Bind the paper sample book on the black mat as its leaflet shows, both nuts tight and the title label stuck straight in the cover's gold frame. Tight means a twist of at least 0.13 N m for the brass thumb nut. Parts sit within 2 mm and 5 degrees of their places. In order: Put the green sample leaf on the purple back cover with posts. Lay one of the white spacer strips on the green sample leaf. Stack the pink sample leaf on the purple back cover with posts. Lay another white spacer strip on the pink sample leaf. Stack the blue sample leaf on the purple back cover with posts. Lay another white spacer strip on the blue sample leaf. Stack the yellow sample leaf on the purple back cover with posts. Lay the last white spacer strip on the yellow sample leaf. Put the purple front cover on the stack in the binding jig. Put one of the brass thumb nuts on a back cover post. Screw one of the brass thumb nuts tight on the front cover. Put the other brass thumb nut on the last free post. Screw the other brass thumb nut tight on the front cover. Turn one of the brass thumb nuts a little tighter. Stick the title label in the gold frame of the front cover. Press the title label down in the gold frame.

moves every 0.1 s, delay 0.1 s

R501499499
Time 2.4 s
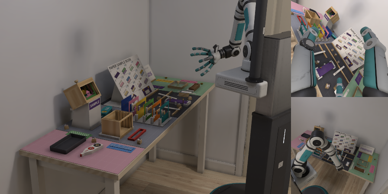C519 R584641841406528482490528595158t500410647i585472647m553573647r447573647l415472647e647532807

B502503503
B508510511
B516520523
B524530533
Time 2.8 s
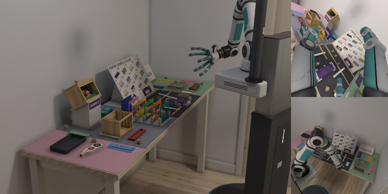C519 R579641839406527480488528595158t500410647i585472647m553573647r447573647l415472647e644532807

B530538542
B534545549
B537549553
B538550555
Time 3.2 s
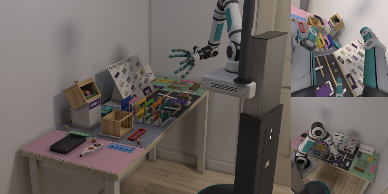C519 R545641825409527468475528593158t500410647i585472647m553573647r447573647l415472647e617532802

B537549555
B535547552
B532542546
B527534539
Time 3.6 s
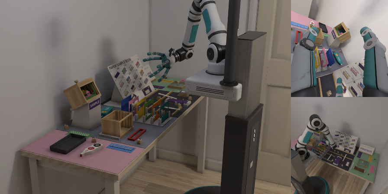C519 R508641802416528454461528588158t500410647i585472647m553573647r447573647l415472647e582532791

B520525529
B512515518
B505506507
hold
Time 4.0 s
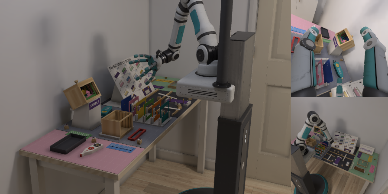C519 R492641789420528447454528584158t500410647i585472647m553573647r447573647l415472647e564532783

hold
hold
hold
hold
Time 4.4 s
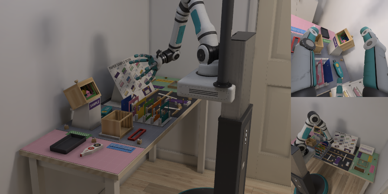C519 R492641789420528447454528584158t500410647i585472647m553573647r447573647l415472647e564532783

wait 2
Ri502499499l498499499
Ri510497495l490497495
Ri519494489l481494489
Ri518494489l482494489
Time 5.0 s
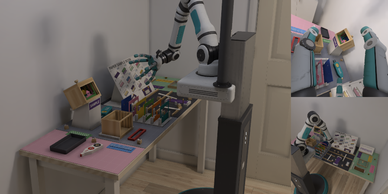C519 R492641789420528447454528584158t500410647i591470644m553573647r447573647l409470644e564532783

Ri516495489l484495489
Ri512496491l488496491
hold
hold
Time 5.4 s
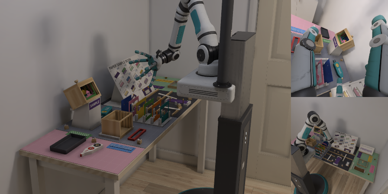C519 R492641789420528447454528584158t500410647i609465633m553573647r447573647l391465633e564532783

R500498499
R497490494500500497500t500504500m498497500r502497500
R492481487500500493500t500507500m496494500r504494500
R487471480500501490500t500510500m494492500r506492500
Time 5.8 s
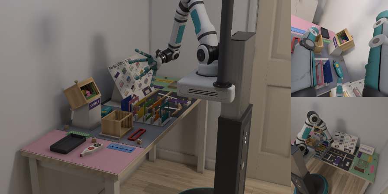C519 R491639789420529447455529584158t500411647i613463629m552572647r448572647l387463629e564531780

R484464476500501488500t500510500m494492500r506492500
R483460474500502487500t500509500m494492500r506492500
R482459473501502487500t500507500m494491500r506491500
R481459472501503487500t500505500m494491500r506491500
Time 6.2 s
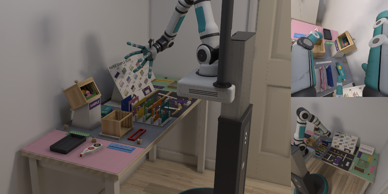C519 R484625779425543449462536585137t500424647i613463629m545562647r455562647l387463629e572521759

R480461472502504487500t500505500m494491500r506491500
R478465469503506487500t500506500m493491500r507491500
R475470465503507487500t500507500m493491500r507491500
R473479462504508487500t500508500m493491500r507491500
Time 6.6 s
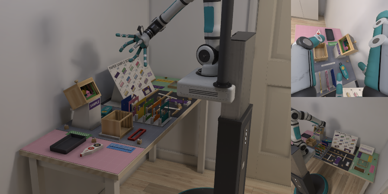C519 R475610766433559455476539589115t500431647i613463629m538551647r462551647l387463629e585518741

R472489461506510488500t500508500m493491500r507491500
R472500461506511490500t500508500m493491500r507491500
R473510462506511492500t500508500m493491500r507491500
R475519465506511493500t500508500m493490500r507490500
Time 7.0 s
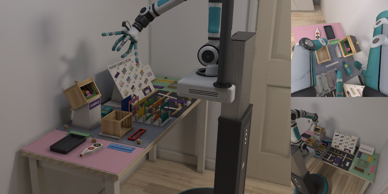C519 R463605749439574470495534594091t500440647i613463629m529541647r471541647l387463629e590518739

R477524467506510495500t500509500m493490500r507490500
R480525471506509497500t500510500m493490500r507490500
R484523476505508498500t500511500m493490500r507490500
R487521479504507499500t500512499m496495499r504495499
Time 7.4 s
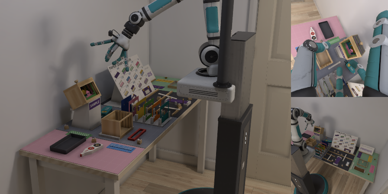C519 R452614735442581487512524596065t500451647i613463629m521530647r479530647l387463629e580518740

R489517482504506500500t500512499m497495499r503495499
R492512486503505500500t500511500
R496506494t500511500
Rt500503499m497496499r503496499
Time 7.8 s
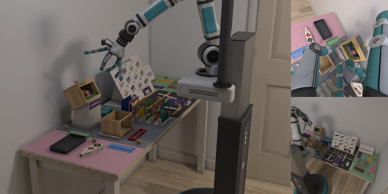C519 R447622726443582497521518596045t500466646i613463629m517523646r483523646l387463629e570519738

R502499501t500499500m500501500r500501500
Rt500502500m500500501r500500501
Rt500507499i499500501m498498499r502498499l501500501
Rt500513495i496501503m494492496r506492496l504501503
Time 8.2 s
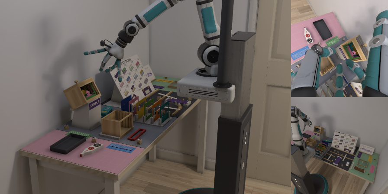C519 R446622726443582497522518596040t500469646i613463629m516522646r484522646l387463629e570519738

Rt500500501i500500499m500501500r500501500l500500499
R502498502t500497502i501500499l499500499
hold
Rm502502501r498502501
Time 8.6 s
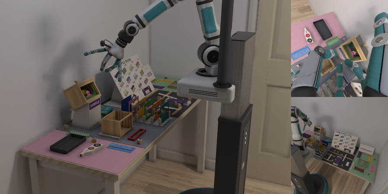C519 R446622726443582497522518596033t500475646i611464630m514520645r486520645l389464630e570519738

R502499501t500499500
hold
hold
R501502500
R501507500e500508500
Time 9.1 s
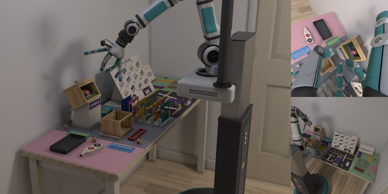C519 R447622726443582497522518596038t500473647i612463629m516522646r484522646l388463629e570519738

R501514501e501517500
R501520501e501522500
R501524501e498522500
R502526501e497521499
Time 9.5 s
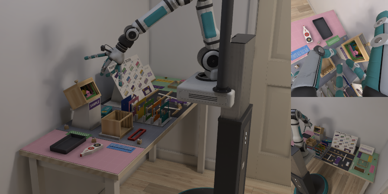C519 R447632726443582497522518596038t500473647i612463629m516522646r484522646l388463629e570528738

R502523501e498520500
R501518501e500520500
R501518500e500520500
R501519500e500520500
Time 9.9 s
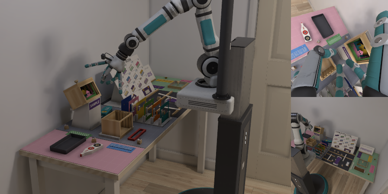C519 R447640726443582497522518596038t500473647i612463629m516522646r484522646l388463629e569534738

R502518501e501520500
R502519501e501520500
R501519501e500520500
R501518500e500520500
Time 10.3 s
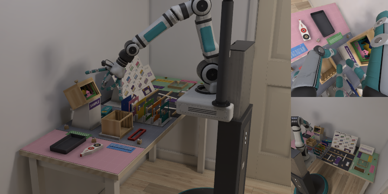C519 R447649726443582497522518596038t500473647i612463629m516522646r484522646l388463629e569543738

R501514500e503520500
R501507501e503514500
R501501501
hold
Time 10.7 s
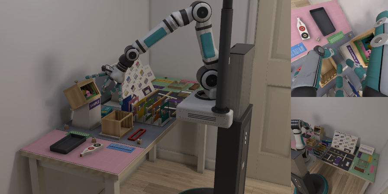C519 R447654726443582497522518596038t500473647i612463629m516522646r484522646l388463629e570551738

hold
hold
hold
R498489499500500499500
R494479498500501496500
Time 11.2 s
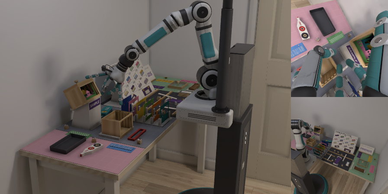C519 R447654726443582497522518596038t500473647i612463629m516522646r484522646l388463629e570551738

R484482495499501490500
R475492491499502485500
R468503489499502482500
R467510489500502481500
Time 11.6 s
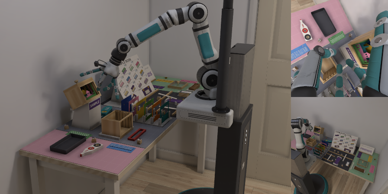C519 R440648724454589498526516595038t500473647i612463629m516522646r484522646l388463629e562553737

R469519490500502482500
R471526490500502483500
R473533490500502485500
R475538491501502486500
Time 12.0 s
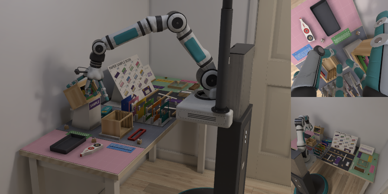C519 R427656719481598499532507594038t500473647i612463629m516522646r484522646l388463629e536566733

R481544493501502489500
R487550495501501493500
R494550497500501497500
R499548499
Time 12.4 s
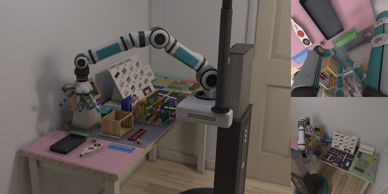C519 R418676716499600501535500594038t500473647i612463629m516522646r484522646l388463629e516585730

R501540501
R501531501
R501518500
R501506500500500500500
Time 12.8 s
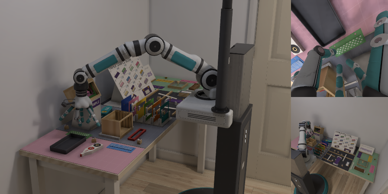C519 R418694715500600500536500593038t500473647i612463629m516522646r484522646l388463629e511592729

hold
hold
R502500501
R502506503
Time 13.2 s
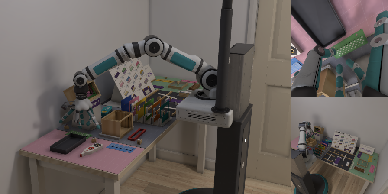C519 R417696715500600500536500593038t500473647i612463629m516522646r484522646l388463629e511593729

R503513505500501500500
R504518506500502500500
R503519507500503501500
R503516506
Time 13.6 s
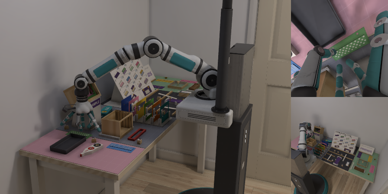C519 R418703717500600500538500593038t500473647i612463629m516522646r484522646l388463629e509595730

R503511504
R502507502
R501506501
R501503501
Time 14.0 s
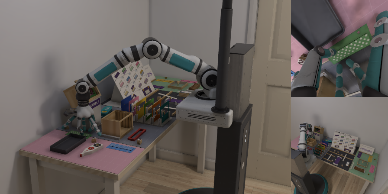C519 R419708719500600500539500592038t500473647i612463629m516522646r484522646l388463629e509596730

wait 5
R501498500
hold
hold
hold
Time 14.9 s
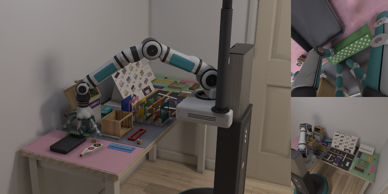C519 R419708719499600500539500592038t500473647i612463629m516522646r484522646l388463629e508597730

R501499500
R501500500
hold
R502500500
R502501501
R501501501
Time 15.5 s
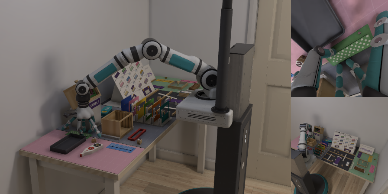C519 R419709718499600500539500592038t500473647i612463629m516522646r484522646l388463629e508597730

hold
R501500500
R502501500
hold
R501499500
hold
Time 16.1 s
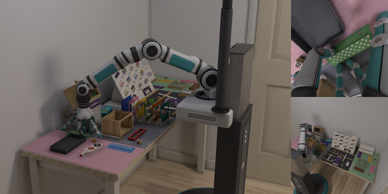C519 R419710719499600500539500592038t500473646i612463629m516522646r484522646l388463629e508597730

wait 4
R502497501
R502495501r500500501
R501495500
R501497500
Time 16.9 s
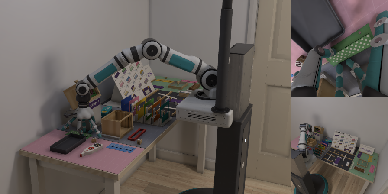C519 R419709719499600500539500592038t500473646i612463629m516522646r484522647l388463629e508597730

hold
Rr500500499
hold
R501500501
R501501501t500501500m499499500r501498500
Rt500505500m497496500r503496500
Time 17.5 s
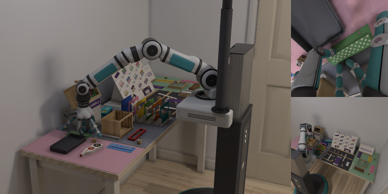C519 R419709719499600500539500592037t500473646i612463629m516522646r484522646l388463629e508597730

Rt500508500m495493500r505493500
Rt500511500m494492500r506491500
Rt500502499m499499499r501498499
Rt500503498i496501504m498497498r502498498l504501504
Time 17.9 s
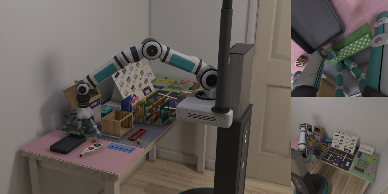C519 R419709719499600500539500592024t500481647i612463629m512517647r489516647l388463629e508597730

Ri494502505l506502505
Ri494502505r501498499l506502505
Rm499498499
Ri495502504l505502504
Ri495502504l505502504
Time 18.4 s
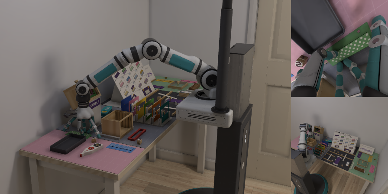C519 R419709719499600500539500592024t500480646i606465635m511516646r489516646l394465635e508597730

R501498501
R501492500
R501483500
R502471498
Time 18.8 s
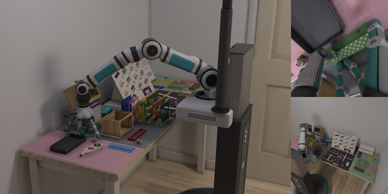C519 R419708719499600500539500592024t500480646i602467638m511517646r489516646l398467638e509597730

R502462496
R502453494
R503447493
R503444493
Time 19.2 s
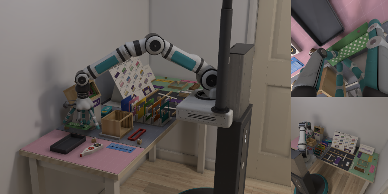C519 R419693717499600500539500592023t500481646i601467639m511516646r489516646l399467639e513590730

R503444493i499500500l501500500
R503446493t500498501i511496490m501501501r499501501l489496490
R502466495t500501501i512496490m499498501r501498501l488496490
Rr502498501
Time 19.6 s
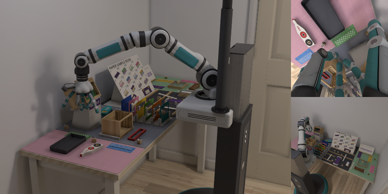C519 R420669714499600500539500592020t500483645i602467637m511515645r489514645l398467637e519582729

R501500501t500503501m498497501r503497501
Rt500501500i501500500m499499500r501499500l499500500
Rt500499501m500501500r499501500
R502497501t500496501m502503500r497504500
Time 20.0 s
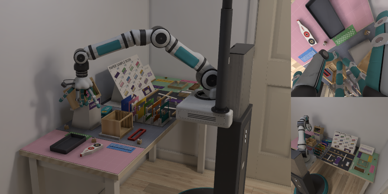C519 R420666713499600501539500592015t500485646i613463629m509513647r491512647l387463629e519581729

R502494502501499500500t500496500
R501507504503499501500i501499499
R501529505505498501500i502499498r499501500
R502544506505498500500l500500499
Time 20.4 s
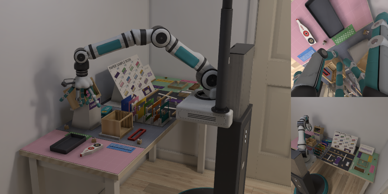C519 R420667714499600502538498593023t500481647i611464631m511516647r489516647l388464630e519581729

R502548507505498500500i501500499
R502546507505498500500
R503542506505497501500
R502533504504498501500l500500501
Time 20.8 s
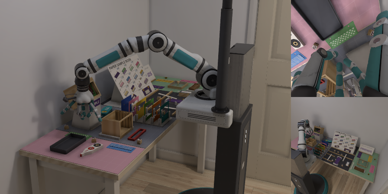C519 R420687717499599510535491593023t500480646i613463629m511516647r488516647l388464629e514588727

R502525503503499500500l499500500
R502514502
hold
R501499501
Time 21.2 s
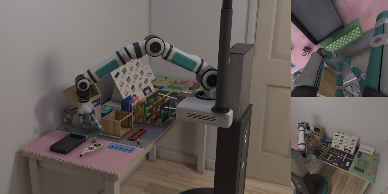C519 R420699718499599515533486593023t500480646i613463629m511516647r488516647l388464630e512592726

Rl498499498
hold
Rl498499498
R501501500l500500499
R501509500
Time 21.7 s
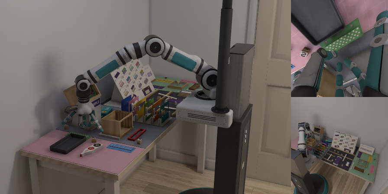C519 R420699719499599515533487593023t500480646i613463629m511516647r488516647l387463629e512592726

R501517500
R502517501
R501512501l500500501
R501508501
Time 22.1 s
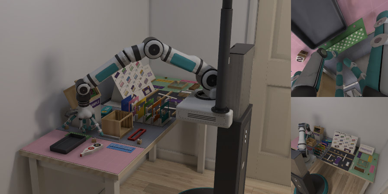C519 R420705719499599515533486593023t500480646i613463629m511516647r488516647l388464629e510595726

R502505500l500500501
R501503500
R502502500
R506502502l499500499
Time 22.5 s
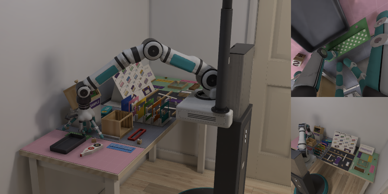C519 R420708718499599515533487593023t500481646i613463629m511516647r488516647l388464630e509597726

R510501503t500498501
R514501503
R516501503l498499498
R515501502t500497502
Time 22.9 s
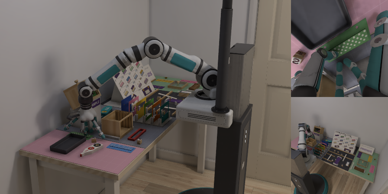C519 R423708719498599514533487593023t500482645i613463629m511516647r488516647l389464631e511594726

R513501502
Rl500500499
Rt500497502
Rt500497502
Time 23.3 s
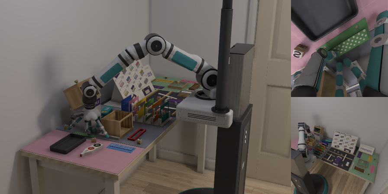C519 R427708720498599514533487593023t500481646i613463629m511516647r488516647l387463629e513590726

Rt500496502l496499497
Rl496499496
hold
R502499500t500494502m501502500r499502500l499499499
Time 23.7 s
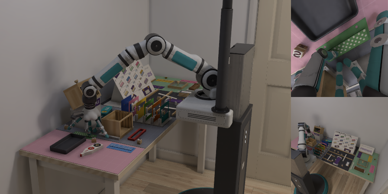C519 R427708720498599514533487593023t500481646i613463629m511516647r488516647l388464630e513591726

R498490497t500489502m504504500r497504500
R494482493498501500500t500487502m504506500r496506500
R493481491494503500500t500495499
R495485493490505500500t500501498m502503500r498503500
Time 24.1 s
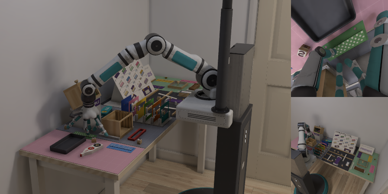C519 R425704717499599512534489593037t500470648i613463629m514520647r485520647l387463629e513590727

R496489494490505500500
R498493496493504500500t500502499
hold
R500498500499501500500t500501500
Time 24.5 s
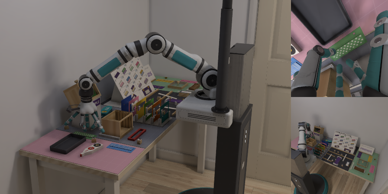C519 R424700715500600501540499592039t500472646i613463629m516522647r484522647l387463629e513589728

hold
hold
R496505505
R492512508500499500500
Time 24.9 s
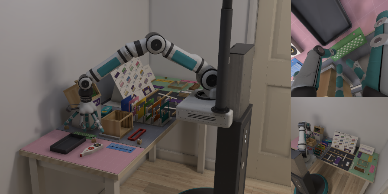C519 R423700715500600500541500591038t500473646i613463629m516522647r484522647l387463629e513589729

R495516508
R500514506
R502511503
R502507501
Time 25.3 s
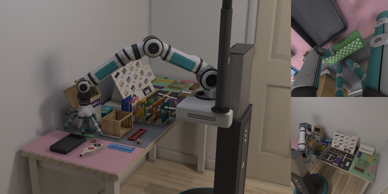C519 R421706718500600500540500592038t500473646i613463629m516522647r484522647l387463629e510594730

R501504501
R501503501
hold
hold
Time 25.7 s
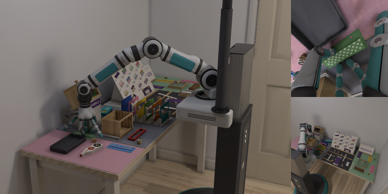C519 R421709718500600500540500592038t500473646i613463629m516522647r484522647l387463629e509596730

Rt500501500m499498500r501498500
Rt500505500m497495500r503496500
Rt500508500m495493500r505493500
Rt500510500m494491500r506491500
Rt500505500m496495500r503495500
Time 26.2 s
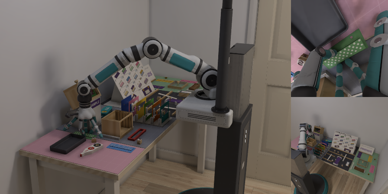C519 R421709718500600500540500592030t500477647i613463629m513519647r486519647l387463629e509596730

Rt500505500m499499499r500499499
Rt500503498i499500501m497496497r503496497
Rt500504497i496501504m497495497l503501503
Ri494502505l505502504
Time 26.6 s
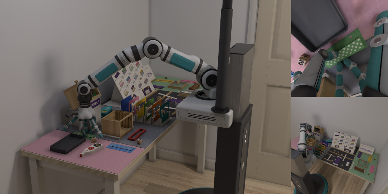C519 R421709718500600500540500592024t500481647i613463629m511517648r488517647l387463629e509595730

Rt500504498l505502505
Ri497501503
Ri495502504l505502504
Ri495502504l503501503
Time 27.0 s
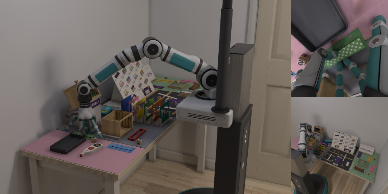C519 R421709718500600500540500592023t500481647i607465634m511516647r489516647l392465634e509596730

R501498500i497501502
R501492499i498501501l502501501
R499484498i498500501l501500500
R494473494
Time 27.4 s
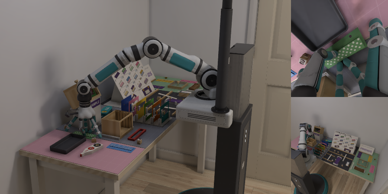C519 R421707718500600500540500592022t500480647i602467638m510516647r490516647l396466637e509595730

R489464490i498500501r502496498l503501502
R484456489
R481452490
R480450493500500502500
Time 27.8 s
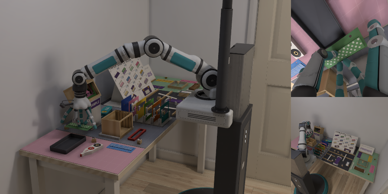C519 R415691713500600500540500592022t500480647i600467639m510516647r490516647l399467638e510594728

R482450498499500505500
R489451504499500510500
R497453509498500515500
R502455510498500519500
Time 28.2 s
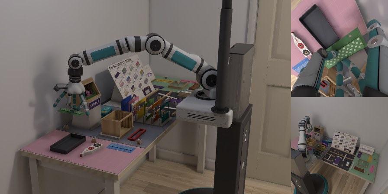C519 R408670713489599499540505592022t500480647i600467639m510516647r490516647l400467639e513590729

R504458511499500519500
R504460511499500519500
R504460512499500519500
R507459515500500519500
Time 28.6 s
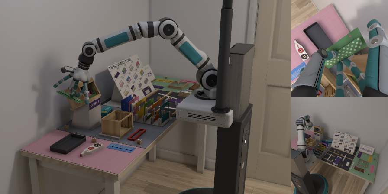C519 R408652718461592497536518591022t500480647i600467639m510516647r490516647l400467639e528571732

R512460519500501518500
R522467527501501514500
R531477534503501510500
R537488538504501505500
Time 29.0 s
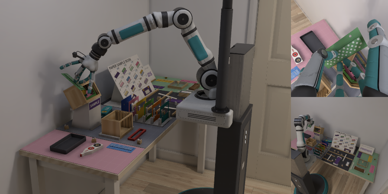C519 R414637728440580498532526591022t500480647i600467639m510516647r490516647l400467639e547559736

R540495538504501500500
R540498538504502498500
R540499539504502498500
R541500539504502497500
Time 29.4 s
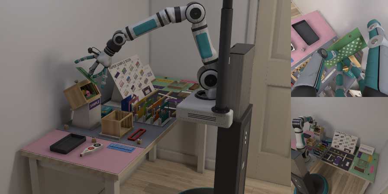C519 R430635744439579504533521592022t500480647i600467639m510516647r490516647l400467639e563552740

R541500539505502497500
R540500538505502497500
R540499538505502497500
R541499539505502497500
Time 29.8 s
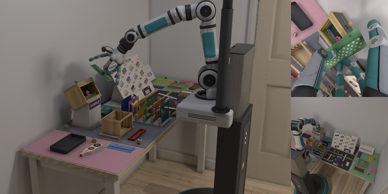C519 R448635761442581511536514592022t500480647i600467639m510516647r490516647l400467639e577550741

R541500539505502496500
R540500539505502496500
R540500539505502496500
R540501539505502495500
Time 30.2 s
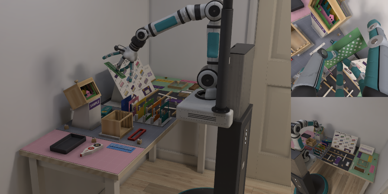C519 R465636778446582518538505592022t500480647i600467639m510516647r490516647l400467639e589550739

R540503538505502495500
R540506537504502494500
R540509537503502492500
R540514536502502491500
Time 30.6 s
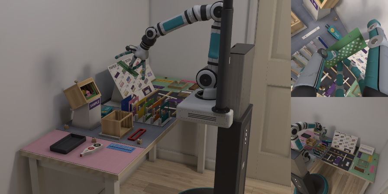C519 R483638794452585524540497591022t500480647i600467639m510516647r490516647l400467639e597550735

R540517535501503491500
R540519534500503490500
R539520533500502490500
R539521533499501490500
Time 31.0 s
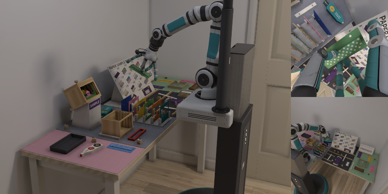C519 R500646809465590526542491590022t500480647i600467639m510516647r490516647l400467639e595550733

R540521533498501490500
R540521534497502490500
R539521534497502490500
R539520534496501491500
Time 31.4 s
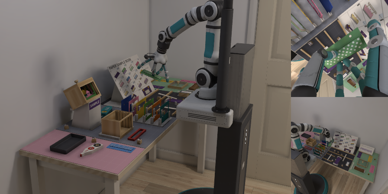C519 R518655823478595523542488590022t500480647i600467639m510516647r490516647l400467639e589550737

R540521534496501492500
R540521534495501492500
R539521533495501493500
R539521534494501493500
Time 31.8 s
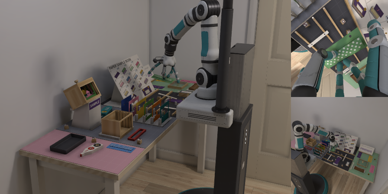C519 R535664837489598516542490590022t500480647i600467639m510516647r490516647l400467639e582550748

R540521534494501494500
R540521533494501495500
R539521532493501495500
R535523529494500496500
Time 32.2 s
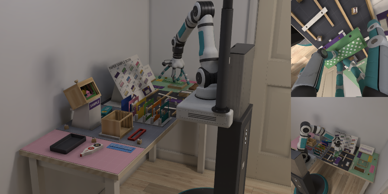C519 R552674851496600507542495590022t500480647i600467639m510516647r490516647l400467639e579553764

R529526524495500497500
R517525514
R507522505499500499500
R501512500
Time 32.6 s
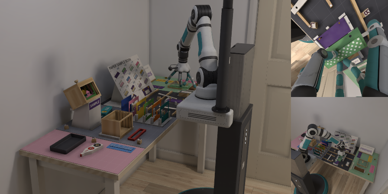C519 R562685860500600500542500591022t500480647i600467639m510516647r490516647l400467639e578559780

R500503499
hold
hold
hold
hold
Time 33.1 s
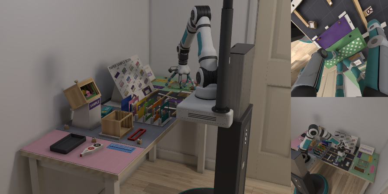C519 R562687860500600500542500591022t500480647i600467639m510516647r490516647l400467639e578560782

R500500499
hold
hold
R500499499
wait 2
R499506495
R498513490500501500500
R497516488
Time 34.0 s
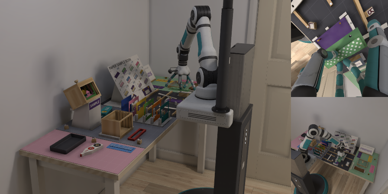C519 R562689858500600500543500591022t500480647i600467639m510516647r490516647l400467639e578561782

R497514489
R498512491
R499508493
hold
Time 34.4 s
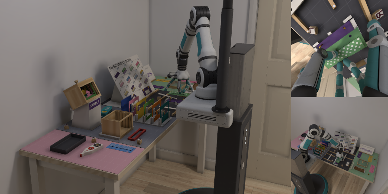C519 R561695854500600500543500590022t500480647i600467639m510516647r490516647l400467639e577561783

R500500499
hold
hold
R498500495
R496501490
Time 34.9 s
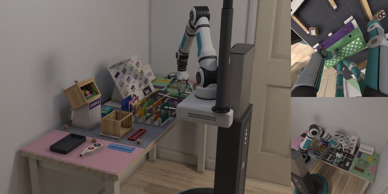C519 R560696854500600500543500590022t500480647i600467639m510516647r490516647l400467639e577561783

R496502489
R497502491
R498502495
R500502498
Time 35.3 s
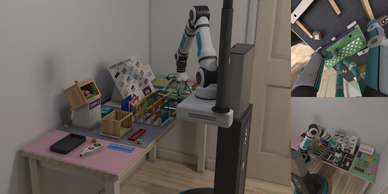C519 R559697850500600500543500590022t500480647i600467639m510516647r490516647l400467639e576561781

hold
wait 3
R500499500
R500501500
R500503500
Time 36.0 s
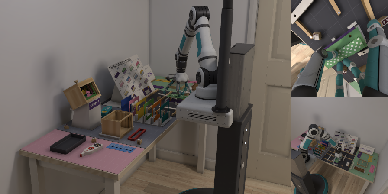C519 R559698850500600500543500590022t500480647i600467639m510516647r490516647l400467639e576561782

R500504499
R500504499
R500504499
R501505500
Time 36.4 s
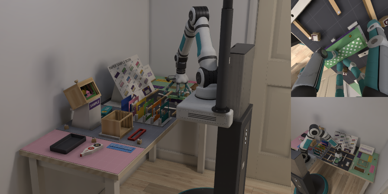C519 R559699850500600500543500590022t500480647i600467639m510516647r490516647l400467639e575561783

R501505500
R501504499
R500504499
R500505499
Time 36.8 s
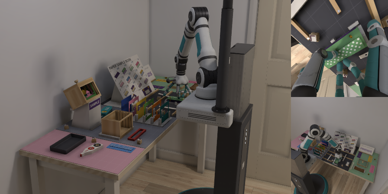C519 R559702850500600500543500590022t500480647i600467639m510516647r490516647l400467639e575562785

R500504500
R501504499
R501505499
R500505499
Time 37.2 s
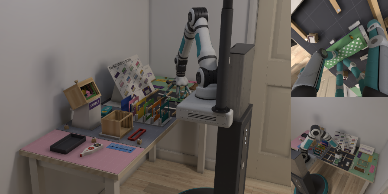C519 R559704850500600500543500590022t500480647i600467639m510516647r490516647l400467639e575563786

R500503500
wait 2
Ri501500500
Rt500503498i504499498m500498498r500498498l497499498
Rt500499499i509498494m502501499r498501499l492497494
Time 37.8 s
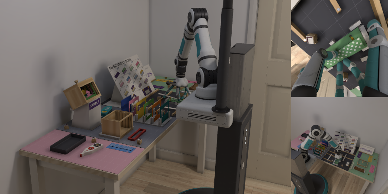C519 R559705850500600500543500590022t500480647i600467639m510516647r490516647l400467639e574564787

Rt500497500i511497491m504503500r496503500l489496491
Rt500496500m504504500r496504501l490497492
hold
Ri504499496
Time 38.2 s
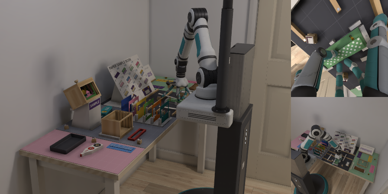C519 R559705850500600500543500590030t500477647i610465632m513518646r487518647l388464630e574564787

hold
R500497499
R499488498501499501500i502499497
R496478496502497501500t500502500i503499497m499499500r501498500
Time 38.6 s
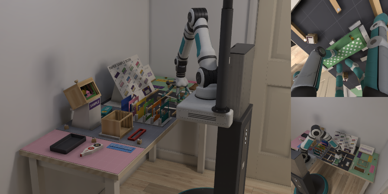C519 R558705850500600500543500590032t500476647i610465632m514520646r486520647l387463629e574564787

R491476491504492501500
R485479486506486502500t500504498i502499498m498498499r502497498l502500501
R482481483507484502500t500501500i503499497m500499500r501498500l501500500
R481481483508483502500m500499500r501500500l500500499
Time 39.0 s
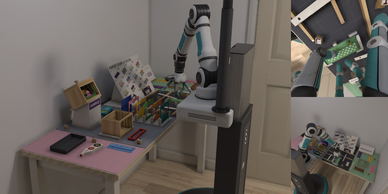C519 R553695845497600507529494596027t500479646i610465632m513518646r487517646l388464630e575558777

R481481483508483503500t500502499i502499498m499498499r502498499l501500501
R481481483508483503500t500501500i503499497m500500501r501499500l499500499
R481481484508483502500m500501500
R481482484508483502500t500502499i501499499m499499499r501498499l502501502
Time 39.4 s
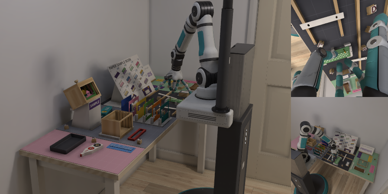C519 R545687839491598518504483598025t500480646i610465632m513518646r488516646l388464630e577553763

R481482484508483502500t500500501i503499497m499499500r500500501l499500499
R481481484509483502500t500501500r501499500l499500500
R481481483509483502500t500502499i500500499m499499499r501498499l502500502
R482482483508483502500t500500501i503499497m499499500r499500500l499500500
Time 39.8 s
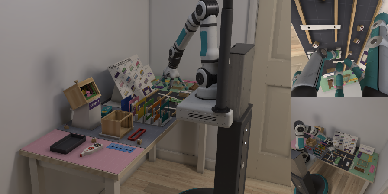C519 R536679832483595527480469593024t500480646i610464632m512517646r489516647l387464629e581550751

R481482484509483502500t500499501
R481481484509484502500i502499498m500500501r499502501
R481482484509484501500i504499496
R481483484509483501500
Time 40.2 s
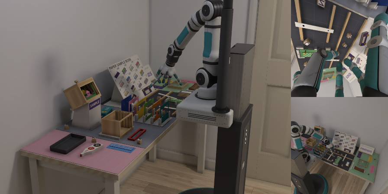C519 R527671825473590535459457580024t500480647i610464632m512516646r488516646l387464629e587549739

R479485483508483500500
R479487483507483499500
R478489483506482499500
R478491483506482498500
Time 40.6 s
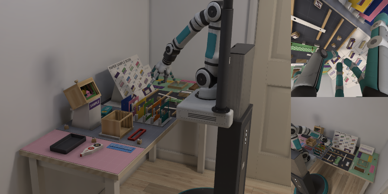C519 R518665817464586537440449561024t500480647i610464632m512516646r488516647l387464629e592550732

R478493483505482497500
R477495482505482496500
R477495482505482496500
R478495482505482496500
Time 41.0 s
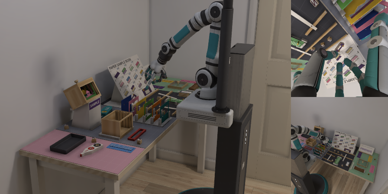C519 R508662809459585534423448538024t500480647i610464632m512516646r488516647l387464629e595550732

R478495483505482497500
R477495483505482497500
R477496482505482496500
R478497482505482496500
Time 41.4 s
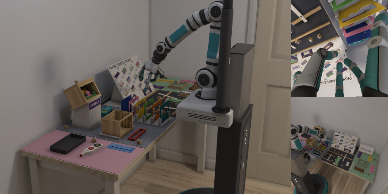C519 R498660802456585530413451511024t500480647i610464632m512516646r488516647l387464629e595550734

R478499483504482495500
R479502484503483494500
R479504484503483492500
R479506484502483491500
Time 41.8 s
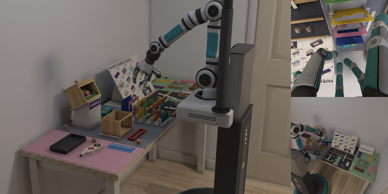C519 R487660793457588522410461481024t500480647i610464632m512516646r488516647l387464629e589550739

R479508485501484491500
R480509486500484491500
R481509485500483491500
R481509485500483491500
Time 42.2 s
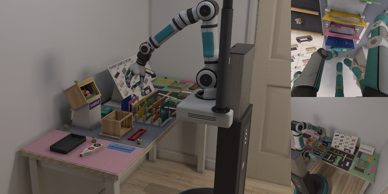C519 R479664787465592515412473461024t500480647i610464632m512516646r488516647l387464629e580550743

R481510485500484491500
R480510485500484491500
R480509486500483491500
R481508486499483491500
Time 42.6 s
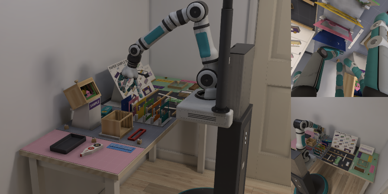C519 R470669780476597508421485440024t500480647i610464631m512516646r488516647l387464629e568552746

R481509485499483491500
R481509485499483492500
R481509485499483492500
R481509486499484492500
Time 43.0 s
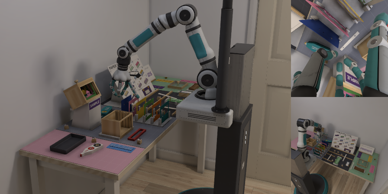C519 R461674772489599502440495420024t500480647i610464631m512516646r488516647l387464629e551557749

R481512486498483492500
R482517486498484493500
R487529489498488495500
R493538494499492497500
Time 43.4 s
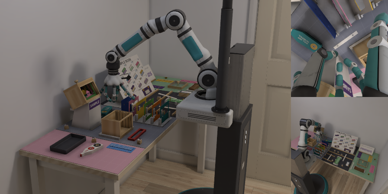C519 R454680766500600499458499409024t500480647i610464631m512516646r488516647l387464629e541563750

R497535498
R500525499500499500500
R502513500
hold
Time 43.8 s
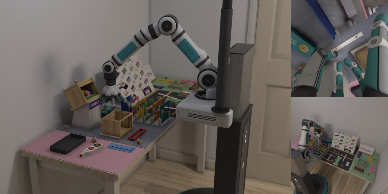C519 R452694765502600498463499407024t500480647i610464631m512516646r488516647l387464629e531569751

hold
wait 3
R502499501
hold
hold
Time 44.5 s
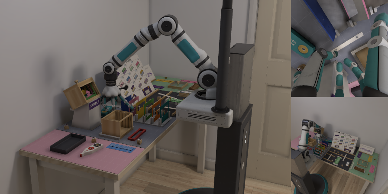C519 R452694765502600498463499407024t500480647i610464631m512516646r488516647l387464629e531570751

hold
R501500501
R501502501
R501504501
R502505500
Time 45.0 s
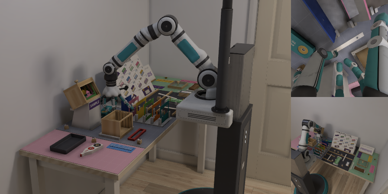C519 R452695766502600498463499407024t500480647i610464631m512516646r488516647l387464629e531570751

R502505500
R501504501
R501504501
R501505501
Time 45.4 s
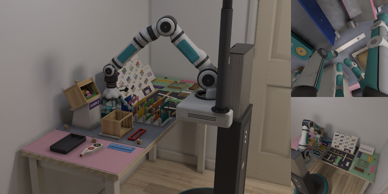C519 R453698766502600498463499407024t500480647i610464631m512516646r488516647l387464629e530571751

R502505500
R502505500
R502505501
R501504501
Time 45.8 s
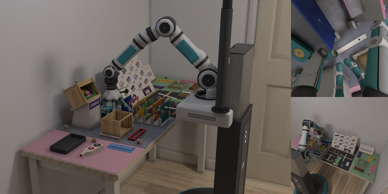C519 R453701766502600498463499407024t500480647i610464631m512516646r488516647l387464629e528572752

R501504501
R501504500
R501505500
R501505501
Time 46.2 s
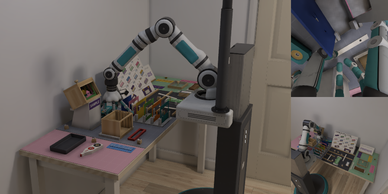C519 R453703766502600498463499407024t500480647i610464631m512516646r488516647l387464629e527573752

R502505501
R502504501
R501504500
R501505500
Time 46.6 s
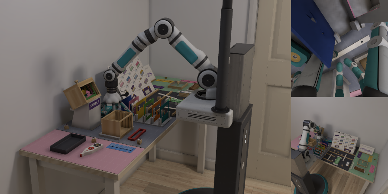C519 R453705766502600498463499407024t500480647i610464631m512516646r488516647l387464629e526574752

R501505500
R501503501
R501501501
hold
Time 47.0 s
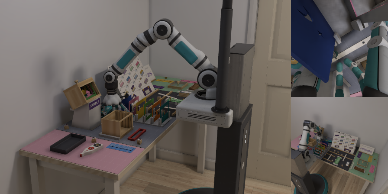C519 R453707766502600498463499407024t500480647i610464631m512516646r488516647l387464629e525575752

hold
R501502500
R501505500
R501505500
R501502500
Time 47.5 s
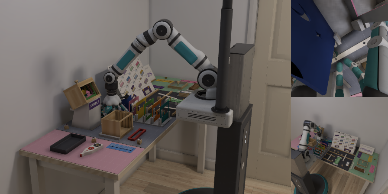C519 R453709766502600498463499407024t500480647i610464631m512516646r488516647l387464629e524576752

R501500500
Rt500502500i502499498m499499500r501499500
Rt500506500m497496500r503496500
hold
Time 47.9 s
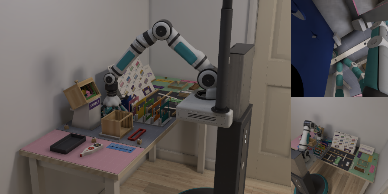C519 R453710766502600498463499407023t500481647i610464631m512516646r489516647l387464629e524576753

Rt500506500m497496500r503496500
Rt500506500m497496500r503495500
Rt500506500m497496500r503495500
Rt500506500m497496500r503495500
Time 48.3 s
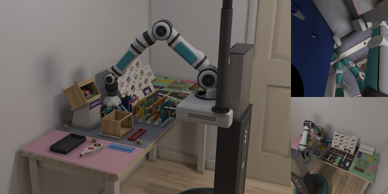C519 R453710766502600498463499407010t500488647i611464631m508512647r492511647l387464629e524576752

Rt500506499m500499499r504495499
Rt500503498m498497498r502497498l501500500
Rt500503497i499500501m497496497r503496496l503501503
Ri498501502l506501505
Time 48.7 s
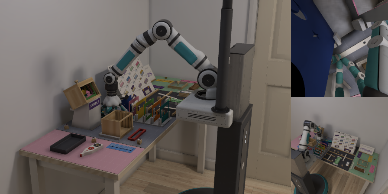C519 R453709766502600498463499407006t500492647i611464631m508511647r493510648l388464630e524576752

Ri497501503l506502505
Ri497501503l505501504
Rl505502504
Rl505502504
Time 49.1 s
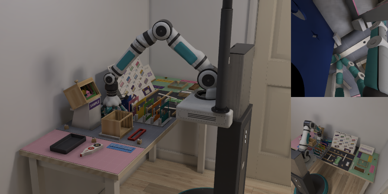C519 R453710766502600498463499407006t500491647i608465634m507510647r493510647l394466635e524576752

R501498500
R501492500
R501484501
R501472501
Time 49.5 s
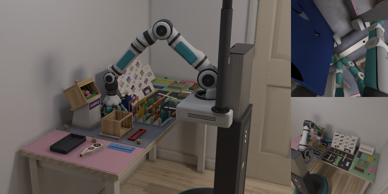C519 R453707766502600498463499407006t500491647i606466636m507510647r493510647l398467638e525576752

R502461500
R501452500
R502447501
R506445505500500502500
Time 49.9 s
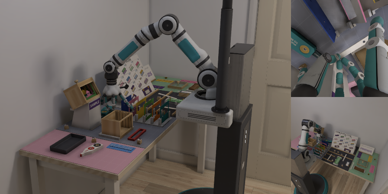C519 R453690766502600498463499407006t500491647i605466636m507510647r493510647l398467638e532569751

R512447509501501505500
R521453516503501509500
R529460523504500513500
R535468528506500515500
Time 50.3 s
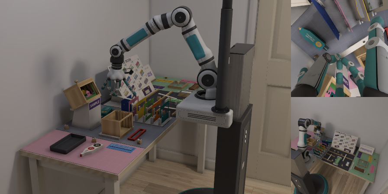C519 R459669771491600501462498407006t500491647i605466636m507510647r493510647l398467638e549558749

R538475530508501516500
R539480530509501516500
R539482530510501516500
R541485532511502513500
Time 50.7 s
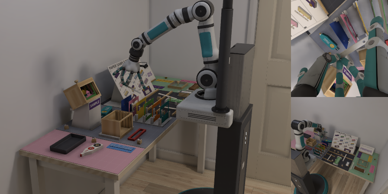C519 R474658784467594513462499407006t500491647i605466636m507510647r493510647l398467638e575550744

R542489534511502510500
R543495535510502506500
R543501536508502502500
R541508536506503498500
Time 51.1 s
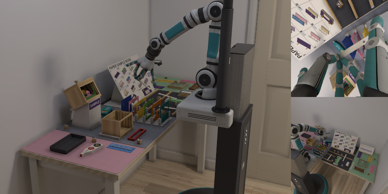C519 R494654801455585528459509409006t500491647i605466636m507510647r493510647l398467638e595550734

R540513536505503495500
R539518535502502492500
R539523534499502490500
R537527533497502488500
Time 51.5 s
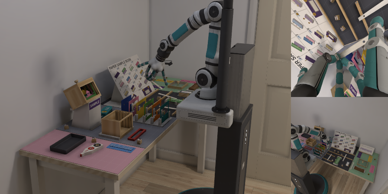C519 R509660814462587532458515411006t500491647i605466636m507510647r493510647l398467638e593550733

R534531531494502486500
R532534530492502486500
R532536530490502486500
R532536530488501487500
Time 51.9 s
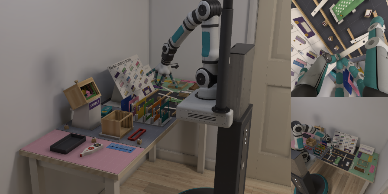C519 R526676829483596522459513410006t500491647i605466636m507510647r493510647l398467638e580550750

R531536529488501488500
R529534527488501489500
R527531524488501491500
R522525519491500493500
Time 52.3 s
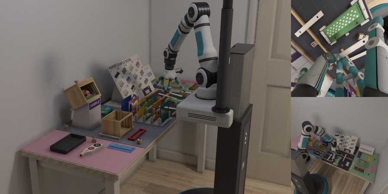C519 R538689839496600506459504409006t500491647i605466636m507510647r493510647l398467638e573555767

R516517514494500496500
R508508507497500498500
R503502501499500499500
hold
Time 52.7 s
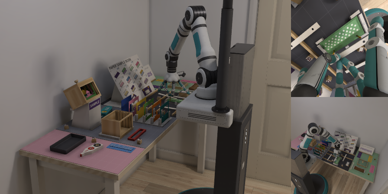C519 R544696844502600498459498409006t500491647i605466636m507510647r493510647l398467638e570560779

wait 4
R500500499
hold
hold
hold
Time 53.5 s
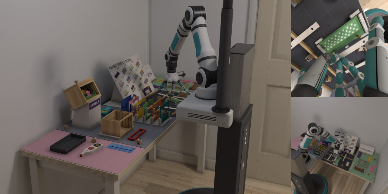C519 R544696844502600498459499409006t500491647i605466636m507510647r493510647l398467638e570561779

R502500503
R503501505
R503501506
R503501505
R502501502
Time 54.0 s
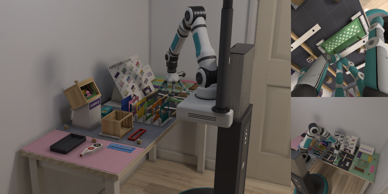C519 R544697846502600498459499409006t500491647i605466636m507510647r493510647l398467638e570561781

R501502500
hold
hold
hold
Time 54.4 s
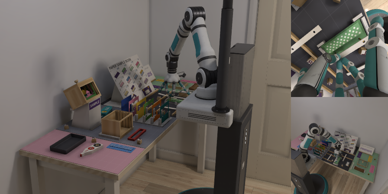C519 R545698846502600498459499409006t500491647i605466636m507510647r493510647l398467638e570562782

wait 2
R501501499
R501503499
R501504499
R501504499
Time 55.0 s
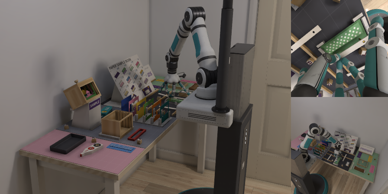C519 R545699846502600498459499409006t500491647i605466636m507510647r493510647l398467638e569562782

R501504499
R501504500
R501504500
R500504500
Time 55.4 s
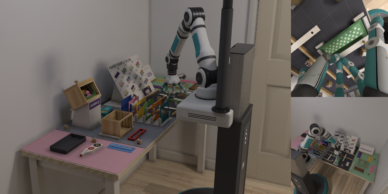C519 R545701846502600498459499409006t500491647i605466636m507510647r493510647l398467638e569563783

R500504499
R500504499
R501504499
R501504499
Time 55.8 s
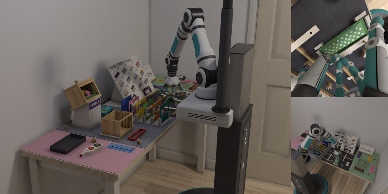C519 R545703846502600498459499409006t500491647i605466636m507510647r493510647l398467638e568564785

R501504499
R501504500
R501503500
hold
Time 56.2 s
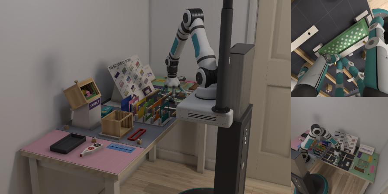C519 R545705846502600498459499409006t500491647i605466636m507510647r493510647l398467638e568565786

hold
R500499499
hold
hold
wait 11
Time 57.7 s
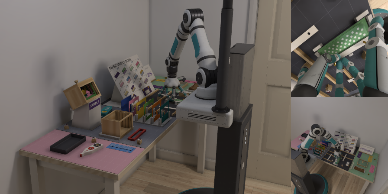C519 R545705846502600498459499409005t500491647i605466636m507510647r493509647l398467638e568565786

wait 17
Ri501500499l501500500
Rt500502499m499498499r502498499l499499499
Rt500497499i504499497m501501499r499501499l494498495
Rt500493500m503504500r497504500l489496492
Rt500492500m503505500r497505500l490497492
Ri504499497l493498494
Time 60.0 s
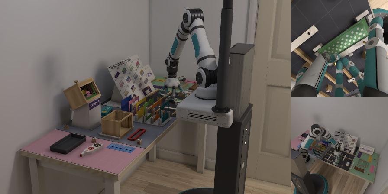C519 R545705846502600498459499409008t500489646i606466635m508510646r492510646l394466635e568565786

Ri504499497
Rt500498500i504499496
Ri504498496
R501492500500501500500t500498501
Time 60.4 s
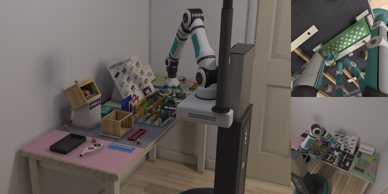C519 R545705846502600498459499409018t500483646i610465632m510514646r490514646l387464629e568565786

R502481500501503500500t500497501m501501500r499501500
R503479500503508501500t500495500m503504500r497504500
R504486499505513503500t500493500m505506500r495507500
R505491500505516503500t500493500i501500499m505507500r495507500
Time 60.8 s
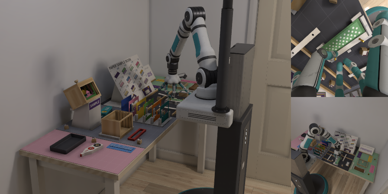C519 R545699846501600501451501413024t500479647i612463630m512516646r489516646l387464629e570562782

R505492500505517503500
R505492501506518504500
R506492500506518505500
R506493500505517505500
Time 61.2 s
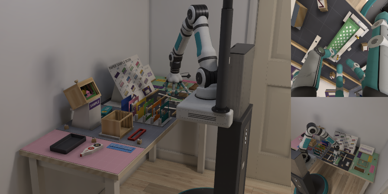C519 R547696847496599510430504429037t500473647i611464631m516522646r485521646l387464629e573559777

R505493501505517505500
R505492501505517505500
R505492500505517506500
R505492500505518506500
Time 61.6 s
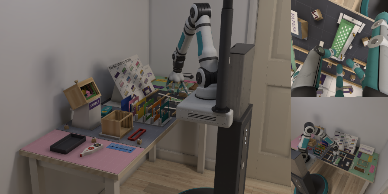C519 R549692848492598518414503449038t500473647i611464631m516522646r484522646l387464629e576556772

R506493501504518506500
R505492501504517507500
R505493500504516507500
R505492501505516507500
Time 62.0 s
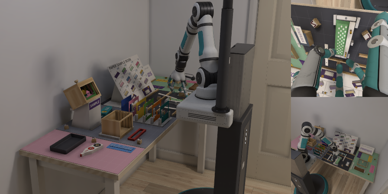C519 R552689848488595528403495477038t500473647i611464631m516522646r484522646l387464629e579554765

R506493501504517508500
R506492501504517508500
R505492500504516508500
R505493500504516509500
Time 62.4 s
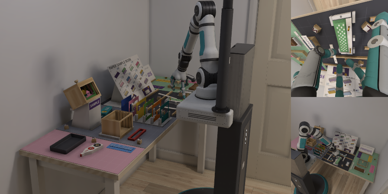C519 R554686849485591538401483501038t500473647i611464631m516522646r484522646l387464629e581552760

R505493501504516509500
R505493501503515509500
R505493501503515510500
R505494500503513509500
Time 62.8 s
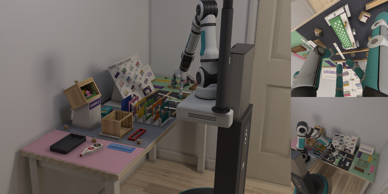C519 R555683850483588545406471520038t500473647i611464631m516522646r484522646l387464629e582551757

R504494500502511507500
R502496500501507504500
R501498501
hold
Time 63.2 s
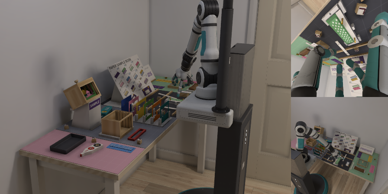C519 R557681850482585550413462532038t500473647i611464631m516522646r484522646l387464629e583551754

hold
hold
B499496500
B498488500
B497477500
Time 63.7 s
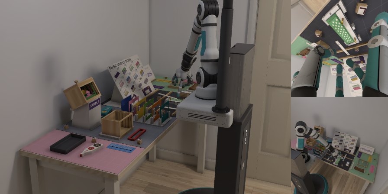C519 R557681851482585550413463532038t500473647i611464631m516522646r484522646l387464629e584551756

B495466500
B494457500
B493449501
B492444501
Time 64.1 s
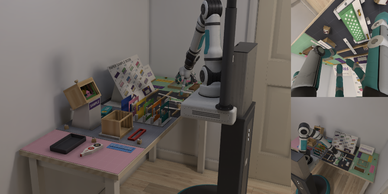C519 R566681864482585550413463532038t500473647i611464631m516522646r484522646l387464629e594551771

B491441500
B491440500
B491441500
B492444500
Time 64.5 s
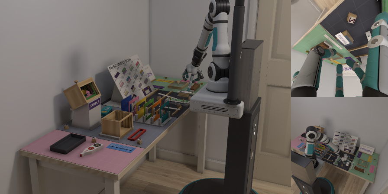C519 R579681883482585550413463532038t500473647i611464631m516522646r484522646l387464629e605551787

B493449501
B494456501
B495465500
B496476500
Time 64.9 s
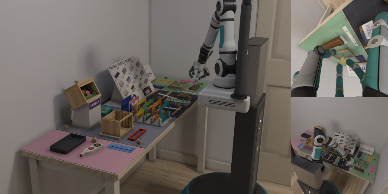C519 R591681902481585549413463531038t500473647i611464631m516522646r484522646l387464629e618551806

B497487500
hold
hold
hold
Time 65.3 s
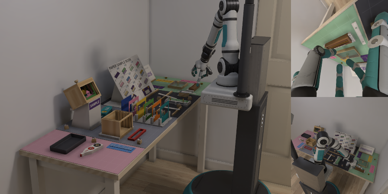C519 R596681908481585550413462531038t500473647i611464631m516522646r484522646l387464629e622551812

hold
hold
R501501502498503501500
R501502505496507503500
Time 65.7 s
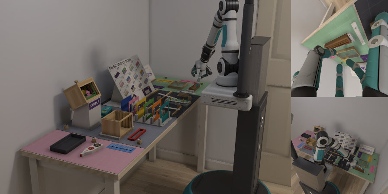C519 R595681907482585549413462532038t500473647i611464631m516522646r484522646l387464629e622551812

R501504507494511504500
R501505508493513505500
R501505509492515505500
R502505510491516505500
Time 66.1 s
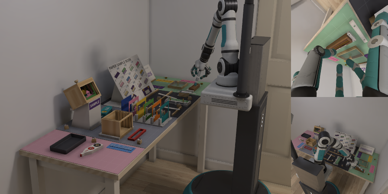C519 R596683910483588545421461547038t500473647i611464631m516522646r484522646l387464629e621552816

R501505510492516505500
R501506511492517505500
R500505513492517504500
R499505516492517504500
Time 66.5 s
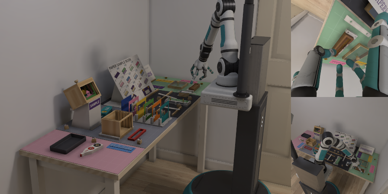C519 R596686914487592537438463569038t500473647i611464631m516522646r484522646l387464629e619554823

R498505519492517504500
R497506522492517503500
R496505525493516503500
R495505527493516503500
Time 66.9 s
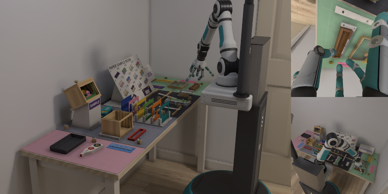C519 R595688923491595528460470587038t500473647i611464631m516522646r484522646l387464629e617558833

R495505530493517502500
R494505532493518501500
R493505535494517501500
R492505538494517502500
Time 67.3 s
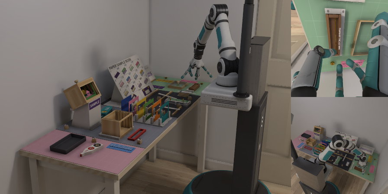C519 R592691937494598519488481597038t500473647i611464631m516522646r484522646l387464629e613568850

R491505541494517501500
R491505543494517501500
R490505543494517500500
R491505543495517500500
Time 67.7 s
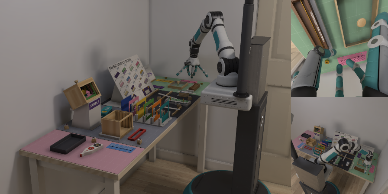C519 R589693953496599511510490599038t500473647i611464631m516522646r484522646l387464629e611578861

R491504539496515500500
R492503535496514500500
R493502530497512499500
R495502525498509499500
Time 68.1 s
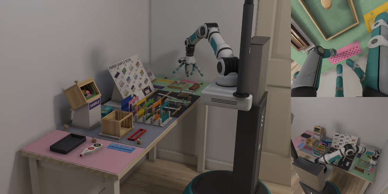C519 R585696970499600503534498594038t500473647i611464631m516522646r484522646l387464629e607599875

R496500516499506500500
R499499507500503500500
R500498501
hold
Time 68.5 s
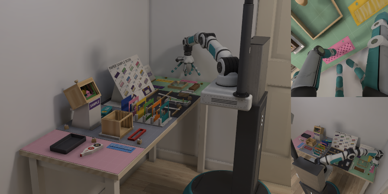C519 R583697978500600500543500590038t500473647i611464631m516522646r484522646l387464629e606614880

hold
hold
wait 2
R501498498
hold
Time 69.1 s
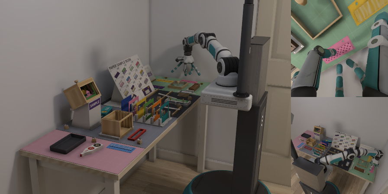C519 R583697978500600500543500590038t500473647i611464631m516522646r484522646l387464629e606614880

hold
R500499499
R501499499
R506503499500502500500
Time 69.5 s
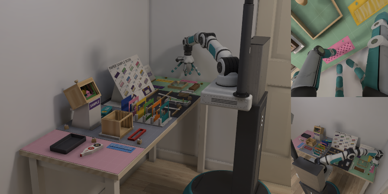C519 R583697978500600500543500590038t500473647i611464631m516522646r484522646l387464629e606614880

R512508499501503500500
R513515499501503500500
R509519499501502499500
R504518498
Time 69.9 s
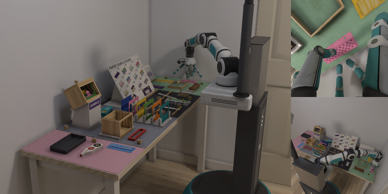C519 R588702978500600501546499589038t500473647i611464631m516522646r484522646l387464629e608613881

R501513498
R500508499
R500506499
R500504499
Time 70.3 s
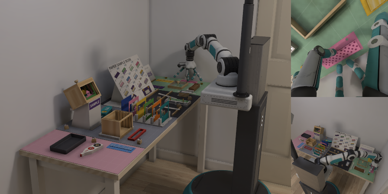C519 R588708978501600501547498589038t500473647i611464631m516522646r484522646l387464629e608616881

R501503499
hold
hold
Rt500502500m500499500r500499500
Rt500505500m498497500r502496500
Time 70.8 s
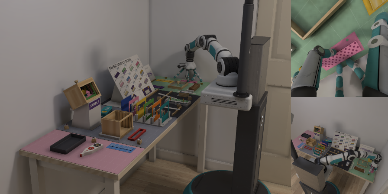C519 R588709978501600501546498589038t500473647i611464631m516522646r484522646l387464629e608617882

Rt500508500m496494500r505494500
Rt500510500m494492500r506492500
Rt500505500m494492500r503496500
Rt500502498i501500499m499499498r501498498l501500501
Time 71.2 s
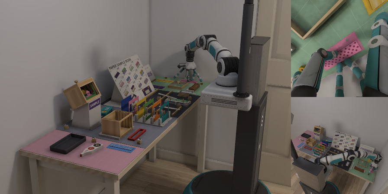C519 R588709978501600501546498589025t500481647i611464631m513518647r488518648l387464629e608617882

Ri498501501m500499497l505501504
Rt500501498i497501503l506502505
Ri497501502l506502505
Ri499500501l505502504
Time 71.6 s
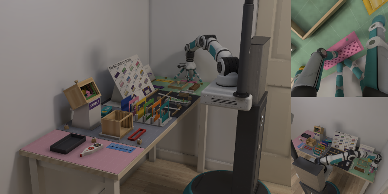C519 R588709978501600501546498589025t500481646i607465635m512518646r488517646l392465633e608617882

Rm500499500l505501504
R500498499l505501504
R500493499
R500485498501500501500l503501502
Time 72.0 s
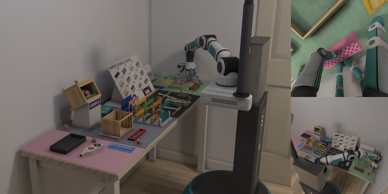C519 R588709978501600501546498589025t500481646i606466635m512518646r488518646l397466637e608617882

R501475497504500501500
R502468496507500502500i499500500
R501463492511500503500
R500462487513500504500
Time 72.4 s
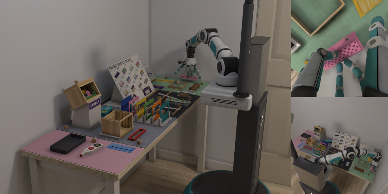C519 R588698977499600509546493588025t500481646i605466636m512518646r488517646l400467639e608606878

R495466478514499505500i496501503
R490474468513499505500i495502503
R486480460512499504500
R485484454511499505500
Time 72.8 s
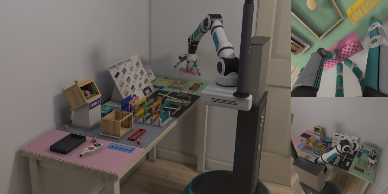C519 R585685967492595529547478586025t500481646i601467638m512518646r488517646l400467639e610581863

R485488451510499506500
R486492449510499506500
R487496449509499506500
R487499450507499506500
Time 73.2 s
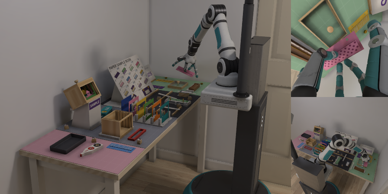C519 R578681947483588544548468582025t500481646i600468639m512518646r488517646l400467639e612564844

R489501457505499505500
R492501470504499504500
R495500480502499503500
R496500484501499503500
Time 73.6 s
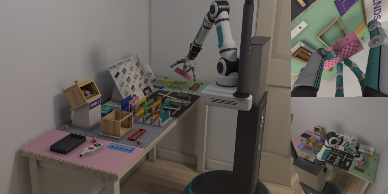C519 R574681931477583551549465580025t500481646i600468639m512518646r488517646l400467639e613557832

R498500489
hold
hold
hold
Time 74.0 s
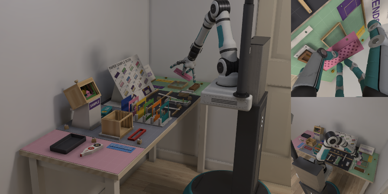C519 R573681927475582551549465580025t500481646i600468639m512518646r488517646l400467639e613556829

R500499500501500500500
B499502500
B495510500
B489522500
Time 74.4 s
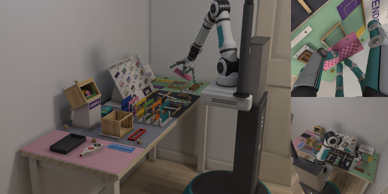C519 R572682926475582552549465580025t500481646i600468639m512518646r488517646l400467639e613556827

R501497496 B483533500
B481537500
B482535500
B487526500
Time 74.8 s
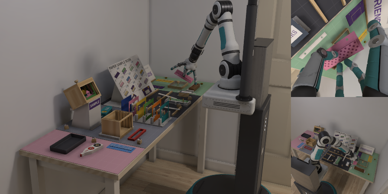C519 R573680910475582552549464579025t500481646i600468639m512518646r488517646l400467639e614556814

B494513500
hold
hold
hold
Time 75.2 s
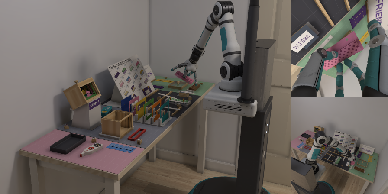C519 R573681905475582552549465580025t500481646i600468639m512518646r488517646l400467639e614556807

hold
hold
hold
hold
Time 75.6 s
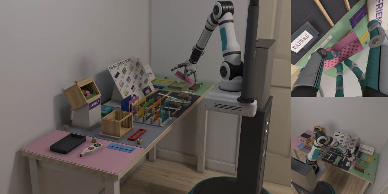C519 R573681905475582552549465580025t500481646i600468639m512518646r488517646l400467639e614556807

R498501493498500500500
R496503486495499499500
R495504483494499498500
R493507475492500497500
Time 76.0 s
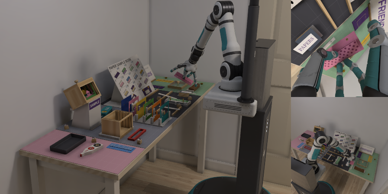C519 R572682902475584548548468581025t500481646i600468639m512518646r488517646l400467639e613556806

R490510464488499496500
R487511457485499494500
R486512454484499493500
R485513453485499493500
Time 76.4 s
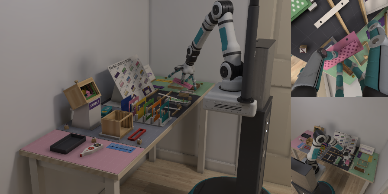C519 R567687885482593532545479587025t500481646i600468639m512518646r488517646l400467639e612555803

R485513452485499492500
R485513454485500492500
R486512458487500492500
R489510465490500493500
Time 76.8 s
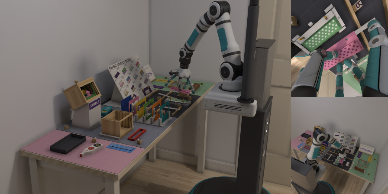C519 R561693865493599511543493590025t500481646i600468639m512518646r488517646l400467639e607556802

R492507474492500494500
R496504485495500497500
R499501494
hold
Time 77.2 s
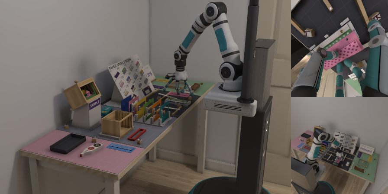C519 R558696855501600502543498590025t500481646i600468639m512518646r488517646l400467639e602557803

hold
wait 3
R501500501
hold
hold
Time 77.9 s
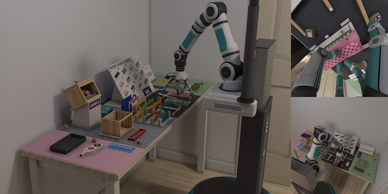C519 R558696855500600502543498590025t500481646i600468639m512518646r488517646l400467639e602557803

R499500495
R497501489
R496501488
R497501491
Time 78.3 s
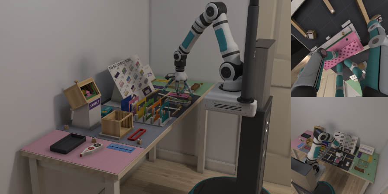C519 R557696853500600502543498590025t500481646i600468639m512518646r488517646l400467639e602557802

R498502495
R500502498
R501501500
hold
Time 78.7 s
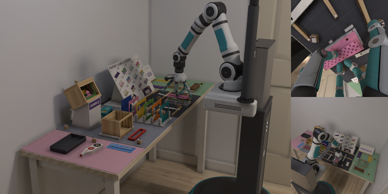C519 R556697850500600502543498590025t500481646i600468639m512518646r488517646l400467639e601557801

hold
R501500500
R501502500
R501503500
R501504500
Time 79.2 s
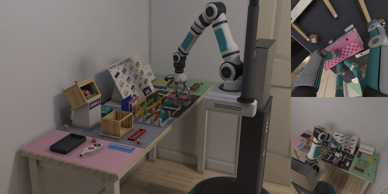C519 R556698851500600502543498590025t500481646i600468639m512518646r488517646l400467639e601557802

R501505500
R501505500
R501504500
R501504500
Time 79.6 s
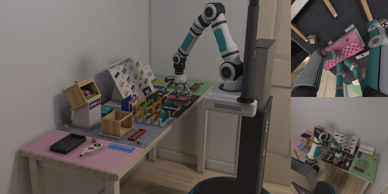C519 R556700851500600502543498590025t500481646i600468639m512518646r488517646l400467639e599558803

R501504499
R501504499
R501505500
R501505500
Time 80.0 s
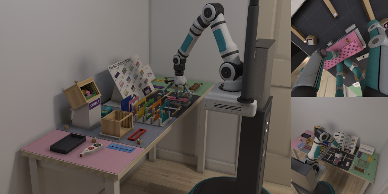C519 R556702850500600502543498590025t500481646i600468639m512518646r488517646l400467639e598559804

R501504500
R501502500
hold
hold
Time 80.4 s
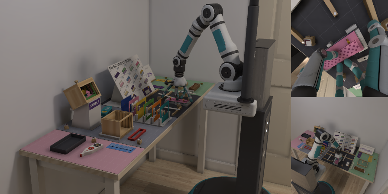C519 R556705851500600502543498590025t500481646i600468639m512518646r488517646l400467639e597560806

Rt500500499i502499499l499500499
Rt500497500i506498496m502502500r498501500l494498496
Rt500493501i510497493m503504501r496504501l490497493
Rt500492502i511496492m504505501r496505501l489497491
Rt500493502i507498494
Rt500497500i504499496
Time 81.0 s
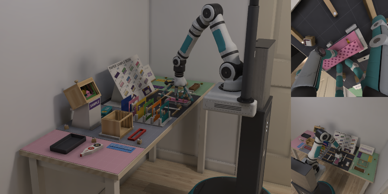C519 R556705851500600502543498590034t500475646i609465633m515521646r485520647l390464632e597560806

R501493499500499500500l496499496
R500483499500497500500l496499496
R500481497500493500500t500504500m498497500r502497500
R499487495500488500500m497496500r503496500l497499497
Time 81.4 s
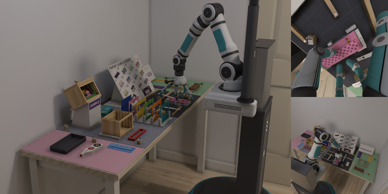C519 R556701850500600502541498591039t500472646i612464629m516522647r484522647l390465632e599558804

R498492493500484500500t500504500m497496500r503496500
R498494493500482501500t500505500m497495500r503496500
R498494492500482501500t500503499i500500501m499498499r502498499l497499497
R498494492501482500500t500504498i498500502m498497498r502497498l500499500
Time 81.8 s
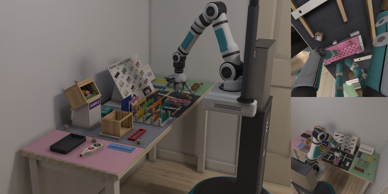C519 R555697847499600502516498599028t500478646i613464629m513518647r487518647l390465632e602556799

R498494493501482500500t500501500i500500501m499499500r501499500l497499497
R498495493501481501500t500502499i498500502m498498499r501498499l497499497
R498494492500481501500i495502504l500500499
R498494492500482500500t500499501i500500499m500500501r500500501l497499497
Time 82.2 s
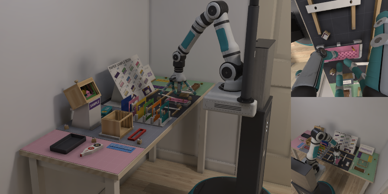C519 R554695845498600503492497600023t500480646i612463629m512516646r488516646l390464632e603555797

R498494493501482500500t500499500i501500499m500499500r501500500l497499497
R498494493501482501500t500501500i499500501r501499500l498499498
R498494493501482501500t500500501i502499498m500501500r500501500l496499496
R498495492501482500500
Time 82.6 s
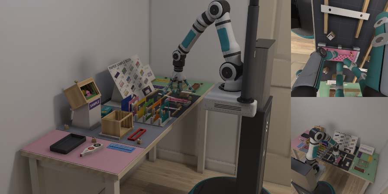C519 R552692841496600504462495592021t500481645i611464631m511515646r489515646l392465633e606554793

R498495492501482500500l496499496
R498495493501482500500
R498496493501482500500i501500500
R498497493500482500500
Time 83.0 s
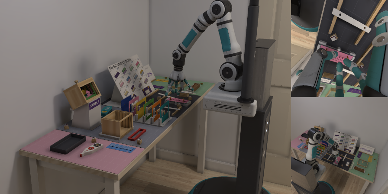C519 R551690838496600505441494580024t500480647i612463629m511516646r489516646l392465633e607553791

R498498493500481500500
R498498493501481500500
R498499492501482499500
R497499492501482499500
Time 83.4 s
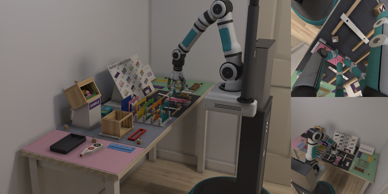C519 R550690835495600504420493560024t500480647i613463629m511516646r489516646l392465634e608552789

R497499493500482499500
R498499493500482500500
R498499493501482500500
R498499493501482500500
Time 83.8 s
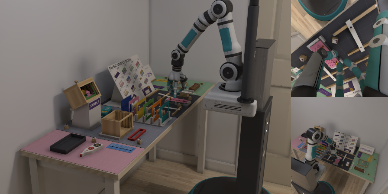C519 R548690831495600504407494536024t500480647i613463629m511516646r489516646l392465634e608552788

R498500493500482499500
R498500493500482499500
R498501493501482499500
R498501493501482499500
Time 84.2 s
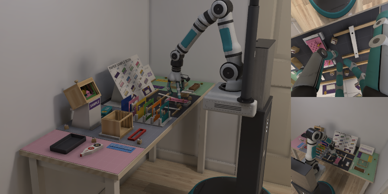C519 R547690828495600503400495506024t500480647i613463629m511516646r489516646l392465634e607552787

R498502493500482499500
R498503493500481499500
R498504493500481499500
R498504493500482499500
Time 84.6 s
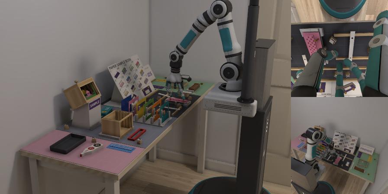C519 R546691825496600503402497481024t500480647i613463629m511516646r489516646l392465634e606552787

R498504493500482499500
R498504493500482499500
R498504493500482499500
R497504493500482499500
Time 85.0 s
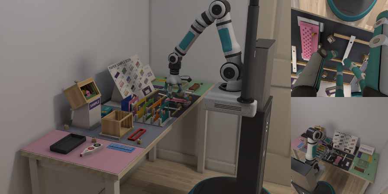C519 R544693822497600502411499455024t500480647i613463629m511516646r489516646l392465634e604553788

R497504493499482499500
R498504493499482499500
R498504493500482499500
R498504493500482499500
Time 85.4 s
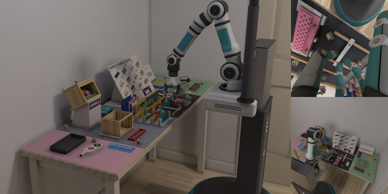C519 R543695818499600501429500429024t500480647i613463629m511516646r489516646l392465634e601554788

R498503493499482500500
R498503494499483500500
R499503495500486499500
R499502496500490499500
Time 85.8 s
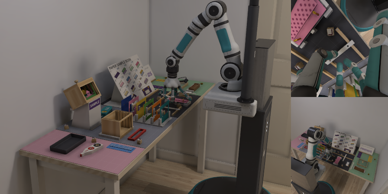C519 R542697815500600500448500415024t500480647i613463629m511516646r489516646l392465634e599554788

R500501497500494500500
hold
hold
hold
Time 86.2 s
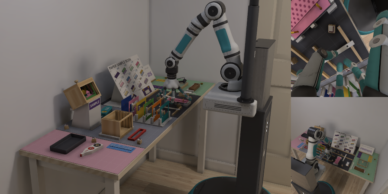C519 R541698814500600501457501410024t500480647i613463629m511516646r489516646l392465634e598555788

R502507501
R503514501
R502515501
R501513500
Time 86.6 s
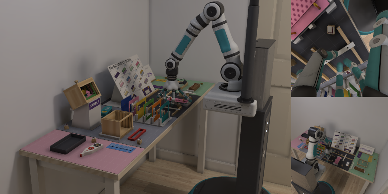C519 R542701814500600500457501410024t500480647i613463629m511516646r489516646l392465634e596556789

R501510500
R502507500
R501504501
R501502501
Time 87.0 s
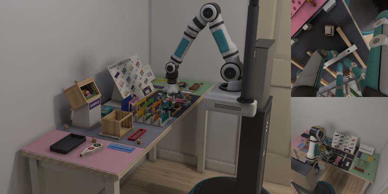C519 R542706814500600500457501410024t500480647i613463629m511516646r489516646l392465634e592558791

R501501500
hold
hold
Rt500502500m500499500r500499500l495498495
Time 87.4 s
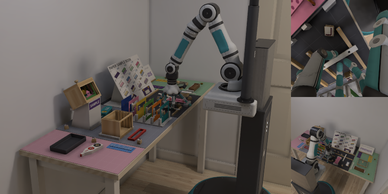C519 R542707814500600501457501410024t500480647i613463629m511516646r489516646l392465634e591558791

Rt500505500m498497500r502496500
Rt500505500
Rt500505500m498496500r503496500
Rt500505500m498496500r503496500
Rt500505500m498496500r503496500
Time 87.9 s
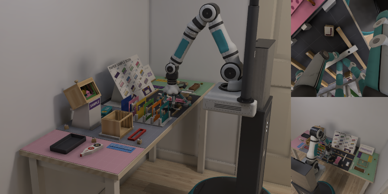C519 R542707814500600500457501410016t500485647i613463629m510514646r490513647l391464632e591558791

Rt500505500m497496500r503496500
Rt500505500m497496500r503496500
Rt500506500m499500500r500500499
Rt500502499m499498499r502497498l497499497
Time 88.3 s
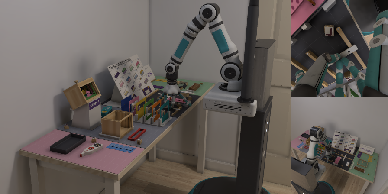C519 R542706814500600501457501410007t500491647i613463629m508510647r493510648l390464632e591558791

Rt500503497i498501502m498497497r503496497l499500499
Ri496501504l501500501
Ri495502505l502501501
Ri495501504l501500501
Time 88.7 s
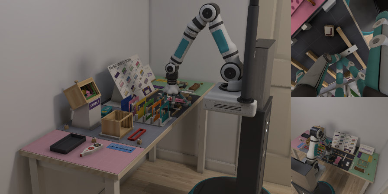C519 R542707814500600501457501410006t500491647i612464630m508510647r493510647l392465634e591558791

hold
R501498501l504501503
R501493501i497501502l502501501
R502486501i496502503
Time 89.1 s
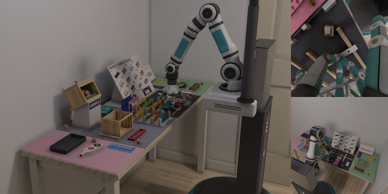C519 R542706814500600500457501410006t500491647i606465635m508510646r493510647l393465635e591558791

R504478505i496502503l502501501
R507473512i496502503l504501503
R513480526
R520491539
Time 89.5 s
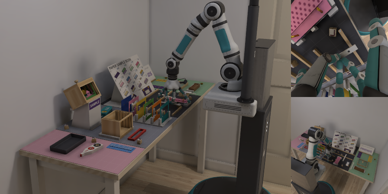C519 R543698817500600501457501410006t500491647i602467638m508510646r494510647l397467637e599555789

R522497543
R520499539
R516501530
R512501521
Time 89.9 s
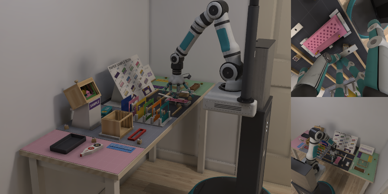C519 R551696833500600500457500410006t500491647i601468639m508510646r494509647l399467639e603554793

R506500511
hold
R501499500
hold
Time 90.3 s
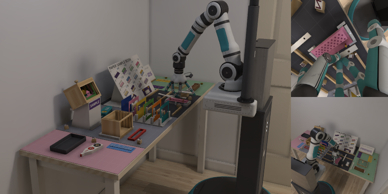C519 R554696839500600500457500410006t500491647i601468639m508510646r494509647l399467639e603555796

R501500500
R502501503
R503502505500499500500
R504501505
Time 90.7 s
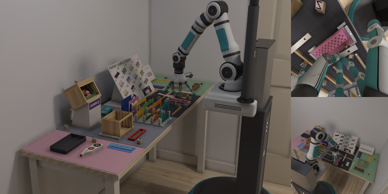C519 R555696840500600500457501410006t500491647i601468639m508510646r494509647l399467639e602555796

R503501504
R502502503
R501503501
hold
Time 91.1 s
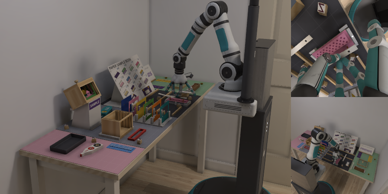C519 R555698842500600500457500410006t500491647i601468639m508510646r494510647l399467639e602556797

R501500500
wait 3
R501499500500501500500
R501500500
R501502500
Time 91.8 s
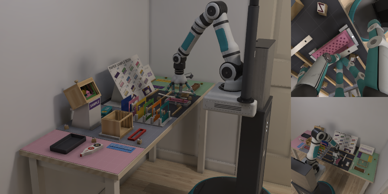C519 R555698842500600500457501410006t500491647i601468639m508510646r494510647l399467639e602556798

R501504500
R501504500
R501504500
R501504500
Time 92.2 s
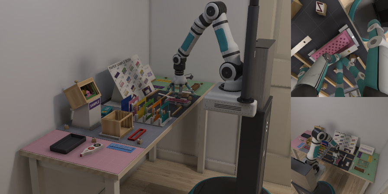C519 R555699842500600500457501410006t500491647i601468639m508510646r494510647l399467639e601556799

R501504500
R501504500
R501505500
R501505500
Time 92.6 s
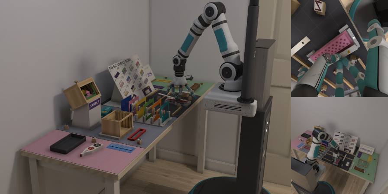C519 R555702842500600500457501410006t500491647i601468639m508510646r494510647l399467639e599557800

R501504500
R501504500
R501503500
hold
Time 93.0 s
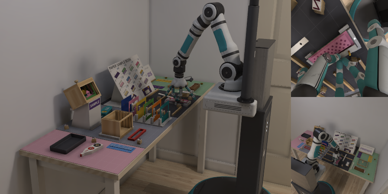C519 R555704842500600500457501410006t500491647i601468639m508510646r494510647l399467639e598558801

hold
hold
Rt500501498i503499498m499499499r501498498l497499498
Rt500496499i508497494m501502500r498502499l492497494
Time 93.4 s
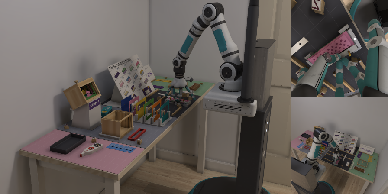C519 R555704842500600500457501410006t500491647i601468639m508510646r494510647l399467639e598558801

Rt500492500i511496491m503504500r496504500l489496491
Rt500492501i509497492l491497492
hold
R501497500t500496501r499502500
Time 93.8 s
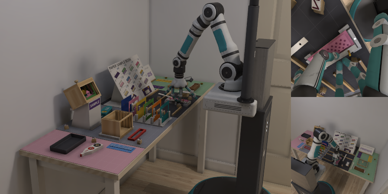C519 R555704842500600500457501410015t500485646i611464631m510513646r490513647l389464631e598558801

R501487499t500497501
R500476496500500501500t500498500m501502500r499502500
R495467487502500503500t500495500m503504500r497504500
R489464476504500505500t500492500m505507500r495507500
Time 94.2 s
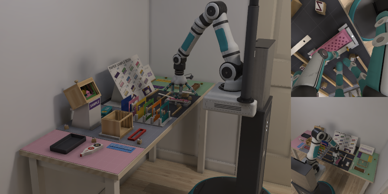C519 R555697840499600501457501410020t500481647i612464629m511514646r489515647l388463629e601556798

R483468465505500508500t500492500m505507500r495507500
R479473458505500510500t500495500
R478476455504500511500
R478476455503499512500
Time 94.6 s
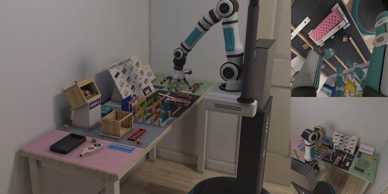C519 R546684825487599509456503410037t500473647i612464629m516521646r484521646l388463629e614551783

R479477456502499513500
R479477456500499513500
R478476456499499513500
R478477456498499513500
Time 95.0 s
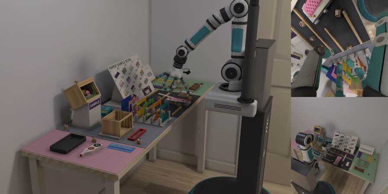C519 R537674805469594512457497410038t500473647i612464629m516522646r484522647l388463629e629550774

R477479456497499513500
R477481455496498512500
R476484454494498510500
R475487453493498508500
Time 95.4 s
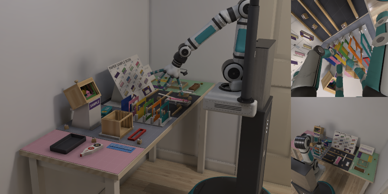C519 R526665785453588508460487409038t500473647i612464629m516522646r484522647l388463629e638550774

R474491453493498505500
R474494452493498503500
R474496452493498502500
R474498451494497502500
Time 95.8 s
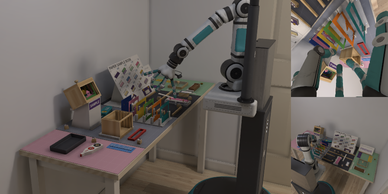C519 R515661764447585499463476410038t500473647i612464629m516522646r484522647l388463629e633550776

R474499451494497500500
R474501452494498498500
R474504452495499496500
R474508452496498494500
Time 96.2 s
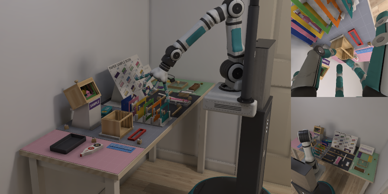C519 R502661740449585491465469412038t500473647i612464629m516522646r484522647l388463629e615550772

R474512453497498491500
R474515454499499489500
R474517454500499488500
R475517455501499487500
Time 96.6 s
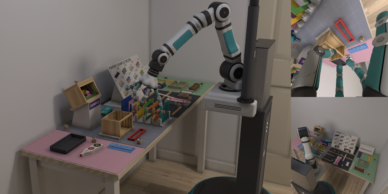C519 R493667722461591489462473412038t500473647i612464629m516522646r484522647l388463629e599554765

R476518455502499487500
R476518455503499487500
R477517457503500488500
R478516460503500489500
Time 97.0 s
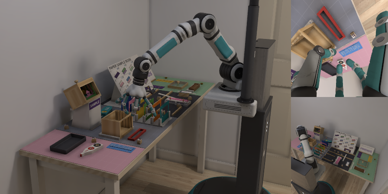C519 R482675702481598493459485410038t500473647i612464629m516522646r484522647l388463629e578567751

R480516464503500491500
R483518468503500492500
R485519471503500493500
R489528478502500495500
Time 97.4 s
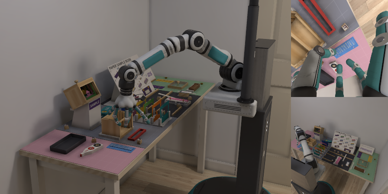C519 R474684687496600498457497410038t500473647i612464629m516522646r484522647l388463629e563587739

R493537485501500497500
R497534493
R499525498500500500500
R501513500
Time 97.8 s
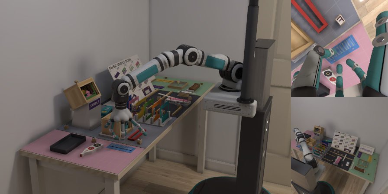C519 R471698681500600500457501410038t500473647i612464629m516522646r484522647l388463629e555606732

hold
hold
hold
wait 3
R502498501
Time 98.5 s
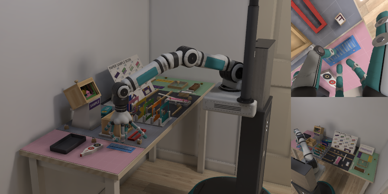C519 R471700681500600500457500410038t500473647i612464629m516522646r484522647l388463629e554608732

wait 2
R501498501
hold
R501502501
R501509501500499500500
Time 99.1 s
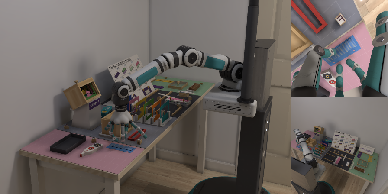C519 R471700681500600500457500410038t500473647i612464629m516522646r484522647l388463629e555607732

R500514501
R500514501
R501511501
R502508501
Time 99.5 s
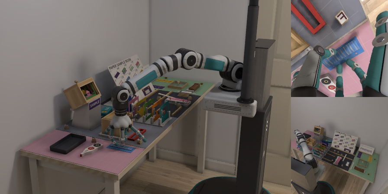C519 R471706681501600500458501409038t500473647i612464629m516522646r484522647l388463629e553610732

R502506501
R501503501
R501501501
hold
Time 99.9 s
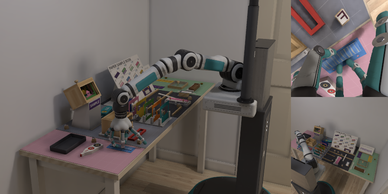C519 R471709682501600500458501409038t500473647i612464629m516522646r484522647l388463629e553612731

hold
Rt500501500r501499500
Rt500505500m497497500r503496500
Rt500508500m495494500r505493500
Rt500511500m494492500r506491500
Rt500505500m494492500r503496500
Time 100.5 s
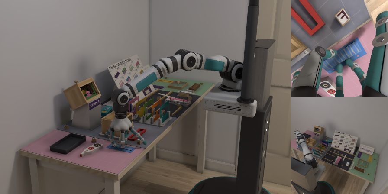C519 R471709682500600500458501409028t500479647i612464629m513519646r487518647l388463629e553612731

Rt500505500m500499500r500499499
Rt500503498i499500501m499498498r502497498l501500501
Rt500504497i497501503m499497497r503496497l504501503
Rt500504497i496501504r503495498l505502504
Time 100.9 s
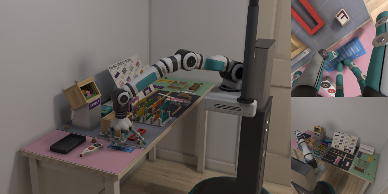C519 R471709682500600501458501409024t500482648i612464629m512517647r488517647l388463629e553612731

Ri495502504l505502505
Ri494502505
Ri494502505l504502504
hold
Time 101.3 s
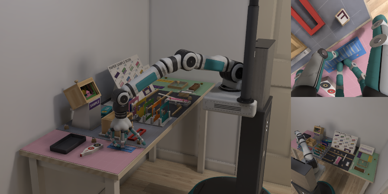C519 R471709682500600500458501409024t500481647i607465634m512517647r489517647l392465634e553612731

Ri495501503
R501493500
R501485500
R502473500
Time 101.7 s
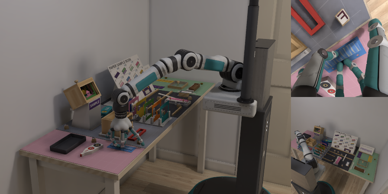C519 R471708682501600501458501409023t500481647i601467638m511517646r489517647l395466636e553612732

R503464502
R504455506499500502500l501500501
R506451511498500503500
R511454519498500505500
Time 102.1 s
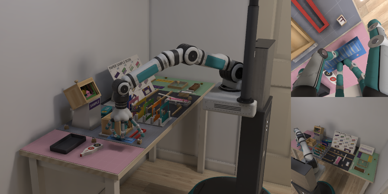C519 R471694682499600500458499409023t500481647i600467639m511517646r489516647l395466637e556602733

R515462526497500507500l499499499
R518469532496500508500
R521474537496500510500
R523478541496500511500
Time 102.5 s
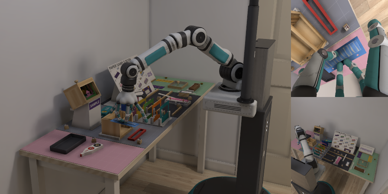C519 R476677693489599495458491410023t500481647i600467638m511517646r489516647l396466637e567580743

R525479543497500512500
R525480545497500513500
R525480545498500513500
R525480546499501513500
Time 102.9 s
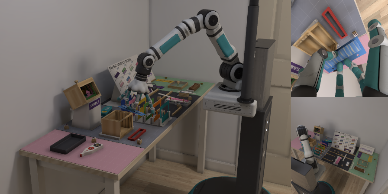C519 R485668711471595489461477411023t500481647i600467638m511517646r489516647l396466637e586561757

R525481545499501513500
R526483545500501512500
R526486546502501509500
R525489547503501507500
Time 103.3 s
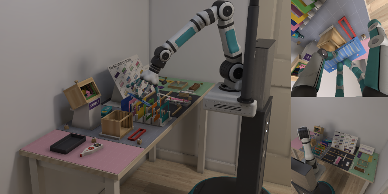C519 R496660731453587487466469411023t500481647i600467638m511517646r490516647l396466637e607552768

R525493548504502505500
R525496548505502502500
R525499548506502500500
R524501548506502499500
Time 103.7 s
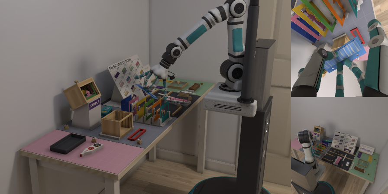C519 R506657751446584493467470411023t500481647i600467638m511517646r490516647l396466637e624549775

R524502548506502498500
R524504548506502497500
R524507548506502495500
R524511548506502493500
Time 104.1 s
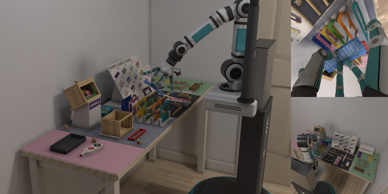C519 R517658772447585501464478409023t500481647i600467638m511517646r490516647l396466637e635550776

R523514547506502491500
R522517546504502488500
R521519545503502487500
R521522545502501487500
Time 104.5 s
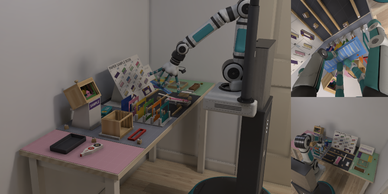C519 R527664792458590508460490409023t500481647i600467638m511517646r490516647l396466637e636550774

R521523545501501486500
R521522545499501486500
R521522545498501487500
R522523545498501487500
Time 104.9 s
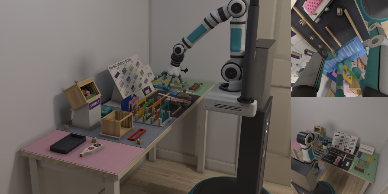C519 R536674811476597509458498409023t500481647i600467638m511517646r490516647l396466637e624549776

R521523545497500487500
R519524542496500489500
R517526537495500491500
R513526527496500493500
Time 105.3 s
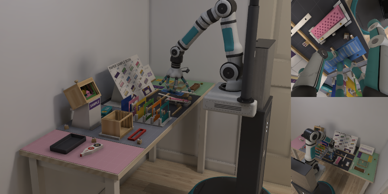C519 R547686832495600502458500409023t500481647i600467638m511517646r490516647l396466637e607553789

R507525514
R503518504
R501508500
hold
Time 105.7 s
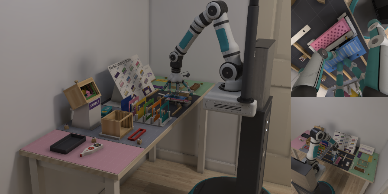C519 R549695837500600500458499409023t500481647i600467638m511517646r490516647l396466637e601555795

hold
hold
R501500500
R501500501
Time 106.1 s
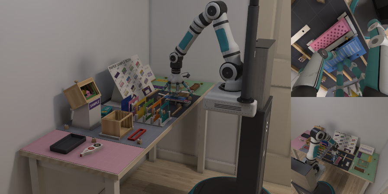C519 R549695837500600500458500409023t500481647i600467638m511517646r490516647l396466637e601555795

R503500505
R506500511
R509501516500501500500
R510501519
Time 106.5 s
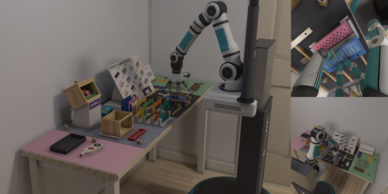C519 R551696840500600500458500409023t500481647i600467638m511517646r490516647l396466637e601556796

R510501519
R509500517
R506500512
R504500507
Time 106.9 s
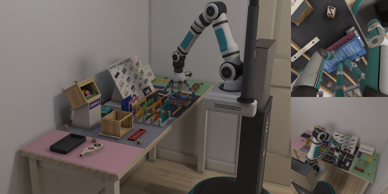C519 R554696848500600500457500410023t500481647i600467638m511517646r490516647l396466637e601557800

R503501503
R502502501
hold
hold
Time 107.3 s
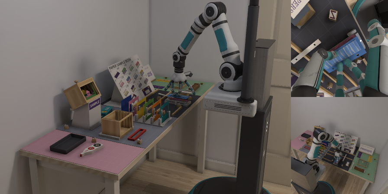C519 R555697849500600500457500410023t500481647i600467638m511517646r490516647l396466637e601557801

hold
hold
hold
R501500500
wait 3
R500499499
hold
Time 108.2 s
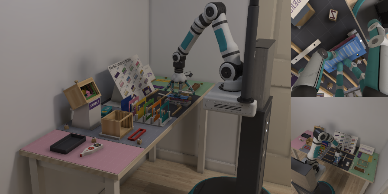C519 R555698849500600500457500410023t500481647i600467638m511517646r490516647l396466637e601557802

R500500500
R501503500
R501504500
R501505500
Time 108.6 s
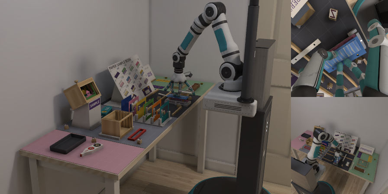C519 R555698849500600500457500410023t500481647i600467638m511517646r490516647l396466637e600557802

R501505500
R501505500
R501504500
R501504500
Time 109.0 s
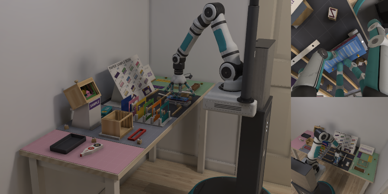C519 R555701849500600500457500410023t500481647i600467638m511517646r490516647l396466637e599558803

R501504500
R501505499
R501504499
hold
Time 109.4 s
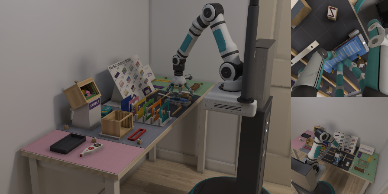C519 R555703849500600500457500410023t500481647i600467638m511517646r490516647l396466637e598559804

hold
Rt500504498i501500500m499497499r501496498l497500498
Rt500500499i505499497m501500500r499499499l496499497
Rt500496499i509498494m503502500r497502499
Rt500495500i510497492m503503500r496503499l496499496
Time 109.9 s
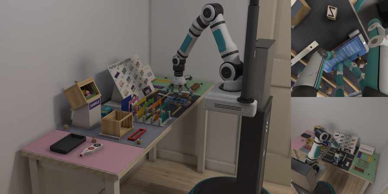C519 R555703849500600500457500410023t500481647i602467638m511517646r490517647l394466636e597559805

Rt500494500i508497493r496504500l496499496
Rt500495501
R501495501t500498501i502499498r499501501
R500486502
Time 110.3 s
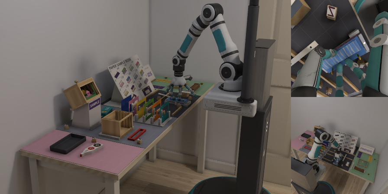C519 R555703849500600500457500410033t500475646i612464630m514519646r486520646l393466635e597559805

R497478508501500501500t500503500m499498500r502498500l494498494
R493476518501500503500t500504499
R488480528501500504500t500504498i498501502m498498499r502497498l495498496
R485488536502500505500t500501500i501500500m499500500r500499500l495498495
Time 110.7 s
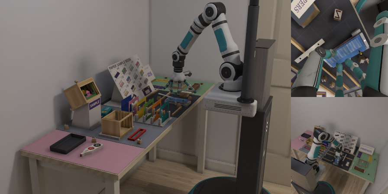C519 R553696853498600501457500410031t500477647i612463629m514519646r487519647l392465634e601557802

R484498537503500505500
R486509533503500505500t500502499i499500501m499498499r501498499l499499499
R489514525502500504500i496501503l505501504
R493513518502500503500t500502500i501500499m499498500r501498500l499500499
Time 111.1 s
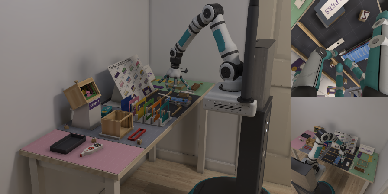C519 R545696869490599504457500410027t500479646i612464630m512518646r487517646l388463630e597562811

R496508512i501500499m500500501r501500500l499500499
R499503505501500501500t500501500i498501502m500499500r501500500l501501501
R500500501t500499501i501499499m500500501r500501501l498499498
Rt500501500m500499500r500500501l499500499
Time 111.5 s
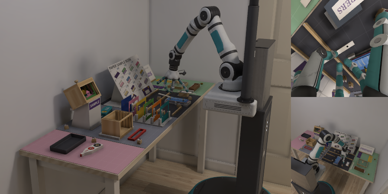C519 R543699874488599506457500410024t500480646i611464631m512517646r488516646l389464630e595564814

Rt500502499i499500501m499498499r501499499l502501502
R500503500t500500501i501500499m499500500r500499500l499500499
R500509500t500499501i501500499
R499514500t500499501m500501501
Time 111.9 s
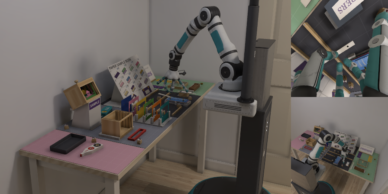C519 R543699874488599506457500410022t500481646i611464631m512515646r489516646l390464631e595565814

R499514501500500501500i503499497
R499512501
R500509500
R499506500
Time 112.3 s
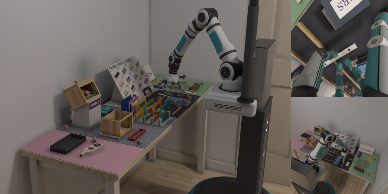C519 R542706874487599506457500410024t500480647i611464631m512517647r488516646l388464629e592567817

R500504500
R500502500
hold
hold
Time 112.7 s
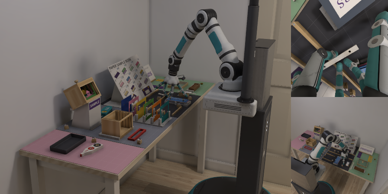C519 R542708875487599506457500410024t500480647i612464630m512517647r488516646l388464629e591569819

Rt500502500i501500499m499498500r501499500
Rt500505500m497496500r503496500
Rt500505500m497495500
Rt500505500m497495500r503496500
Rt500505500m497495500r503496500
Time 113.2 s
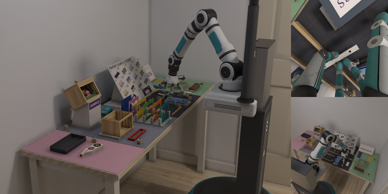C519 R542708875487599506457500410017t500484647i611464631m510514647r490514647l388464629e591569819

Rt500505500m497495500r503496500
Rm499499500r503496500
Rt500500499r503495500
Rr503496499
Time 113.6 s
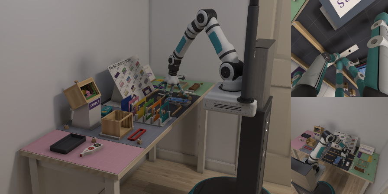C519 R542708875487599506457500410009t500489647i611464631m508510648r492510647l388464629e591569818

R501501500t500504498i501500499m496495497r503496497l501500501
Rt500505498i499500501l504501504
Ri497501502l505501504
Ri497501502l506502505
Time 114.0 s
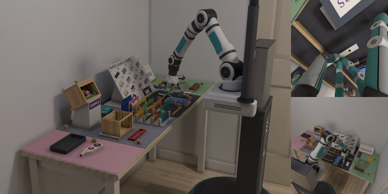C519 R542708875487599506457500410006t500490646i610464632m507509647r493509647l388464630e591569819

Ri498501502l506502505
Ri495502504l506502504
R501500499l505502504
R501495499i498501502l504501503
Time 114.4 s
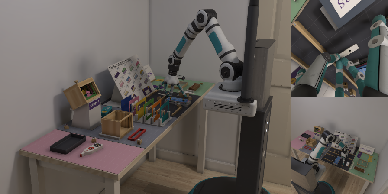C519 R542708875487599506457500410006t500490646i607466635m507509647r493509647l396466636e591569819

R502488498i498500501
R503479492500500499500
R505474484500500498500i500499500
R509471473499500496500i499500501
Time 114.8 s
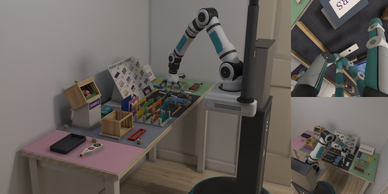C519 R542703873488599506457500410006t500490646i602467638m507509647r493509647l399467639e593566815

R511471465499500495500
R513478458498500495500i501500499
R515489454497500496500
R515501457497500496500
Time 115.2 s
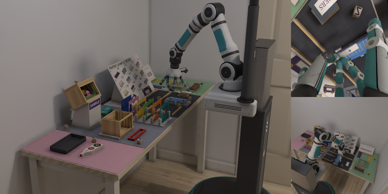C519 R548691856495600504457502410006t500490646i603466638m507509647r493509647l399467639e602556800

R513510462497500496500i499500500
R510513470497500497500i498501501
R507510479498499498500i497501502
R505505489
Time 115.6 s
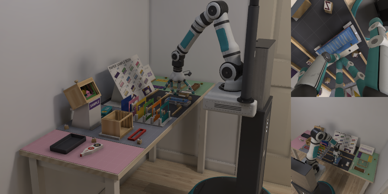C519 R553695841500600501457501410006t500490646i602467638m507509647r493509647l399467639e602555796

R502501496499500500500
hold
hold
R502501503
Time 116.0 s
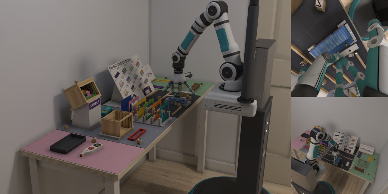C519 R553696839500600500457500410006t500490646i601467639m507509647r493509647l399467639e602555796

R504502506
R504502506
R503501505
R502502503
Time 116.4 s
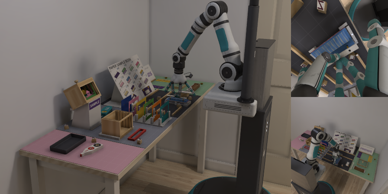C519 R554697841500600500457500410006t500490646i601467639m507509647r493509647l399467639e602556798

R501502501
hold
hold
R501500500
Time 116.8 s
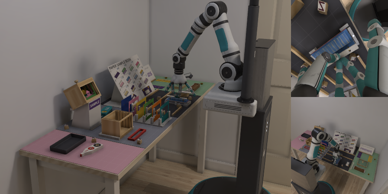C519 R555698842500600500457500410006t500490646i601467639m507509647r493509647l399467639e601556798

R501502500
R501504500
R501504500
R501504500
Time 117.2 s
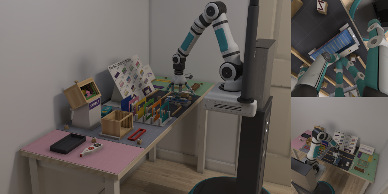C519 R555699842500600500457500410006t500490646i601467639m507509647r493509647l399467639e601556799

R501504500
R501504500
R501504500
R501504500
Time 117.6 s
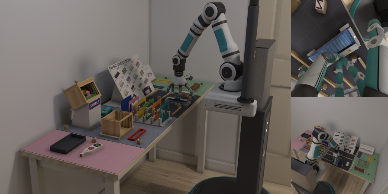C519 R555701842500600500457500410006t500490646i601467639m507509647r493509647l399467639e599557800

R501504500
R501504500
hold
hold
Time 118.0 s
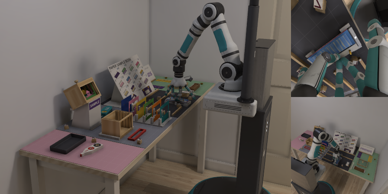C519 R555703842500600500457500410006t500490646i601467639m507509647r493509647l399467639e598558801

hold
Rt500503499i501500500m498497498r502498498l499500499
Rt500499500i505498496m500500499r500501499l494498496
Rt500494500i510497492m503504500r497504500l489497492
Rt500493500m503505500r497505500l489497491
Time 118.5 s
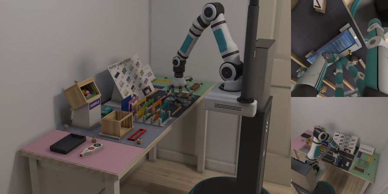C519 R555703842500600500457500410006t500490646i603467638m507509647r493509647l398467638e598558801

Ri508498493m503505500l494498495
Rt500496501l496499496
Rt500496501i502499498
hold
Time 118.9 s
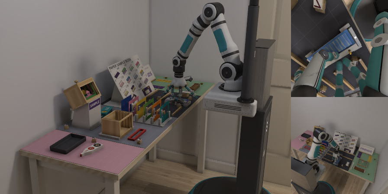C519 R555703842500600500457500410017t500485646i612464629m510514646r490513646l388464630e598558801

R500494501
R499484502501500501500t500496502
R494478506504500504500t500495501m502503500r497504500
R486479512508500508500t500494500m504506500r495506500
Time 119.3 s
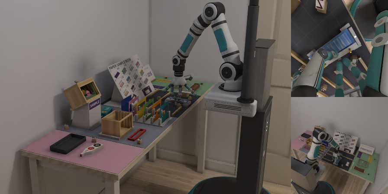C519 R554700842500600500457500410019t500481647i613463629m510514646r490514647l387464629e600557799

R480482518510500512500t500493499m505507500r494508500
R478483520511500513500
R478483520511500513500t500497500
R478483520511500513500
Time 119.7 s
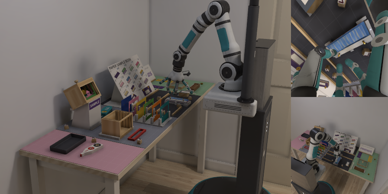C519 R546692849484598514457506410035t500474646i613463629m515520646r485521646l387464629e605554795

R479484520512500513500
R479484520512500513500
R481486516509500512500
R487490512506500509500
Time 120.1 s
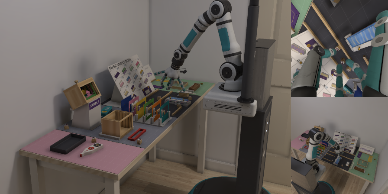C519 R535685858466589530455513412038t500473647i613463629m516521646r484522646l387463629e606553793

R491493508505500506500
R494495506504500504500
R497497503
hold
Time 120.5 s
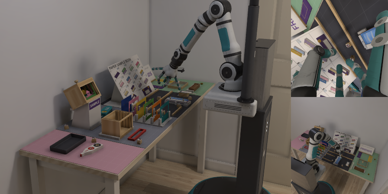C519 R530682863458583537454515413038t500473647i613463629m516521646r484522647l387464629e606554794

hold
hold
B501496500
B502486500
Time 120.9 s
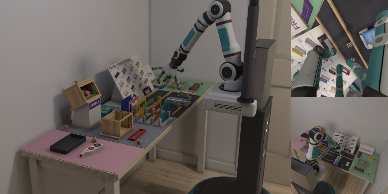C519 R530681863458583537454515413038t500473647i613463629m516521646r484522647l387464629e606554794

B503474500
B504464500
B506455501
B507447501
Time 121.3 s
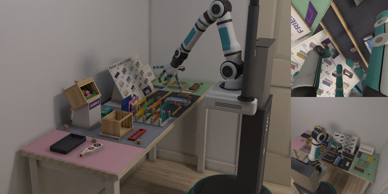C519 R533681872458583537454516413038t500473647i613463629m516521646r484522647l387464629e609554803

B508440500
B508436500
B508435501
B508435501
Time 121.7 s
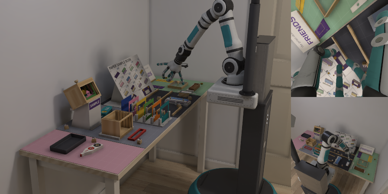C519 R541681897458583537454515413038t500473647i613463629m516521646r484522647l387464629e617554827

B508437500
B508441500
B507448500
B506456500
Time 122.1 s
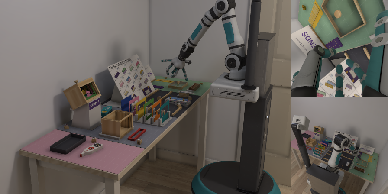C519 R549681923458583537454515413038t500473647i613463629m516521646r484522647l387464629e626554853

B504465500
B503476501
B502487500
hold
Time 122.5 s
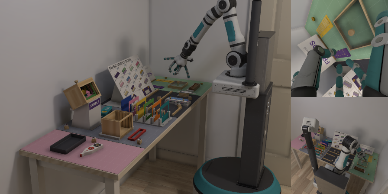C519 R554681938458583536454515412038t500473647i613463629m516521646r484522647l387464629e631554868

hold
hold
hold
hold
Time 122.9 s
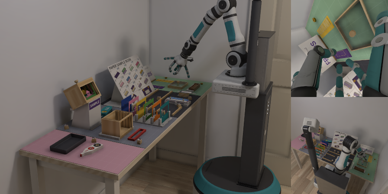C519 R554681938458583537454515413038t500473647i613463629m516521646r484522647l387464629e631554869

R498498506498500498500
R496497513497500496500
R495498519496501494500
R492497529494501491500
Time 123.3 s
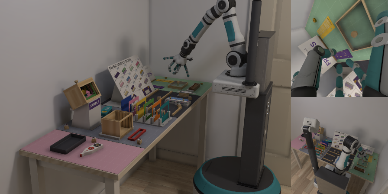C519 R553681941460585535455515412038t500473647i613463629m516522646r484522647l387464629e629554871

R488497539491500488500
R486503545489500487500
R485512546489500487500
R486520544489500487500
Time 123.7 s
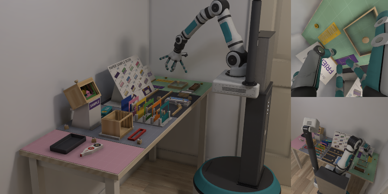C519 R548681956475594524456511411038t500473647i613463629m516522646r484522647l387464629e620561883

R487525540490501489500
R489528536491501491500
R490528532492500492500
R492523525493500494500
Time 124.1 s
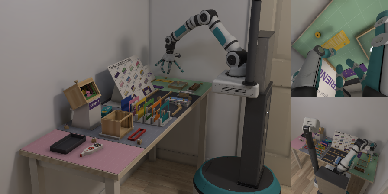C519 R543692974493599508457504410038t500473647i613463629m516522646r484522647l387464629e606580902

R494517519495500496500
R497508510498500498500
hold
hold
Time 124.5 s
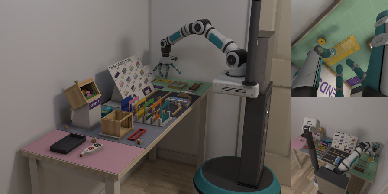C519 R540701982500600499457500410038t500473647i613463629m516522646r484522647l387464629e600596911

hold
hold
hold
R500507501
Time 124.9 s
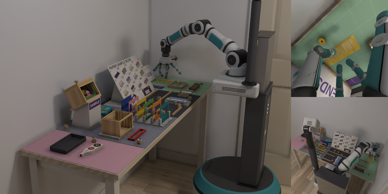C519 R540700982500600500457500410038t500473647i613463629m516522646r484522647l387464629e600596911

R500514502
R501516502
R501512501
R501509499
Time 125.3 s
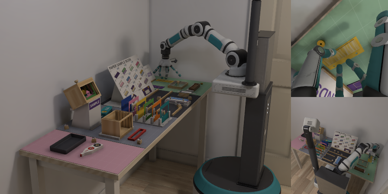C519 R540706983500600500457500410038t500473647i613463629m516522646r484522647l387464629e599599912

R500506499
R500505499
R501503499
R501501499
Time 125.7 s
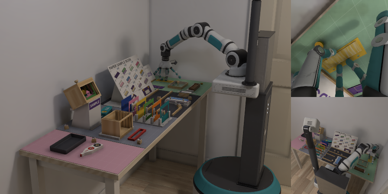C519 R540709983500600500457500410038t500473647i613463629m516522646r484522647l387464629e599601913

hold
Rt500502500m499499500r501499500
Rt500505500m497496500r503496500
Rt500508500m495493500r505493500
Rt500510500m494491500r506491500
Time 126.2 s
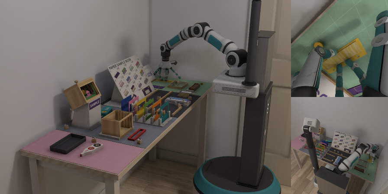C519 R540709983500600500457500410033t500476647i613463629m514520647r485520647l387464629e599601913

Rt500502499m499499499r501499499l501500501
Rt500501498i496502504m499498498r501499498l504501504
Ri494502505l506502505
Ri494502505l506502505
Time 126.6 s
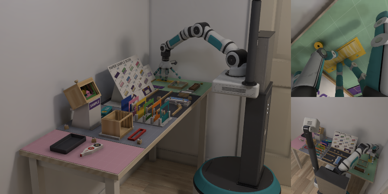C519 R540709983500600500457500410025t500480645i610464632m512517646r488517646l390464631e599601913

Ri494502505l505502504
Ri495502504l506502505
Ri495502504
R501498500i496501503l505501503
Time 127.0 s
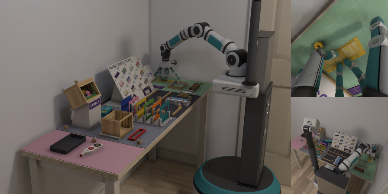C519 R540709983500600500457500410025t500480645i604466636m512517646r488517646l395466636e599601913

R501492500l502500501
R501484499l501500501
R501473497
R501464493502500501500l501501501
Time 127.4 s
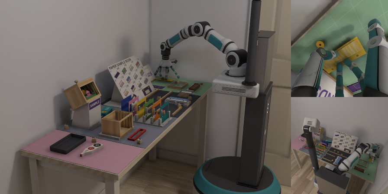C519 R540705983500600500457500410025t500480645i601467639m512517646r488517646l398467638e599599912

R502462482504500504500i499500500l499500499
R503464469507500507500
R503473460509500509500l499500499
R504483454509500510500l501500501
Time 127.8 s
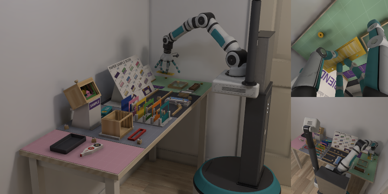C519 R541689971490599510457505410025t500480645i600467639m512517646r488517646l398467638e607577899

R505489451509500511500
R505490448510500513500
R506491446510499514500l499500499
R506491445508499514500l498499498
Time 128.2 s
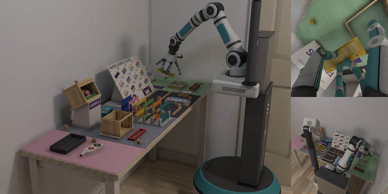C519 R542685952474594523456510411025t500480645i600467639m512517646r488517646l399467639e615564886

R506492446506499513500
R505494447504499511500l501500500
R505495447501499509500l502501501
R504496446499499507500
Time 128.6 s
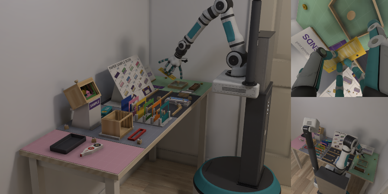C519 R543682929457585530455509411025t500480645i600467639m512517646r488517646l398467638e626555870

R504496446497498505500
R504497445495498503500
R503498447494498501500
R502499451493498499500
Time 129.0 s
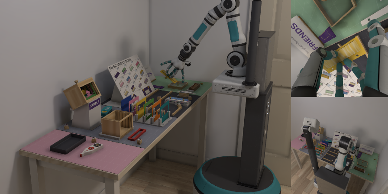C519 R545681906451583526457502410025t500480645i600467639m512517646r488517646l399467639e634551860

R501500452493499497500
R501501450492499494500
R502503447491498491500
R502505446491498489500
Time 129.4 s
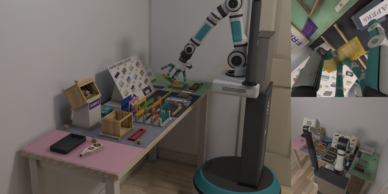C519 R547681885456588516458495409025t500480645i600467639m512517646r488517646l399467639e639550855

R502506446491499487500
R502507446492499485500
R502507446493499484500
R502507447494499483500
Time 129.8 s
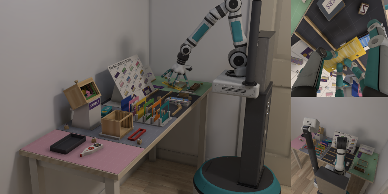C519 R548685861474596505458493410025t500480645i600467639m512517646r488517646l399467639e636551853

R501508449495499483500
R501512455497500485500
R502516464499500488500
R501519480
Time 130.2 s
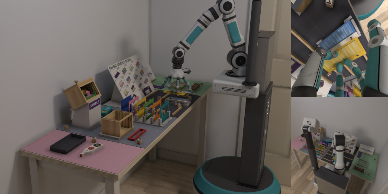C519 R549690840496600501457499410025t500480645i600467639m512517646r488517646l399467639e624553849

R501518493499500498500
R501511500
hold
hold
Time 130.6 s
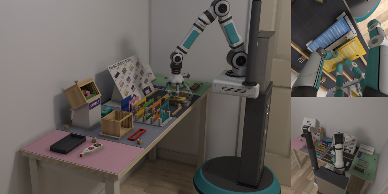C519 R549696836500600500457500410025t500480645i600467639m512517646r488517646l399467639e616557846

R504499506
R507500512500499500500
R509500518
R510500520
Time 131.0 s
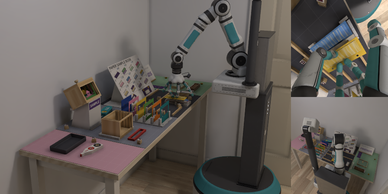C519 R551696840500600500458500409025t500480645i600467639m512517646r488517646l399467639e617556847

R510501519
R509501516500499500500
R506500512
R504500508
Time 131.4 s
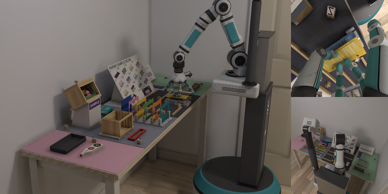C519 R555697847500600500459500409025t500480645i600467639m512517646r488517646l399467639e619555850

R503501504
R502501501
R501501500
hold
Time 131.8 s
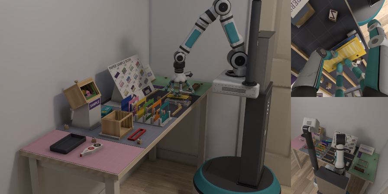C519 R555698849500600500459500409025t500480645i600467639m512517646r488517646l399467639e619555851

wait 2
R501499501
hold
R501500501
R501502501
R501504501
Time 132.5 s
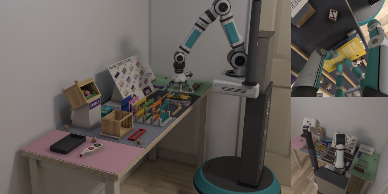C519 R555698849500600500459500409025t500480645i600467639m512517646r488517646l399467639e619555851

R501505501
R501505500
R501504500
R501504501
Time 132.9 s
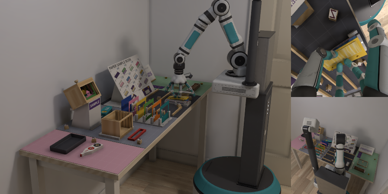C519 R555700849500600500459500409025t500480645i600467639m512517646r488517645l399467639e617556851

R501505501
R501504500
R501501500
hold
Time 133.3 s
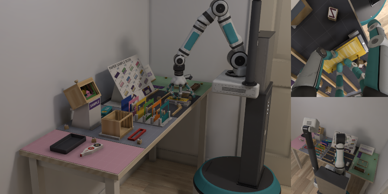C519 R555702849500600500459500409025t500480645i600467639m512517646r488517645l399467639e615557851

hold
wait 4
Rt500499500i503499498m501501500r499501500l497499498
Rt500495501i508498495m503504500r497504501l492497494
Rt500492501i510497493m504506500r496506501l489496491
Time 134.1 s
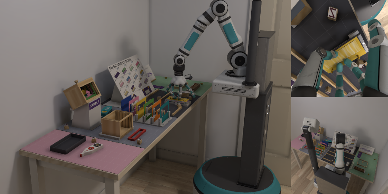C519 R555702849500600500459500409025t500480645i601467638m512517646r488517645l398467638e615557851

Ri509497492m504505501r496505501l491497493
Rl494498495
R501497501
R502488504500500501500
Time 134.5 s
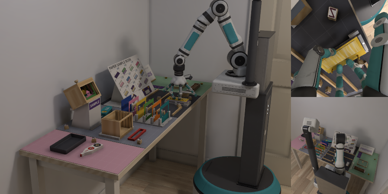C519 R555702849500600500459500409039t500472646i611464630m516522647r484522647l388463629e615557851

R503479509500500503500t500501500i501500499m499498500r501498500
R507476523501500508500t500504500i501500500m497496500r503496500
R511477537502501513500r503496500
R513480546504501515500t500504500m497496500r503496500
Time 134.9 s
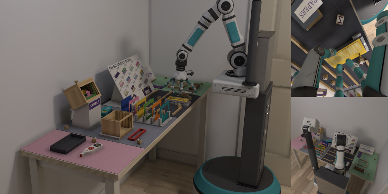C519 R557694856492600501459497409035t500474646i613463628m515520647r485521647l387463629e624553852

R513483549505501513500t500504500m497497500r503496500
R513489550505501508500t500501500m499499500r501499500
R513495552504501502500t500503498i498501502m498497498r502497498l503501503
R512503553501500496500t500501501i499500500m500499500r501499500l500501500
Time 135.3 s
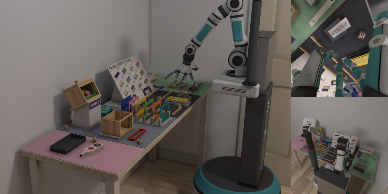C519 R561688877476597507458496409027t500478646i613463629m512517647r488517647l387463629e640550854

R511510552499500491500t500501500m499499500r501499500
R510514549496501488500t500502499i498501502m498498499r501498499l502501501
R509515544494501487500t500501500i502500499m500500501r500500501l499499499
R507513535494500489500m501500500r500501500
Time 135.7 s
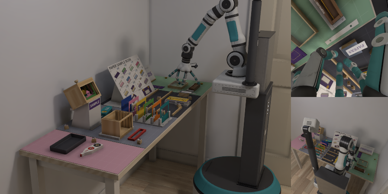C519 R566692898489599502457497410022t500480645i611464630m511515646r489515646l389465631e632552862

R505510525496500492500r499501501
R504505513498500496500
hold
hold
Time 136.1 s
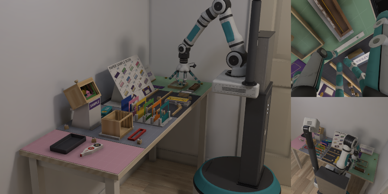C519 R568696907499600496457496410024t500480646i613464629m512516646r488516647l387463629e623556871

hold
R500507500
R501515500
R501520500
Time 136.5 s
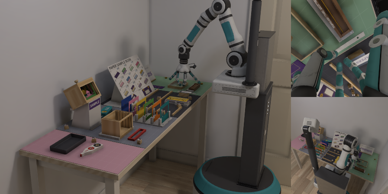C519 R568698907499600497457496410024t500480646i613464629m512516646r488516647l387463629e622556871

R502520499
R501517499
R501512500
R501509500
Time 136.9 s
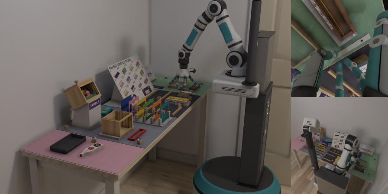C519 R568706907499600496457496410024t500480646i613464629m512516646r488516647l387463629e617560875

R501506500
R501505500
R501503500
hold
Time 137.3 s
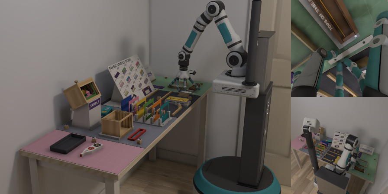C519 R568709907499600497457496410024t500480646i613464629m512516646r488516647l387463629e614561877

hold
Rt500501500m499499500r501498500
Rt500505500m497497500r503496500
Rr503496500
Rt500505500m497496500r504495500
Rt500505500m497496500r504495499
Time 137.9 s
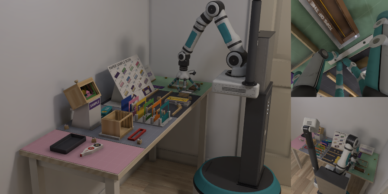C519 R568710907499600497457496410016t500484646i613464629m510513647r490513647l387463629e614561877

Rt500505500m497496500r504495499
Rt500505500m497496500r504495500
Rt500505500m497496500r503496500
Rt500505500m496495499r500500499
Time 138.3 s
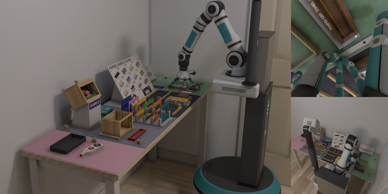C519 R568710907499600497457496410007t500489647i613464629m508510647r493509647l387463629e614561877

Rt500501500m495494501
Rt500503498i499500501m497496497r504495497l501501501
Rt500504497i497501503m497496496r505494497l504501504
Ri495501504l506502505
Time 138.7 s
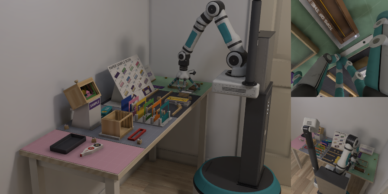C519 R568709907499600497457496410005t500491647i613464629m506508650r493509647l387463629e614561877

Ri495501504l506502505
Ri496501503
Ri495502504l505502504
Ri495502504l505502504
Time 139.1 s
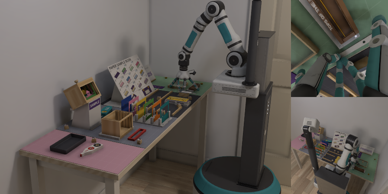C519 R568709907499600497457496410005t500491647i607465634m507509648r494509648l394466635e614561877

R501499500
R501493500i496501502l503501502
R501485500
R500474496501500502500
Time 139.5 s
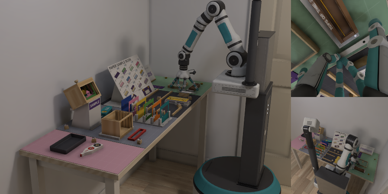C519 R568707907499600497457496410005t500490647i601467638m507509648r494509648l399467639e615561876

R498466489503500504500
R494462477505500508500
R489463466507500512500
R487466460507500515500
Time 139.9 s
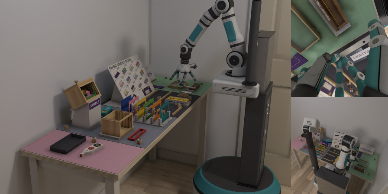C519 R566693900489599503457498410005t500490647i601467638m507509648r494509648l399468639e627554866

R486469458505500515500
R485476455502500513500
R483484453499499509500
R481495452497499503500
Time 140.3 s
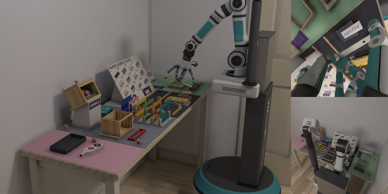C519 R559681881470595510458496410005t500490647i601467638m507509648r494509648l399468639e645550853

R480504451495499498500
R480515453493499492500
R481524456493499487500
R483528460494499485500
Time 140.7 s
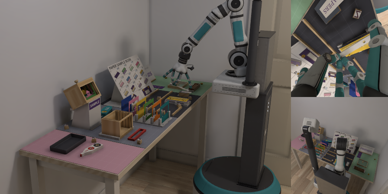C519 R550684860476597503458493409005t500490647i601467638m507509648r494509648l399468639e639550853

R485526464495499485500
R488521472496499487500
R492515480498500491500
R497508489499500496500
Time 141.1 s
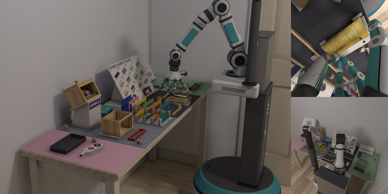C519 R545695846496600498458496409005t500490647i601467638m507509648r494509648l399468639e617556850

hold
R501499501499500500500
hold
hold
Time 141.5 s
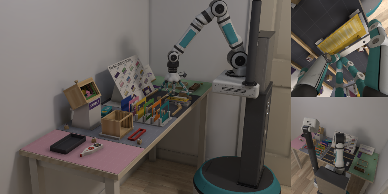C519 R544696844499600497458497409005t500490647i601467638m507509648r494509648l399468639e613558849

R502501503
R503501506
R504501507
R503501505
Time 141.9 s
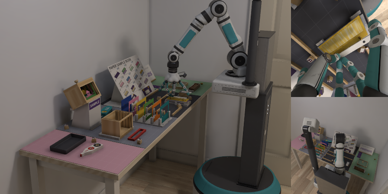C519 R545697845499600497458497409005t500490647i601467638m507509648r494509648l399468639e613558850

R502502503
R501502501
hold
hold
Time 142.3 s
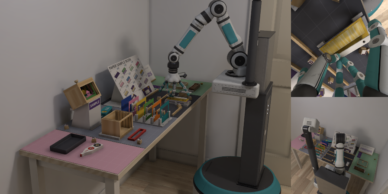C519 R545698846499600497458497409005t500490647i601467638m507509648r494509648l399468639e613558850

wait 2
R502499501
R502500501
R502502501
R501504500
R501504500
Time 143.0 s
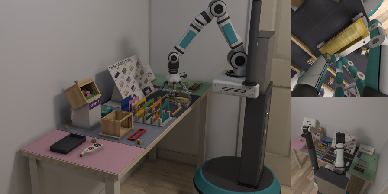C519 R545698846499600497458497409005t500490647i601467638m507509648r494509648l399468639e612558850

R501504500
R501504501
R501504501
R501504500
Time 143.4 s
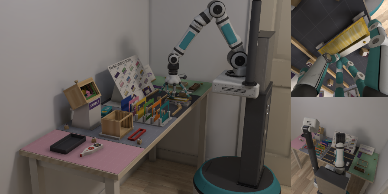C519 R545701846499600497458497409005t500490647i601467638m507509648r494509648l399468639e610559850

R502503500
hold
hold
Rt500503497i501500500m497497497r503495497l499499499
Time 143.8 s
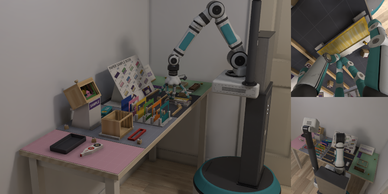C519 R545702846499600497458497409005t500491647i601467638m507509648r494509648l399468639e609559850

Rt500499498i505499497m500500498r500499498l495498496
Rt500494500i510497493m502504499r497504499l490496492
Rt500493500i511496492m503505499r496506499l490497492
Rm503505500l492498494
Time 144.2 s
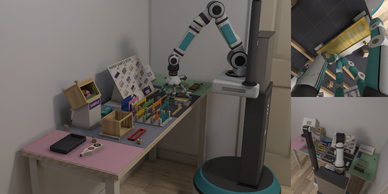C519 R545702846499600497458497409007t500489646i605466636m508509646r493509647l395466636e609559850

Rt500495501
Rt500495502
R501499501t500495502
R501493502t500495502
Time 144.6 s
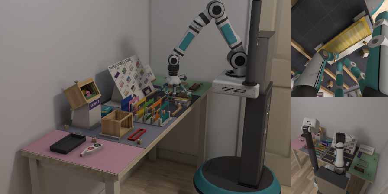C519 R545702846499600497458497409017t500485645i612463630m510514646r490514646l387464629e609559850

R501483504500500502500t500494502
R499475511501501506500m501502500r499502500
R498472521502503510500t500499499
R496472530502504514500
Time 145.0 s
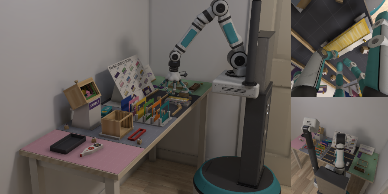C519 R544694850493600498457495410022t500479647i612463630m511515646r489515646l387464629e615557851

R496472533503505516500
R496472534504505517500
R496472534505505517500
R495472536506505516500
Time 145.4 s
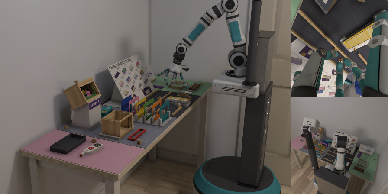C519 R541681866466594505452487413024t500480646i612463630m512516646r489516646l387464629e635551853

R494474538507505515500
R493478542507506513500
R492484546506507510500
R491492550505507506500
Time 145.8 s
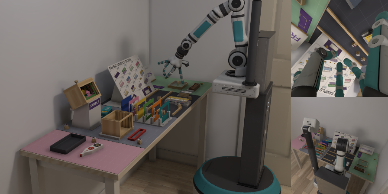C519 R538672881451586515448485416024t500479646i612463630m512516646r489516646l387464629e642550853

R491500552504508501500
R490507551502508497500
R490513550501507494500
R491521547500507491500
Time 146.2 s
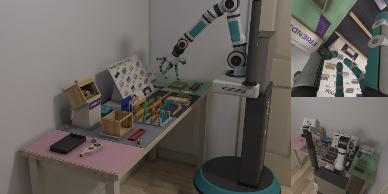C519 R533673903453585524440489421024t500479646i612463630m512516646r489516646l387464629e634551858

R492527544499507488500
R492531542498507485500
R492532540497507485500
R492531537496507486500
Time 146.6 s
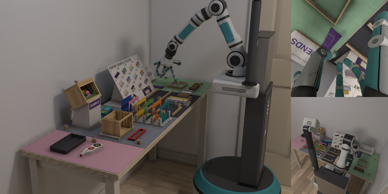C519 R529685922473593525431499428024t500479646i612463630m512516646r489516646l387464629e617558869

R493528535496506487500
R494523529497505489500
R496518522498503492500
R498511513499502495500
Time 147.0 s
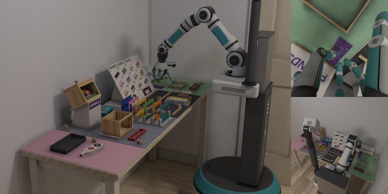C519 R527697936492597521426508433024t500479646i612463630m512516646r489516646l387464629e601571881

hold
R501499501
hold
R501499500500500500500
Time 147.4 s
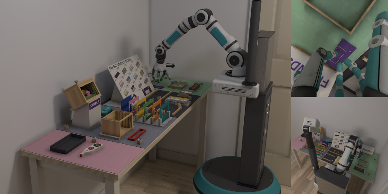C519 R526699938496598521425510434024t500479646i612463630m512516646r489516646l387464629e598575884

hold
hold
R495504503
R489509506
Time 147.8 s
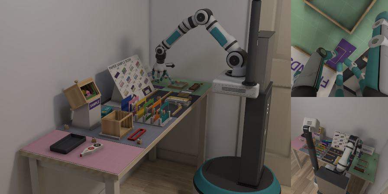C519 R526699938496598521425511434024t500479646i612463630m512516646r489516646l387464629e598575884

R488513507
R491513505
R496512503
R499509501
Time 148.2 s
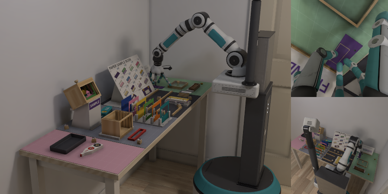C519 R521705941496598520425511434024t500479646i612463630m512516646r489516646l387464629e593580886

R501506500
R501505500
R501505500
R501504499
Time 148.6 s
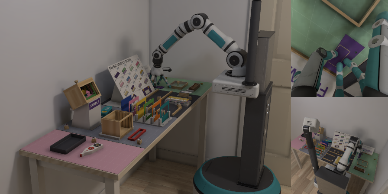C519 R521708941496598520425511434024t500479646i612463630m511516646r489516646l387464629e591582887

R503502496
R505501492
R506500487m503503502
R507500485m505504503
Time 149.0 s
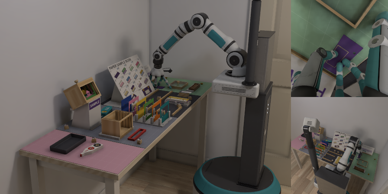C519 R522709938496598520425510434022t500479646i612463630m509514645r489516646l387464629e592582886

R510500486
R513500488m506505504
R513500491
R511500494m507505504
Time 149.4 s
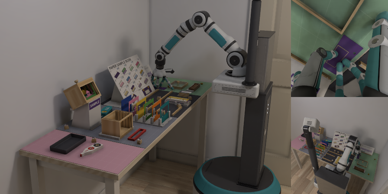C519 R526709933495598521425510434022t500479646i612463630m509514645r489516646l387464629e593578884

R508501497m507505504
Rm508505504
hold
Rm508506504
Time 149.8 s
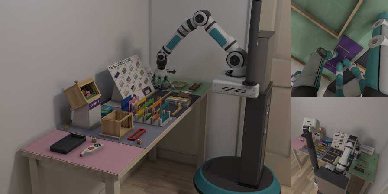C519 R528709932495598521425510434023t500479646i612463630m510515646r489516646l387464629e595577883

Rm508506504
Rm509506504
R502500500t500498500m510509504r498502500
R502490500500502500500t500495500m513512503r496505500
R502479500500504501500t500491500m515516503r494507500
R501476501499509502500t500490501m509512500r493509501
R501480501498515503500t500489500m502506498r493510500
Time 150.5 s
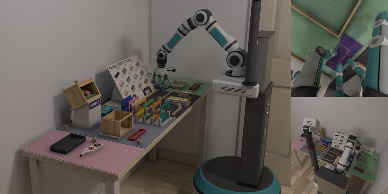C519 R528705932496598521423510436039t500475646i612463630m521525649r486520646l387464629e597574882

R500483501498518503500t500489500m500504498r493510500
R500482501498519503500t500490500m501504499r494509500
R501482501498519503500m501503499
R501482501498518503500
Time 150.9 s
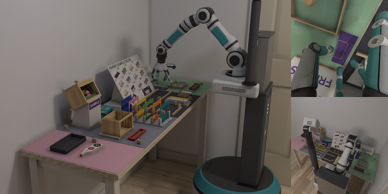C519 R528696932496598519408504461064t500460647i612463630m524533647r477532647l387464629e600571880

R500482501497518503500
R501482501497519503500
R501483501498519503500
R501482500498518503500
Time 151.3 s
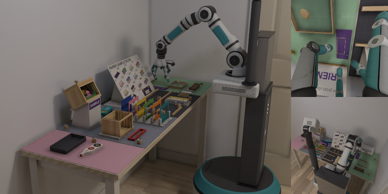C519 R528689932497599516401499485067t500458647i612463630m525534646r476534647l387464629e602569880

R501482500498518503500
R500483501498519503500
R500483501498519502500
R500482501498519502500
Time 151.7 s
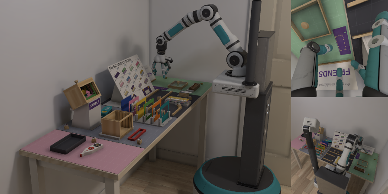C519 R528682932497599514401495513068t500458647i612463630m525534646r476534647l387464629e605567878

R501482500498519502500
R501483500498518503500
R501484501498518503500
R501487501498519502500
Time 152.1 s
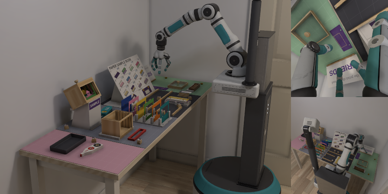C519 R527674932497599512409492541068t500458647i612463630m525534646r476534647l387464629e607565878

R501492501498519502500
R501496501498519502500
R500500501498519502500
R500505500498519501500
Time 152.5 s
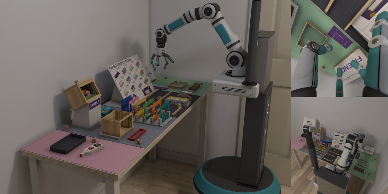C519 R527671932497599510425491565068t500458647i612463630m525534646r476534647l387464629e608565878

R501508500498518501500
R501508501498518502500
R502508501498519502500
R501509501498519501500
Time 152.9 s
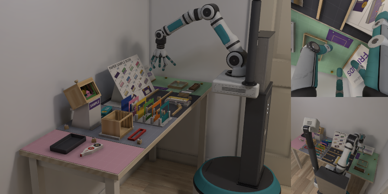C519 R527674933498600508450492586068t500458647i612463630m525534646r476534647l387464629e606567879

R501509500498519501500
R501508500498519501500
R501508501499518501500
R500509501499518501500
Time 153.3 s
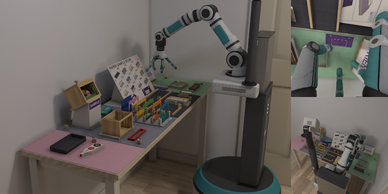C519 R527678933498600506473494596068t500458647i612463630m525534646r476534647l387464629e605568881

R500509500498519501500
R501508500498519501500
R501508501498519501500i499501501
R501509501498519501500i501501499
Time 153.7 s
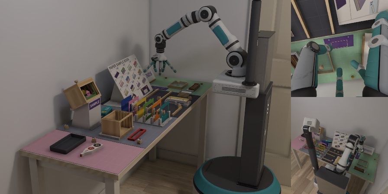C519 R527682933498600504501496600068t500458647i612463630m525534646r476534647l387464629e603570882

R501509501499519500500i502500498
R501509501499519500500
R500512500499517500500
R501516500499515500500
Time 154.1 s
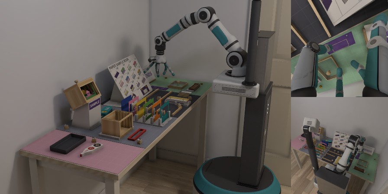C519 R527686933499600502530499595068t500458647i610464632m525534646r476534647l387464629e601572884

R501520500499509500500i504499496
R502521500
R501513500500501501500
hold
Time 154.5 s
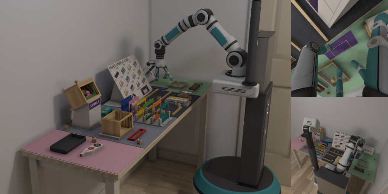C519 R527695933499600501543500590068t500458647i611464631m525534646r476534647l387464629e598575886

hold
R501506500
R501515500499500499500
R501520499
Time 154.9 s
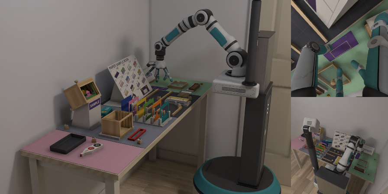C519 R527697933498600501544500590068t500458647i611464631m525534646r476534647l387464629e598576886

R501520499
R502517499
R502512500500499500500
R502508500
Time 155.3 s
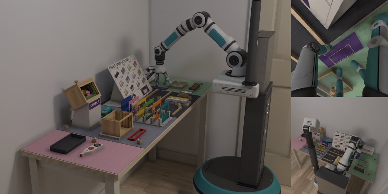C519 R527706933500600500544500590068t500458647i611464631m525534646r476534647l387464629e594580888

R501506500
R501505500
R501503500
R501501500
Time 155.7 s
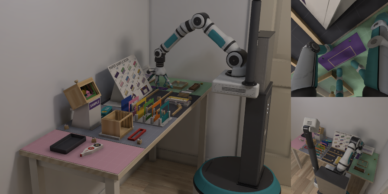C519 R527709933500600500543500590068t500458647i611464631m525534646r476534647l387464629e593582889

hold
Rt500502500i502499498m499499500r501498500
Rt500506500m497496500r503495500
Rt500509500m495494500r505493500
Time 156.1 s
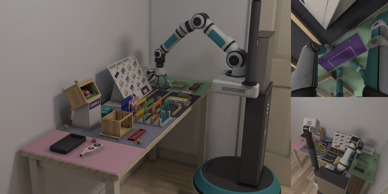C519 R527710933500600500543500590066t500459647i611464631m524533646r476533647l387464629e593582889

Rt500510500m494492500r506491500
Rt500511500m493491500r507491500
Rt500505500m494492500r503495500
Rt500503498m499499499r502498498
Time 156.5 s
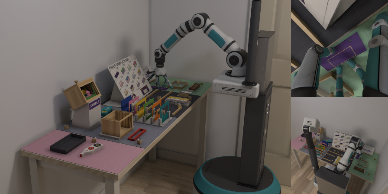C519 R527709933500600500543500590050t500468648i612464630m519527648r481527648l387464629e593582889

Rt500505497i499500501m499497498r502496497l503500502
Ri497501503l505501504
Rt500505498i496501503l506502505
Ri496501503l506502505
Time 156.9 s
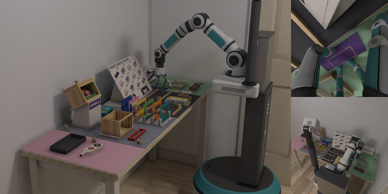C519 R527709933500600500543500590050t500468647i610464632m518527647r481527647l391464632e593582889

Ri497501502l506502505
Ri495502504l506502504
R501498500i494502504
R501492500
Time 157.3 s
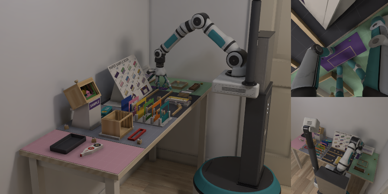C519 R527709933500600500543500590050t500467647i605466636m518527647r481527647l398467638e593582889

R501484499
R502474496501500502500
R504467491503500504500
R509468481506500509500
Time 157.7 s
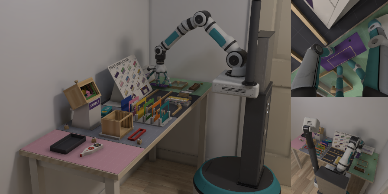C519 R527701932498600501543500590050t500467647i601467639m518527647r481527647l399467638e596578887

R513472472508500513500
R515476467508500516500
R515478467508500517500
R515480467508500516500
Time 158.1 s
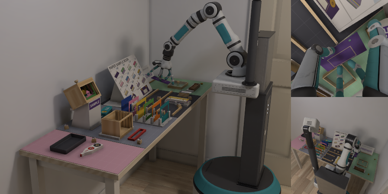C519 R532690920478597513544499590049t500467647i601467638m518527647r482527647l399467638e610563875

R516480466507500516500
R518482461504499515500
R520484456502499513500
R520490452499499508500
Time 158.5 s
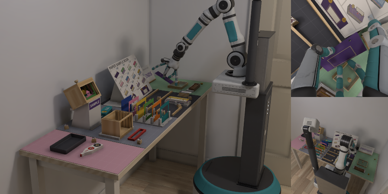C519 R539682904456587521543501590049t500467647i601467638m518527647r482527647l399467638e627553863

R520496450496499502500
R519502451494499496500
R518508452492498491500
R516514456491499487500
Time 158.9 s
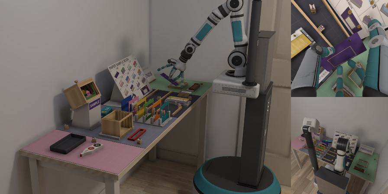C519 R547681883455588515542506590049t500467647i601467638m518527647r482527647l399467638e640550854

R513517461492499484500
R512518465493499482500
R511519467493499481500
R511518469494500482500
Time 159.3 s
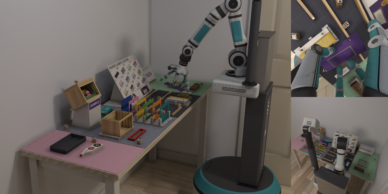C519 R554688866476597505543505590049t500467647i601467638m518527647r482527647l399467638e636551853

R510516472496500484500
R508512478497500488500
R506509484498500491500
R504504492499499495500
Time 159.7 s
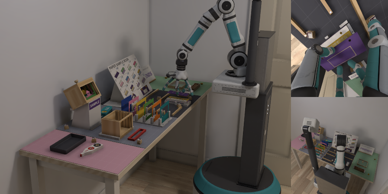C519 R558695854497600501544501590049t500467647i601467638m518527647r482527647l399467638e625553852

hold
hold
hold
R498501496
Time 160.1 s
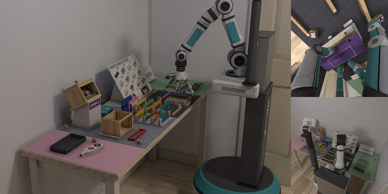C519 R558696853500600500543500590049t500467647i601467638m518527647r482527647l399467638e622554852

R496502491500501500500
R496502490
R498501492
R499501496
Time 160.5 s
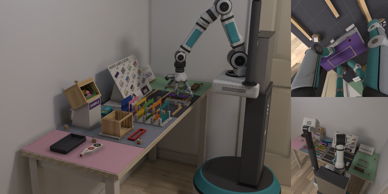C519 R557697849500600500544500590049t500467647i601467638m518527647r482527647l399467638e621555851

R500502499
hold
hold
R501499501
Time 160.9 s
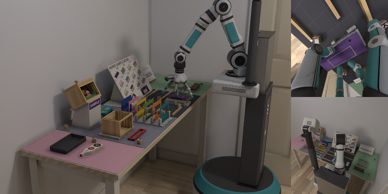C519 R556698849500600500544500590049t500467647i601467638m518527647r482527647l399467638e619555850

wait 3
R502499501500499500500
R502501501
R501503501
R501505500
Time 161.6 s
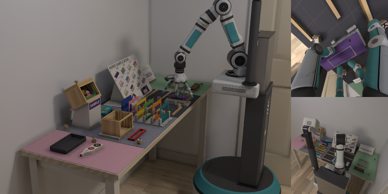C519 R556698849500600500543500590049t500467647i601467638m518527647r482527647l399467638e619555851

R501505500
R501505500
R501504501
hold
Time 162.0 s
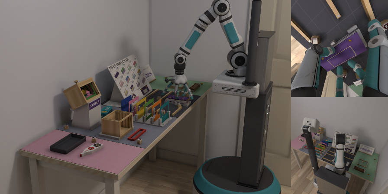C519 R556700849501600500543500590049t500467647i601467638m518527647r482527647l399467638e617556850

hold
hold
Rt500504499i501500500m500498499r501497499
Rt500500499i506498496m501500499r499499499l495498497
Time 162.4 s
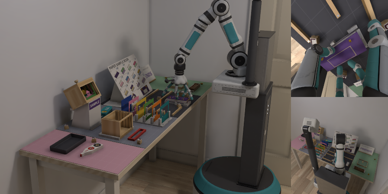C519 R556701849500600500543500590049t500467647i601467638m518527647r482527647l399467638e616556850

Rt500496500i509497493m503502500r497502500l490497492
Rt500495500i510497491m504503500r496504500l489496492
hold
Rt500498500r498502500
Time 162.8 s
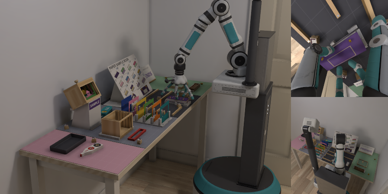C519 R556701849500600500543500590056t500463647i610465632m521529647r479529647l390464631e616556850

Ri501499499
Ri501499500
R501497500
R501492500
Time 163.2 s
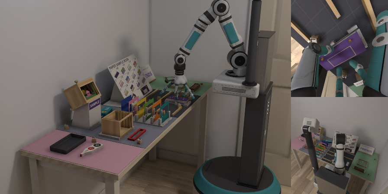C519 R556701849500600500543500590059t500462647i613463629m522530647r478530647l388463629e616556850

R501486500
R502482501
R502484501
hold
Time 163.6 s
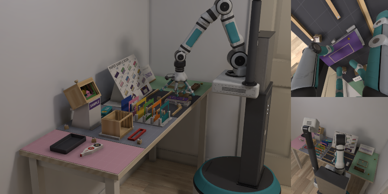C519 R557694849500600500543500590059t500462647i613463629m522530647r478530647l388463629e622554851

R500498500
hold
hold
Rt500497501i499501501m501502501r499502501l501501501
Rt500485504i493503506m509513504r491512504l507503506
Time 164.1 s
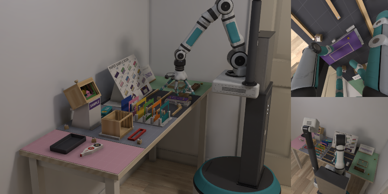C519 R556694849500600500543500590059t500462647i613463629m522530647r478530647l388463629e622554851

Rt500470504i483506512m519527504r481527504l517506512
Rt500456500i477507515m524533501r476533501l523507515
Rt500465497i480506512m522531496r478531496l520506512
Rt500479496m514520495r486520495
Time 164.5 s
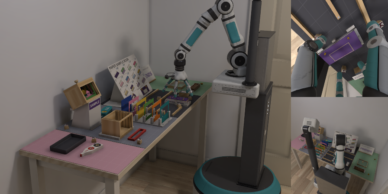C519 R556694849500600500543500590141t500419650i592470644m546563650r454563650l408470644e622554851

Rt500489497l506502503
Rt500494498
hold
Rt500500499
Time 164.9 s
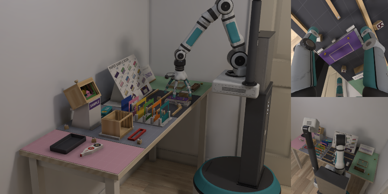C519 R556694849500600500543500590158t500409647i586472647m552573647r448572647l414472646e622554851

R501495502500500501500t500505500i496501500m498497500r502497500l504501500
R501488504500501502500t500509500i493503500m496494500r504494500l507502500
R501484508500502503500t500511500i490503499m494492500r506492500l509503500
R501485514500503504500t500511500i490503499m494491500r506491500l510503500
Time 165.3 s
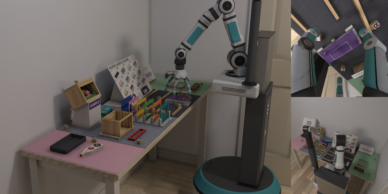C519 R556691850498600500544501590152t500416647i580474647m549568647r451568647l419474647e625553851

R500487521500505505500t500508500i490503500m494491500r506491500l510504500
R499488526501507507500t500506500i491503500m494491500r506491500l510504500
R499489529502507509500t500505500i490504500m494491500r506491500l510504500
R499490531502507510500t500505500i489504500m493491500r507491500l511503500
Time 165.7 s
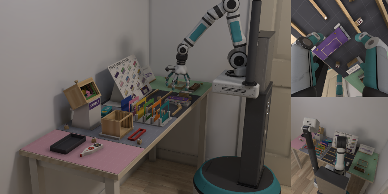C519 R555685861488599502552505585125t500427647i567478647m541556647r459556647l433479647e635551853

R499491532502508510500t500507500i489504500m493491500r507491500l511503500
R499491532502508510500t500508500i489503500m493491500r507491500l511503500
R499490532503508509500t500508500i489503500m493491500r507491500l511503500
R499490532503508509500t500508500i489503500m493490500r507490500l511504500
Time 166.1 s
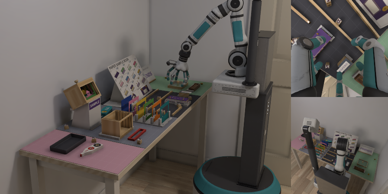C519 R554682873475597506559511580104t500435647i556482647m534547647r466547647l444482647e640550853

R499491532503508510500t500509500i489504500m493490500r507490500l511504500
R499491532504508509500t500509500i489504500m493490500r507490500l511504500
R499491533504508509500t500509500i488504500m493490500r507490500l511504500
R498492534503508509500t500510500i488504500m493490500r507490500l512504500
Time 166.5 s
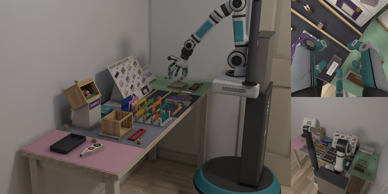C519 R553678887463592514567516573079t500445647i543486647m526535647r474535647l457486647e645550853

R498493536503509508500t500511500i488504500m493490500r507490500l512504500
R498494536503509507500t500511500i489504500m493490500r507490500l512504500
R498495536503509506500t500511500i489504500m493490500r507490500l511504500
R498496537502509506500t500511500i494502500m496495500r504495500l506502500
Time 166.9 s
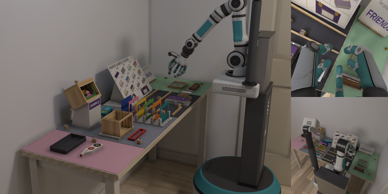C519 R551675902455587522573521564051t500459647i529491647m518524647r482524647l471491647e644550854

R499497538502509505500t500511499i494502499m497496499r503496499l506502499
R499499538501509503500t500511499
R498500537500509503500t500506500i498500499l502500499
R498501537500508502500t500501499i494502498m496494498r504494498l506502498
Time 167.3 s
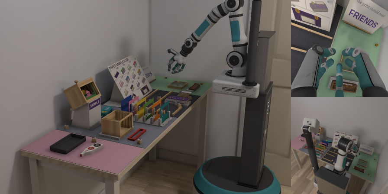C519 R550674918454583530580525554034t500472646i523493646m514519647r486519647l477493647e640550858

R499501537500508502500t500500501i499500500m499499500r501499500l501500500
R498502537499509502500t500503501
R498503537498509501500t500503501
R498504537497508499500t500501499l500500501
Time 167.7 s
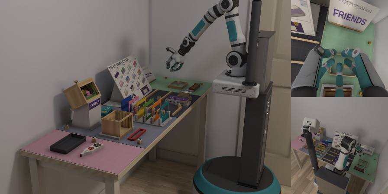C519 R548675934455583534586528543030t500474647i521493646m513517646r487517646l479493646e633552865

R498505536496508498500t500503498i495502498m497496498r503496498l505502498
R498506536496509498500t500502500i500500501m500501500r500501500l500500501
R498507536495509497500i501500501l499500501
R498508535494508496500t500501501m502502501l497499501
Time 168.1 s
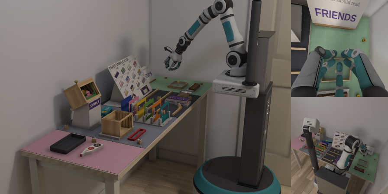C519 R547678950462586534591528530026t500477646i520494646m512517646r488516646l481494646e626556874

R498509534493508495500r499501501
R497509532492507495500
R498509531492507494500
R498510531492507494500
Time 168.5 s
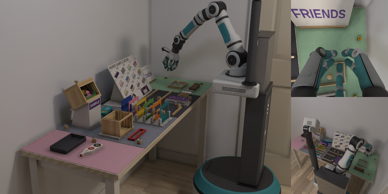C519 R545682965473592527596523517029t500478647i521493647m513518646r487518647l478493647e619563886

R497510531492508494500
R497510531492508494500
R497510531492507495500
R498510531493507495500
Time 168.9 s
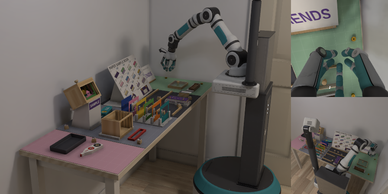C519 R544688980485598516599515501029t500478647i521493647m513518646r487518647l478493647e610577901

R498509529493507494500
R497509528493507495500
R497508525494506496500
R498507522495505496500
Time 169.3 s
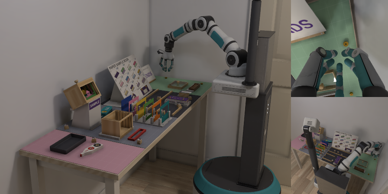C519 R543692991494600507599507491029t500478647i521493647m513518646r487518647l478493647e605589910

R499506519496505496500
R499505515496504497500
R499503509498503498500
R500500504
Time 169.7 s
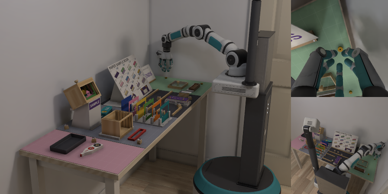C519 R542695999499600500599501484029t500478647i521493647m513518646r487518647l478493647e602605918

R501498500500500500500
hold
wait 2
R500499499
R500499498
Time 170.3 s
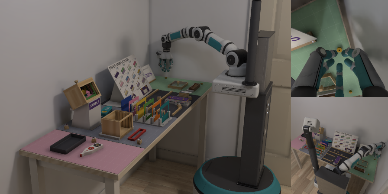C519 R543695999500600500599500484029t500478647i521493647m513518646r487518647l478493647e601608919

R500499498
hold
hold
R501508499
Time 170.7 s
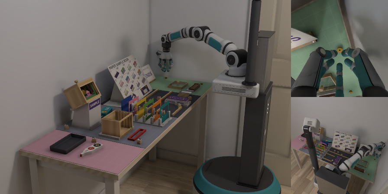C519 R542695999500600500599500484029t500478647i521493647m513518646r487518647l478493647e601608919

R502517499
R503523499
R502522500
R501519499
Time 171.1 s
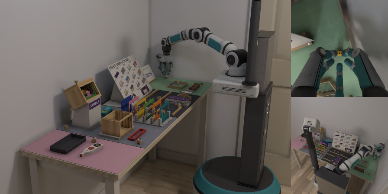C519 R543703999500600500599500484029t500478647i521493647m513518646r487518647l478493647e601610919

R501514499
R501509499
R501507499
R501504499
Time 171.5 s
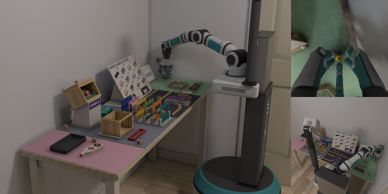C519 R543709999500600500599500484029t500478647i521493647m513518646r487518647l478493647e600614920

hold
hold
Rt500504500i496501500m498498500r502497500l504501500
Rt500505500i495501500m497497500r503496500l505502500
Rt500505500i495502500r503495500l505502500
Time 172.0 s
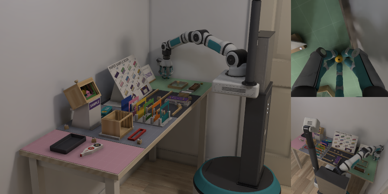C519 R543710999500600500599500484026t500479647i520494647m513517646r488517647l480493647e600614921

Rt500505500i494502500m497496500r503495500l506502500
Rt500505500i495502500m497496500r503495500l506501500
Rt500502499i499500499m497496500r501498499l501500499
Rt500503498i495501497m498497498r503496497l505501497
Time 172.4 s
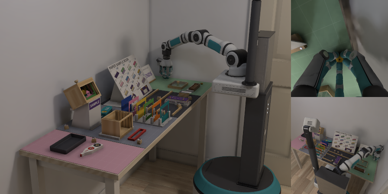C519 R543709999500600500599500484017t500484648i516495648m510514647r490513648l484495648e600614921

Rt500506496i490503494m495493495r506492494l510503494
Rt500510495i486504492m493490492r509489492l514505492
Rt500510495i485504492r509488492l515505492
Rm492490493
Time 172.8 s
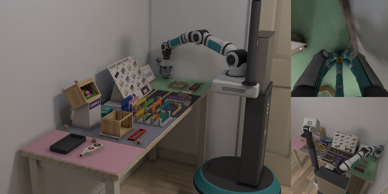C519 R543710999500600500599500484015t500485646i515496647m510513646r491512646l485495647e600614921

hold
hold
R500492499
R500483498
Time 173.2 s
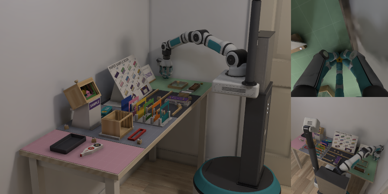C519 R543709999500600500599500484015t500485646i515496647m510513646r491512646l485495647e600614920

R502473494501498501500
R503469488503495502500
R505473479505491503500
R506482471506488504500
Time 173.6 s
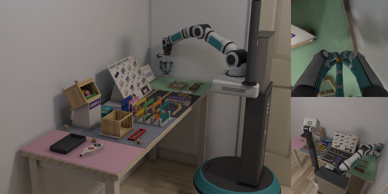C519 R543699996498600503599503489015t500485646i515496647m510513646r491512646l485495647e602604917

R507486467507487505500
R508487464507485505500
R509488462508484504500
R509488462509485504500
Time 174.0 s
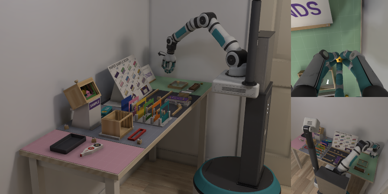C519 R546693981489599513599510511015t500485646i515496647m510513646r491512646l485495647e608583906

R509488462509485504500
R509488462509484504500
R509488462509484504500
R508488463509485504500i485503492m491491494r508489493
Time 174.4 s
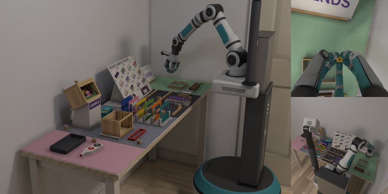C519 R550688965478595523593513536015t500485646i515496647m510513646r491512646l485495647e615567892

R508489463510485504500
R509489463510485503500
R509489462510485503500
R508489462510485503500
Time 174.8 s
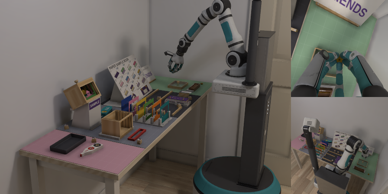C519 R553683949467589531581510557015t500485646i515496647m509513646r491512647l485495647e624558879

R507490462509485502500
R506491463508484500500
R505493464507483498500
R504495465507483497500
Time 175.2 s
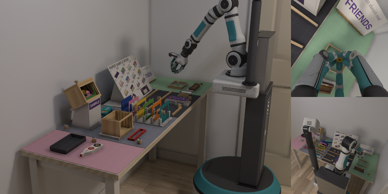C519 R555679931457584534563500578015t500485646i515496647m509513646r491512647l485495647e635552865

R503497466506483496500
R502497466505483495500
R501497466505483495500
R501498467505483495500i486502492m491491492r509489492l515505491
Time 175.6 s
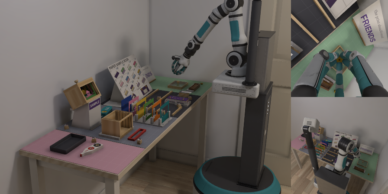C519 R556678918455584531543490590015t500485646i515496647m509513646r491512647l485495647e640551859

R501498467505482495500
R501498467504482495500
R499499467503483495500
R496501468503483494500
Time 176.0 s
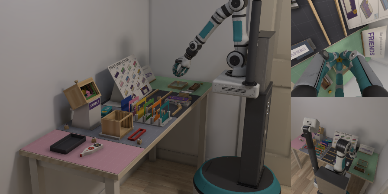C519 R557677904454585525517481597015t500485646i515496646m509513645r491512646l485495647e645550854

R494504470502483492500
R493506471501484491500
R491507472500484490500
R490507474500484490500t500510495i486501493m492491494
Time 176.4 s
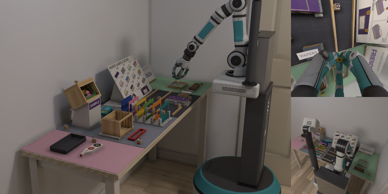C519 R553680889460590516487477597015t500485646i515496646m509513645r491512646l485495647e644550854

R490508474499484490500
R490508474499484490500
R489508475500484490500
R490508475500484491500
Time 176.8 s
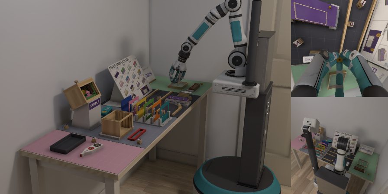C519 R550684879471595509464481591015t500485647i515495647m509513646r491512646l485496647e638550855

R490508475499484491500
R491508475499484491500
R491508475499484490500
R490508475499484490500
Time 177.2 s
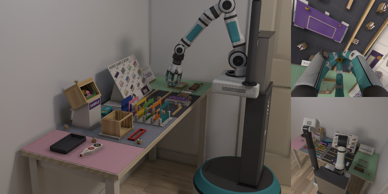C519 R545688866485599503438489578015t500485647i515495647m509513646r491512646l485496647e625553855

R490508476499485491500
R492507478499486492500
R494505482499488494500
R495504486499491495500
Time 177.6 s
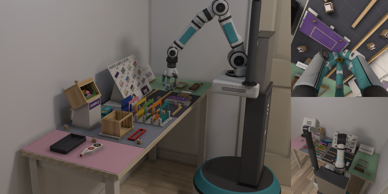C519 R541691857497600500424497565015t500485647i515495647m509513646r491512646l485496647e617556853

R498502491499494497500
hold
R501499500
Rt500510494i485503492m491492493r508489493l515504491
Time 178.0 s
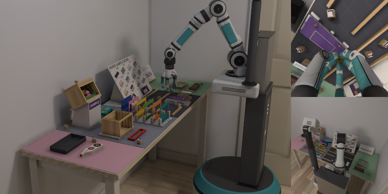C519 R540692854500600499419501559015t500485647i515495647m509513646r491512646l485496647e613558852

hold
hold
R501499501
R502499502
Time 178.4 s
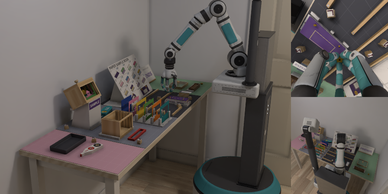C519 R540692854500600499419501559015t500485646i515496647m509513646r491513647l485495647e613558852

R502499502
hold
R501499501
hold
R501499499
R503501495
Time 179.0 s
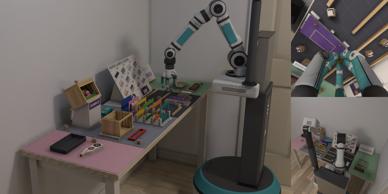C519 R540692854500600499419501559015t500485646i515496647m509513646r491513647l485495647e613558853

R504504491
R505506489
R505507489
R504507492
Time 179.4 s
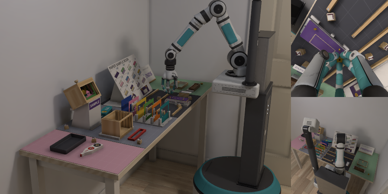C519 R541694851500600499419501559015t500485646i515496647m509513646r491513647l485495647e612558851

R503506495
R502504498
R501503500t500509495i485502492m491491494r508488492l514505492
hold
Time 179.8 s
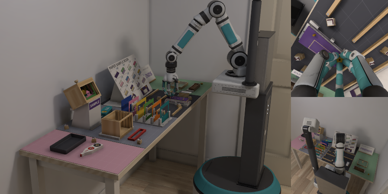C519 R542697848500600499419501559015t500485646i515496647m509513646r491513647l485495647e611559850

hold
hold
R502500500
R501502500
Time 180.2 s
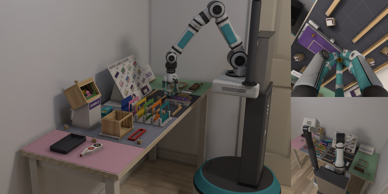C519 R542698848500600499419501559015t500485646i515496647m509513646r491512647l485496647e610559850

R501504500
R501505501
hold
R501500500
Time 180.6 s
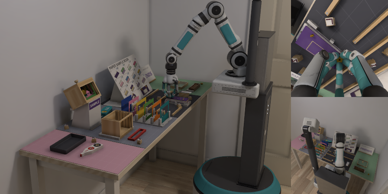C519 R542700848500600499419501559015t500485646i515496647m509513646r491512647l485496647e609560850

R501499500
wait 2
R501499500500521500500
R501499500500542500500
R501499501500550500500
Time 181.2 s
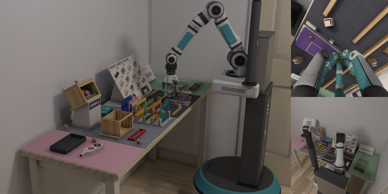C519 R542700848500600499427501568015t500485646i515495647m509513646r491512647l485496647e609560850

R501499501500550500500
R501499500500550500500
R501499500500550500500
R502499500500551500500
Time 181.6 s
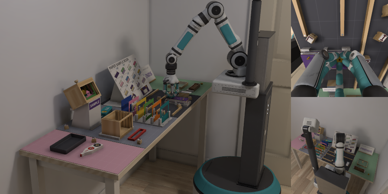C519 R542700848500600499493501600015t500485646i515495647m509513646r491513647l485496647e609560850

R502499501500551500500
R501499501500550500500
R501499500500550500500
R501499500500550500500
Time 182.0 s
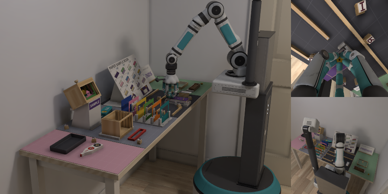C519 R542700848500600500571500571015t500485646i515495647m509513646r491512647l485496647e609560850

R501499500500547500500
R501499500500530500500
hold
hold
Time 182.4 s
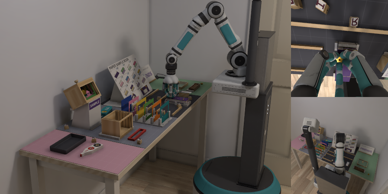C519 R542700848500600500597500524015t500485646i515495647m509513646r491512647l485496647e609560850

hold
Rt500505497i492501496m495495496r504494496l507502496
Rt500499500i499500500m500499500r500499500l501500500
Ri501500500m500501500r500501500l499500500
Rm500501500r500501500
Rt500500499i501500499m500501499r500501499l499500499
Rt500499499r499501499
Rt500496500i503498500m502503500r497503500l496499500
Ri503498500m502504500l497499500
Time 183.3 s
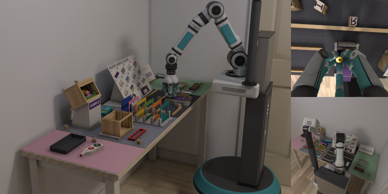C519 R542700848500600500597500524019t500483646i517495647m511515646r490514646l483495647e609560850

Rm502503500
Rm500501500l499499500
R501499501500496500500i501500500m500499501
R501498501500489500500
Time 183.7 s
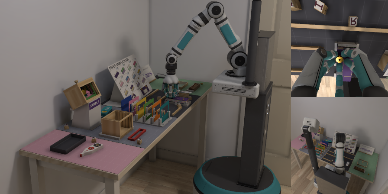C519 R542700848500600500597500524026t500479646i520493647m512518646r487517647l480494647e609560850

R501498501500476500500
R501498501500461501500
R501499500500452501500
R501499500500449500500
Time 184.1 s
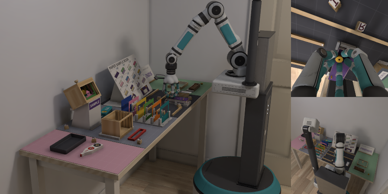C519 R542700848500600500583500556026t500479646i520493647m512517647r487517647l480494647e609560850

R501499500500448500500
R501499501500448500500
R501499501500448500500
R501499501500448500500
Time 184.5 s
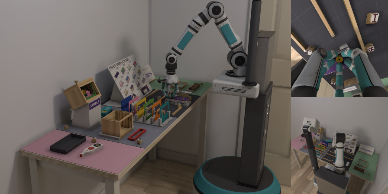C519 R542700848500600500520500598026t500479646i520493647m512517647r487517647l480494647e609560850

R501499500500449500500
R502499500499449500500
R502499500499448500500
R501499501500448500500
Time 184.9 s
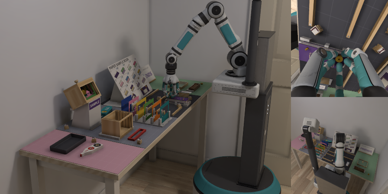C519 R542700848500600499445501584026t500479646i520493647m512517647r487517647l480494647e609560850

R501499501500448501500
R501499500500448500500
R501499500500448500500
R501499500500448500500
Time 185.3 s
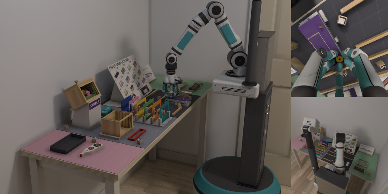C519 R542700848500600500402500521026t500479646i520493647m512517647r487517647l480494647e609560850

R501500501500449500500
R501499501500449500500
R501499500500448500500
R502499500500448500500
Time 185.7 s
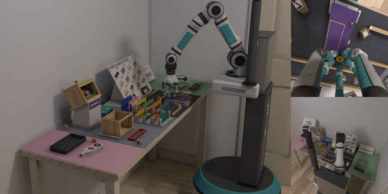C519 R542700848501600500416501446026t500479646i520493647m512517647r487517647l480494647e608560850

R502499500500448500500
R501499501499448501500
R501499501499449501500
R501499500500449500500
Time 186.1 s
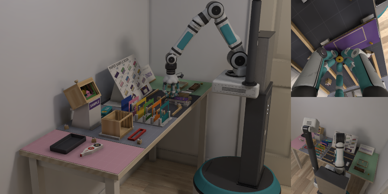C519 R542700848500600500479500402026t500479646i520493647m512517647r487517647l480494647e609560850

R501499500501448500500
R501499500500448500500
R501499500500448500500
R501499501500448501500
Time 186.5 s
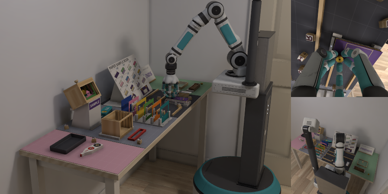C519 R542700848501600500553500415026t500479646i520493647m512517647r487517647l480494647e609560850

R502499501500460501500
R501499501500481500500
hold
R501499500
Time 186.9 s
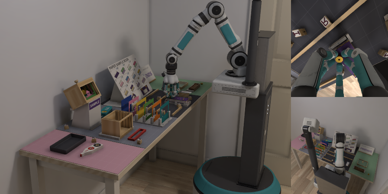C519 R542700848500600501590500457026t500479646i520493647m512517647r487517647l480494647e609560850

Rt500503500i496501500m497497500r503497500l504501500
Rt500505500i495502500m497495500r503496500l505501500
Ri495502500m496495500r504495500
Rt500505500i495502499m497496499r503495499l505502499
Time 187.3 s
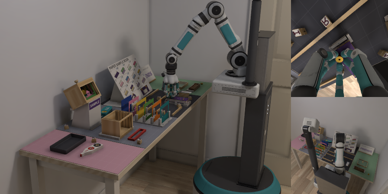C519 R542700848500600501590500457021t500482646i518494647m511515647r489515647l482494647e609560850

Rt500502499i496501498m497496498r502497498l504501498
Rt500505497i492503495m494492495r505493495l509503495
Rt500508495i487504492m491488491r508489492l514504492
Rt500508495r508489492
R501499501500512500500t500508495l513504492
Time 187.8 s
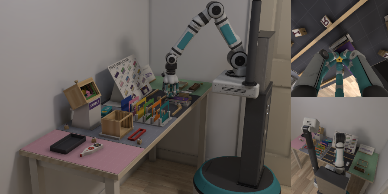C519 R542700848500600501590500457015t500485646i515496646m509512647r491513646l484495647e609560850

R501499500500533500500
R501499500500548500500m491490492
R501498500500552500500
R501498501500553500500
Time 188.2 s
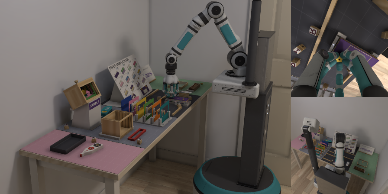C519 R542700848501600500556500417014t500484646i515495646m510511646r491512646l485495646e608560850

R501499501500553500500
R501499500500553500500
R501499500500553500500
R501499500500554500500
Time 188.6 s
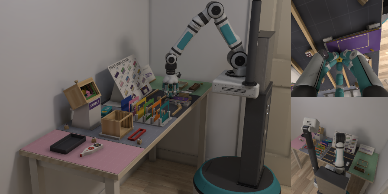C519 R542700848501600500471500404014t500484646i515495646m510511646r491512646l485495646e608560850

R502499501500554500500
R502499501500553500500i488503493m490491493r507491494l513503493
R501499500500553500500
R501499500500553500500
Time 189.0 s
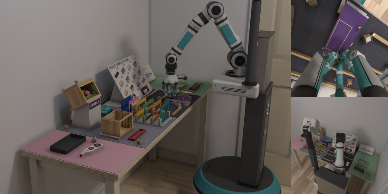C519 R542700848501600500416500446015t500485646i515495646m509512646r491512646l485495646e608560850

R501498501500553500500
R501498501500553500500
R501499500500553500500
R501499500500553500500
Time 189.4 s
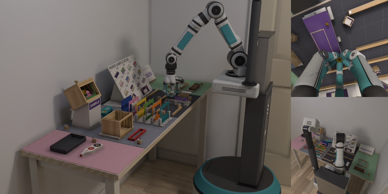C519 R542700848500600499403501523015t500484646i515495646m509512646r491512646l485495646e609560850

R501499500500553500500
R501498501500553500500
R502498501500553500500
R502499500500553500500
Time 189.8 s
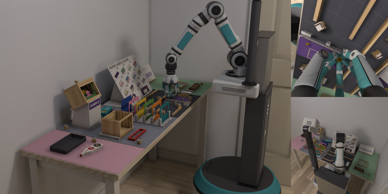C519 R542700848500600499448501586015t500484646i515495646m509512646r491513646l485495646e608560850

R501499500500553500500
R501499500500553500500
R501499501500552500500
R501498501500551500500
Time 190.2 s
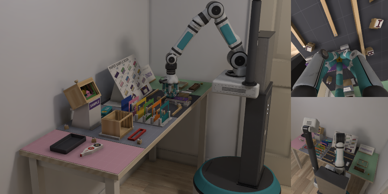C519 R542700848500600499525501597015t500484646i515495646m509512646r491513646l485495646e609560850

R501498500500551500500
R501499500500550500500
R501499500500550500500i488502494m490491493r506490494l514502493
R501499500500544500500
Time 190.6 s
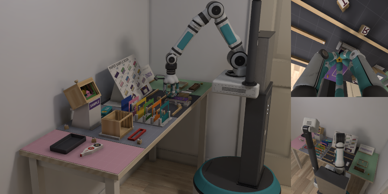C519 R542700848500600500590500544015t500485646i515495646m509512646r491512646l485495646e609560850

R501498500501526500500
hold
hold
R501499501
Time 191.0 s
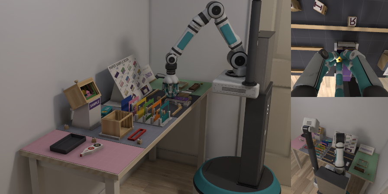C519 R542700848500600500597500523015t500484646i515495646m509512646r490512646l485494646e609560850

Rt500505497i492501496m494494495r505494496l509503495
Rt500501499i498500499m498499499r501499499l502501499
Rt500499500i501500500m500501500r500501500l499500500
Rm500501500
Rt500499500i501500500m500501500r500501500l500499500
Rm501501500r499501500l499499500
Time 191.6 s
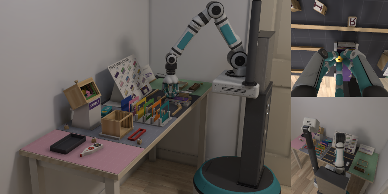C519 R542700848500600500597500523018t500482646i517495647m510514647r490514647l483494647e609560850

Rt500498499i502499499m502502499r498502499l498499499
hold
Rt500499500m501501500r499501500
Rt500499501i502499501m501502501r499501501
R501499500499498500500t500499501r500501501l499500501
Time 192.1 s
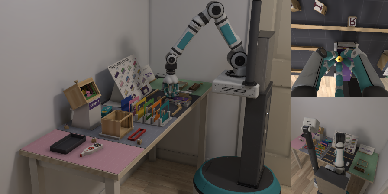C519 R542700848500600500597500523022t500481645i518494646m511515646r488515646l481493646e609560850

R501499500499491500500t500499501r500501500l499501501
R502500501500480501500r500501500
R502500501500465501500
R501499500500454500500
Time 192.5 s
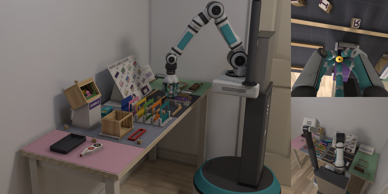C519 R542700848500600500593500537025t500480647i519493647m512516647r488516646l480493647e609560850

R500499500500449500500
R501499500500448500500
R501499501500448500500
R501499501500448501500
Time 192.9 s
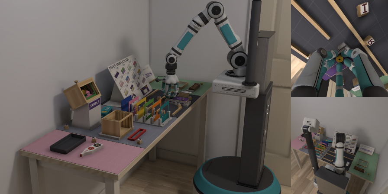C519 R542700848500600500544500590025t500480647i519493647m512516647r488517647l480494647e609560850

R501499501499448501500
R502499500500449500500
R501499500500449500500
R501499500500448500500
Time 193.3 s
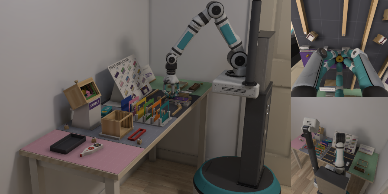C519 R542700848500600500459500591025t500480647i519493647m512516647r488517647l480494647e609560850

R501499501500448500500
R501499501500448500500
R501499500500448500500
R501499500500448500500
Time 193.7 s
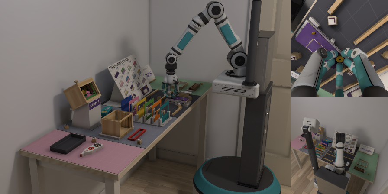C519 R542700848500600500411500545025t500480647i519493647m512516647r488517647l480494647e608560850

R501499500500449500500
R501499501500449500500
R502499501500448500500
R502499500500448500500
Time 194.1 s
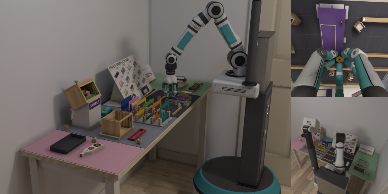C519 R542700848501600500408500460025t500480647i519493647m512516647r488517647l480494647e608560850

R501499500500448500500
R501499500500448500500
R501499500499449500500
R501499500499449500500
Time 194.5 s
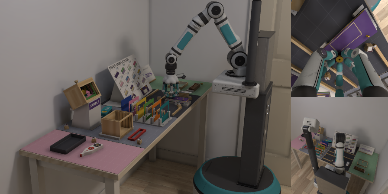C519 R542700848501600500455501411025t500480647i519493647m512516647r488517647l480494647e608560850

R501499501500448501500
R502499501500448501500
R502499500500448500500
R501499500500448500500
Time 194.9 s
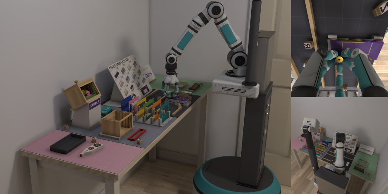C519 R542700848500600500530500405025t500480647i519493647m512516647r488517647l480494647e609560850

R501499500500448501500
R501499501500455501500
R501499501500475500500
R501499501500492500500
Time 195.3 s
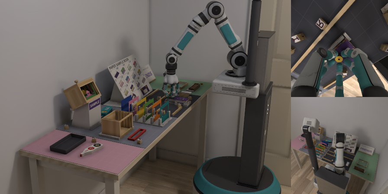C519 R542700848500600500587500451025t500480647i519493647m512516647r488517647l480494647e609560850

R501499500
R501499500t500503500i498501500m498498500r501498500l503501500
Rt500505500i495502500m497496500r503496500l505502500
Rt500505500m497495500l506502500
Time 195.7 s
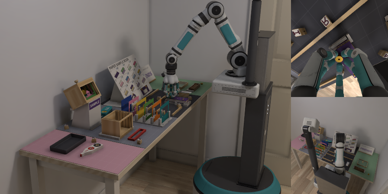C519 R542700848500600500590500457024t500480647i519493647m512516647r488517647l480494647e609560850

Rt500505500i495502500m497495500r503496500l506502500
Rt500502499i498501499m499498499r501498499l503501499
Rt500505497i493502496m496494496r504494496l508502495
Rt500509494i488504492m493490492r507490492l513503491
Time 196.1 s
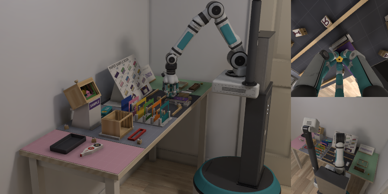C519 R542700848500600500590500457017t500484647i516495647m509513647r490513647l484495648e609560850

Rt500510494i486504491m492489491r508489492l514504491
R501499501500507500500i487504492m492490492r508490493
R501499501500527500500m492490493r508491494
R501498500500544500500l514502493
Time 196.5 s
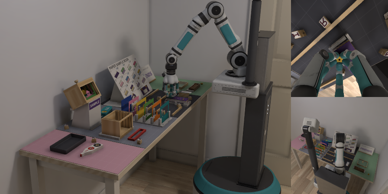C519 R542700848500600500581500441015t500485646i515495646m509512646r491513646l485496646e608560850

R501498500500552500500
R501499500500553500500
R501499500500553500500
R501499501500553500500
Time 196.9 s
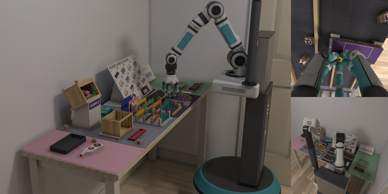C519 R542700848500600500526500403015t500485646i515495646m509512646r491513646l485496646e608560850

R501498501500553500500
R501499500500553500500
R501499500500553500500
R501499500500553500500i487503493m491491493l514501492
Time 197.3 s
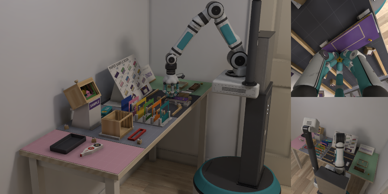C519 R542700848500600500449500414015t500485646i515495646m509512646r491513646l485496646e608560850

R501498501500554500500
R501498501500554500500
R501499500500553500500
R501499500500553500500
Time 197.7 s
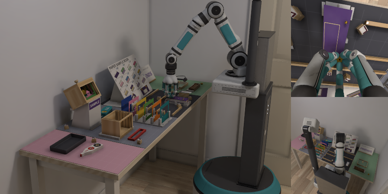C519 R542700848500600500403500478015t500485646i515495646m509512646r491513646l485496646e608560850

R501499500500553500500
R502498501500553500500
R502499501500553500500
R501499501500553500500m491491493l514500492
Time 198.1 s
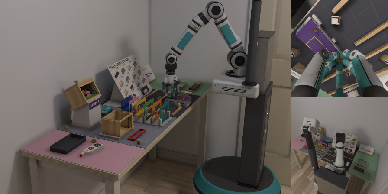C519 R542700848500600500422500562015t500485646i515495646m509512646r491513646l485496646e608560850

R501499500500553500500
R501499500500553501500
R501498500500553501500
R501498500500553500500
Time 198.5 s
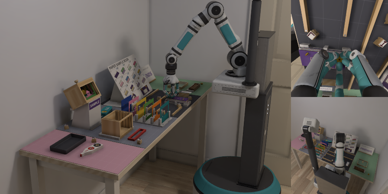C519 R542700848500600500480500598015t500485646i515495646m509512646r491513646l485495646e608560850

R501499501500552500500
R501499501500551500500
R501498500500551500500
R501498500500551500500
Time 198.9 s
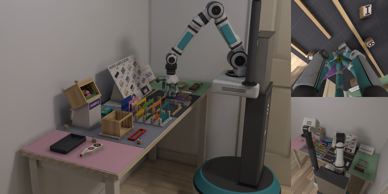C519 R542700848500600500555500584015t500485646i515495646m509512646r491513646l485495646e609560850

R501499500500550500500
R501499500500548500500
R501499500500532500500
hold
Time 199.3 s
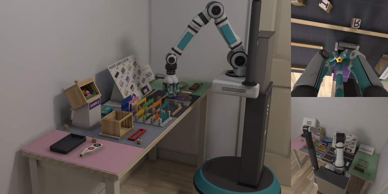C519 R542700848500600500596500527015t500485646i515495646m509512646r491513646l485495646e608560850

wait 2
Rt500505497i493502496m495495496r504495496l508500496
Rt500501500i499500500m500499500r500499500l501500500
Rt500499500i501500500m500501500r500501500l499500500
Rm500501500r500501500
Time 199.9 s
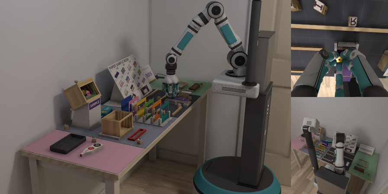C519 R542700848500600500597500523017t500484647i516495647m509513646r490513646l484495647e608560850

Rt500499499i501500499m500501499l500500499
Rm501501499r499501499l499499499
Rt500497500i502499500m502502500r498502500l498499500
Rt500498500i502499500l498499500
Rr499501500
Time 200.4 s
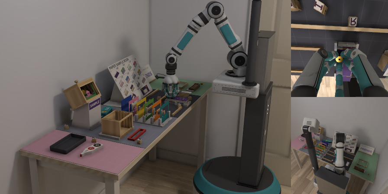C519 R542700848500600500597500523020t500482646i518494646m510514646r489515646l482495646e608560850

Rt500499500m501501500r500501500l499499500
R502499501500497501500i501500500m501501500
R502499501500490501500
R501499501500478500500l499500500
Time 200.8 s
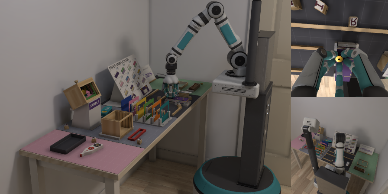C519 R542700848499600500596501527024t500480646i519494646m512516646r488516646l481494646e609560850

R500499500500462500500
R501499500500452500500m500501500
R502499500500449500500
R501499501500448500500
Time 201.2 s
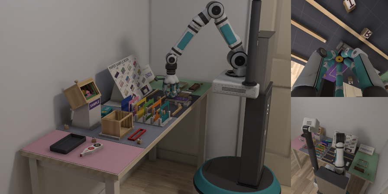C519 R542700848500600500565500576025t500480646i520494646m512517646r488516646l480494646e609560850

R501499501500448500500
R501499500499448500500
R501499500499448500500
R501499501500449501500
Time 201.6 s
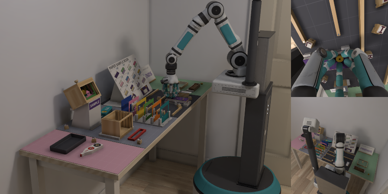C519 R542700848500600499493501600025t500480646i520494646m512517646r488516646l480494646e609560850

R501499501500449501500
R501499500500448500500
R501499500500448500500
R501499500500448500500
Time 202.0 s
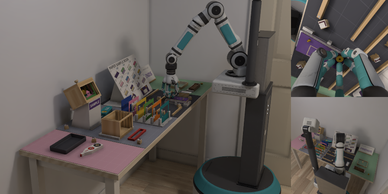C519 R542700848500600499425500566025t500480646i520494646m512517646r488516646l480494646e609560850

R501499501500448500500
R501499501500448500500
R502500501500449500500
R502500500500449500500
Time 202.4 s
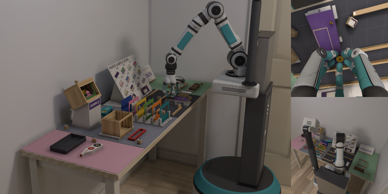C519 R542700848500600500400500494025t500480646i520494646m512517646r488516646l480494646e608560850

R501499500500448500500
R501499500500448500500
R501499500500448500500
R501499500500448500500
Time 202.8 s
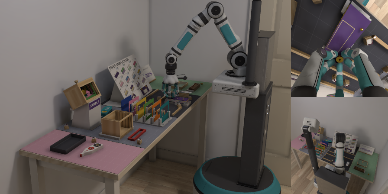C519 R542700848501600500433501425025t500480646i520494646m512517646r488516646l480494646e608560850

R501499501500449500500
R502499501499449500500
R502499500499448501500
R501499500500448501500
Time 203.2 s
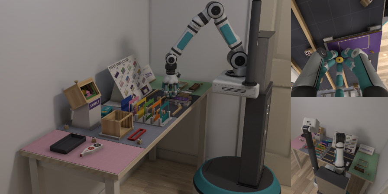C519 R542700848501600500505500400025t500480646i520494646m512517646r488516646l480494646e608560850

R501499500500448500500
R501499500500448500500
R501499501500449501500
R501499501500458501500
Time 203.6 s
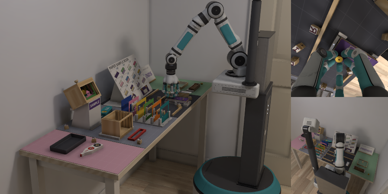C519 R542700848500600500574500433025t500480646i520494646m512517646r488516646l480494646e608560850

R501499501500478500500
hold
hold
R501499500t500502500i498501500m499498500r501499500l502501500
Rt500504500i496501500m498497500r502497500l504501500
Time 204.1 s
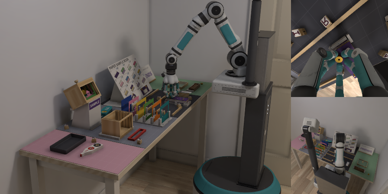C519 R542700848500600500590500457025t500480646i520494646m512517646r488516646l480494646e608560850

Rm498497500
Rt500504500i496501500m498496500r502497500l504501500
Rt500499500i496501500m498496500r500501500l505501500
Rt500499500i498501500m497496500l500500499
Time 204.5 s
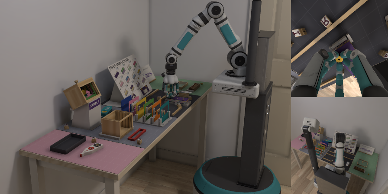C519 R542700848500600500590500457018t500483647i516495647m510514646r490514647l483495647e608560850

Rt500503498i496501498m498497498r503496498l505501497
Rt500508496i491503494m495493494r506491495l510503494
hold
Rt500506497
R501498500500510500500m496494496
R501498500500531500500
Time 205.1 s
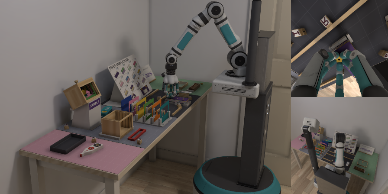C519 R542700848500600500590500457015t500484646i515495646m509512645r491514646l484495646e608560850

R501499501500547500500m495495497
R501499501500552500500
R501499500500553500500t500507497i490504495m494493496r506490495l512503494
R501498500500553500500t500508496i489505493m493492494r507489493l513503493
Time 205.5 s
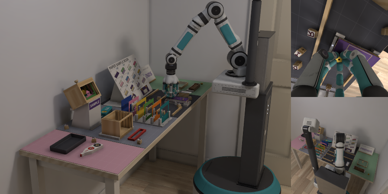C519 R542700848500600500550500413016t500484646i515495646m509512646r491514646l484495646e608560850

R501498500500553500500t500509496i488505493m493491494
R501499501500554500500
R501499501500554500500m493492494l513503493
R501499500500553500500r506489493
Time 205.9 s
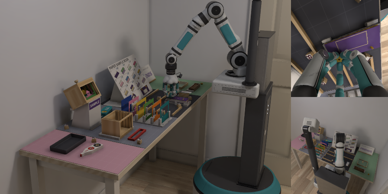C519 R542700848500600500472500404015t500484646i515495646m509511646r492514646l484495646e608560850

R501499500500553500500
R501499501500553500500
R502499501500553500500
R502499500500553500500
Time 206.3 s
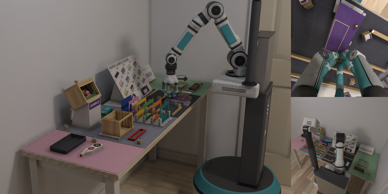C519 R542700848500600500407500462015t500484646i515495646m509512645r491514646l485495646e608560850

R501499500500553500500
R501499501500553500500
R501498501500553500500
R501498501500553500500
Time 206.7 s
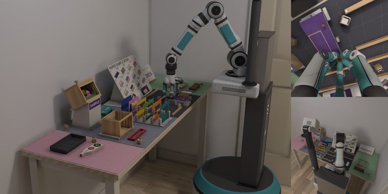C519 R542700848500600500405500531015t500484646i515495646m509512646r491514646l485495646e608560850

R501499500499553500500r506488492l514502492
R501499500499553500500
R502499501500553500500
R502499501501553500500
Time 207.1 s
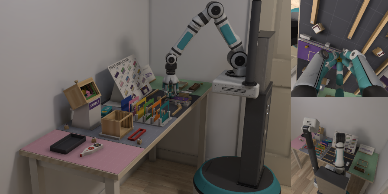C519 R542700848500600499456501590015t500484646i515495646m509512645r491513645l485495646e608560850

R502499500500553500500
R501499500500552500500
R501498500500551500500
R501498500500551500500t501509495i489505494m494493495r507489493
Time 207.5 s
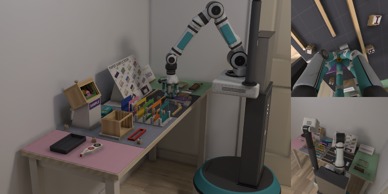C519 R542700848500600499533500594015t500484646i515495646m509512645r491513645l485495646e608560850

R501499500500551500500
R501499501500550500500
R501499501500545500500
R501498500500528500500
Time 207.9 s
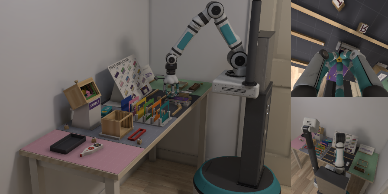C519 R542700848500600500589500546015t500485646i515496646m509512646r491514645l485495646e608560850

hold
Rt501508496i491504495m495494496r505490494l512503494
Rt501506496i493503496m497496497r504492495l510502495
Rt500505497i495502497m498497498r503494497l507501496
Rt500501499i498501499m499499499r501498499l502500499
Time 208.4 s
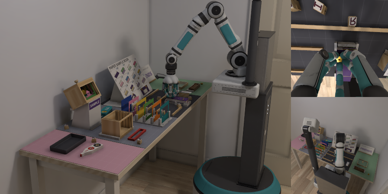C519 R542700848500600500597500523016t500484646i515496646m509512646r491514646l484495646e609560850

Rt500500501i500499500m500499500r501500500l500499500
Rt500499500m500500499r500500499l499500500
Ri501500500m500501500r500500499
Rt500499499r499501499l499500499
Rt500498499i503500499m501502500r498502500l498499499
Rt500498500
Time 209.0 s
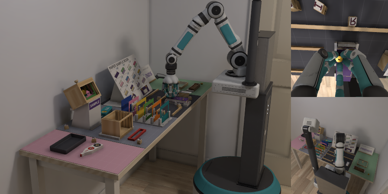C519 R542700848500600500597500523019t500482646i517495646m510513646r490515645l482495646e609560850

R501500501500498500500i502499500m502502500
R501500501500492500500t500498501m502502501r499500501l499499501
R501500500500482500500i501499501
R502499500500467501500r499500501
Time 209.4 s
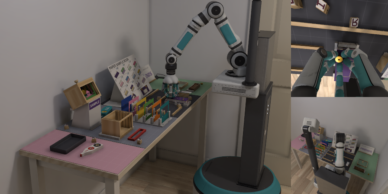C519 R542700848500600500593500536024t500480646i519494646m512516646r488517646l480493646e608560850

R502499500500454501500m501501500
R501499501500449500500
R501499501500448500500m500501500
R501499501500448500500
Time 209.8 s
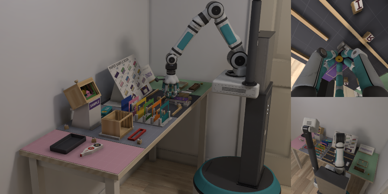C519 R542700848500600500554500584025t500479647i520494647m512516646r488517647l480493647e608560850

R501499500500449500500
R501499500500449500500
R501499500499448500500
R501499501499448500500
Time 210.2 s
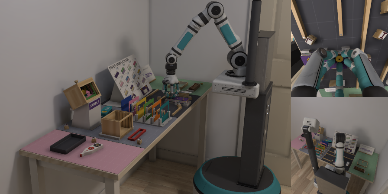C519 R542700848500600500480500598026t500479647i520494647m512517646r488517647l480493647e608560850

R501499501500448501500
R501499500500448501500
R501499500500448500500
R501499501500449500500
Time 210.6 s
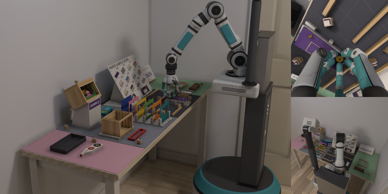C519 R542700848500600499416500555026t500479647i520494647m512517646r488517647l480493647e608560850

R501499501500449500500
R502499500500448500500
R501499500500448500500
R501499500500448500500
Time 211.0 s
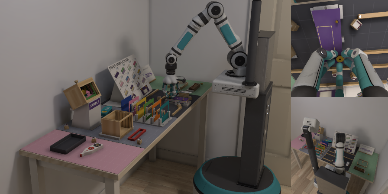C519 R542700848501600500402500480026t500479647i520494647m512517646r488517647l480493647e608560850

R501499500500448500500
R502500500500448500500
R502500501500449500500
R501499501500449500500
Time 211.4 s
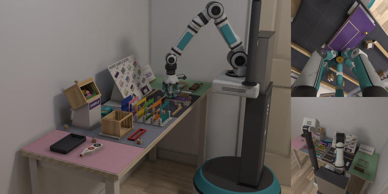C519 R542701848501600500452501412026t500479647i520494647m512517646r488517647l480493647e608560850

R501499500500448501500
R501499500499448501500
R501499500500448500500
R501499501500448500500
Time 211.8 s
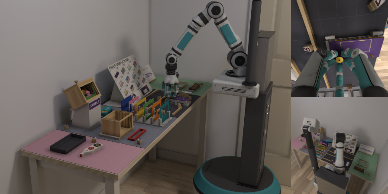C519 R542700848500600500519500402026t500479647i520494647m512517646r488517647l480493647e608560850

R501499500500449500500
R501499501500449500500
R501499500500453501500
R501499500500472501500
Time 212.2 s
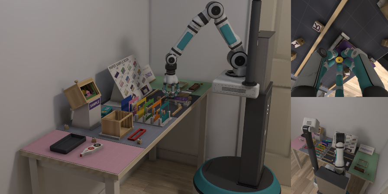C519 R542700848500600500582500442026t500479647i520494647m512517646r488517647l480493647e608560850

R501499501500491500500
R501499501
Rt500502500i498500500m499499500r501498500l502501500
Rt500505500i495501500m498496500r503496500l505502500
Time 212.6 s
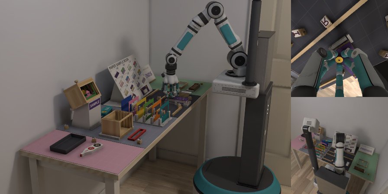C519 R542701848500600500590500456025t500480647i519494647m512517646r488517647l481493647e608560850

Rr503496500
Rt500505500i495502500m497496500r503495500l505502500
Rt500501500i496502500m497496500r500500499l501500499
Rt500503498i496502498m498497498r503495497l505502497
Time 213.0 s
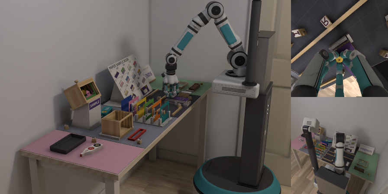C519 R542700848500600500590500456018t500484647i515495647m510514647r490514648l484494648e608560850

Rt500506496i491503494m495493495r507491494l510504494
Rt500507496r507490494l511504494
R501498500500505500500
R501498500500524500500
R501499500500543500500
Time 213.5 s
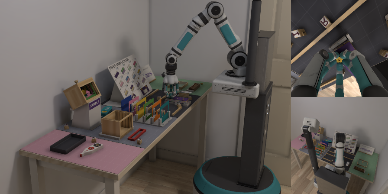C519 R542701848500600500588500453016t500484646i514495646m509512646r491514647l485495646e608560850

R501499501500551500500i491504495m494494495r505490494
R501499501500553500500t500507496i490505494m493493494r506489493l512503494
R501498500500553500500t500508496i489505493m492492494r506487493l513503493
R501498500500553500500t500509496i488506493m492491494
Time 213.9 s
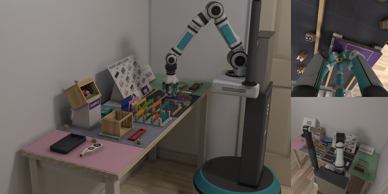C519 R542701848500600500537500407016t500484646i514494646m510512646r491514646l485495646e608560850

R501499500500553500500
R501499501500554500500t500509495r507487492
R501499501500554500500
R501498500500553500500
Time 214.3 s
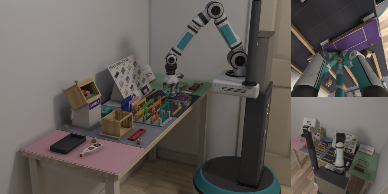C519 R542701848500600500450500414015t500485646i514495646m509512646r490514647l485495646e608560850

R501498500500553500500
R501499500500553500500
R502499501500553500500
R502499501500553500500
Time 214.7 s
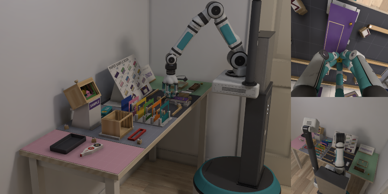C519 R542700848500600500406500466015t500485646i514495646m509512646r491513647l485495646e608560850

R501499501500553500500
R501499500500553500500
R501499500500553500500
R501499501499553500500
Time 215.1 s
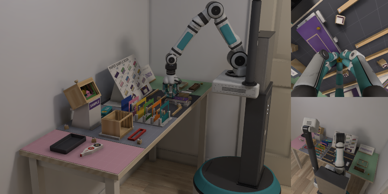C519 R542701848500600500415500553015t500485646i514495646m509512646r491513647l485495646e608560850

R501498501499553500500
R502498500500553500500
R502499500500553500500
R501499500500553500500
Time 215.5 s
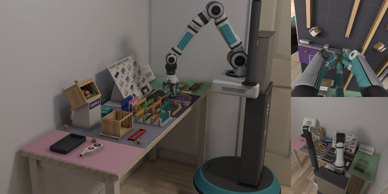C519 R542700848500600499469501595015t500485646i514495646m509512646r491514647l485495646e608560850

R501499501500552500500
R502499501500551500500
R502499500500551500500
R501499500500551500500
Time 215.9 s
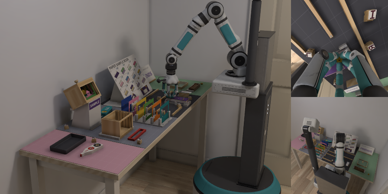C519 R542700848500600499545501589015t500485646i514495646m509512646r491513647l485495646e608560850

R501499500500551500500
R502498500500549500500
R502498500500533500500
R501499500500513500500
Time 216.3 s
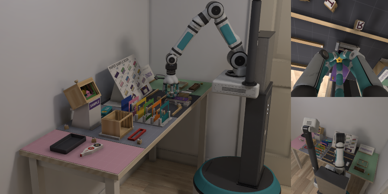C519 R542700848500600500594501534015t500485646i514495646m509512646r491513647l485495646e609560850

R501499501500503500500t500507496i491505494m495492495r505488493l512503494
Rt500506497i493504496m496494496r504490495l510502495
Rt500505498i494503497m497495497r503491496l508502496
R501499500t500502499i497502499m498498499r502496498l504501498
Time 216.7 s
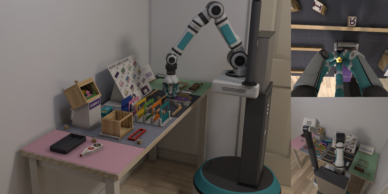C519 R542700848500600500598500522016t500484646i514495646m509512646r490513647l485495647e609560850

Rt500500499i499500500m499500500r501500500l500501500
Ri500500499m500501500r500501500l499500500
Rt500500499i500500499
Rt500499500i501500499m500501499r499501499l499500499
Rt500498500i502500499m501502499r499502499l498499499
Rt500497500i503499500m502502500r498502499l497499499
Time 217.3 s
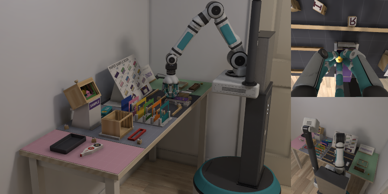C519 R542700848500600500597500522019t500482646i516494646m510514646r489515647l483494647e608560850

Rt500498500l498499500
hold
R501499500500499500500t500499500i502500500m501501500
R501499500500494500500
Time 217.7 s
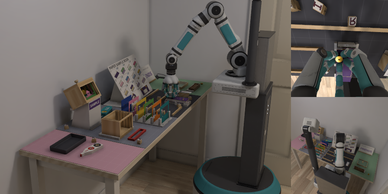C519 R542700848500600500597500522024t500480646i518493646m512515646r488517646l481493646e608560850

R501499501500486500500i501500500m501501500
R501499501500471500500
R501499500500457500500m500501501
R501500500500450501500
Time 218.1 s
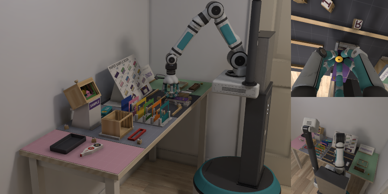C519 R542700848500600500585500552025t500479646i519493646m512516646r488517646l480493646e608560850

R501500501500448501500
R502499501500448500500
R501498500500448500500
R501499500500449500500
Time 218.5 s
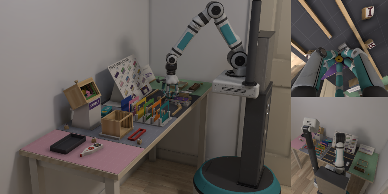C519 R542701848500600500533500594026t500479646i519493646m512517647r488517646l480493646e608560850

R501499500500449500500
R501499501500448500500
R501499501500448500500
R501499501500448500500
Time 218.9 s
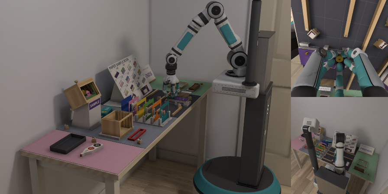C519 R542700848500600500458500591026t500479646i519493646m512517647r488517646l480493646e608560850

R501499500499448500500
R501499500499449500500
R501499500500449500500
R501499501500448500500
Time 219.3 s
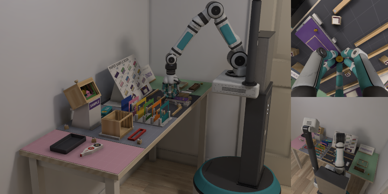C519 R542700848500600499406501535026t500479646i519493646m512517647r488517646l480493646e608560850

R502499501500448500500
R502499500500448501500
R501499500500448501500
R501499500500448500500
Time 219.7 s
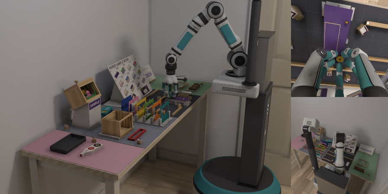C519 R542700848500600500409500458026t500479646i519493646m512517647r488517646l480493646e608560850

R501499501500448500500
R501500500500449500500
R501499500500449500500
R501499500500448500500
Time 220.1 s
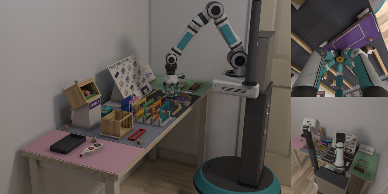C519 R542701848501600500465500407026t500479646i519493646m512517647r488517646l480493646e608560850

R501499501500448501500
R502499501500448501500
R502499500500448500500
R501499500500449500500
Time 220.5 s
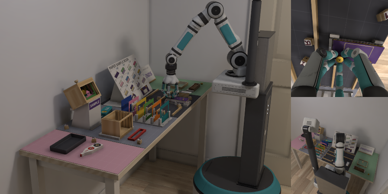C519 R542700848500600500550500413026t500479646i519493646m512517647r488517646l480493646e608560850

R500499500500450500500
R501499501500466500500
R501499501500486500500
hold
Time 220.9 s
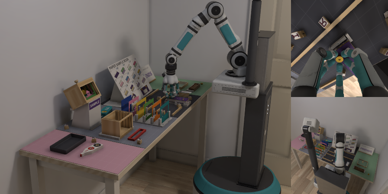C519 R542701848500600501590500456026t500479646i519493646m512517647r488517646l480493646e608560850

Rm499499500
Rt500504501i497501501m497496500r502497501l504502501
Rm497495500
Rt500505500i496502500m497495500r503496500l505502500
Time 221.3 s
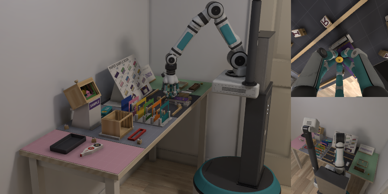C519 R542700848500600501590500456023t500481647i519494647m511515647r488516647l482494647e608560850

Rt500505499i495502499m497496499r504495499l505502499
Rt500504497i495502497m496495496r504495496l507502496
Rt500508495i490503494m493490492r507490493l512504492
Rt500512493i485505490m489485489r510486489l517506489
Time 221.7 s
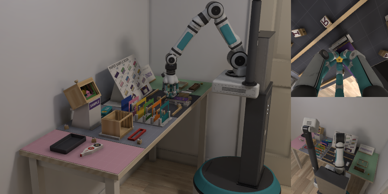C519 R542700848500600501590500456017t500484647i515495646m509513647r490514647l485495647e608560850

R501499500500502501500t500511494i486505491m490486490r509487491
R502499500500518501500t500508496i491503495m493490494r506491494l511504494
R502498500500539500500t500507496i493503496m494491494r505491495
R501498501499550500500i492505495r504490494l512503493
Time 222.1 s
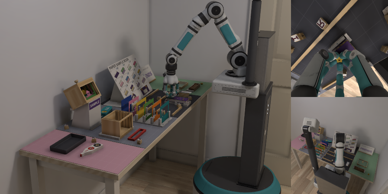C519 R542701848500600501580501440015t500485646i513494645m509512646r492514646l485496646e608560850

R501499501500553500500t500509495i490506494m491489492r505488493l514504492
R501499500500553500500t500510495i488506493m490488491r506486492l515504491
R501499500500553500500t500511494i487506492l516504490
R501499500500553500500
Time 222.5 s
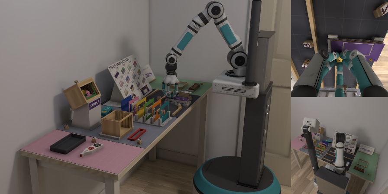C519 R542701848500600500513500401015t500485646i514495645m509512646r491514646l485495646e608560850

R501499500500553500500
R501498500500553500500
R501498501500553500500
R501499501500554500500i488507492m490488491r506485491l516504491
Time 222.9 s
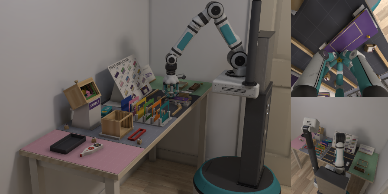C519 R542701848500600500438500421015t500485646i513495645m509512646r491514646l485496646e608560850

R501499500500554500500
R501499500500553500500
R501499501500553500500t500507496i492506495m492492494r503489494l512502494
R501499501500553500500i493507496r503489495l512501494
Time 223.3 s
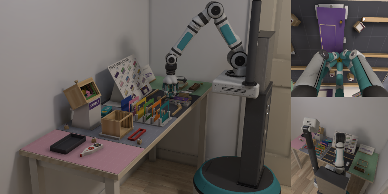C519 R542701848500600500400500500015t500485646i514494645m510512646r491514646l485496646e608560850

R501499501500553500500
R501499501500554500500i493507495m491493494
R502499500500554500500
R501499500500553500500t500507497i492509494m489494494r505491495l512499494
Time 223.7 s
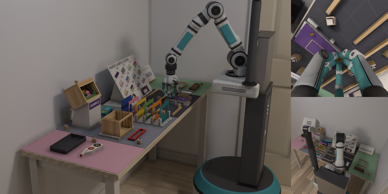C519 R542701848501600500423501564015t500485646i514494646m511511646r490512646l485497646e608560850

R501499501500553500500i491509494m488493494r505491494l513498494
R501499501500554501500t500508496i490510493m487492492r507489493l515497492
R502499501500554501500t500509495i488511492m486491491r507488492l517497491
R502498500500553500500t500510494i488512491m485491491r507487492l518497491
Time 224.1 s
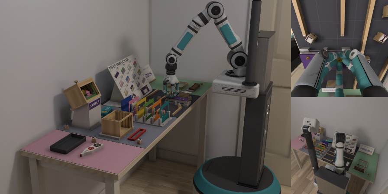C519 R542701848499600500493500600015t500485646i514493645m511511646r491512646l485497646e608560850

R501499500500552499500l518496491
R501499501500551500500i487509491m483492491
R502499501500551500500i487506492l515503492
R502499501500551500500m482494491r504483491l515505491
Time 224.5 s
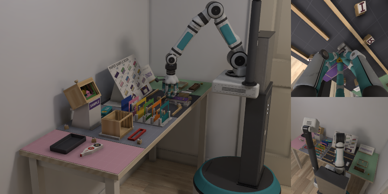C519 R542700848499600500564501577015t500486645i513496645m512509646r493515646l487491646e608560850

R503500500500551500500i491508494l513510491
R504500499500540500500t501508496i493509495r500479490l513512491
R503499499500520500500t501508495i496505497m486494492r498479490
R502502499t500502499i496500498m496495496r502492496l510508494
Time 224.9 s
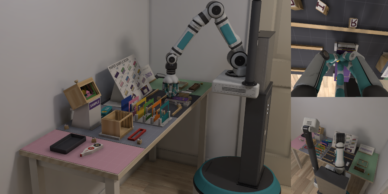C519 R542700849499600500597501524008t500489643i510499643m506509644r493512645l488492645e609560850

Ri494500497m496493496r504492495l509507494
Rt500504498i493501496m495492495r505491494l511507493
R501499501i492501495m494492494r505490494l512508493
Rt500505497i491502494m494491493r506489493l513508492
Rt500506497i490502494m493490493
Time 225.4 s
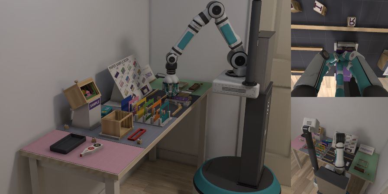C519 R542699848499600500597501522008t500489644i510498643m506509644r494512644l488493645e609560850

Rl513508491
Rt500505497i491502495m494491494l512508492
Rt500500499i497500498m498497497r502494497l506505496
Rt500493502i505497502m504504501r497502501l497502500
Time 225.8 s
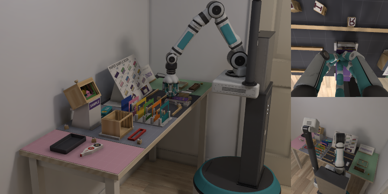C519 R542699848499600500597501522007t500489644i510498643m506509644r494512645l488493645e609560850

Rt500490503i510496503m506508502r494505502l492501501
hold
R501500500i506498502m504505502r496505502l492499502
R501501500500497500500r498502501l497499501
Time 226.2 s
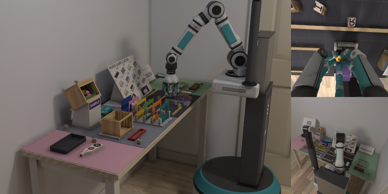C519 R542700848499600500597501523021t500481646i518494646m511515646r489515646l483494646e609560850

R501504500500490500500l499500500
R501505499500482500500
R502503499500476500500
R502501500500472500500
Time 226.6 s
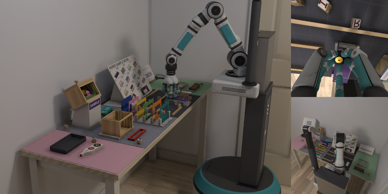C519 R542701848500600500593500536026t500479647i520494647m512517646r487517647l480493647e608560850

R501501501500469500500r501501500
R501501501500474500500r501502500
R501501501499486500500
hold
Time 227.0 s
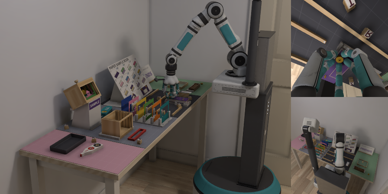C519 R542701848500600500571500571025t500479647i519494646m512517646r487516646l480494646e608560850

Rr500502501
Rt500503500i498500501m500498501r501499501l502501501
Rt500505500i496501501m498496501r502497501l504501501
Rt500505500i495501500r503497500l505501500
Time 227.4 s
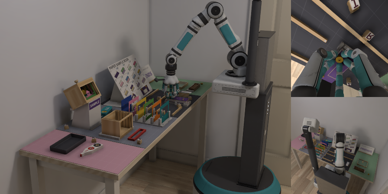C519 R542701848500600500568500573024t500481647i519494647m511516647r488516647l480494647e608560850

Rt500505500i494501500m497495500r504495500l506502500
R502502501500500500500t500502499i496501498m499497498r502497498l504501498
Rt500506496i491503495m495492495r506492495l510503495
Rt500511493i485505490m491488490r509487490l515505490
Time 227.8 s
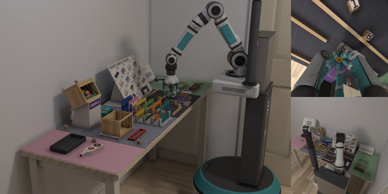C519 R542701848500600500568500573017t500484647i516495647m509513647r490514647l484495647e608560850

Rt500512493i484505490m490487490r510486490l517506490
Ri484505490m490487490r510486490l517505490
hold
hold
R502500500500503500500i484506490
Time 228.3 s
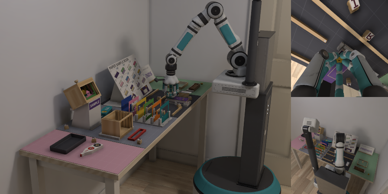C519 R542701848500600500568500573015t500485646i514495646m508512646r490513646l485495646e608560850

R502500500500506500500
R502500501500507500500
R502500501500506500500
R502500500500506500500
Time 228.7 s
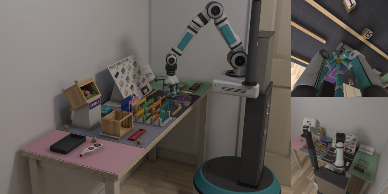C519 R542701848500600500573500568014t500485646i514495646m509512646r491513646l485496646e608560850

R502500500500507500500i485507490m489488491l517503490
R502500501500507500500
R501500501500507500500i485508490l517501490
R501500500500507500500
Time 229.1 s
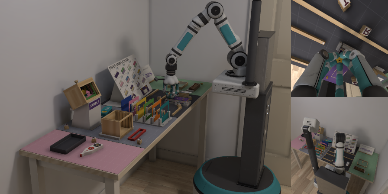C519 R542701848500600500580500560014t500485646i514494646m510511646r491513646l485497646e608560850

R501500500500507500500
R501500500500507500500t500512493i485509490m487489490r507485490l518500490
R501500500500507500500
R501500500500507500500i485510490m486490490l518498490
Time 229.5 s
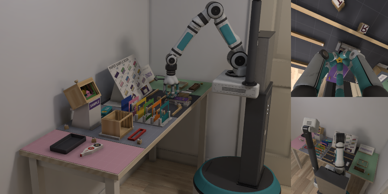C519 R542701848500600500586500552014t500485646i514494646m510511646r492513645l485497646e608560850

R501500500500507500500
R501500500500507500500i485510490m485491490r506485491l518497490
R501500501500508500500
R501500501500508500500
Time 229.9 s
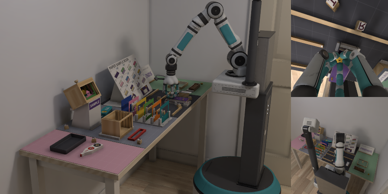C519 R542701848500600500590500544014t500485646i515495646m510511646r492513645l485496646e608560850

R501500500500507500500
Rm484491490
hold
Ri486507491l514506492
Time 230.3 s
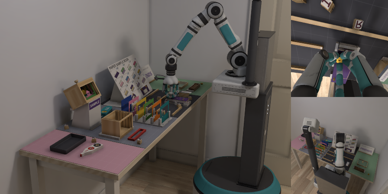C519 R542701848500600500593500537014t500485646i514497646m510511645r491513646l488491645e608560850

R502500500i486506491l514507491
Rt500509495i489504494m488493493r505488493l510506494
Rt500503498i496501498m496498498r502496498l504502498
Rt500499500i501500500m501500500r500501500l500499500
Rm500501500l500499500
Rt500499500i501500500m500501500r499500500l499499500
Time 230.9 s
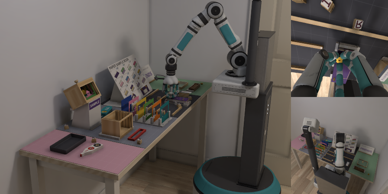C519 R542701848500600500593500537016t500484646i515497646m511512646r491514646l487491646e608560850

Rr499500500
Rt500498500i502500500m501503500r498502500l497499500
Rt500498500i503500500r497502500
Rm501504500l499500500
Rr498502500
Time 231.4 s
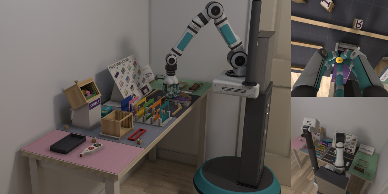C519 R542701848500600500593500537020t500482646i517496646m512513645r490515645l484490646e608560850

R501500501499499500500i502500500
R501498501499493500500
R501497501500484501500
R501497500500474501500i502499501r500500501l499501500
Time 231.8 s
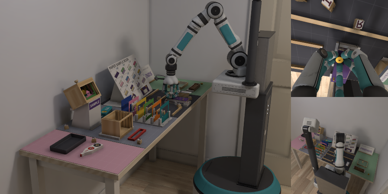C519 R542701848500600500591500541023t500481646i518496645m512515645r488517645l484490646e608560850

R501498500500466500500t500499500i501498501m500501501l497502500
R501499500500463500500l497503501
R501499500500462500500t500498501l497502501
R501499501500462500500
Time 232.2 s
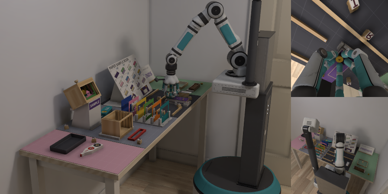C519 R542701848500600500563500578025t500481646i520495646m513517646r488517646l482492646e608560850

R501499501500465501500l499501500
R501499501500478501500r499500500
R501499500500492500500
hold
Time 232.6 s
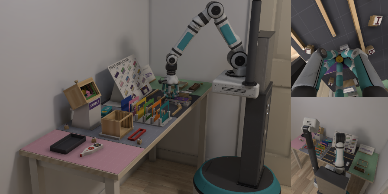C519 R542701848499600500520500598026t500479647i520494646m513517646r488517646l481493646e608560850

Rt500503499i499500500m499499500r501499500l501501500
Rt500506499i496501500m497497500r503496500l504502500
Rt500506500i492502500m495494500r505494500
Rt500504500i496501500m497496500r503496500l505501500
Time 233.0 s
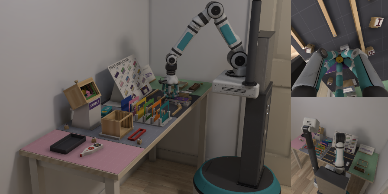C519 R542701848500600500519500598023t500482646i519494646m512516646r488516646l481494647e608560850

Rt500499500i500499500m497496500r501500500l505501500
Rt500504498i494502497m497496497r504495497l505501497
Rt500512494i484505491m491487491r510487491l514505491
Rt500515492i479507488m488484488r512483488l518506488
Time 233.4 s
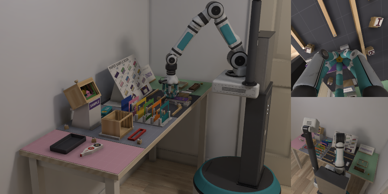C519 R542701848500600500519500598016t500484647i516495647m510513647r490513647l485495647e608560850

hold
Rm489485488
Ri482506488l518504489
Rr513485488
hold
R501498501500501500500
R501498501500503500500
R501499500500506500500
R501499500500508500500
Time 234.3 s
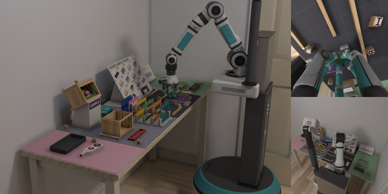C519 R542701848500600500521500598014t500485646i514495646m509512646r490512646l485496646e608560850

R501499500500508500500
R501499501500506500500
R501499500500500500500t500514492i481508488m487485488r512484488l519502488
Rm486486488
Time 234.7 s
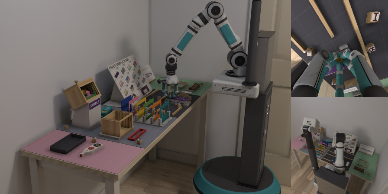C519 R542701848500600500532500595014t500485646i515495646m510511646r492513646l485497646e608560850

Rl519501488
hold
hold
R501499501500503500500t500515491i479508486m485485487r512482487l520501488
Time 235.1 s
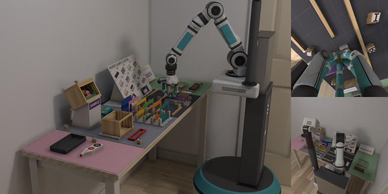C519 R542701848500600500530500595014t500485646i515495646m510511646r492513646l485497646e608560850

R501499501500505500500t500517490i477509484m483483485r513480485l523502486
R501499500500506500500t500518489i475509482m482481483r515479483l525502484
R501499500500499500500t500518488
Rr514479483
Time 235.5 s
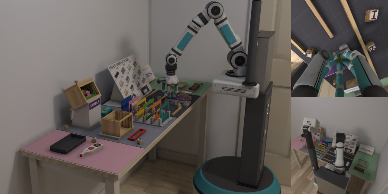C519 R542701848500600500535500594013t500485646i515496646m510511646r492512646l485497646e608560850

Rm481482483
hold
hold
R501499501500508500500
R501499501500514500500i474506483m481482483l525501484
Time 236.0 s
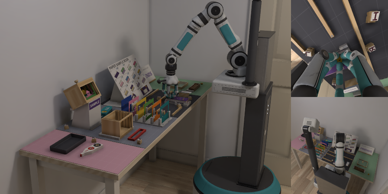C519 R542701848500600500533500594013t500485646i515497646m510511646r492512646l485497646e608560850

R501499500500517500500
R501499500500517500500
R501499500500517501500m479484483r512478484l525500484
R501499501500517501500i476509483m478484483r511477483l522507485
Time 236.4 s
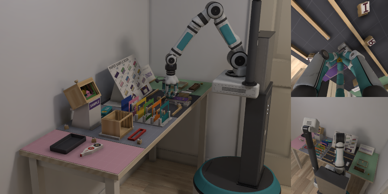C519 R542701848500600500555500583014t500486646i514495646m511510646r494514646l488492645e608560850

R501499501500517500500t501518489r510476483l521508485
R502499501500516500500
R502499500500510500500t501518489i479510484m477486483r509474482l523508484
hold
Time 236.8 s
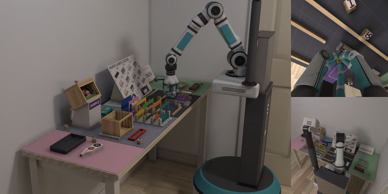C519 R542701848500600500573500569013t500486646i511494645m511509645r494515646l485494646e608560850

Rt501518489i480511485m477488484r508473482l525507483
hold
Rt501517489i481512485m476488483r507472481
Rt501514492i484508489m482488487r508477485l520506487
Rt500506497i494504496m493496496r503491496l508503496
Rt500499500i500499500m501500500r501500500l501500500
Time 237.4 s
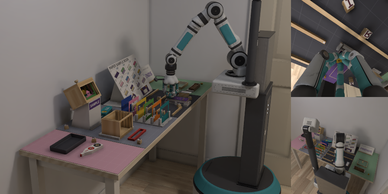C519 R542701848500600500574500568014t500486646i511494645m511509645r493515646l485494646e608560850

Ri501500500m500501500r500501500l499500500
Rm500501500
Rt500500499i500501499r499500499
Rt500498499i502500499m500502499r498501499l498499499
Rt500496499i503500499m501504499r496503499l496499499
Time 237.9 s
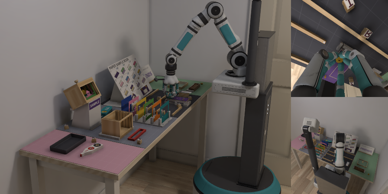C519 R542701848500600500574500568018t500484646i514493646m513510646r493517647l484493646e608560850

Ri503500499m501504499r497503500
Rr498502501l498499501
R501497501t500500501l500500501
R502489503500501501500t500500501i502500501m499502501r499499501l500501501
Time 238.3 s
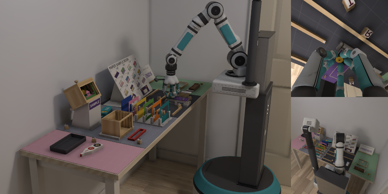C519 R542701848500600500574500568025t500480645i517493645m514514645r490519646l480492645e608560850

R503479506500502502500t500498501i504500501m499503501r498499500l499501500
R505473518500504506500r497499500
R509473530501507511500i503500501m500502501
R512474538502509514500
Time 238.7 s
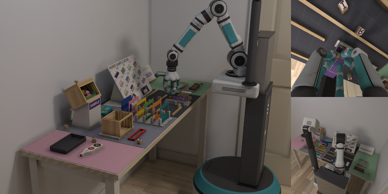C519 R543694852496600500576503565027t500478646i520493646m513516646r488518647l480493646e615557852

R512475540502510514500
R512475541503511514500m500501500
R512475541503511514500
R513474541504510514500
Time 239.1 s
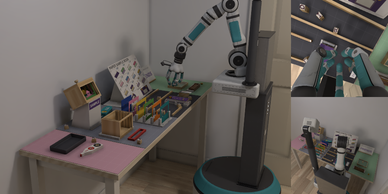C519 R547683869475597505582518554029t500478646i521493646m513518647r487518647l479493646e634551854

R513475542505510514500
R515478544505511512500
R518481545505512510500
R521486546504512507500
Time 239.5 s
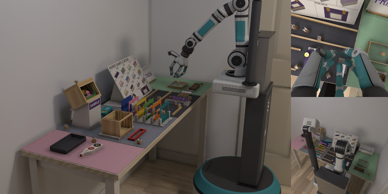C519 R552672887458589516585533542029t500478646i521493646m513518646r487518647l479493646e651549851

R524490546503512505500
R526495546503512502500
R528498546502512500500
R529501545500512498500
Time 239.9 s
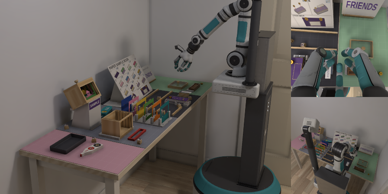C519 R561667907454585527588539528029t500478646i521493646m513518646r487518647l479493646e656550848

R531504544499512497500
R532509543498512495500
R533514540495512493500
R533518536492512492500
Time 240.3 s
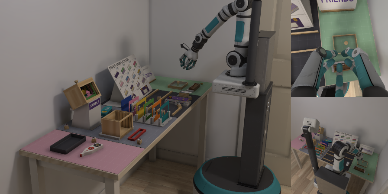C519 R574669926463587533593536512029t500478646i521493646m513518646r487518647l479493646e652550849

R533521533491512491500
R533524531490511490500
R533525529488510490500
R532525528488511491500
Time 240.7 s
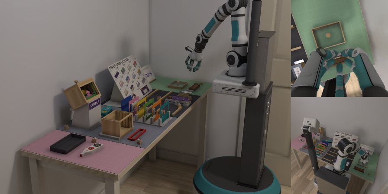C519 R589678940479594526597524491029t500478646i521493646m513518646r487518647l479493646e644550861

R532525527488511491500
R530523525488510492500
R527521523489508493500
R522516518492507495500
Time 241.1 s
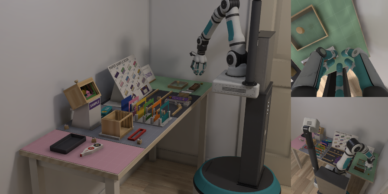C519 R603689951494599510596509473029t500478646i521493646m513518646r487518647l479493646e637555879

R516511513494505496500
R509506507497503497500
hold
hold
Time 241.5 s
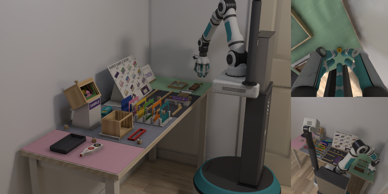C519 R610695957500600500594500465029t500478646i521493646m513518646r487518647l479493646e636560890

hold
hold
hold
hold
R500499498
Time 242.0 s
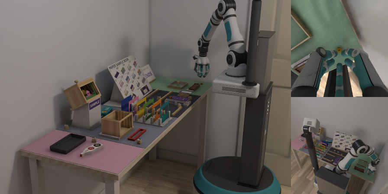C519 R610695957500600500594500465029t500478646i521493646m513518646r487518647l479493646e636560890

hold
hold
hold
R501508500
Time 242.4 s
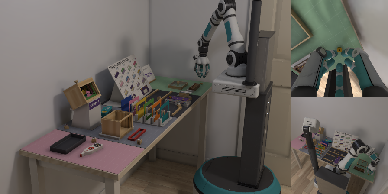C519 R610695957500600500594500465029t500478646i521493646m513518646r487518647l479493646e636560890

R501517500
R501523500
R501524500
R501520499
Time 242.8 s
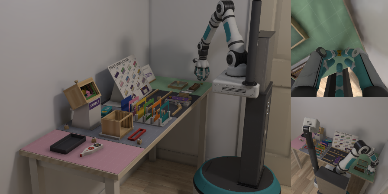C519 R610702957500600500594500465029t500478646i521493646m513518646r487518647l479493646e634562894

R501514499
R501510499
R501508500
R501504500
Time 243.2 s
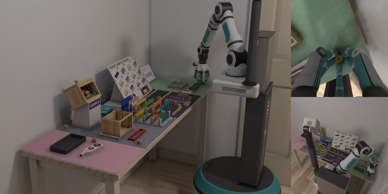C519 R610709957500600500594500465029t500478646i521493646m513518646r487518647l479493646e632565898

R500501499
hold
Rt500503500i498501500m498498500r502497500l502501500
R501499500t500505500i494502500m496495500r503496500l504502500
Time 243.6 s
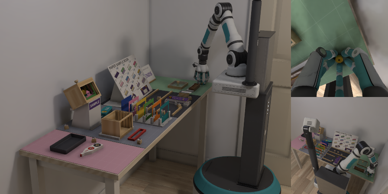C519 R610710957500600500594500465029t500478646i521493646m513518646r487518647l479493646e632566899

Ri496502500m497496500r503496500
Rt500505500i496502500m497496500r503495500l504501500
Rt500505500i496502500m497496500r503495500l504501500
Rt500501500i496501500r500499499l505501500
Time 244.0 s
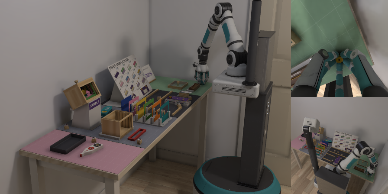C519 R610710957500600500594500465018t500484647i516495647m510514647r490514648l483494647e632566899

Rt500503498i496501498m497496497r503495497l504502498
Rt500507495i492502494m494492493r507491493l509503494
Ri493502495m494492494
Rr506491495
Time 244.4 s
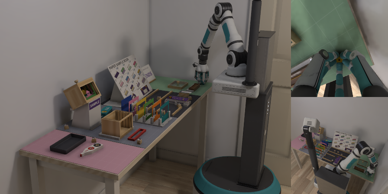C519 R610710957500600500594500465016t500484646i514496645m509513646r491513647l484495646e632566899

Rt500506497r505492495
Rl507504496
hold
hold
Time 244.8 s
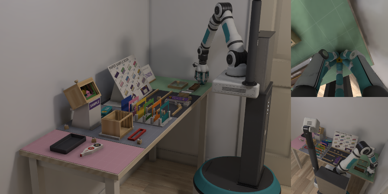C519 R610710957500600500594500465016t500484646i514496645m510513646r491513646l485495646e632566899

R500492499
R500484499
R500475496501498501500
R500471491502495502500
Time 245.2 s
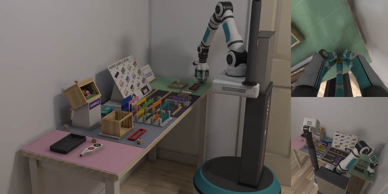C519 R610705957500600501594500466016t500484646i514496645m510513646r491513646l484495646e633564897

R498474483505491502500
R497482476507487502500
R496488473508485503500
R496490473508484503500t500507497m493493495r505491495l508504495
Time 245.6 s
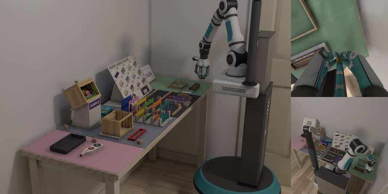C519 R609696949496600509598505481016t500484646i514496645m510513646r491513646l484495646e637557884

R494491476508484503500t500508496i493502496m492492494r506490494l510505494
R493491479508485503500t500507497i494502497m493493495r505491495l508504495
R490491484508485503500t500508496i493502496m493491494r506490494l509505494
R488490489508484502500i491502496m492490493r507489493l511505494
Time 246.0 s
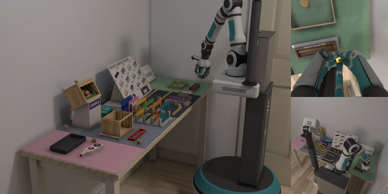C519 R606692939489597520599511505016t500484646i514496645m509513646r491513646l485495646e641552871

R486491493508484502500t500509495i491502495r508488492l511505493
R483491497509485502500
R480491502509485502500t500508496i493502496m493491494r506490494l509505495
R477491506509485502500t500508495i492502495m492490493r507489493l510505494
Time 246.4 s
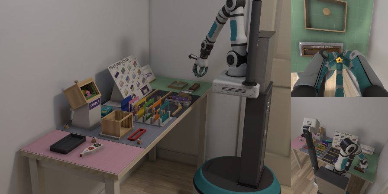C519 R598688937480594529595511530015t500485646i514496645m509513646r491513646l485495645e643551864

R473491510510485502500t500507496i493501496m492491494r507490494l509505495
R470491512510485502500t500506497i495501498m494493495r505492495l507505496
R469491513510486502500
R470491513510487501500t500507496i494501497m493492494r506491494l508505495
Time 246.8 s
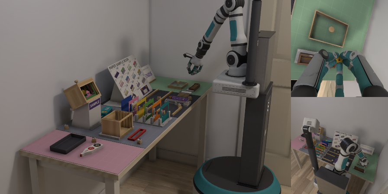C519 R586684942471588536585507552016t500484646i514496646m510513646r491513646l485495646e642551864

R474492511508489501500t500508495i492502495m492491493r507490493l510505494
R480492509507491501500t500507496i494501497m493493495r505492495l507504496
R489495505t500506497i495501498
hold
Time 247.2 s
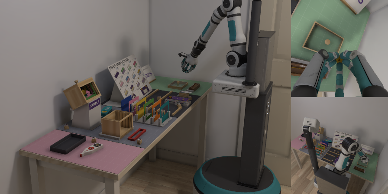C519 R576681947465584542577500564016t500484646i514496645m509513646r491513646l484495646e638552867

R500498500501499501500
hold
hold
hold
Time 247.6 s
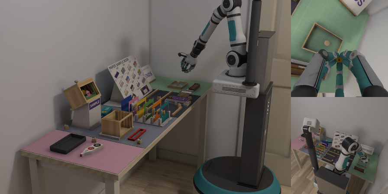C519 R575681947465583542576500565016t500484646i514495646m509513646r491513646l484495646e638552868

B498504500
B494512500
B489521500
B485529500
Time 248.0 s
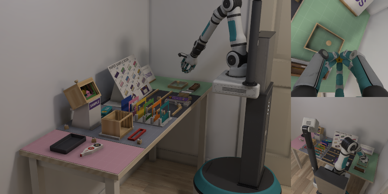C519 R575681944464584542576500565016t500484646i514495646m509513646r491513646l484495646e638552865

B481536499
B478542499
B476547500
B475549500
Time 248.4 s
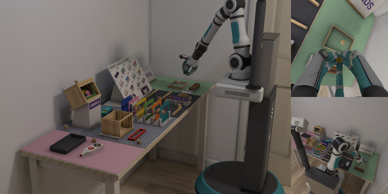C519 R576681925464583542576500565016t500484646i514495646m509513646r491513646l484495646e639552848

B475550499
B475549499
B476547500
B478543500
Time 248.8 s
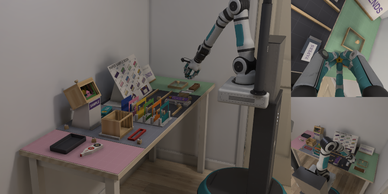C519 R577681901465583542576500564016t500484646i514495646m509513646r491513646l484495646e639552824

B481538499
B484531499
B488523500
B493514500
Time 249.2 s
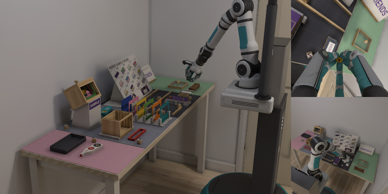C519 R578681883465583543577500564016t500484646i514495646m509513646r491513646l484495646e640552805

Rt500507497i495502497r504492496
hold
hold
hold
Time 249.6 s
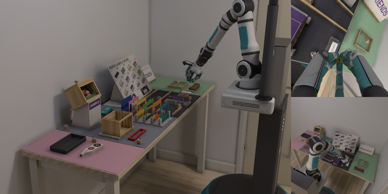C519 R578681881465583542577500564016t500484646i514496645m509513646r490513646l484495646e640552801

hold
hold
hold
R501500499500500500500
R503500493500497498500
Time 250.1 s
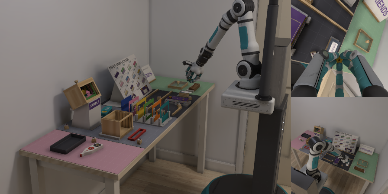C519 R578681881465583542577500564016t500485646i514496645m509513646r490513646l484495646e640552801

R505501486499494496500
R508502477498492493500
R510504470498489491500
R512505465498486490500
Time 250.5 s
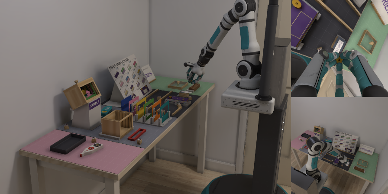C519 R581682872467587537568495573016t500485646i514496645m509513646r490513646l484495646e643551797

R512506464497485490500t500507496i495500498r506491495l508505496
R509505467496485490500m494492495
R506505471496485490500m493492494r506491494l509505495
R503505474496484491500t500508495i493502496m492490493r507490493l510506494
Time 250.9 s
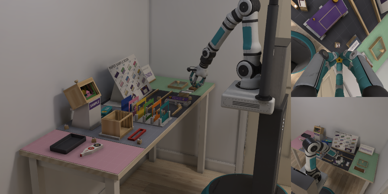C519 R585685859473592527551490585016t500484646i514496646m509513646r490513647l484495646e646550793

R499505478496484491500t500507497i495501498m494493495r505492495l507505496
R495505482496484491500
R492506486496484491500i496501498
R488506489496484492500t500507496
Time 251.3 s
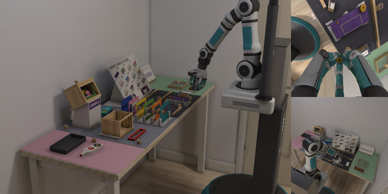C519 R584687849481597517527489596016t500484646i514495646m510513646r491513646l484495646e645550792

R483505491496484492500
R479505494496484492500
R476506496495484493500
R476505497495485493500
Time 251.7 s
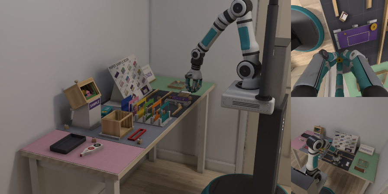C519 R576690845490599508502492600016t500485646i514496646m510513646r491513646l484495646e637552798

R478504498496486494500
R482503498497489495500
R487503499497492497500
R493501499498495499500m493493495l508504496
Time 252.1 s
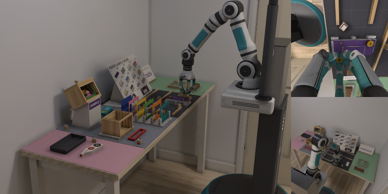C519 R566692844499600500482499598016t500485646i514496646m510513646r491513646l484495646e625556804

R498500500
hold
R501499500500500500500
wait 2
R499500497
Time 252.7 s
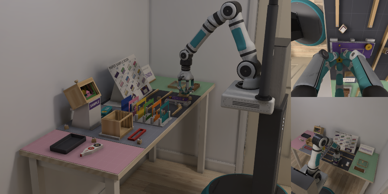C519 R566693844499600500480500598016t500485646i514496646m509513646r491513646l484495646e624556804

R497502493
R496505489
R496507488
R497507490
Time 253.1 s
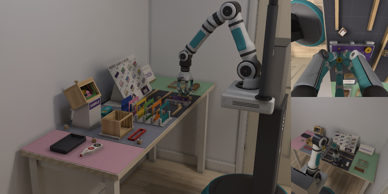C519 R564694841499600500480500598016t500485646i514496646m509513646r491513646l484495646e623557804

R498507493
R499505496
R501504499
hold
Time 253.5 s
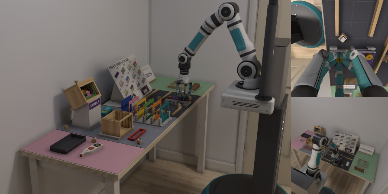C519 R562697838500600500480500598016t500485646i514496646m509513646r491513646l484495646e621558804

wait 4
R501499501
hold
hold
hold
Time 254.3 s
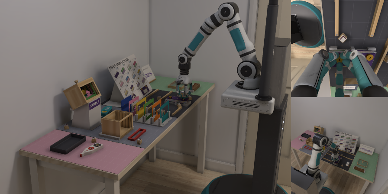C519 R563698838499600500480500598016t500485646i514496646m509513646r491513646l484495646e620558804

R502501500l508505495
R502503500
R501505500
R501505500
hold
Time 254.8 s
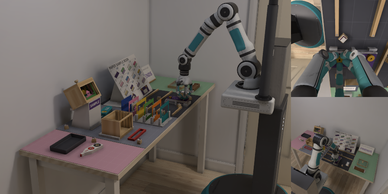C519 R563699838499600500480500598016t500485646i514496646m509513646r491513646l485495646e619558805

R501500500
hold
hold
R501499501500522500500
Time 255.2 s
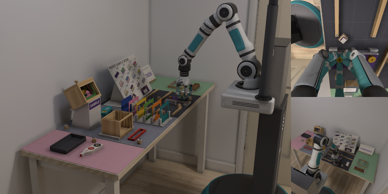C519 R563700838499600500480500598016t500485646i515496646m509513646r491513646l485495646e619559805

R501499501500543500500
R501499500500550500500i495502497m493492494r504491495l509504494
R501499500500551500500t500509495i494503496m491490493r505489494l511504493
R501499500500552500500t500510494i492504495m490489492r506488493l512504492
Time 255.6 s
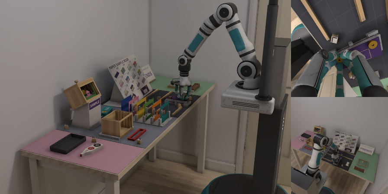C519 R563700838500600500539500592016t500484646i514495646m510513646r491514646l485496646e619559805

R501499500500552500500i492504496l512505493
R501499500500551500500t500509495i492503496
R502499500500551501500
R502499500499551501500
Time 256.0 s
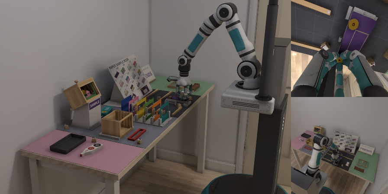C519 R563700838500600500592500539016t500485646i514496646m510513646r491513646l485495645e618559805

R501499500499552500500
R501499500500540500500
R501498500500519500500
Rt500508496i494502497m491491494r505490495l509505495
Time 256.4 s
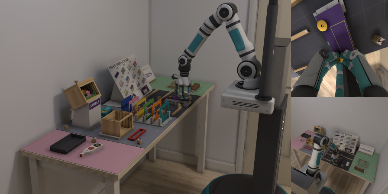C519 R563700838499600500597501476015t500485646i514496646m510513646r491513646l485495645e619559805

R501499500t500509495i493502496m491490492r505489494l511505494
Ri492503496m490489492r506488493l511505493
Rt500505498i496501498m495494496r503494497l506503497
Rt500501500i500501500m500500501r501500500l500501500
Rt500499500i501500500m500501500r500501500l499500500
Rm500501500
Rt500499499i501500499m500501499r499500499l499500499
Rt500499499m501501499r499501499
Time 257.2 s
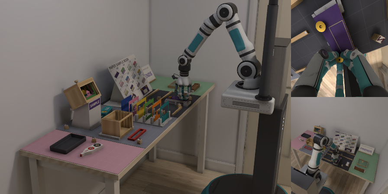C519 R563700838499600500597500475020t500482646i516496646m511515646r490515646l483495645e619559805

Rt500498500i502499500m501502500r498502500l498499500
Rm501502500
R501499500500496500500m501501500l499500500
R501498500500489500500t500499500i502499500r499501500l499500500
R501498500500476500500t500498500m500501500
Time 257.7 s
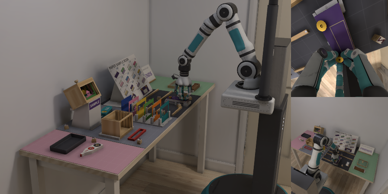C519 R563700838500600500598500482024t500481646i518495646m512516646r489517646l482494646e619559805

R502498500500460500500i502499501l499499501
R502499500500450500500
R501499500500448501500l499500501
R501499500500447501500
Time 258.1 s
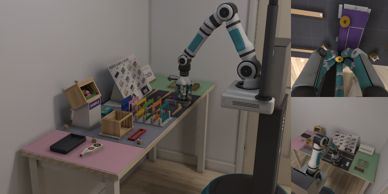C519 R563700838500600500592500539025t500479646i520494647m512517646r488517646l481493646e619558805

R501499500501447500500
R501499500501447500500
R501499500500447500500
R502499501500448500500
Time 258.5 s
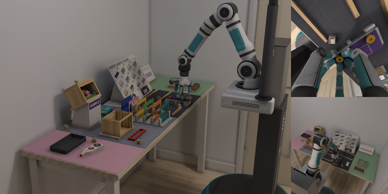C519 R563700838500600500536500593026t500479646i520494647m512517646r488517646l480494647e619558805

R501500501500448500500
R501500500500447500500
R501499500500447500500
R501499500500447500500
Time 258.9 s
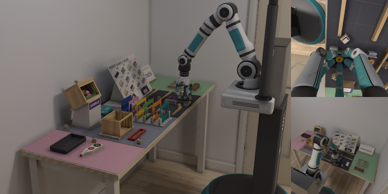C519 R563700838500600500459500591026t500479646i520494647m512517646r488517646l480494647e619559805

R501499500500447500500
R501499500500447500500
R501499500500447500500
R501499500500447500500
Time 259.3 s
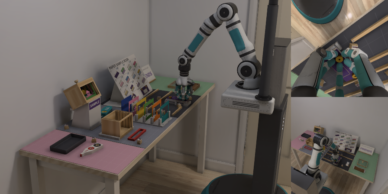C519 R563700838500600500406500534026t500479646i520494647m512517646r488517646l480494647e619558805

R502499500500447500500
R502499500501448500500
R501499500501448500500
R501499500500447500500
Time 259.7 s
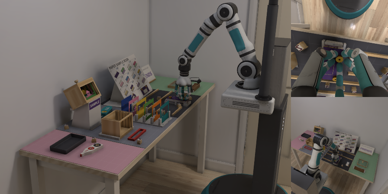C519 R563700838500600500410500457026t500479646i520494647m512517646r488517646l480494647e619558805

R501500500500447500500
R501500500500447500500
R501499500500447500500
R501499500500447501500
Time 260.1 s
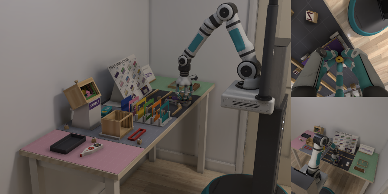C519 R563700838500600500468500405026t500479646i520494647m512517646r488517646l480494647e619559805

R501499500500447501500
R501499500500447500500
R501499501501448500500
R502499501500459500500
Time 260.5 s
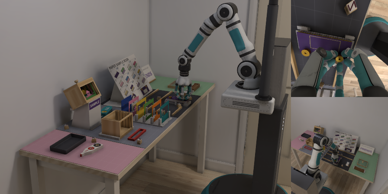C519 R563700838500600500546500411026t500479646i520494647m512517646r488517646l480494647e619558805

R502499500500480500500
R501499500
hold
Rt500502501i496501500m499498501r501497501l504501500
Rt500504501i495501500m498496501r502496501l505501500
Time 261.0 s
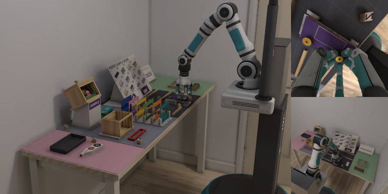C519 R563700838500600500568500427026t500479646i520494647m512517646r488517646l480494647e619558805

Rt500504500i495501500m498496500r503496500l505501500
Rt500506500i494502500m497495500r504495500l505502500
Rt500502499i496501498m498497498r503497498l504501498
Rt500505497i491503495m495493495r505493495l509503495
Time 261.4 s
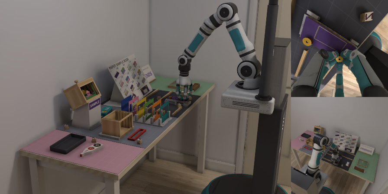C519 R563700838500600500568500426018t500483647i516495648m510514647r490514647l484495648e619558805

Rt500508494i487504491m492489491r508489491l513504491
Rt500509495l513504492
R501499500500511500500i487504492m492491493l513504492
R501499500500532500500
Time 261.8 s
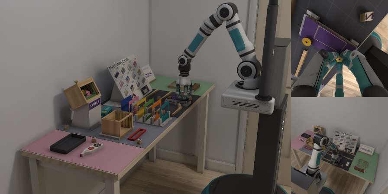C519 R563700838500600500568500426015t500484646i515495646m509512646r491512646l485495646e619558805

R501499500500547500500
R501499500500551500500i487503493l513503493
R501499500500552500500
R501499500500552501500
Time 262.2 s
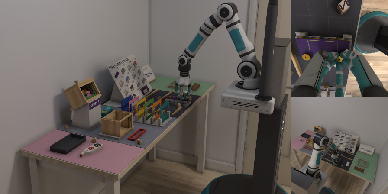C519 R563700838500600500514500401015t500484646i515495646m510512646r491512646l485495646e619559805

R501499500499551501500
R502499500499551500500
R502499500500552500500
R501499500500552500500
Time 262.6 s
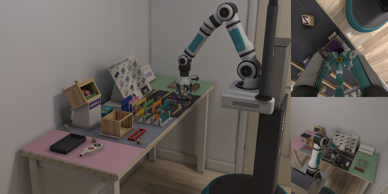C519 R563700838499600500441500420015t500484646i515495646m510512646r491512646l485495646e619558805

R501498500499552500500
R501498500499552500500
R501499500500552500500
R501499500500551500500
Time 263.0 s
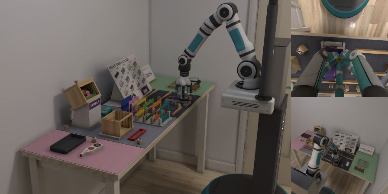C519 R563700838500600500401500485015t500484646i515495646m509512646r491512646l485495646e619558805

R501499499499551500500t500508495m492492494l514502492
R502499500499552500500
R502498500500552500500
R501498500500552500500
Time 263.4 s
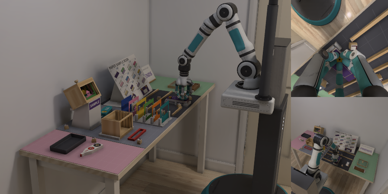C519 R563700838500600500419500559015t500485645i515495646m510512646r491512646l485495646e619559805

R501499499500551501500
R501499500500551501500
R501498500500552500500
R501499500499552500500
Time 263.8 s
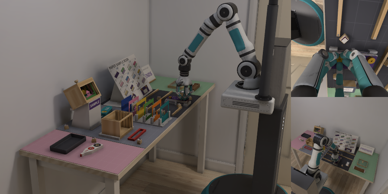C519 R563700838499600500483500599015t500485645i515495646m510512646r491512646l485495646e619558805

R501499500499552500500
R501499500500552500500
R501499500500551500500
R501498500500551500500
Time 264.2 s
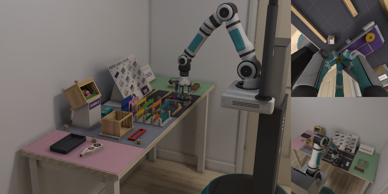C519 R563700838500600500558500582015t500485645i515495646m510512646r491512646l485495646e619559805

R501499500500552500500
R501499500500552500500
R501499500500552500500
R501499500500547500500t500508496i486502492m491492494r506490494l513504493
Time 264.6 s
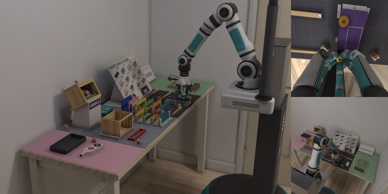C519 R563700838500600500598500518015t500484645i515495646m510512646r491512646l485495646e619559805

R501499500500528501500
hold
R501499500500501500500
hold
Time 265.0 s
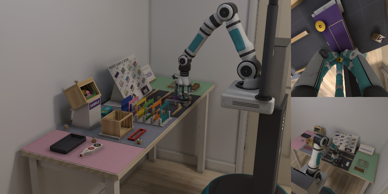C519 R563700838499600500596501474015t500484646i515495646m509512646r491512646l485495646e619558805

hold
Rt500506497i491502495m494495496r505493496l510502495
Rt500502499i497501499m498498499r502498499l503501499
Rt500499500i501500500m500501500r500501500l499500500
hold
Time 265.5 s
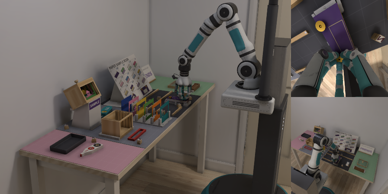C519 R563700838500600500597500474016t500484646i516495647m510513646r491513646l484495647e619558805

Rt500499499m500501499r499500499
Ri500499499m500501499r499500499l499500499
Rt500498500i502499500m501502500r498501500l498499500
Rr499502500l498499500
R501499500500498500500i501499500m501501500r499501500
R501499500500491500500i501499500m501501500r499502500l498499500
R501499500500482500500t500499501i501500500
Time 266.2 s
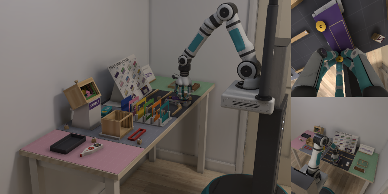C519 R563700838500600500597500475022t500481646i518494647m511515646r489515646l481494647e619559805

R501499500500467500500m501501501r499502501
R502499500500453500500t500499501i501500500
R502499500500448501500t500499500
R501499500500447501500
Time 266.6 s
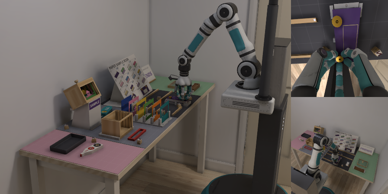C519 R563700838500600500598500522025t500480647i519494647m512516647r488516647l480493647e619559805

R501500501500447500500
R501500501500447500500
R501499500500447500500
R501499500501447500500
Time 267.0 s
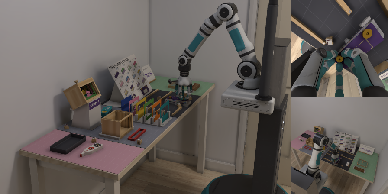C519 R563700838500600500552501585026t500479646i520493647m512517647r488517647l480493647e619559805

R501499500500447500500
R501499500500448500500
R501499500500448501500
R501499500500447500500
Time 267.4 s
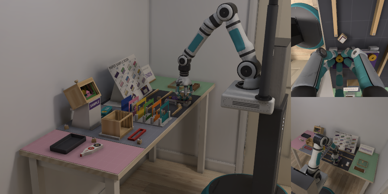C519 R563700838500600500466500594026t500479646i520493647m512517647r488517647l480493647e619558805

R501499500500447500500
R501500500500447500500
R502499500500447500500
R502499500500447500500
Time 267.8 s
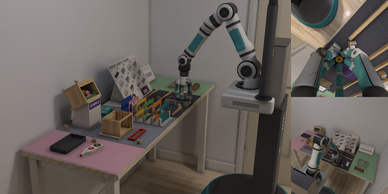C519 R563700838500600500414500550026t500479646i520493647m512517647r488517647l480493647e619559805

R501499501500447500500
R501499501501447500500
R501499500501447501500
R501499499500448500500
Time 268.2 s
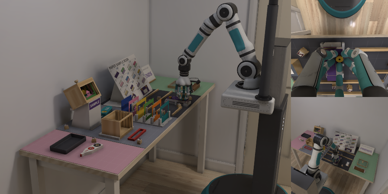C519 R563700838500600500404500473026t500479646i520493647m512517647r488517647l480493647e619559805

R501499500500448500500
R501500501500447500500
R501499500500447500500
R501499500500447500500
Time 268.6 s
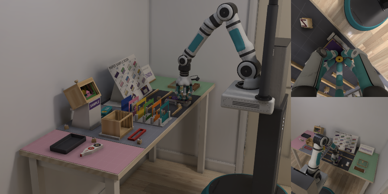C519 R563700838500600500452500413026t500479646i520493647m512517647r488517647l480493647e619559805

R501499500500447501500
R502499500500447501500
R502499500501447500500
R501499500501452500500
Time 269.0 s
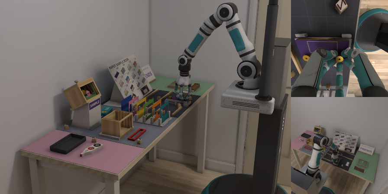C519 R563700838499600500529500404026t500479646i520493647m512517647r488517647l480493647e619558805

R500500500500472500500
R501499500500491500500
hold
Rt500502500i498501500m498498500r502498500l502501500
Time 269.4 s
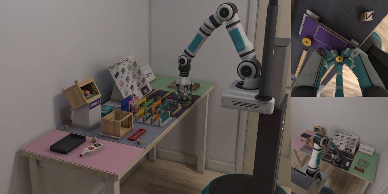C519 R563700838500600500568500427026t500479646i520493647m512517647r488517647l480493647e619559805

Rt500505500i495502500m497496500r503496500l505502500
R501500501m497496500r503496500
Rt500505500i495502500m496495500r504495500l505502500
Rt500501499i498500499m498498499r502498499l502501499
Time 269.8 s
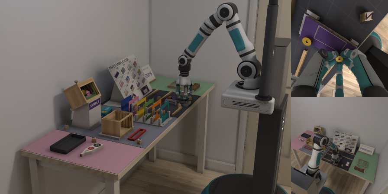C519 R563700838500600500568500427019t500483647i517495647m510514647r490514647l483495647e619558805

Rt500504497i493502496m496494496r505494495l507502496
Rt500508495i488504492m493490492r508489492l511503493
R501499500t500509495i487504492m492489492r509488491l513504492
R501498500500505501500m493490493
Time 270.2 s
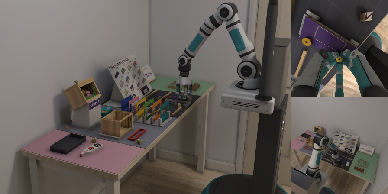C519 R563700838500600500568500426015t500484646i515495646m509512646r491513646l485495646e619559805

R501499500500523501500l512503493
R501499500500542500500r508490493
R501499500499550500500i488505493m492492494
R501499500499552500500
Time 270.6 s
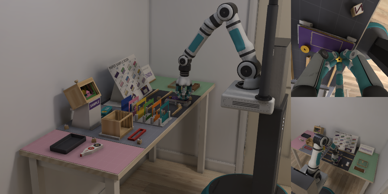C519 R563700838499600500540501408015t500484646i515494646m510511646r491512646l485496646e619558805

R501499500500552500500
R501499500500551500500
R501499500500551500500l512501494
R501499500499552500500
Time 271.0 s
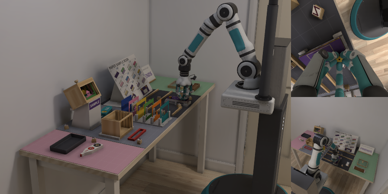C519 R563700838499600500464500407015t500484646i515494646m509511646r491512646l485496646e619558805

R501498500499552500500
R502498500500552500500
R502499500500552500500
R501499500500552500500
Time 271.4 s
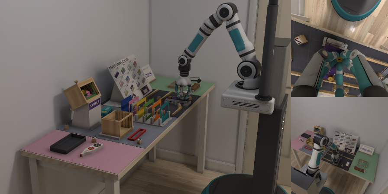C519 R563700838500600500409500459015t500484646i515495646m509512646r491512646l485495646e619558805

R501499500499551500500
R502499500499551500500
R502499500500552500500
R502499499500552500500
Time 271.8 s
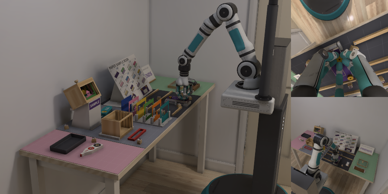C519 R563700838500600500406500534015t500484646i515495646m509512646r491512646l485495646e619559805

R501499499500552500500i488505493r507490493l513501493
R501499500500552500500
R502498500499551500500
R502498500499551501500
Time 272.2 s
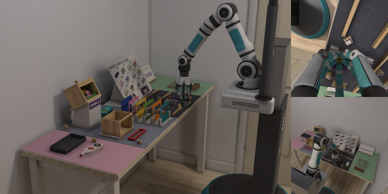C519 R563700838500600500458500591015t500484646i515495646m509512646r491512646l485495646e618559805

R501499500500552500500
R501499499500552500500
R501498499500551500500
R501498500500551500500
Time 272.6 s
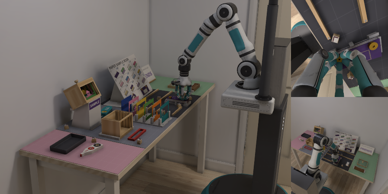C519 R563700838500600500533500594015t500484646i515495646m509512646r491512646l485495646e619559805

R501499500500552500500
R501499500500552500500
R501499500500552500500
R501499500500551501500
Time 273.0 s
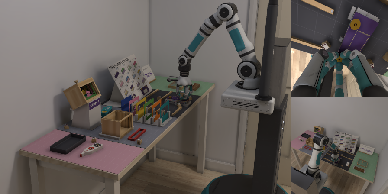C519 R563700838500600500590500544015t500484646i515495646m509512646r491512646l485495646e619559805

R501498500500551501500
R501498500500536500500
R501499500500515500500
hold
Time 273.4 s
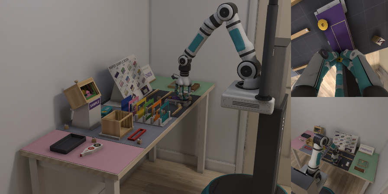C519 R563700838499600500597501477015t500484646i515495646m509512646r491512646l485495646e619558805

hold
R501499500500500500500t500505497i491503495m495494496r505494496l508500496
Rt500501499i498501499m499499499r501499499l502500499
Rt500499500i501500500m500501500r500501500l499500500
Rm500501500
Rt500499500i501500500m500501500r499500500l499500500
Rm500501500r499500500l499499500
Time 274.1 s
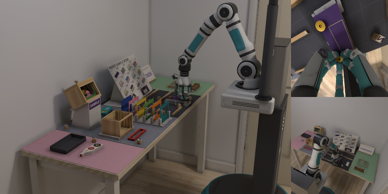C519 R563700838499600500597501474018t500482646i517494647m510513647r490514646l484495646e619558805

Rt500498499i502499499m501501499r499501499l498499499
hold
Rt500499500i501500500
Rm502502501r499502501l499499501
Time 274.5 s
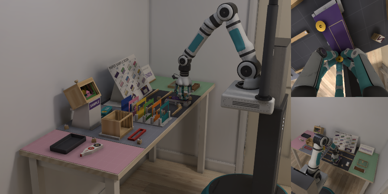C519 R563700838499600500597501474021t500480645i519494646m511514646r489514646l482494645e619558805

R501499500500498500500t500499501i501500501m501502501r499502501l499500501
R501499500500491500500m501502501r499502501l499500501
R501500500500480500500
R501500500500465500500l499500500
R501499500500453500500
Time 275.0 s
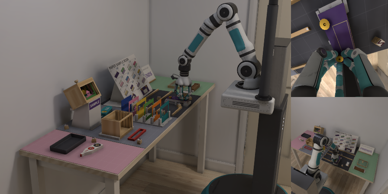C519 R563700838500600500599500489024t500480646i519494647m512516647r488516646l481494646e619559805

R502499500500448500500
R502499500500447500500
R501499501500447500500
R501499501500447500500
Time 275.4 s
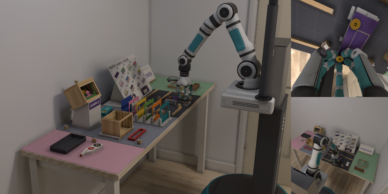C519 R563700838500600500580500560025t500480646i519494647m512516647r488516647l480494646e619559805

R501499500500447500500
R501499500500447500500
R501499500500447500500
R501499500500447500500
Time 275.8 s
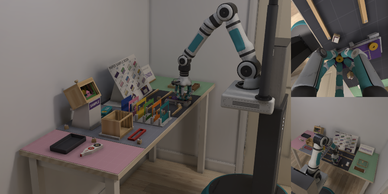C519 R563700838500600500513500599025t500480646i519494647m512516647r488516647l480494646e619559805

R501499500500447500500
R501499500500448500500
R501500500500448500500
R502500500500447500500
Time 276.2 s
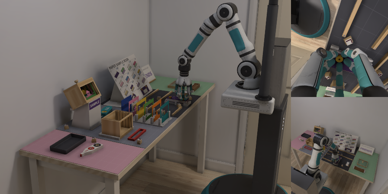C519 R563700838500600500439500579025t500480646i519494647m512516647r488516647l480494646e619559805

R502499500500447500500
R501499500500447500500
R501499500500447500500
R501499500500447500500
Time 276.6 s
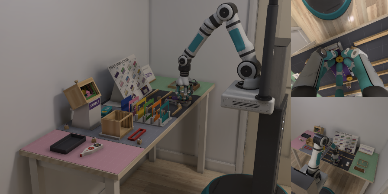C519 R563700838500600500401500511025t500480646i519494647m512516647r488516647l480494646e619559805

R501499500500447500500
R501499500500447500500
R501499500500448501500
R501499500500448501500
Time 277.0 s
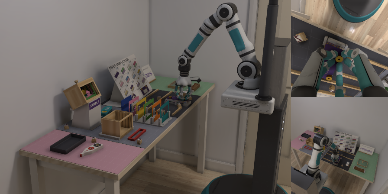C519 R563700838500600500423500436025t500480646i519494647m512516647r488516647l480494646e619559805

R502499501501447500500
R501499501501447500500
R501499500500447500500
R501499500500447500500
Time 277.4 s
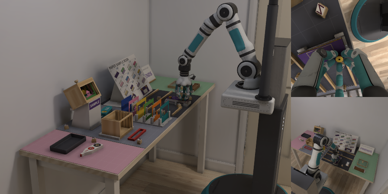C519 R563700838500600500491500400025t500480646i519494647m512516647r488516647l480494646e619559805

R501500500500447500500
R501500500500454501500
R501499500500474501500
R502499500500492500500
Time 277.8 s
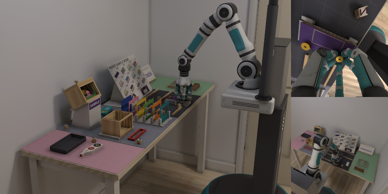C519 R563700838500600500562500422025t500480646i519494647m512516647r488516647l480494646e619559805

R501499500
Rt500501500i498501500m498498500r501498500l502500500
Rt500504500i495501500m497496500r503496500l504501500
Rm497496500
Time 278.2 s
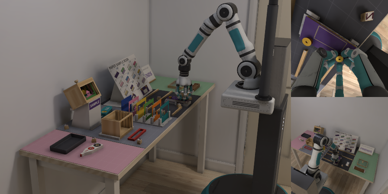C519 R563700838500600500568500426024t500480646i519494647m512516647r488516647l480494646e619559805

Rt500504500i495501500m497496500r503496500l504502500
Rt500499500i499500500m500499500r501499500l504502500
Rt500501499i497501498m498497498r502498498l502501499
Rt500505497i491503495m495492495r505493495l506502496
Rt500508496i488504493m493490493r507491493l509503494
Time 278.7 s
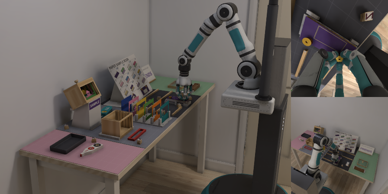C519 R563700838500600500568500426018t500482646i516495647m510513647r490513647l485495647e619559805

R501499500500506500500t500507497i490504494m494491494r506492495l508502495
R501499500500525500500l507502496
R501499500500543500500
R501499500500551500500i490504495l508502496
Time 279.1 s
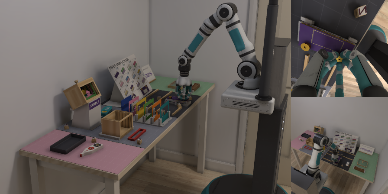C519 R563700838500600500547500412016t500483646i515494646m509512646r491513646l485495646e618559805

R501499500500552500500t500508496i488505494m493490494r507490494l510503495
R501499500500552500500t500509496i487506493m492489493r507489493l511503494
R501499500500552500500t500509495i487506492
R501499500500551500500
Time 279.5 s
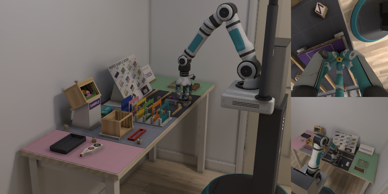C519 R563700838500600500471500404015t500484646i514494647m509512646r491513646l485495646e619559805

R501499500500551500500
R501499500500552500500
R501499500499552500500
R501499500499552501500
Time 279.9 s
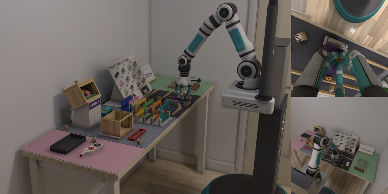C519 R563700838500600500412500452015t500484646i514495646m508512646r491513646l485495646e618559805

R502499500500552500500
R502498500500551500500
R501499500500551500500
R501499500499552500500i488506493r507488493l512502494
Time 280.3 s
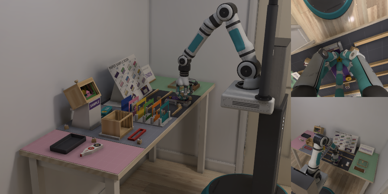C519 R563700838500600500404500527015t500484646i514495646m508512646r491513646l485496646e619559805

R501499500499552500500
R502499500500552500500
R502499500500551500500
R501499500500551500500m493488492r507488492
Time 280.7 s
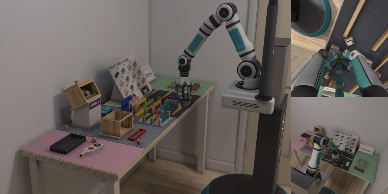C519 R563700838500600500459500591015t500484646i515495646m508513647r491513646l486495646e619559805

R501499500500552500500
R501499500500552501500
R501499500500552501500
R501498500500552500500m494487493l511504494
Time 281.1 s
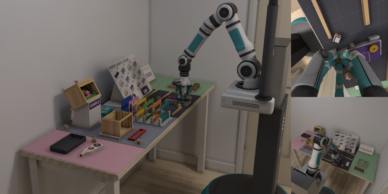C519 R563700838499600500526500597015t500484646i515495646m508513646r491512646l486495646e619559805

R501498500499551500500
R501499500500551501500
R501499500500552500500
R501499499500552500500
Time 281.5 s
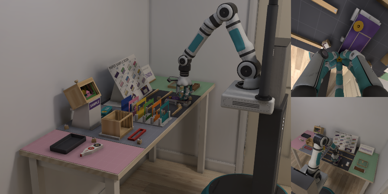C519 R563700838499600500586501551015t500484646i515495647m509512647r491512646l485495646e619559805

R501499500500552500500
R501499500500550500500
R501499500500534500500
R501499500500514500500
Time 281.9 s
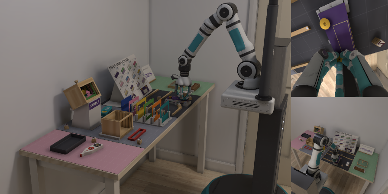C519 R563700838500600500598500479015t500484646i515495647m509512647r491512646l485496646e619559805

Rt500507496i489506493m494490493r506490494l509502495
Rt500506497i491505494m495492494r504492495l507501496
Rt500505498i492504496m496493496r504493497l506501497
Rt500502499i497502498m498497498r502497498l503501498
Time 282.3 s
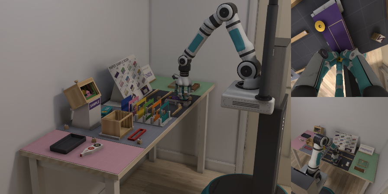C519 R563700838500600500596500474016t500483646i515495647m509512647r490513646l485495646e619559805

Rt500500499i500500501m500500501r500500499l500501500
Rt500500499i501500500r500500499l499500500
Rt500499500m501500500r499500500
Rt500499500i501500499m501500499r499501500l499500500
R501499500t500498500i502499499m501502499r499502500l498499500
Rt500498500m502502499r499502500
Rt500499500
Ri502500500m502503500r499501500l498499500
R501499500500499501500m501502500r499501500
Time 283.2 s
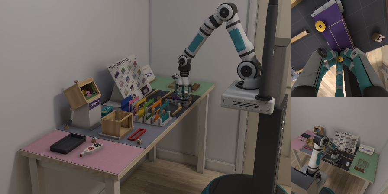C519 R563700838500600500597500474023t500480646i518493646m511515646r489515646l482494646e619559805

R501499500500494501500t500499500r499501500
R501500500500486500500
R501500501500471500500
R501499501500456500500
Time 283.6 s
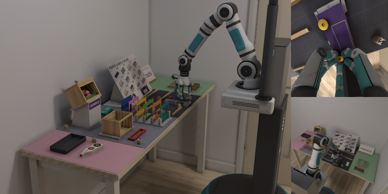C519 R563700838499600500599501490025t500479646i519493646m512517646r488516646l481494646e619559805

R501499500500449500500
R501499500500447500500
R501500500500447500500
R502499500500447500500
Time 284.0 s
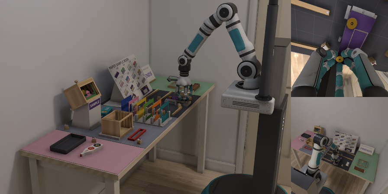C519 R563700838500600500585500553026t500479646i520493646m512517646r488517646l481494646e619559805

R502499500500447500500
R501499500500447501500
R501500500500447501500
R501499500500447500500
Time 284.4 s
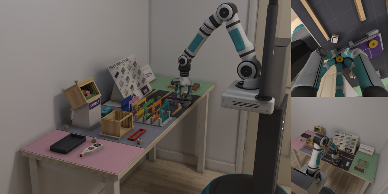C519 R563700838500600500521500598026t500479646i520493646m512517646r488517646l481494646e619559805

R501499500501447500500
R501499501500447500500
R501499500500448500500
R501499500500448500500
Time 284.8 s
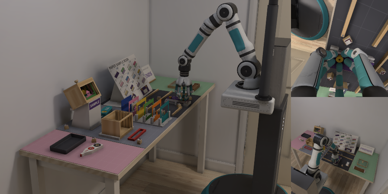C519 R563700838500600500445500583026t500479646i520493646m512517646r488517646l481494646e619559805

R501499500500447500500
R501499500500447500500
R502499500500447500500
R502499500500447500500
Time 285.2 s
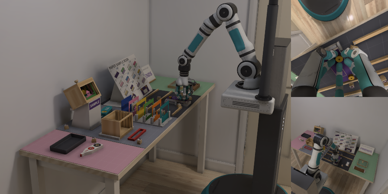C519 R563700838500600500402500519026t500479646i520493646m512517646r488517646l481494646e618559805

R501500500500447501500
R501500500501447501500
R501499500501447500500
R501498500500447500500
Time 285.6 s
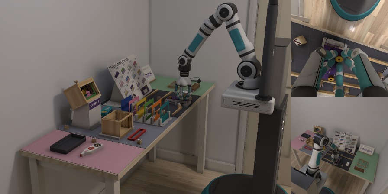C519 R563700838499600500418500443026t500479646i520493646m512517646r488517646l481494646e619559805

R501499501500448500500
R501499501500448500500
R501499500500447500500
R501499500500447501500
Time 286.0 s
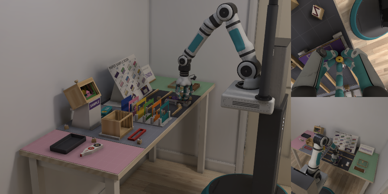C519 R563700838500600500483500401026t500479646i520493646m512517646r488517646l481494646e618559805

R502500500501447501500
R502499500501448500500
R501499500500465500500
R500499500500486500500
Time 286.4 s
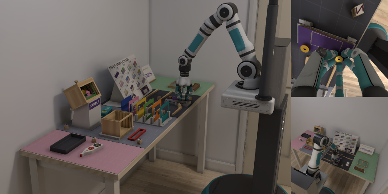C519 R563700838500600500559501419026t500479646i520494646m512517646r488517646l481494646e619559805

hold
Rr501500500
Rt500503500i496501500m497497500r503497500l503501500
Rm497496500l504501500
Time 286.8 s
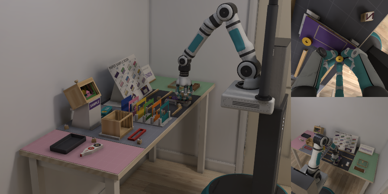C519 R563700838500600500568500427026t500479646i520493646m512517646r488517646l481494646e619559805

Rt500504500i496502500r503496500
Rt500504501i495502500m497496500r503496500l504501500
Ri500501500m500499500l504502500
Rt500501499i496501498m497496498r502497498l503501498
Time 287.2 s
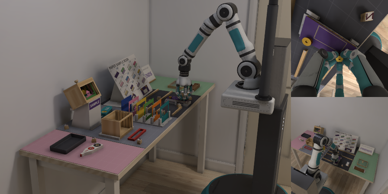C519 R563700838500600500568500427018t500483646i516495647m510514647r491513647l484495647e619559805

Rt500505496i491503494m494492494r505493494l508503495
R501500500500502500500t500507495i487504493m492489493r507490493l511503493
R501499501500518500500t500505496i491503494m494492494r505493495l508503495
R501499501500538501500t500505497i491503495m495492495
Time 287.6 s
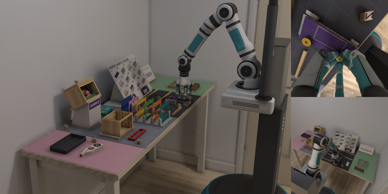C519 R563700838500600500565500424015t500484646i515495646m509513646r492512646l485495646e619559805

R501499500500549501500
R501499500499551500500t500506497i490504494m494491494r505492495l509503495
R501499500499551500500t500507496i488505493m493490493r506490494l511504494
R501499500500552500500t500508496m493489493
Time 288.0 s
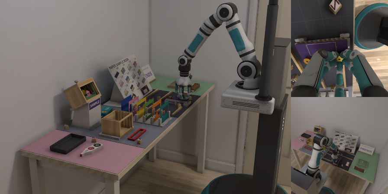C519 R563700838500600500498500400015t500483645i515494646m509513646r492512646l485495646e619559805

R501499500500552500500
R502499500500551500500
R502499500499551500500
R502499500499552500500
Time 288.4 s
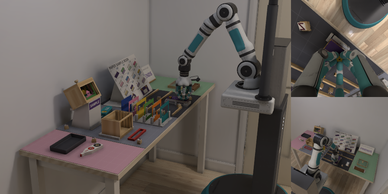C519 R563700838500600501429500430015t500484645i515495646m509512646r492512646l485495646e619559805

R502499500500552500500
R502499500500552500500
R501499499499552500500
R501499499499552500500
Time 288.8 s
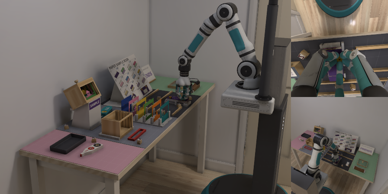C519 R563700838499600500400499500015t500484645i515495646m509513646r492512646l485495646e619559805

R502499500500551500500
R502499500500551500500
R501499499499552500500r506489493l511503493
R501499500499552500500
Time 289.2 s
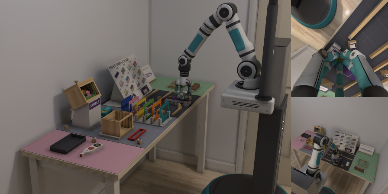C519 R563700838500600500429500570015t500484645i515495646m509513646r492512646l485495646e619559805

R502499500500552500500
R501499500500552500500
R501499499500551500500
R501499500500551501500
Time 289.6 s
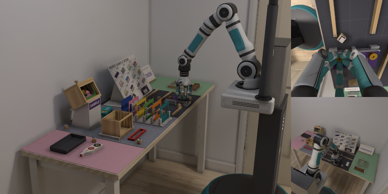C519 R563700838500600500499500600015t500484645i515495646m509513646r492512646l486495645e618559805

R501499500500552501500
R501499500499552500500
R501499500499552500500
R501499500500551500500l510504495
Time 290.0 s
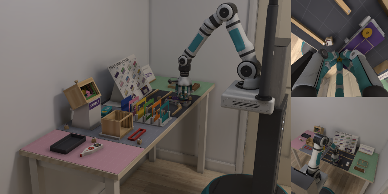C519 R563700838500600499569501572015t500484645i515495646m509513646r492512646l486495645e619559805

R501499500500551500500
R501499500500552500500
R501499500500552500500
R501499500500542500500
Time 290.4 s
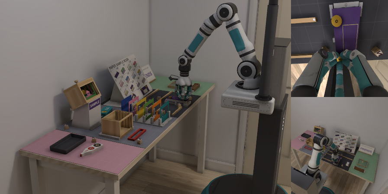C519 R563700838500600500600500493015t500484645i515495646m509513646r492512646l486495645e619559805

R501499500500521500500
R501499500500506500500
Rt500504498i492504496m496492495r503492496l506503497
hold
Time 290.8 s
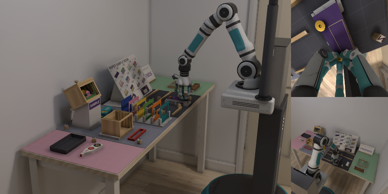C519 R563700838500600500596500474015t500484645i515495646m510513646r492512646l486495646e619559805

Rt500503499i495502498m498495498r502496498l503501499
Rt500501500i499500500m499500500r501500500l501500500
Rt500500499i500500499m500501500r500501500l500500499
Rt500500499i500500499l500500499
Rt500499499i500500499m500500499r499500499l499500499
Rt500499500i501500499m500501499r499500499l499500500
Rt500498500m501501499r499501499l498500500
Rr499501500
R501500500500496500500t500499500l499500500
R501500500500489500500t500500501i502499501m501502501r498502501l498499501
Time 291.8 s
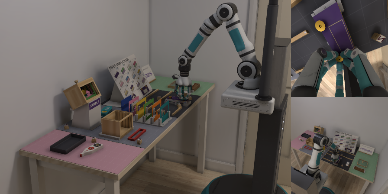C519 R563700838500600500597500475021t500481645i517494645m511515646r490514646l483494645e618559805

R501500500500477501500t500499501r498502501
R501500501500462501500l498499501
R501500501501451500500m501501500
R501499500501448500500i501500500r499501500
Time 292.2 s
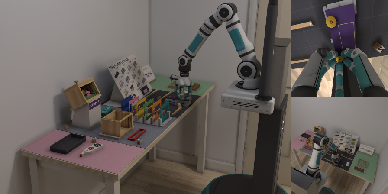C519 R563701838499600500600501509024t500480646i519494646m512517646r489516646l482494646e618559805

R501499500500447500500t500499500l499500500
R501499500500447500500
R501500500500447500500
R501499500500447500500
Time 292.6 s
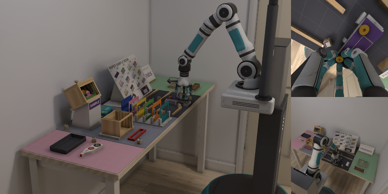C519 R563701838500600500564500577026t500479646i520493646m512517646r488517646l481493646e618559805

R501499500500447500500
R501499500500447500500
R502499500500447500500
R501499501500447500500
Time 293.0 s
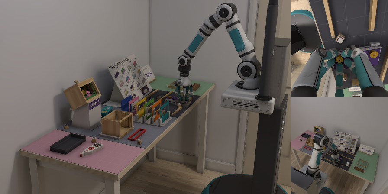C519 R563701838500600500489500599026t500479646i520493646m512517646r488517646l480493646e618559805

R501499501500447500500
R501500500500447500500
R501500500500447500500
R501499500500447500500
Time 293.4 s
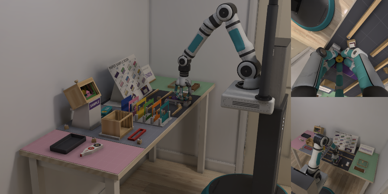C519 R563701838500600500421500561026t500479646i520493646m512517646r488517646l480493646e618559805

R501499500500448500500
R502499500500448500500
R502499500500447500500
R501499500500447501500
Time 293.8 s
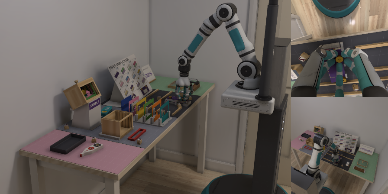C519 R563701838500600500401500487026t500479646i520493646m512517646r488517646l480493646e618559805

R501499500500447501500
R501499500501447500500
R501499500501447500500
R501499500500447500500
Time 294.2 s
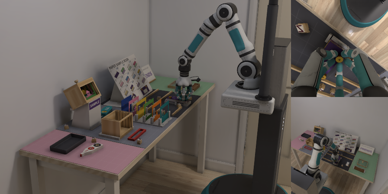C519 R563701838500600500449500414026t500479646i520493646m512517646r488517646l480493646e618559805

R501499500500447500500
R501499500500447500500
R501500500500447500500
R502500500500447501500
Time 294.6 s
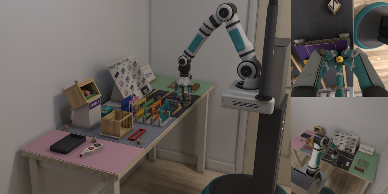C519 R563701838500600500516500401026t500479646i520493646m512517646r488517646l480493646e618559805

R502499500500457501500
R501498501500478500500
hold
R501500500
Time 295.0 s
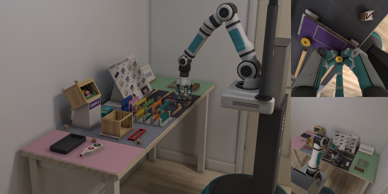C519 R563701838500600500568500427026t500479646i520493646m512517646r488517646l480493646e618559805

Rt500502500i498501500m499498500r502498500l502501500
Rt500504500i496501500m498497500r503496500l504502500
Rt500504500m498497500
Rt500504500i496501500m497496500r503496500l504502500
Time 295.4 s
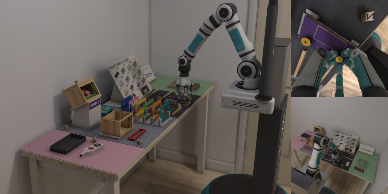C519 R563701838500600500569500427023t500481646i518494646m512516646r489515647l482494646e618559805

Rt500504500i496502500r502496500l505501500
Rt500499500i501500500m497496500r500499500l500499500
Rt500506497i491503495m495493496r505492495l509503495
Rt500512492i482505488m490486489r511485488l518506488
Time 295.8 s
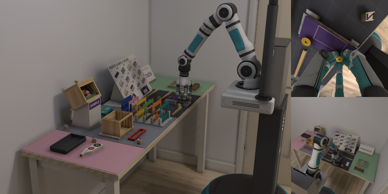C519 R563701838500600500568500427016t500483647i516495647m509513647r491512647l484495647e618559805

R501499500500509501500t500517490i477507485m487482485r514481484l523508484
R501499500500530501500i477507485m487483485r514481484l524507484
R501499501500545500500t500516490m486483485r514482485l523505484
R501499501500550500500t500517490i477506485
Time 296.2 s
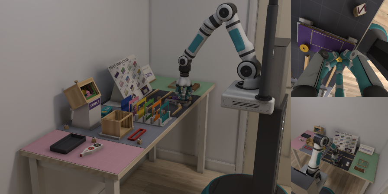C519 R563701838499600500544500410013t500484646i515496646m509511645r492511645l485497646e618559805

R501498500500551500500m486484486l523504485
R501498500500552500500
R501499500499552500500
R501499500499551500500
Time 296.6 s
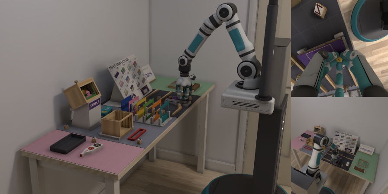C519 R563701838499600500469500405013t500484646i515496646m509511645r492511645l485497646e618559805

R501499500500551500500
R501499500500551500500i477505485m485484486l524503485
R501499500499551500500
R502499500499551500500
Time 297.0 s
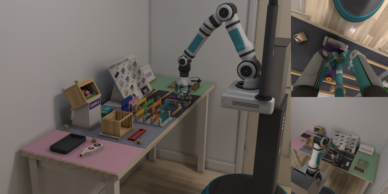C519 R563701838499600500412500453013t500484646i515496646m509511645r491511646l485496646e618559805

R502499500500552500500
R502499499500552500500
R502499499500551500500
R502499500499551500500
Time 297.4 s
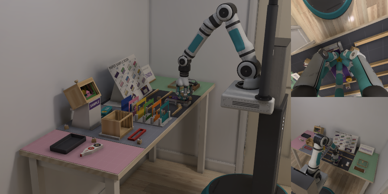C519 R563701838500600500404500528013t500484646i515496646m509511645r491511646l485496646e618559805

R501499499499542500500i477504485r515483485l525502484
R501499499500522500500
hold
hold
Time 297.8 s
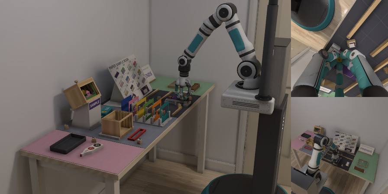C519 R563701838500600500428500569013t500484646i515495646m509511645r492511645l485496646e618559805

R502499500500511500500i477505485m484485485l525501484
R502499500500522500500
R502499499499526500500
R501499499499526501500m483485485r512482485l525500484
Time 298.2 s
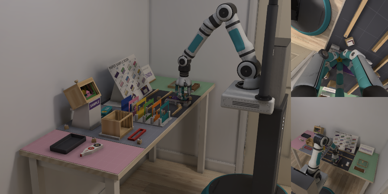C519 R563701838500600500444500583014t500484646i515494646m510511646r493512645l485496646e618559805

R501499500500526501500
R501498500500527500500
R501498499500527500500i477507484m482485484r511481486l524502485
R501499499500526500500m481484484r510480486l520508486
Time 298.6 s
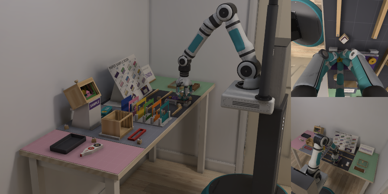C519 R563701838500600500486500599014t500485646i514494646m511512646r494513645l488492645e618559805

R501499500500526500500
R501499500500525500500i477508484r509479486l519509487
R501499500500516500500
Rm487481485r507478486
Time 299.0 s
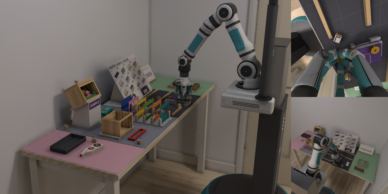C519 R563701838500600500517500599014t500485646i514493646m506514645r495513645l488493645e618559805

hold
Ri478510484m490480485r506477486l519508487
R501498500500502501500
R501498500500511501500t500517489i478511484m490479485r505477486l519509487
R501499500500519500500
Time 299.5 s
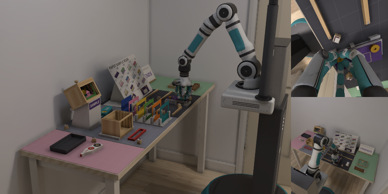C519 R563701838499600500519500598014t500485646i514493646m506514645r495513645l488494645e618559805

R501499500500523500500i478512483m491479485r504476486l518509487
R501499500500524500500
R501499500499524500500t501517489i478513484m491478485r503475486
R501499500499523500500
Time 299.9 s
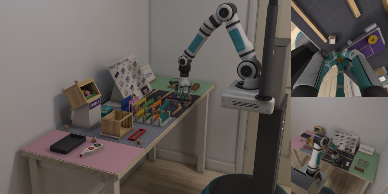C519 R563701838500600500552500585014t500485646i514493646m508513645r495513645l487495645e618559805

R501499500500523500500
R502499500500522500500i481516485r502473485l521505487
R502499500500514500500t501512493i488514490m494485490r499479490l514503492
Rt501512493i488515490m494485491
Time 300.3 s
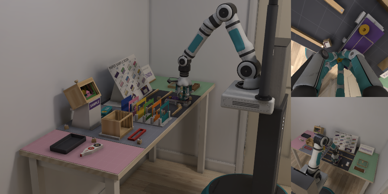C519 R563701838500600500575500566014t500485645i513492645m508512645r495514646l486496645e618559806

Rt501514492i486516488m492483489r499477488l517504490
Rt501516490i483517486m491482487r500474486l519505488
R501499500500502501500t501517489i481518484m489480485r501472484l521506486
R501499500500511501500t501517489
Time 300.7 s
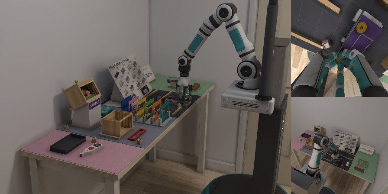C519 R563701838500600500578500563014t500484646i513492645m509512645r494513646l486496646e618559806

R501498500500521500500t501517489i481518484l521505486
R501498500500526500500t501517489i481519484l522504486
R501499500500527500500t501516490r507477484l521502487
R501499500500528500500t501515491i482520484m485481484r509478485l521501487
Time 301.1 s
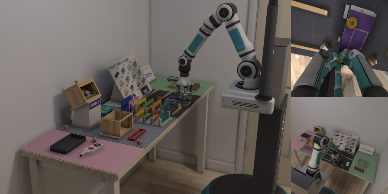C519 R563701838499600500593501537014t500486645i513492645m512511646r488509646l486498645e618559805

R501499500500526500500
R502499500500516500500t501512493m482482485r519486485l519507487
Ri482506488m481483484r518494490l516511488
Rm483484485
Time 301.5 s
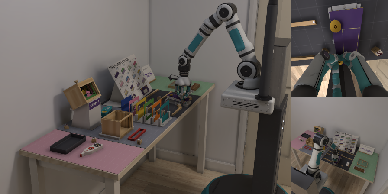C519 R562700838499600500600501508009t500491642i510499643m512510645r486499641l492492643e618559805

Rr519494489
Rt500508495i484505489m484485486r519495490l514511489
Rt500506496i487504491m485487488r518496492l513511490
Rt500504497i490503494m489491492r510495494l510507493
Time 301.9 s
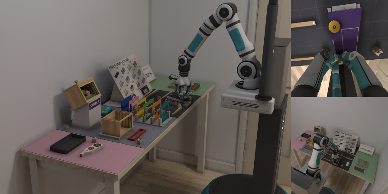C519 R562700838499600500600501507010t500491642i509497643m512509645r485499642l491491644e619559805

Rt500501499i497501498m496497497r505499498l504503497
Rt500499500i501500500m501500500r501500500l501501500
Rm501501500r501501500l501501499
Rr501500500
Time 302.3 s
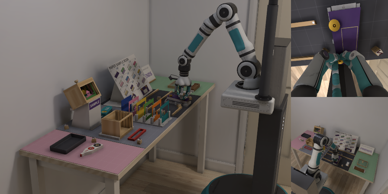C519 R562700838499600500600501507014t500489643i512496644m514510646r484500642l488489645e619559805

Rt500501499r501500499l502502498
Rt500499499i500501498m500502499r500502499l501502498
Rt500500499
Rr500501500l501502499
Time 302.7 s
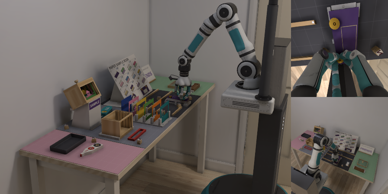C519 R562701838499600500600501507017t500487643i514495644m514512645r483502642l487488644e618559805

Rm500501500
Rt500499499i500501499m501502500r499501500l500501499
Ri501501499m501501500r499502500l500501499
Rt500499500l500501499
hold
Rt500497502i503499501m500502501r500505502l498502501
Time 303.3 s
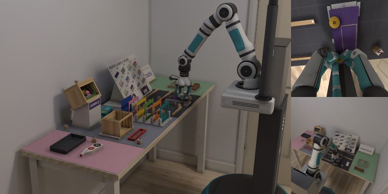C519 R563701838499600500600501508019t500485643i515496643m515513645r482504642l486488644e618559805

R502497500t500494503i505498502m499503501r502509503l496502501
R501494500t500492504i507497503m499504502r503511504l494503502
R501489500i505498503r503509503
R501487500t500497501m500502501r502506502l496502501
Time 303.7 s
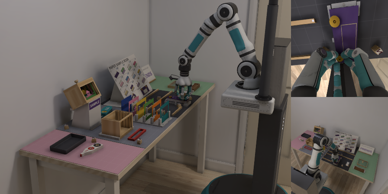C519 R563700838499600500600501508025t500480646i519494644m514516646r484512645l482491645e619558805

R501491500r501504501
Rm500501500
hold
hold
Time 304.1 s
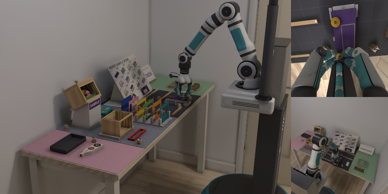C519 R563696838499600500600501508029t500477647i522493646m514518647r486518647l479493646e621557803

R501489501500499500500
R499481502500496500500
R497485502500491500500
R495495503500486500500
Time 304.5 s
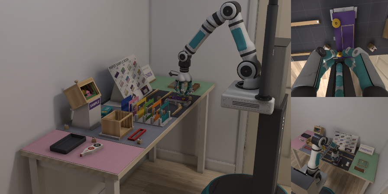C519 R562692838499600500599501511030t500477647i522493647m514518647r486518647l479493646e624556802

R493501505500483500500
R492501505500482500500
R493501504500482500500
R493501504500482500500
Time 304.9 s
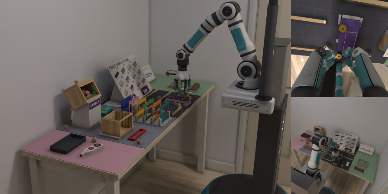C519 R559691840500600500594500534030t500477647i522493647m514518647r486518647l479493646e622557803

R493501504500483500500
R493500505500483500500
R493501505500482500500
R493501504500482501500
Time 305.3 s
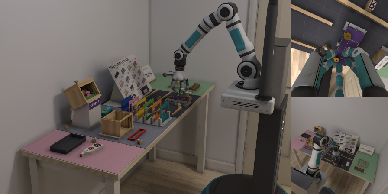C519 R556692841500600500582500558030t500477647i522493647m514518647r486518647l479493646e619558805

R492501504500482501500
R493501504500482500500
R493500505500482500500
R493500505500482500500
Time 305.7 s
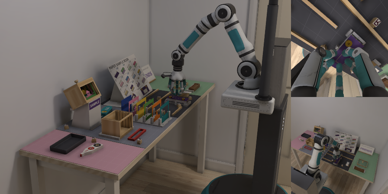C519 R552693843500600500563500578030t500477647i522493647m514518647r486518647l479493646e616560806

R493501504500483500500
R492501504500483500500
R492501504500482500500
R493501505500482500500
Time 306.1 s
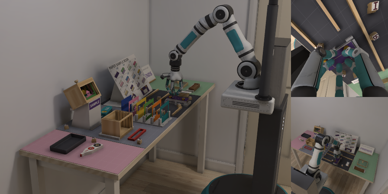C519 R548694845500600500540500592030t500477647i522493647m514518647r486518647l479493646e613562808

R493501505500482500500
R493500504500482501500
R494501503500484500500
R494500504500486500500
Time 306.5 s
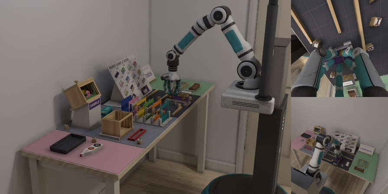C519 R544694847500600500510500599030t500477647i522493647m514518647r486518647l479493646e610564809

R495500503500488500500
R497500502500491500500
hold
hold
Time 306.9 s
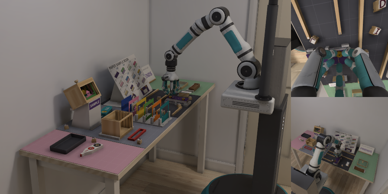C519 R542695848501600500495500600030t500477647i522493647m514518647r486518647l479493646e609565810

hold
R501505500t500501500i499500500m499500500r501500500
R501511500
R501512500
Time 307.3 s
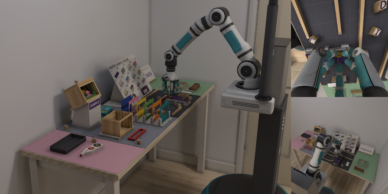C519 R542696848500600500494500600030t500477647i522493647m514518647r486518647l479493646e608565810

R501510500
hold
hold
R501499501
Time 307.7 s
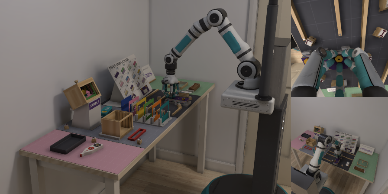C519 R542700848501600500494500600029t500478647i521493646m513518647r487518647l479493646e606567812

Rt500503500i497501500m498497500r502497500l502501500
Rt500505500i495501500m497496500r503496500l506502500
Rt500505500m497496500r503496500l509503500
Rt500505500i495501500m497496500r503496500l504502500
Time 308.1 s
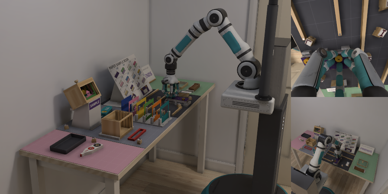C519 R542700848501600500494500600024t500480647i520494647m512516647r488516647l480493646e606567812

Rt500501500i495502500m497496500r503496500l505502500
Rt500501499i499501499m499498499r501498499l502501499
Rt500504497i495502496m497495496r503495496l506502496
Ri496501497l506502497
Rm497496497r503496497
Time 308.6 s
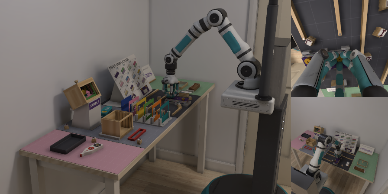C519 R542700848501600500494500600017t500484646i515495646m509513646r491513646l486495646e606567812

R501500500t500503499
Rr502497498
R501501500
Rt500504498m497496498r502496498l506502497
Ri495502498m497495498r503495498
Rt500505498i494502497m496494497r503494497l507502496
hold
hold
hold
R501499500
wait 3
Rt500503499i497501499m498496498r502497499l504501498
Rt500501500i499500500m500499500r500499500l501500500
Rt500499500i501500500m500501500r500501500l499500500
Rm500501500r500501500
Rt500499499i501500499m501501499r499501499l499500499
Rt500499500i501499500
Rt500495500i504498500m503503500r497503500l496498500
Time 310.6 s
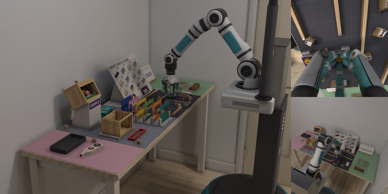C519 R542700848501600500494500600019t500482646i516495646m510515646r490514646l484495646e606567812

Rt500496500i504499500
Rl496499500
Rt500499500
R501498500i501500501l498500500
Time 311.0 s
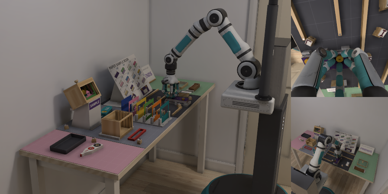C519 R542700848501600500494500600027t500478646i520493646m512517646r488517646l481493646e606567812

R501494500
R501488500r499501500
R501483500
R501484500
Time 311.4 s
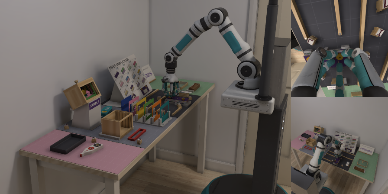C519 R542697848500600500494500600027t500478646i521493647m513518647r487518646l479493646e607566811

R501490500
hold
hold
hold
Rt500498501i503499501m502502501r499501501l497499502
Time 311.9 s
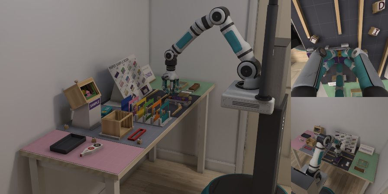C519 R542694848500600500494500600028t500478646i521493647m513518647r487518646l479493646e609565810

Rt500484505i514496505m509513505r491512505l483494506
Rt500464506i549484505m523531506r478530506l449483505
Rt500449502i579474489m531543502r472539503l430477494
Rt500450496i576475478m531542496r471540497l433478483
Rt500466494m521529493r478530493
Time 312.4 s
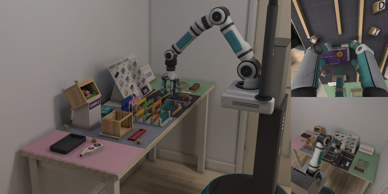C519 R542694848501600500494500600092t500445653i563480653m532544653r469543653l437479653e609565810

Rl479493487
Rt500493498i508498493r494508497l489497492
Ri503499497l491497492
hold
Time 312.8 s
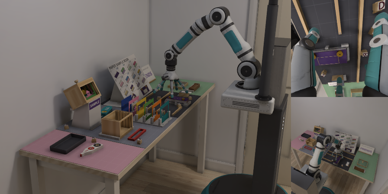C519 R542694848501600500494500600158t500411647i611464630m552572647r448572647l394465635e609565810

R502497501t500507500m498498500r502498500
R502489501500501501500t500511500m496495500r504495500l497499497
R504483502500503502500t500512500m495493500r505493500
R507483503500506503500t500509500m494492500r506492500
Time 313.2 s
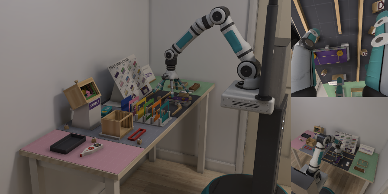C519 R542692848500600500495500600155t500416647i613463629m551570647r449570647l391464633e610564809

R509486505501509504500t500507500m494491500r506492500
R510488507501512505500t500505500m494491500r506491500
R511490507501513505500t500504500m494491500r506491500
R513491507501513505500t500505500m493491500r506491500
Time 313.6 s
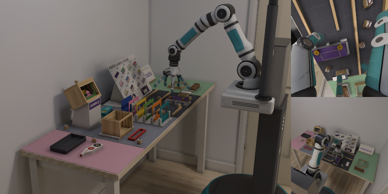C519 R545686850494600502508499600132t500427647i613463629m543559647r456560647l390464632e617560807

R512491508501514506500t500506500m493491500r506491500
R512491507501514506500t500507499m493490500r507491499
R513491507500514506500t500507500m493490500r507491500
R513490507500513506500t500508500m493490500r507491500
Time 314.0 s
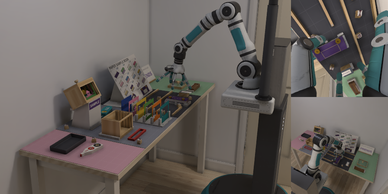C519 R550682854486599505529499596109t500433647i613463629m535549647r464549647l390464632e624557805

R512490508501513506500t500508500m493491500r507491500
R512492507500514506500t500508500m493491500r507491500
R513494507500514506500t500508500m493490500r507490500
R513494508500513507500t500509500m493490500r507490500
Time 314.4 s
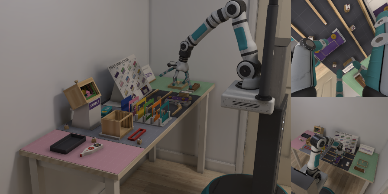C519 R555679857479597509548503588085t500443647i613463629m527538647r472539647l390464632e631554802

R512495507500513507500t500510500m493490500r507490500
R512497507499513506500t500511500m493490500r507490500
R512499507499513506500t500511500m493490500r507490500
R513500507499514507500t500512500m493490500r507490500
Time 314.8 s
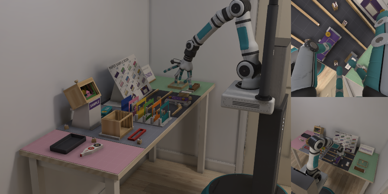C519 R559677860471595513564509576059t500455647i613463629m519526647r480527647l390464632e636552800

R513501507499514507500t500511500m495494500r507490500
R513502508499513507500t500511500m496495500r504495500
R512503507499513507500t500511499m497497499r503496499
R512504507499512508500t500511499
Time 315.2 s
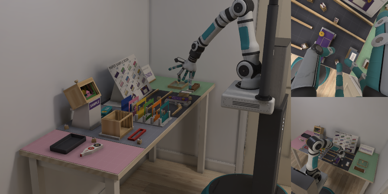C519 R565678864464591519578519560031t500471647i613463629m512517647r488517647l390464632e640551798

R512504507498512508500t500502499m498497499r502497499
R512505507497512508500t500503498i496501504m497495498r504495498l500500499
R512506507497512508500t500501500i501500500m500499500r501500500l497499497
R511508506496511509500t500503501m501501501r499501501
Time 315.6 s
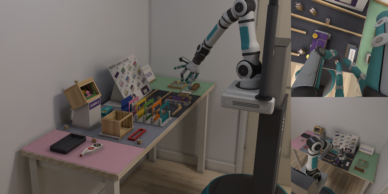C519 R570680867457587523585531543021t500477645i612464630m509513646r491513646l391464633e641551799

R511509506496509509500i501500499
R510509507495509509500
R510510506494509510500t500502499i500500499m498498499r502498499l498500498
R510511507494509511500t500502500i502499498m500501500r500501500l497499497
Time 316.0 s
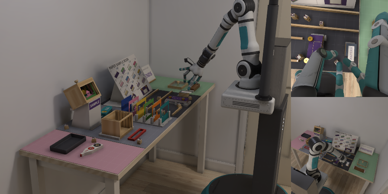C519 R573683869450583523585543530022t500479647i611464631m511515647r489515647l390464631e641552802

R511512507494509511500i503499497r500501500
R511512506494508511500i503499497m501501500r499501500
R510512506493507511500
R510512507493508511500i502499498l497499497
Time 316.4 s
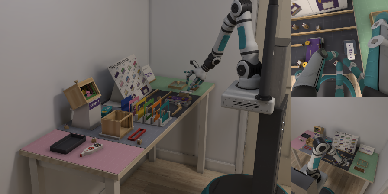C519 R577688872440576523580559515021t500481646i611464631m510515647r489515647l389464631e640554810

R510512507493508511500i503499497
R511513506493507511500
R511513506493507511500i501500499
R510512506493507511500i501500499
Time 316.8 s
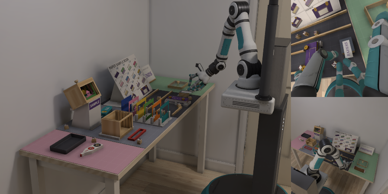C519 R581694875430568522570572499021t500481647i612464630m511515646r489515646l388464630e639558822

R509512505493506510500
R509511505493506509500i502499498
R508510504494505509500
R507508503495504507500
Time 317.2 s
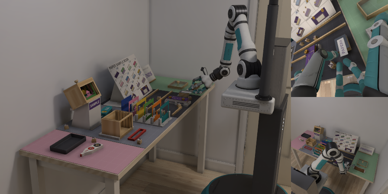C519 R585699878423559522557580484021t500481647i611464631m511515646r489515646l388464630e641565834

R505506502496503505500
R503502501498502503500
hold
hold
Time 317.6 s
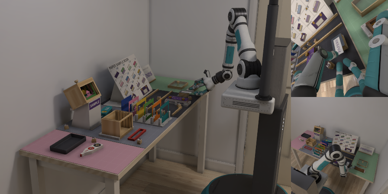C519 R587702879419554523550584477021t500481647i613463629m511515646r489515646l388464630e642569840

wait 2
R500500499
R499500499
hold
R500499499
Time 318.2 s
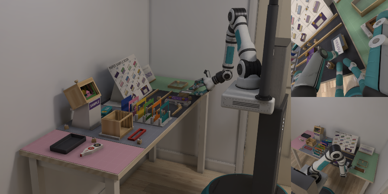C519 R587702879419554523550584477021t500481647i613463629m511515646r489515646l388464630e642569840

hold
hold
R496504502
R490508505500499500500
R488508507
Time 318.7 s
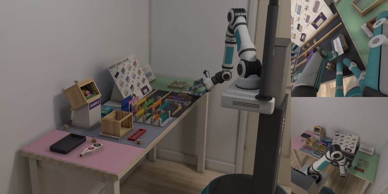C519 R585703879419554523550584477021t500481647i613463629m511515646r489515646l388463630e642570840

R488505506
R490502504
R493500503
hold
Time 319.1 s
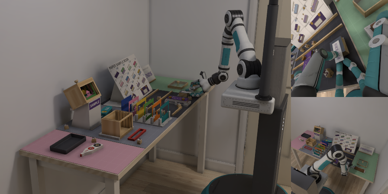C519 R580705882419554522550584477021t500481647i613463629m511515646r489515646l388463630e638573843

hold
Rt500502500m499499500r501499500l499500499
Rt500505500m498496500r503496500
hold
Rt500505500m497496500r503496500
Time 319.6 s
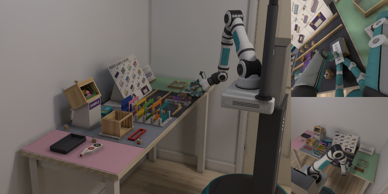C519 R580705882419554522550584477016t500484647i613463629m510513647r491513647l389464631e637573843

Rt500505500m497496500r503496500
Rt500502499m499499499r501499499
Rt500504498i498501502m498497498r502497498l501500500
Rt500499500i500501500m499500500r500499500l498499498
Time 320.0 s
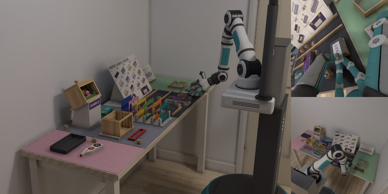C519 R580705882419554522550584477007t500489646i613463629m508510646r493510646l389464631e637573843

Rt500503499i499500501m498498499r502497499l498499498
Ri497501502m498498499l499500499
Ri495501505l502501502
Ri494502505l503501503
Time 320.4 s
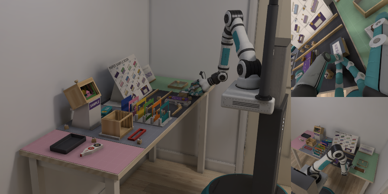C519 R580705882419554522550584477004t500491645i610464632m507508646r493508646l391465633e637573843

Ri494502505
Ri495502504l501500501
Ri496501503
Ri497501502
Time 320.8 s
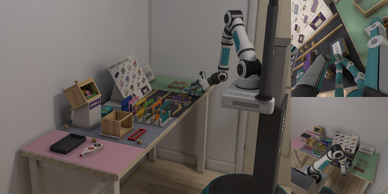C519 R580705882419554522550584477004t500491645i604466637m507508646r493508646l393465635e637573843

Rl501501501
Ri498501501
R500497500i498501501
R499494500
R498492500
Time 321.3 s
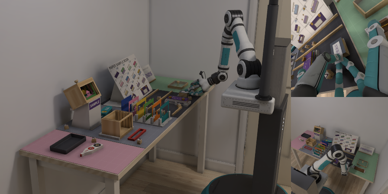C519 R580704882419554522550584477003t500492645i600468639m507508646r493507646l394466636e637572842

R498492501
R499491501
R498490501
R498490500
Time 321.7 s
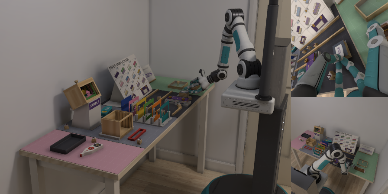C519 R579701883419554522550584477003t500492645i600468639m507508645r493507646l394466636e638570840

R498489500
R497488501
R496487500
R495485494
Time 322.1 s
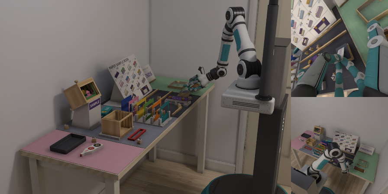C519 R577696883419554522550584477003t500492645i600468639m507508645r493507646l394466636e638567836

R492484487
R487485480499500498500
R483486472497500494500
R479488466495500490500
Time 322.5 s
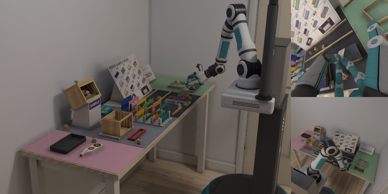C519 R573690877420557521552582476003t500492645i600468639m507508645r493507646l394466636e637562828

R476491462494500487500
R476493462493500486500
R478494465494500488500
R482498470496500491500
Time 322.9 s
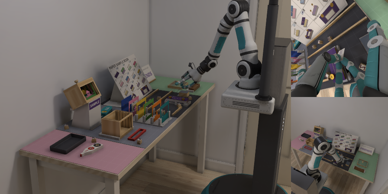C519 R563687861433572516566568469003t500492645i600468639m507508645r493507646l394466636e635555810

R485502476497500495500
R489504483
R493504488
R498503494
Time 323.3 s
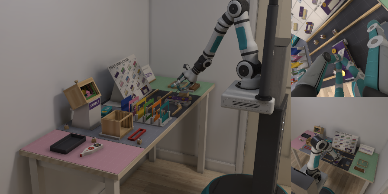C519 R557688851438577514570563466003t500492645i600468639m507508645r493507646l394466636e634553804

R500501498500499500500
hold
R501499500500500500500
R501500500
R503505499499500501500
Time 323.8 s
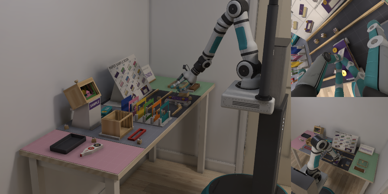C519 R556689850438577514571563467003t500492645i600468639m507508645r493507646l394466636e633554804

R505509499499499503500
R507511498
R507510497500500500500
R506507497498500496500
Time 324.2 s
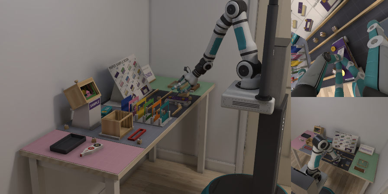C519 R558692849436576512569564467003t500492645i600468639m507508645r493507646l394466636e631555807

R504505498495500491500
R502502500495500490500
R500501501496500490500
R500501500496500491500
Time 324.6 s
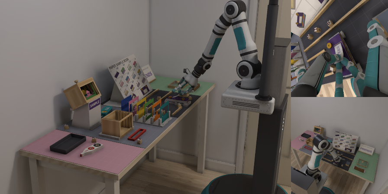C519 R560695848444582508575555464003t500492645i600468639m507508645r493507646l394466636e630555807

R500501500495500491500
R500501501495500491500
R500501501496500492500
R501501500498500494500
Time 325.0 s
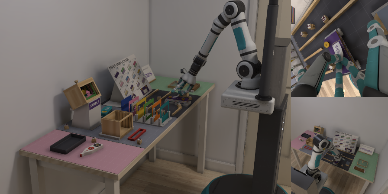C519 R560696848457590502583540460003t500492645i600468639m507508645r493507646l394466636e628556808

R502501500499500497500
R501500500
hold
hold
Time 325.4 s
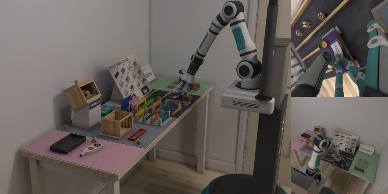C519 R560697848461592500584536460003t500492645i600468639m507508645r493507646l394466636e628556808

hold
hold
R502499500
R502499501
hold
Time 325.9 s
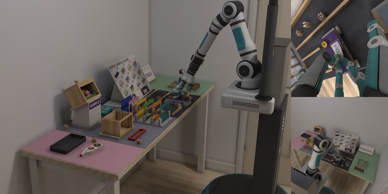C519 R560697848461592500584536460003t500492645i600468639m507508645r493507646l394466636e628556808

hold
hold
R501499501
R500500501498500497500
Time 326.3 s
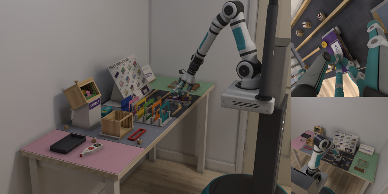C519 R560697849461592500584536460003t500492645i600468639m507508645r493507646l394466636e628556808

R500501501497500494500
R500501501497500493500
R500501500497500493500
R500502500496500492500
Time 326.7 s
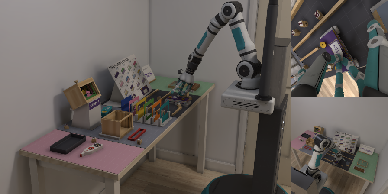C519 R560697849467594497586529459003t500492645i600468639m507508645r493507646l394466636e626557809

R500502501496500491500
hold
R501499500499500498500
hold
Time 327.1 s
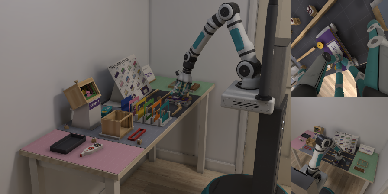C519 R560698849478597493589517458003t500492645i600468639m507508645r493507646l394466636e623559811

hold
R499501501498500495500
R498502501495500490500
R499502501494500488500
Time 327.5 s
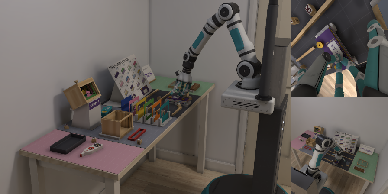C519 R560698849481598491589513457003t500492645i600468639m507508645r493507646l394466636e622559812

R500502501494500488500
R500502500494500488500
R500502500494500488500
R501502500496500492500
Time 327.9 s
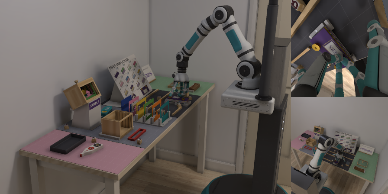C519 R560700849499598482590493457003t500492645i600468639m507508645r493507646l394466636e615564816

R501502500
R502502500
R501503500
hold
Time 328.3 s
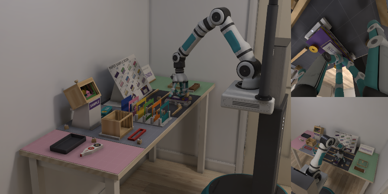C519 R560700849506598479589485457003t500492645i600468639m507508645r493508646l394466636e612566818

hold
hold
hold
hold
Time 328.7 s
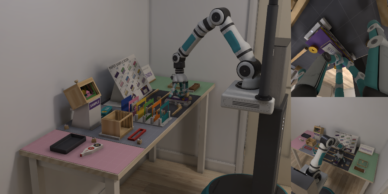C519 R560701849506597479589485457003t500492645i600468639m507508645r493508646l394466636e611567818

hold
Rm499500500r501499500
Rm500501500r500501500
Rt500499500
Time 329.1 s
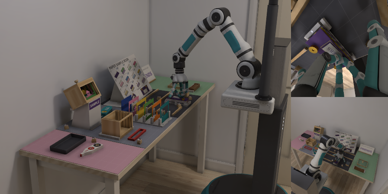C519 R560701849506598479589485457003t500492645i600468639m507508646r493508646l394466636e611567818

Rt500498500m501501500r499501500
Rr499501500
Rt500495501m502502500r497502500
Rt500495501m501502500r497503500
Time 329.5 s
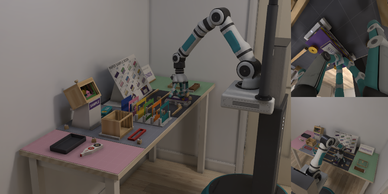C519 R560701849506598479589485457006t500492644i600468639m508509646r493509646l394466636e611567818

Rt500495501
Rt500495502r498503500
Rr498502500
R501499499503498500500t500495502r498502500
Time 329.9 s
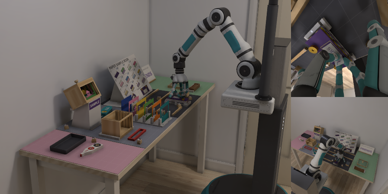C519 R560701849506598479589485457010t500489644i600468639m509511646r491511646l394466636e611567818

R501499499506496499500
R501500498508494499500t500496502r500500501
R500500498509493499500t500494503i513495490m500502501r500502501l494498494
R500500498508494499500t500499501i511496492m498499499r502499499l494498495
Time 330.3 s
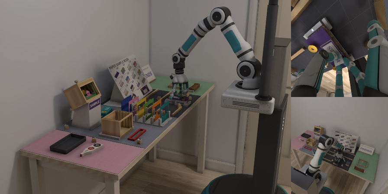C519 R560701849508599488592488462014t500487644i600468639m509511646r489513646l394466636e612565815

R501500499506495499500t500501500i504498497l497499497
R503500499504494499500t500501500i497501502l500499500
R506500498502493500500i496501503l502500501
R508499498500493500500i495502504l501500501
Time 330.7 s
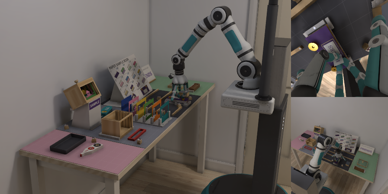C519 R560701848510599498595490470011t500487645i606465635m508510645r491512645l393465635e612564812

R508499498500492500500i495502504
R507500498500492500500l502501502
R507500497500492500500l501500500
R509501497499492499500t500502499i499500500
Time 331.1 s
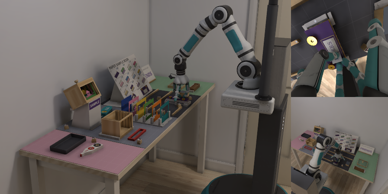C519 R562701848510600499598490481013t500484646i602467638m507510645r491512645l394466636e613563811

R510501496499492499500
R510502495499492499500
R508502496500493499500i499500500l496499497
R500495501t500498502i512496491m502503502r500501502l488497490
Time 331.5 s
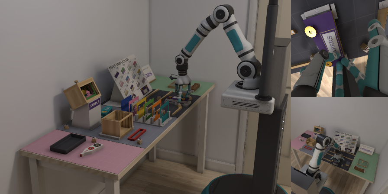C519 R566701847510599500599490493012t500486645i601467638m507510645r491512645l399467639e615562810

R493489504500501500500t500497502
R485491507499505500500l492497493
R480497509500507500500m501501500l496499496
R479501509500508500500
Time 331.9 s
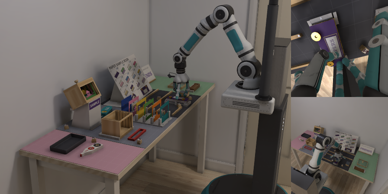C519 R561698849511599499599489490016t500484647i612463630m509513647r491513647l388464630e615562810

R479500509500507500500
R486503507500505500500l497499497
R493506505
R498505503
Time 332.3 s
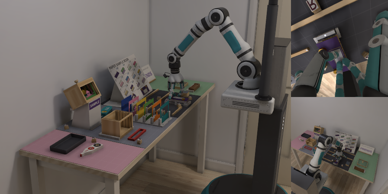C519 R553700852511599498598489481016t500484647i612463630m509513646r491513647l389464631e609566813

R500503501l498499498
hold
hold
R504501499
R507501497
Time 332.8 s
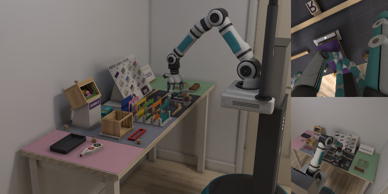C519 R553701852511599499598489481015t500485646i612463630m509513646r491513647l387463629e608567814

R509501496
R510501496
R510501496
R510501496t500498501
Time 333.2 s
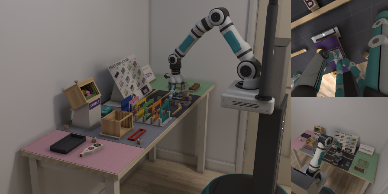C519 R556701851510599499598490481016t500485646i612463630m509513646r491513647l387463629e610565813

R509501496
R509501496
R510501496
R509501496
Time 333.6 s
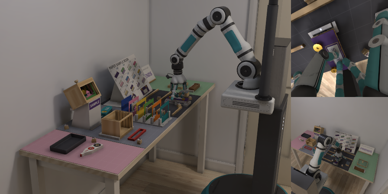C519 R558700850510599499598490481016t500484647i612463630m509513646r491513647l387463629e611564812

R507501497
hold
hold
hold
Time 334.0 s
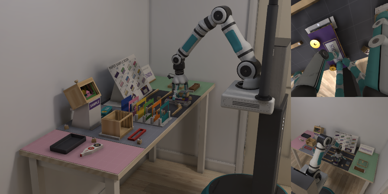C519 R560700849510599499598490481016t500484647i612463630m509513646r491513647l387463629e612564812

R502495499t500496500m502503500r498502499
R502488499500500500500t500491500m504505500r496505499
R501480498502500503500t500490500m506508500r494508500
R500477497504500507500t500490500m507509501r493509501
R500479494506500511500t500491500m507510501r493510501
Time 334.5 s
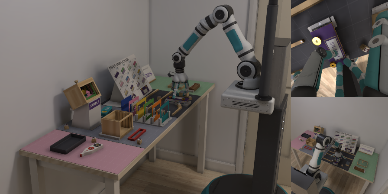C519 R560695848507600501598493481031t500474647i612463630m513518646r487518646l387463629e618559807

R499484492507500514500t500490500m507510500r493510500
R499487492508499515500t500492500m506508500r494508500
R499488492508499515500
R499488492508500516500
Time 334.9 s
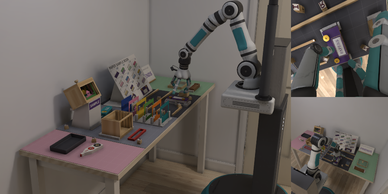C519 R559689846489599510598512482054t500464647i612463630m520528647r480528647l387463629e627555801

R499488492507500516500t500499500
R499489492507499515500
R499490493506499513500
R499492495504500510500
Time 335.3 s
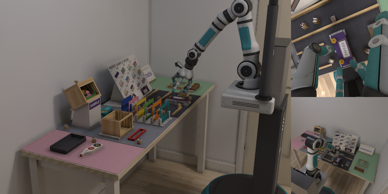C519 R557684842467592521592536485060t500462647i612463630m522531647r478530647l387463629e638551794

R500494497503500508500
hold
hold
hold
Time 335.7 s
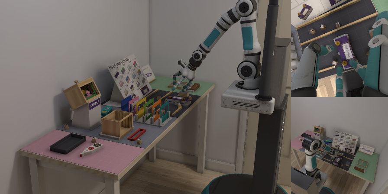C519 R557681841457586525587547487060t500462647i612463630m522531647r478530647l387463629e642550791

hold
hold
hold
hold
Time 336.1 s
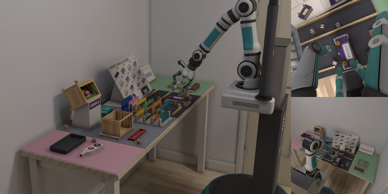C519 R557681841457587525587547487060t500462647i612463630m522531647r478530647l387463629e642550791

hold
hold
hold
hold
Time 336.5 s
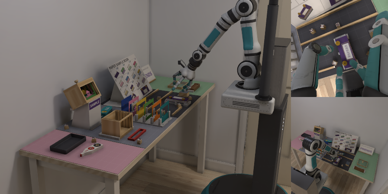C519 R557681841457587525587547487060t500462647i612463630m522531647r478530647l387463629e642550791

done
